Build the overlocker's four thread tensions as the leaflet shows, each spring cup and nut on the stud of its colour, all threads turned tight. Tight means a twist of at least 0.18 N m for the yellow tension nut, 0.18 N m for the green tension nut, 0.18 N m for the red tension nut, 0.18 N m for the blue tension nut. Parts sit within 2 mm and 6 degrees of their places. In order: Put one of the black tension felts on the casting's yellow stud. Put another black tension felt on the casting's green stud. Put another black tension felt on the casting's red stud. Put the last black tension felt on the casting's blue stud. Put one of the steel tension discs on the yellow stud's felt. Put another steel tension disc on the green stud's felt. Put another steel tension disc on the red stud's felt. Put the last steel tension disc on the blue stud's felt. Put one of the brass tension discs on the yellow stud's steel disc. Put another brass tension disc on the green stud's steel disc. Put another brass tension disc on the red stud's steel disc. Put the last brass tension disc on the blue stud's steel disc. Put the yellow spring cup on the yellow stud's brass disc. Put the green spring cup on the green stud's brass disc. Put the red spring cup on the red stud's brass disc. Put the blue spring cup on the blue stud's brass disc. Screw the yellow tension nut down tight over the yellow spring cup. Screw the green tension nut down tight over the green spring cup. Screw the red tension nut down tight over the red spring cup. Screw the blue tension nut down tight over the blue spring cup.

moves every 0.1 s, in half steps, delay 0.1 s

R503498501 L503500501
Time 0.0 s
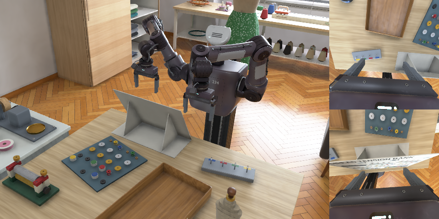C531 R478685606500600500415500552110e483621682 L537679533500600500415500552110e604616575

R503494501 L503496501
R503486501e500486496 L503486501e495488498
R503472501e498472496 L504472503e498474496
R504460503e498462496 L505460502e498464496
R504452503e502456495 L505452502e493460504
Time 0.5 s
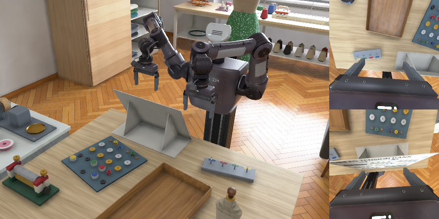C531 R478681606500600500415500552110e484617682 L537675533500600500415500552110e604613575

R504446500e507452492 L503448501e488458508
R503452501e504456494 L503452501e491460505
R503458501e500458496 L503458501e496462500
R503460501e499460494 L503460501e496462497
R503460501e499458494 L503460501e495462498
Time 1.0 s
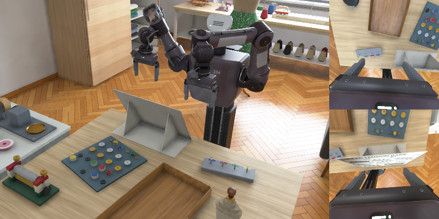C531 R478668606500600500415500552110e485606682 L537662533500600500415500552110e603601576

R504460500e498460496 L503460501e496462497
R505460502e498458496 L504460503e496462497
R504458503e500458496 L504458503e496462497
R503458501e499458494 L504460500e496462497
R503458501e497460495 L504460500e496462497
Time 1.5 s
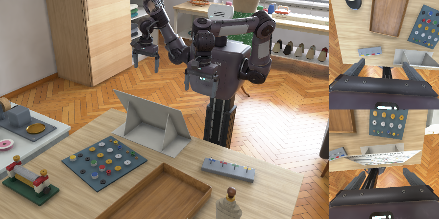C531 R478657606500600500415500552110e485594682 L537651533500600500415500552110e603590576

R503458501e497460495 L503460501e495462498
R503464501e496460496 L503464501e497462495
R503474501e492466497 L504474503e504468489
Le502484490
hold
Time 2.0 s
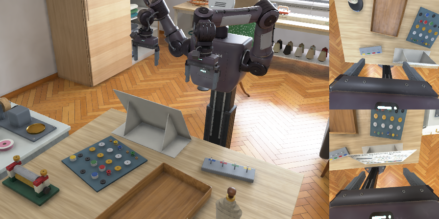C531 R478648606500600500415500552110e484584682 L537642533500600500415500552110e604579575

hold
hold
hold
hold
B503496495
B508489485
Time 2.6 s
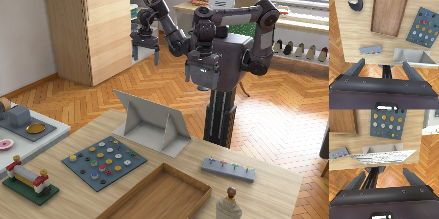C531 R478648606500600500415500552110e483583682 L537642533500600500415500552110e604579575

B514479472
R490502503 B519469460
B524461450
B528455442
B531449435
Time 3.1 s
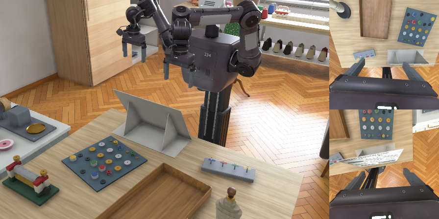C531 R459648618500600500422500562110e472583693 L508642539500600500422500562110e578579572

B532446431
B533445429
B532445429
B531447432
B529451437
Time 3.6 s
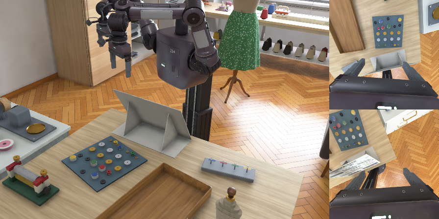C531 R419648654500600500441500580110e453583723 L447642564500600500441500580110e525579578

B526457445
B522464454
B518473464
B512483476
L509498492 B505492488
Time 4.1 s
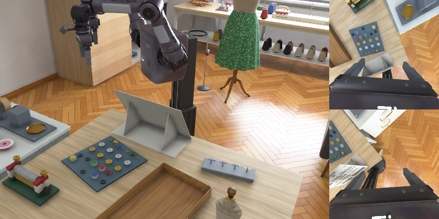C531 R397648688500600500458501591110e444583748 L406642595501600500458501591110e486578591

hold
hold
hold
hold
hold
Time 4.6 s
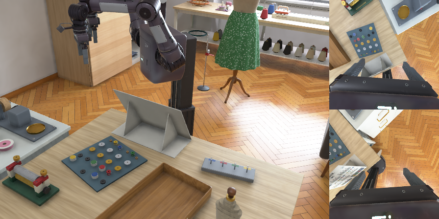C531 R397647690500600500459500591110e444583750 L404642597500600500459500591110e482579593

hold
hold
hold
hold
hold
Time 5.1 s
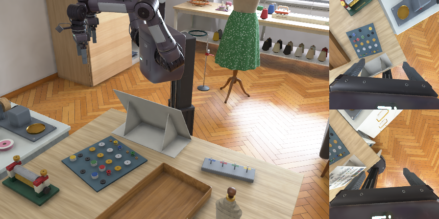C531 R396648691500600500460500591110e444583750 L403642598500600500460500591110e481579594

E511500
E536500
E570500
E602500
E624501
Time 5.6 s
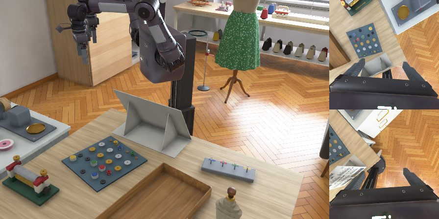C531 R396648691500600500460500591110e443583750 L403642598500600500460500591110e481579594

E631501
E624501
E602500
E569500
hold
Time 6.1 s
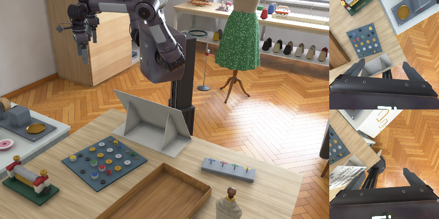C531 R396648691500600500460500591110e444583750 L403642597500600500460500591110e481579594

hold
hold
hold
hold
hold
L504502499500500500460
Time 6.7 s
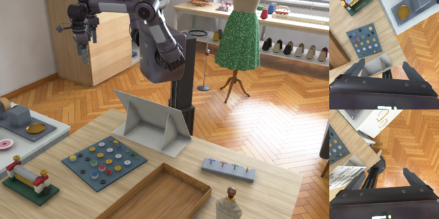C531 R396648691500600500460500591110e444583750 L403642597500600500460500591110e481579594

L503514493500500500460
L500530488500500500460
L499554478500500500460
L497576470500500500460
L496590464500502502460
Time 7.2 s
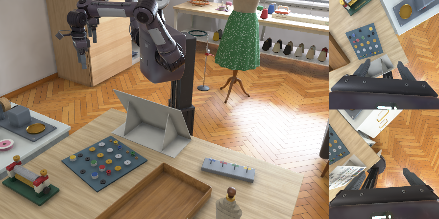C531 R396648691500600500460500591110e443583750 L402651594501600500460501591072e480581588

L496596462500502502468e486536446
L496598462500504502500e480542448
L498598464e473554445
L496598464500504500500e469564444
L496598462e470564452
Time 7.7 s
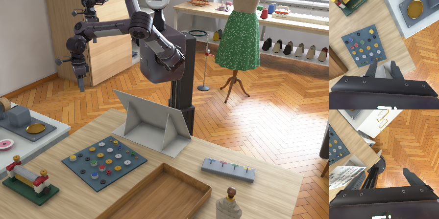C531 R396648691500600500460500591110e444583750 L400679584500600500462500593038e475593572

L496598462500502500500e473566458
L496598464500504502500e476566465
L496598464500504502500e477570467
L494596464e477574469
L494596464500504502500e476574477
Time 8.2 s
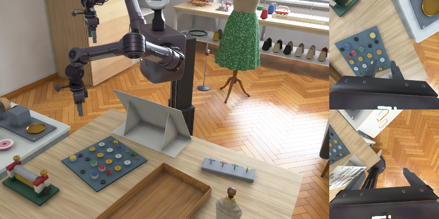C531 R396648691500600500460500591110e444583750 L398706574500600500465500594038e469611560

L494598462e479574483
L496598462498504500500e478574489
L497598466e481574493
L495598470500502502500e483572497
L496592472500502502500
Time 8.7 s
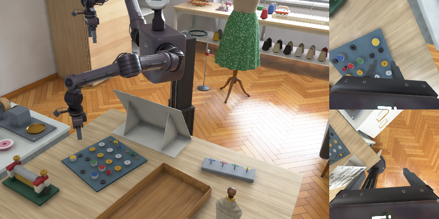C531 R396648691500600500460500591110e444583750 L396734564501600500468500595038e464631555

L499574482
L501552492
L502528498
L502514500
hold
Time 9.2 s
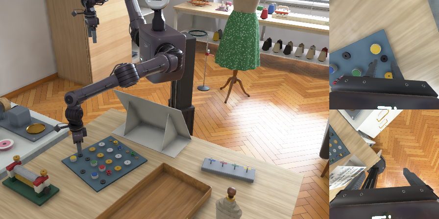C531 R396648691500600500460500591110e444583750 L396750560500600500469500595038e461643556

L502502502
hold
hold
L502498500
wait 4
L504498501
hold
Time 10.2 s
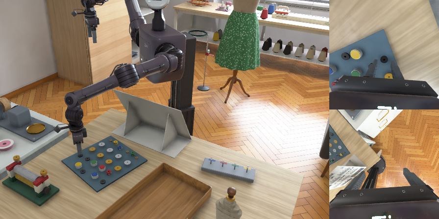C531 R396648691500600500460500591110e444583750 L396751560500600500469500595038e461643556

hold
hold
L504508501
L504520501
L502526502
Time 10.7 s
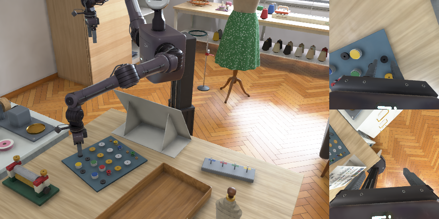C531 R396648691500600500460500591110e444583750 L396752560500600500469500595038e461644556

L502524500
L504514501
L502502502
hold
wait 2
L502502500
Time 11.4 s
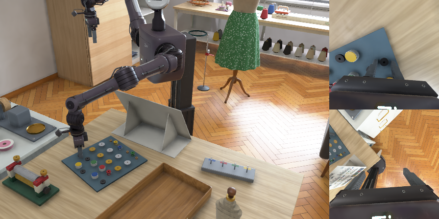C531 R396648691500600500460500591110e444583750 L396757560500600500469500595038e460647557

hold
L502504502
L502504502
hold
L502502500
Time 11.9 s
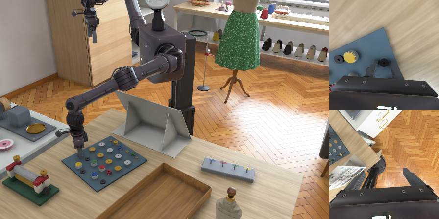C531 R396648691500600500460500591110e444583750 L396758560500600500469500595038e460648557

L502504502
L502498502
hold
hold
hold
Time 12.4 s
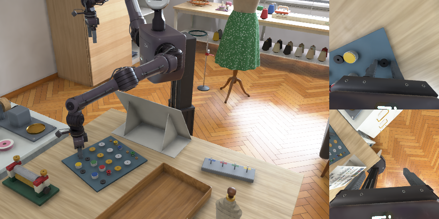C531 R396648691500600500460500591110e444583750 L396758560500600500469500595038e459648557

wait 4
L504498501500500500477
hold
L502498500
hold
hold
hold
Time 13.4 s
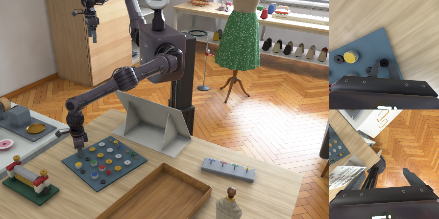C531 R396648691500600500460500591110e444583750 L396758560500600500469500595025e460648557

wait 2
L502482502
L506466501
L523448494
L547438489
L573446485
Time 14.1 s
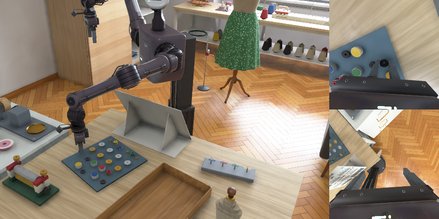C531 R396648691500600500460500591110e444583750 L399749559500600500469500595025e463644554

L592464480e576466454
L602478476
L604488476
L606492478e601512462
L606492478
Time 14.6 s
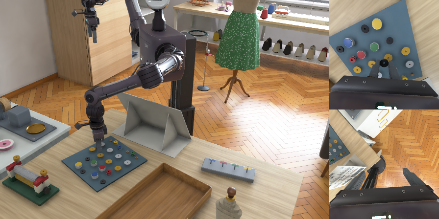C531 R396648690500600500460500591110e444583750 L425742553499600500469500595025e486636541

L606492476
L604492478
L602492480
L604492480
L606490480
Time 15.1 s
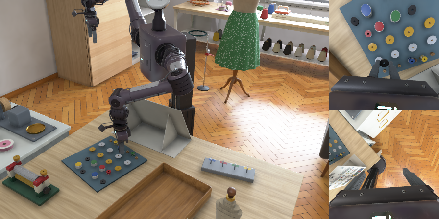C531 R396648690500600500460500591110e443583750 L453740547499600500469500595025e517641536

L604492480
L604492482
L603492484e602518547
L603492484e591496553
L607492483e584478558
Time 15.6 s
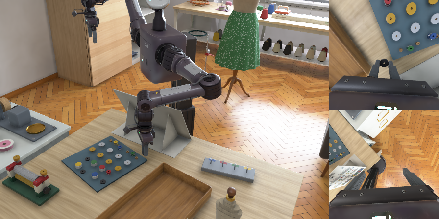C531 R396647690500600500460500591110e443583750 L482738541499600500469500595025e550649547

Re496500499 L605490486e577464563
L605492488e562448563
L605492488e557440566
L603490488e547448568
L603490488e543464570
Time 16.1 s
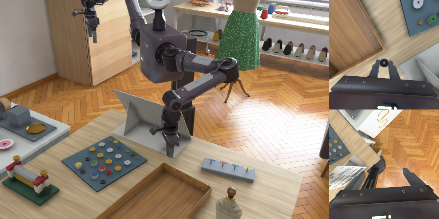C531 R396647690500600500460500591110e443583750 L511736537500600500469500595025e570638565

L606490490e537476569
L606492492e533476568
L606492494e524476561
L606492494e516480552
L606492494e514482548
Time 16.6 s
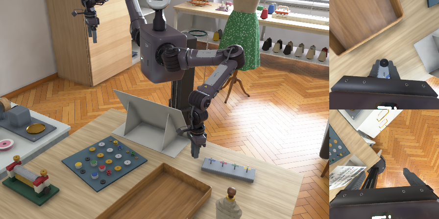C531 R396648690500600500460500591110e443583750 L540734533500600500469500595025e580630583

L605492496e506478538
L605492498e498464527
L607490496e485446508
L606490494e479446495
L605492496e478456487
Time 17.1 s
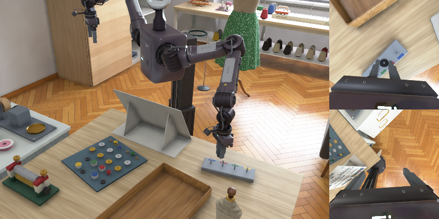C531 R396648690500600500460500591110e443583750 L570732531500600500469499595025e580621592

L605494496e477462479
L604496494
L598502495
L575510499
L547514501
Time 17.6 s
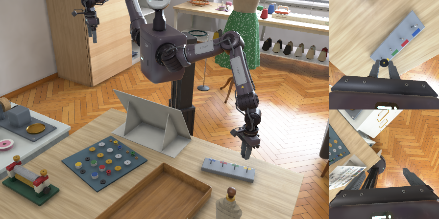C531 R396648690500600500460500591110e443583750 L597732530500600500469500595025e576615587

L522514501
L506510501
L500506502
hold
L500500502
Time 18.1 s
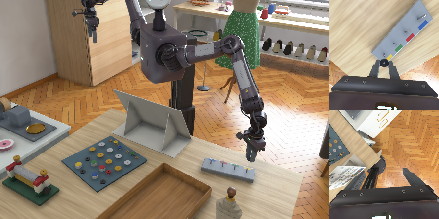C531 R396648690500600500460500591110e443583750 L602735529500600500469500595025e577618585

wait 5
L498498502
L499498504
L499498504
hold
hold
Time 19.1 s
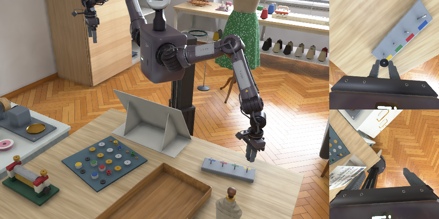C531 R396648690500600500460500591110e443583750 L601735530500600500469500595025e577618585

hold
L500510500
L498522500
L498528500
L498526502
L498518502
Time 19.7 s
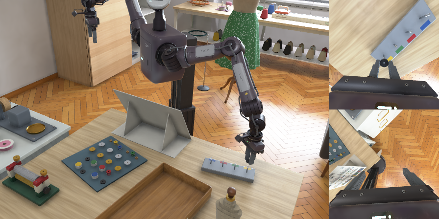C531 R396648690500600500460500591110e443583750 L601739529500600500469500595025e577621584

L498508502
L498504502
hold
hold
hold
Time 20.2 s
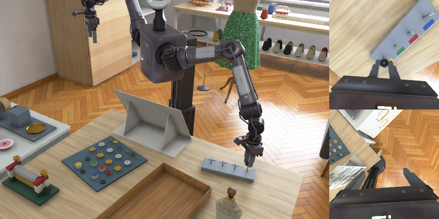C531 R396648690500600500460500591110e443583750 L601742529500600500469500595025e578623583

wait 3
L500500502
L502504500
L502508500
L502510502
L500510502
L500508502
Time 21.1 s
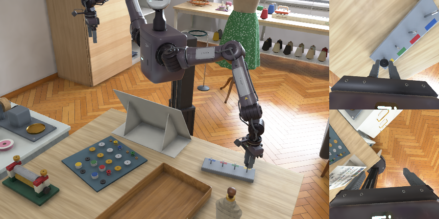C531 R396648690500600500460500591110e443583750 L601744529500600500469500595025e578624582

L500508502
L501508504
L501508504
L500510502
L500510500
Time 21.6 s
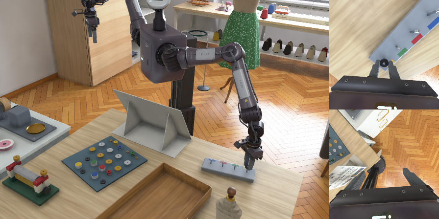C531 R396648690500600500460500591110e443583750 L601747529500600500469500595025e578626582

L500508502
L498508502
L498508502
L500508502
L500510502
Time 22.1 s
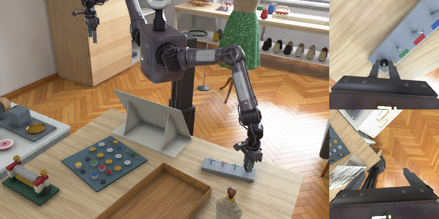C531 R396648690500600500460500591110e443583750 L601750529500600500469500595025e578628581

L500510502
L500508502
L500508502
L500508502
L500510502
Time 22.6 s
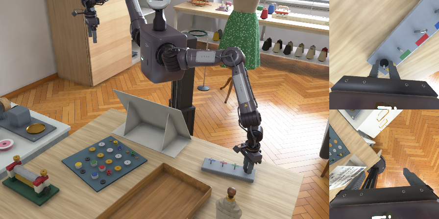C531 R396648690500600500460500591110e443583750 L601753529500600500469500595025e578630580

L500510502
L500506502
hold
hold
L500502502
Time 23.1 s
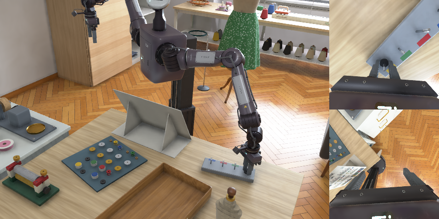C531 R396648691500600500460500591110e443583750 L601754529500600500469500595025e578631579

L500498502500500500511
hold
hold
hold
hold
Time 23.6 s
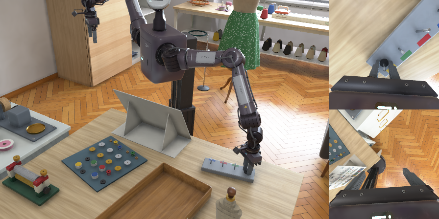C531 R396648690500600500460500591110e443583750 L601754529500600500469500595025e578631579

hold
hold
hold
L500484502
L498466502
L484446502
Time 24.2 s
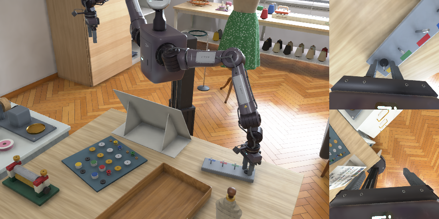C531 R396648690500600500460500591110e443583750 L601753529500600500469500595036e578630580

L464432500500500500503
L437438496
L412456495
L400476493
L396488492
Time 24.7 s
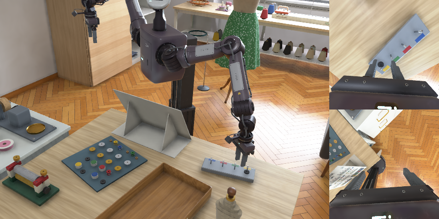C531 R396648691500600500460500591110e443583750 L588738528500600500469500595039e577618584

L395492490
L396494492e495508483
L396494494e497514480
L396494494
L396496494
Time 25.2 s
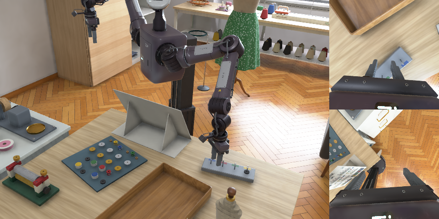C531 R396648690500600500460500591110e443583750 L559736525500600500469500595039e575618581

L396498492
L396498492
L398498492
L398500494
L396500494e467538444
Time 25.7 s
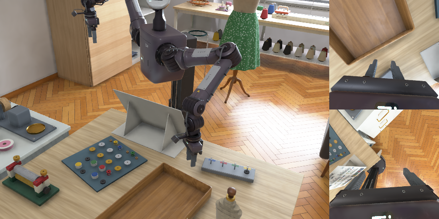C531 R396648690500600500460500591110e443583750 L529736522500600500469500595039e569623568

L396502494e461542443
L396502492e450540441
L398504494e444542442
L396504492e439544445
L398506492e431548448
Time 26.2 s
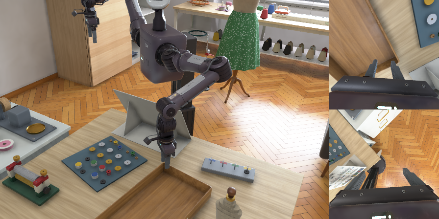C531 R396647690500600500460500591110e443583750 L500737520500600500469500595039e557634553

L398508494
L396506494
L398508494
L398510492
L396510494
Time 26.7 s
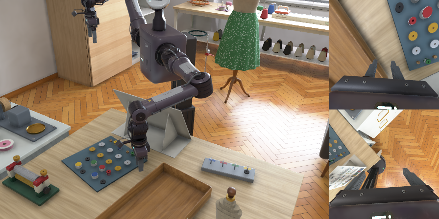C531 R396648690500600500460500591110e443583750 L471739517500600500469500595039e537647540

L398510494
L400512493
L402518493
L410524496
L435528496
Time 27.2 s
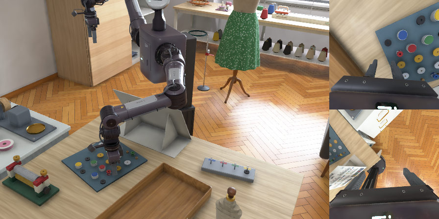C531 R396648690500600500460500591110e443583750 L443743514500600501469499595039e510658537

L464530500
L488522500
L500512500
L502504502
L503502504
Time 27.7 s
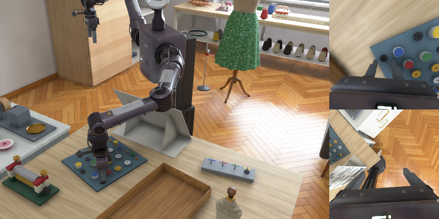C531 R396648690500600500460500591110e443583751 L433750513500600500469500595039e498662539

L500500502
L500498502
hold
hold
hold
hold
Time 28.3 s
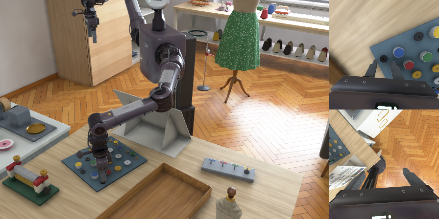C531 R396648690500600500460500591110e443583750 L433751513500600500469500595039e498662539

hold
L503498504
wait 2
L502496502
hold
L500500502
L498508500
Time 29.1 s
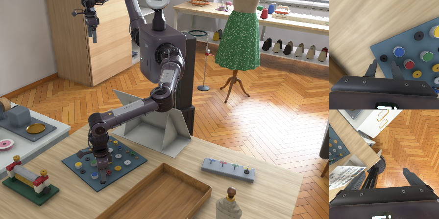C531 R396648690500600500460500591110e443583750 L433751513500600500469500595039e499662539

L498516500
L500524500
L502526502
L503520504
L501512504
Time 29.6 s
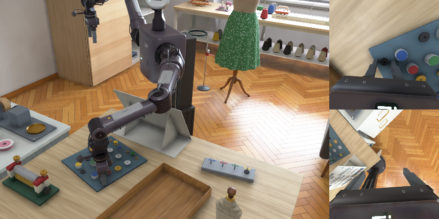C531 R396648690500600500460500591110e443583750 L433757513500600500469500595039e497664540

hold
L502498502
L502496502500500500476
hold
hold
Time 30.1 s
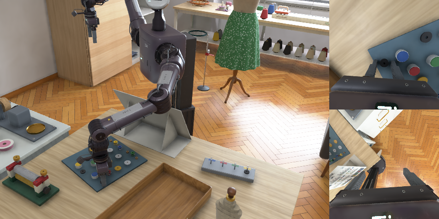C531 R396648690500600500460500591110e443583750 L432758513500600500469500595039e496665540

hold
hold
hold
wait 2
L502482502
L505464503
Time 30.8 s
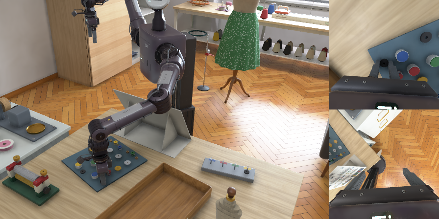C531 R396648690500600500460500591110e443583750 L433757513500600500469500595024e496665540

L523444507
L550434510e554466484
L579442512
L597456515
L608470518
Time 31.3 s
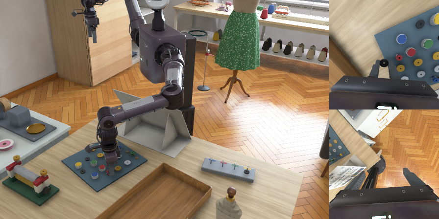C531 R396648690500600500460500591110e443583750 L445743514500600500469500595024e510657537

L608480518
L608484518
L606484516
L608484518
L610484517
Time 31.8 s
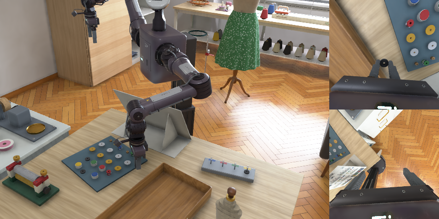C531 R396648690500600500460500591110e443583750 L475738518500600500469500595024e538646541

L610486517e578452547
L610488517e575458553
L608490518e565456557
L608492518e558454560
L608494518
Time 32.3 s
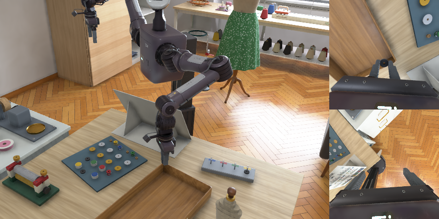C531 R396648690500600500460500591110e443583750 L505735523500600500469500595024e560632555

L610494517
L610496517
L610498517
L610500517e530474560
L610500515e525482555
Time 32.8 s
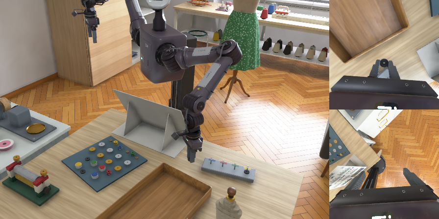C531 R396648690500600500460500591110e443583750 L535734527500600500469500595024e571621572

L610502515
L610502517
L610504517
L610506517
L608508518e495482509
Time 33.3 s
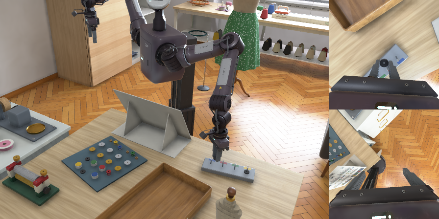C531 R396648690500600500460500591110e443583750 L566736531500600501469499595024e576616585

L602512517e482474487
L581516514e482484476
L554520508e488498478
L527518506e496506484
L509512505e499506492
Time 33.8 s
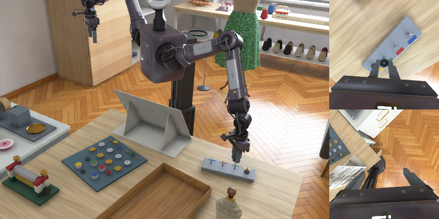C531 R396648690500600500460500591110e443583750 L587741534500600501469499595024e573612582

L503506504
L500502502
hold
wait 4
L498500502
hold
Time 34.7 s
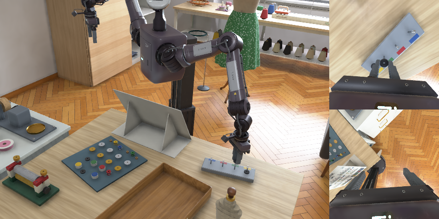C531 R396648690500600500460500591110e443583750 L588742534500600500469500595024e573614581

hold
hold
L500500502
L500506502
L500508502
L500510502
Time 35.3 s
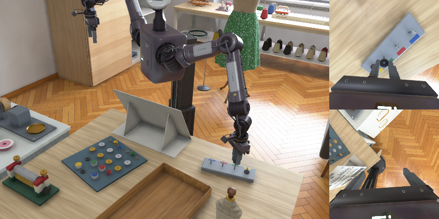C531 R396648690500600500460500591110e443583750 L587743534500600500469500595024e573614581

L502510502
L502508502
L501508504
L499510504
L500510502
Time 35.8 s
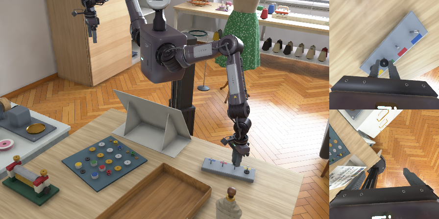C531 R396648690500600500460500591110e443583750 L587746534500600500469500595024e573616579

L500508502
L500508502
L500508502
L502508502
L502510502
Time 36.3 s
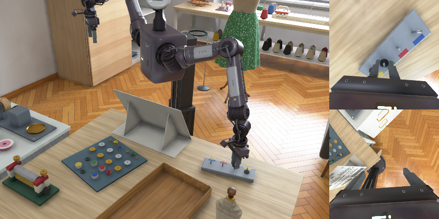C531 R396648690500600500460500591110e443583750 L587749534500600500469500595024e574618578

L500510502
L498510502
L500508502
L500508502
L501508504
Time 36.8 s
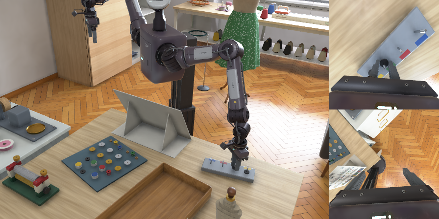C531 R396648690500600500460500591110e443583750 L587752534500600500469500595024e574620577

L501510504
L500506502500500500512
L500502502
hold
hold
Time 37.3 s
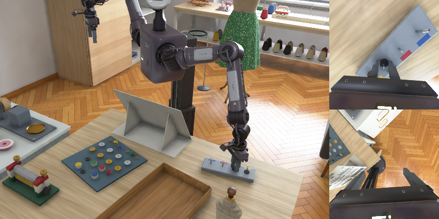C531 R396648690500600500460500591110e443583750 L587754534500600501469500595029e574622576

hold
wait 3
L500484502
L498466502
L484444502
L464432502498502500503
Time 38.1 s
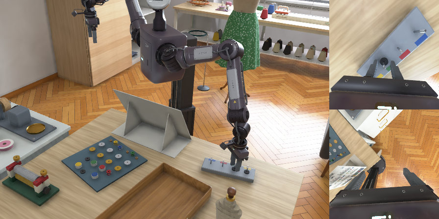C531 R396648690500600500460500591110e443583750 L587751534500600501469500595036e574619578

L435440500
L411458500500504502500
L399476499500508502500
L396488498500510500503
L396494498502508500500e493504481
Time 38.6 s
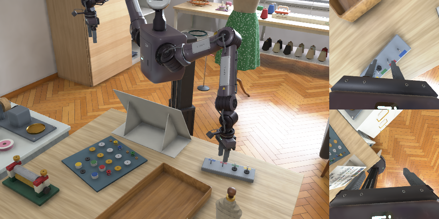C531 R396648690500600500460500591110e443583750 L568737533500600500472500596039e570609582

L395496500500508500500
L395494500500510500500
L395494502500510502500
L395496500500510502500
L395496500500510500500
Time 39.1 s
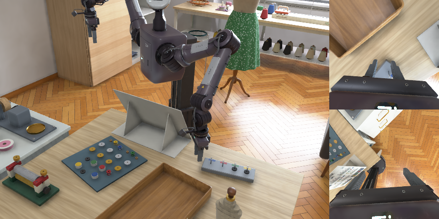C531 R396648690500600500460500591110e443583750 L539736533500600500481500598039e567611574

L397496500500508500500
L397498500500508500500
L395500500500510500500e471548442
L395500500500510500500e469554442
L395500500500510500500
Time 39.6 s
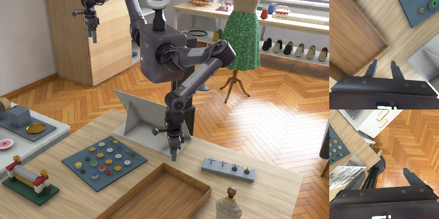C531 R396648690500600500460500591110e443583750 L509736532500600500490500599039e560620560

L397502500500510500500
L395502500498510500500
L395502500498508502500
L397504500500508502500
L397506500500510500500
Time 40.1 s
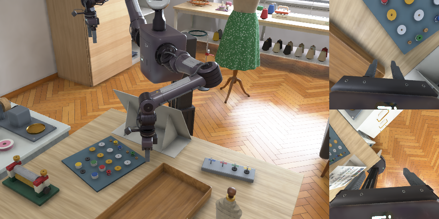C531 R396648690500600500460500591110e443583750 L480737531500600500499500600039e546638545

L395506502500510500500
L395506502500510500500
L397508500498510500500e399546485
L397508500498510500500e393522490
L394506498498508500500e390510497
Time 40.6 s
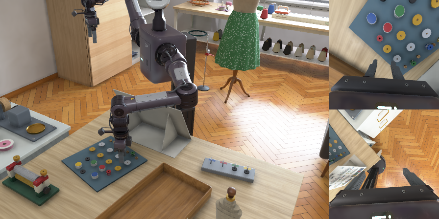C531 R396648690500600500460500591110e443583750 L451739531500600501508499600039e522657538

L397510502500508500500e389504505
L397510502498508500500e391496513
L399512501498508500500e390484521
L401518501498506502500e387482530
L409522498498504502500e389484539
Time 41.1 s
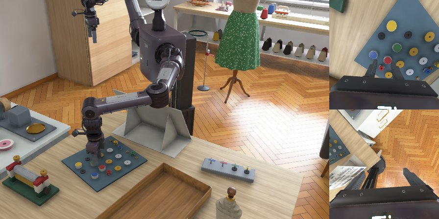C531 R396648690500600500460500591110e443583750 L421743530501600501516499599039e492656540

L435528500e411494538
L462528500e444506531
L488522500
L500512502
L504506501
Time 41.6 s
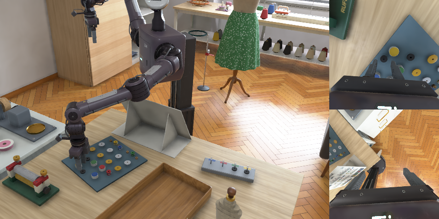C531 R396648691500600500460500591110e444584750 L405750530500600500518500598039e473655547

L503504504
L503502504
hold
hold
hold
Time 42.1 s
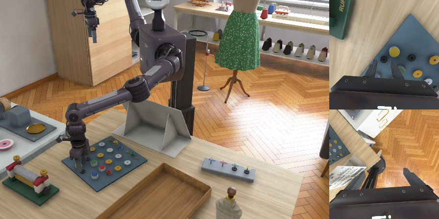C531 R396648690500600500460500591110e443584750 L405751530500600500518500598039e473656548

hold
hold
hold
L504498501
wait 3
L502504502
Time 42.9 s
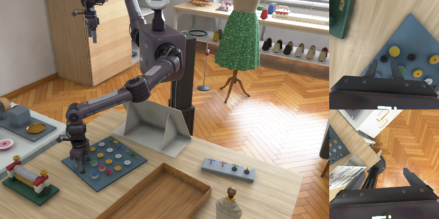C531 R396648690500600500460500591110e443584750 L406751529500600500518500598039e473656547

L502512502
L503522504
L502526502
L502522502
L502516502
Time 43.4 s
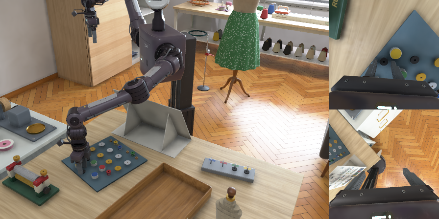C531 R396648690500600500460500591110e443584750 L406756530500600500518500598039e472658549

L502506502
hold
L502498502500500500476
hold
L503498504
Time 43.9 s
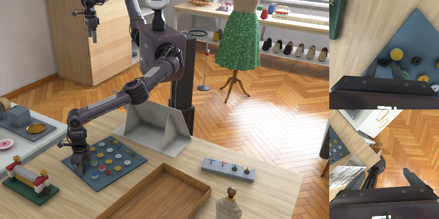C531 R396648690500600500460500591110e443584750 L406758529500600500518500598039e471659549

hold
hold
hold
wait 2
L502482502
L506464501
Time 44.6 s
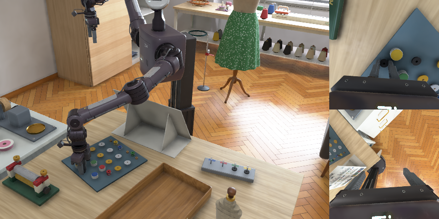C531 R396648690500600500460500591110e443584750 L406758530500600500518500598023e471659549

L525444502
L551434504e553456463
L578442506500496500500e581458459
L600458507500494500500e595474461
L608472508502492500500e601484470
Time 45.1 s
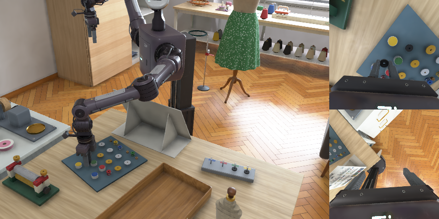C531 R396648690500600500460500591110e443583750 L416744530500600500517500599023e485651541

L608480508502490500500
L608486508502490498500
L611486509500490498500
L609484509500490500500
L611486509500488500500
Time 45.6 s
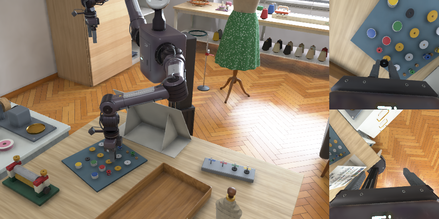C531 R396648690500600500460500591110e443583750 L446739532500600500508500600023e516647536

L611488509502488500500
L610488507502490500500
L608490508500490498500
L608492508500490498500e594492546
L609492509500490500500e592486559
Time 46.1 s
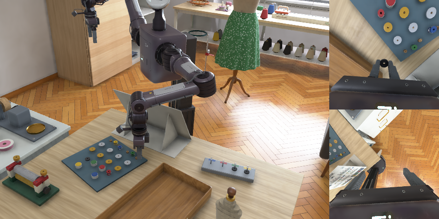C531 R396648690500600500460500591110e443583750 L476736533500600500497500600023e545645544

L609494511500490500500e585466564
L611494509500490500500e573452568
L610496507500490500500
L608498508500488500500
L610500507500488500500
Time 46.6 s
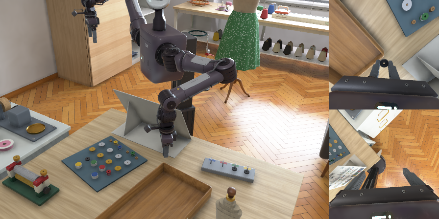C531 R396647690500600500460500591110e443583750 L506734535500600500488500599023e568636563

L610500507500490500500e545474580
L610502507500490500500e534482574
L611502509500490498500e529482572
L609502509500490500500e520476566
L609504509500488500500e503454546
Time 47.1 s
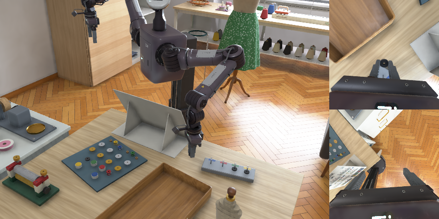C531 R396648690500600500460500591110e443583750 L537735537500600500478500597023e580629584

L609506509500490500500e488436524
L606508508500492500500e479436507
L602512506e474446492
L582518506498498498500e479466481
L555520504e484484478
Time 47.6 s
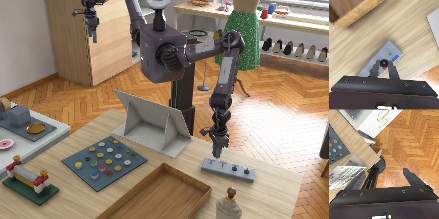C531 R396648690500600500460500591110e443583750 L566738538499600501470499595023e577615590

L527516504500498500500e489494479
L509512503e491498483
L500506502e494496489
L501502504e492494489
L501500504
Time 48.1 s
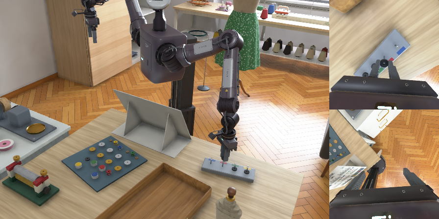C531 R396648690500600500460500591110e443583750 L574742538500600500469500595023e574612585

hold
hold
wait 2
L498500502
hold
hold
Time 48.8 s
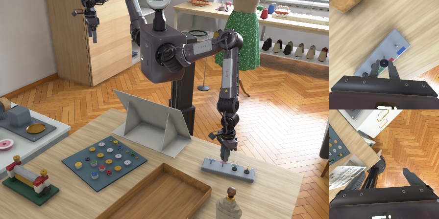C531 R396648690500600500460500591110e443583750 L574742539500600500469500595023e573612584

hold
L500500502
L500504502e495498491
L500508502e491496483
L501508504e491496483
L500510502e494500487
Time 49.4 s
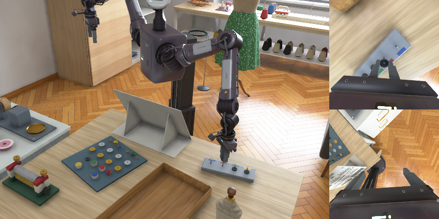C531 R396647690500600500460500591110e443583750 L574744539500600500469499595023e572612582

L502510502
L503510504
L501508504
L500508502
L500508502
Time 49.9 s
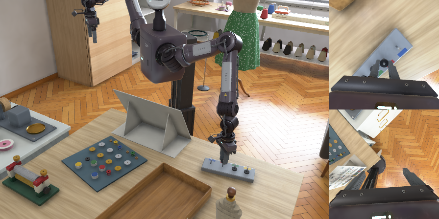C531 R396648690500600500460500591110e443583750 L574747539500600500469499595023e572613579

L500508502
L500510502
L500510502
L501508504
L501508504
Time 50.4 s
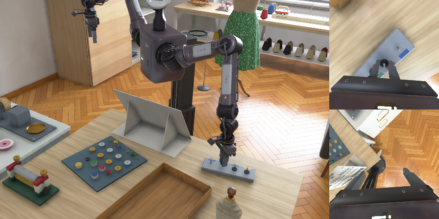C531 R396648690500600500460500591110e443583750 L574750538500600500469499595023e572615578

L501508504
L500508502
L500510502
L500510502
L500510502
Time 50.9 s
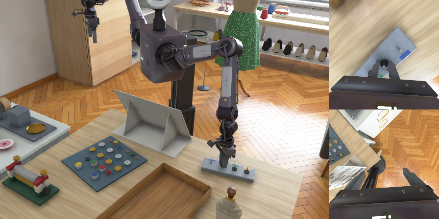C531 R396648690500600500460500591110e443583750 L574753539500600500469499595023e572617577

L500506502500500500513
hold
hold
hold
hold
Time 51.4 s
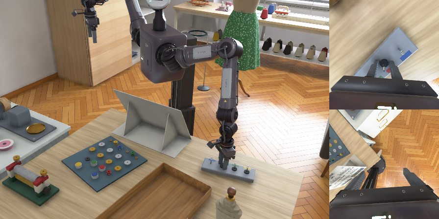C531 R396648690500600500460500591110e443583750 L574754539500600501469499595036e572618576

hold
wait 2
L500484502
L498466502
L486446504
L466432503e476442516
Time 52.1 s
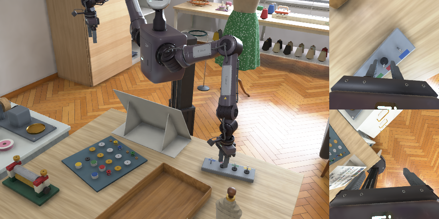C531 R396648690500600500460500591110e443583750 L573749539500600501469499595036e572616577

L438440502e471446507
L411458502
L399476499500500500500
L397488500
L397492500
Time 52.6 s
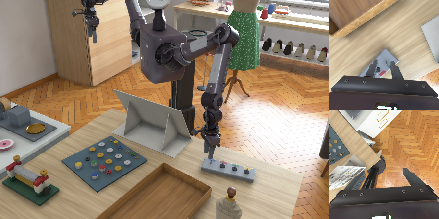C531 R396648690500600500460500591110e443583750 L552737538500600500469500595036e567605579

L397494500
L395494502
L395494502
L397496502
L397498504
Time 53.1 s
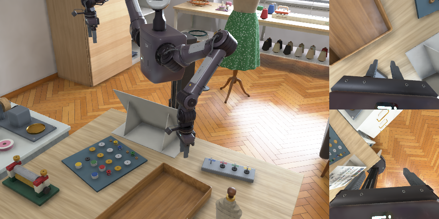C531 R396648690500600500460500591110e443583750 L522736538500600500469500595036e563610570

L398498506e477552443
L396498506e473558441
L396500506e460564439
L396502510
L395502512
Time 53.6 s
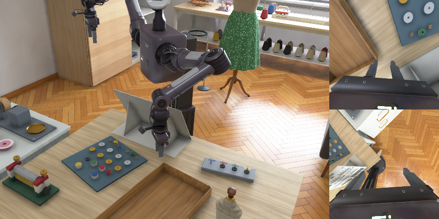C531 R396648690500600500460500591110e443583750 L493736539500600500469500595036e555624554

L397502514
L397504514
L399504516
L409504516
L420506516
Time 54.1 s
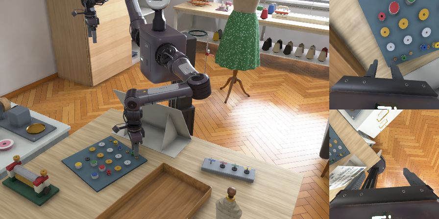C531 R396648690500600500460500591110e443583750 L465737542500600501469499595036e537647541

L424506516e419538486
L416506517e411516487
L408506518e404512493
L404510523e394504498
L400510522e391492505
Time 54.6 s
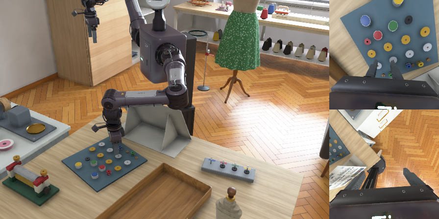C531 R396648690500600500460500591110e443583750 L441740547500600501469499595036e514657537

L400510520e393486513
L400512522e392484523
L404520523e393480531
L416526519e404486535
L441528511
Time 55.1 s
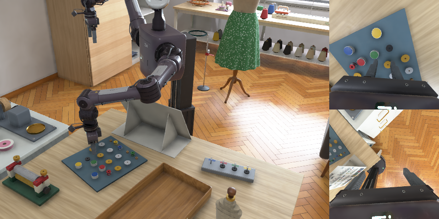C531 R396648690500600500459500591110e443583751 L413745552500600501469500595036e485653541

L467528507
L490522504
L500512502
L502506502
hold
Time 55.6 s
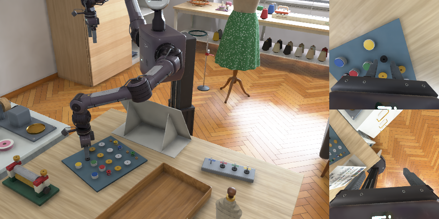C531 R396648690500600500460500591110e444584750 L406750553500600500469500595036e475655546

L502500502
hold
hold
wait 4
L504498499
hold
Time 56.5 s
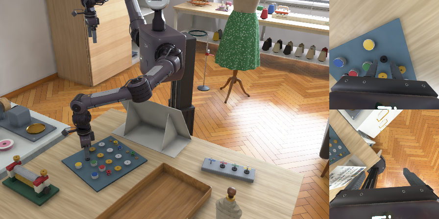C531 R396648690500600500460500591110e443584750 L406751553500600500469500595036e475655546

hold
hold
L502504502
L502512502
L502522502
L502528502
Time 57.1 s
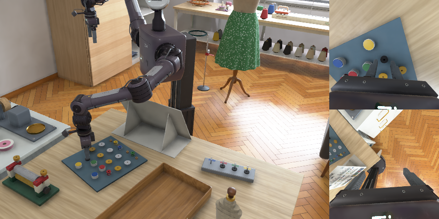C531 R396648690500600500460500591110e443584750 L407752553500600500469500595036e475656546

L502524502
L502516502
hold
hold
L502498500500500500479
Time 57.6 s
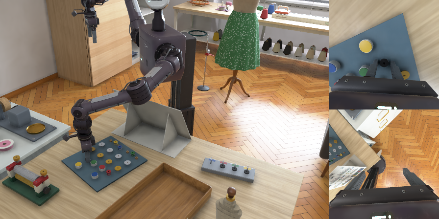C531 R396648690500600500460500591110e443584750 L407758553500600500469500595036e474659547

hold
hold
hold
hold
hold
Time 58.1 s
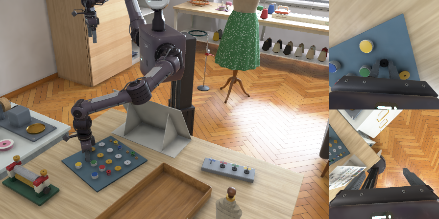C531 R396648690500600500460500591110e443584750 L407758553500600501469500595024e474659547

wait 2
L502482502
L504464501
L523446494
L549438488
L576448480
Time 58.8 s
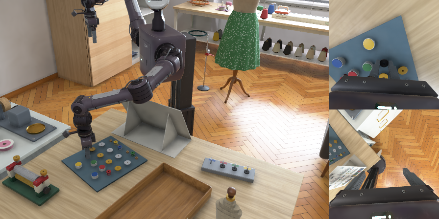C531 R396648691500600500460500591110e443584750 L408751552500600500469500595024e477656545

L597468475500500500500e586478466
L605482474
L606492476
L606494480
L607494483
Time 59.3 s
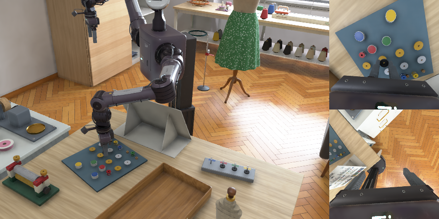C531 R396648690500600500460500591110e443584750 L434743546499600500469500595024e503650537

L609494487
L610494489
L610494489
L610494491
L608494493
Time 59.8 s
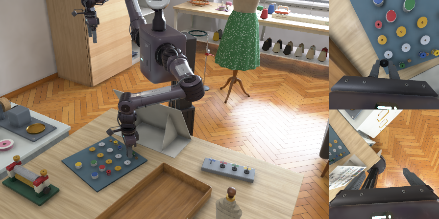C531 R396648690500600500460500591110e443583750 L463741541499600500469500595024e533648539

L609494495
L609494495e593486554
L609492497e587488563
L609492499e580486571
L609494499e572482576
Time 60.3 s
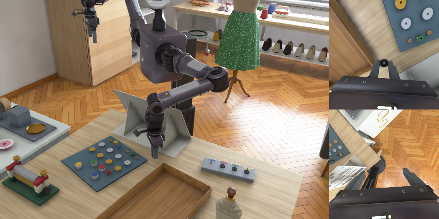C531 R396648690500600500460500591110e443583750 L493740539500600500469500595024e560643554

L609494499e565476579
L608494502e557476582
L608494506e547474582
L610494507e539474583
L609492511e531474582
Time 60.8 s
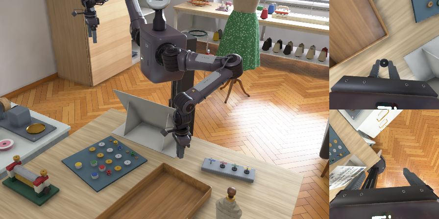C531 R396648690500600500459500591110e443583750 L524739539500600500469500595024e578637577

L608494516e520464574
L600498517e504442552
L592502516e478406514
L575508513e466408489
L556514510e473446484
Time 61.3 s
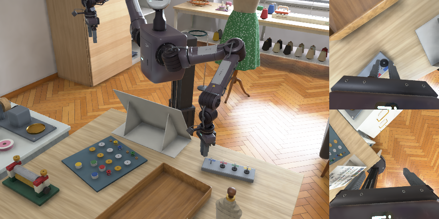C531 R396647690500600500460500591110e443583750 L552738542500600501469499595024e580621592

L535516507e486478486
L517514503e489490483
L505510503e492494485
L501504504e492492487
Le493494491
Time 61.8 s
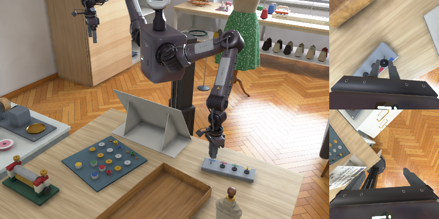C531 R396648690500600500460500591110e443583750 L561742543500600500469500595024e576613588

hold
hold
hold
hold
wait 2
L499500504
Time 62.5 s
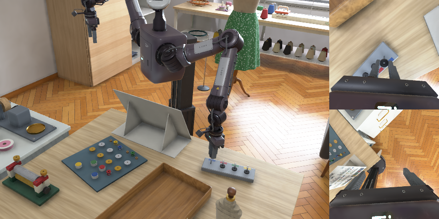C531 R396648690500600500460500591110e443583750 L560742544500600500469500595024e575613587

hold
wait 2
L500500502
L500506502e494496487
L502510502e489494479
L502508502e489496483
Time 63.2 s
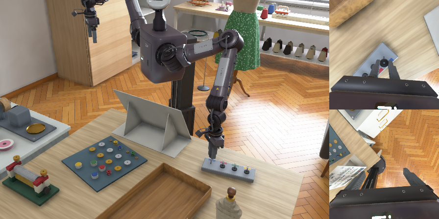C531 R396648690500600500460500591110e443583750 L560743544500600500469500595024e574612585

L500508502e492498485
L500508502e491498483
L502510502e491498481
L501510504e489498481
L500508502
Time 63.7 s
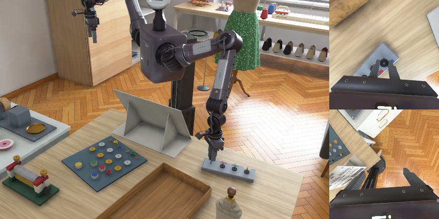C531 R396648690500600500460500591110e443583750 L560746544500600501469499595024e572612580

L500508502
L500508502
L503510504
L503510504
L500508502
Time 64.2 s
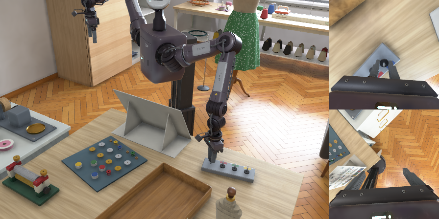C531 R396648690500600500460500591110e443583750 L560749544500600500469500595024e571613578

L500508502
L500510502
L500510502
L500508502
L500508502
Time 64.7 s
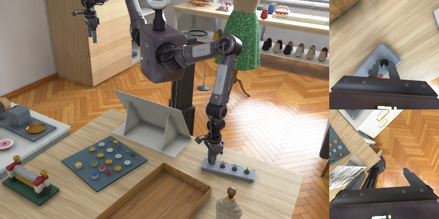C531 R396648690500600500460500591110e443583750 L560752544500600500469500595024e571615576

L501508504500500500512
L503506504
hold
hold
hold
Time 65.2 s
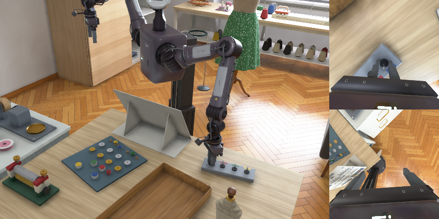C531 R396648690500600500460500591110e443583750 L560754544500600500469500595028e571617575

hold
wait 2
L500484502
L496464503
L482442503
L461430498500500500508
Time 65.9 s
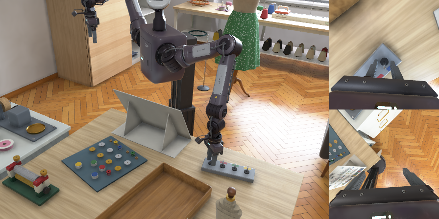C531 R396648690500600500460500591110e443583750 L560751543500600500469500595036e571614577

L434438492e481462507
L409456488
L395474486
L391486487
L391492489
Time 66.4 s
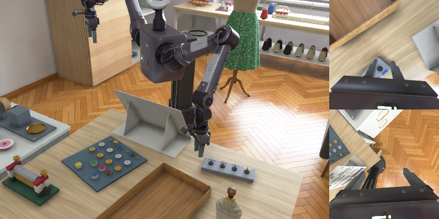C531 R396648690500600500460500591110e443583750 L540737541500600500469500595044e567607577

L394496492
L392498496
L391500501
L391504505
L394508508e460570435
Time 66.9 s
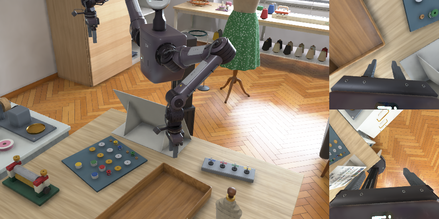C531 R396648690500600500460500591110e443583750 L510736538500600501469499595044e560617561

L395510512
L393512517
L394516520
L396520522
L398526522
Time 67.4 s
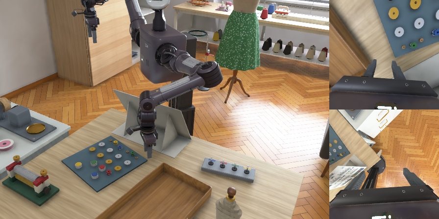C531 R396648690500600500460500591110e443583750 L480739542500600501469499595044e546638545

L406530521
L431534515
L459534510
L483526507
L497514505
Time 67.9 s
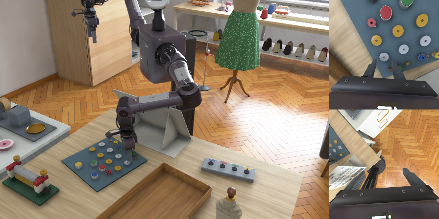C531 R396648690500600500460500591110e443583750 L458748545500600501469499595044e527657539

L502506502
L500502502
hold
hold
hold
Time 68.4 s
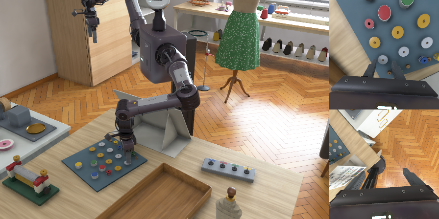C531 R396648690500600500460500591110e443583750 L457751546500600501469499595044e526659539

hold
L502504500
L502510498
L500518498
L500522500
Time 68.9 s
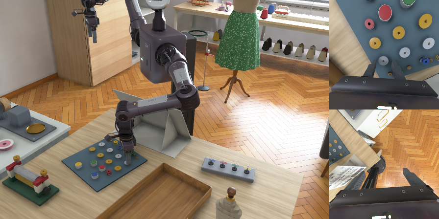C531 R396648690500600500460500591110e443583750 L457753545500600501469499595044e526659539

L502518502
L502512502
L502506502
hold
hold
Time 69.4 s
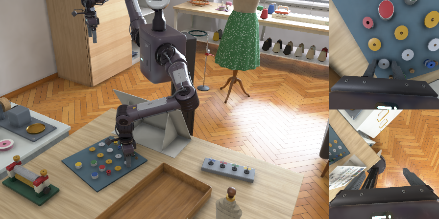C531 R396648690500600500460500591110e443583750 L457757545500600501469499595044e525661539

L500498502498500500477
hold
hold
hold
hold
hold
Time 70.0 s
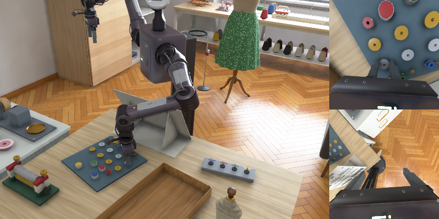C531 R396648690500600500460500591110e443583750 L457757545500600500469500595029e525661539

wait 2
L500482502
L506464501
L528448498
L554438494
L579446490
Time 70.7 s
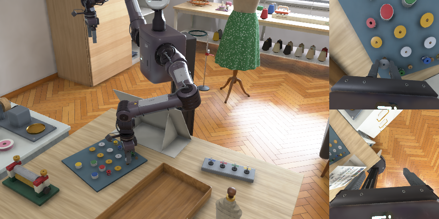C531 R396648690500600500460500591110e443583750 L459750544500600500469500595029e529657539

L599462487
L607474483
L607480483e570416544
L607482483
L607484483
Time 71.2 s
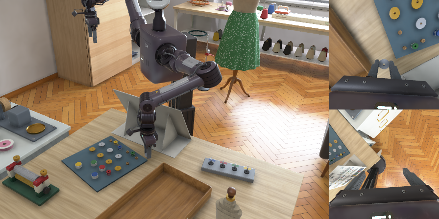C531 R396647690500600500460500591110e443583750 L485740540500600500469500595029e549633547

L609486485
L607486487
L609486487
L609488487e527458555
L610492489e524466551
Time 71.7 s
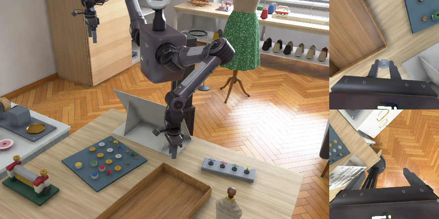C531 R396648690500600500460500591110e443583750 L515736535500600500469500595029e561614563

L608494489
L610494489
L610496493
L611498495
L611500495
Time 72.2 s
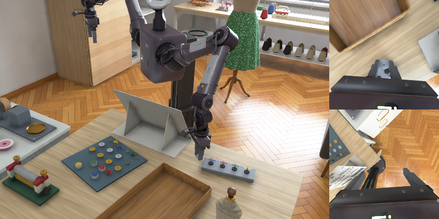C531 R396648690500600500460500591110e443583750 L545735532500600500469500595029e565606575

L611502495
L611504495
L609504495
L609504495
L609508497
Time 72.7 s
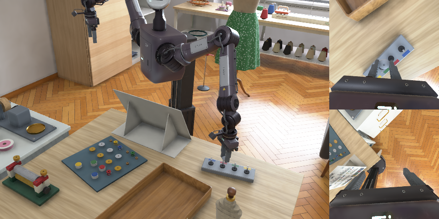C531 R396648690500600500460500591110e443583750 L576736530500600500469500595029e567607577

L603512498
L579518500
L553522500
L526518500
L508510501
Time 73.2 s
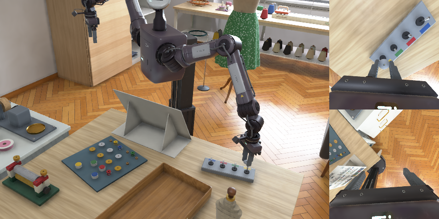C531 R396647690500600500460500591110e443583750 L599741529499600500469500595029e570615575

L500506502
hold
L500500502
hold
hold
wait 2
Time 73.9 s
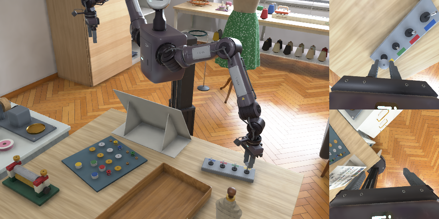C531 R396648690500600500460500591110e443583750 L601743529500600500469500595029e570617574

L500502502
L500508502
L500510502
L501508504
L500508502
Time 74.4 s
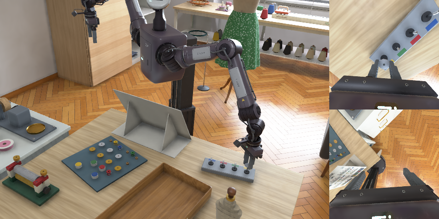C531 R396648690500600500460500591110e443583750 L601745529500600500469500595029e571618573

L500508502
L500508502
L500510502
L501510504
L501508504
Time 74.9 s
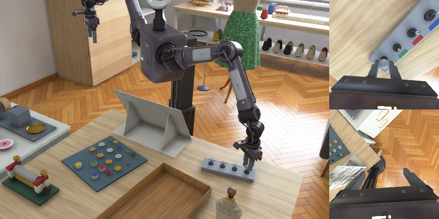C531 R396648690500600500460500591110e443583750 L600748529500600500469500595029e571620573

L500508502
L500508502
L500508502
L500508502
L500510502
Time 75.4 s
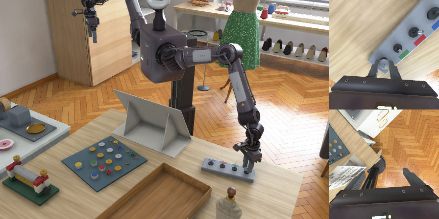C531 R396648690500600500460500591110e443583750 L601751529500600500469500595029e572622572

L500510502
L500508502
L500508502500500500513
hold
hold
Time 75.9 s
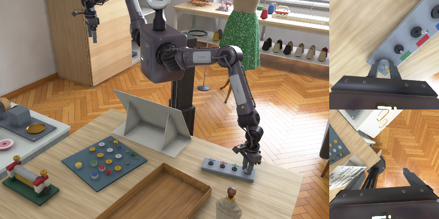C531 R396648690500600500460500591110e443583750 L601754529500600500469500595029e572624571

hold
hold
hold
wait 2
L500484502
L496466503
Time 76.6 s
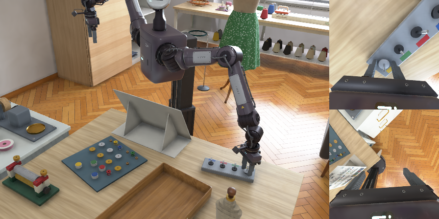C531 R396648690500600500460500591110e443583750 L601754529500600500469500595042e572625571

L483446505
L462432504500500500503
L432440504e488446524
L408460504
L397478504
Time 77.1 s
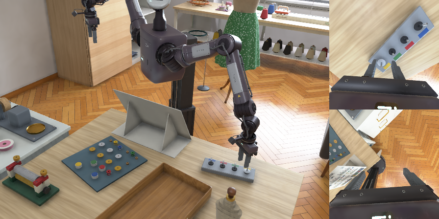C531 R396648690500600500460500591110e443583750 L592740529500600500469500595042e569612576

L395488504
L395492502
L395494504
L394496506
L394496508
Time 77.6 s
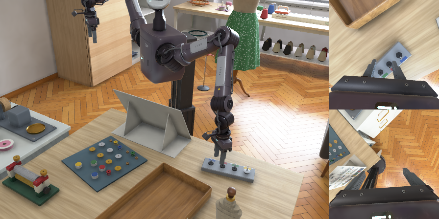C531 R396648690500600500460500591110e443583750 L563736529500600500469500595045e566606576

L394496510
L395496512
L395498512
L397500516
L396502518
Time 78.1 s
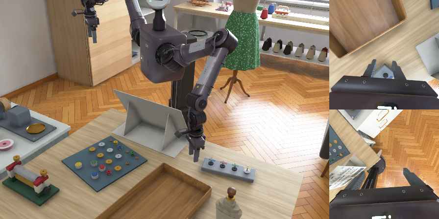C531 R396648690500600500460500591110e443583750 L533736532500600500469500595045e563609570

L396502522
L396504524e480548450
L399504526e474554447
L399506528e467560444
L400508532
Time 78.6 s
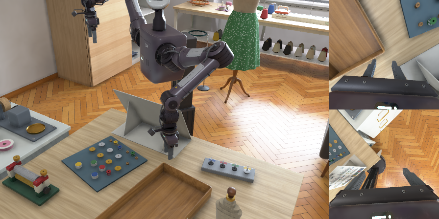C531 R396648690500600500460500591110e443583750 L504737537500600500469500595045e558620558

L400508534
L400510536
L401510538
L401510538
L403510537
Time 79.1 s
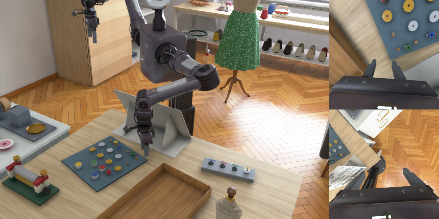C531 R396648690500600500460500591110e443583750 L476740546500600500469500595045e543640543

L403512537
L405520537e403572487
L412528534e404552495
L437530524e427530499
L464530516e456514501
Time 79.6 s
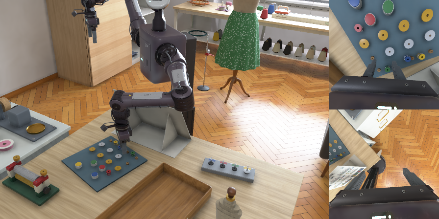C531 R396648690500600500460500591110e443583750 L449745555500600500469500595045e518661538

L487522508e478502499
L499512504e490498500
L502506502
hold
L500500502
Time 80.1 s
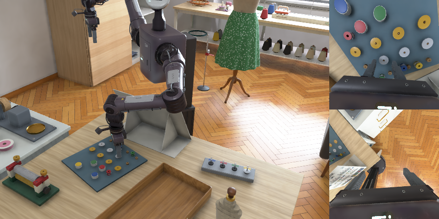C531 R396647690500600500460500591110e443583750 L444751557500600500469500595045e512662538

hold
hold
hold
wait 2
L502504502
L502510502
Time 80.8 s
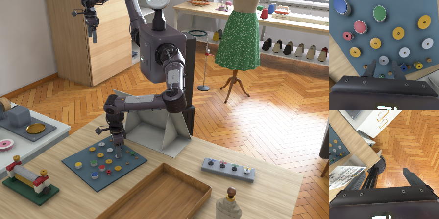C531 R396648690500600500460500591110e443583750 L444751557500600500469500595045e512662538

L502518502
L502522502
L500520502
L500512502
L502506502
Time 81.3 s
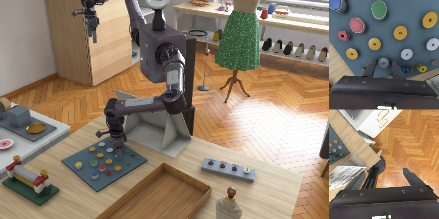C531 R396648690500600500460500591110e443583750 L444756557500600500469500595045e511664538

hold
hold
L500498500500500500476
hold
L500498502
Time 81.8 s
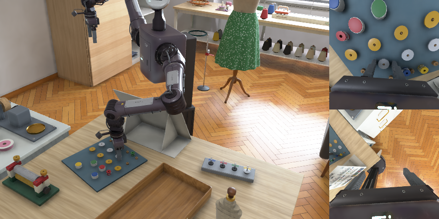C531 R396648690500600500460500591110e443583750 L444757557500600500469500595045e511664539

hold
hold
L502498502
hold
hold
hold
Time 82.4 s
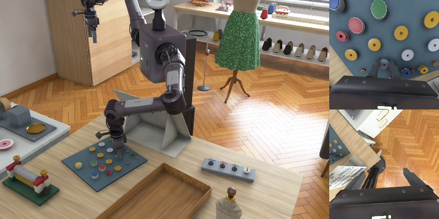C531 R396648690500600500460500591110e443583750 L444757557500600500469500595029e511664539

L502498502500500500490
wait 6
L500484502
L504468501
L521450495
L543440487
L570446479
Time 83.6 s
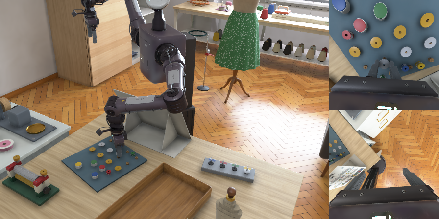C531 R396648690500600500460500591110e443583750 L446750556500600500469500595029e514662538

L587460472
L596474467
L598482467
L596484469
L596484469
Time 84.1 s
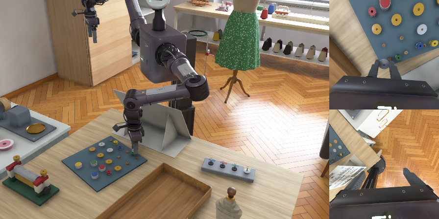C531 R396648690500600500460500591110e443583750 L469740548500600500469500595029e538647541

L599484471e578442547
L599486473
L599488475
L604488476
L602490480
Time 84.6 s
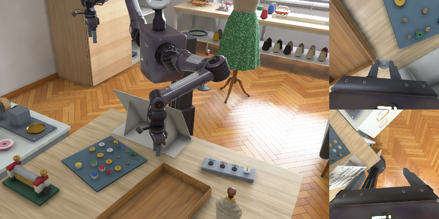C531 R396648690500600500460500591110e443583750 L496737540500600500469500595029e558630554

L602492482
L603494486e535464559
L603494488
L602496492
L604498494
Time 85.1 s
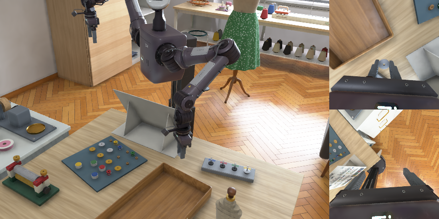C531 R396648690500600500460500591110e443583750 L524735535500600500469500595029e569618571

L605500496
L605500498
L606502502e513492534
L604504504e512496528
L604504504
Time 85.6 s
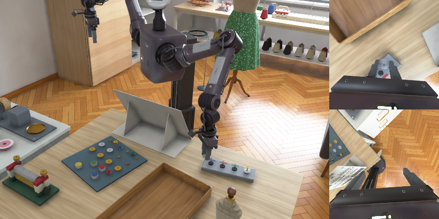C531 R396648690500600500460500591110e443583750 L553736533500600500469500595029e572612582

L604506504e497490505
L600510505e483484482
L594514504e482492472
L569518501e495508481
L543520501e504518489
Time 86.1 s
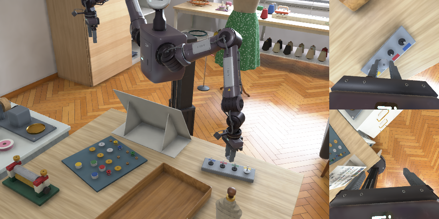C531 R396648690500600500460500591110e443583750 L581739534500600501469499595029e571610581

L521514503e503514493
L507510503
L501504504
L499502504
hold
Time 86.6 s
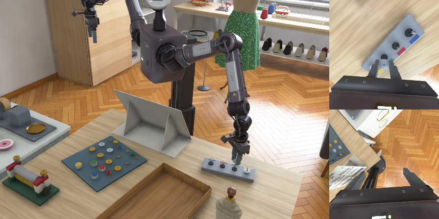C531 R396648690500600500460500591110e443583750 L587743534500600500469500595029e571613579

hold
hold
L500500502
L500504502
L500508502
L500510502
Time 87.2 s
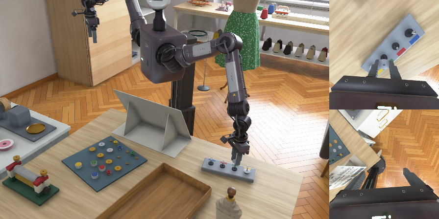C531 R396648690500600500460500591110e443583750 L587744534500600500469500595029e571613579

L500510502
L500508502
L500508502
L500508502
L500508502
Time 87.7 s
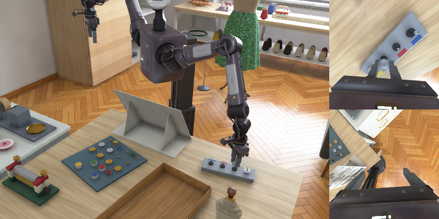C531 R396648690500600500460500591110e443583750 L587747534500600500469500595029e572615578

L500510502
L500510502
L500508502
L502508502
L502508502
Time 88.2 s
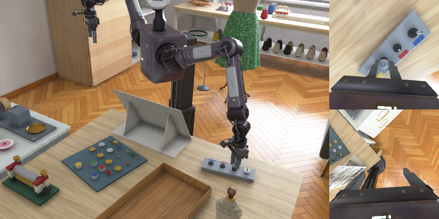C531 R396648690500600500460500591110e443583750 L587750534500600500469500595029e572618576

L500508502
L500510502
L500510502
L501508504
L501506504500500500513
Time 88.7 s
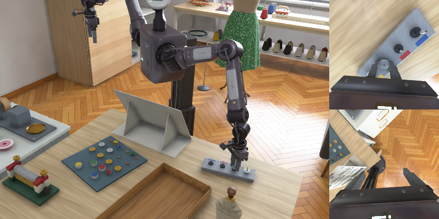C531 R396648690500600500460500591110e443583750 L587753534500600500469500595029e573620575

L500502502
hold
hold
hold
hold
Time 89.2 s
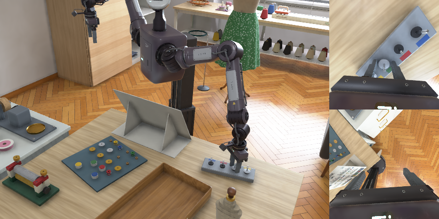C531 R396648690500600500460500591110e443583750 L587754534500600500469500595042e573621575

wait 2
L500484502
L496466503
L480444503
L460432502500500500503
L431442501
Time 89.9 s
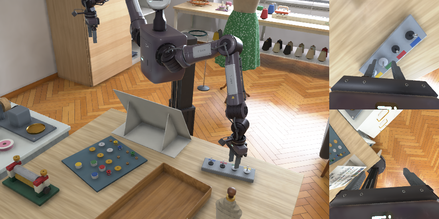C531 R396648690500600500460500591110e443583750 L584745534500600500469500595042e572615577

L407462498
L394478496
L394488496
L392494498
L395494500
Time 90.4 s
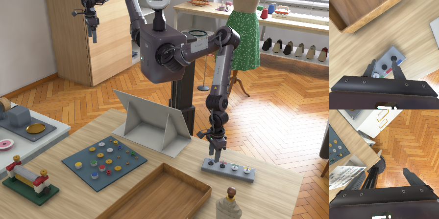C531 R396648690500600500460500591110e443583750 L557737532501600500469500595045e568607579

L395494502e496518474
L393494502
L391496505
L392498511
L395500514
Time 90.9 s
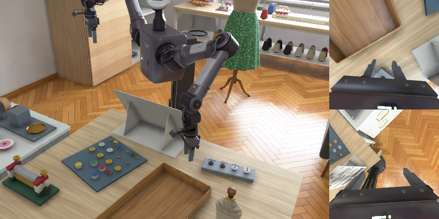C531 R396648690500600500460500591110e443583750 L527736533500600500469500595045e565612570

L395500516
L394500522
L395502526
L397504530
L400504536
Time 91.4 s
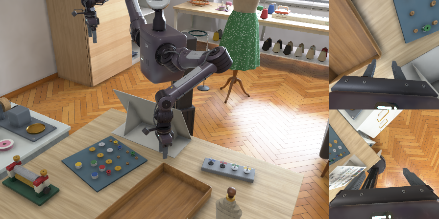C531 R396648690500600500460500591110e443583750 L498736538500600500469500595045e558623556

L401506540
L401508542
L402508546
L404508549
L407510553
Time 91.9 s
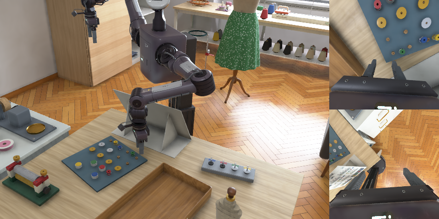C531 R396648690500600500460500591110e443583750 L470739549500600501469500595045e541643542

L407510553e402568481
L407512553e393550488
L407512551e388532495
L411520552e389514501
L416524547e396500506
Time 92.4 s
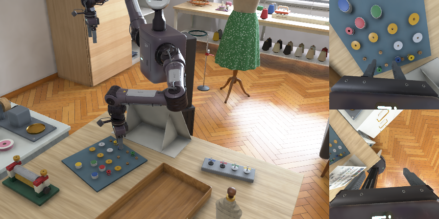C531 R396648690500600500460500591110e443583750 L444742563500600501469500595045e513660537

L438530534e421500510
L465530522e449502510
L485522510e476496504
L499514504e488496502
L502506500e494496501
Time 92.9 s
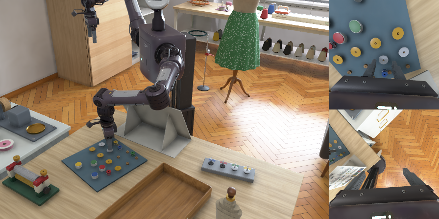C531 R396648691500600500460500591110e443583750 L431750569501600500469500595045e495660539

L502504500e494496501
Le494496501
hold
hold
hold
hold
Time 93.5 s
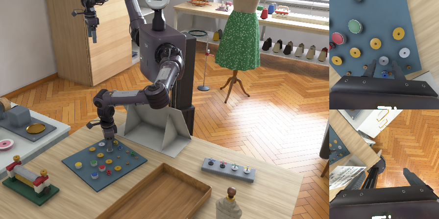C531 R396648690500600500460500591110e443583750 L431751569500600500469500595045e494658539

L502498502
L502498502
L504498501
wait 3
L500504500
L500510500
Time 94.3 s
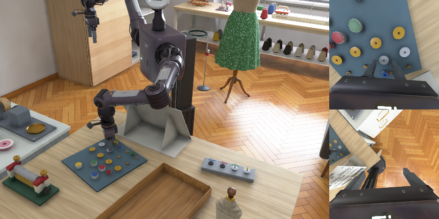C531 R396648690500600500460500591110e443583750 L432751569500600500469500595045e495658539

L502518502
L502522502
L502518502
L502512502
L502506502
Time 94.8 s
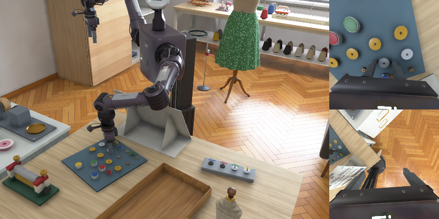C531 R396648690500600500460500591110e443583750 L432756569500600500469500595045e494660540

hold
hold
L500498502500500500476
hold
hold
hold
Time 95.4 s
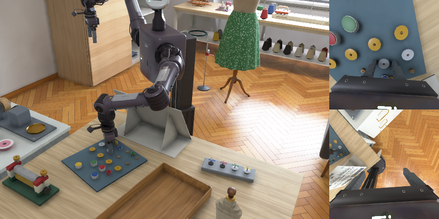C531 R396648690500600500460500591110e443583750 L432757569500600500469500595045e494661540

hold
hold
hold
hold
L502484500
L506466499
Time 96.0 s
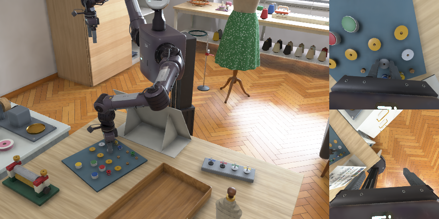C531 R396648690500600500460500591110e443583750 L432756569501600501469500595029e494661540

L521448491
L543440479e542458485
L566448466e570454483
L584462457500500500500e590470490
L594476453e603476496
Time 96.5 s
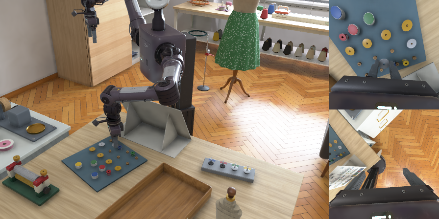C531 R396648691500600500460500591110e443583751 L443743563500600500469500595029e505653537

L594482451
L592484451
L592484453
L594486455
L597486457
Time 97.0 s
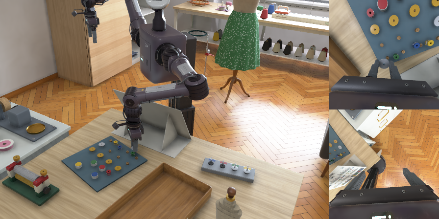C531 R396648690500600500460500591110e443583750 L468738549500600501469499595029e535647540

L597488461
L598488467
L601490470
L601492474
L602494480
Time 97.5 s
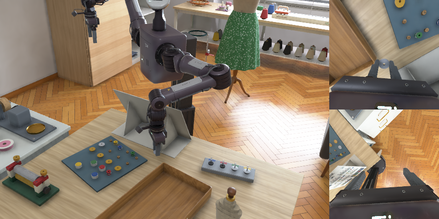C531 R396648690500600500460500591110e443583750 L496736539500600500469499595029e560641554

L605496486
L606496490e554478575
L607498496e546480574
L605500500e540480573
L606502504e533478572
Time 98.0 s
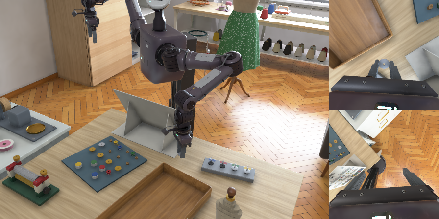C531 R396647690500600500460500591110e443583750 L525735535500600500469500595029e576635574

L606502508
L604504508e512466553
L605504510e498442537
L605506510e485428521
L603510510e476432502
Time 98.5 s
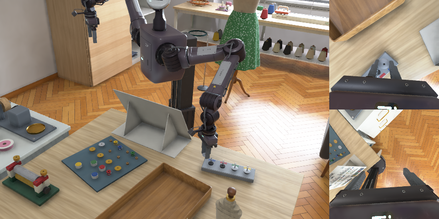C531 R396648690500600500460500591110e443583750 L554737537500600501469499595029e581625590

L597512509e474446488
L574516507e477466479
L545520505e484486476
L521516505e489494479
L507510503e491496483
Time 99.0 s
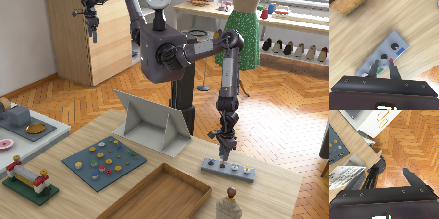C531 R396647690500600500460500591110e443583750 L574741538500600501469499595029e575613586

L500506502e492496487
L501502504e492494489
L501500504e495496493
hold
hold
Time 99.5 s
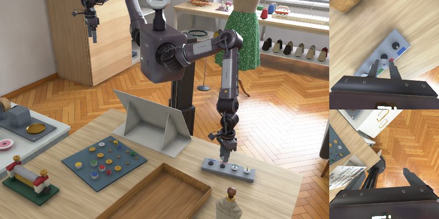C531 R396648690500600500460500591110e443583750 L574743539500600500469500595029e573612583

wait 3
L498498502
hold
L499498504
hold
hold
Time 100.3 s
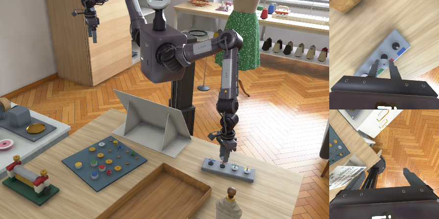C531 R396648690500600500460500591110e443583750 L573743539500600500469500595029e573612583

hold
L500502502
L500508502e492498485
L500510502e489498481
L500510502e492500485
L500508502e496502490
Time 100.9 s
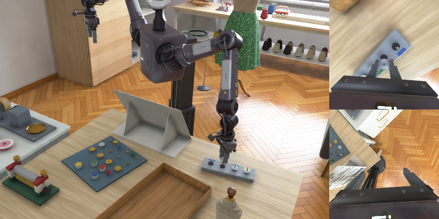C531 R396648690500600500460500591110e443583750 L573745539500600501469500595029e572612581

L501508504e499504494
L500508502
L500508502
L500508502
L502510502
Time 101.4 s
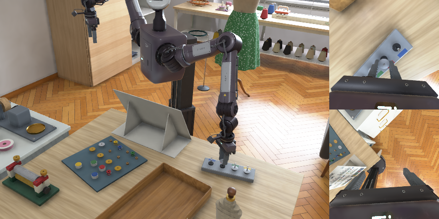C531 R396648690500600500460500591110e443583750 L573747539500600500469500595029e571613578

L502510502
L501508504
L500508502
L500508502
L500508502
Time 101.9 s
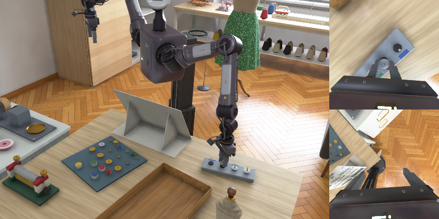C531 R396648690500600500460500591110e443583750 L573750539500600500469500595029e571615577

L501510504
L500510502
L500508502500500500513
hold
hold
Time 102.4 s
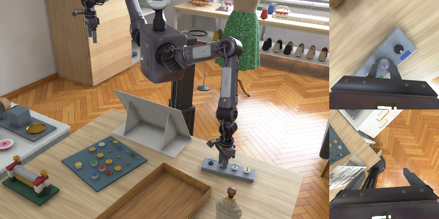C531 R396648690500600500460500591110e443583750 L573753538500600500469500595029e572617575

hold
hold
hold
hold
L500500502
hold
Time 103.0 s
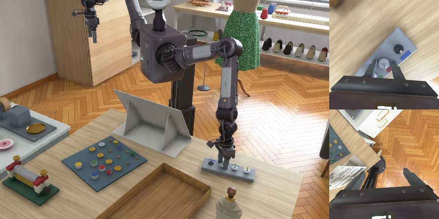C531 R396648690500600500460500591110e443583750 L573753539500600501469500595042e572617575

hold
hold
L502482502
L498464502
L480444503
L458432500498500500503
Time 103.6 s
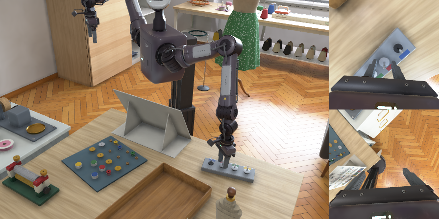C531 R396648690500600500460500591110e443583750 L573750538500600501469500595042e571615577

L429442499e479456511
L405462499e481474495
L392480498502502502500
L390490497
L392494496500502500500
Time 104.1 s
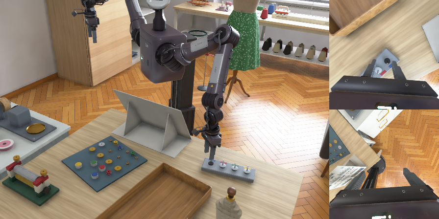C531 R396648690500600500460500591110e443583750 L552737538500600500469500595045e567606579

L392494498500504500500
L393494500
L391494503
L392496507498502500500
L392498511e477550445
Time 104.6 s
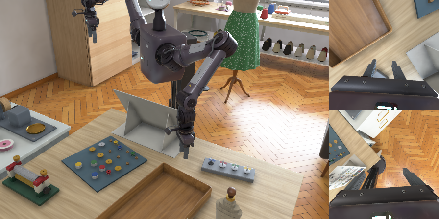C531 R396648690500600500460500591110e443583750 L522736537500600501471500596045e563611568

L393500517500502500500
L394500520
L395500526500504500500
L396502532
L399504538
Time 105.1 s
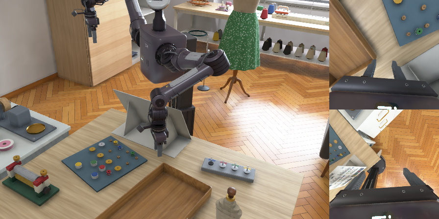C531 R396648690500600500460500591110e443583750 L492736541500600500474500596045e554627551

L399504542500502502500
L400506546
L404506549500502500500
L415508550e406574478
L423508550500502500500e411546485
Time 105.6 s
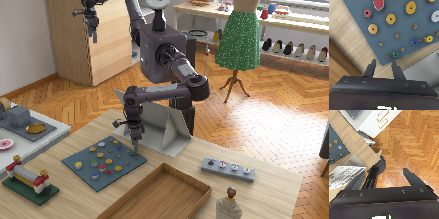C531 R396648690500600500460500591110e443583750 L464738553500600501475499597045e533651539

L423506550498504500500e401522489
L418508557e390514495
L412508560e385512504
L410512562500502500500e384502512
L412516562e386490520
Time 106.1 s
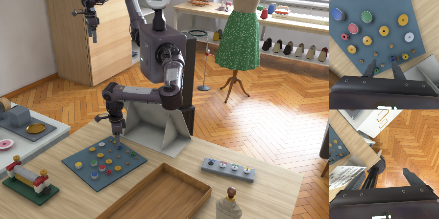C531 R396648690500600500460500591110e443583750 L441740567500600500477500597045e505658537

L414522560500502502500e389478527
L429528549e406478531
L453530534e437494526
L476528518
L493520507
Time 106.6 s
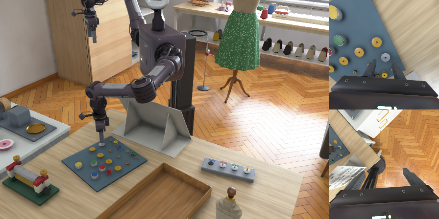C531 R396648691500600500460500591110e443583750 L419747581500600500478500598045e479655544

L500510500
L502504500
hold
L502500502
hold
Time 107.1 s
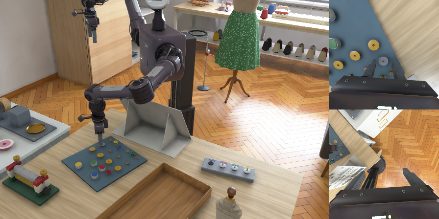C531 R396648690500600500460500591110e443583750 L418751582500600500478500598045e477656545

hold
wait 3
L504498499
hold
L502500500
hold
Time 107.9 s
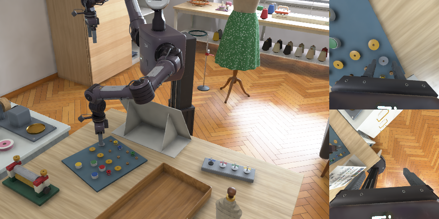C531 R396648691500600500460500591110e443583750 L419751581500600500478500598045e478657545

hold
L504502499
L508508499
L508518499
L504522499
L502520500
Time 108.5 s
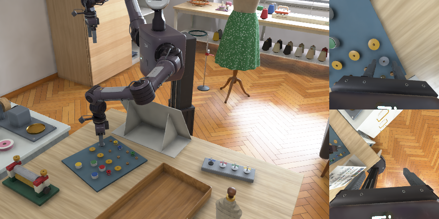C531 R396648691500600500460500591110e443583750 L419753581500600500478500598045e478658545

L502514502
L502506502
hold
hold
L502498502500500500476
hold
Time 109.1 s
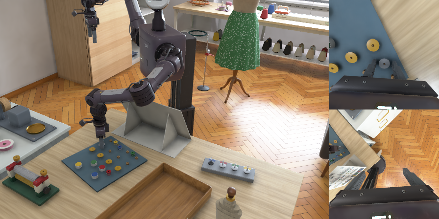C531 R396648691500600500460500591110e443583750 L419756581500600500478500598045e478659546

hold
hold
hold
hold
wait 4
L502484500
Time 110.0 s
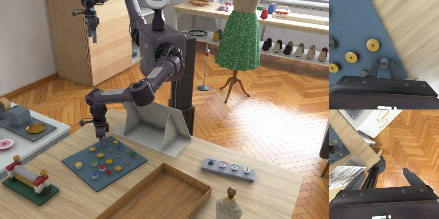C531 R396648691500600500460500591110e443583750 L419756581500600500478500598030e478659546

L506466497
L520448487e520468485
L542440471e539450476
L564448454e566456470
L578462443e585474471
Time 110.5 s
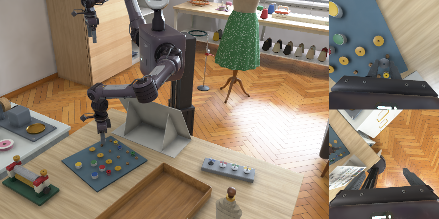C531 R396648691500600500460500591110e443583750 L424746578500600500478500598030e483652542

L586476438e599482475
L587482436
L587484436
L585486436
L588486440
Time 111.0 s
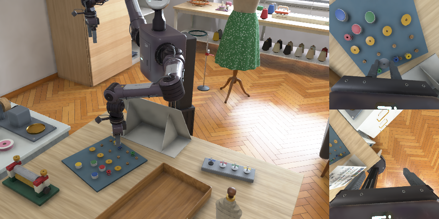C531 R396648690500600500460500591110e443583750 L446739561499600501478499598030e512647536

L591486445
L593488449
L596488455
L599490460
L602492468
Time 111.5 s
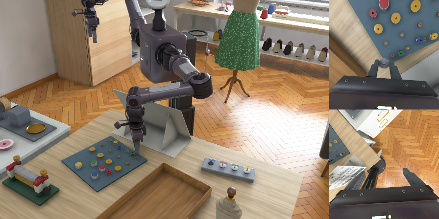C531 R396648690500600500460500591110e443583750 L472736545500600501479499598030e542646542

L604494476
L604496482e576464561
L607498487e564450563
L608498493
L608498502
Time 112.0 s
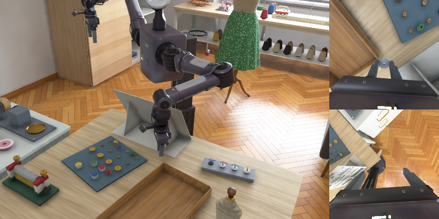C531 R396648690500600500459500591110e443583750 L501735538500600501479499598030e566639559

L608500508
L609502511e545476582
L607504514e537480579
L606504516e528478577
L606506518e517460568
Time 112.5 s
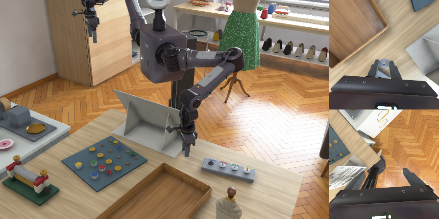C531 R396648690500600500460500591110e443583750 L530736539500600500479500598030e579631582

L606510516e499440545
L599514513e480428513
L576518510e477442495
L550520508e482468487
L525516504e487484484
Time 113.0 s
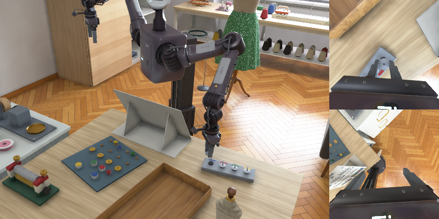C531 R396648690500600500460500591110e443583750 L557740543500600500479499598030e578617591

L509510503e492492485
L501506504e492492487
Le492492487
hold
L500498502
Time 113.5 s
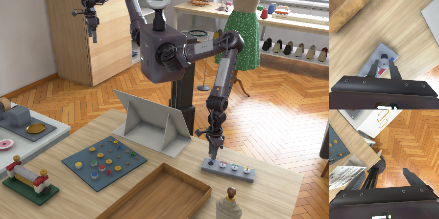C531 R396648690500600500460500591110e443583750 L560743543500600500478500598030e575614587

hold
hold
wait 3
L499498504
hold
hold
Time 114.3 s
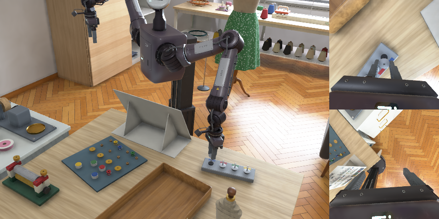C531 R396648690500600500460500591110e443583750 L560743543500600500478500598030e575613587

hold
L502502502
L502506502e492496489
L500508502e489494481
L501508504e489494483
L500508502e491496483
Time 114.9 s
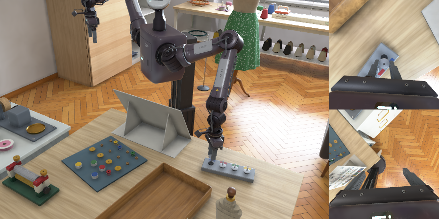C531 R396647690500600500460500591110e443583750 L560744543500600500479500598030e574613584

L500510502e491498483
L501510504e489498481
L502508502e489498483
L500508502e494500487
L501508504
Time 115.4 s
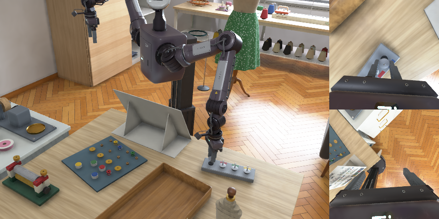C531 R396648690500600500460500591110e443583750 L560747543500600500478500598030e571612580

L501508504
L500510502
L500510502
L500508502
L502508502
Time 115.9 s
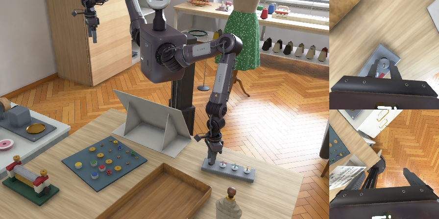C531 R396648690500600500460500591110e443583750 L560750543500600500479500598030e571614577

L502508502
L501508504
L501508504
L500506502500500500512
L500502502
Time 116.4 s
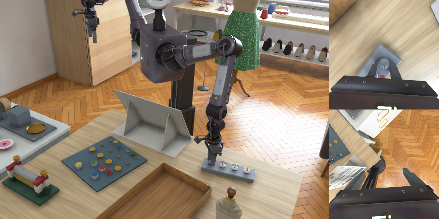C531 R396648690500600500460500591110e443583750 L560753543500600500479500598030e571616576

hold
hold
hold
hold
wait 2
L501484504
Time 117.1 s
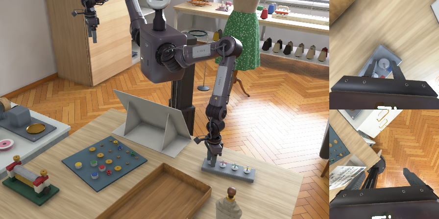C531 R396648690500600500460500591110e443583750 L560753543500600501478499598042e571616575

L498466502
L482444499
L461432496e476448514
L434442492e471458498
L409460488
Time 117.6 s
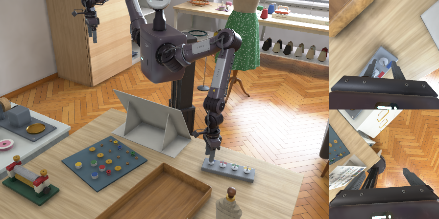C531 R396648690500600500460500591110e443583750 L556742543500600500478500598042e569608579

L396476484
L397488486
L395494486
L395494486
L393496488
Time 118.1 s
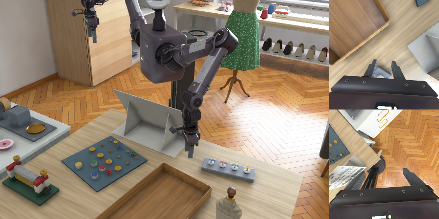C531 R396648690500600500460500591110e443583750 L528736538500600500478500598042e564609571

L393498490
L394500492
L396504494
L396506496
L394508496
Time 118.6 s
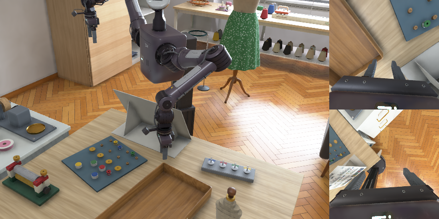C531 R396648690500600500460500591110e443583750 L498736535500600501478499598042e555623554

L394512498
L395514500
L395514500
L395518502
L399524503e408582482
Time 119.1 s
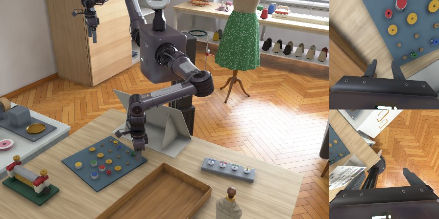C531 R396648690500600500460500591110e443583750 L469740534500600501478499598042e538647541

L407530502e409562490
L431532501e426538495
L462532502
L484522502
L498514502
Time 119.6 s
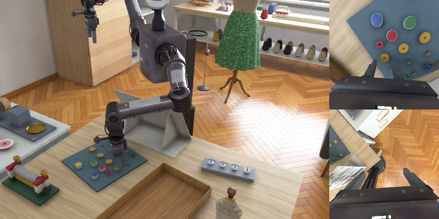C531 R396648690500600500460500591110e443583750 L447748534500600501478499598042e518661538

L502506502
L502502502
hold
hold
hold
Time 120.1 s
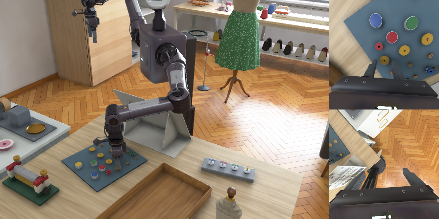C531 R396648690500600500460500591110e443583750 L447751534500600501478499598042e517662538

hold
hold
hold
L500508502
L500518502
L503522504
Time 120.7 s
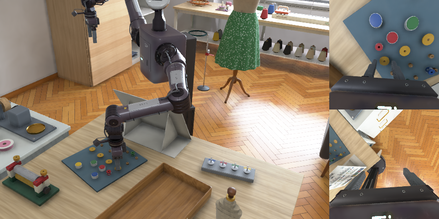C531 R396648690500600500460500591110e443583750 L447752534500600501478499598042e517663538

L502520502
L502512502
hold
hold
L500498502498500500479
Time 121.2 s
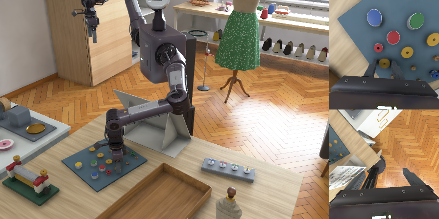C531 R396648690500600500460500591110e443583750 L447756534500600501478499598042e516664539

hold
hold
hold
hold
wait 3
L500482502
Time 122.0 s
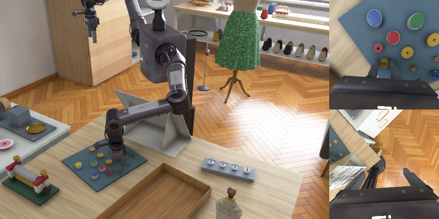C531 R396648690500600500460500591110e443583750 L447756534500600500478500598030e516664539

L507464503
L529448502
L553440500
L579448500
L599464499502498500500
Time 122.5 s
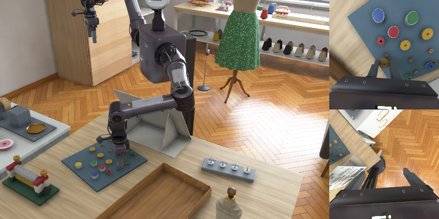C531 R396648690500600500460500591110e443583750 L452746534500600500478500598030e523658538

L607476498
L607480500500498500500
L607482500500498500500
L607484500500498500500
L607484500500498500500e558430550
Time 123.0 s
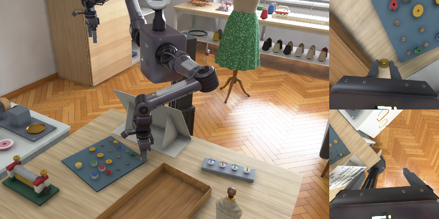C531 R396648690500600500460500591110e443583750 L481739533500600500477500597030e546637545

L609486499500498500500e553438555
L609486497500498500500
L609488497500496500500
L609490499
L607492500500498500500
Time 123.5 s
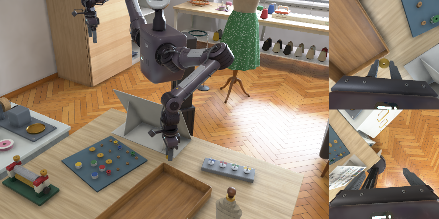C531 R396648690500600500460500591110e443583750 L511736532500600500474500597030e560618561

L607492500
L609494497500498500500e519474546
L609496497500496500500e516480540
L609498499e511484533
L609500499500498498500e508488527
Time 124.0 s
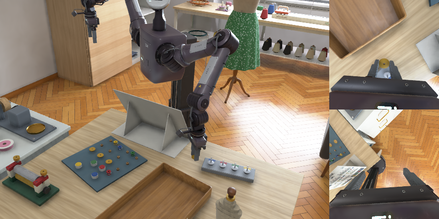C531 R396648690500600500460500591110e443583750 L540735531499600500472500596030e566609574

L607502500
L607502500500498500500
L609502499
L609502499498496500500
L607504500
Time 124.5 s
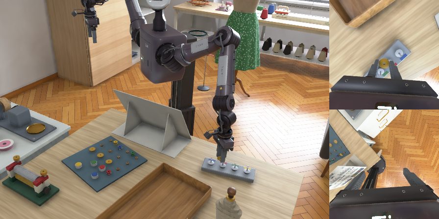C531 R396648690500600500460500591110e443583750 L571736530500600501471499596030e568608579

L607510500
L601514499500498498500
L577518498
L549520501
L525516502
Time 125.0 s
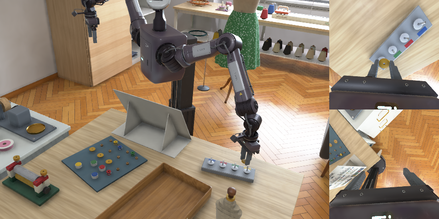C531 R396647690500600500460500591110e443583750 L598739529500600500469500595030e571614577

L506510501
L500506502
hold
L500500502
hold
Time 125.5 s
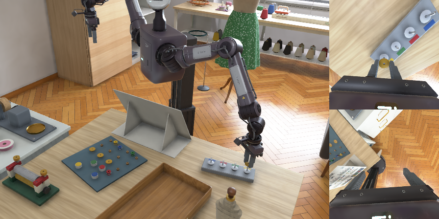C531 R396648690500600500460500591110e443583750 L601742529500600500469500595030e572617576

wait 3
L501502504
L501508504
L500510502
L500508502
L500508502
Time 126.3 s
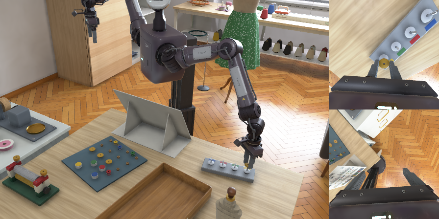C531 R396648690500600500460500591110e443583750 L601744529500600500469500595030e572619576

L500508502
L500510502
L500510502
L500508502
L500508502
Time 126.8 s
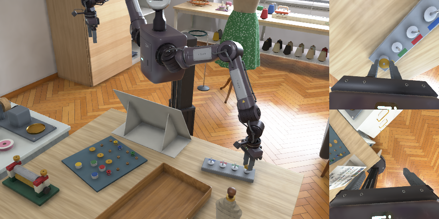C531 R396648690500600500460500591110e443583750 L601747529500600500469500595030e573621575

L500508502
L500508502
L500510502
L500510502
L500508502
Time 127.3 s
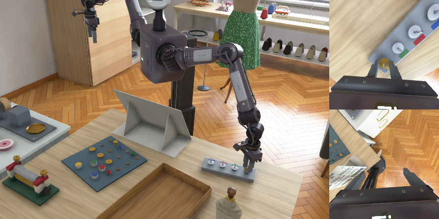C531 R396648690500600500460500591110e443583750 L601750529500600500469500595030e573623574

L500508502500500500512
hold
hold
hold
hold
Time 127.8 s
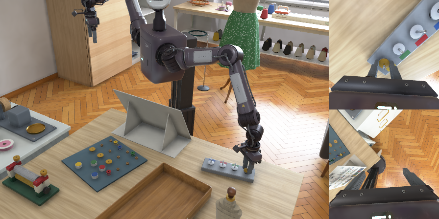C531 R396648690500600500460500591110e443583750 L601752529500600500469500595030e573624573

hold
hold
hold
L500484502
L496466503
L475446508
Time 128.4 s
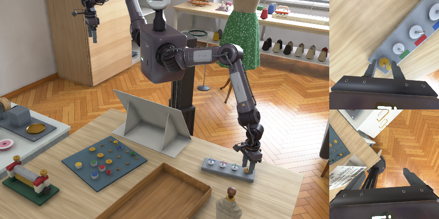C531 R396648690500600500460500591110e443583750 L601750529500600500469500595042e573623573

L449436508500500500503
L423448510
L403468511
L395484512
L393492513
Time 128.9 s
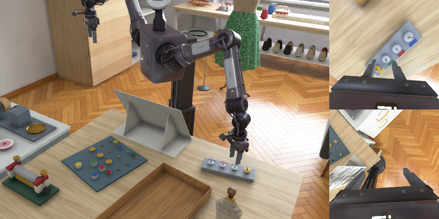C531 R396648691500600500460500591110e443583750 L582737531501600500469500595045e570610579

L391494513500500502500
L391494515e500498500
L393494515
L393494515
L391496515
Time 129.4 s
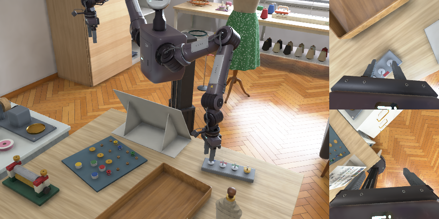C531 R396648690500600500460500591110e443583750 L551736534500600500469500595045e568607579

L391498513
L393500513
L393500513
L393502513
L393502515
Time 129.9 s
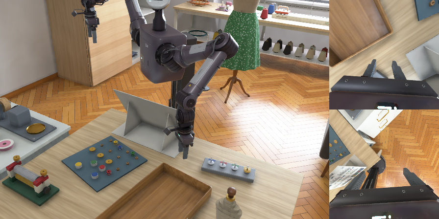C531 R396648690500600500460500591110e443583750 L521736537500600500469500595045e565612569

L393504515e470556438
L391504515e462566435
L391506513
L393508515
L393508515
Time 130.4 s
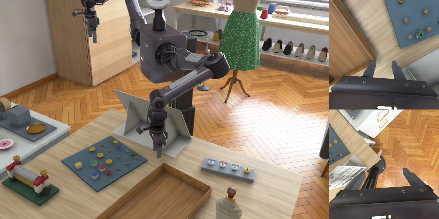C531 R396648690500600500460500591110e443583750 L491737540500600500469500595045e555628552

L393508513
L393510513
L393510515
L393510515
L395512514e395562486
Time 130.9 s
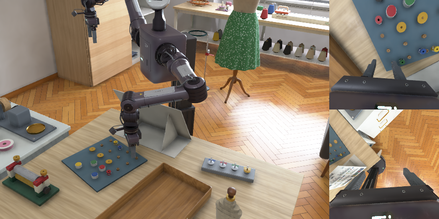C531 R396648690500600500460500591110e443583750 L460740543500600501469499595045e534650539

L395518514e394542492
L401524513e394522498
L429530511e419510502
L457530507e448506504
L482524503e472500502
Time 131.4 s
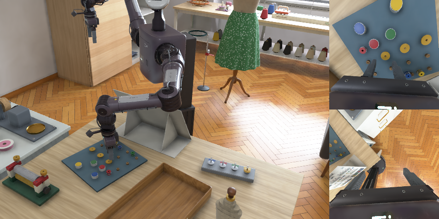C531 R396648690500600500460500591110e443583750 L436747546500600500469500595045e507660538

L496514501
L502506502
hold
L500500502
hold
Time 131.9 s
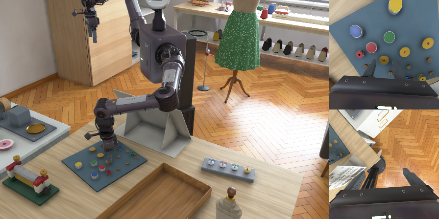C531 R396648690500600500460500591110e443583750 L434751546500600500469500595045e504661538

hold
L502498502
hold
hold
L502498502
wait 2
L502508502
L502518502
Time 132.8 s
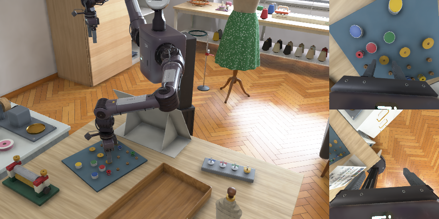C531 R396648690500600500460500591110e443583750 L434751546500600500469500595045e504661538

L502522502
L502520502
L502512502
hold
hold
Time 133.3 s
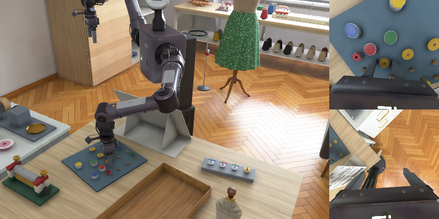C531 R396648690500600500460500591110e443583750 L434756546500600500469500595045e503662538

L502498502500500500476
hold
L500498502
hold
hold
hold
hold
L502498502500500500490
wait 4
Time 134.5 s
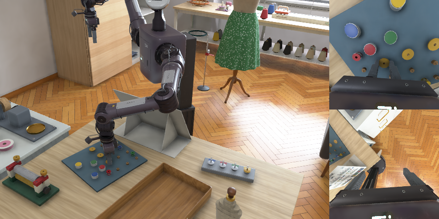C531 R396648690500600500460500591110e443583750 L434756546500600500469500595029e503662538

hold
L500482502
L506466501
L528450500
L554444498
L580452492
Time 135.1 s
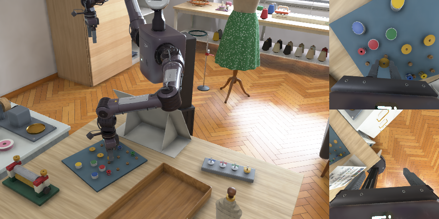C531 R396648690500600500460500591110e443583750 L438748546500600500469500595029e507660538

L597468489
L606480490
L608486489
L608488489
L608488491
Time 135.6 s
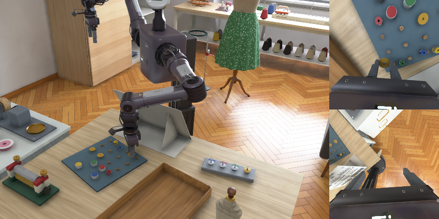C531 R396648690500600500460500591110e443583750 L466741542500600500469500595029e532649539

L608488491
L608488489e585452550
L608488489
L606488490
L606490492
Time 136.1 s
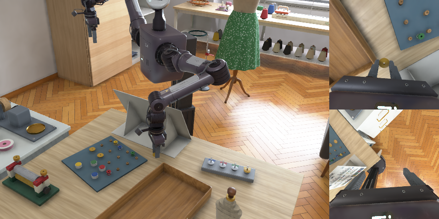C531 R396648690500600500460500591110e443583750 L495738539500600500469500595029e557635552

L606490492
L608490489e547462570
L608490491e541468569
L608490491
L608490491
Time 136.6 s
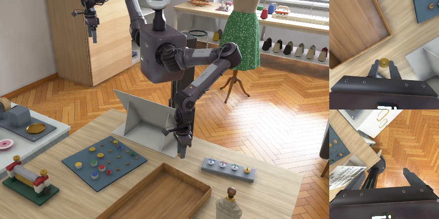C531 R396648690500600500460500591110e443583750 L525736536500600500469499595029e571623571

L608492493
L608494493
L609496495e512486541
L609498497
L607500500
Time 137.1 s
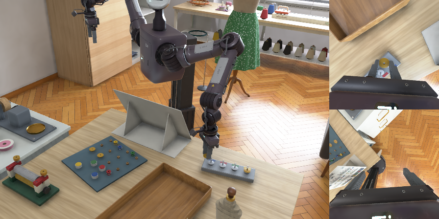C531 R396648690500600500460500591110e443583750 L555735533500600501469499595029e576616585

L608504504e488476504
L606512504e477468481
L598516505e475478467
L576520504e488498474
L549524505e500514486
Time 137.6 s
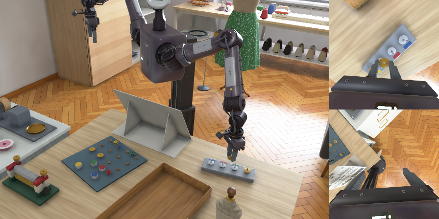C531 R396648690500600500460500591110e443583750 L583738534500600501469499595029e573611584

L523520503
L509512503
L503504504
L498502502
hold
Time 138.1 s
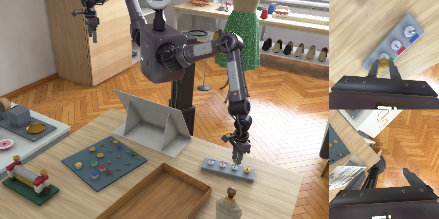C531 R396648690500600500460500591110e443583750 L588742534500600500469500595029e573614581

hold
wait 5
L500500502
L500506502
L500508502
L500508502
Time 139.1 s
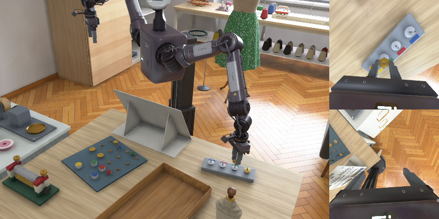C531 R396648690500600500460500591110e443583750 L587743534500600500469500595029e573614581

L501510504
L501510504
L500508502
L500508502
L500508502
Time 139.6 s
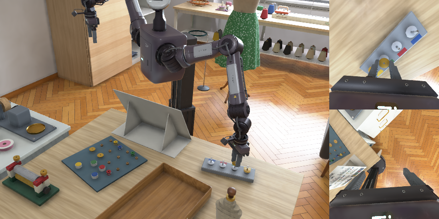C531 R396648690500600500460500591110e443583750 L587746534500600500469500595029e573616580

L500510502
L500510502
L500508502
L500508502
L500508502
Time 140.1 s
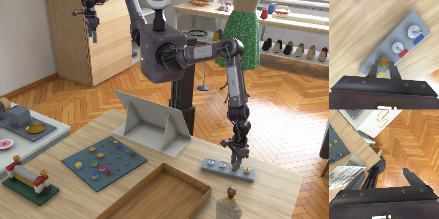C531 R396648690500600500460500591110e443583750 L587749534500600500469500595029e574618578

L501508504
L501510504
L500508502500500500513
hold
hold
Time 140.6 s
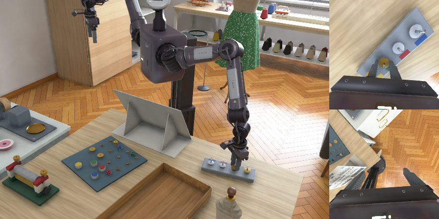C531 R396648690500600500460500591110e443583750 L587752534500600501469499595029e574620577

hold
hold
hold
hold
hold
L500484502
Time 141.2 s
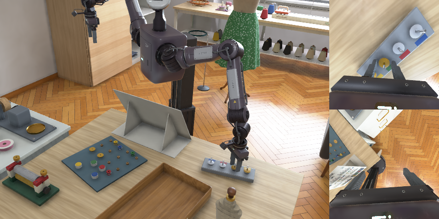C531 R396648690500600500460500591110e443583750 L587752534500600501469499595042e574620577

L496466503
L480450503
L458440502498500500503
L429448501
L407466502
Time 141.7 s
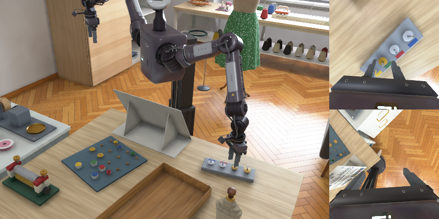C531 R396648690500600500460500591110e443583750 L583742534500600500469500595042e572613581

L399482501
L397490500
L397494500
L397494502e497512478
L397494504e496518472
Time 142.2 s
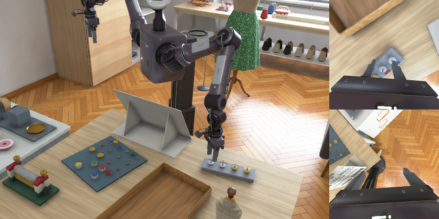C531 R396648690500600500460500591110e443583750 L555736533500600500469500595045e570609580

L395496504e491520465
L396496506e488524459
L396496508
L398498508
L399500512
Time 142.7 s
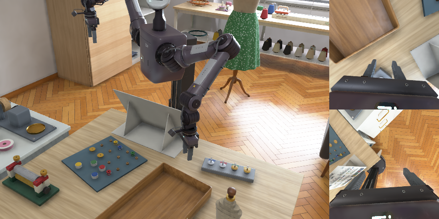C531 R396648690500600500460500591110e443583750 L526735534500600500468500595045e567615570

L397500514
L397500516
L398502518
L398504520
L400504522
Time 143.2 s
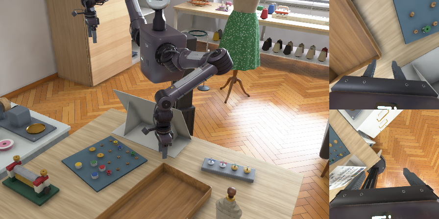C531 R396648690500600500460500591110e443583750 L497736537500600500468500595045e557626554

L401504525
L399506528
L399508530
L401508529
L402508531
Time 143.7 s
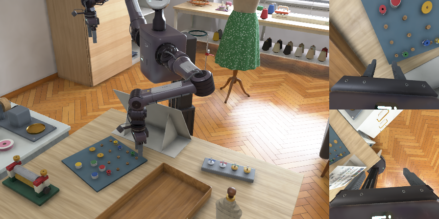C531 R396648690500600500460500591110e443583750 L469738544500600500468500595045e538646541

L402508533e401556485
L402510533e393534490
L402510533e392520496
L404512533e391510505
L408520532e396496510
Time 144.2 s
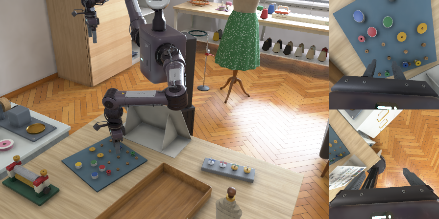C531 R396648690500600500460500591110e443584750 L441741552500600500469500595045e511659537

L415526529e403488515
L440530519e426492516
L467528511e457494511
L489520506e481496505
L500510502e492502503
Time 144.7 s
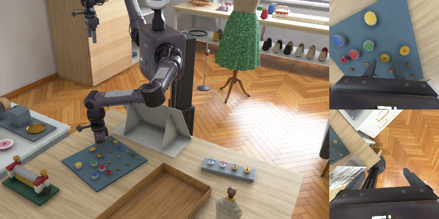C531 R396648691500600500460500591110e443584750 L422749558501600500469500595045e489657540

L502506500
L502504502
hold
hold
hold
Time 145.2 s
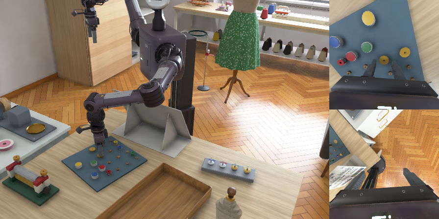C531 R396648690500600500460500591110e443583750 L421751558500600500468500595045e488657541

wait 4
L502498500
hold
hold
hold
L502508502
L502520502
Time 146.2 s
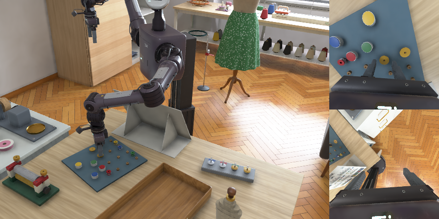C531 R396648690500600500460500591110e443583750 L422751558500600500469500595045e489657541

L502524502
L502520502
L502512502
hold
hold
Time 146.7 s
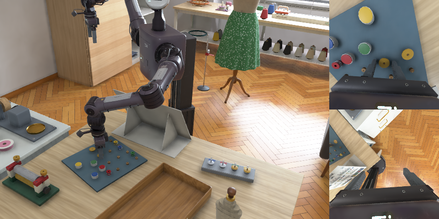C531 R396648690500600500460500591110e443583750 L422756558500600500469500595045e488660541

L502498500500500500476
hold
hold
hold
hold
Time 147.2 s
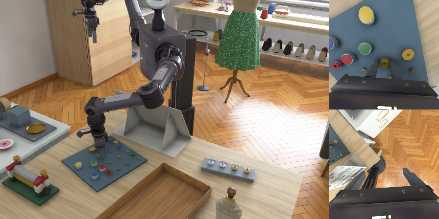C531 R396648690500600500460500591110e443583750 L422756558500600500469500595029e488660541

hold
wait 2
L502482502
L506464501
L527448494
L550440486e552462480
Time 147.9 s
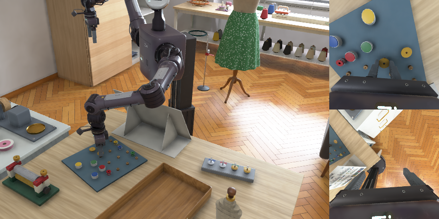C531 R396648690500600500460500591110e443583750 L423751558500600500469500595029e489658541

L578450480e572456479
L595464473
L603476472
L603482470
L603484470
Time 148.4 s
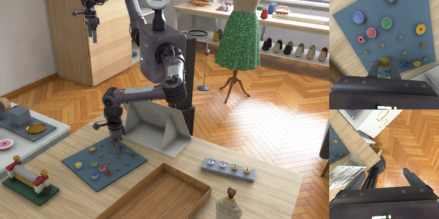C531 R396648690500600500460500591110e443583750 L446740551500600500469500595029e512650536

L603484472
L605484474
L606486476
L606488478
L606488480
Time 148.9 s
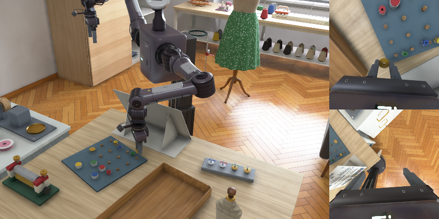C531 R396648690500600500460500591110e443583750 L475737543500600500469500595029e542646542

L607490483
L607492485
L608494489
L608494491
L609496495
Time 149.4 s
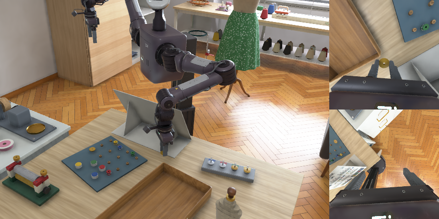C531 R396648690500600500460500591110e443583750 L505735538500600500469500595029e566639560

L609498495500500500500e551478579
L609500499e542482578
L608502502e534480574
L608502504e527478571
L608504506e513462557
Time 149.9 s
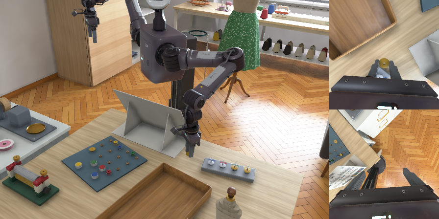C531 R396648690500600500460500591110e443583750 L534735537500600500469500595029e580632582

L608504507e498438541
L608504508e485428523
L606508506e476432504
L600514505e472442486
L578518504e479466481
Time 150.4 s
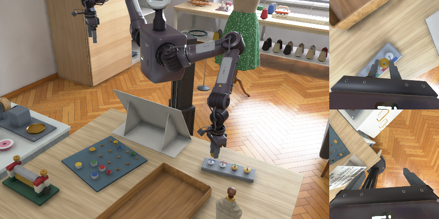C531 R396648690500600500460500591110e443583750 L564737538500600500469500595029e578617591

L551520504e484486478
L527516504e489494479
L510510502e491496483
L500506502e492496485
Le492494487
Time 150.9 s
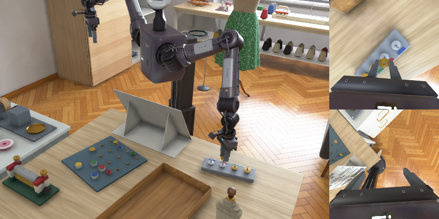C531 R396648690500600500460500591110e443583750 L574742538500600500469500595029e574612585

L499500504
hold
hold
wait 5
L501500504
L501506504e492498487
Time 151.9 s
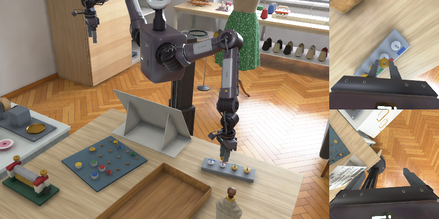C531 R396648690500600500460500591110e443583750 L574742539500600500469500595029e573612584

L498508502e489498483
L500508502e492500485
L500508502e494502487
L500508502
L501510504
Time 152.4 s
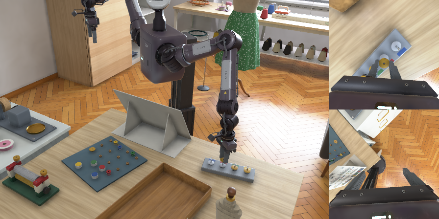C531 R396648690500600500460500591110e443583750 L574745539500600500469500595029e571611580

L501510504
L500508502
L500508502
L502510502
L500510502
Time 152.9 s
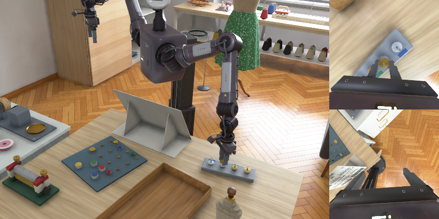C531 R396648690500600500460500591110e443583750 L574748539500600500469500595029e572613579

L500508502
L500508502
L501508504
L503508504
L502506502500500500513
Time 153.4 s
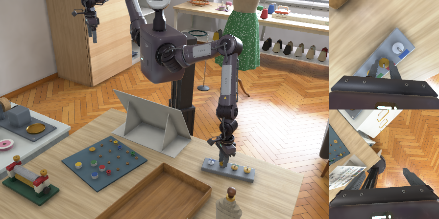C531 R396648690500600500460500591110e443583750 L573751539500600500469500595029e572615577

L500502502
hold
hold
hold
hold
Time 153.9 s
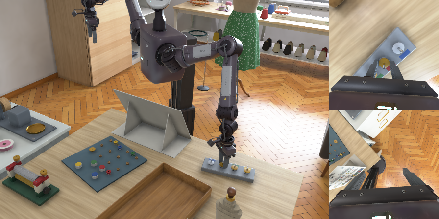C531 R396648690500600500460500591110e443583750 L574752539500600500469500595042e572616577

hold
hold
L500484502
L496468503
L480448503
L458438500500500500503e475448510
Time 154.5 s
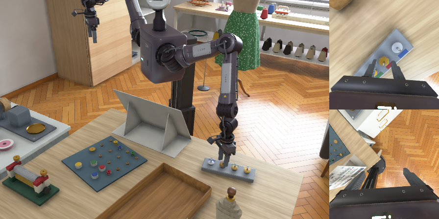C531 R396648690500600500460500591110e443583750 L573747539500600500469500595042e571614578

L429450499e471454496
L406468496
L398482494
L396490496500502500500
L396494496
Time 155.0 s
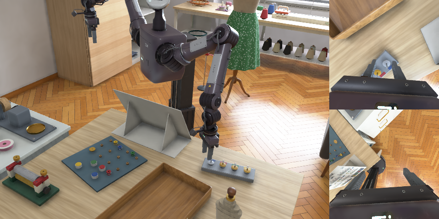C531 R396648690500600500459500591110e443583750 L550737537500600500469500595045e566605578

L396494498
L396494498
L394496498500502502500
L395496502
L397496504
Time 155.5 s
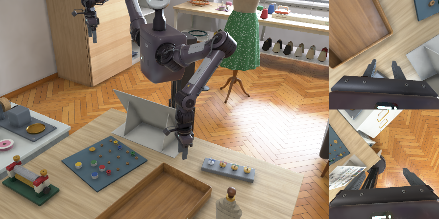C531 R396648690500600500460500591110e443583750 L520736536500600500470500596045e562610568

L396498508
L397500512
L397500516500502500500
L398500518
L396502522
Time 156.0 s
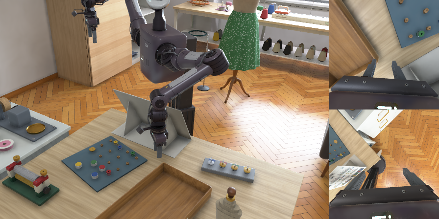C531 R396648690500600500460500591110e443583750 L491736538500600501471499596045e554624552

L397502526
L400504532498502500500
L404506533
L412506534
L420506533e423560484
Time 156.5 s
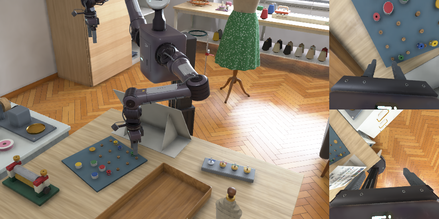C531 R396648690500600500460500591110e443583750 L463737546500600500472500596045e536648540

L423506536500502500500e415526485
L413506540e401516489
L407506543e394514496
L406508547e393504502
L406510549e388496511
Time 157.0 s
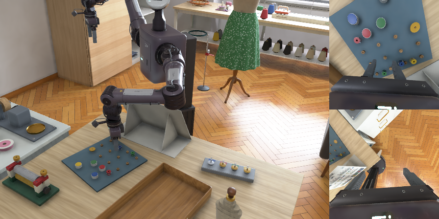C531 R396648690500600500460500591110e443583750 L439740556500600500473500596045e511657537

L406510549500502500500e388488519
L408514547e391480527
L414522544e396476534
L429528535e416484535
L451528524e444500529
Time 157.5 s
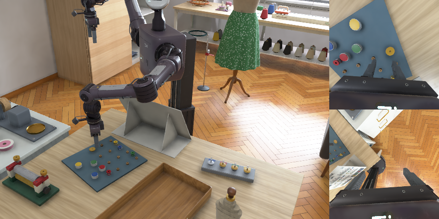C531 R396648691500600500460500591110e443583750 L414745568501600500474500596045e481653543

L476526514e469508519
L495518505500500502500
L502510500
L504506499
hold
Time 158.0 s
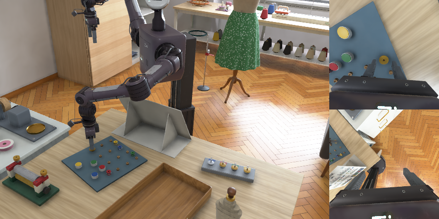C531 R396648691500600500460500591110e443583751 L409750571500600500474500596045e473654547

hold
hold
hold
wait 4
L504500499
hold
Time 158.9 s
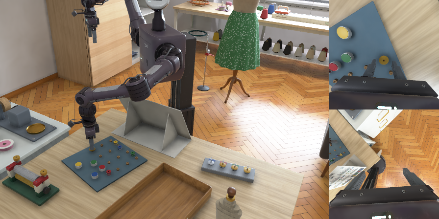C531 R396648691500600500460500591110e443583750 L409751571500600500474500596045e473654547

hold
hold
L502508502
L502518502
L502522500
L502520500
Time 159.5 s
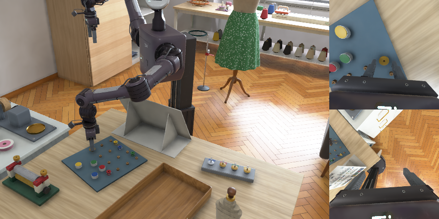C531 R396648691500600500460500591110e443583750 L409753571500600500474500596045e473655547

L502512502
hold
hold
L502498502500500500476
hold
hold
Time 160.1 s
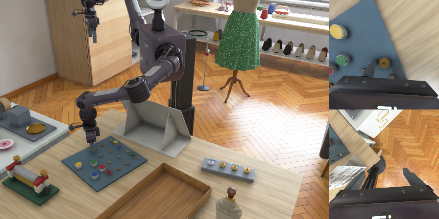C531 R396648691500600500460500591110e443583750 L409756570500600500474500596045e473657548

hold
hold
hold
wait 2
L502482500
L506466499
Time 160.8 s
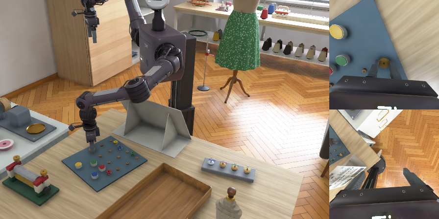C531 R396648691500600500460500591110e443583750 L409756570500600500474500596030e473657548

L527450492
L556446481
L581456471
L600474464500500500500
L605486461
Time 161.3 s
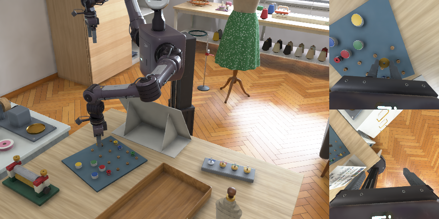C531 R396648691500600500460500591110e443584751 L423744566500600500474500596030e485652541

L603492462e600484478
L604494464
L602494464
L604494464
L606494463
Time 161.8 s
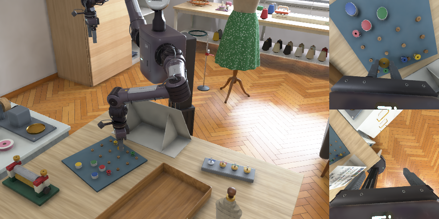C531 R396648690500600500460500591110e443584750 L451742555499600500474500596030e515649536

L604494464
L602494464
L604494466
L604494468
L605494470
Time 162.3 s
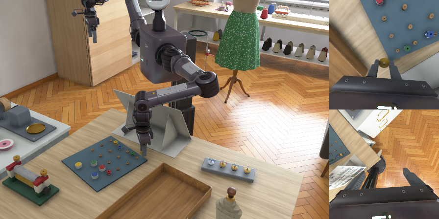C531 R396648690500600500460500591110e443584750 L480741544500600500474500596030e546646544

L605492474
L606492476e573488566
L606494478e568490570
L606494482e560484572
Re500498498 L609494485e552482573
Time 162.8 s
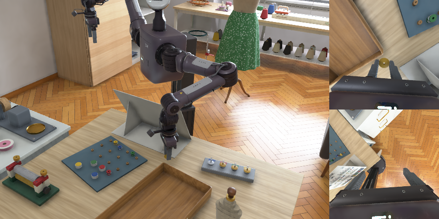C531 R396648690500600500460500591110e443583750 L509739536500600500474500596030e569643563

L610494493e544480574
L609492501e541480579
L607492514e532472578
L605496526e519448568
L594498530e506438554
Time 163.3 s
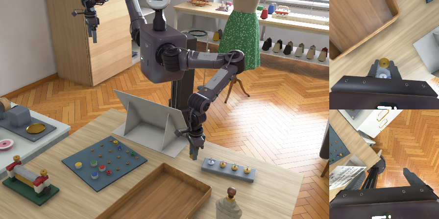C531 R396648690500600500460500591110e443583750 L539738536500600500474500596030e581636584

L584502530e491426532
L571506525e477418508
L558512521e477438495
L539516514e487470494
L519514507e493488491
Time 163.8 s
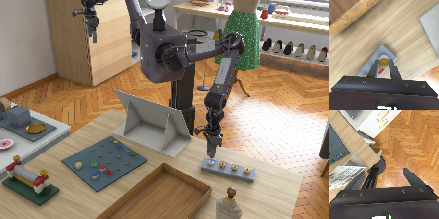C531 R396648690500600500460500591110e443583750 L559740543500600500474500596030e579617591

L507510505e492492487
Le492494487
L501502504
Le495496493
L500498502
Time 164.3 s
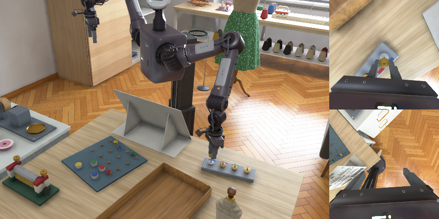C531 R396648690500600500460500591110e443583750 L560742543500600500474500596030e577615589

hold
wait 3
L499500504
hold
hold
hold
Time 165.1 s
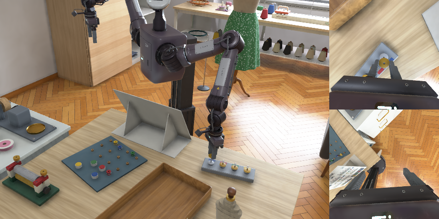C531 R396648690500600500460500591110e443583750 L560742544500600500474500596030e576615588

L500500502
L500504502e495496491
L502508502e491494483
L502508502e491494483
L500508502e492496485
L501510504e491496483
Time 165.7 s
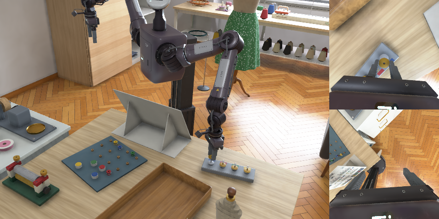C531 R396648690500600500460500591110e443583750 L560744543500600500474500596030e575614585

L501510504e491496483
L500508502e491498483
L500508502e489498483
L500508502e489498483
L503508504e492498485
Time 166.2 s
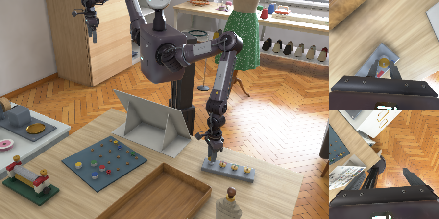C531 R396648690500600500460500591110e443583750 L560747544500600500474500596030e572613581

L503508504e491498483
L500510502e491502483
L500510502
L500508502500500500490
L500508502
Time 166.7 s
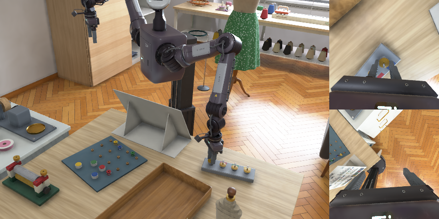C531 R396648690500600500460500591110e443583750 L560750544500600500474500596029e570613577

L501506504500500500513
L501502504
hold
hold
hold
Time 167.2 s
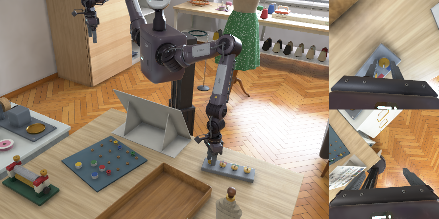C531 R396648690500600500460500591110e443583750 L560752544500600500474500596042e570614576

hold
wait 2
L502484502
L498466502
L478448501
L453438499500502500492
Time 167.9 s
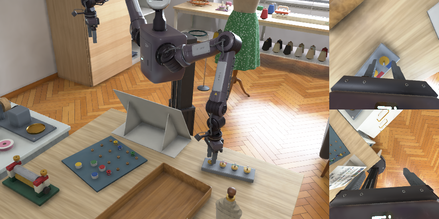C531 R396648690500600500460500591110e443583750 L559747544500600500474500596042e570612578

L426448495500506500500
L406468492500508500500
L396484492500510500500
L395490490500512500500e490522459
L395492490500512502500e489530453
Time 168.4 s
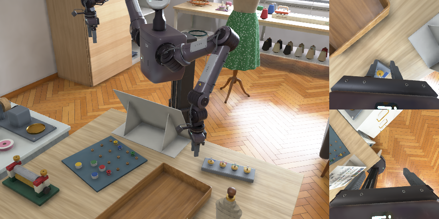C531 R396648690500600500460500591110e443583750 L536737541501600500480500598034e567607577

L394494494500512502500e482534446
L395496500500512500500e475540441
L394496506500512500500e472546440
L395496514500514500500
L396500520498514500500
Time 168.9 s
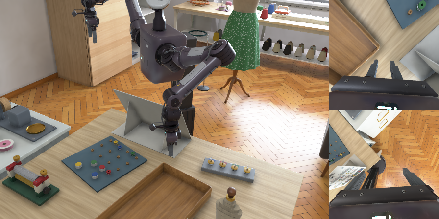C531 R396648690500600500460500591110e443583750 L506736541500600501492499600034e561617562

L397502530498512500500
L401502538500512500500
L404504545500512500500
L409508553500512500500
L412508562500512500500
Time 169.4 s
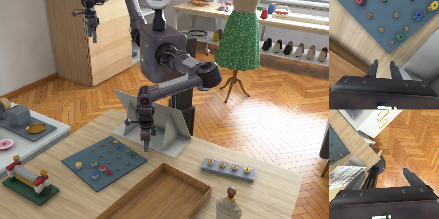C531 R396648690500600500460500591110e443583750 L478737550500600500504500600034e547636545

L417508565500512502500
L427510566500512502500
L437510564500510500500e411558487
L435510565500510500500e399532489
L430512568498512500500e388518493
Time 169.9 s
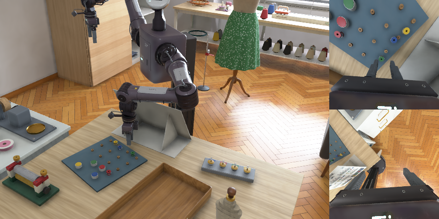C531 R396648690500600500460500591110e443583750 L457740567500600501515499599034e525657538

L428518572498512500500e383514502
L428524574500508500500e384504510
L443530561500506500500e401498515
L464532540e433498514
L483528521e463498510
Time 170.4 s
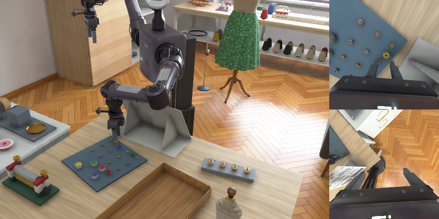C531 R396648691500600500460500591110e443583750 L439747585500600500523500597034e495660539

L495518507e483496505
L500510502e494492499
L502504500e498492498
Le496494501
L502500502
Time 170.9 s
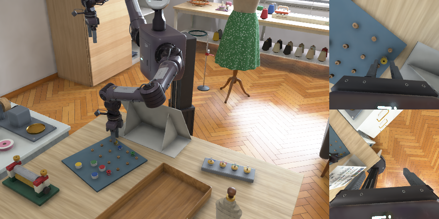C531 R396648690500600500460500591110e443583750 L437751586500600500523500597034e489658541

hold
hold
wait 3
L502498500
L504498497
hold
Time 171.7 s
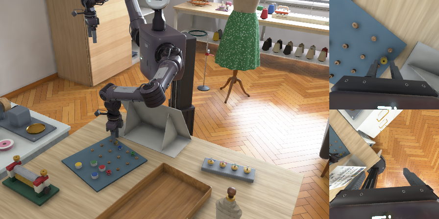C531 R396648691500600500460500591110e443583750 L437751586500600500523500597034e489658541

hold
hold
L500506502
L500512502
L502520502
L502524502
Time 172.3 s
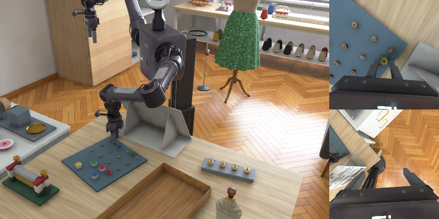C531 R396648691500600500460500591110e443583750 L437752586500600500523500597034e489658541

L502520500
L502514500
hold
hold
L502498502500500500477
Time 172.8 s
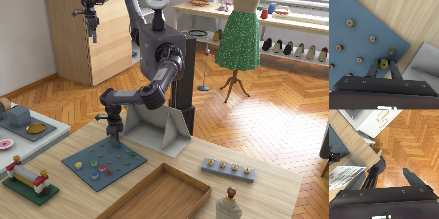C531 R396648690500600500460500591110e443583750 L437757586500600500523500597034e489660541

hold
hold
hold
hold
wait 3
L500484500
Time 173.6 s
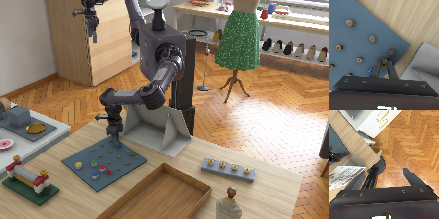C531 R396648690500600500460500591110e443583750 L437757586500600500523500597020e489660541

L504468497
L520450485e526470486
L541442467500498500500e548452480
L561452452500496500500e578456478
L578470439500494500500e606472482
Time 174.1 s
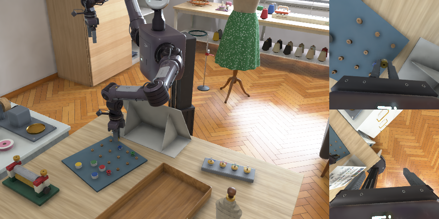C531 R396648691500600500460500591110e443583750 L441747582500600500523500597020e495654538

L585484432500492500500e618482492
L585490432500492500500
L588494438500492498500
L590496444500490498500
L593494447500490500500
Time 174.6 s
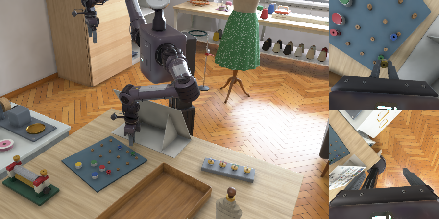C531 R396648690500600500460500591110e443583750 L464742564500600500516500599020e528648538

L596494451500490500500
L598494454500490500500
L599494458500490500500
L599492460498490498500
L599492460498490498500
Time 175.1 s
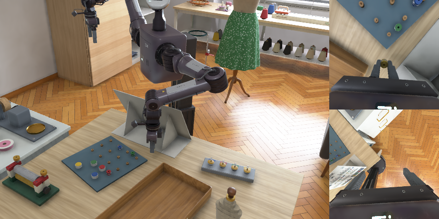C531 R396648690500600500460500591110e443583750 L491741550499600501506499600020e558643552

L602494464500490500500e564486573
L602494466500490500500
L602494468500490500500
L602494468498490498500
L602494468498490498500e527484555
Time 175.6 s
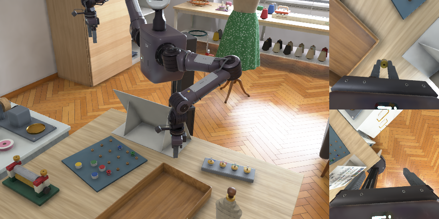C531 R396648690500600500460500591110e443583750 L518740540500600501497499600020e575637572

L603492472500490500500e522488551
L605492474500490500500e517488544
L606494478500490500500
L606494480500488500500
L607494483500488500500e499462518
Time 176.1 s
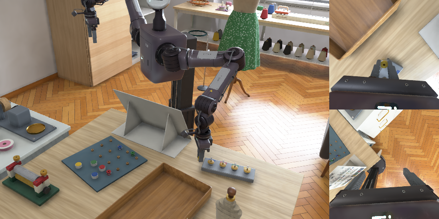C531 R396648690500600500460500591110e443583750 L547738531500600501487499599020e581633586

L607494487498490498500e486442502
L606494492498492498500e486450498
L607492498498490500500e495476505
L608494504500490500500e501494508
L608498508500494500500
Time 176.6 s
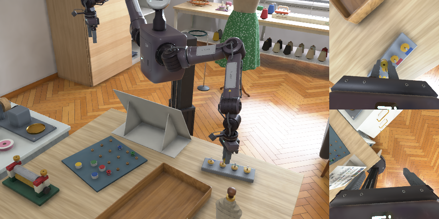C531 R396648690500600500460500591110e443583750 L577737528500600500477500597020e580622588

L602504506500496500500
L578512504
L549516505
L523514505
L509510503
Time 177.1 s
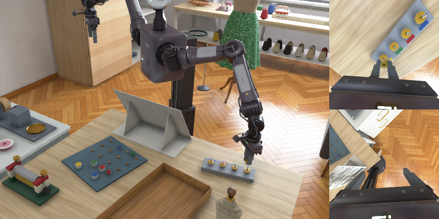C531 R397647690500600500459500591110e443583750 L600739529499600500474499597020e580625587

L500506502
hold
L500502502
L500500502
hold
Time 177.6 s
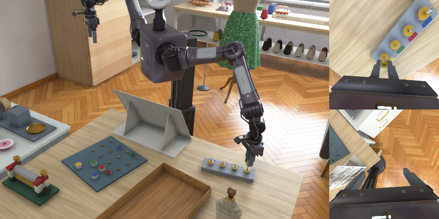C531 R396648690500600500460500591110e443583750 L601741529500600500474500597020e580626586

hold
hold
hold
L499498504
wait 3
L498502502
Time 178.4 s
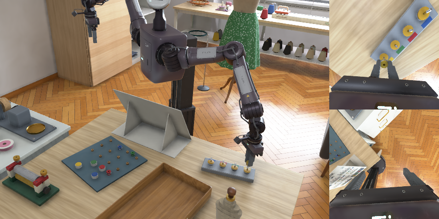C531 R396648690500600500460500591110e443583750 L601741529500600500474500597020e580626586

L498506502
L500508502
L500508502
L500508502
L500508502
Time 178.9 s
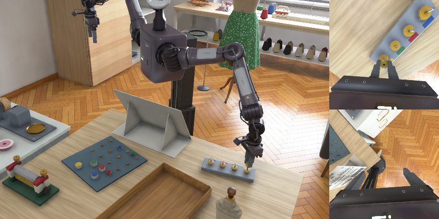C531 R396648690500600500460500591110e443583750 L601743529500600500474500597020e580627586

L500510502
L500510502
L500510502
L500508502
L500508502
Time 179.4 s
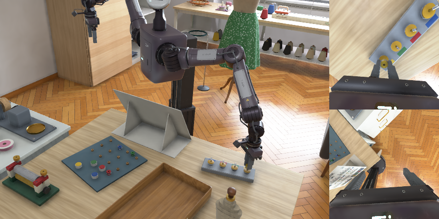C531 R396648690500600500460500591110e443583750 L601747529500600500474500597020e580629585

L500508502
L500510502
L500510502
L498506502500500500512
hold
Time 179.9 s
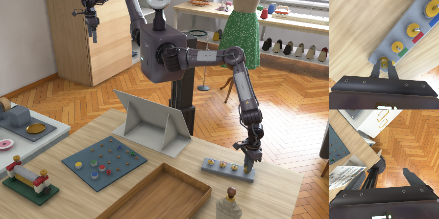C531 R396648690500600500460500591110e443583750 L601749529500600500474500597020e580631584

hold
hold
hold
hold
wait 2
L500484502
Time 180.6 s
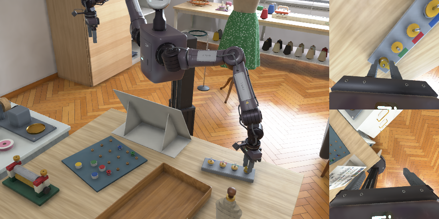C531 R396648690500600500460500591110e443583750 L601749529500600501474499597032e580631584

L496466503
L472452504
L442446507500500500503
L416456507498504500500e488450512
L398474508500506500500e477444493
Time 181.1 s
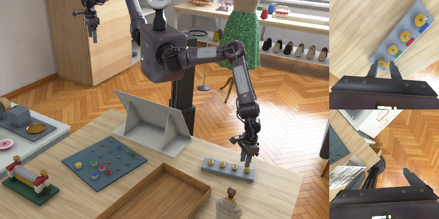C531 R396648690500600500460500591110e443583750 L594740529500600500474500597032e580624588

L390486509500508500500e480462487
L390492507500510500500
L392494509500510502500
L392496511500510502500
L393496515500510500500
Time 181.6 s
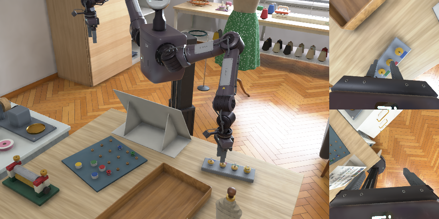C531 R396648690500600500460500591110e443583750 L565736531500600500482500598035e576615586

L391496517500510500500
L394498520500510502500e493516471
L394500522500510502500e493520467
L394500524500510500500e485524456
L395502528500510500500
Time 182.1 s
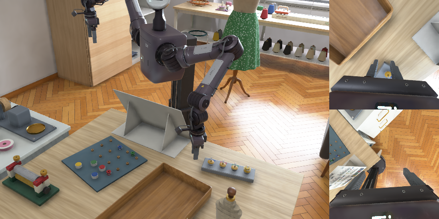C531 R396648690500600500460500591110e443583750 L535736535500600500491500600035e573618578

L396504532500510500500
L396506534500510500500
L399508538500510500500
L399510542500510502500
L400512544500510502500
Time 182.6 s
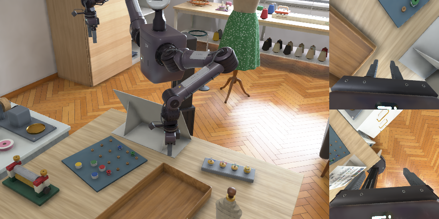C531 R396648690500600500460500591110e443583750 L506737544501600500501500600035e565627561

L402512546500510500500
L404512545500510500500
L402514546500510500500
L404520545500508500500
L412526544
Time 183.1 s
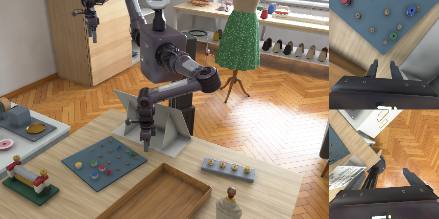C531 R396648690500600500460500591110e443583750 L478741556500600501511499599035e544643543

L434532532498502500500e419542476
L461532520498502502500e446526490
L481522511
L499514506
L502508502500500500500
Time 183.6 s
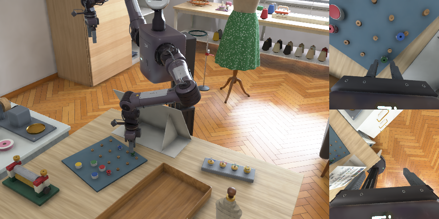C531 R396648690500600500460500591110e443583750 L462749563500600500513500599035e526654538

hold
hold
hold
hold
hold
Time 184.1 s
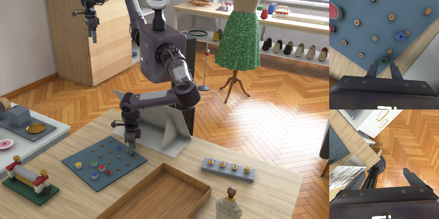C531 R396648690500600500460500591110e443583750 L462751563500600500513500599035e526654538

hold
hold
L502500500
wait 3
L502504502
L502512502
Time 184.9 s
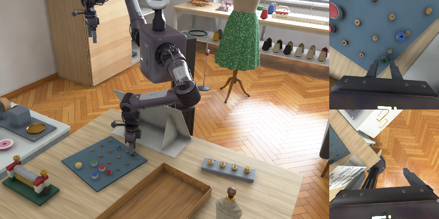C531 R396648690500600500460500591110e443583750 L462751563500600500513500599035e526654538

L503520504
L501524504
L500520502
L502514502
L502506502
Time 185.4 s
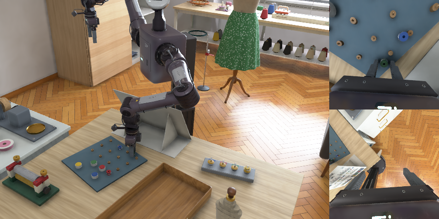C531 R396648690500600500460500591110e443583750 L462756563500600500513500599035e525656538

hold
hold
L500498502500500500476
hold
hold
hold
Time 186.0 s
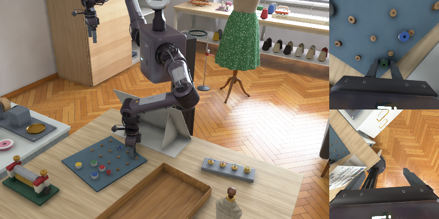C531 R396648690500600500460500591110e443583750 L462757563500600500513500599031e524656538

hold
hold
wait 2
L502484502
L506466499
L523446492
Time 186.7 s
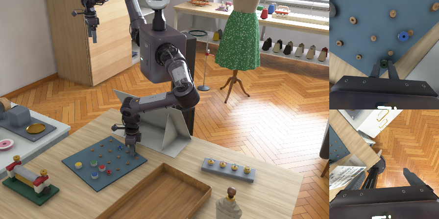C531 R396648690500600500460500591110e443583750 L462755563500600500513500599021e525656538

L546436483
L568442471500498500500
L587456462500494500500
L597468459500494500500
L599476458500494500500
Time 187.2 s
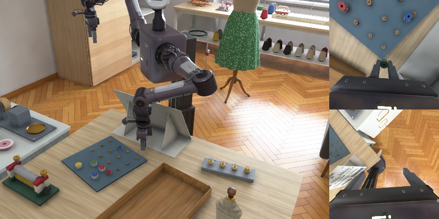C531 R396648690500600500460500591110e443583750 L479741555500600500510500599021e543644543

L597480461500492500500e580450562
L597482461500492500500e573456568
L599484462500494500500e561456569
L604484466500494500500e551456571
L605486470500492500500e543460570
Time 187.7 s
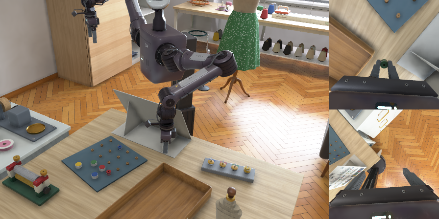C531 R396648690500600500460500591110e443583750 L506736543500600500504500600021e565629561

L605488474500492500500e534466566
L606492478500494498500e527472559
L606494481498494498500
L607496485498494500500
L610498489500492500500
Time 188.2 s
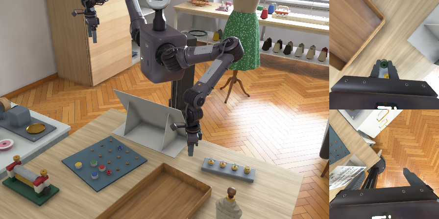C531 R396648690500600500460500591110e443583750 L536734536500600500498500600021e575620579

L608500493500492500500
L609504495500494500500
L609506497500494498500e487466506
L609506499500492498500e469454485
L607508500498494500500e467464471
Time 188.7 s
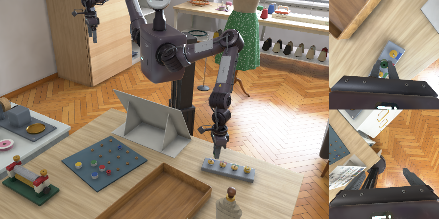C531 R396648690500600500460500591110e443583750 L566735534500600501491499600021e575613587

L601512499498496500500e479486471
L579518500
L553522502
L527518502
L509510503
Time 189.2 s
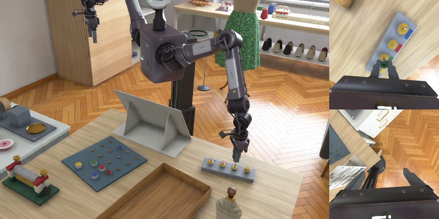C531 R396648690500600500459500591110e443583750 L587740534500600500489500599021e571611581

L500506502
hold
L498500502
hold
hold
L500500502
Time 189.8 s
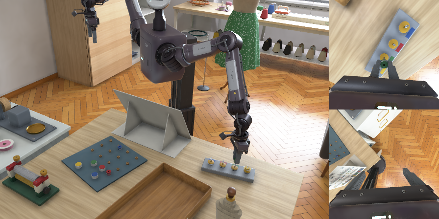C531 R396648690500600500460500591110e443583750 L587741534500600500488500599021e572612580

L500504502
L500506502
L500508502
L500510502
L500510502
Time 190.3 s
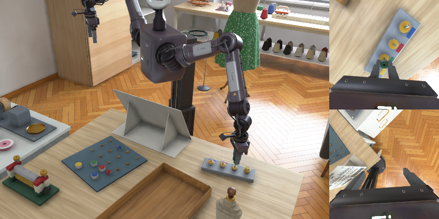C531 R396648690500600500460500591110e443583750 L587743534500600500488500599021e572613580

L502508502
L500508502
L500508502
L501510504
L501510504
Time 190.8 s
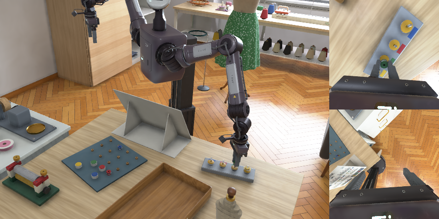C531 R396648690500600500460500591110e443583750 L587746534500600500488500599021e572615578

L500510502
L500508502
L500508502
L500508502500500500511
hold
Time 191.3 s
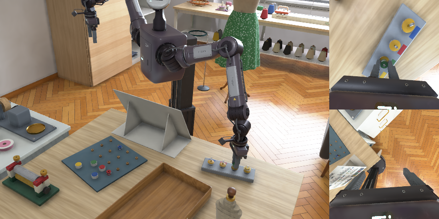C531 R396648690500600500460500591110e443583750 L587749534500600500488500599021e573618577

L500500502
hold
hold
hold
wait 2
L502484502
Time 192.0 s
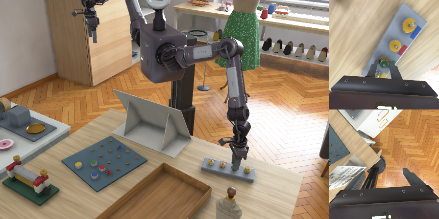C531 R396648690500600500460500591110e443583750 L587750534500600500488500599032e573618577

L496468503
L474452502
L447446500500500500503
L421458500
L403474499
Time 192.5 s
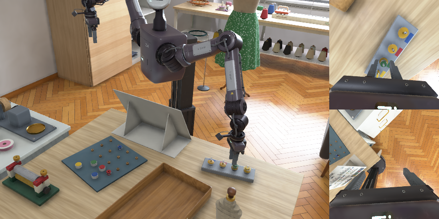C531 R396648690500600500460500591110e443583750 L581740533500600500488500599032e571611580

L396486496
L396492496
L394494498e495508483
L394494498e494514477
L394494498e491518469
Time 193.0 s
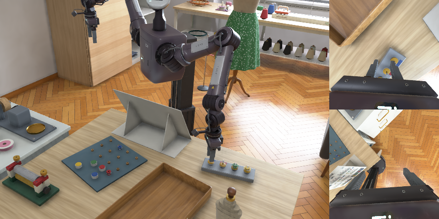C531 R396648690500600500460500591110e443583750 L553736532500600500488500599035e568608578

L394496498
L394498496
L394498498
L396500498
L396502498
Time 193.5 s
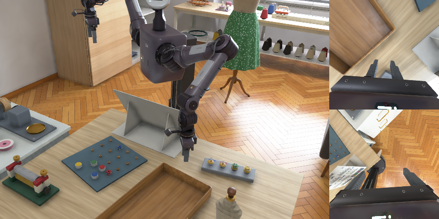C531 R396648690500600500460500591110e443583750 L523736531500600500488500599035e564615567

L394502498
L394504498
L394506498
L394506496
L396508498
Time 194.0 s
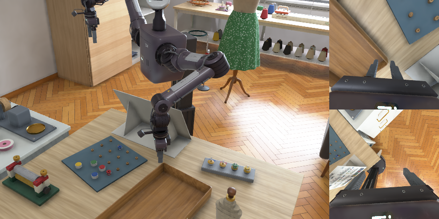C531 R396648690500600500460500591110e443583750 L494737529500600500488500599035e553629551

L396508498
L394510498
L394510498
L396512498
L396514498e403562487
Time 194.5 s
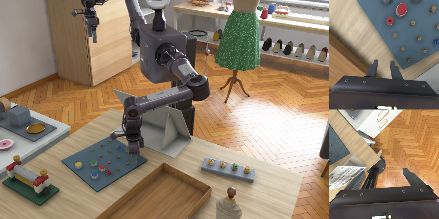C531 R396648690500600500460500591110e443583750 L464740528500600501488499599035e534650539

L399520499e398540492
L407526500e402522497
L435530498e427510501
L464530500e456504503
L486522500e474504502
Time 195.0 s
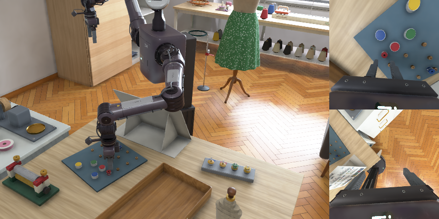C531 R396648690500600500460500591110e443583750 L439747527501600501489499599035e509660538

L498512502
L502504502
L502502502
L500500502
hold
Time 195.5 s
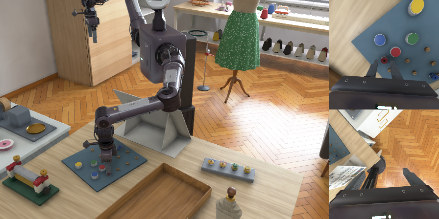C531 R396647690500600500460500591110e443583750 L437751527500600500488500599035e506661538

hold
hold
L503504504
L502512502
L500520502
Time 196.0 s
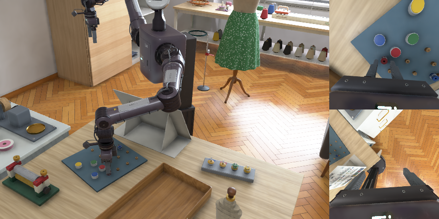C531 R396648690500600500460500591110e443583750 L437752527500600500488500599035e506661538

L500522502
L502520502
L502514502
hold
hold
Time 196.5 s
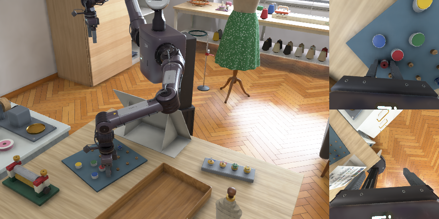C531 R396648690500600500460500591110e443583750 L437757527500600500488500599035e505663538

L502498502500500500476
hold
L501498504
hold
hold
hold
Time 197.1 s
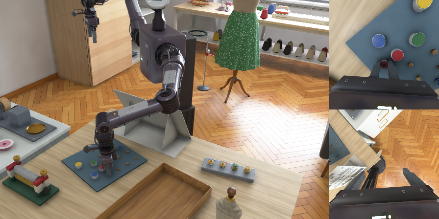C531 R396648690500600500460500591110e443583750 L437757527500600500488500599021e505663538

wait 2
L502484502
L504466501
L523446503
L545436505
L572442509
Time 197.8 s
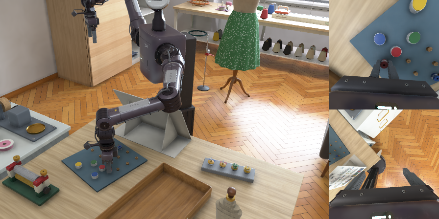C531 R396648690500600500460500591110e443583750 L439751527500600500488500599021e508661538

L593456512500498500500
L603468510
L605478510502498500500
L603482512502498500500
L603482512500498500500
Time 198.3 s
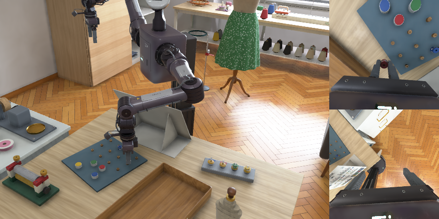C531 R396647690500600500460500591110e443583750 L463740529500600500487500599021e533649539

L605482512500496500500
L605482512e578450547
L605484512500498500500
L605488512500498500500
L607492512500498500500
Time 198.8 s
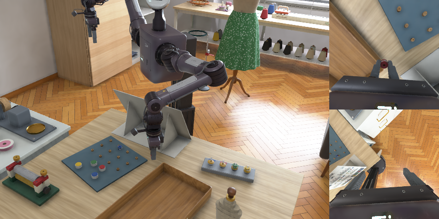C531 R396648690500600500460500591110e443583750 L492735532500600500485500599021e556634551

L605492510500496500500
L605494512e545460568
L605496512500498500500e541464571
L605498510500498500500e535470567
L607500510500498500500
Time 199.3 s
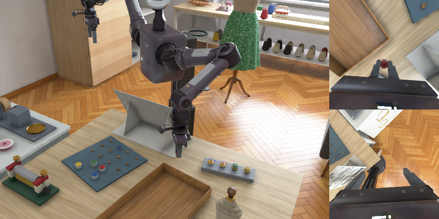C531 R396648690500600500460500591110e443583750 L521734534500600500482500598021e570621571

L607502512500496500500
L607502512
L605504510500498500500
L605506512500498500500e493468523
L603510512e476454500
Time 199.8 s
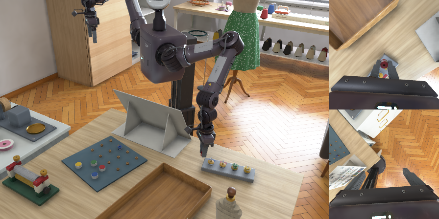C531 R396648690500600500460500591110e443583750 L551735536500600500480499598021e575614586

L597514511500498498500e471462482
L572518507e476480473
L547520505e484494472
L523518505e488500478
L507510503e491500483
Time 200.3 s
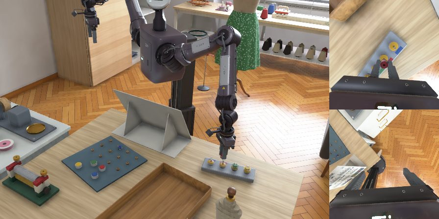C531 R396648690500600500460500591110e443583750 L573740538500600501479499598021e569607581

L500504502e490498487
L503502504e490496489
Le495498493
hold
hold
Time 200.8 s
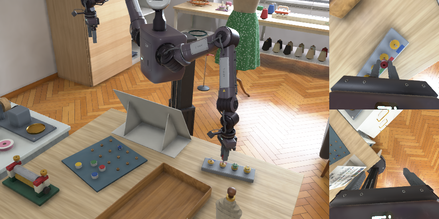C531 R396648690500600500460500591110e443583750 L574741539500600501479500598021e567607578

hold
hold
hold
L499498504
hold
hold
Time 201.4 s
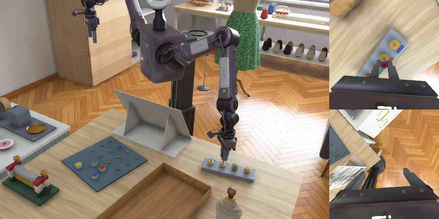C531 R396648690500600500460500591110e443583750 L573742539500600501479500598021e567607578

hold
L500500502
L500504502
L501508504
L501510504
L500510502
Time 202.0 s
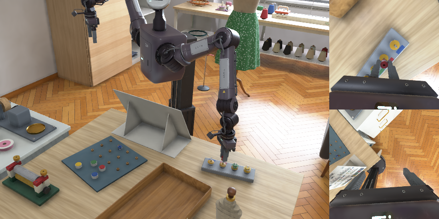C531 R396648690500600500460500591110e443583750 L574743539500600501479499598021e567607577

L500508502
L500508502
L500510502
L500510502
L500508502
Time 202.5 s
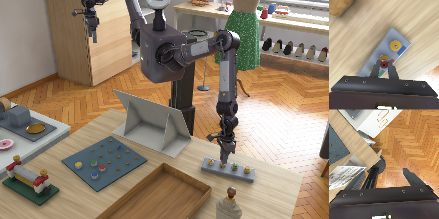C531 R396648690500600500460500591110e443583750 L573746539500600501478500598021e568610576

L501508504
L501510504
L501510504
L500508502
L500506502500500502511
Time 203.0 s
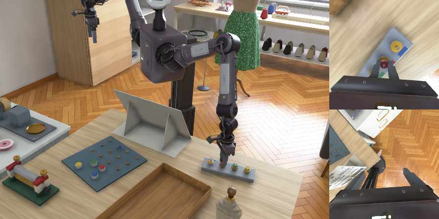C531 R396648690500600500460500591110e443583750 L573749539500600500479500598021e568612574

hold
hold
hold
hold
hold
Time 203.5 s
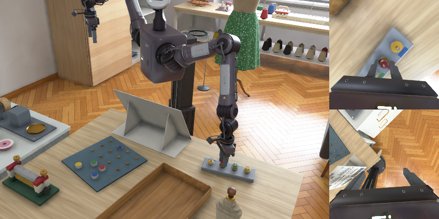C531 R396648690500600500460500591110e443583750 L573750539500600501479499598032e568613574

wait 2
L503484504
L496468503
L474452502498502500500
L448446502500504500503
L421456500500512500500
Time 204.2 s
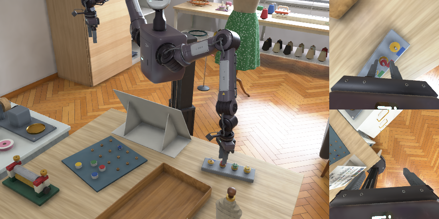C531 R396648690500600500460500591110e443583750 L571744539499600500479500598032e567608577

L403472499500520500500
L396486498500528500500
L394492498500532500500
L395494500500532500500
L395494502500532500500
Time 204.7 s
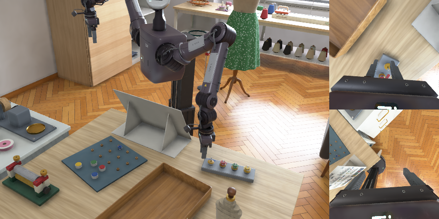C531 R396648690500600500460500591110e443583750 L545736538500600500500500600035e562603575

L396496506500532500500e488522463
L394496510500532502500
L395498516500532502500
L398500520500532500500
L397502526500532500500
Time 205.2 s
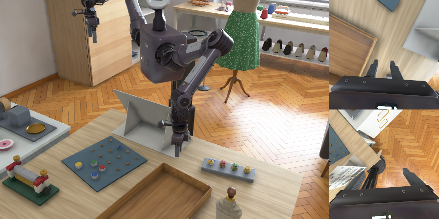C531 R396648690500600500460500591110e443583750 L516736539500600500530500595035e557608564

L398502532500532500500
L403504539500534500500
L404508545500534500500
L406508549498532500500
L409510553498532500500
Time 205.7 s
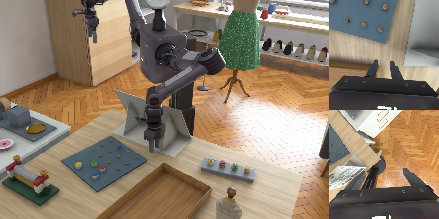C531 R396648690500600500460500591110e443583750 L488737548500600501559499581035e548625549

L412512556500532502500
L416512558500530500500
L430508547500524500500
L449508538500518500500e438552489
L459506533500516500500e440516489
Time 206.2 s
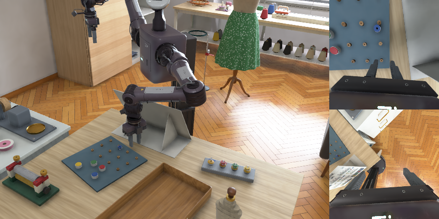C531 R396648690500600500460500591110e443583750 L464740562500600501579499561035e532657540

L456506531498516500500e436510490
L446516541500516500500e420522496
L432526547500516500500e407532502
L442532541500510500500e422524504
L464532526e448510504
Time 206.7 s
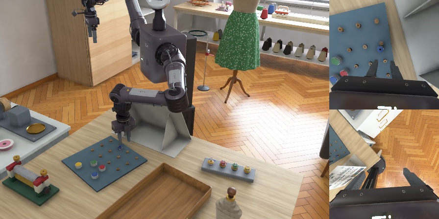C531 R396648690500600500460500591110e443583750 L449744572501600500588499548035e511662538

L488524512e476500502
L499514504e490496500
L502506502e496494499
L502502502e496494499
hold
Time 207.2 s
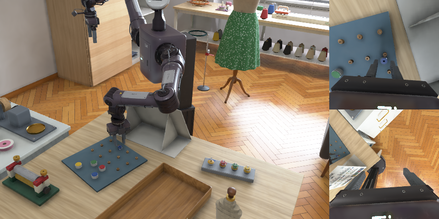C531 R396647690500600500460500591110e443583750 L444750576500600500588499547035e504663539

hold
hold
hold
hold
hold
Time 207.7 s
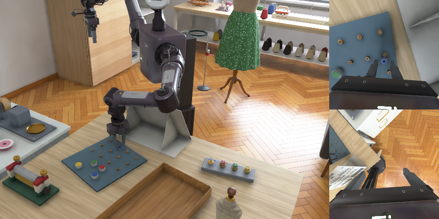C531 R396648690500600500460500591110e443583750 L444751576500600500588499547035e504662538

L502500500
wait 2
L502498500
hold
L502498502
L502502502
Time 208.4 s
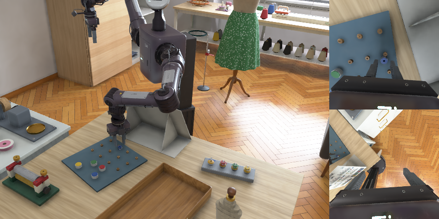C531 R396648690500600500460500591110e443583750 L444751575500600500588499547035e504662538

L502508502
L502514502e492494499
L502520502e490494500
L500522500e492502501
L500518502
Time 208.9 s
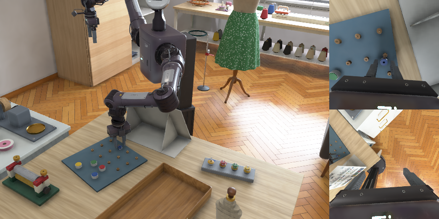C531 R396648690500600500460500591110e443583750 L444754575500600500588499547035e503662538

L502512502
hold
hold
L502498502500502500476
hold
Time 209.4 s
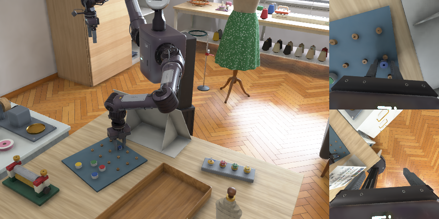C531 R396648690500600500460500591110e443583750 L444757575500600500588499547035e503663539

hold
hold
hold
hold
hold
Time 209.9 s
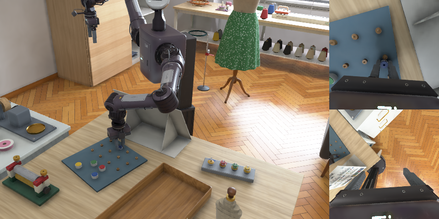C531 R396648690500600500460500591110e443583750 L444757575501600500589499546021e503663539

hold
L500484502
L504468499
L521450489500498500500
L543440479500496500500
L568450467500490500500
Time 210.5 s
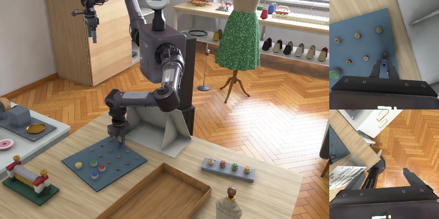C531 R396648690500600500460500591110e443583750 L446751574500600500588500547021e506660538

L584468457500484500500
L592482451500480500500
L593488449500478500500
L594490451500478500500
L592492451500476500500
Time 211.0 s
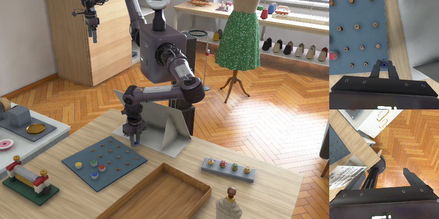C531 R396648690500600500460500591110e443583750 L468742562500600500580500560021e533649539

L594492451500476500500
L594492453500476500500e583462554
L594492455500476500500
L594492455500478500500
L597492459500478498500
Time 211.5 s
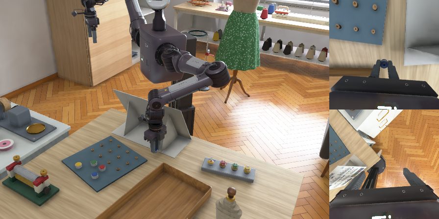C531 R396648690500600500460500591110e443583750 L494740548500600500564500577021e559637554

L597492463500476498500
L600492466498476500500
L601490470498476500500e540472565
L602490480500476500500e534480562
L603492488500478500500e530480560
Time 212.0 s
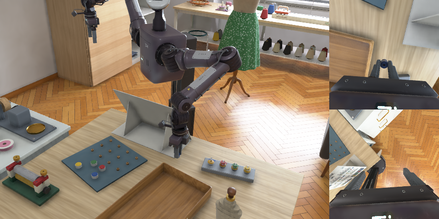C531 R396648690500600500460500591110e443583750 L521738538500600500546500589021e572627571

L604492504500478500500e524478561
L602492519500478500500e520472566
L598498529500480500500e504454552
L592504534500486498500e486440530
L569510528e481452509
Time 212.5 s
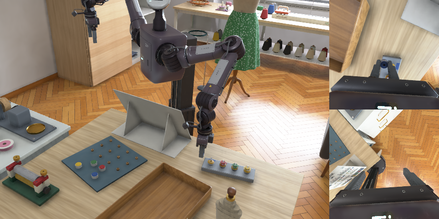C531 R396648690500600500460500591110e443583750 L549737540499600501526500597021e578618588

L543516518498498500500e483472493
L522516509e488486486
L509510503500500500500e489492483
L502506502e489494483
Le492494489
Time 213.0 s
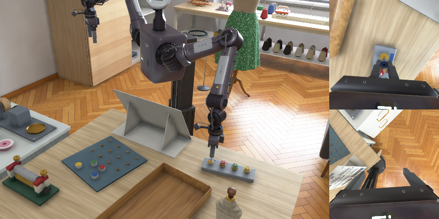C531 R396648690500600500460500591110e443583750 L560741543500600500523500597021e574611586

hold
hold
hold
hold
L500500502
L500504502e495498491
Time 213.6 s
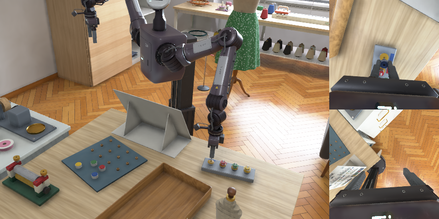C531 R396648690500600500460500591110e443583750 L560741543500600500523500597021e573610585

L500508502e489496483
L500508502e489496481
L500508502e491498483
L503510504e491498483
L501510504e489498481
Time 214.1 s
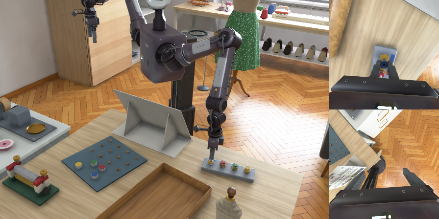C531 R396648690500600500460500591110e443583750 L560744543500600500523500597021e571609581

L500508502e489498483
L500508502e492500485
L500510502e494504487
L503510504
L503508504
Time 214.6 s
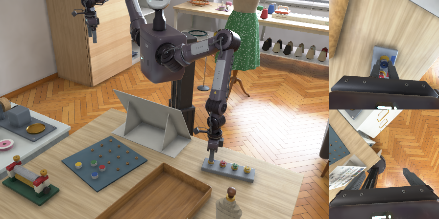C531 R396648690500600500460500591110e443583750 L560747543500600500523500597021e568609577

L500508502
L500510502
L500508502500500500511
L501504504
hold
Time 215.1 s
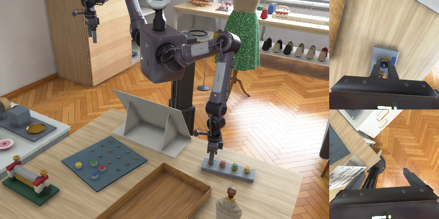C531 R396648690500600500460500591110e443583750 L560750543500600500523500597021e568611575

hold
hold
hold
hold
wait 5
L501484504
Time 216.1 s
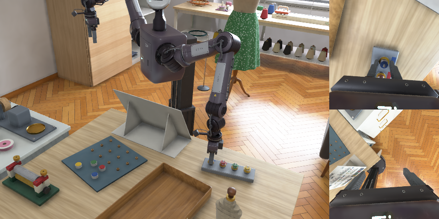C531 R396648690500600500460500591110e443583750 L560750543500600500523500597032e568612575

L496468503
L474452502
L447446498500498500511
L424458496500496500500
L406474492500492500500
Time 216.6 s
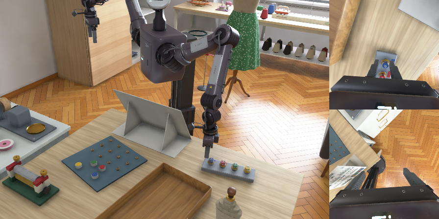C531 R396648690500600500460500591110e443583750 L552739543500600500522500597032e567605579

L396486492500490500500e498520472
L396492492500488500500
L396496492500488502500
L398496494500488502500
L394494496500486500500
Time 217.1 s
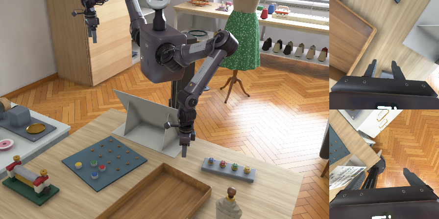C531 R396648690500600500459500591110e443583750 L523736540500600500512500599043e565610571

L394494494500486500500
L396496494500488500500
L396498496500488500500
L396500496498488500500
L394500498498488500500
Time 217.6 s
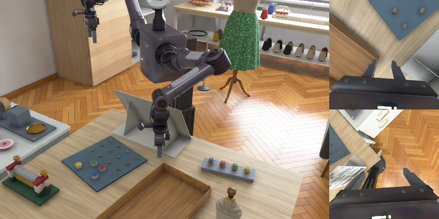C531 R396648690500600500460500591110e443583750 L494736538500600501500499600043e556624554

L395500500500486500500
L395502500500486500500
L397504500500488500500
L397504502500488500500
L405506503498488500500e410562480
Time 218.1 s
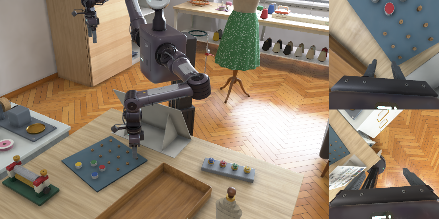C531 R396648690500600500460500591110e443583750 L464737537500600501487499599043e537647540

L413506503498490500500e413532485
L411504502498490502500e409516490
L405506503500488500500e400510495
L399508503500488500500e395508502
L396510506498488500500e390496509
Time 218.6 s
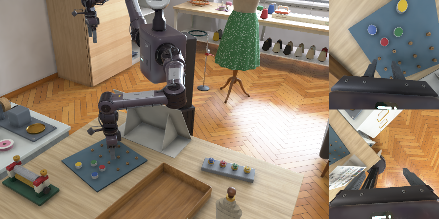C531 R396647690500600500460500591110e443583750 L438739537500600501476499597043e512656537

L396512506498488500500e389486517
L398510506498488502500e389480525
L402516505500490502500e386480536
L404524505500492502500e384484548
L421526502498494502500e405496551
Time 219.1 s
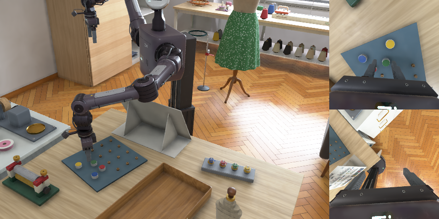C531 R396648690500600500460500591110e443583750 L409744538500600501466499594043e482653543

L450528502e433512541
L478528501
L494518501
L500508502
L505506503
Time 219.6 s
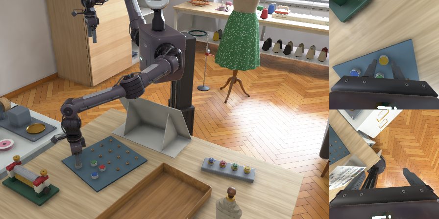C531 R396648690500600500460500591110e444583750 L399750538500600500464500593043e467654551

hold
hold
hold
hold
hold
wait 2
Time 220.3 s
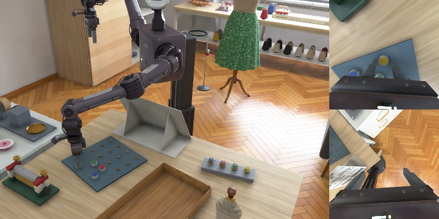C531 R396648690500600500460500591110e443583750 L399751538500600500464500593043e467654551

L504498499
hold
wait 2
L502504502
L502510500
L502520500
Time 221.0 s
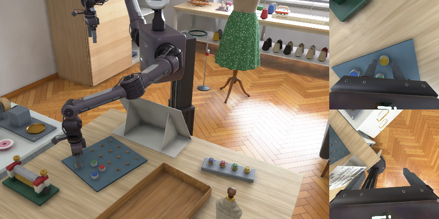C531 R396648690500600500460500591110e443583750 L399751538500600500464500593043e467655551

L502524502
L502522502
L504514501
L504506501
L502500502
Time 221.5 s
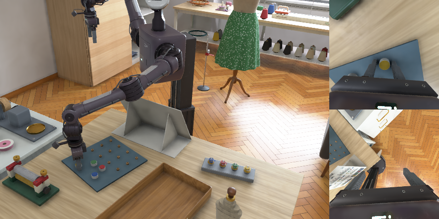C531 R396648690500600500460500591110e443583750 L399757538500600500464500593043e466658553

hold
L502498502500500500474
hold
hold
hold
hold
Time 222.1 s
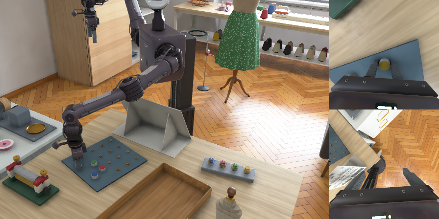C531 R396648690500600500460500591110e443583750 L399757538500600500464500593029e466658553

hold
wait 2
L502482502
L506464501
L526446500
L554438498500498500500
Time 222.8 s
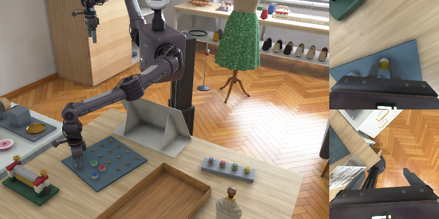C531 R396648690500600500460500591110e443583750 L399754538500600500464500593029e467656552

L582448495500492500500e575468450
L600466495500486498500
L609480495502482498500
L608488493502476500500
L610492493500474500500
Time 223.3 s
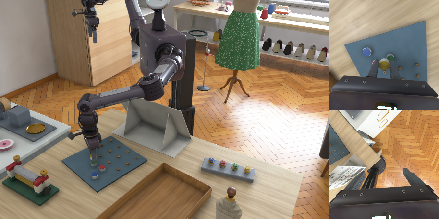C531 R396648690500600500460500591110e443583750 L421742536500600500455500589029e491649539

L609490495500474500500
L609490495502472500500
L608490493502472500500
L609490495500474498500
L609490495500474498500
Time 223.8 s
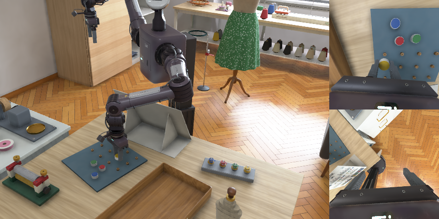C531 R396648690500600500460500591110e443583750 L451740534499600500434499575029e521648537

L608490493500472500500
L608492493500472500500
L607492496500474500500e592492542
L607490496500474500500e589494549
L609490495500474500500e584486560
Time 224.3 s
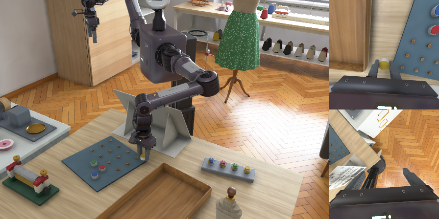C531 R396648690500600500460500591110e443583750 L481738532499600500417500555029e549645546

L609490497502472500500e570472560
L609492495502472498500e564462561
L606490494500474498500
L609490495498474500500
L609492495498474500500
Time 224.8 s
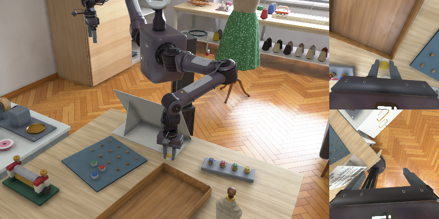C531 R396648690500600500460500591110e443583750 L511736530500600500405500532029e569638564

L609494497500472500500
L609494497500472500500e532486564
L609494497500474500500e528492560
L609496497500474498500e520494550
L607496500500472498500
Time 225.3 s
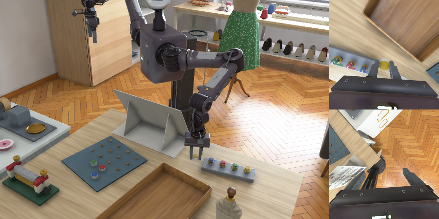C531 R396648690500600500460500591110e443583750 L541734528499600500400499506029e580633582

L608498502500472500500e507478535
L609500501500474500500e499466522
L610500503500474500500e494460511
L608502504498474498500e495474509
L608506506498476498500e496484503
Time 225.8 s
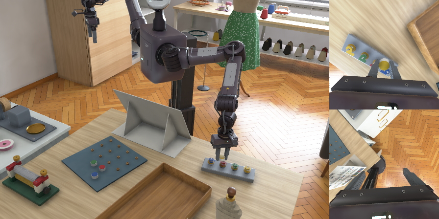C531 R396648690500600500460500591110e443583750 L571734528500600500402500480029e581626590

L606510508500482500500e495490493
L600514507500490500500e498506486
L576520504e500514488
L549522505500498498500
L525518502
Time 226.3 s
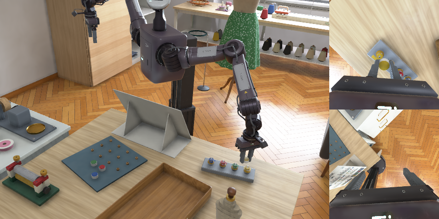C531 R396647690500600500460500591110e443583750 L598738529500600500406500467029e581626589

L506512501
L498506502
hold
L500500502
hold
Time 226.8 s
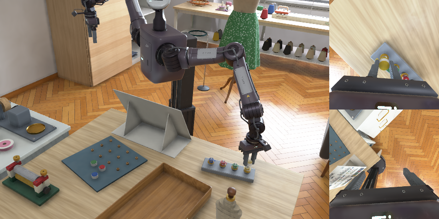C531 R396648690500600500460500591110e443583750 L601742529501600500406501466029e581628587

hold
hold
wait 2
L499498504
L497498505
L498498502
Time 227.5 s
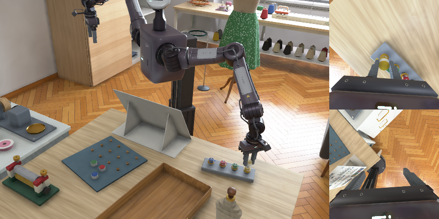C531 R396648690500600500460500591110e443583750 L601742529501600500406501466029e581628587

hold
L500498502500500502500
hold
L500502502
L500506502
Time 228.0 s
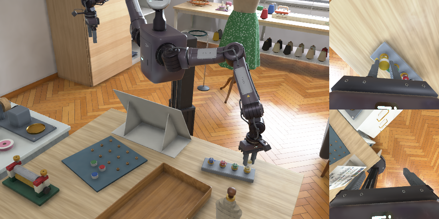C531 R396648690500600500460500591110e443583750 L601742529500600500406500466029e581628587

L500508502
L500508502
L500508502
L500510502
L498508502
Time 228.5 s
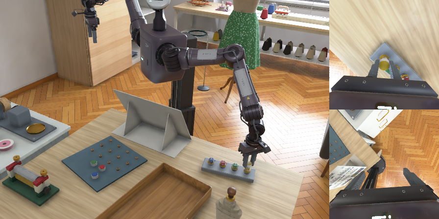C531 R396648690500600500460500591110e443583750 L601744529500600500406500466029e581630587

hold
hold
L500500502498532500500
L500500502498564500500
L500500502500584500500
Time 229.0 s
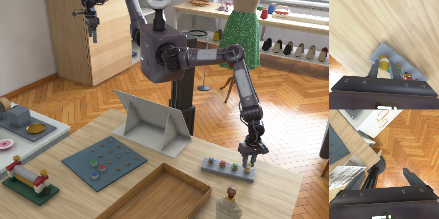C531 R396648690500600500460500591110e443583750 L601745529500600500402500482029e581630586

L500500502500596500500
L500500502500602500500
L500500502500602500500
L498500502500602500500
L498500502500602500500
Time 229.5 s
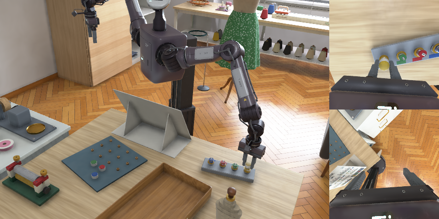C531 R396648690500600500460500591110e443583750 L601745529500600500427500568028e576622579

L498500502500602500500
L500500502500602500500
L500500502500602500500
L498500502500602500500
L498500502500600500500
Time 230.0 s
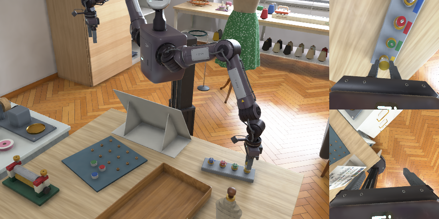C531 R396648690500600500460500591110e443583750 L601745529500600500516500599028e569617571

L498500502500600500500
L500500502500602500500
L500500502500602500500
L500500502500602500500
L500500502500602502500
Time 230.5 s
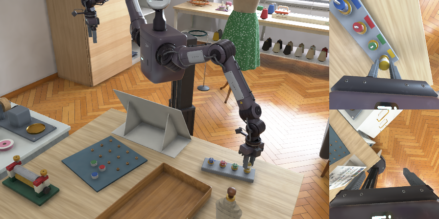C531 R396648690500600500460500591110e443583750 L601745529501600500591499542028e561616562

L500500502500602500500
L500500502500602500500
L500500502500602500500
L500500502500602500500
L500500502500600500500
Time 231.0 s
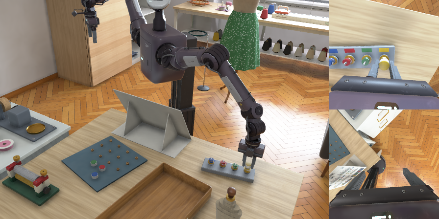C531 R396648690500600500460500591110e443583750 L601745529500600500586499448028e553619554

L500500502500598500500
L500500502502584500500
L500500502500564500512
L500500502500536500500
hold
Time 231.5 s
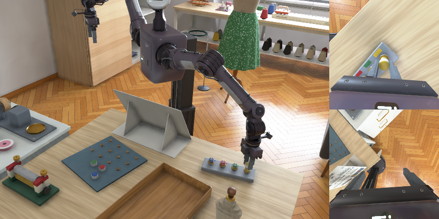C531 R396648690500600500460500591110e443583750 L601745529500600499526499403028e547624549

hold
L502498502500500500500
hold
L500498502
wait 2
L500498502500466500500e512490510
L500498502500432500500
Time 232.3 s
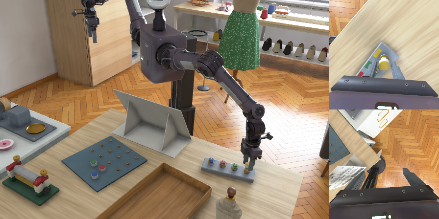C531 R396648690500600500460500591110e443583750 L601746529500600500524500403040e547624548

L501498504500412500500
L503498504500398500500
L502498502500394500500
L500498502500394500500
L500498502500392498500
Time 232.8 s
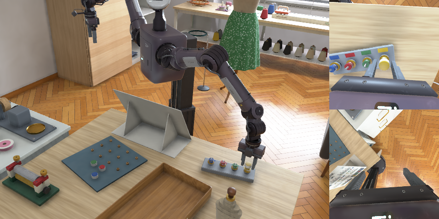C531 R396648690500600500460500591110e443583750 L601745529500600500588500453040e553620554

L501498504500392500500
L501498504498394500500e533490533
L502498502500394498500
L500498502500394500500
L500498502500394500500
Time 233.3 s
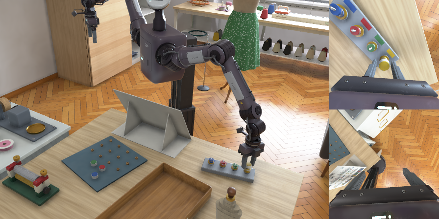C531 R396648690500600500460500591110e443583750 L601745529500600500586500552040e561616562

L500498502500392500500
L500498502500392500500
L500498502500394500500
L500498502500394500500
L502498502500394500500
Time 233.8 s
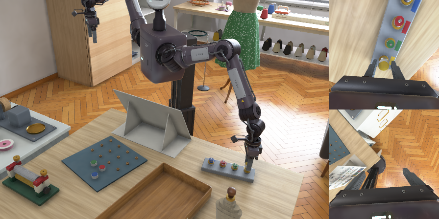C531 R396648690500600500460500591110e443583750 L601745529499600500500500600040e569617571

L502498502500394500500
L500498500500392500500
L500498502502396500500
L500498502502412500500
L500498502500432500500
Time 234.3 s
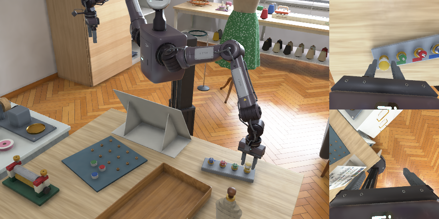C531 R396648690500600500460500591110e443583750 L601745529500600500415500552040e576623580

L498498502500462500500
hold
hold
L500498502500500500477
hold
hold
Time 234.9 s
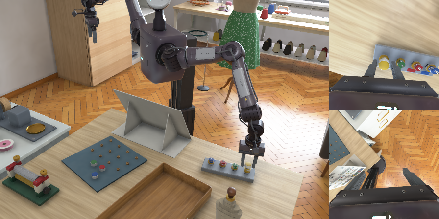C531 R396648690500600500460500591110e443583750 L601745529500600500402500522040e578625582

hold
hold
hold
L500500502498506500500
L500500502498532500500
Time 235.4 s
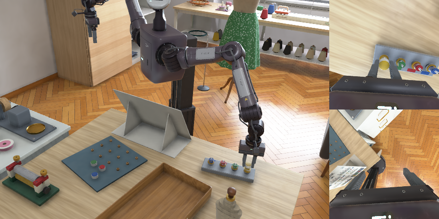C531 R396648690500600500460500591110e443583750 L601745529500600500402500522029e578625582

L500500502500562500500
L500500502500586500500
L500500502500598500500
L498500502500602500500
L498500502500602500500
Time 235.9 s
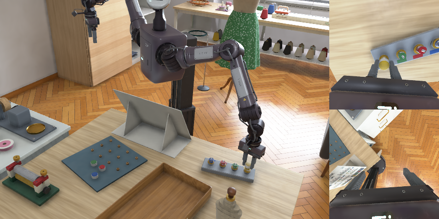C531 R396648690500600500460500591110e443583750 L601745529500600500434500575029e574621577

L500500502500604500500
L500500502500604500500
L500500502500602500500
L500500502500602500500
L500500502500604500500
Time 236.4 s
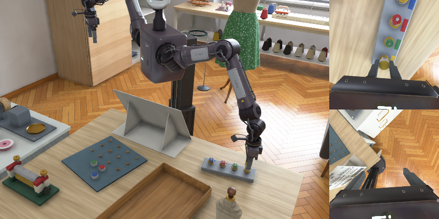C531 R396648690500600500460500591110e443583750 L601745529500600500526500597029e567617569

L500500502500604500500
L500500502500602500500
L500500502500602500500
L500500502500604500500
L500500502500604500500
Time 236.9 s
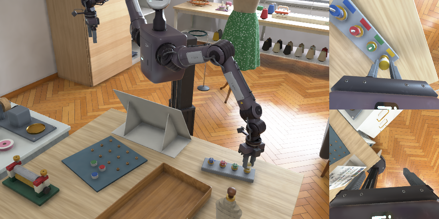C531 R396648690500600500460500591110e443583750 L601745529500600500595500531029e559617560

L500500502500602500500e476510477
L500498502500602500500
L500500502500602500500
L500500502500602500500
L500500502500604500500
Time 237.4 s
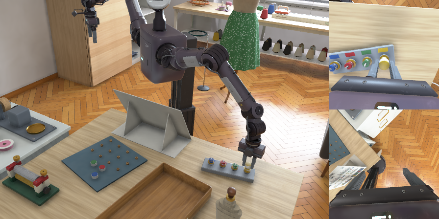C531 R396648690500600500460500591110e443583750 L601745529500600500578500438029e551620553

L500500502500604500500
L500500502500604500500
L500498502500602500500
L500498502500602500500
L500500502500600500500e493516491
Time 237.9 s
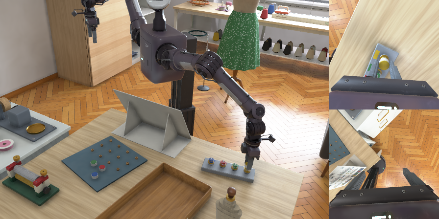C531 R396648690500600500460500591110e443583750 L601745529500600500491500400029e545626547

L500498502500586500500
L500498502500566500511e488518490
L500498502500538500500
hold
hold
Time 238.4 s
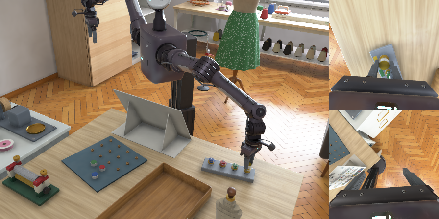C531 R396648690500600500460500591110e443583750 L601745529500600500429500430029e542629544

hold
hold
hold
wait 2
L501500504500470500500
L501500504500436500500
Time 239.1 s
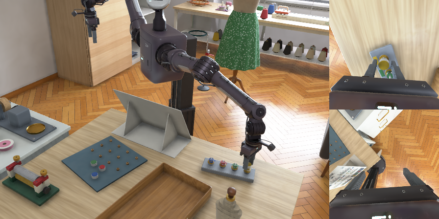C531 R396648690500600500460500591110e443583750 L601745529500600500429500430040e542629544

L500498502500416500500
L502498502498404500500
L502498502498400500500
L500498502500400500500
L500498502500400500500
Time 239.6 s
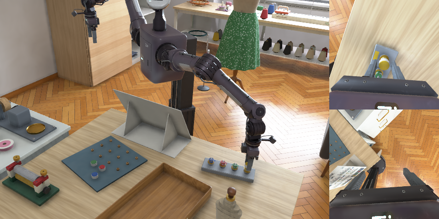C531 R396648690500600500460500591110e443583750 L601745529500600500500500400040e545627546

L500498502500398500500
L501498504500400500500e521480519
L503498504500400500500
L501498504500400500500
L500498502500400498500
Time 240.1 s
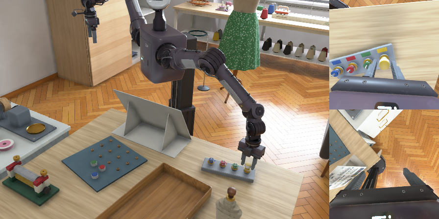C531 R396648690500600500460500591110e443583750 L601745529500600500582500443040e550622551

L500498502500400500500
L500500502498400500500
L500500502500400498500
L500498502500400500500
L502498502500400500500
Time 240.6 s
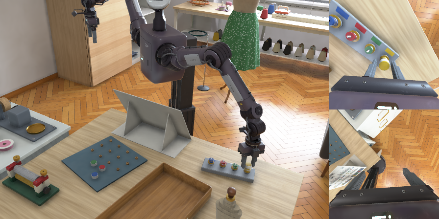C531 R396648690500600500460500591110e443583750 L601745529500600500594500535040e556618557

L502498502500400500500
L500498502500400500500
L501498504500400500500
L500498502500400498500
L500498502500400498500
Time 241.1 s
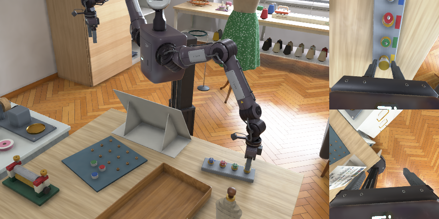C531 R396648690500600500460500591110e443583750 L601745529499600500524500597040e564616565

L500498502500400500500
L500498502500400500500
L500498502500400500500
L500500502500402500500
L500500502500416500500
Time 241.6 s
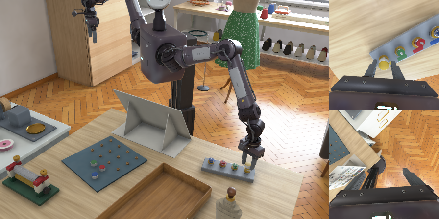C531 R396648690500600500460500591110e443583750 L601745529500600500434500575040e571618574

L500498502500436500500
L500498502500466500500
L500498502500490500500
hold
L500498502500500500477
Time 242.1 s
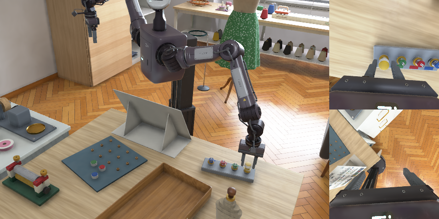C531 R396648690500600500460500591110e443583750 L601745529500600500406500535040e575621578

hold
hold
hold
hold
hold
L500500502500506500500
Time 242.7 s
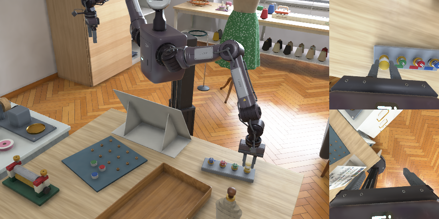C531 R396648690500600500460500591110e443583750 L601745529500600500406500535029e575621578

L500500502500532500500
L500500502500562500500
L500500502500586500500
L498500502500598500500
L498500502500602500500
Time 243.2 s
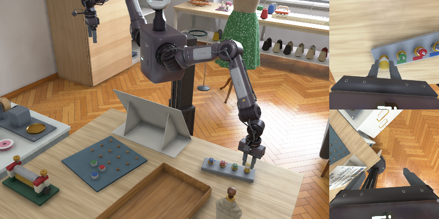C531 R396648690500600500460500591110e443583750 L601745529500600500429500571029e572619574

L498500502500602500500
L498500502500602500500
L498500502500604500500
L498500502500604500500
L500500502500602500500
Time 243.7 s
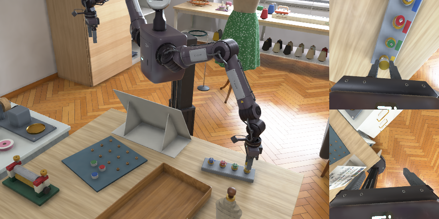C531 R396648690500600500460500591110e443583750 L601745529500600500519500598029e564616566

L500500502500602500500
L500500502500604500500
L500500502500604500500
L500500502500604500500
L500500502500602500500
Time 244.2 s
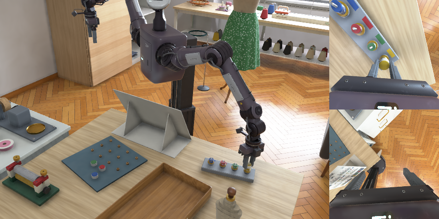C531 R396648690500600500460500591110e443583750 L601745529500600500593500538029e556617557

L500500502500602500500
L500500502500604500500
L500498502502604500500
L500498502502602500500
L500498502500602500500e488518486
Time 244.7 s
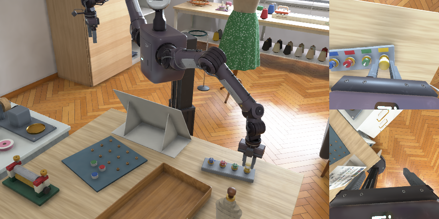C531 R396648690500600500460500591110e443583750 L601745529500600500582500443029e549622550

L500500502500604500500
L500500502500604500500
L500500502500604500500
L500498502500602500500
L500498502500602500500
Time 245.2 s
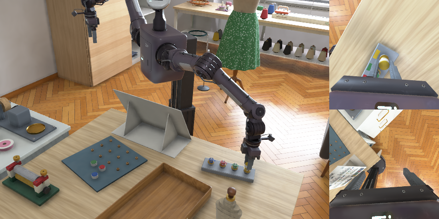C531 R396648690500600500460500591110e443583750 L601745529500600500497500400029e544627546

L500500502500600500500
L500498502502586500500
L500498502500566500511
L500498502500538500500
hold
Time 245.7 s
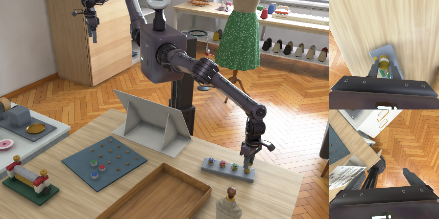C531 R396648690500600500460500591110e443583750 L601745529500600500424500436029e542631544

hold
hold
hold
hold
hold
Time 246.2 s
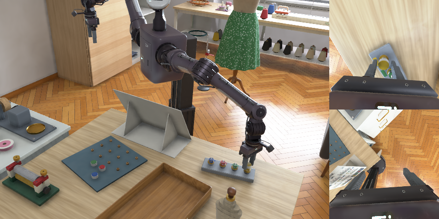C531 R396648690500600500460500591110e443583750 L601745529500600500420500440040e542631544

hold
hold
L503500504
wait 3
L500498502500468500500
L500498502500434500500
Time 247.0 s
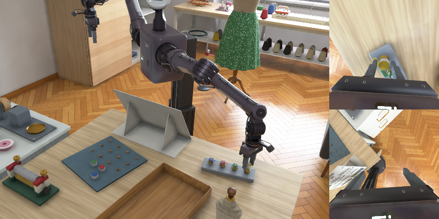C531 R396648690500600500460500591110e443583750 L601746529500600500422500437040e542631544

L502498502500414500500
L500498502500404500500
L501498504500400500500
L501500504500398500500
L502500502498396500500
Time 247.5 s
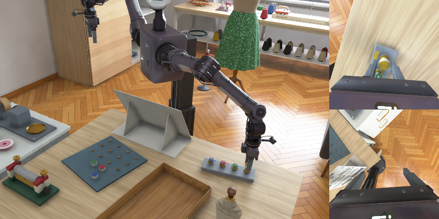C531 R396648690500600500460500591110e443583750 L601746529500600500498500400040e543629545

L500498502498396500500
L501498504500398500500
L500498502500398500500
L502498502500398500500
L501498504500398500500
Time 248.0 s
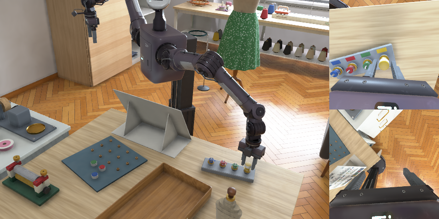C531 R396648690500600500460500591110e443583750 L601746529500600500582500443040e547625548

L501498504500398498500
L500498502500398500500
L500498502500398500500
L502498502500398500500
L500498502500398500500
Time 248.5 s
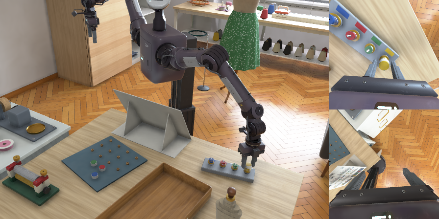C531 R396648690500600500460500591110e443583750 L601746529500600500593500537040e552620553

L500498502500398500500
L500500502500398500500
L502500502500398500500
L502498502500398500500
L500498502500398498500
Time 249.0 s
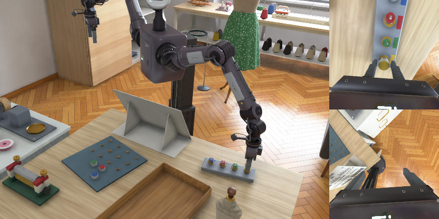C531 R396648690500600500460500591110e443583750 L601746529499600500520500598040e560617561

L498498502500398500500
L500498502500398500500
L502498502500398500500
L502498502500402500500
L500498502500416500500
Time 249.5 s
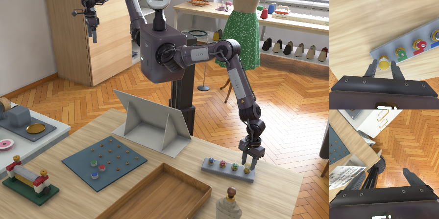C531 R396648690500600500460500591110e443583750 L601746529500600500430500571040e568617570

L498498502500434500500
L500498502500464500500
L500498502500490500500
hold
L500500502500500500477
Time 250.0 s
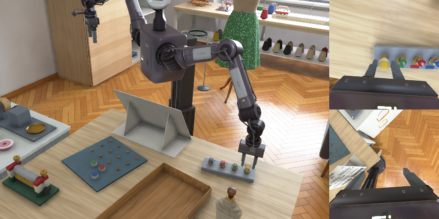C531 R396648690500600500460500591110e443583750 L601745529500600500407500538040e572619574

hold
L500498502
hold
hold
hold
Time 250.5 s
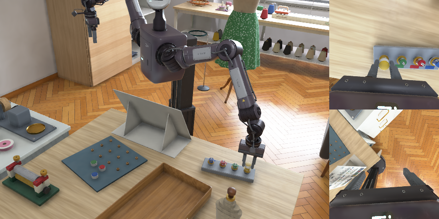C531 R396648690500600500460500591110e443583750 L601746529500600500407500538030e572619574

L500498502500506500500
L500498502500532500500
L500498502500562500500
L500498502500584500500
L500498502500598500500
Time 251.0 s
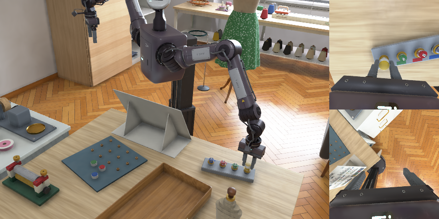C531 R396648690500600500460500591110e443583750 L601746529500600500425500566030e570618572

L500498502500602500500
L500498502500602500500
L500498502500604500500
L500498502500604500500
L501498504500602500500
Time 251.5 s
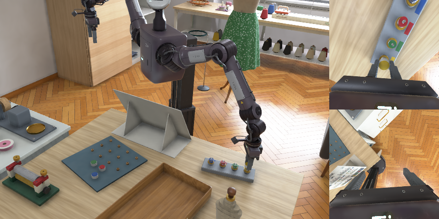C531 R396648690500600500460500591110e443583750 L601746529500600500513500599030e562616563

L501498504500602500500
L501498504500604500500
L501498504500604500500
L501498504500602500500
L501498504500602500500
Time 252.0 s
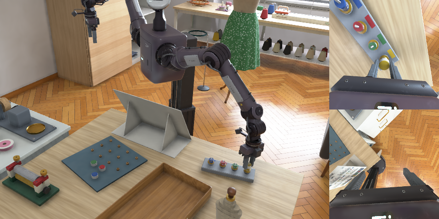C531 R396648690500600500460500591110e443583750 L601746529500600500590500543030e554619555

L501498504500602500500
L501498504500604500500
L501498504500604500500
L501498504500602500500
L503498504500602500500
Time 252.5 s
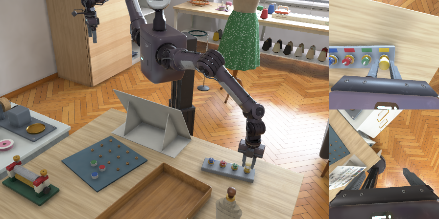C531 R396648690500600500460500591110e443583750 L601746529500600500586500449030e548624549

L503498504500602500500
L503498504500604500500
L503498504500604500500
L503498504500602500500
L503498504500602500500
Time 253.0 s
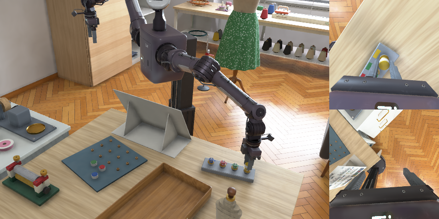C531 R396648690500600500460500591110e443583750 L601746529500600500504500400030e543629545

L502498502500604500500
L502498502500600500500
L502498502500586500500
L502498502500566500510
L502498502500536500500
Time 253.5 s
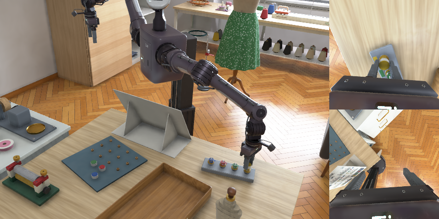C531 R396648690500600500460500591110e443583750 L601746529500600500425500434030e541633543

L502498502500512500500
hold
hold
hold
hold
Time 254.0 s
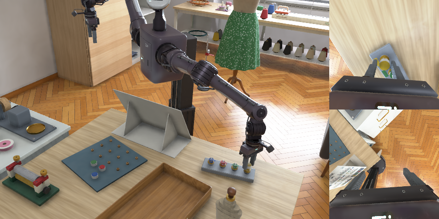C531 R396648690500600500460500591110e443583750 L601746529500600500418500442040e541633543

hold
hold
hold
L498498502
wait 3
L500500502500468500500
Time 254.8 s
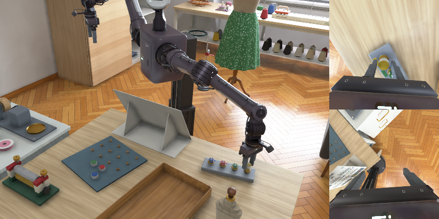C531 R396648690500600500460500591110e443583750 L601746529500600500418500442040e541633543

L500500502500434500500e507490505
L502498502500414500500
L501498504500402500500
L503498504500398500500
L500498502500398500500
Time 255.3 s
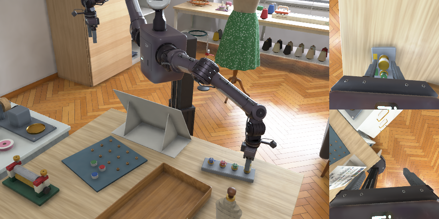C531 R396648690500600500460500591110e443583750 L601746529500600500467500406040e542631544

L500498502500396500500
L500498502500396500500e514480512
L501498504500396498500
L501498504500396500500
L502498502498396500500
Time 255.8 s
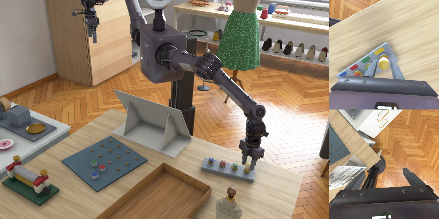C531 R396648690500600500460500591110e443583750 L601746529500600500561500421040e545626547

L502500502500396500500
L500498502500396500500
L500498502500398498500
L500498502500398498500
L500498502500396500500
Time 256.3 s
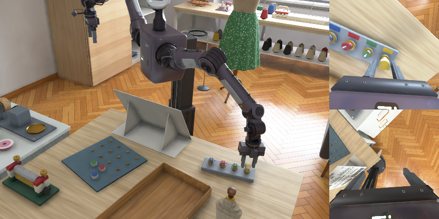C531 R396648690500600500460500591110e443583750 L601746529500600500600500508040e550621551

L501498504500396500500
L501498504500398500500
L500498502500398500500
L502498502500396500500
L500498502500396500500
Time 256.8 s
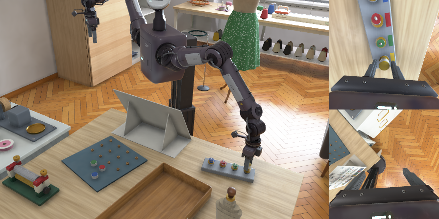C531 R396648690500600500460500591110e443583750 L601746529500600500548500588040e558617558

L500498502500398498500
L500500502500398498500
L500500502500398500500
L500498502500396500500
L502498502500400500500
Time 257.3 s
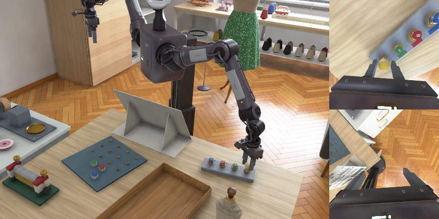C531 R396648690500600500460500591110e443583750 L601746529500600500452500588040e566617567

L502498502500414500500
L500498502500434500500
L500498502500464500500
hold
hold
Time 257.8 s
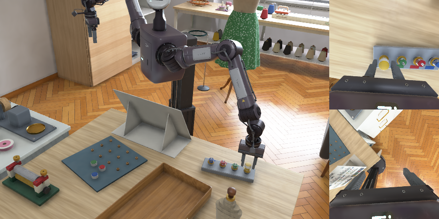C531 R396648690500600500460500591110e443583750 L601746529500600500407500536040e571619574

L498498502500500500477
hold
hold
hold
hold
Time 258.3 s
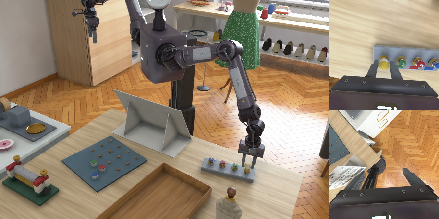C531 R396648690500600500460500591110e443583750 L601746529500600500407500536030e571619574

hold
L501500504500506500500
L501500504500534500500
L501500504500564500500
L500500502500588500500
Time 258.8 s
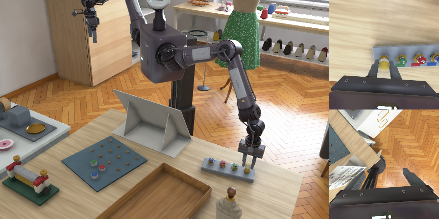C531 R396648690500600500460500591110e443583750 L601746529500600500414500552029e571618573

L500500502500602500500
L500500502500606500500
L500500502500606500500
L500500502500608500500
L500500502500608500500
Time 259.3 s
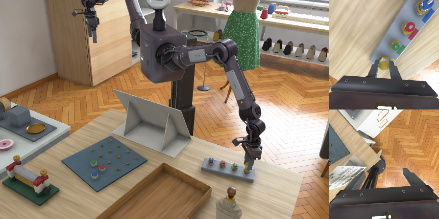C531 R396648690500600500460500591110e443583750 L601746529500600500495500600029e563617565

L500500502500608500500
L500500502500608500500
L500500502500606500500
L500500502500606500500
L500500502500608500500
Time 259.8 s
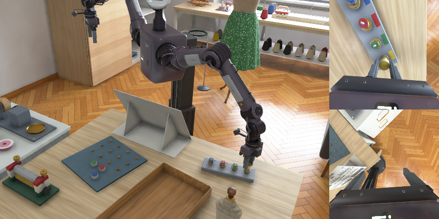C531 R396648690500600500460500591110e443583750 L601746529500600500583500556029e555618556

L500500500500608500500
L500500500500606500500
L500500500500608500500
L500500500500608500500
L500500500500606500500
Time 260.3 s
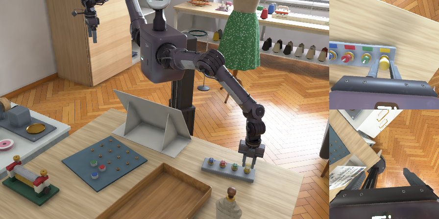C531 R396648690500600500460500591110e443583750 L601746529500600500590500457029e548624549

L498500500500608500500
L498500500500608500500
L498500502500606500500
L498500502500606500500
L498500502500608500500
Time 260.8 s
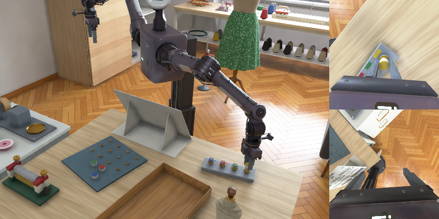C531 R396648690500600500460500591110e443583750 L601746529500600500510500401029e543629545

L498500502500606500500
L500500502500590500500
L502500500500570500500
L502500500500540500500
L502500500500514500500
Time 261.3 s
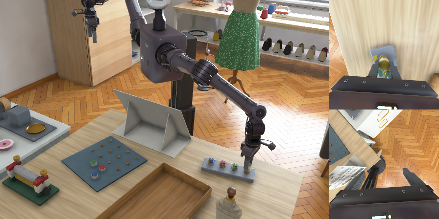C531 R396648690500600500460500591110e443583750 L601746529500600500435500424028e541632543

hold
hold
L502500500500502500512
hold
hold
hold
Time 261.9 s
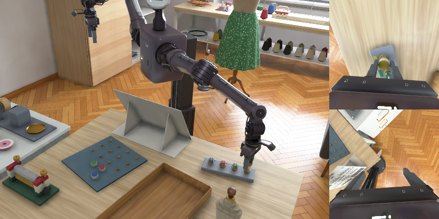C531 R396648690500600500460500591110e443583750 L601746529500600500433500426040e541632543

L501498504
hold
hold
hold
hold
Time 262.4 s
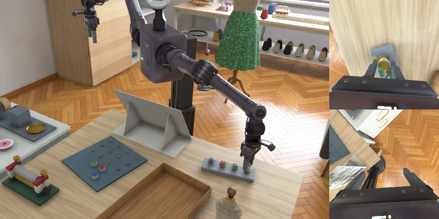C531 R396648690500600500460500591110e443583750 L601746529500600500433500426040e541632543

hold
hold
hold
L503498504
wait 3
L500486502500494500500
L500474502500488500500
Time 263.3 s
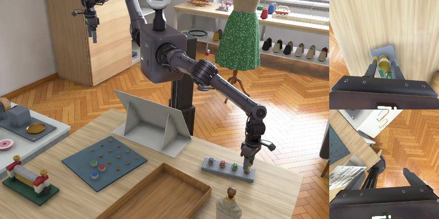C531 R396648690500600500460500591110e443583750 L601746529500600500433500426040e541633543

L500466502500476500500e499472506
L501468504500462500503
L503478504500434500500
L503492504500406500500
L500498502498394500500
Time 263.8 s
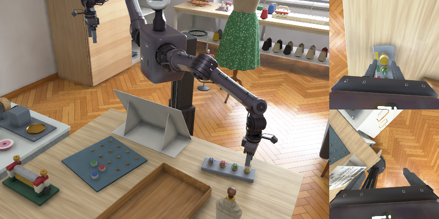C531 R396648690500600500460500591110e443583750 L601739529500600500462500408040e541626545

L500500502500392500500
L502498502500392500500
L500498502500392500500
L500498502498392500500e521474521
L501498504500392500500
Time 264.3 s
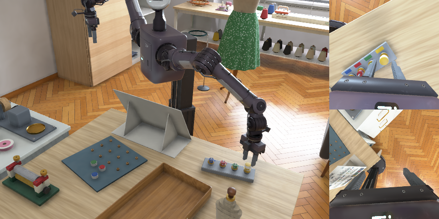C531 R396648690500600500460500591110e443583750 L601739529500600500559500420043e544621548

L503498504500392500500
L500500502500392500500
L500500502500392500500
L500498502500392498500
L500498502500392498500
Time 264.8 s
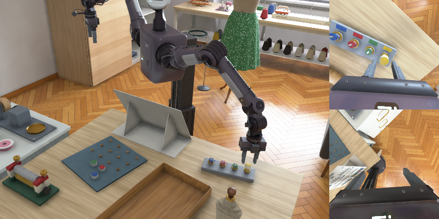C531 R396648690500600500460500591110e443583750 L601739529500600500599500510043e551615555

L500496502500400500500
L496486503500440500500
L488478504500480500500
L457482507500496500500
L420494508500498500500
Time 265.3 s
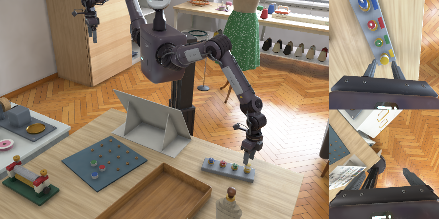C531 R396648690500600500460500591110e443583750 L600737529500600500570500572043e555610560

L398500510500492500500
L392502509500486500500
L392504509500480500500
L392504511500476500500
L392504511500474500500
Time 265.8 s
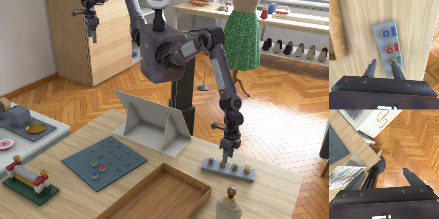C531 R396648690500600500460500591110e443583750 L573737531500600500562500579043e547601562

L394504510500474500500
L392504511500474502500
L392502511500474502500
L392502511500474500500
L392504511500474500500
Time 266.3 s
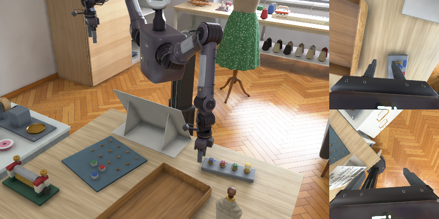C531 R396648690500600500460500591110e443583750 L543738533500600500540500592043e546598563

L392504511500474500500
L392504511500472500500
L392504511500472502500
L392504511500474502500
L392502511500474500500
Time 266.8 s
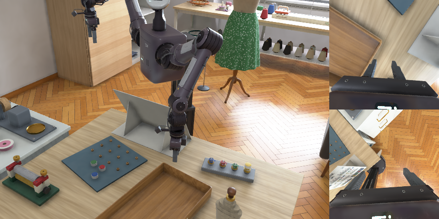C531 R396648690500600500460500591110e443583750 L513739535500600501515499599043e546605557

L392502511500474500500
L392504511498474500500
L392504511498472500500
L392504509500472500500
L396504508500474500500
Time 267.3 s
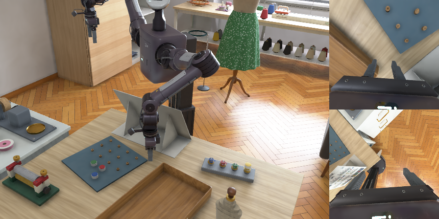C531 R396648690500600500460500591110e443583750 L482741538500600500489500599043e542627545

L418502509500480500500
L441500509500486500500e463600494
L449500510500488500500e457562495
L449500508498488500500e444532490
L442502507498486500500e438518489
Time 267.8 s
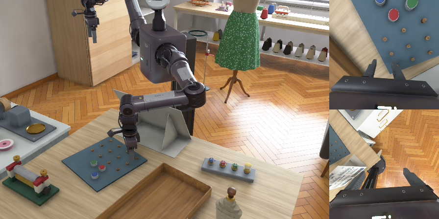C531 R396648690500600500460500591110e443583750 L460742539500600501471499596043e532658540

L436500506500484500500e434510490
L436500506500484500500e432506492
L424500508498482500500e416502495
L406502510500478500500e403506501
L396508510500480500500e390498507
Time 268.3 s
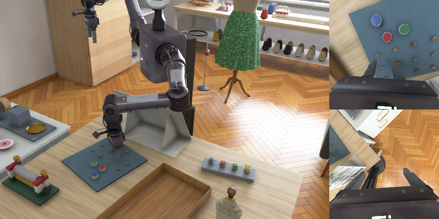C531 R396648690500600500460500591110e443583750 L442743541500600500457500590043e513660538

L397516512500484500500e389492515
L414520509498490502500e408492518
L444528507e434492516
L472526502
L492516501
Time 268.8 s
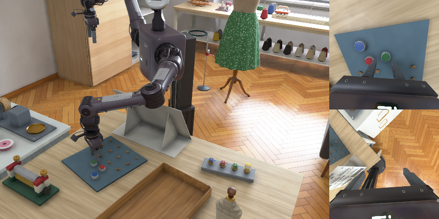C531 R396648690500600500460500591110e443584750 L418748542500600500446500584043e488658541

L502510502
hold
hold
L500500502
L500506502
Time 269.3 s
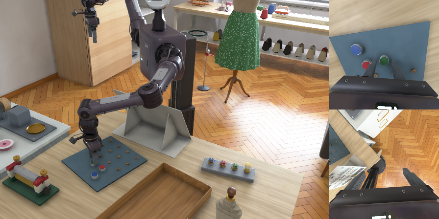C531 R396648690500600500460500591110e443584750 L416751542500600500446500584043e487659542

L502512502
L504520501
L502524502
L502520502
L500514502
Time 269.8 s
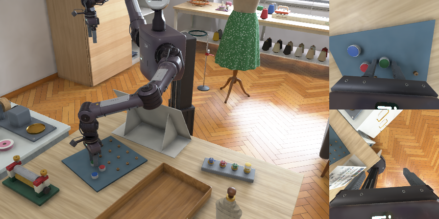C531 R396648690500600500460500591110e443584750 L416755542500600500446500584043e486661542

hold
L502500502
L502498502500500500474
hold
hold
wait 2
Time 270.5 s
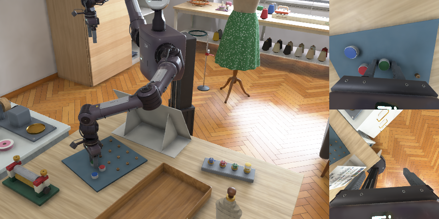C531 R396648690500600500460500591110e443584750 L416757542500600500446500584043e486662543

hold
hold
hold
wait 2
L502484502
L506466501
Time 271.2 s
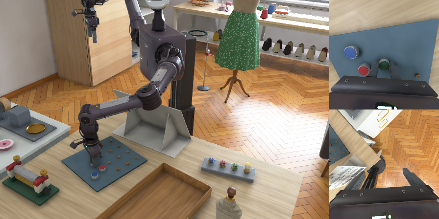C531 R396648690500600500460500591110e443584750 L416757542500600500446500584029e485662543

L524450498
L546440495500496500500e539462480
L573448491500490500500e561456476
L595466487500486500500
L603482486500480500500
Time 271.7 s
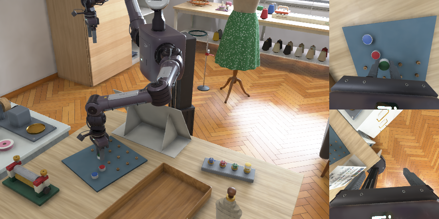C531 R396648690500600500460500591110e443583750 L428744541500600500442500581029e496654538

L605490486500476498500
L605492486502474498500
L603494486502474500500
L603494488500472500500
L605492488500472500500
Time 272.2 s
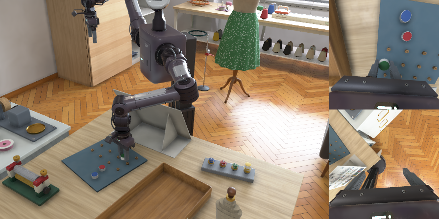C531 R396648690500600500460500591110e443583750 L457742536500600500424500565029e524650537

L603492488500474500500
L604492490500474500500
L604492492500474500500
L604494494500472500500
L604494494500472500500
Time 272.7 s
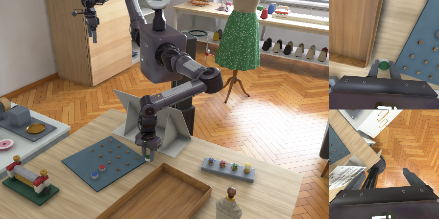C531 R396648690500600500460500591110e443583750 L486740533499600500410500544029e550642546

L607492496500474498500e570474558
L605492498500474498500
L605492498500472500500
L605492500500474500500
L606492502500474500500e545478568
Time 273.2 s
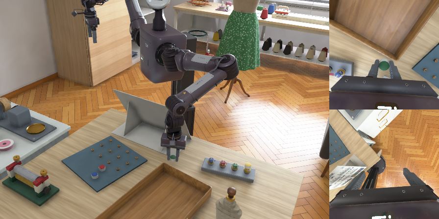C531 R396648690500600500460500591110e443583750 L515739531500600500402500519029e569634563

L606494504500472500500e536482565
L604494502500472500500e532482564
L606492504500474500500e526482561
L604492506500474500500e521484557
L604492508500472498500e516482552
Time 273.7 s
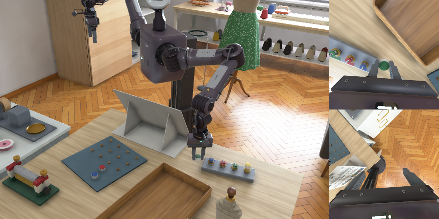C531 R396648690500600500460500591110e443583750 L544737531500600500400500493029e579628582

L604494508500472498500e501464532
L606494508500474500500e489444518
L604494506498478500500e480442503
L602498506498482500500e476450490
L596504507500488500500e474464478
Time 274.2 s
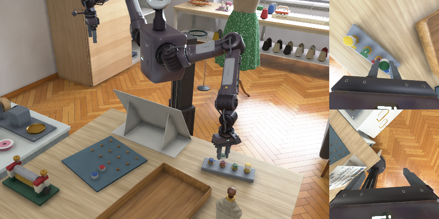C531 R396648690500600500460500591110e443583750 L573736533500600500405500469029e578617589

L572510505e480482475
L545516503e493500481
L523514503
L507510503
L501504504
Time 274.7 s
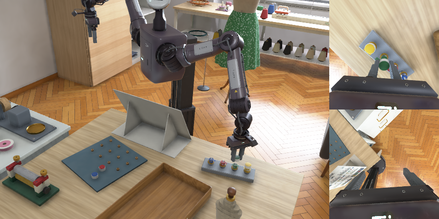C531 R396647690500600500460500591110e443583750 L587740534500600500406500466029e574614584

L500502502
L500500502
hold
hold
L500500502
L500504502
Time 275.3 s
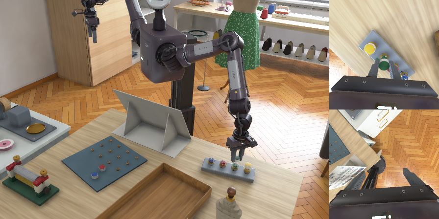C531 R396648690500600500460500591110e443583750 L587740534500600500406500466029e575614584

L500508502
L500508502
L501508504
L501508504
L500508502
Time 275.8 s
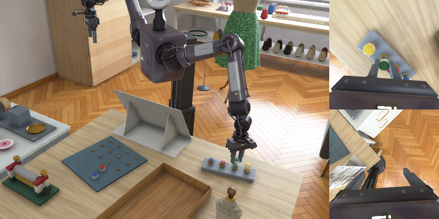C531 R396648690500600500460500591110e443583750 L587743534500600500406500466029e575616583

L500506502
L500506502
L500508502
L500506502
hold
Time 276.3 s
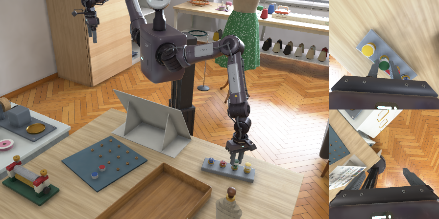C531 R396648690500600500460500591110e443583750 L587745534500600500406500466029e575617582

hold
L500500502500532500500
L500500502500568500500
L500500502500590500500
L500500502500602500500
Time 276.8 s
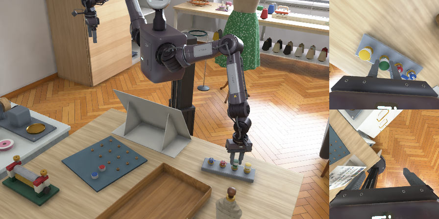C531 R396648690500600500460500591110e443583750 L587745534500600500400500499029e574616580

L500500502500606500500
L500500502500608500500
L501500504500608500500
L501500504500608500500
L501500504500608500500
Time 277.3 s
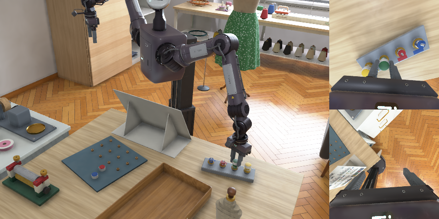C531 R396648690500600500460500591110e443583750 L587745534500600500447500585029e565611571

L501500504500608500500
L501500504500608500500
L501500504500608500500
L501500504500608500500
L501500504500608500500
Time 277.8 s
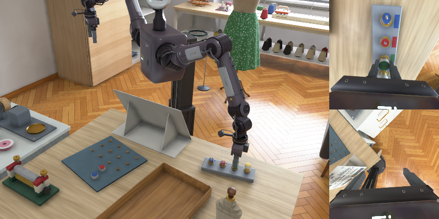C531 R396648690500600500460500591110e443583750 L587745534500600500546500589029e556610562

L501500504500608500500
L503500504500608500500
L503500504500608500500
L503500504500608500500
L503500504500608500500
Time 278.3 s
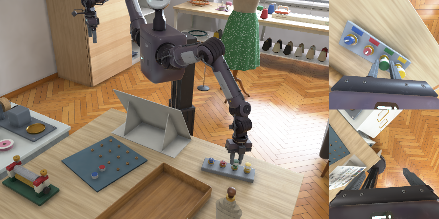C531 R396648690500600500460500591110e443583750 L587745534500600500600500505029e548612554

L503500504500608500500
L502500502500608500500
L502500502500608498500
L502500502500608498500
L502500502500606500500
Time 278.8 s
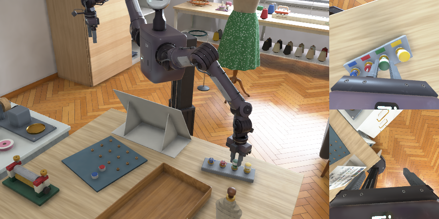C531 R396648690500600500460500591110e443583750 L587745534500600500555500417029e541617548

L502500502500590500500
L502500502500568498512
L502500502500538500500
L502500502500512500500
hold
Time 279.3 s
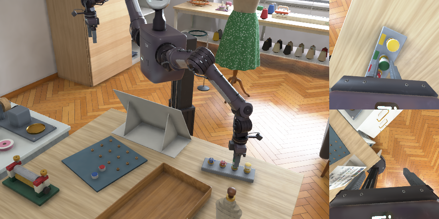C531 R396648690500600500460500591110e443583750 L587745534500600500495500400028e537620545

hold
L500500502500500500500
hold
hold
hold
L500498502500468500500
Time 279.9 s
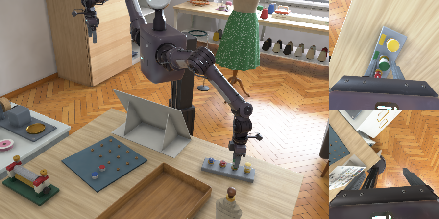C531 R396648690500600500460500591110e443583750 L587746534500600500495500400040e537620545

L500498502500434500500e514486512
L500498502500414500500
L503498504500404500500
L503496504500398500500
L500498502500398500500
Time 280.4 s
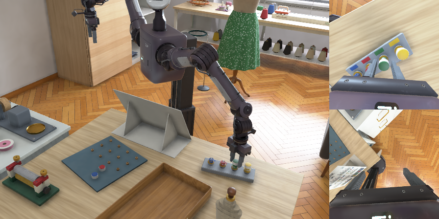C531 R396648690500600500460500591110e443583750 L588746534500600500561500421040e540617548

L500498502500398498500
L500498502500398498500
L501498504500398500500
L501498504498398500500
L500498502498396500500e530486526
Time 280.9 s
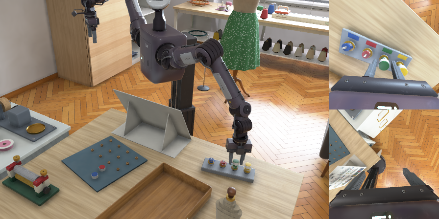C531 R396648690500600500460500591110e443583750 L587745534500600500600500507040e546613552

L502498502500398500500
L502498502500398500500
L500498502500398500500
L498498502500398500500
L500498502500398500500
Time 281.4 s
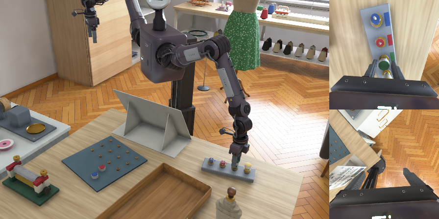C531 R396648690500600500460500591110e443583750 L587745534500600500549500587040e554611559

L502498502500398500500
L502498502500398500500
L500498502500398500500
L501498504500398500500
L500498502500398500500
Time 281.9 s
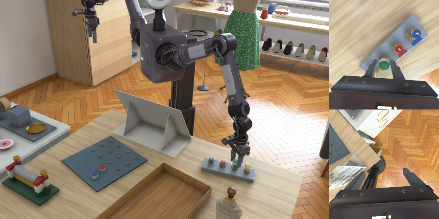C531 R396648690500600500460500591110e443583750 L587745534500600500454500589040e562610568

L500498502500402500500
L500498502502416500500
L500498502500434500500
L500500502500464500500
hold
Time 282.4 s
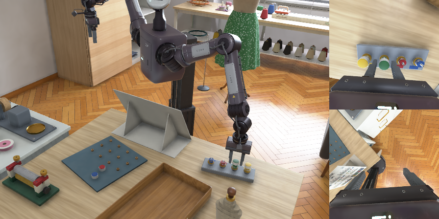C531 R396648690500600500460500591110e443583750 L587745534500600500405500531040e569613575

L500498502500500500500
L500498502500500500477
hold
hold
hold
hold
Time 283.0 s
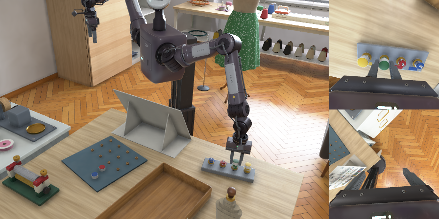C531 R396648690500600500460500591110e443583750 L587745534500600500405500530029e570613575

hold
L500498502500506500500
L500498502500532500500
L500498502498560500500
L500498502500582500500
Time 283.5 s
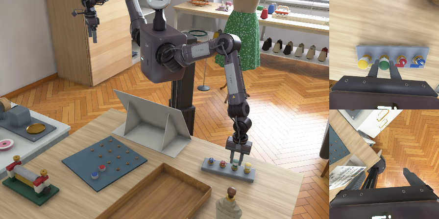C531 R396648690500600500460500591110e443583750 L587745534500600500411500546029e569613574

L500498502500596500500
L500498502500602500500
L500498502500602500500
L500498502500602500500
L500498502500602500500
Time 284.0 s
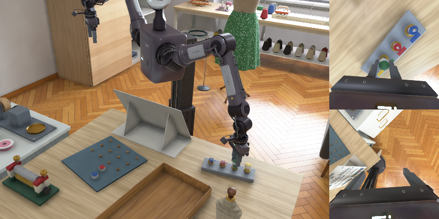C531 R396648690500600500460500591110e443583750 L587745534500600500483500599029e561610566

L500498502500600500500
L500498502500602500500
L501498504500602500500
L501498504500602500500
L501498504500602500500
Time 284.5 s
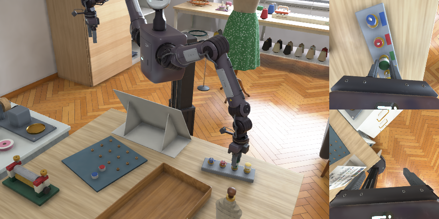C531 R396648690500600500460500591110e443583750 L587745534500600500572500569029e552611558

L501498504500600500500
L501498504500600500500e479510481
L501498504500602500500
L501498504500602500500
L501498504500602500500
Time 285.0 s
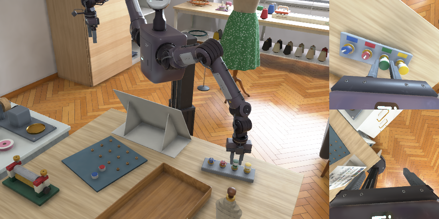C531 R396648690500600500460500591110e443583750 L587745534500600500598500479029e545613552

L501498504500602500500
L503498504500602500500
L503498504500602500500
L503498504500600500500
L503498504500602500500
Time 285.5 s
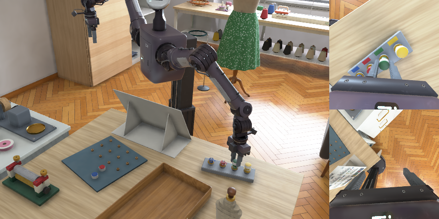C531 R396648690500600500460500591110e443583750 L587745534500600500537500407029e539618547

L502498502500602500500
L502498502500602500500
L502498502500598500500
L502498502500584500500
L502498502500566500511
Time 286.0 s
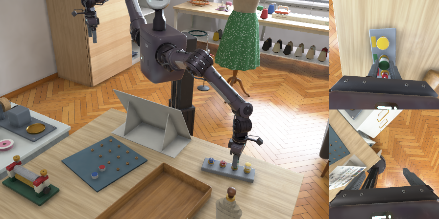C531 R396648690500600500460500591110e443583750 L587745534500600500447500415029e535622544

L502498502500538500500
hold
hold
hold
hold
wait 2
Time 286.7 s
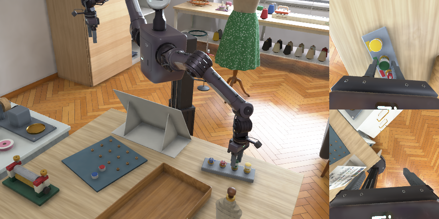C531 R396648690500600500460500591110e443583750 L587745534500600500428500430040e534623543

L501498504500468500500e507488507
L501498504500436500500
L500498502500416500500
L502498502500404500500
L500498502500400500500
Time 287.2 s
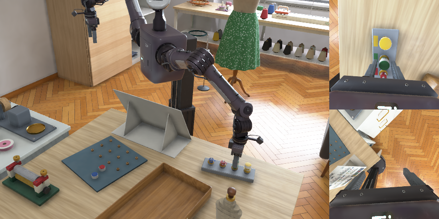C531 R396648690500600500460500591110e443583750 L587745534500600500471500404040e536621544

L500498502500400498500
L500500502500400498500
L503500504498400500500
L501498504498400500500
L501498504500398500500
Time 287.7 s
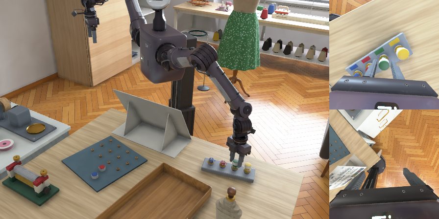C531 R396648690500600500460500591110e443583750 L587745534500600500562500422040e540617547

L500498502500400500500e523484519
L502498502500400500500
L500498502500400500500
L500498502500400500500
L500498502500400500500
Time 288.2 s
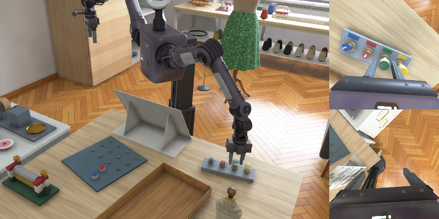C531 R396648690500600500460500591110e443583750 L587745534500600500600500507040e546613552

L502498502500400500500
L502498502500400498500
L500498502500398498500
L500498502500400500500
L501500504500400500500e535496533
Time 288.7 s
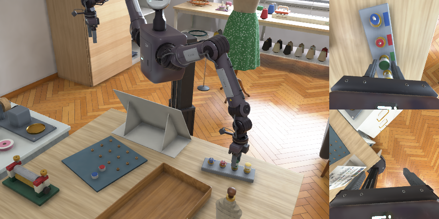C531 R396648690500600500460500591110e443583750 L587745534500600500551500586040e553611558

L500500502500400500500
L500498502500400500500
L502498502500400500500
L500498502500400500500
L502498502500400498500
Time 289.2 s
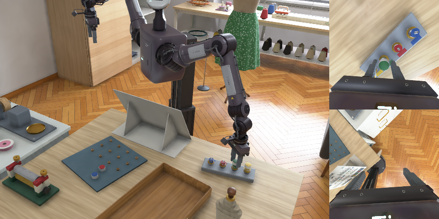C531 R396648690500600500460500591110e443583750 L587745534499600500459500591040e562610567

L500498502500402500500
L500498502500416500500
L500498502500436500500
L500500502500464500500
hold
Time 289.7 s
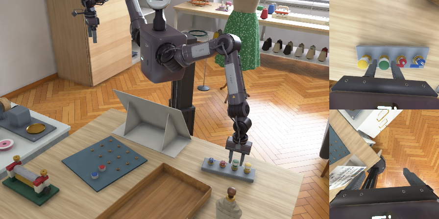C531 R396648690500600500460500591110e443583750 L587745534500600500407500537040e569613575

hold
L500498502500500500477
hold
hold
hold
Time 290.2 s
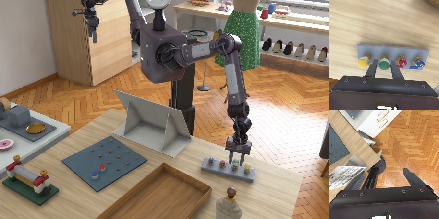C531 R396648690500600500460500591110e443583750 L587745534500600500406500535031e570613575

hold
hold
L501498504500506500500
L501498504500532500500
L501498504500562500500
L500498502500584500500
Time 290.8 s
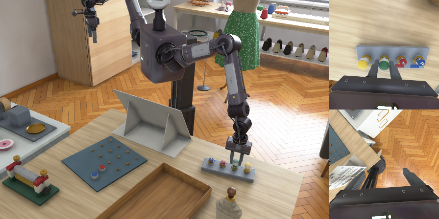C531 R396648690500600500460500591110e443583750 L587745534500600500411500545030e569613574

L500498502500596500500
L500498502500600500500
L501498504500602500500
L501498504500602500500
L501498504500602500500
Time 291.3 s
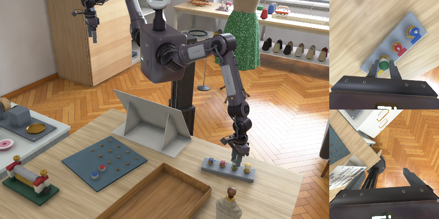C531 R396648690500600500460500591110e443583750 L587745534500600500479500598030e561610566

L501498504500602500500
L500498502500602500500
L500498502500602500500
L500498502500602500500
L503498504500602500500
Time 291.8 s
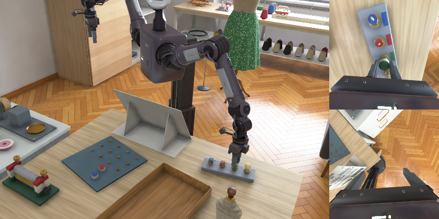C531 R396648690500600500460500591110e443583750 L587746534500600500569500572030e552611558

L503498504500600500500
L500498502500600500500
L500498502500602500500
L500498502500602500500
L500498502500602500500
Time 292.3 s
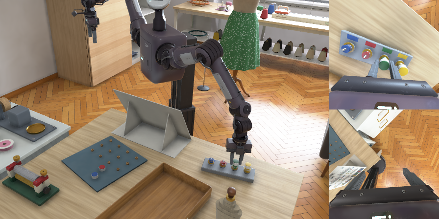C531 R396648690500600500460500591110e443583750 L587746534500600500599500483030e545614551

L500498502500602500500
L500498502500602500500
L500498502500602500500
L500498502500602500500
L500498502500602500500
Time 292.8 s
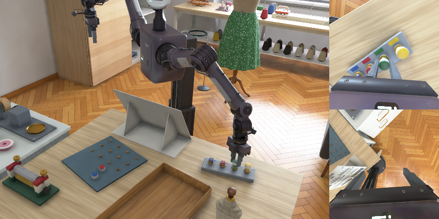C531 R396648690500600500460500591110e443583750 L587746534500600500541500409030e539618546

L500498502500602500500e489510492
L500498502500602500500
L500498502500598500500
L501498504500584500500
L501498504500566500510
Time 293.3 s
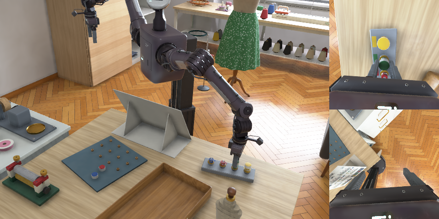C531 R396648690500600500460500591110e443583750 L587746534500600500448500414030e535622544

L500498502500536500500
hold
hold
L503498504500500500500
hold
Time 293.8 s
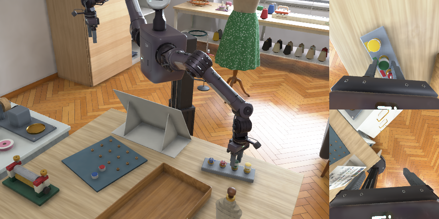C531 R396648690500600500460500591110e443583750 L587746534500600500425500434040e534623543

hold
hold
L501498504500468500500
L501498504500436500500
L500498502500416500500
L500498502500404500500
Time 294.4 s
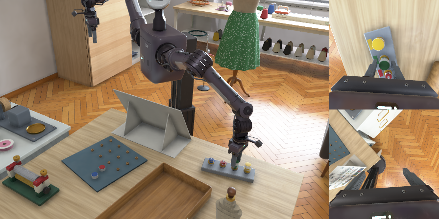C531 R396648690500600500460500591110e443583750 L587746534500600500442500418040e535622543

L502498502500398500500e516482514
L502498502500398500500
L500498502500398498500
L501498504500398498500
L500498502500398500500
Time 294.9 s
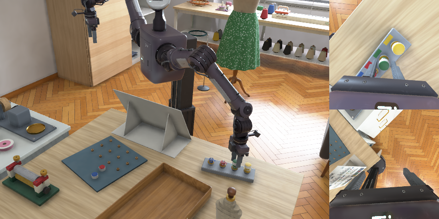C531 R396648690500600500460500591110e443583750 L587746534500600500533500406040e539618547

L500500502500398500500
L502500502498400500500
L503498504498398500500
L500498502500398500500
L500498502500400500500e526486522
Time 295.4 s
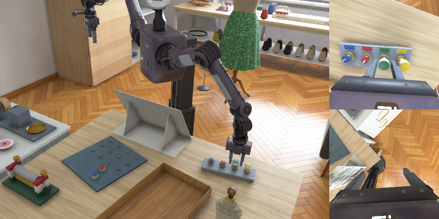C531 R396648690500600500460500591110e443583750 L587746534500600500597500475040e544615551

L500498502500400500500
L501498504500398500500
L500498502500398500500
L500498502500398500500
L502498502500398500500
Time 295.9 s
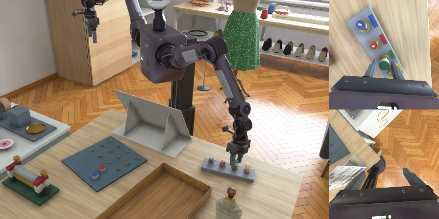C531 R396648690500600500460500591110e443583750 L587746534500600500575500566040e551611557

L502498502500398500500
L500498502500400500500
L501498504500400500500
L501500504500398500500
L500500502502398500500
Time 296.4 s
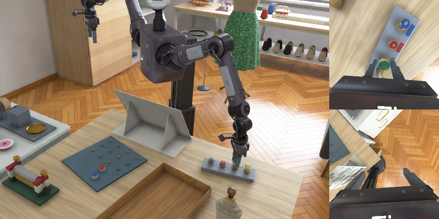C531 R396648690500600500460500591110e443583750 L587745534499600500487500599040e559610565

L500498502500398500500
L500498502500402500500
L502498502500416500500
L500498502500436500500
L500498502500464500500
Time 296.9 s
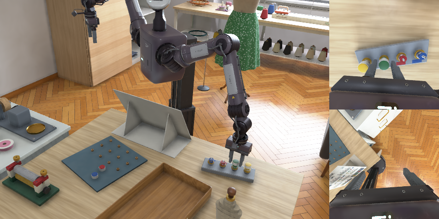C531 R396648690500600500460500591110e443583750 L587746534500600500413500550040e567612573

L500498502500488500500
hold
L500498502500502500477
hold
L500500502500500500500
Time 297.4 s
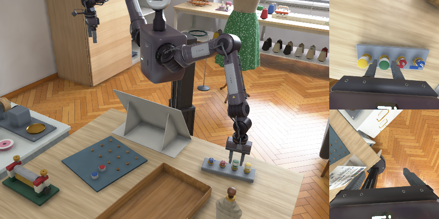C531 R396648690500600500460500591110e443583750 L587745534500600500406500535040e569613575

hold
hold
hold
L500498502500506500500
L500498502500532500500
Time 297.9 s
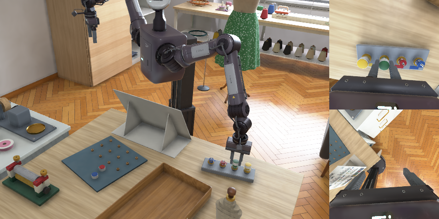C531 R396648690500600500460500591110e443583750 L587746534500600500406500535028e569613574

L500498502500562500500
L500498502500584500500
L500498502500596500500
L500498502500600500500
L500498502500600500500
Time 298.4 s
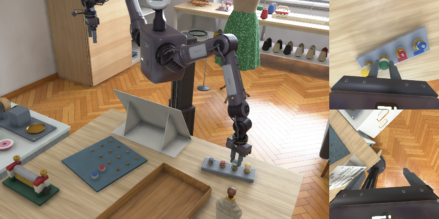C531 R396648690500600500460500591110e443583750 L587746534500600500443500583028e563611569

L500498502500602500500
L500498502500602500500
L501498504500602500500
L501498504500602500500
L501498504500602500500
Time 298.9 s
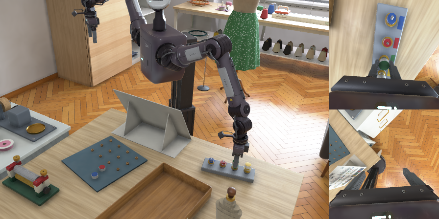C531 R396648690500600500460500591110e443583750 L587746534500600500537500593028e555611560

L501498504500602500500
L501498504500602500500
L501498504500600500500
L501498504500600500500e481510481
L501498504500602500500
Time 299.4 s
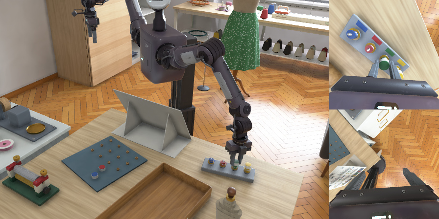C531 R396648690500600500460500591110e443583750 L587746534500600500598500522028e547613553

L501498504500602500500
L501498504500602500500
L501498504500602500500
L501498504500602500500
L503498504500602500500
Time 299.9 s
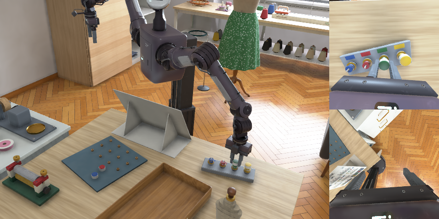C531 R396648690500600500460500591110e443583750 L587746534500600500573500431028e541617548

L503498504500602500500
L503498504500602500500
L502498502500602500500
L502498502500600500500
L502498502500598500500
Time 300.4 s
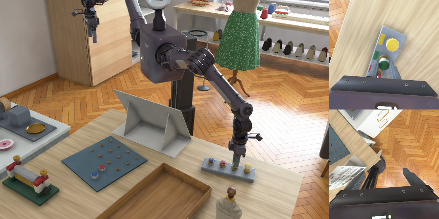C531 R396648690500600500460500591110e443583750 L587746534500600500484500401028e536621544

L502498502500586500500
L502498502500566500512
L502498502500536500500
hold
hold
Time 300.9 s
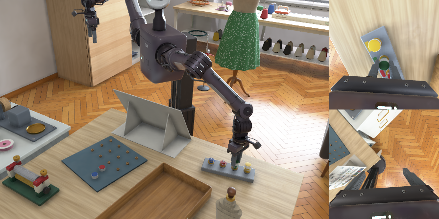C531 R396648690500600500460500591110e443583750 L587746534500600500425500434028e534624543

hold
hold
hold
hold
hold
L501498504498470500500
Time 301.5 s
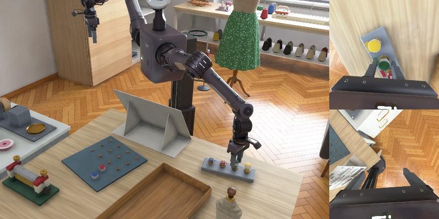C531 R396648690500600500460500591110e443583750 L587746534500600500425500434040e534624543

L501498504498436500500e511486508
L500498502500414500500
L500498502500402500500
L502498502500398500500
L500500502500398500500
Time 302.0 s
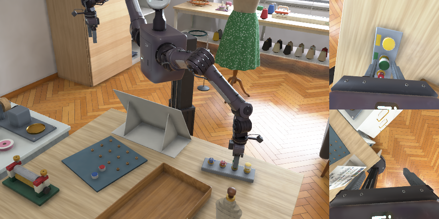C531 R396648690500600500460500591110e443583750 L587746534500600500486500401040e537621544

L500498502500398500500
L501498504500398500500
L503498504500398500500
L500498502500398500500e523484519
L500498502500398500500
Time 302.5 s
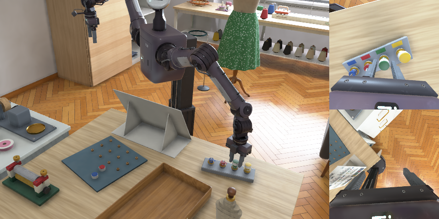C531 R396648690500600500460500591110e443583750 L587746534500600500574500433040e540617547

L501500504500398500500
L503498504500398498500
L500498502500398498500
L500498502500398500500
L500498502500398500500
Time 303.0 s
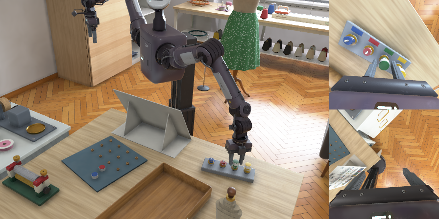C531 R396648690500600500460500591110e443583750 L587746534500600500597500525040e547613553

L502498502500398500500
L500500502500396500500
L502498502500396498500
L500498502500398500500e533494531
L500498502500398500500
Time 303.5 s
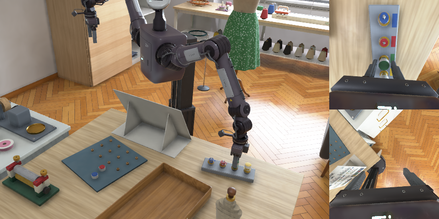C531 R396648690500600500460500591110e443583750 L587746534500600500532500595040e554611559

L500498502500398500500
L501498504500398498500
L503498504500398498500
L500500502500398500500
L500500502500402500500
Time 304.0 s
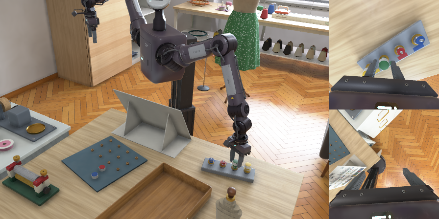C531 R396648690500600500460500591110e443583750 L587746534500600500439500579040e563611568

L500498502500416500500
L500498502500434500500
L500498502500464500500
hold
hold
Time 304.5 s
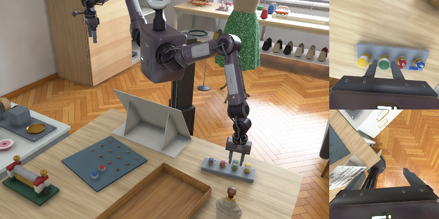C531 R396648690500600500460500591110e443583750 L587746534500600500405500532040e569613575

L500498500498500500477
hold
L502498502500500500500
hold
hold
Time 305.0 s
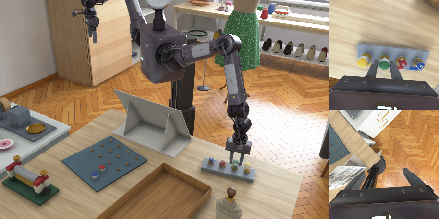C531 R396648690500600500460500591110e443583750 L587746534500600500405500532030e569613575

hold
L500500502500506500500
L500500502500532500500
L500500502500564500500
L500500502500588500500
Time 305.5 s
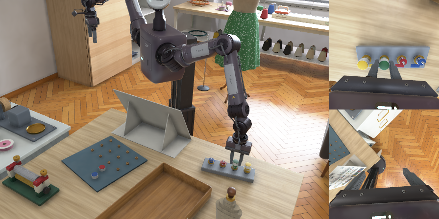C531 R396648690500600500460500591110e443583750 L587746534500600500412500548030e568613574

L500500502500600500500
L500500502500604500500
L500500502500606500500
L500500502500606500500
L501500504500606500500
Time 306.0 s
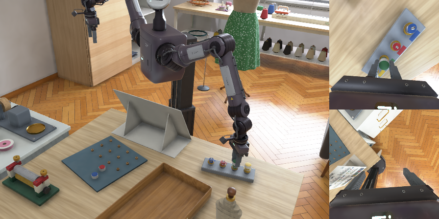C531 R396648690500600500460500591110e443583750 L587746534500600500489500599030e560610565

L501500504500606500500
L501500504500606500500
L501500504500606500500
L501500504500604500500
L501500504500606500500
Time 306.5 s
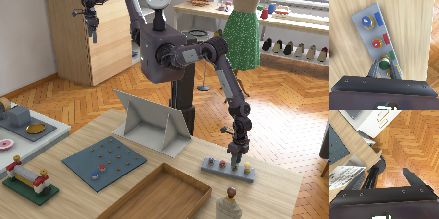C531 R396648690500600500460500591110e443583750 L587746534500600500579500562030e551611557

L501500504500606500500
L501500504500606500500
L501500504500606500500
L501500504500606500500
L501500504500606500500
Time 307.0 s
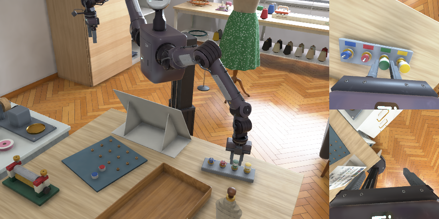C531 R396648690500600500460500591110e443583750 L587746534500600500594500465030e544615550

L501500504500606500500
L501500504500606500500
L501500504500606500500e486512490
L503500504500606500500
L503500504500606500500
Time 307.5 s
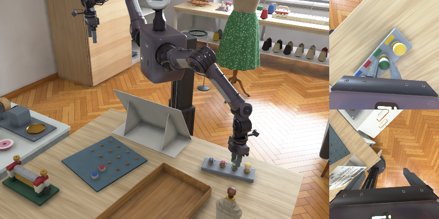C531 R396648690500600500460500591110e443583750 L587746534500600500520500402030e538619546

L503500504500602500500
L500500502500588500500
L500500502500570500500
L500500502500540500500
L502500502500514500500
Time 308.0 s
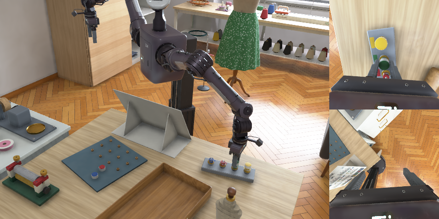C531 R396648690500600500460500591110e443583750 L587746534500600500445500417030e535622544

hold
hold
L502500502500504500510
hold
hold
hold
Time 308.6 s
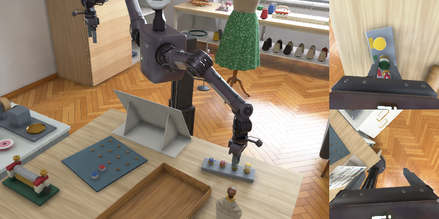C531 R396648690500600500460500591110e443583750 L587746534500600500443500418030e535623543

hold
L501498504
hold
hold
L500498502
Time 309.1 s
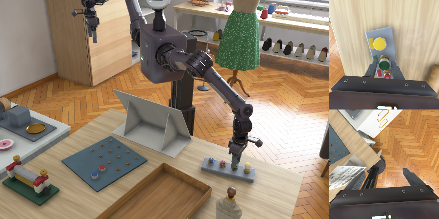C531 R396648690500600500460500591110e443583750 L587746534500600500442500418040e535623543

hold
hold
L500486502500494500500
L500474502500486500500
L500468502498476500500
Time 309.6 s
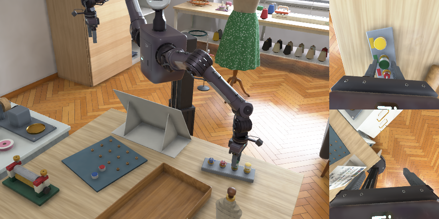C531 R396648690500600500460500591110e443583750 L587744534500600500445500417040e535622543

L501468504500462500503
L503478504500434500500
L502492502500406500500e517476516
L502498502500394500500
L500500502500392500500
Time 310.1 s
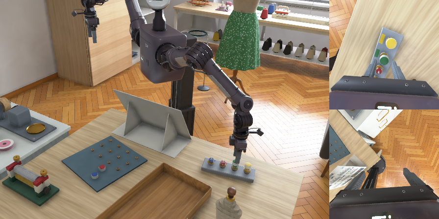C531 R396648690500600500460500591110e443583750 L587739534500600500503500400043e535615546

L501500504500392500500
L501498504500392500500
L500498502500392500500
L500498502500392498500
L503498504500392498500
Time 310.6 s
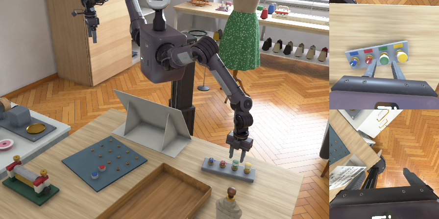C531 R396648690500600500460500591110e443583750 L587739534500600500588500452043e541611551

L502498502498392500500
L500498502498392500500
L500498502500392500500
L500498502500392500500e533488531
L500496502500400500500
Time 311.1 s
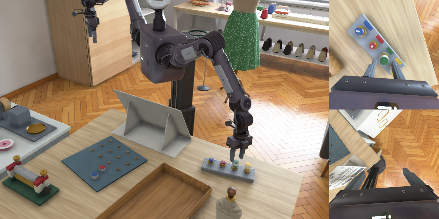C531 R396648690500600500460500591110e443583750 L587739534500600500586500551043e548607557

L497486505500438500500
L488478504
L456480501500496500500
L419488500500496500500
L399492501500492500500
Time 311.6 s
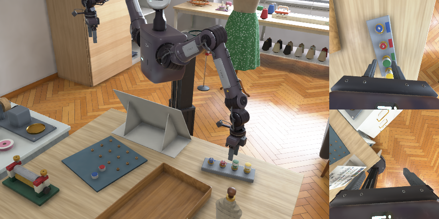C531 R396648690500600500460500591110e443583750 L580735534500600500560500580043e550602563

L393492502500484500500
L393494502500478500500
L395494502500474500500
L395494502500472500500
L393494502500472502500
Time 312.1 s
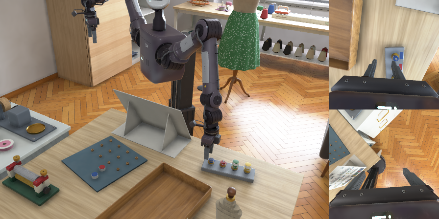C531 R396648690500600500460500591110e443583750 L550734534500600500544500590043e545595566

L391496503500472502500
L391498503500472500500
L391498503500472500500
L391500503500472500500
L391502501500472500500
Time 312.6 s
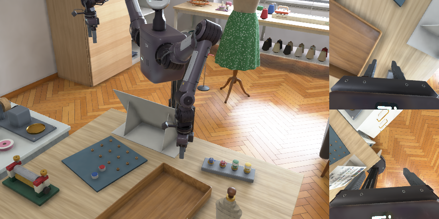C531 R396648690500600500460500591110e443583750 L520733534500600500518500598043e544597564

L393504502500472502500
L393504502500472502500
L393506502500472500500
L393508502500472500500
L395510502500472500500
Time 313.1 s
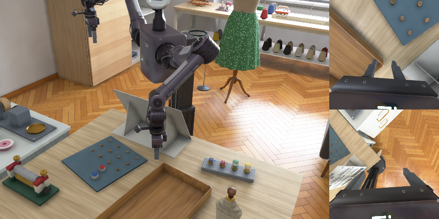C531 R396648690500600500460500591110e443583750 L490735534500600500491500600043e542611551

L415508503498478500500
L438506504498484500500
L448504502500486500500
L452504501500486500500
L464506502500488500500e487610496
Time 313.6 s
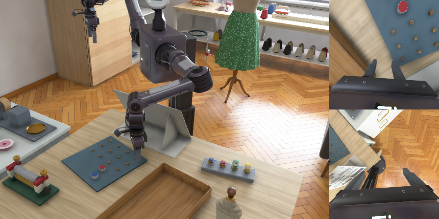C531 R396648690500600500460500591110e443583750 L469737534500600500472500596043e538639541

L472504504500492500500e475554496
L472500502498494500500e473526494
L472502504498494500500e473520494
L474502504500494500500e473516494
L474502502500492500500e473512494
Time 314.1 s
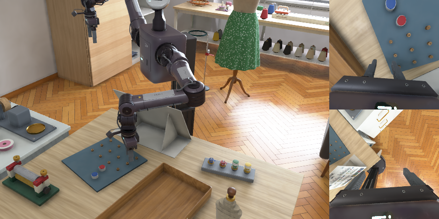C531 R396648690500600500460500591110e443583750 L461739534500600500465500594043e533655540

L474502502500492500500e471510494
L470504503500492500500e465506493
L446508504500486500500e444514492
L419510502498480500500e418518492
L407518502498480500500e404516497
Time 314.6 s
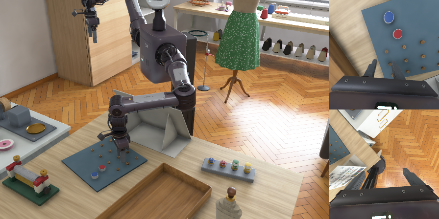C531 R396647690500600500460500591110e443583750 L449741534500600501455499589043e522658538

L403526503498484500500e395506502
L421532502500490500500e414504507
L448530502e438500508
L478526503
L494516501498500502500
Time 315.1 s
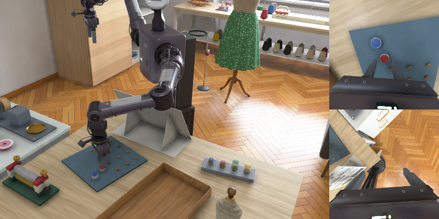C531 R396648690500600500460500591110e443584750 L428749534501600501446500584043e499660538

L502508502
L502504502
hold
hold
hold
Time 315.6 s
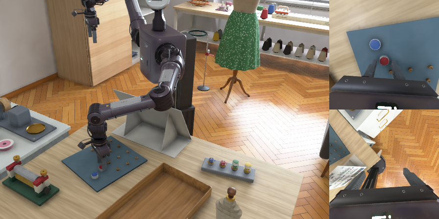C531 R396648690500600500460500591110e443584750 L428751534500600500446500584043e498660539

hold
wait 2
L500504502
L500512502
L503520504
L502524502
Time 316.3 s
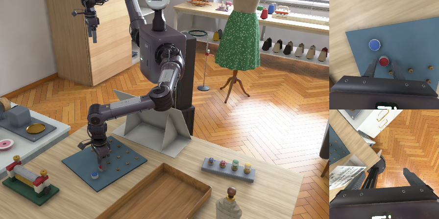C531 R396648690500600500460500591110e443584750 L428752534500600500446500584043e498661539

L502520502
L500514502
hold
hold
L502498502500500500474
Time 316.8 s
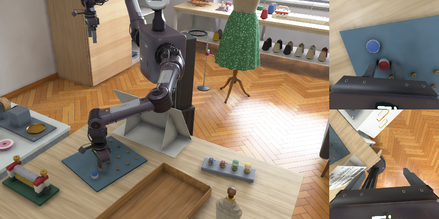C531 R396648690500600500460500591110e443584750 L428757534500600500446500584043e497663540

hold
hold
hold
hold
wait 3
L501484504
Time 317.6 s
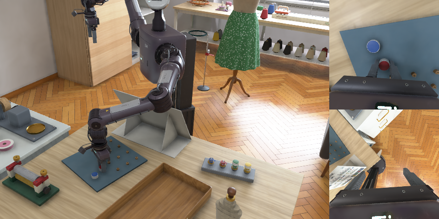C531 R396648690500600500460500591110e443584750 L428757534500600500446500584030e497663540

L505466503
L522448501500498500500
L544438499500496500500e545464487
L573444499500490500500e565456486
L593460498500482500500
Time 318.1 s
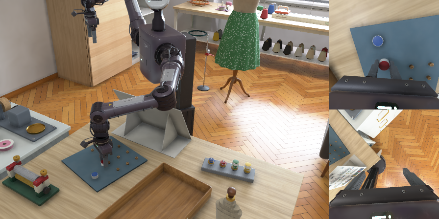C531 R396648690500600500460500591110e443583750 L432747533500600500445500583030e503658538

L603474498502474500500
L605482496502470500500
L605486496500470500500
L603486498500468500500
L605486500500468498500
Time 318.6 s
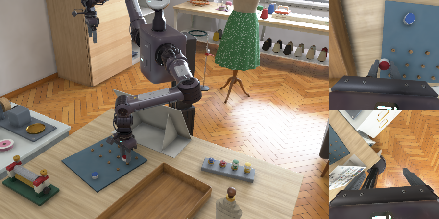C531 R396648690500600500460500591110e443584750 L460740532499600500426499568030e530649538

L605486498500470498500
L605486498500470500500
L603486498500468500500
L605486500502468500500
L605486498500470500500
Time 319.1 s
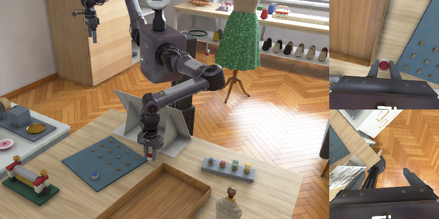C531 R396648690500600500460500591110e443583750 L489737531500600500409500542030e554639550

L605488500500470500500
L604488502500468500500e557472566
L604490502500468500500e551474569
L604490504500470500500e543476568
L606492504500470498500e537478567
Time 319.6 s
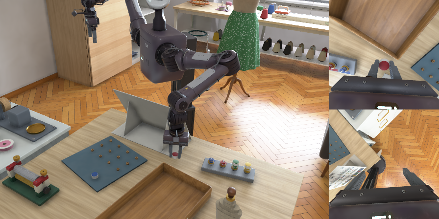C531 R396648690500600500459500591110e443583750 L517734531499600500401499513030e571629568

L606492506500468500500e530480566
L605494510500468500500e526484565
L603496512500470500500
L604500518500470498500
L603506525500470498500e502464542
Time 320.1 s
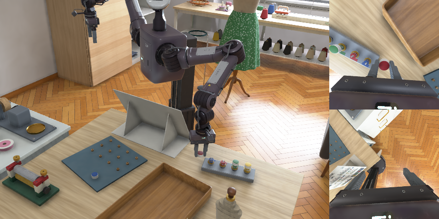C531 R396648690500600500460500591110e443583750 L546733532500600500401500484030e579624586

L597514525500478500500e479434511
L591518524500486500500e470434492
L568520520498492500500e478464487
L541522514e485484482
L519518507e489492479
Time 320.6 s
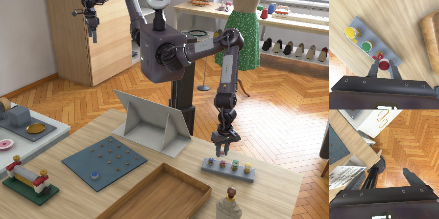C531 R396648690500600500459500591110e443583750 L571737538500600500406500466030e576612590

L507512503e491496483
Le492496487
L499502504
Le495496493
L500498502
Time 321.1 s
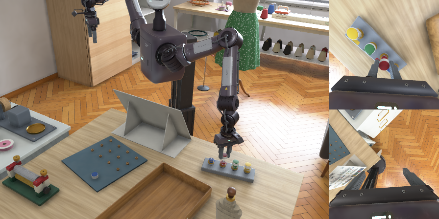C531 R396648690500600500460500591110e443583750 L574740539500600500406500466030e573611586

hold
hold
L500500502
L500502502
L500506502
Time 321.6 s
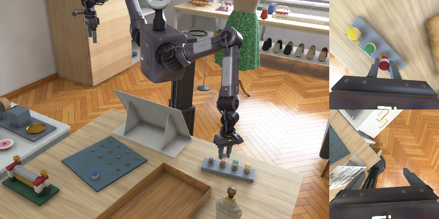C531 R396648690500600500460500591110e443583750 L574740539500600500406500466030e573610585

L501508504
L501508504
L501508504
L500506502
L500506502
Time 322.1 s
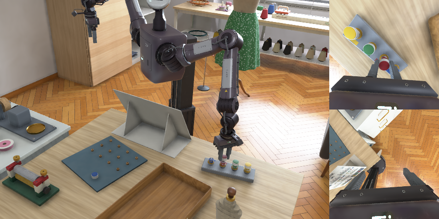C531 R396648690500600500460500591110e443583750 L574743539500600500406500466030e573612584

L500508502
L500508502
L500506502
hold
L500500502
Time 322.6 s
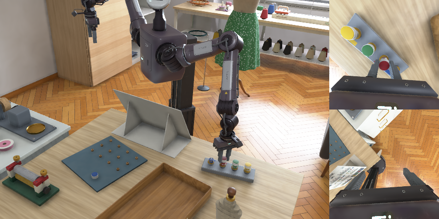C531 R396648690500600500460500591110e443583750 L574745539500600500406500466030e574613583

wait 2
L500500502500532500500
L500500502500564500500e468476466
L500500502500584500500
L500500502500596500500
L500500502500602500500
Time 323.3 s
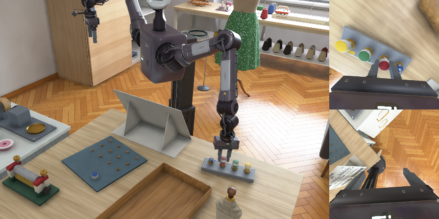C531 R396648690500600500460500591110e443583750 L574745539500600500400500506030e568610577

L500500502500604500500
L500500502500602500500
L500500502500602500500
L501500504500604500500
L501500504500604500500
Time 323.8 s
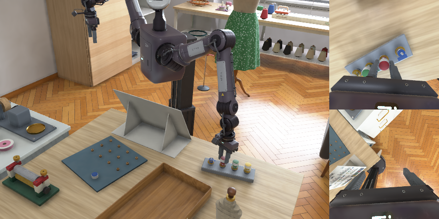C531 R396648690500600500460500591110e443583750 L574745539500600500450500586030e560606569

L501500504500602500500
L501500504500602500500
L501500504500602500500
L501500504500602500500
L501500504500602500500
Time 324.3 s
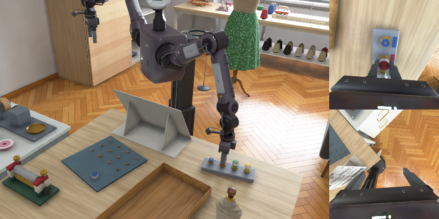C531 R396648690500600500460500591110e443583750 L573745539500600500544500590030e551606561

L501500504500602500500
L501500504500602500500
L501500504500602500500
L501500504500602500500
L501500504500602500500
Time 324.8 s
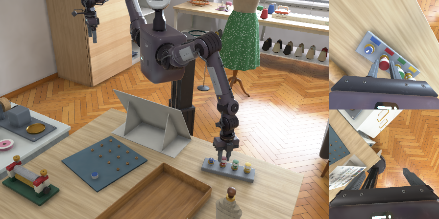C531 R396648690500600500460500591110e443583750 L574745539500600500599500513030e543607554

L501500504500602500500
L501500504500602500500
L501500504500604500500
L501500504500604500500
L501500504500602500500
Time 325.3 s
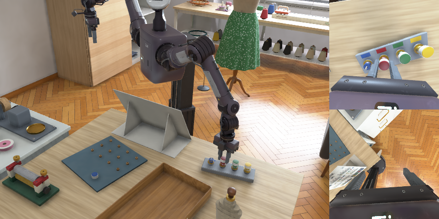C531 R396648690500600500460500591110e443583750 L574745539500600500566500425030e536610549

L503500504500598500500
L502500502500584500500e491508491
L502500502500566500510
L500500502500538500500
hold
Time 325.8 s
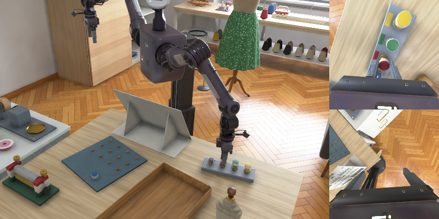C531 R396648690500600500460500591110e443583750 L574745539500600500488500401030e532613546

L502500502
hold
hold
hold
L500498502500468500500
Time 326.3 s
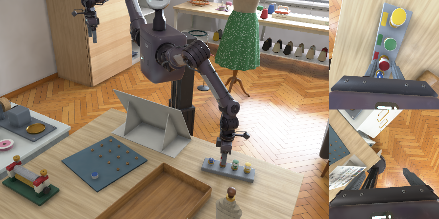C531 R396648690500600500460500591110e443583750 L574746539500600500483500402040e532613546

L500498502500432500500
L502498502500412500500
L502498502500400500500
L500498502500396500500
L501498504500394500500
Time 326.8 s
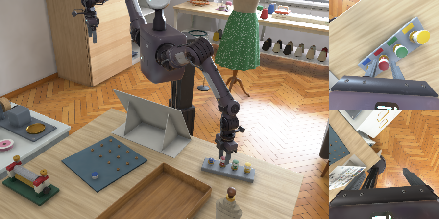C531 R396648690500600500460500591110e443583750 L574746538500600500553500415040e535611548

L503498504500394498500
L500498502500394498500
L500498502500394500500e528486522
L500498502498394500500
L501498504500396500500
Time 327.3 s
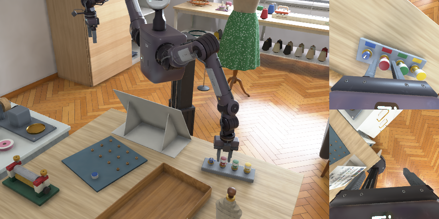C531 R396648690500600500460500591110e443583750 L573745539500600500600500501040e541608553

L501498504500396500500
L500498502500394500500
L500498502500394500500
L502498502500394498500
L500498502500394500500
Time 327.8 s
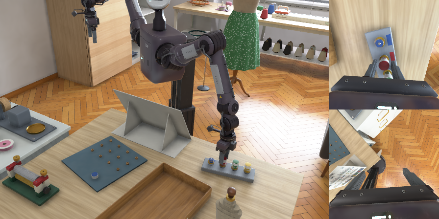C531 R396648690500600500460500591110e443583750 L574745539500600500553500585040e549606559

L500498502500394500500
L500498502500396500500e535502531
L502498502500396500500
L501498504500394500500
L501498504500394500500
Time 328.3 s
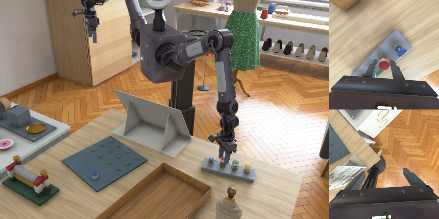C531 R396648690500600500460500591110e443583750 L574745539500600500455500590040e558606567

L500498502500398500500
L502498502500412500500
L500498502500432500500
L500500502500464500500
L500500502500490500500
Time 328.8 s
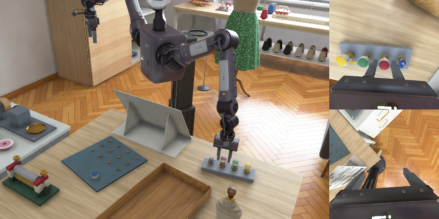C531 R396648690500600500460500591110e443583750 L573745539500600500405500530040e565608574

L500498502
L500498502500500500477
hold
hold
hold
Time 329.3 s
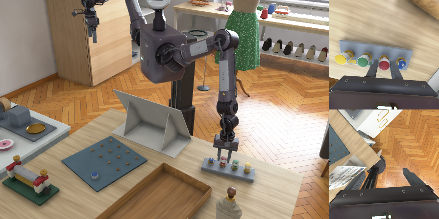C531 R396648690500600500460500591110e443583750 L574745539500600500404500528030e566608574

hold
hold
L500498502500506500500
L500498502500532500500
L500498502500560500500
L500498502500582500500
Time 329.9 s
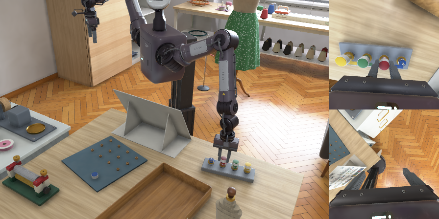C531 R396648690500600500460500591110e443583750 L574745539500600500408500538029e565608573

L500498502500596500500
L500498502500600500500
L500498502500602500500
L500498502500602500500
L500498502500602500500
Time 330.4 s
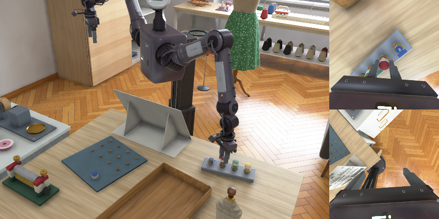C531 R396648690500600500460500591110e443583750 L574745539500600500472500596029e557606566

L501498504500600500500
L501498504500600500500
L501498504500600500500
L500498502500602500500
L500498502500602500500
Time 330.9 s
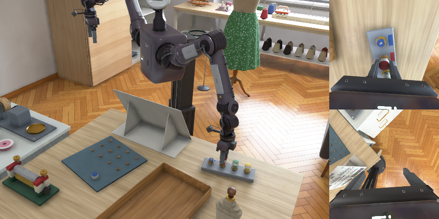C531 R396648690500600500460500591110e443583750 L574745539500600500563500578029e548606559

L501498504500600500500
L501498504500600500500e479506483
L501498504500602500500
L500498502500602500500
L500498502500600500500
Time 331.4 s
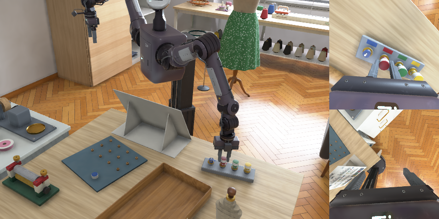C531 R396648690500600500460500591110e443583750 L574745539500600500600500492029e541608553

L500498502500602500500
L500498502500602500500
L501498504500600500500
L500498502500600500500
L500498502500602500500
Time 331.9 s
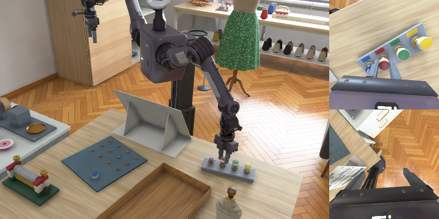C531 R396648690500600500460500591110e443583750 L573745539500600500550500413029e535611548

L500498502500602500500
L500498502500600500500
L500498502500598500500
L500498502500584500500
L500498502500564500511
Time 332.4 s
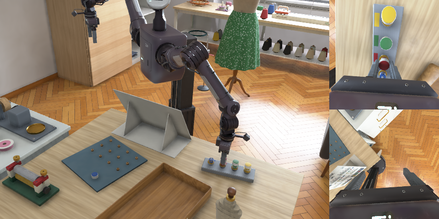C531 R396648690500600500460500591110e443583750 L573745539500600500457500410029e530614545

L500498502500536500500
L500498502500512500500
hold
hold
L503498504
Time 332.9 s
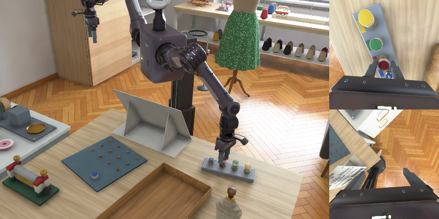C531 R396648690500600500460500591110e443583750 L573745538500600500432500427040e528616544

hold
hold
L503498504500470500500e509492507
L501498504500436500500
L500498502500416500500
L502498502500406500500
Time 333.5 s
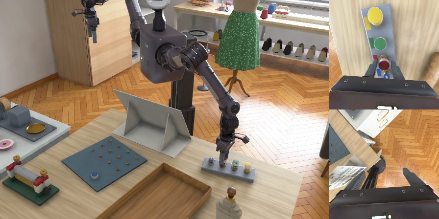C531 R396648690500600500460500591110e443583750 L573745539500600500451500413040e530614545

L500498502498402500500
L500498502500400498500
L500498502500400500500
L503500504500400500500
L503500504500400500500
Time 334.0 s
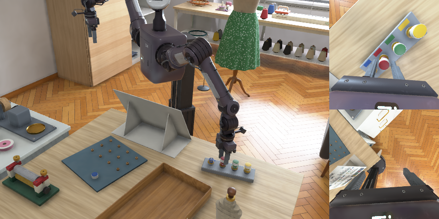C531 R396648690500600500460500591110e443583750 L573745538500600500541500409040e534611548

L502498502498400500500
L500498502500400500500
L500498502500400500500e527486520
L500498502500400498500
L501498504500400500500
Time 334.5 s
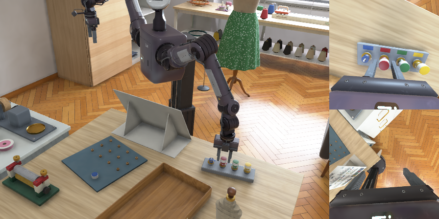C531 R396648690500600500460500591110e443583750 L574745539500600500598500481040e541608553

L501498504500400500500
L500498502500400500500
L500498502500400500500
L502498502500400500500
L503500504500400500500
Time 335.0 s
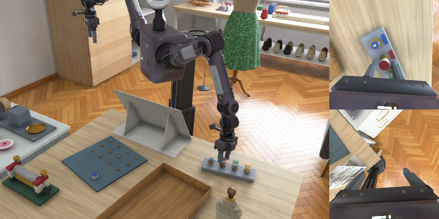C531 R396648690500600500460500591110e443583750 L573745539500600500571500570040e548606558

L500500502500400498500
L500498502500400500500
L500498502500400500500
L502498502500400500500e535504531
L500498502500400500500
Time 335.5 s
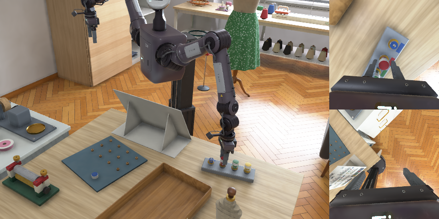C531 R396648690500600500460500591110e443583750 L574745539500600500483500599040e556606565

L500498502500400500500
L501500504500404500500
L500498502500418500500
L500498502500436500500
L500498502500464500500
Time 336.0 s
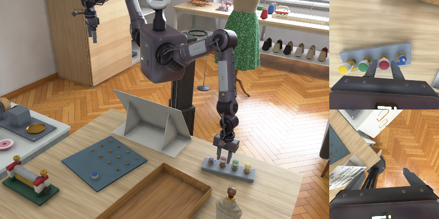C531 R396648690500600500460500591110e443583750 L573745539500600500412500548040e564607573

hold
hold
L500498502500500500477
hold
hold
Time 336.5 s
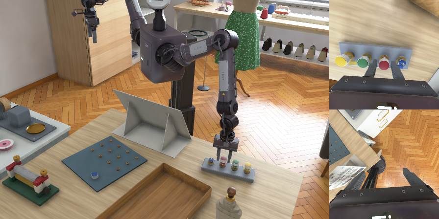C531 R396648690500600500460500591110e443583750 L573745539500600500406500533040e565608574

hold
hold
hold
L501500504500506500500
L501500504500532500500
L501500504500562500500
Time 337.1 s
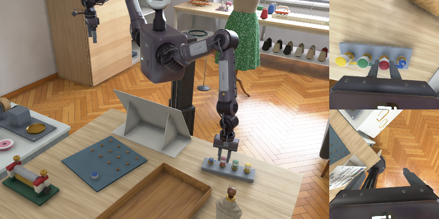C531 R396648690500600500460500591110e443583750 L574745539500600500406500535029e565608574

L500500502500582500500
L500500502500594500500
L500500502500600500500
L501500504500602500500
L501500504500602500500
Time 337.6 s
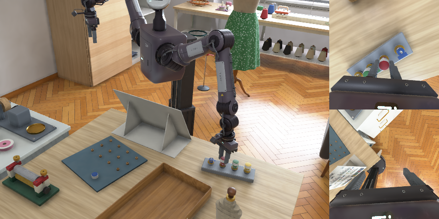C531 R396648690500600500460500591110e443583750 L574745539500600500458500591029e558606567

L501500504500602500500
L501500504500602500500
L501500504500600500500
L501500504500600500500
L501500504500602500500
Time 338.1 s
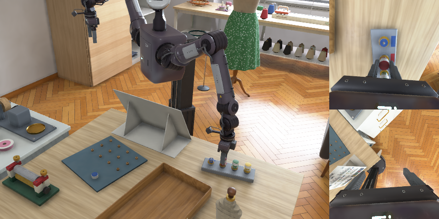C531 R396648690500600500460500591110e443583750 L574745539500600500551500586029e550606560

L501500504500602500500
L501500504500600500500
L500500502500600500500
L501500504500602500500
L501500504500602500500
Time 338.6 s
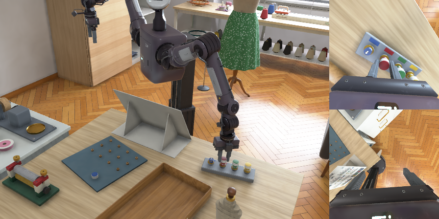C531 R396648690500600500460500591110e443583750 L574745539500600500600500507029e542608553

L501500504500602500500e482508487
L500500502500600500500
L500500502500600500500
L500500502500602500500
L500500502500602500500
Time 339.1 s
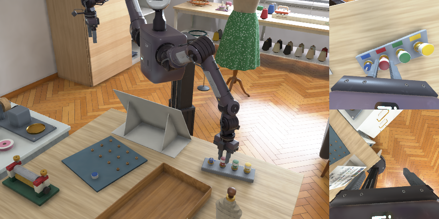C531 R396648690500600500460500591110e443583750 L574745539500600500562500421029e536610549

L500500502500602500500
L500500502500602500500
L501500504500602500500
L501500504500598500500
L500500502500584500500
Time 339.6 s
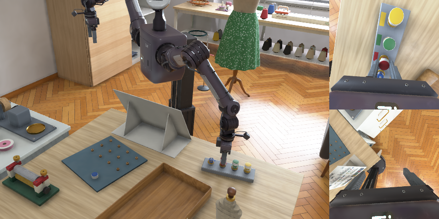C531 R396648690500600500460500591110e443583750 L574745539500600500469500405029e530614545

L500500502500564500511
L500498502500536500500
hold
L503498504
hold
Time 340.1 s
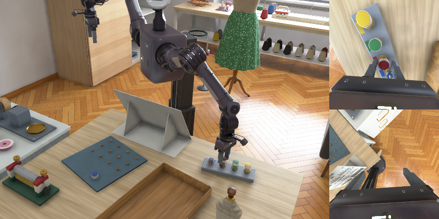C531 R396648690500600500460500591110e443583750 L573745539500600500428500431040e528616544

hold
hold
L502500502500470500500
L500500502500436500500
L500498502498416500500
L500498502498404500500e520482513
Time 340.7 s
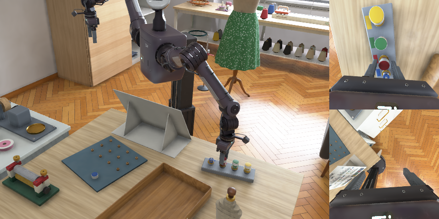C531 R396648690500600500460500591110e443583750 L573746539500600500454500411040e529615544

L500498502500400500500
L502498502500398500500
L502498502500398500500
L500498502500400500500
L500498502500400500500
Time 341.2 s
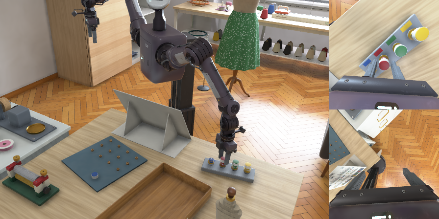C531 R396648690500600500460500591110e443583750 L573746539500600500546500411040e534611548

L501498504500398500500
L503498504500398498500
L502498502500400498500
L500498502500400500500e530490522
L500500502498400500500
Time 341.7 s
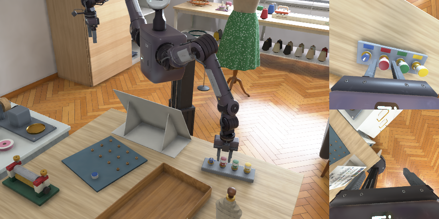C531 R396648690500600500460500591110e443583750 L574745539500600500599500488040e540608552

L500500502500398500500
L501498504500398500500
L500498502500400500500
L500498502500400500500
L502498502500398500500
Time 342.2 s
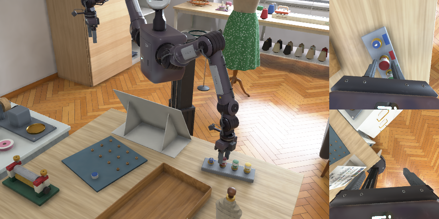C531 R396648690500600500460500591110e443583750 L573746539500600500566500575040e548606558

L501498504500398500500
L500498502500398498500
L500500502500400500500
L502498502500400500500
L502498502500400500500
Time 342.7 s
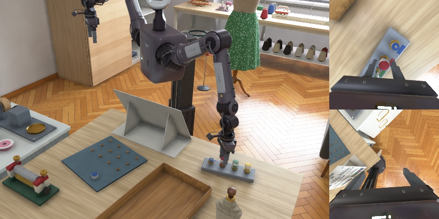C531 R396648690500600500460500591110e443583750 L573746539500600500475500597040e555606564

L500498502500398500500
L501500504500402500500
L501500504500416500500
L500498502500436500500
L500498502500464500500
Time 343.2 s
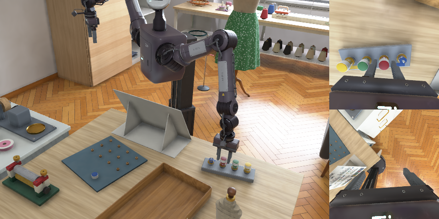C531 R396648690500600500460500591110e443583750 L573746539500600500410500543040e563607572

hold
hold
L500498502500500500477
hold
hold
hold
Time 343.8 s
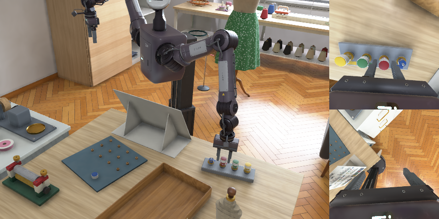C531 R396648690500600500460500591110e443583750 L573746539500600500406500533040e565608573

hold
hold
L500498502500506500500
L500498502500532500500
L500498502500562500500
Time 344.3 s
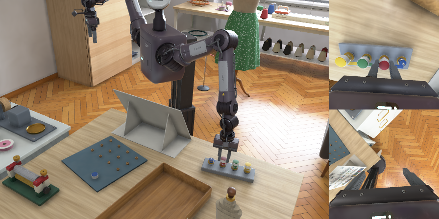C531 R396648690500600500460500591110e443583750 L574746539500600500407500538029e564608573

L500498502500584500500
L500498502500596500500
L500498502500600500500
L500498502500600500500e474498476
L500498502500600500500
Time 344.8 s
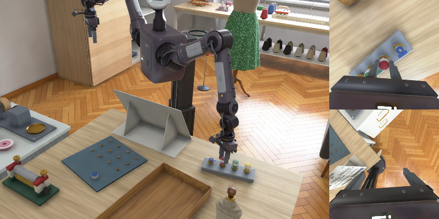C531 R396648690500600500460500591110e443583750 L574746539500600500467500595029e557606566

L500498502500602500500
L501498504500602500500
L501498504500600500500
L501498504500600500500
L501498504500602500500
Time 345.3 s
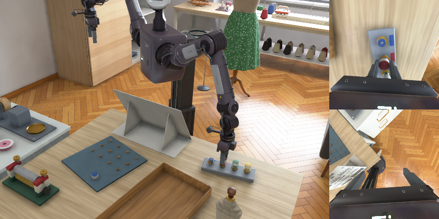C531 R396648690500600500460500591110e443583750 L574746539500600500559500581029e550606559

L501498504500602500500
L501498504502600500500
L501498504500600500500
L501498504500602500500
L501498504500602500500
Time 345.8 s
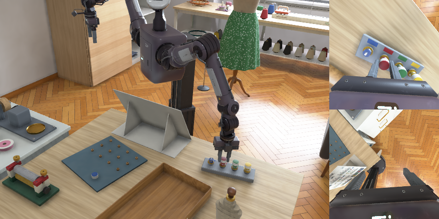C531 R396648690500600500460500591110e443583750 L573746538500600500600500497029e542608553

L501498504500600500500e482508487
L501498504500602500500
L501498504500602500500
L503498504500600500500
L503498504500600500500
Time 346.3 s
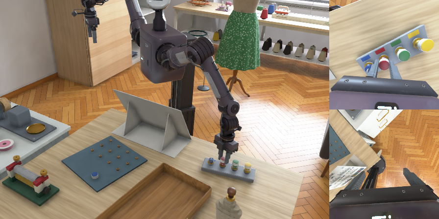C531 R396648690500600500460500591110e443583750 L573746539500600500554500416029e536611549

L503498504500602500500
L503498504500602500500
L502498502500602500500
L502498502500598500500
L502498502500584500500
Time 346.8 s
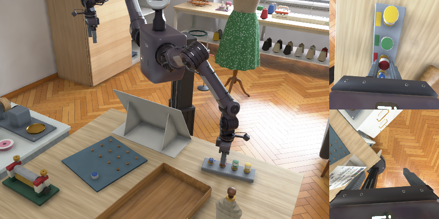C531 R396648690500600500460500591110e443583750 L573746539500600500461500408029e530614545

L502498502500564500511
L502498502500536500500
hold
hold
L501498504500500500500
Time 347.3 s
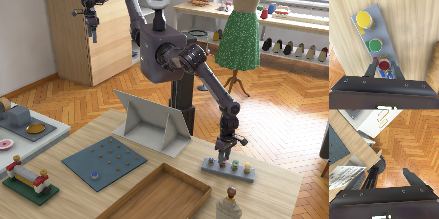C531 R396648690500600500460500591110e443583750 L574746539500600500428500431040e528616544

hold
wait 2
L500500502
L500500502500494500500
L500498502500468500500
L500498502498438500500
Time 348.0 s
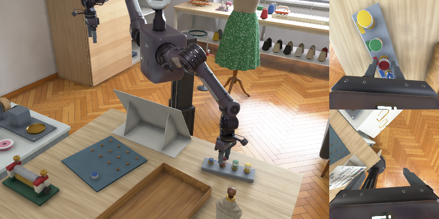C531 R396648690500600500460500591110e443583750 L574746539500600500432500427040e528616544

L501498504498416500500
L501498504500404500500e520484513
L500498502500400500500
L502500502500398500500
L502498502500398500500
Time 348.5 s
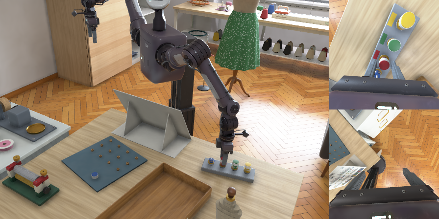C531 R396648690500600500460500591110e443583750 L573746539500600500510500401040e532613546

L500498502500398500500
L500498502500398500500
L500498502500398500500
L503498504500398498500
L502498502500398498500
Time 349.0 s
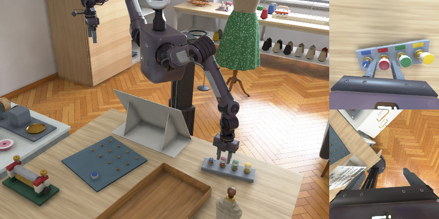C531 R396648690500600500460500591110e443583750 L573746539500600501588500453040e538610550

L500498502498398500500e530488522
L500500502498398500500
L501500504500398500500
L500498502500400500500
L500498502500398500500
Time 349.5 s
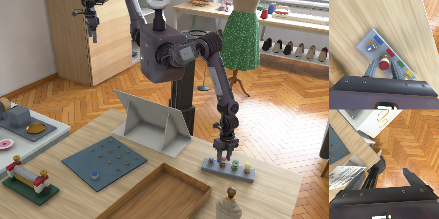C531 R396648690500600500460500591110e443583750 L574746539500600500588500547040e545607555

L500498502500398500500
L503498504500398500500
L501498504500398500500
L500498502500398500500
L500498502500398500500
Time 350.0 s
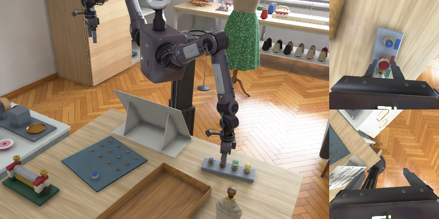C531 R396648690500600500460500591110e443583750 L573746539500600500510500600040e552606562

L502498502500398500500
L500500502500398500500e535506531
L500500502500398500500
L500498502500402500500
L502498502500416500500
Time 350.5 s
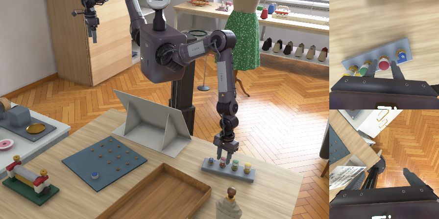C531 R396648690500600500460500591110e443583750 L573746539500600500423500564040e561607570

L500498502500434500500
L500498502500464500500
hold
hold
L501498504500500500477
hold
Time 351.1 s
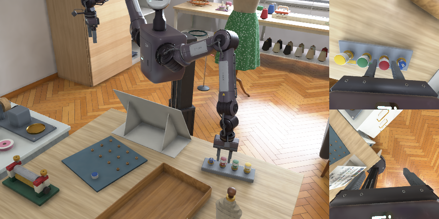C531 R396648690500600500460500591110e443583750 L573746539500600500404500529040e565608574

hold
hold
hold
L500500502
L500500502500506500500
L500500502500532500500
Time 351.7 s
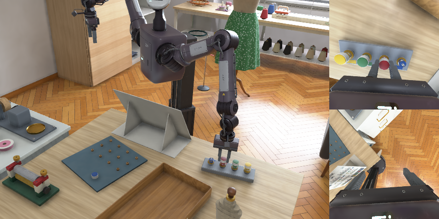C531 R396648690500600500460500591110e443583750 L574746539500600500404500529028e565608574

L500500502500564500500
L500500502500586500500
L500500502500600500500
L500500502500604500500
L500500502500604500500
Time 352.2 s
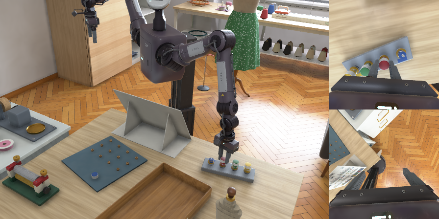C531 R396648690500600500460500591110e443583750 L574746539500600500439500580028e560606568

L500500502500606500500
L500500502500606500500
L498500502500606500500
L499500504500604500500
L501500504500604500500
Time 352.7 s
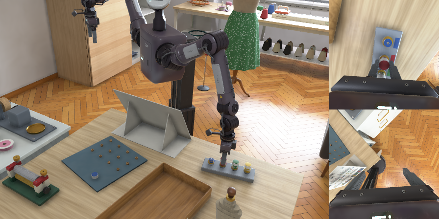C531 R396648690500600500460500591110e443583750 L574746538500600500535500594028e551606560

L501500504500606500500
L501500504500606500500
L501500504500604500500
L501500504500604500500
L501500504500606500500
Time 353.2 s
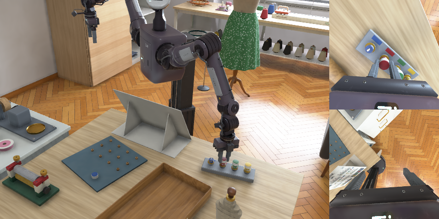C531 R396648690500600500460500591110e443583750 L574746538500600500598500521028e543608554

L501500504500606500500e479508485
L501500504500606498500
L501500504500604498500
L503500504500604500500
L503500504500606500500
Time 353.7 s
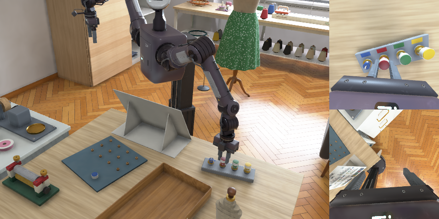C531 R396648690500600500460500591110e443583750 L573746538500600500570500428028e536610549

L503500504500606500500
L503500504500606500500
L503500504500602500500
L502500502500588500500
L502500502500568500500
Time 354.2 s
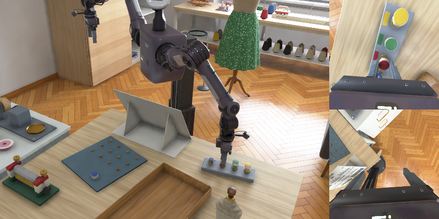C531 R396648690500600500460500591110e443583750 L573746539500600500478500403028e531614545

L502500502500540500500
hold
hold
L502500502500502500512
hold
hold
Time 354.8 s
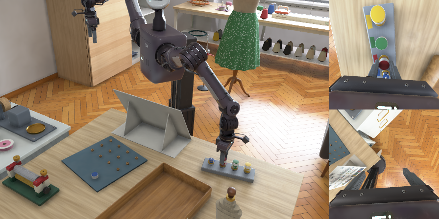C531 R396648690500600500460500591110e443583750 L573746539500600500449500414028e529615544

hold
hold
hold
hold
hold
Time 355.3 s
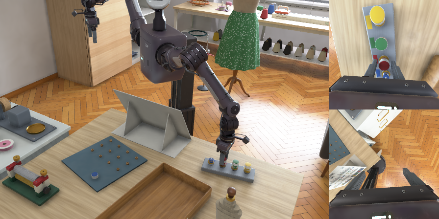C531 R396648690500600500460500591110e443583750 L574746539500600500448500415040e529616544

L501486504498496500500
L500472502498488500500
L500466502500476500500
L502468502500462500503
L502480502500434500500e511474517
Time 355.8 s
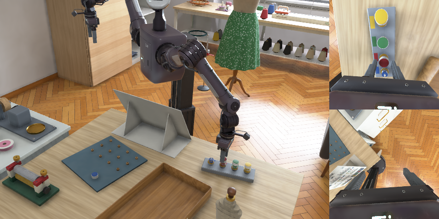C531 R396648690500600500460500591110e443583750 L573741539500600500456500410040e527612546

L500492502500406500500
L500498502500394500500
L503500504500392500500
L503498504500392500500
L500498502498392500500
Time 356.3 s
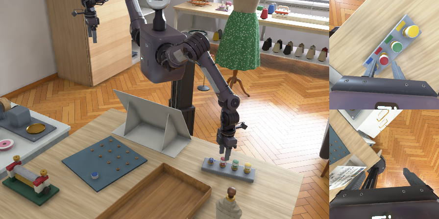C531 R396648690500600500460500591110e443583750 L574739539500600500539500408043e532606550

L500498502498392500500
L500498502500392500500
L501498504500392500500
L500500502500392500500
L500500502500392500500
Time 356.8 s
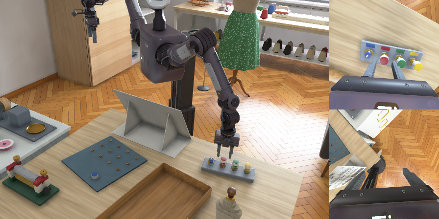C531 R396648690500600500460500591110e443583750 L574739539500600500599500487043e539603555

L502498502500392500500
L500498502500392500500
L500496502500400500500e533492529
L498486502500438500500
L490478502
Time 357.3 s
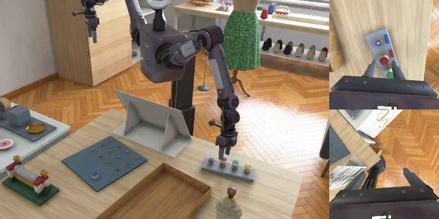C531 R396648690500600500460500591110e443583750 L573739539500600500563500577043e548601562

L459484498500496498500
L424496494500496500500
L405502490500492500500
L399504489500486500500
L397504490500478500500
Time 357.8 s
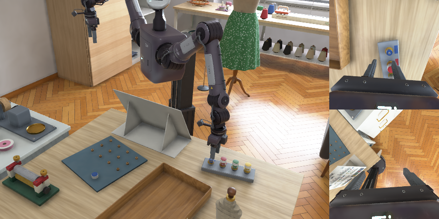C531 R396648690500600500460500591110e443583750 L559736537500600500553500585043e545596565

L398502492500474500500
L398504492500474500500
L395504490500474500500
L397504490500474500500
L397504490500474502500
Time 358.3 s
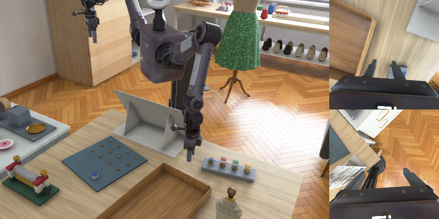C531 R396648690500600500460500591110e443583750 L530738533500600500532500595043e544599562

L397504490500472502500
L398504492500472500500
L398504492500474500500
L397504490498474500500
L397504490498472500500
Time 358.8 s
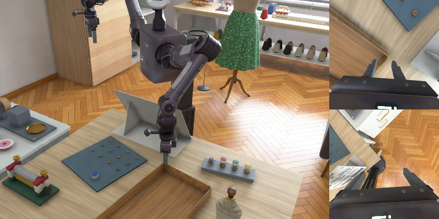C531 R396648690500600500460500591110e443583750 L501739530500600501506499600043e543611552

L397504490500474500500
L403504491500476500500
L412504491498476500500
L426502493500480500500
L443500497500484500500
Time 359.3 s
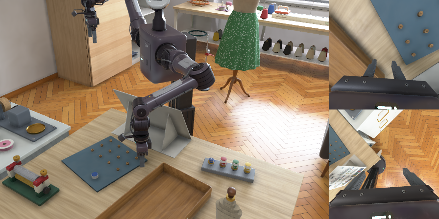C531 R396648690500600500460500591110e443583750 L473741527500600500481500598043e539640541

L453500499500488500500e461584496
L453500499500488500500e454544493
L449500498498488500500e448520490
L445502496498486500500e442508489
L440502493500484500500e436506490
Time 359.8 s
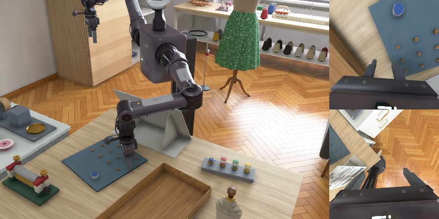C531 R396647690500600500460500591110e443583750 L458742525500600501468499595043e529659539

L434500492500482500500e432506492
L420500492498480500500e414506495
L406504492498478500500e399506501
L400512493498480500500e390502509
L408520492498486500500e397496516
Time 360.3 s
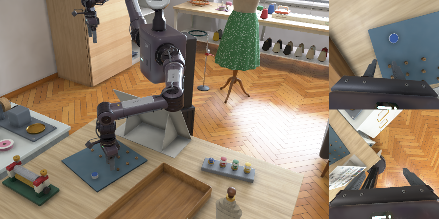C531 R396647690500600500460500591110e443583750 L437743523500600501451499587043e507660538

L434524494e424502518
L465526497e452510516
L488522500e473510510
L498512502
L502506502
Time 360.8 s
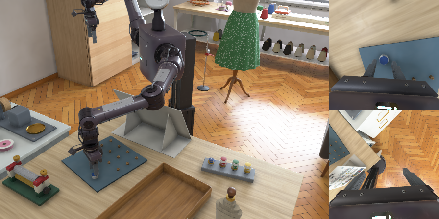C531 R396648690500600500460500591110e443583751 L422750521500600500446500584043e489661541

hold
L501500504
L501500504
hold
hold
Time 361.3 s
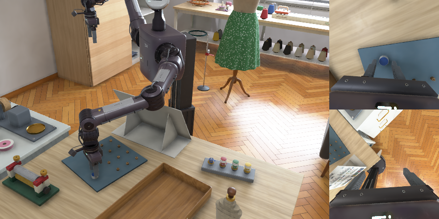C531 R396648690500600500460500591110e443583750 L421751521500600500446500584043e489662541

hold
hold
hold
L502496502
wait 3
L503504504
L502512502
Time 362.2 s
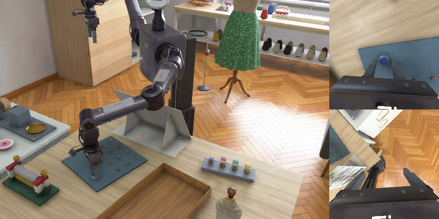C531 R396648690500600500460500591110e443583750 L422751521500600500446500584043e489661541

L502520502
L500524502
L500520502
L503514504
hold
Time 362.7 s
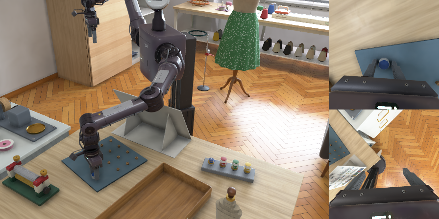C531 R396648690500600500460500591110e443583750 L422757521500600500446500584043e488664542

hold
L500498502500500500474
L500498502
hold
hold
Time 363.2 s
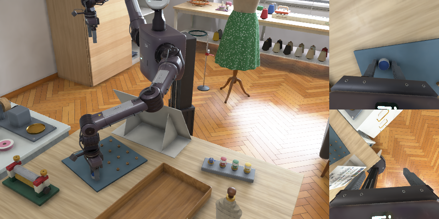C531 R396648690500600500460500591110e443583750 L422757521500600500446500584041e488664543

hold
hold
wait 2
L502482502
L507464503
L525448504500498500500
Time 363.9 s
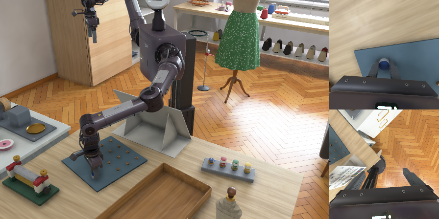C531 R396648690500600500460500591110e443583750 L422756521500600500446500584028e488664542

L551440504500494500500e553464478
L578448508500486500500e577460476
L599466511500478500500
L607480512502472500500
L607488512502468500500
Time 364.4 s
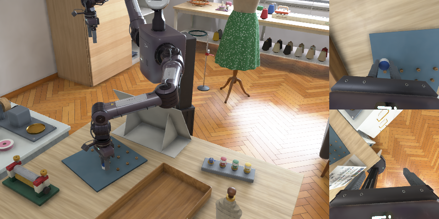C531 R396648690500600500460500591110e443584750 L438743522500600499438501578028e507656537

L607492510500466500500
L607492510500466500500
L607490512502466500500
L609490513502466500500
L607492512500468500500
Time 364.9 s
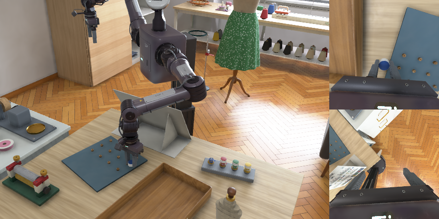C531 R396648690500600500460500591110e443583750 L467741524500600500416500555028e535648540

L607492512500468500500
L607490514500466500500
L607490514500466500500
L607492514500466500500e566460559
L608492516500466500500e560464564
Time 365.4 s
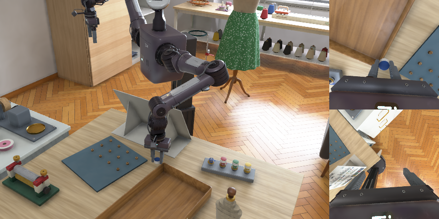C531 R396648690500600500460500591110e443583750 L497739527500600500403500525028e557634552

L606490518500468500500e553462567
L606490520502468500500e547468568
L607492522500466500500
L605492524500466500500
L604490528500468500500
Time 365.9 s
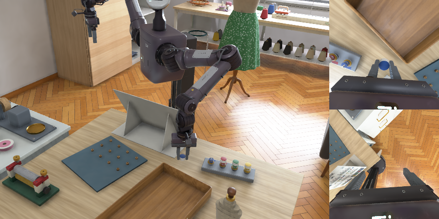C531 R396648690500600500460500591110e443583750 L526737532500600500400500493028e572625572

L600492533500468498500
L586496535500476498500e522488565
L572500531500484500500e514488552
L565504528500488500500e487454522
L554510524e478448499
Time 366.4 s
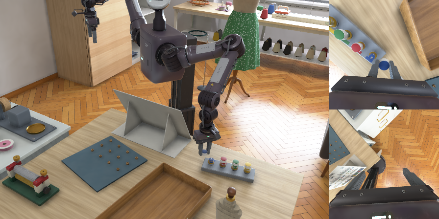C531 R396648690500600500460500591110e443583750 L551736540500600500405500468028e579619590

L539514518e487474496
L520514511e493490493
L507512505e492494487
L502506502e490492485
L500502502e492492489
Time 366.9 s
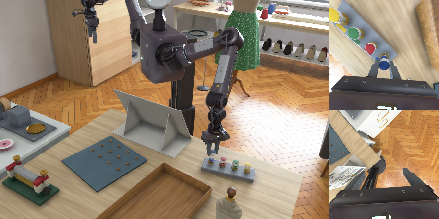C531 R396648690500600500460500591110e443583750 L560739543500600500406500466028e575611589

Le495494495
hold
hold
hold
hold
L500504502e497498492
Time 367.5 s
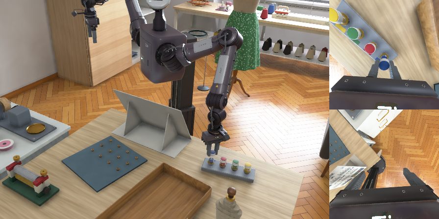C531 R396648690500600500460500591110e443583750 L560740543500600500406500466028e574610587

L500508502e492496485
L500508502e489492483
L502506502e492496487
L502508502e496502490
L501508504
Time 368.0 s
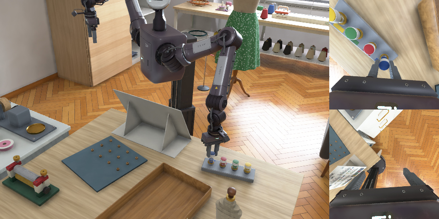C531 R396648690500600500460500591110e443583750 L560742543500600500406500466028e572609584

L501508504
L500508502
L500506502
L500506502
hold
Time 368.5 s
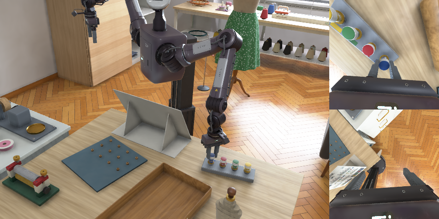C531 R396648690500600500460500591110e443583750 L560744543500600500406500466028e572611582

hold
L502498502500504500500
L502498502500532500500
L502498502500562500500e474478474
L502498502500586500500e460470462
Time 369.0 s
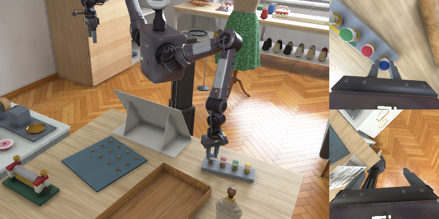C531 R396648690500600500460500591110e443583750 L560745543500600500403500476028e571611581

L502498502500600500500
L502498502500604500500
L502498502500604500500
L502498502500604500500
L502498502500606500500
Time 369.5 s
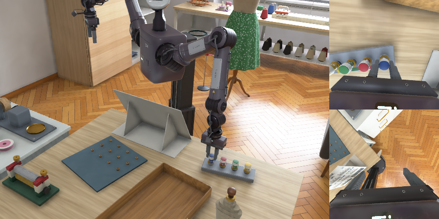C531 R396648690500600500460500591110e443583750 L560745543500600500422500562028e562605572

L502498502500606500500
L502498502500604500500
L503498504500604500500
L503498504500604500500
L503498504502606500500
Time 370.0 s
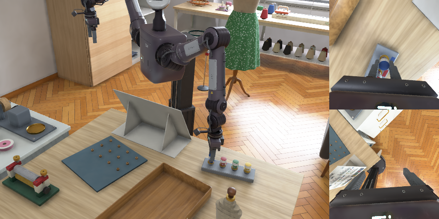C531 R396648690500600500460500591110e443583750 L560745543500600500511500599028e553603565

L503498504500606500500
L503498504500604500500
L503498504500604498500
L503498504500604498500
L503498504500606500500e477502483
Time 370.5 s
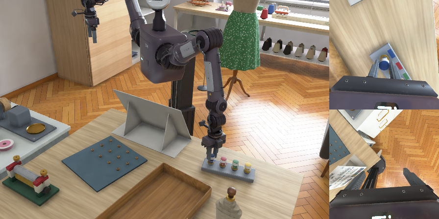C531 R396648690500600500460500591110e443583750 L560745543500600500590500544028e545602559

L503498504500606500500
L503498504500604498500
L503498504500604498500
L503498504500606498500
L503498504500606500500
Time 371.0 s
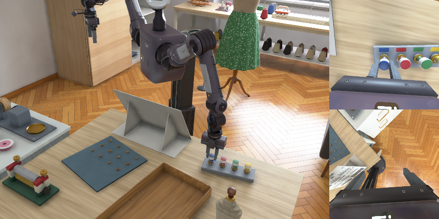C531 R396648690500600500460500591110e443583750 L560745543500600500585500448028e538604554

L503498504500604500500
L503498504500604498500
L503498504500602500500
L503498504500588500500
L503498504500566500512
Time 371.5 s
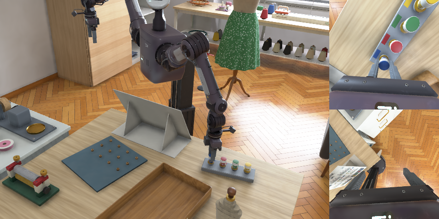C531 R396648690500600500460500591110e443583750 L560745543500600500503500400028e530606550

L502498502500538500500
hold
hold
hold
hold
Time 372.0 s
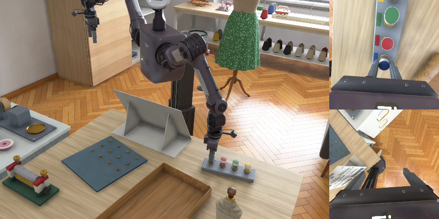C531 R396648690500600500460500591110e443583750 L560745543500600500471500404038e528607548

hold
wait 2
L501498504
L499500504
hold
hold
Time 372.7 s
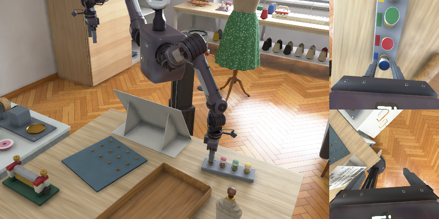C531 R396648690500600500460500591110e443583750 L560745544500600500471500404040e528607548

hold
L500498502500466500500
L500498502500432500500e520490513
L503498504498410500500
L503498504498398500500
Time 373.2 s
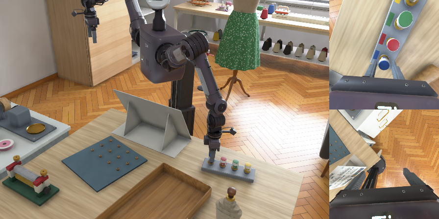C531 R396648690500600500460500591110e443583750 L560745543500600500505500400040e530606550

L502498502500394500500
L500498502500392500500
L500498502500392500500
L500498502500392500500
L502498502500392500500
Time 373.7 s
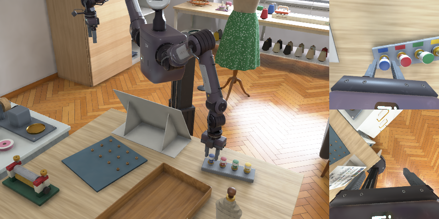C531 R396648690500600500460500591110e443583750 L560745544500600500588500453040e537604554

L500498502500392500500
L500498502500392498500
L501498504500392500500
L501498504500392500500e534498523
L502498502500392500500
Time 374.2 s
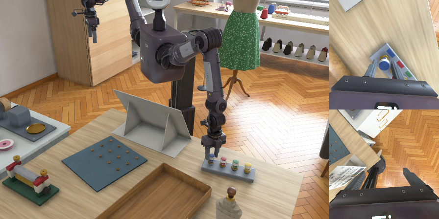C531 R396648690500600500460500591110e443583750 L560745544500600500586500552040e544602559

L502498502500392500500
L500498502500392500500
L500498502500392500500
L500498502500392500500
L500498502500392500500
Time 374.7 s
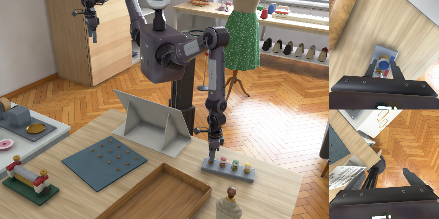C531 R396648690500600500460500591110e443583750 L560745544499600500499500600040e553603565

L500500502500392500500
L502500502500392500500
L502498502500396500500e533512527
L500498502500412500500
L501498504500432500500
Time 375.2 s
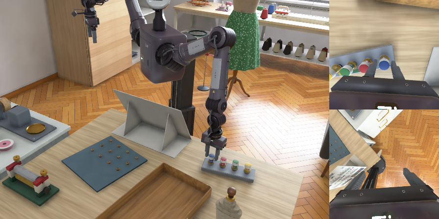C531 R396648690500600500460500591110e443583750 L560745543500600500415500553040e562605572

L501498504500462500500
L500498502500486500500
hold
L500498502500502500477
hold
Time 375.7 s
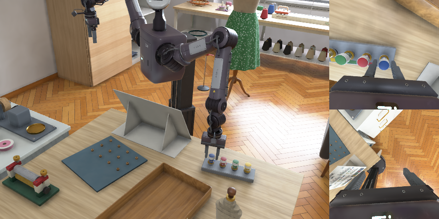C531 R396648690500600500460500591110e443583750 L560745543500600500405500530040e564606574

L501500504500500500500
hold
hold
hold
hold
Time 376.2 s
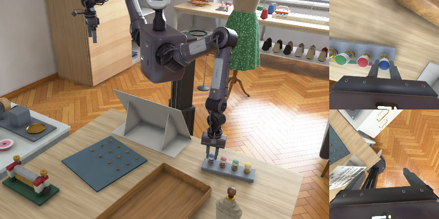C531 R396648690500600500460500591110e443583750 L560745544500600500405500530028e564606574

hold
L500498502500506500500
L500498502500532500500
L500498502500560500500
L500498502500582500500
L500498502500596500500
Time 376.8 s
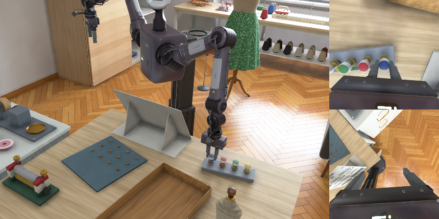C531 R396648690500600500460500591110e443583750 L560745544500600500419500559028e562605572

L498498502500600500500
L498498502500600500500
L499498504502600500500
L499498504502600500500
L499498504500600500500e477498481
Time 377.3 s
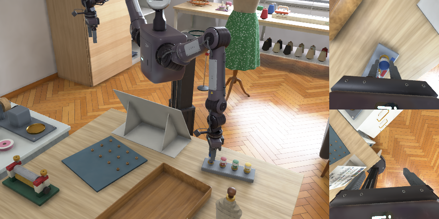C531 R396648690500600500460500591110e443583750 L560745543500600500502500600028e554603566

L499498504500600500500
L499498504502602500500
L499498504502602500500
L499498504500600500500
L501498504500600500500
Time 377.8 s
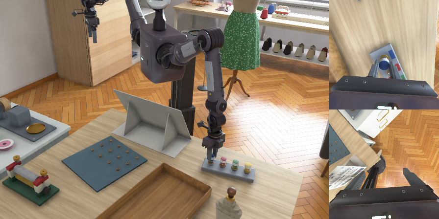C531 R396648690500600500460500591110e443583750 L560745543500600500583500556028e547602560

L501498504502600500500
L501498504500600500500
L501498504500602500500
L501498504500602500500
L501498504500600500500e480504489
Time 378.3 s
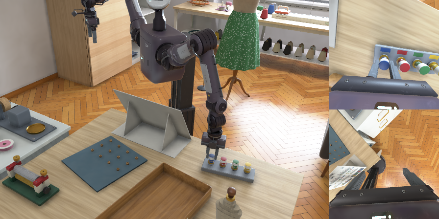C531 R396648690500600500460500591110e443583750 L560745543500600500593500463028e539603555

L501498504500600500500
L501498504500600500500
L501498504500602500500
L501498504500600500500
L501498504500600500500
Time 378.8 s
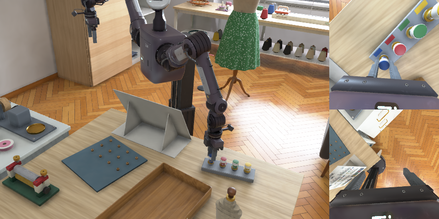C531 R396648690500600500460500591110e443583750 L560745543500600500523500403028e533605551

L501498504500602500500
L501498504500598500500
L501498504500584500500
L500498502500564500512
L500498502500536500500
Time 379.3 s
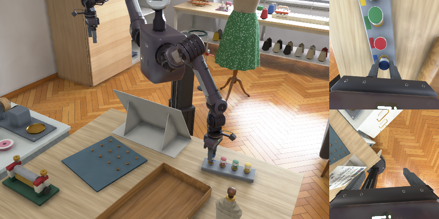C531 R396648690500600500460500591110e443583750 L560745544500600500440500420028e526608548

hold
hold
hold
hold
hold
hold
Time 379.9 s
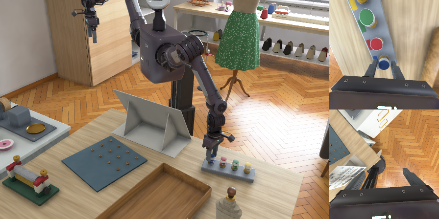C531 R396648690500600500460500591110e443583750 L560745543500600500432500426040e525608547

L503498504
L503498504500496500500
L500498502500470500500
L500498502498440500500
L503498504498418500500
L502498502500406500500
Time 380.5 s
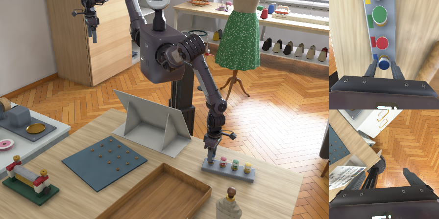C531 R396648690500600500460500591110e443583750 L560745544500600500459500409040e527608548

L500498502500400500500e526488514
L500498502500400500500
L501500504500400500500
L500500502500400500500
L500498502500400500500
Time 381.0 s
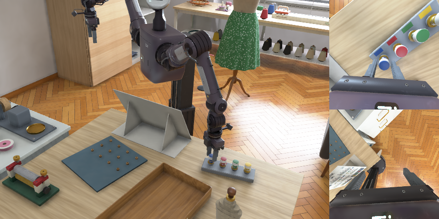C531 R396648690500600500459500591110e443583750 L560745544500600500550500414040e533605551

L502498502500400500500
L501498504500400500500
L501498504500400498500
L500498502500400500500e529494520
L502498502498400500500
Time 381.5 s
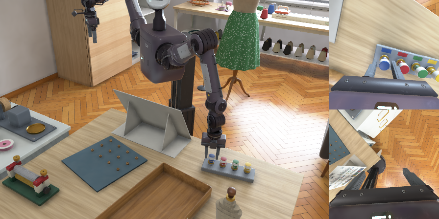C531 R396648690500600500460500591110e443583750 L560745544500600501600500492040e540603555

L502498502500400500500
L500498502500400500500
L500498502500400498500
L501500504500400500500
L501500504500400500500
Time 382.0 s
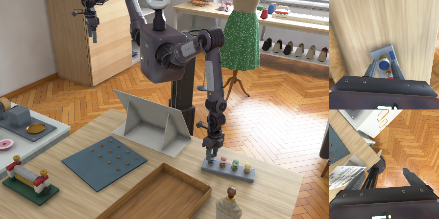C531 R396648690500600500460500591110e443583750 L560745544500600500564500577040e547602561

L502498502500400500500
L502498502500400500500e532504525
L500498502500400500500
L500498502500400500500
L502498502500400500500
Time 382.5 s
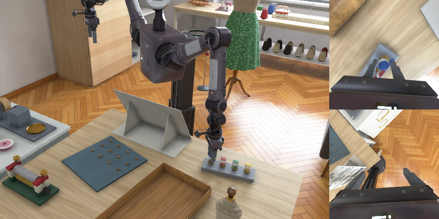C531 R396648690500600500460500591110e443583750 L560745544500600500474500597040e555603567

L500500502500400500500
L500500502500404500500
L503498504500418500500
L503498504500436500500
L501498504500464500500
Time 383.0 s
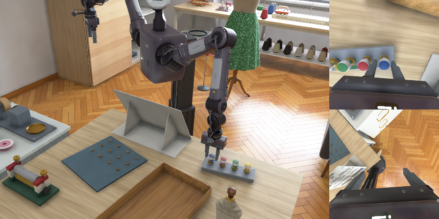C531 R396648690500600500460500591110e443583750 L560745544500600500409500543040e563605573

L500498502
hold
L500498502500502500477
hold
L500498502500500500500
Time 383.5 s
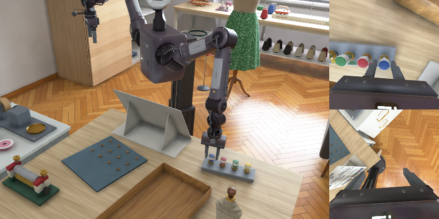C531 R396648690500600500460500591110e443583750 L560745544500600500406500533040e564606574

hold
hold
hold
L501498504500506500500
L501498504500530500500
L500498502500560500500
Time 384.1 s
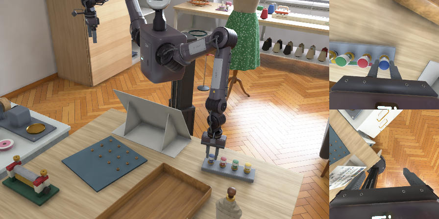C531 R396648690500600500460500591110e443583750 L560745543500600500406500535030e563606573

L500498502500582500500
L500498502500594500500
L501500504500600500500
L501500504500602500500
L501498504500600500500e477496481
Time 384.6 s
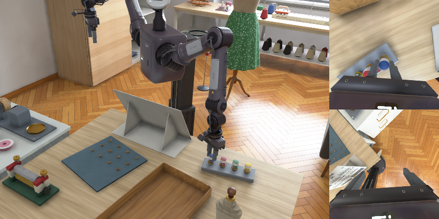C531 R396648690500600500460500591110e443583750 L560745543500600500457500591030e557603568

L501498504500600500500
L501498504500602500500
L501498504500602500500
L501498504500600500500
L501498504500600500500
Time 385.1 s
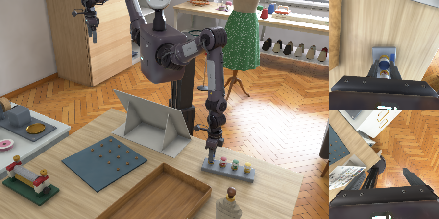C531 R396648690500600500460500591110e443583750 L560745543500600500551500586030e549602562

L501498504500600500500
L501498504500600500500
L501498504500600500500
L501498504500600500500
L501498504500600500500
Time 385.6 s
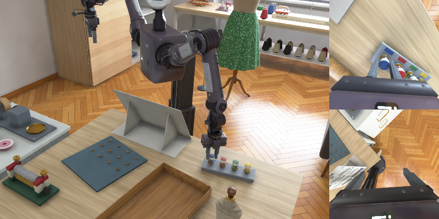C531 R396648690500600500460500591110e443583750 L560745543500600500600500508030e541603557

L501498504500602500500e480506487
L501498504500602500500
L501498504500600500500
L501498504500600500500
L501498504500600500500
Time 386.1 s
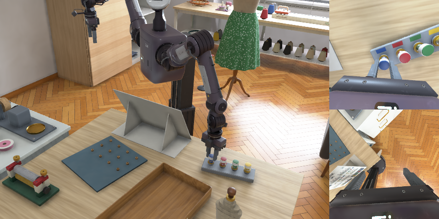C531 R396648690500600500460500591110e443583750 L560745543500600500563500423030e535604552

L501498504500600500500
L501498504500602500500
L501498504500602500500
L501498504500598500500
L501498504500582500500
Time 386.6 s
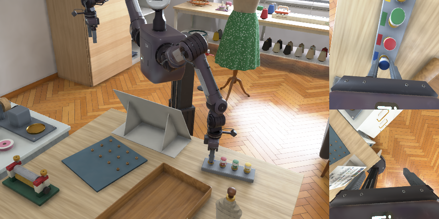C531 R396648690500600500460500591110e443583750 L560745543500600500472500404030e528607549

L501498504500564500510
L501498504500536500500
L501498504500512500500
hold
hold
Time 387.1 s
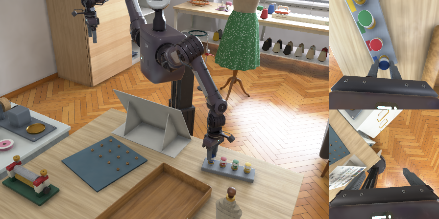C531 R396648690500600500460500591110e443583750 L560745543500600500430500429030e525609547

hold
hold
L502500500
hold
hold
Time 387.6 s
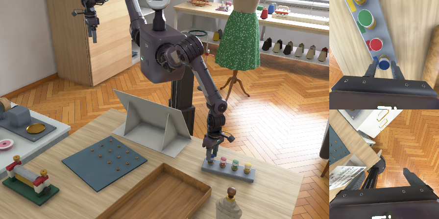C531 R396648690500600500460500591110e443583750 L560746544500600500430500429040e525609547

hold
L500498502500468500500
L500498502500436500500
L502498502498416500500e524488512
L503498504500406500500
L501498504500400500500
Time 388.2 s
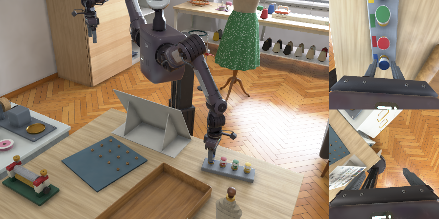C531 R396648690500600500460500591110e443583750 L560745543500600500465500406040e528607548

L500498502500400500500
L500498502500400500500
L500498502500400500500
L501498504500398500500
L503500504500398498500
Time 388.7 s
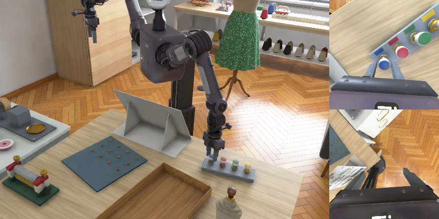C531 R396648690500600500460500591110e443583750 L560745543500600500556500417040e534605552

L502500502500400498500
L502498502500400500500
L500498502498400500500e529494520
L500498502498400500500
L500498502500400500500
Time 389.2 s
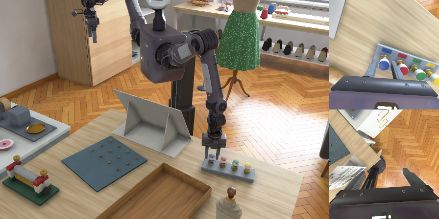C531 R396648690500600500460500591110e443583750 L560746544500600500600500500040e541603556

L502498502500400500500
L500498502500400500500
L500498502500400500500
L501498504500400500500
L500500502500400500500
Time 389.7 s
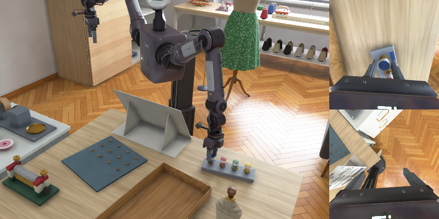C531 R396648690500600500460500591110e443583750 L560745544500600500557500582040e549602561

L502500502500398500500e532504523
L502498502500400500500
L500498502500400500500
L501498504500400500500
L500498502500400500500
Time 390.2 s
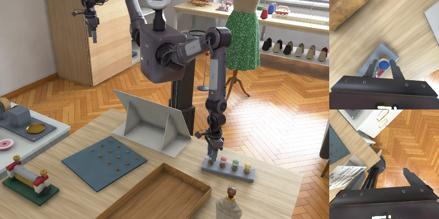C531 R396648690500600500460500591110e443583750 L560745544500600500465500594040e557604568

L500498502500402500500
L502498502500416500500
L501500504500436500500
L501500504500464500500
hold
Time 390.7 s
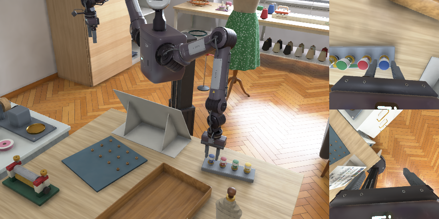C531 R396648690500600500460500591110e443583750 L560746544500600500407500538040e563606573

hold
L500498502500500500477
hold
hold
hold
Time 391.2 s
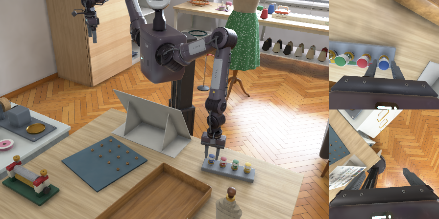C531 R396648690500600500460500591110e443583750 L560746543500600500405500533040e563606573

hold
L501498504
L501498504500506500500
L501498504500532500500
L501498504500560500500
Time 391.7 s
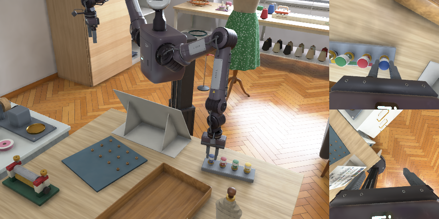C531 R396648690500600500460500591110e443583750 L560746543500600500406500534028e563606573

L501498504500582500500e481494483
L501498504500596500500
L501498504500600500500
L501498504502600500500
L501498504502600500500
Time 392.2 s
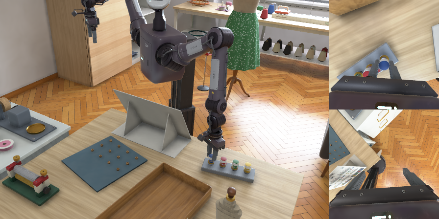C531 R396648690500600500460500591110e443583750 L560746543500600500457500590028e557604568

L501498504500600500500
L501498504500600500500
L501498504500602500500
L501498504500602500500
L501498504502600500500
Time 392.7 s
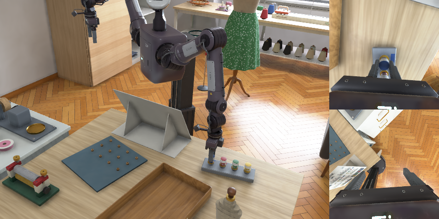C531 R396648690500600500460500591110e443583750 L560746543500600500550500587028e549603562

L501498504500600500500e477502483
L501498504500602500500
L501498504500602500500
L501498504500600500500
L501498504500600498500
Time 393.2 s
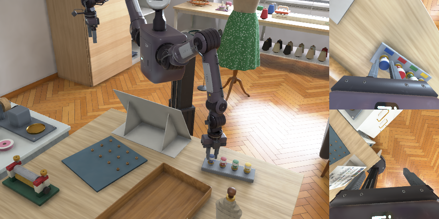C531 R396648690500600500460500591110e443583750 L560746543500600500600500508028e542603557

L501498504500600498500
L501498504500602500500
L501498504500602500500
L501498504500600498500
L501498504500600500500
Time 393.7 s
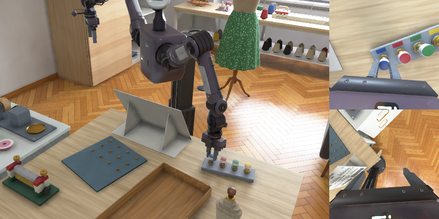C531 R396648690500600500460500591110e443583750 L560746543500600500563500422028e535605552

L501498504500600500500e482506491
L501498504500600500500
L501498504500602500500
L501498504500598500500
L501498504500584500500
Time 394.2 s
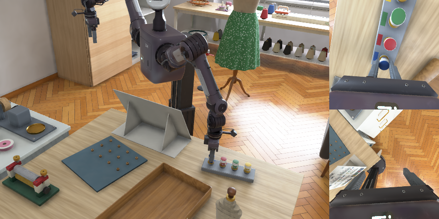C531 R396648690500600500460500591110e443583750 L560746543500600500472500404028e529607549

L501498504500564500512
L501498504500536500500
hold
hold
hold
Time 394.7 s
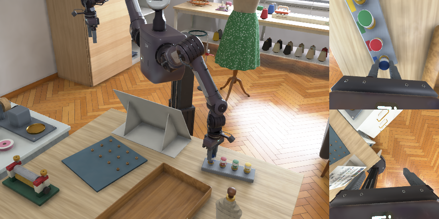C531 R396648690500600500460500591110e443583750 L560746543500600500430500428028e526609547

hold
hold
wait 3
L502498502
hold
hold
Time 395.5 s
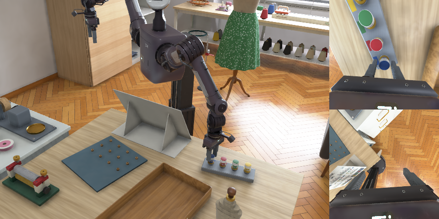C531 R396648690500600500460500591110e443583750 L560746544500600500431500428040e526609547

hold
L500500502500470500500
L500500502500436500500
L502498502498414500500
L502498502498404500500
L501498504500400500500
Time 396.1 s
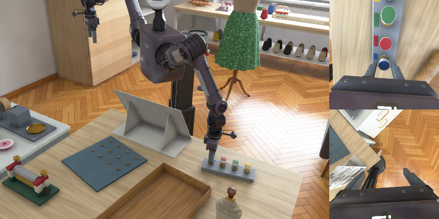C531 R396648690500600500460500591110e443583750 L560746543500600500474500403040e528608548

L500498502500398500500
L500498502500398500500
L500498502500400500500
L501498504500400500500e529490518
L501498504500398500500
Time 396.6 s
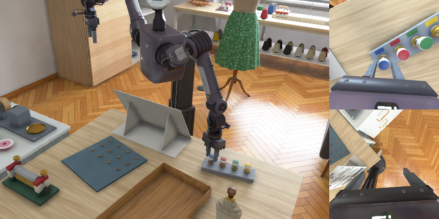C531 R396648690500600500460500591110e443583750 L560746543500600500565500424040e534605552

L500500502500398500500
L502498502500398500500
L502498502500398498500
L500498502500398498500
L500498502500400500500
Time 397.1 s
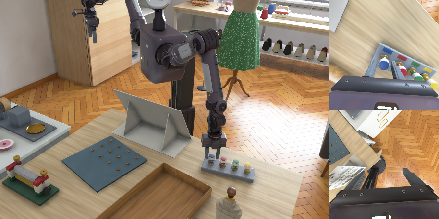C531 R396648690500600500460500591110e443583750 L560746543500600500599500512040e541603556

L500498502500400500500
L502500502500398500500
L500500502498398500500
L501498504500398500500
L501498504500398500500e532502525
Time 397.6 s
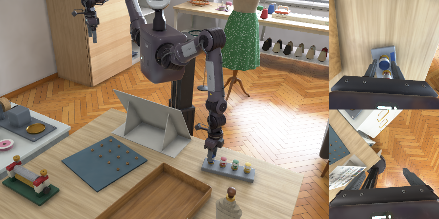C531 R396648690500600500460500591110e443583750 L560746543500600500546500589040e549603561

L502498502500400500500
L500498502500398500500
L500498502500398500500
L500500502500398500500
L502500502500400500500
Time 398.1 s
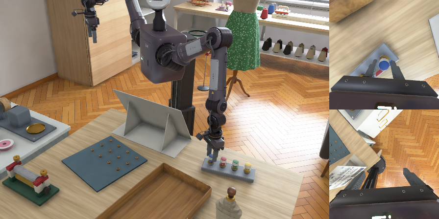C531 R396648690500600500460500591110e443583750 L560746543500600500452500588040e557604568

L502498502500402500500
L501498504500416500500
L501498504500436500500
L501498504500464500500
L500498502500488500500
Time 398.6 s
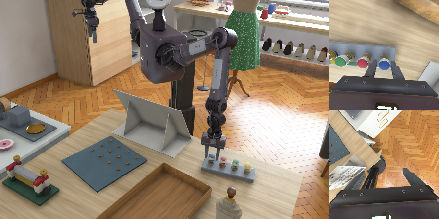C531 R396648690500600500460500591110e443583750 L560746543500600500405500531040e563606573

hold
L500498502500500500477
hold
hold
hold
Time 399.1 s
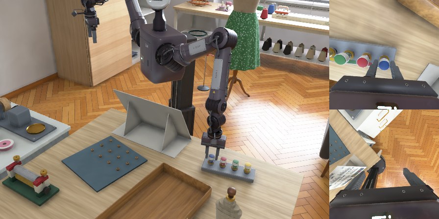C531 R396648690500600500460500591110e443583750 L560746543500600500404500528031e564606574

hold
hold
L500498502500506500500
L500498502500532500500
L500498502500564500500
L502498502500586500500
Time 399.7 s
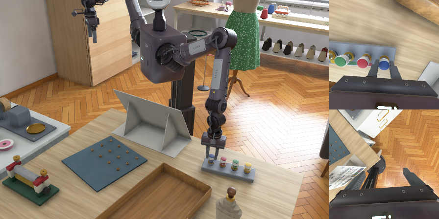C531 R396648690500600500460500591110e443583750 L560746543500600500408500538030e563606573

L502498502500598500500e479492479
L502498502500604500500
L502498502500604500500
L502498502500604500500
L500498502500604500500
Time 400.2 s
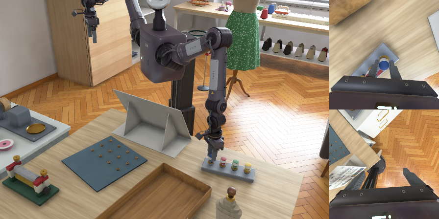C531 R396648690500600500459500591110e443583750 L560746543500600500474500597030e556604567

L502498502500606500500
L502498502500606500500
L502498502500604500500
L502498502500604500500
L502498502500606500500
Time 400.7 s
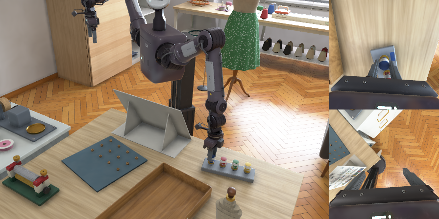C531 R396648690500600500460500591110e443583750 L560746543500600500568500574030e547603560

L502498502500604500500
L502498502500604500500
L502498502500604500500e478504487
L502498502500604500500
L502498502500604500500
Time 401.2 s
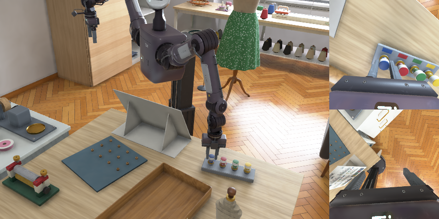C531 R396648690500600500460500591110e443583750 L560746543500600500598500483030e540604555

L502498502500606500500
L502498502500606500500
L502498502500604500500
L502498502500604500500
L502498502500606500500
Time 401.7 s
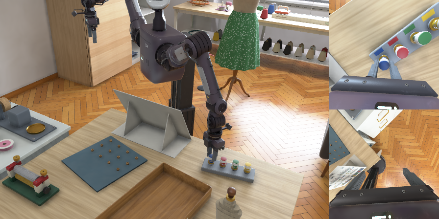C531 R396648690500600500460500591110e443583750 L560746543500600500538500408030e533606551

L502498502500602500500
L502498502500588500500
L502498502500568500500
L502498502500540500500
hold
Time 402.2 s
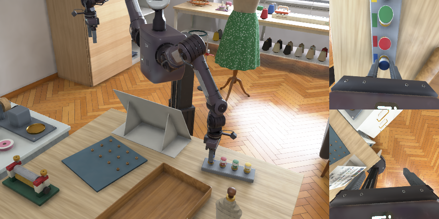C531 R396648690500600500460500591110e443583750 L560746543500600500456500410030e527608548

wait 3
L499498504
hold
hold
L499498504500514500500
L499498504500526500500
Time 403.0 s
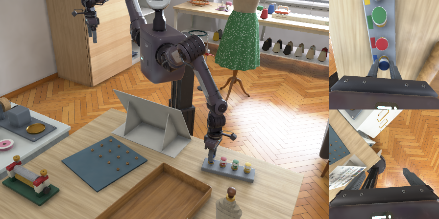C531 R396648690500600500460500591110e443583750 L560746543500600500450500413030e527608547

L499498504500530500500
L501498504500528500500
L502498502500518500500
L502498502
hold
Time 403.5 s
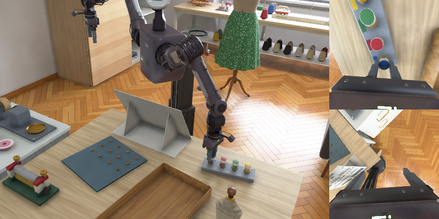C531 R396648690500600500460500591110e443583750 L560746544500600500433500426029e525609547

hold
hold
L502498502500500500511
hold
hold
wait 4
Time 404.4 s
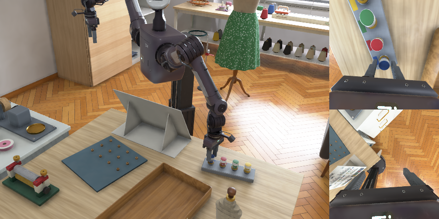C531 R396648690500600500460500591110e443583750 L560746543500600500433500426040e525609547

hold
L500498502500470500500e513494506
L500500502500436500500
L501500504498416500500
L501498504498406500500
L500498502500400500500
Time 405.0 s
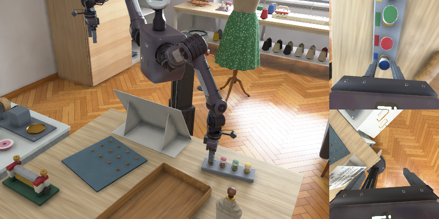C531 R396648690500600500460500591110e443583750 L560746544500600500477500403040e529607548

L502498502500400500500
L502498502500400500500
L501498504500400500500
L500498502500400500500
L501498504500398500500
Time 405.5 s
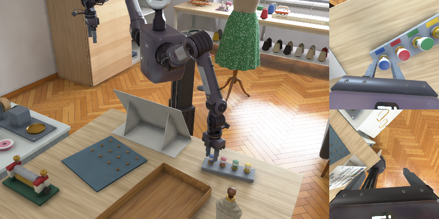C531 R396648690500600500460500591110e443583750 L560746544500600500566500425040e534605552

L500498502498398500500
L500498502500400500500e529494520
L502498502500400500500
L502498502500400498500
L501500504500400498500
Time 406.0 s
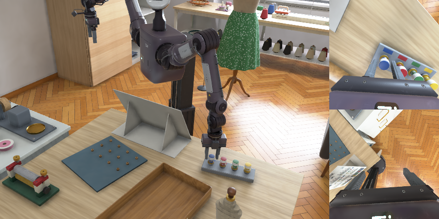C531 R396648690500600500460500591110e443583750 L560746544500600500599500512040e542603556

L501500504500402500500
L500498502500416500500
L502498500500436500500
L502498502500464500500
hold
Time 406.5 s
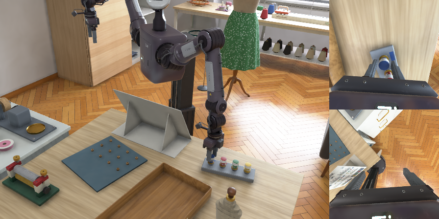C531 R396648690500600500460500591110e443583750 L560746544500600500563500577040e548603560

hold
L500500502500502500477
hold
L501498504
hold
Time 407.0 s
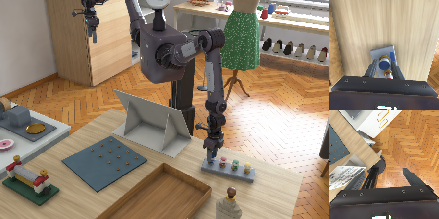C531 R396648690500600500460500591110e443583750 L560746543500600501562499578040e548603561

hold
hold
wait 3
L500498502500516500500
L500498502500532500500
L500498502500540500500
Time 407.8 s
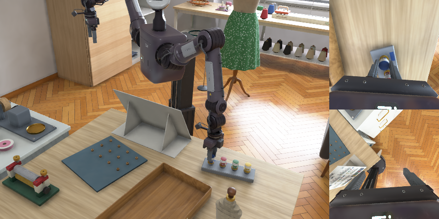C531 R396648690500600500460500591110e443583750 L560746544500600501566500575030e547603560

L502498502500538500500
L502498502500528500500
L500498502500500500500
hold
hold
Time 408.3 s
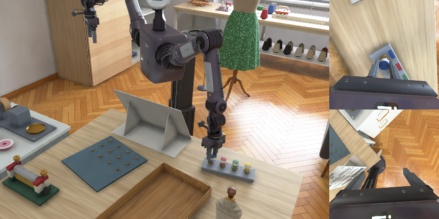C531 R396648690500600500460500591110e443583750 L560746544500600501581500558028e546603559

hold
hold
L500498502500500500500
L500498502500510500500
L500498502500522500500
L500498502500530500500
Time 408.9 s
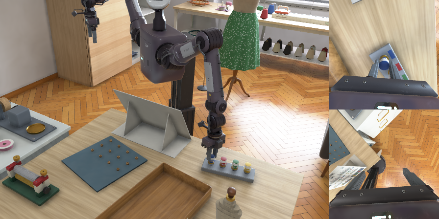C531 R396648690500600500460500591110e443583750 L560746544500600501583500556028e545603559

L500498502500530500500
L500498502500520500500
L500498502500510500500
hold
hold
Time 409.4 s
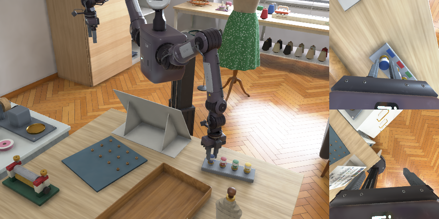C531 R396648690500600500460500591110e443583750 L560746544500600501590500543028e544603558

L500498502500504500512
hold
hold
hold
hold
hold
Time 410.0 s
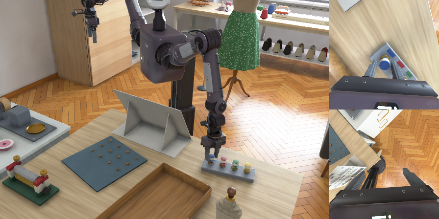C531 R396648690500600500460500591110e443583750 L560746543500600501591500541040e544603558

hold
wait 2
L503486504
L501470504
L500446502498500500500
L500426502498500500520
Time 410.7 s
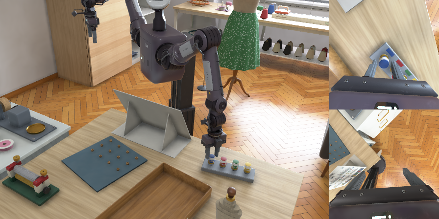C531 R396648690500600500460500591110e443583750 L560743544500600501591499541040e543600560

L500416502
L501420504
L503440504e467462533
L502462502e449482498
L502482500e455496483
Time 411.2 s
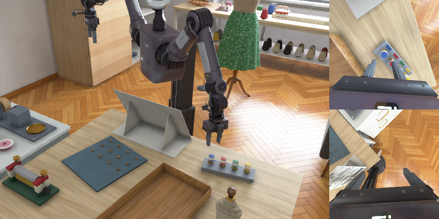C531 R396648691500600500460500591110e443583750 L560723544500600500591500541053e535586571

Le482502491
hold
hold
hold
hold
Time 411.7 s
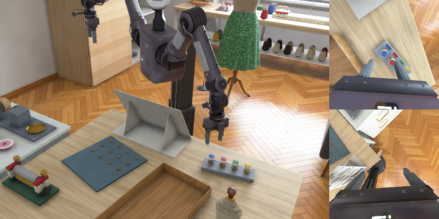C531 R396648690500600500460500591110e443583750 L560721543500600500591500541060e529585569

hold
hold
hold
hold
hold
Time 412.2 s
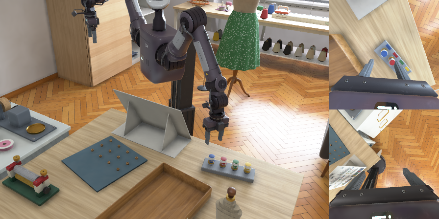C531 R396648690500600500460500591110e443583750 L560721543500600500591500541060e529585569

hold
L503498504
hold
hold
hold
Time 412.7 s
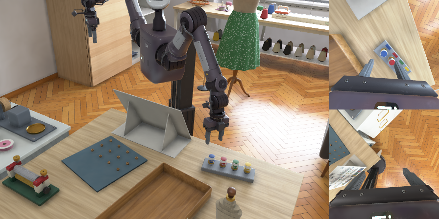C531 R396648690500600500460500591110e443583750 L560721544500600500591500541060e529585569

hold
hold
hold
hold
hold
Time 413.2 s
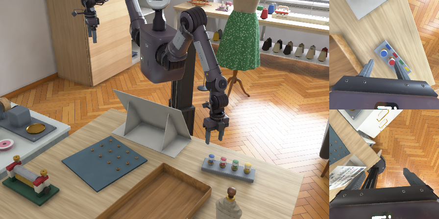C531 R396648690500600500460500591110e443583750 L560721544500600500591500541060e529585569

done
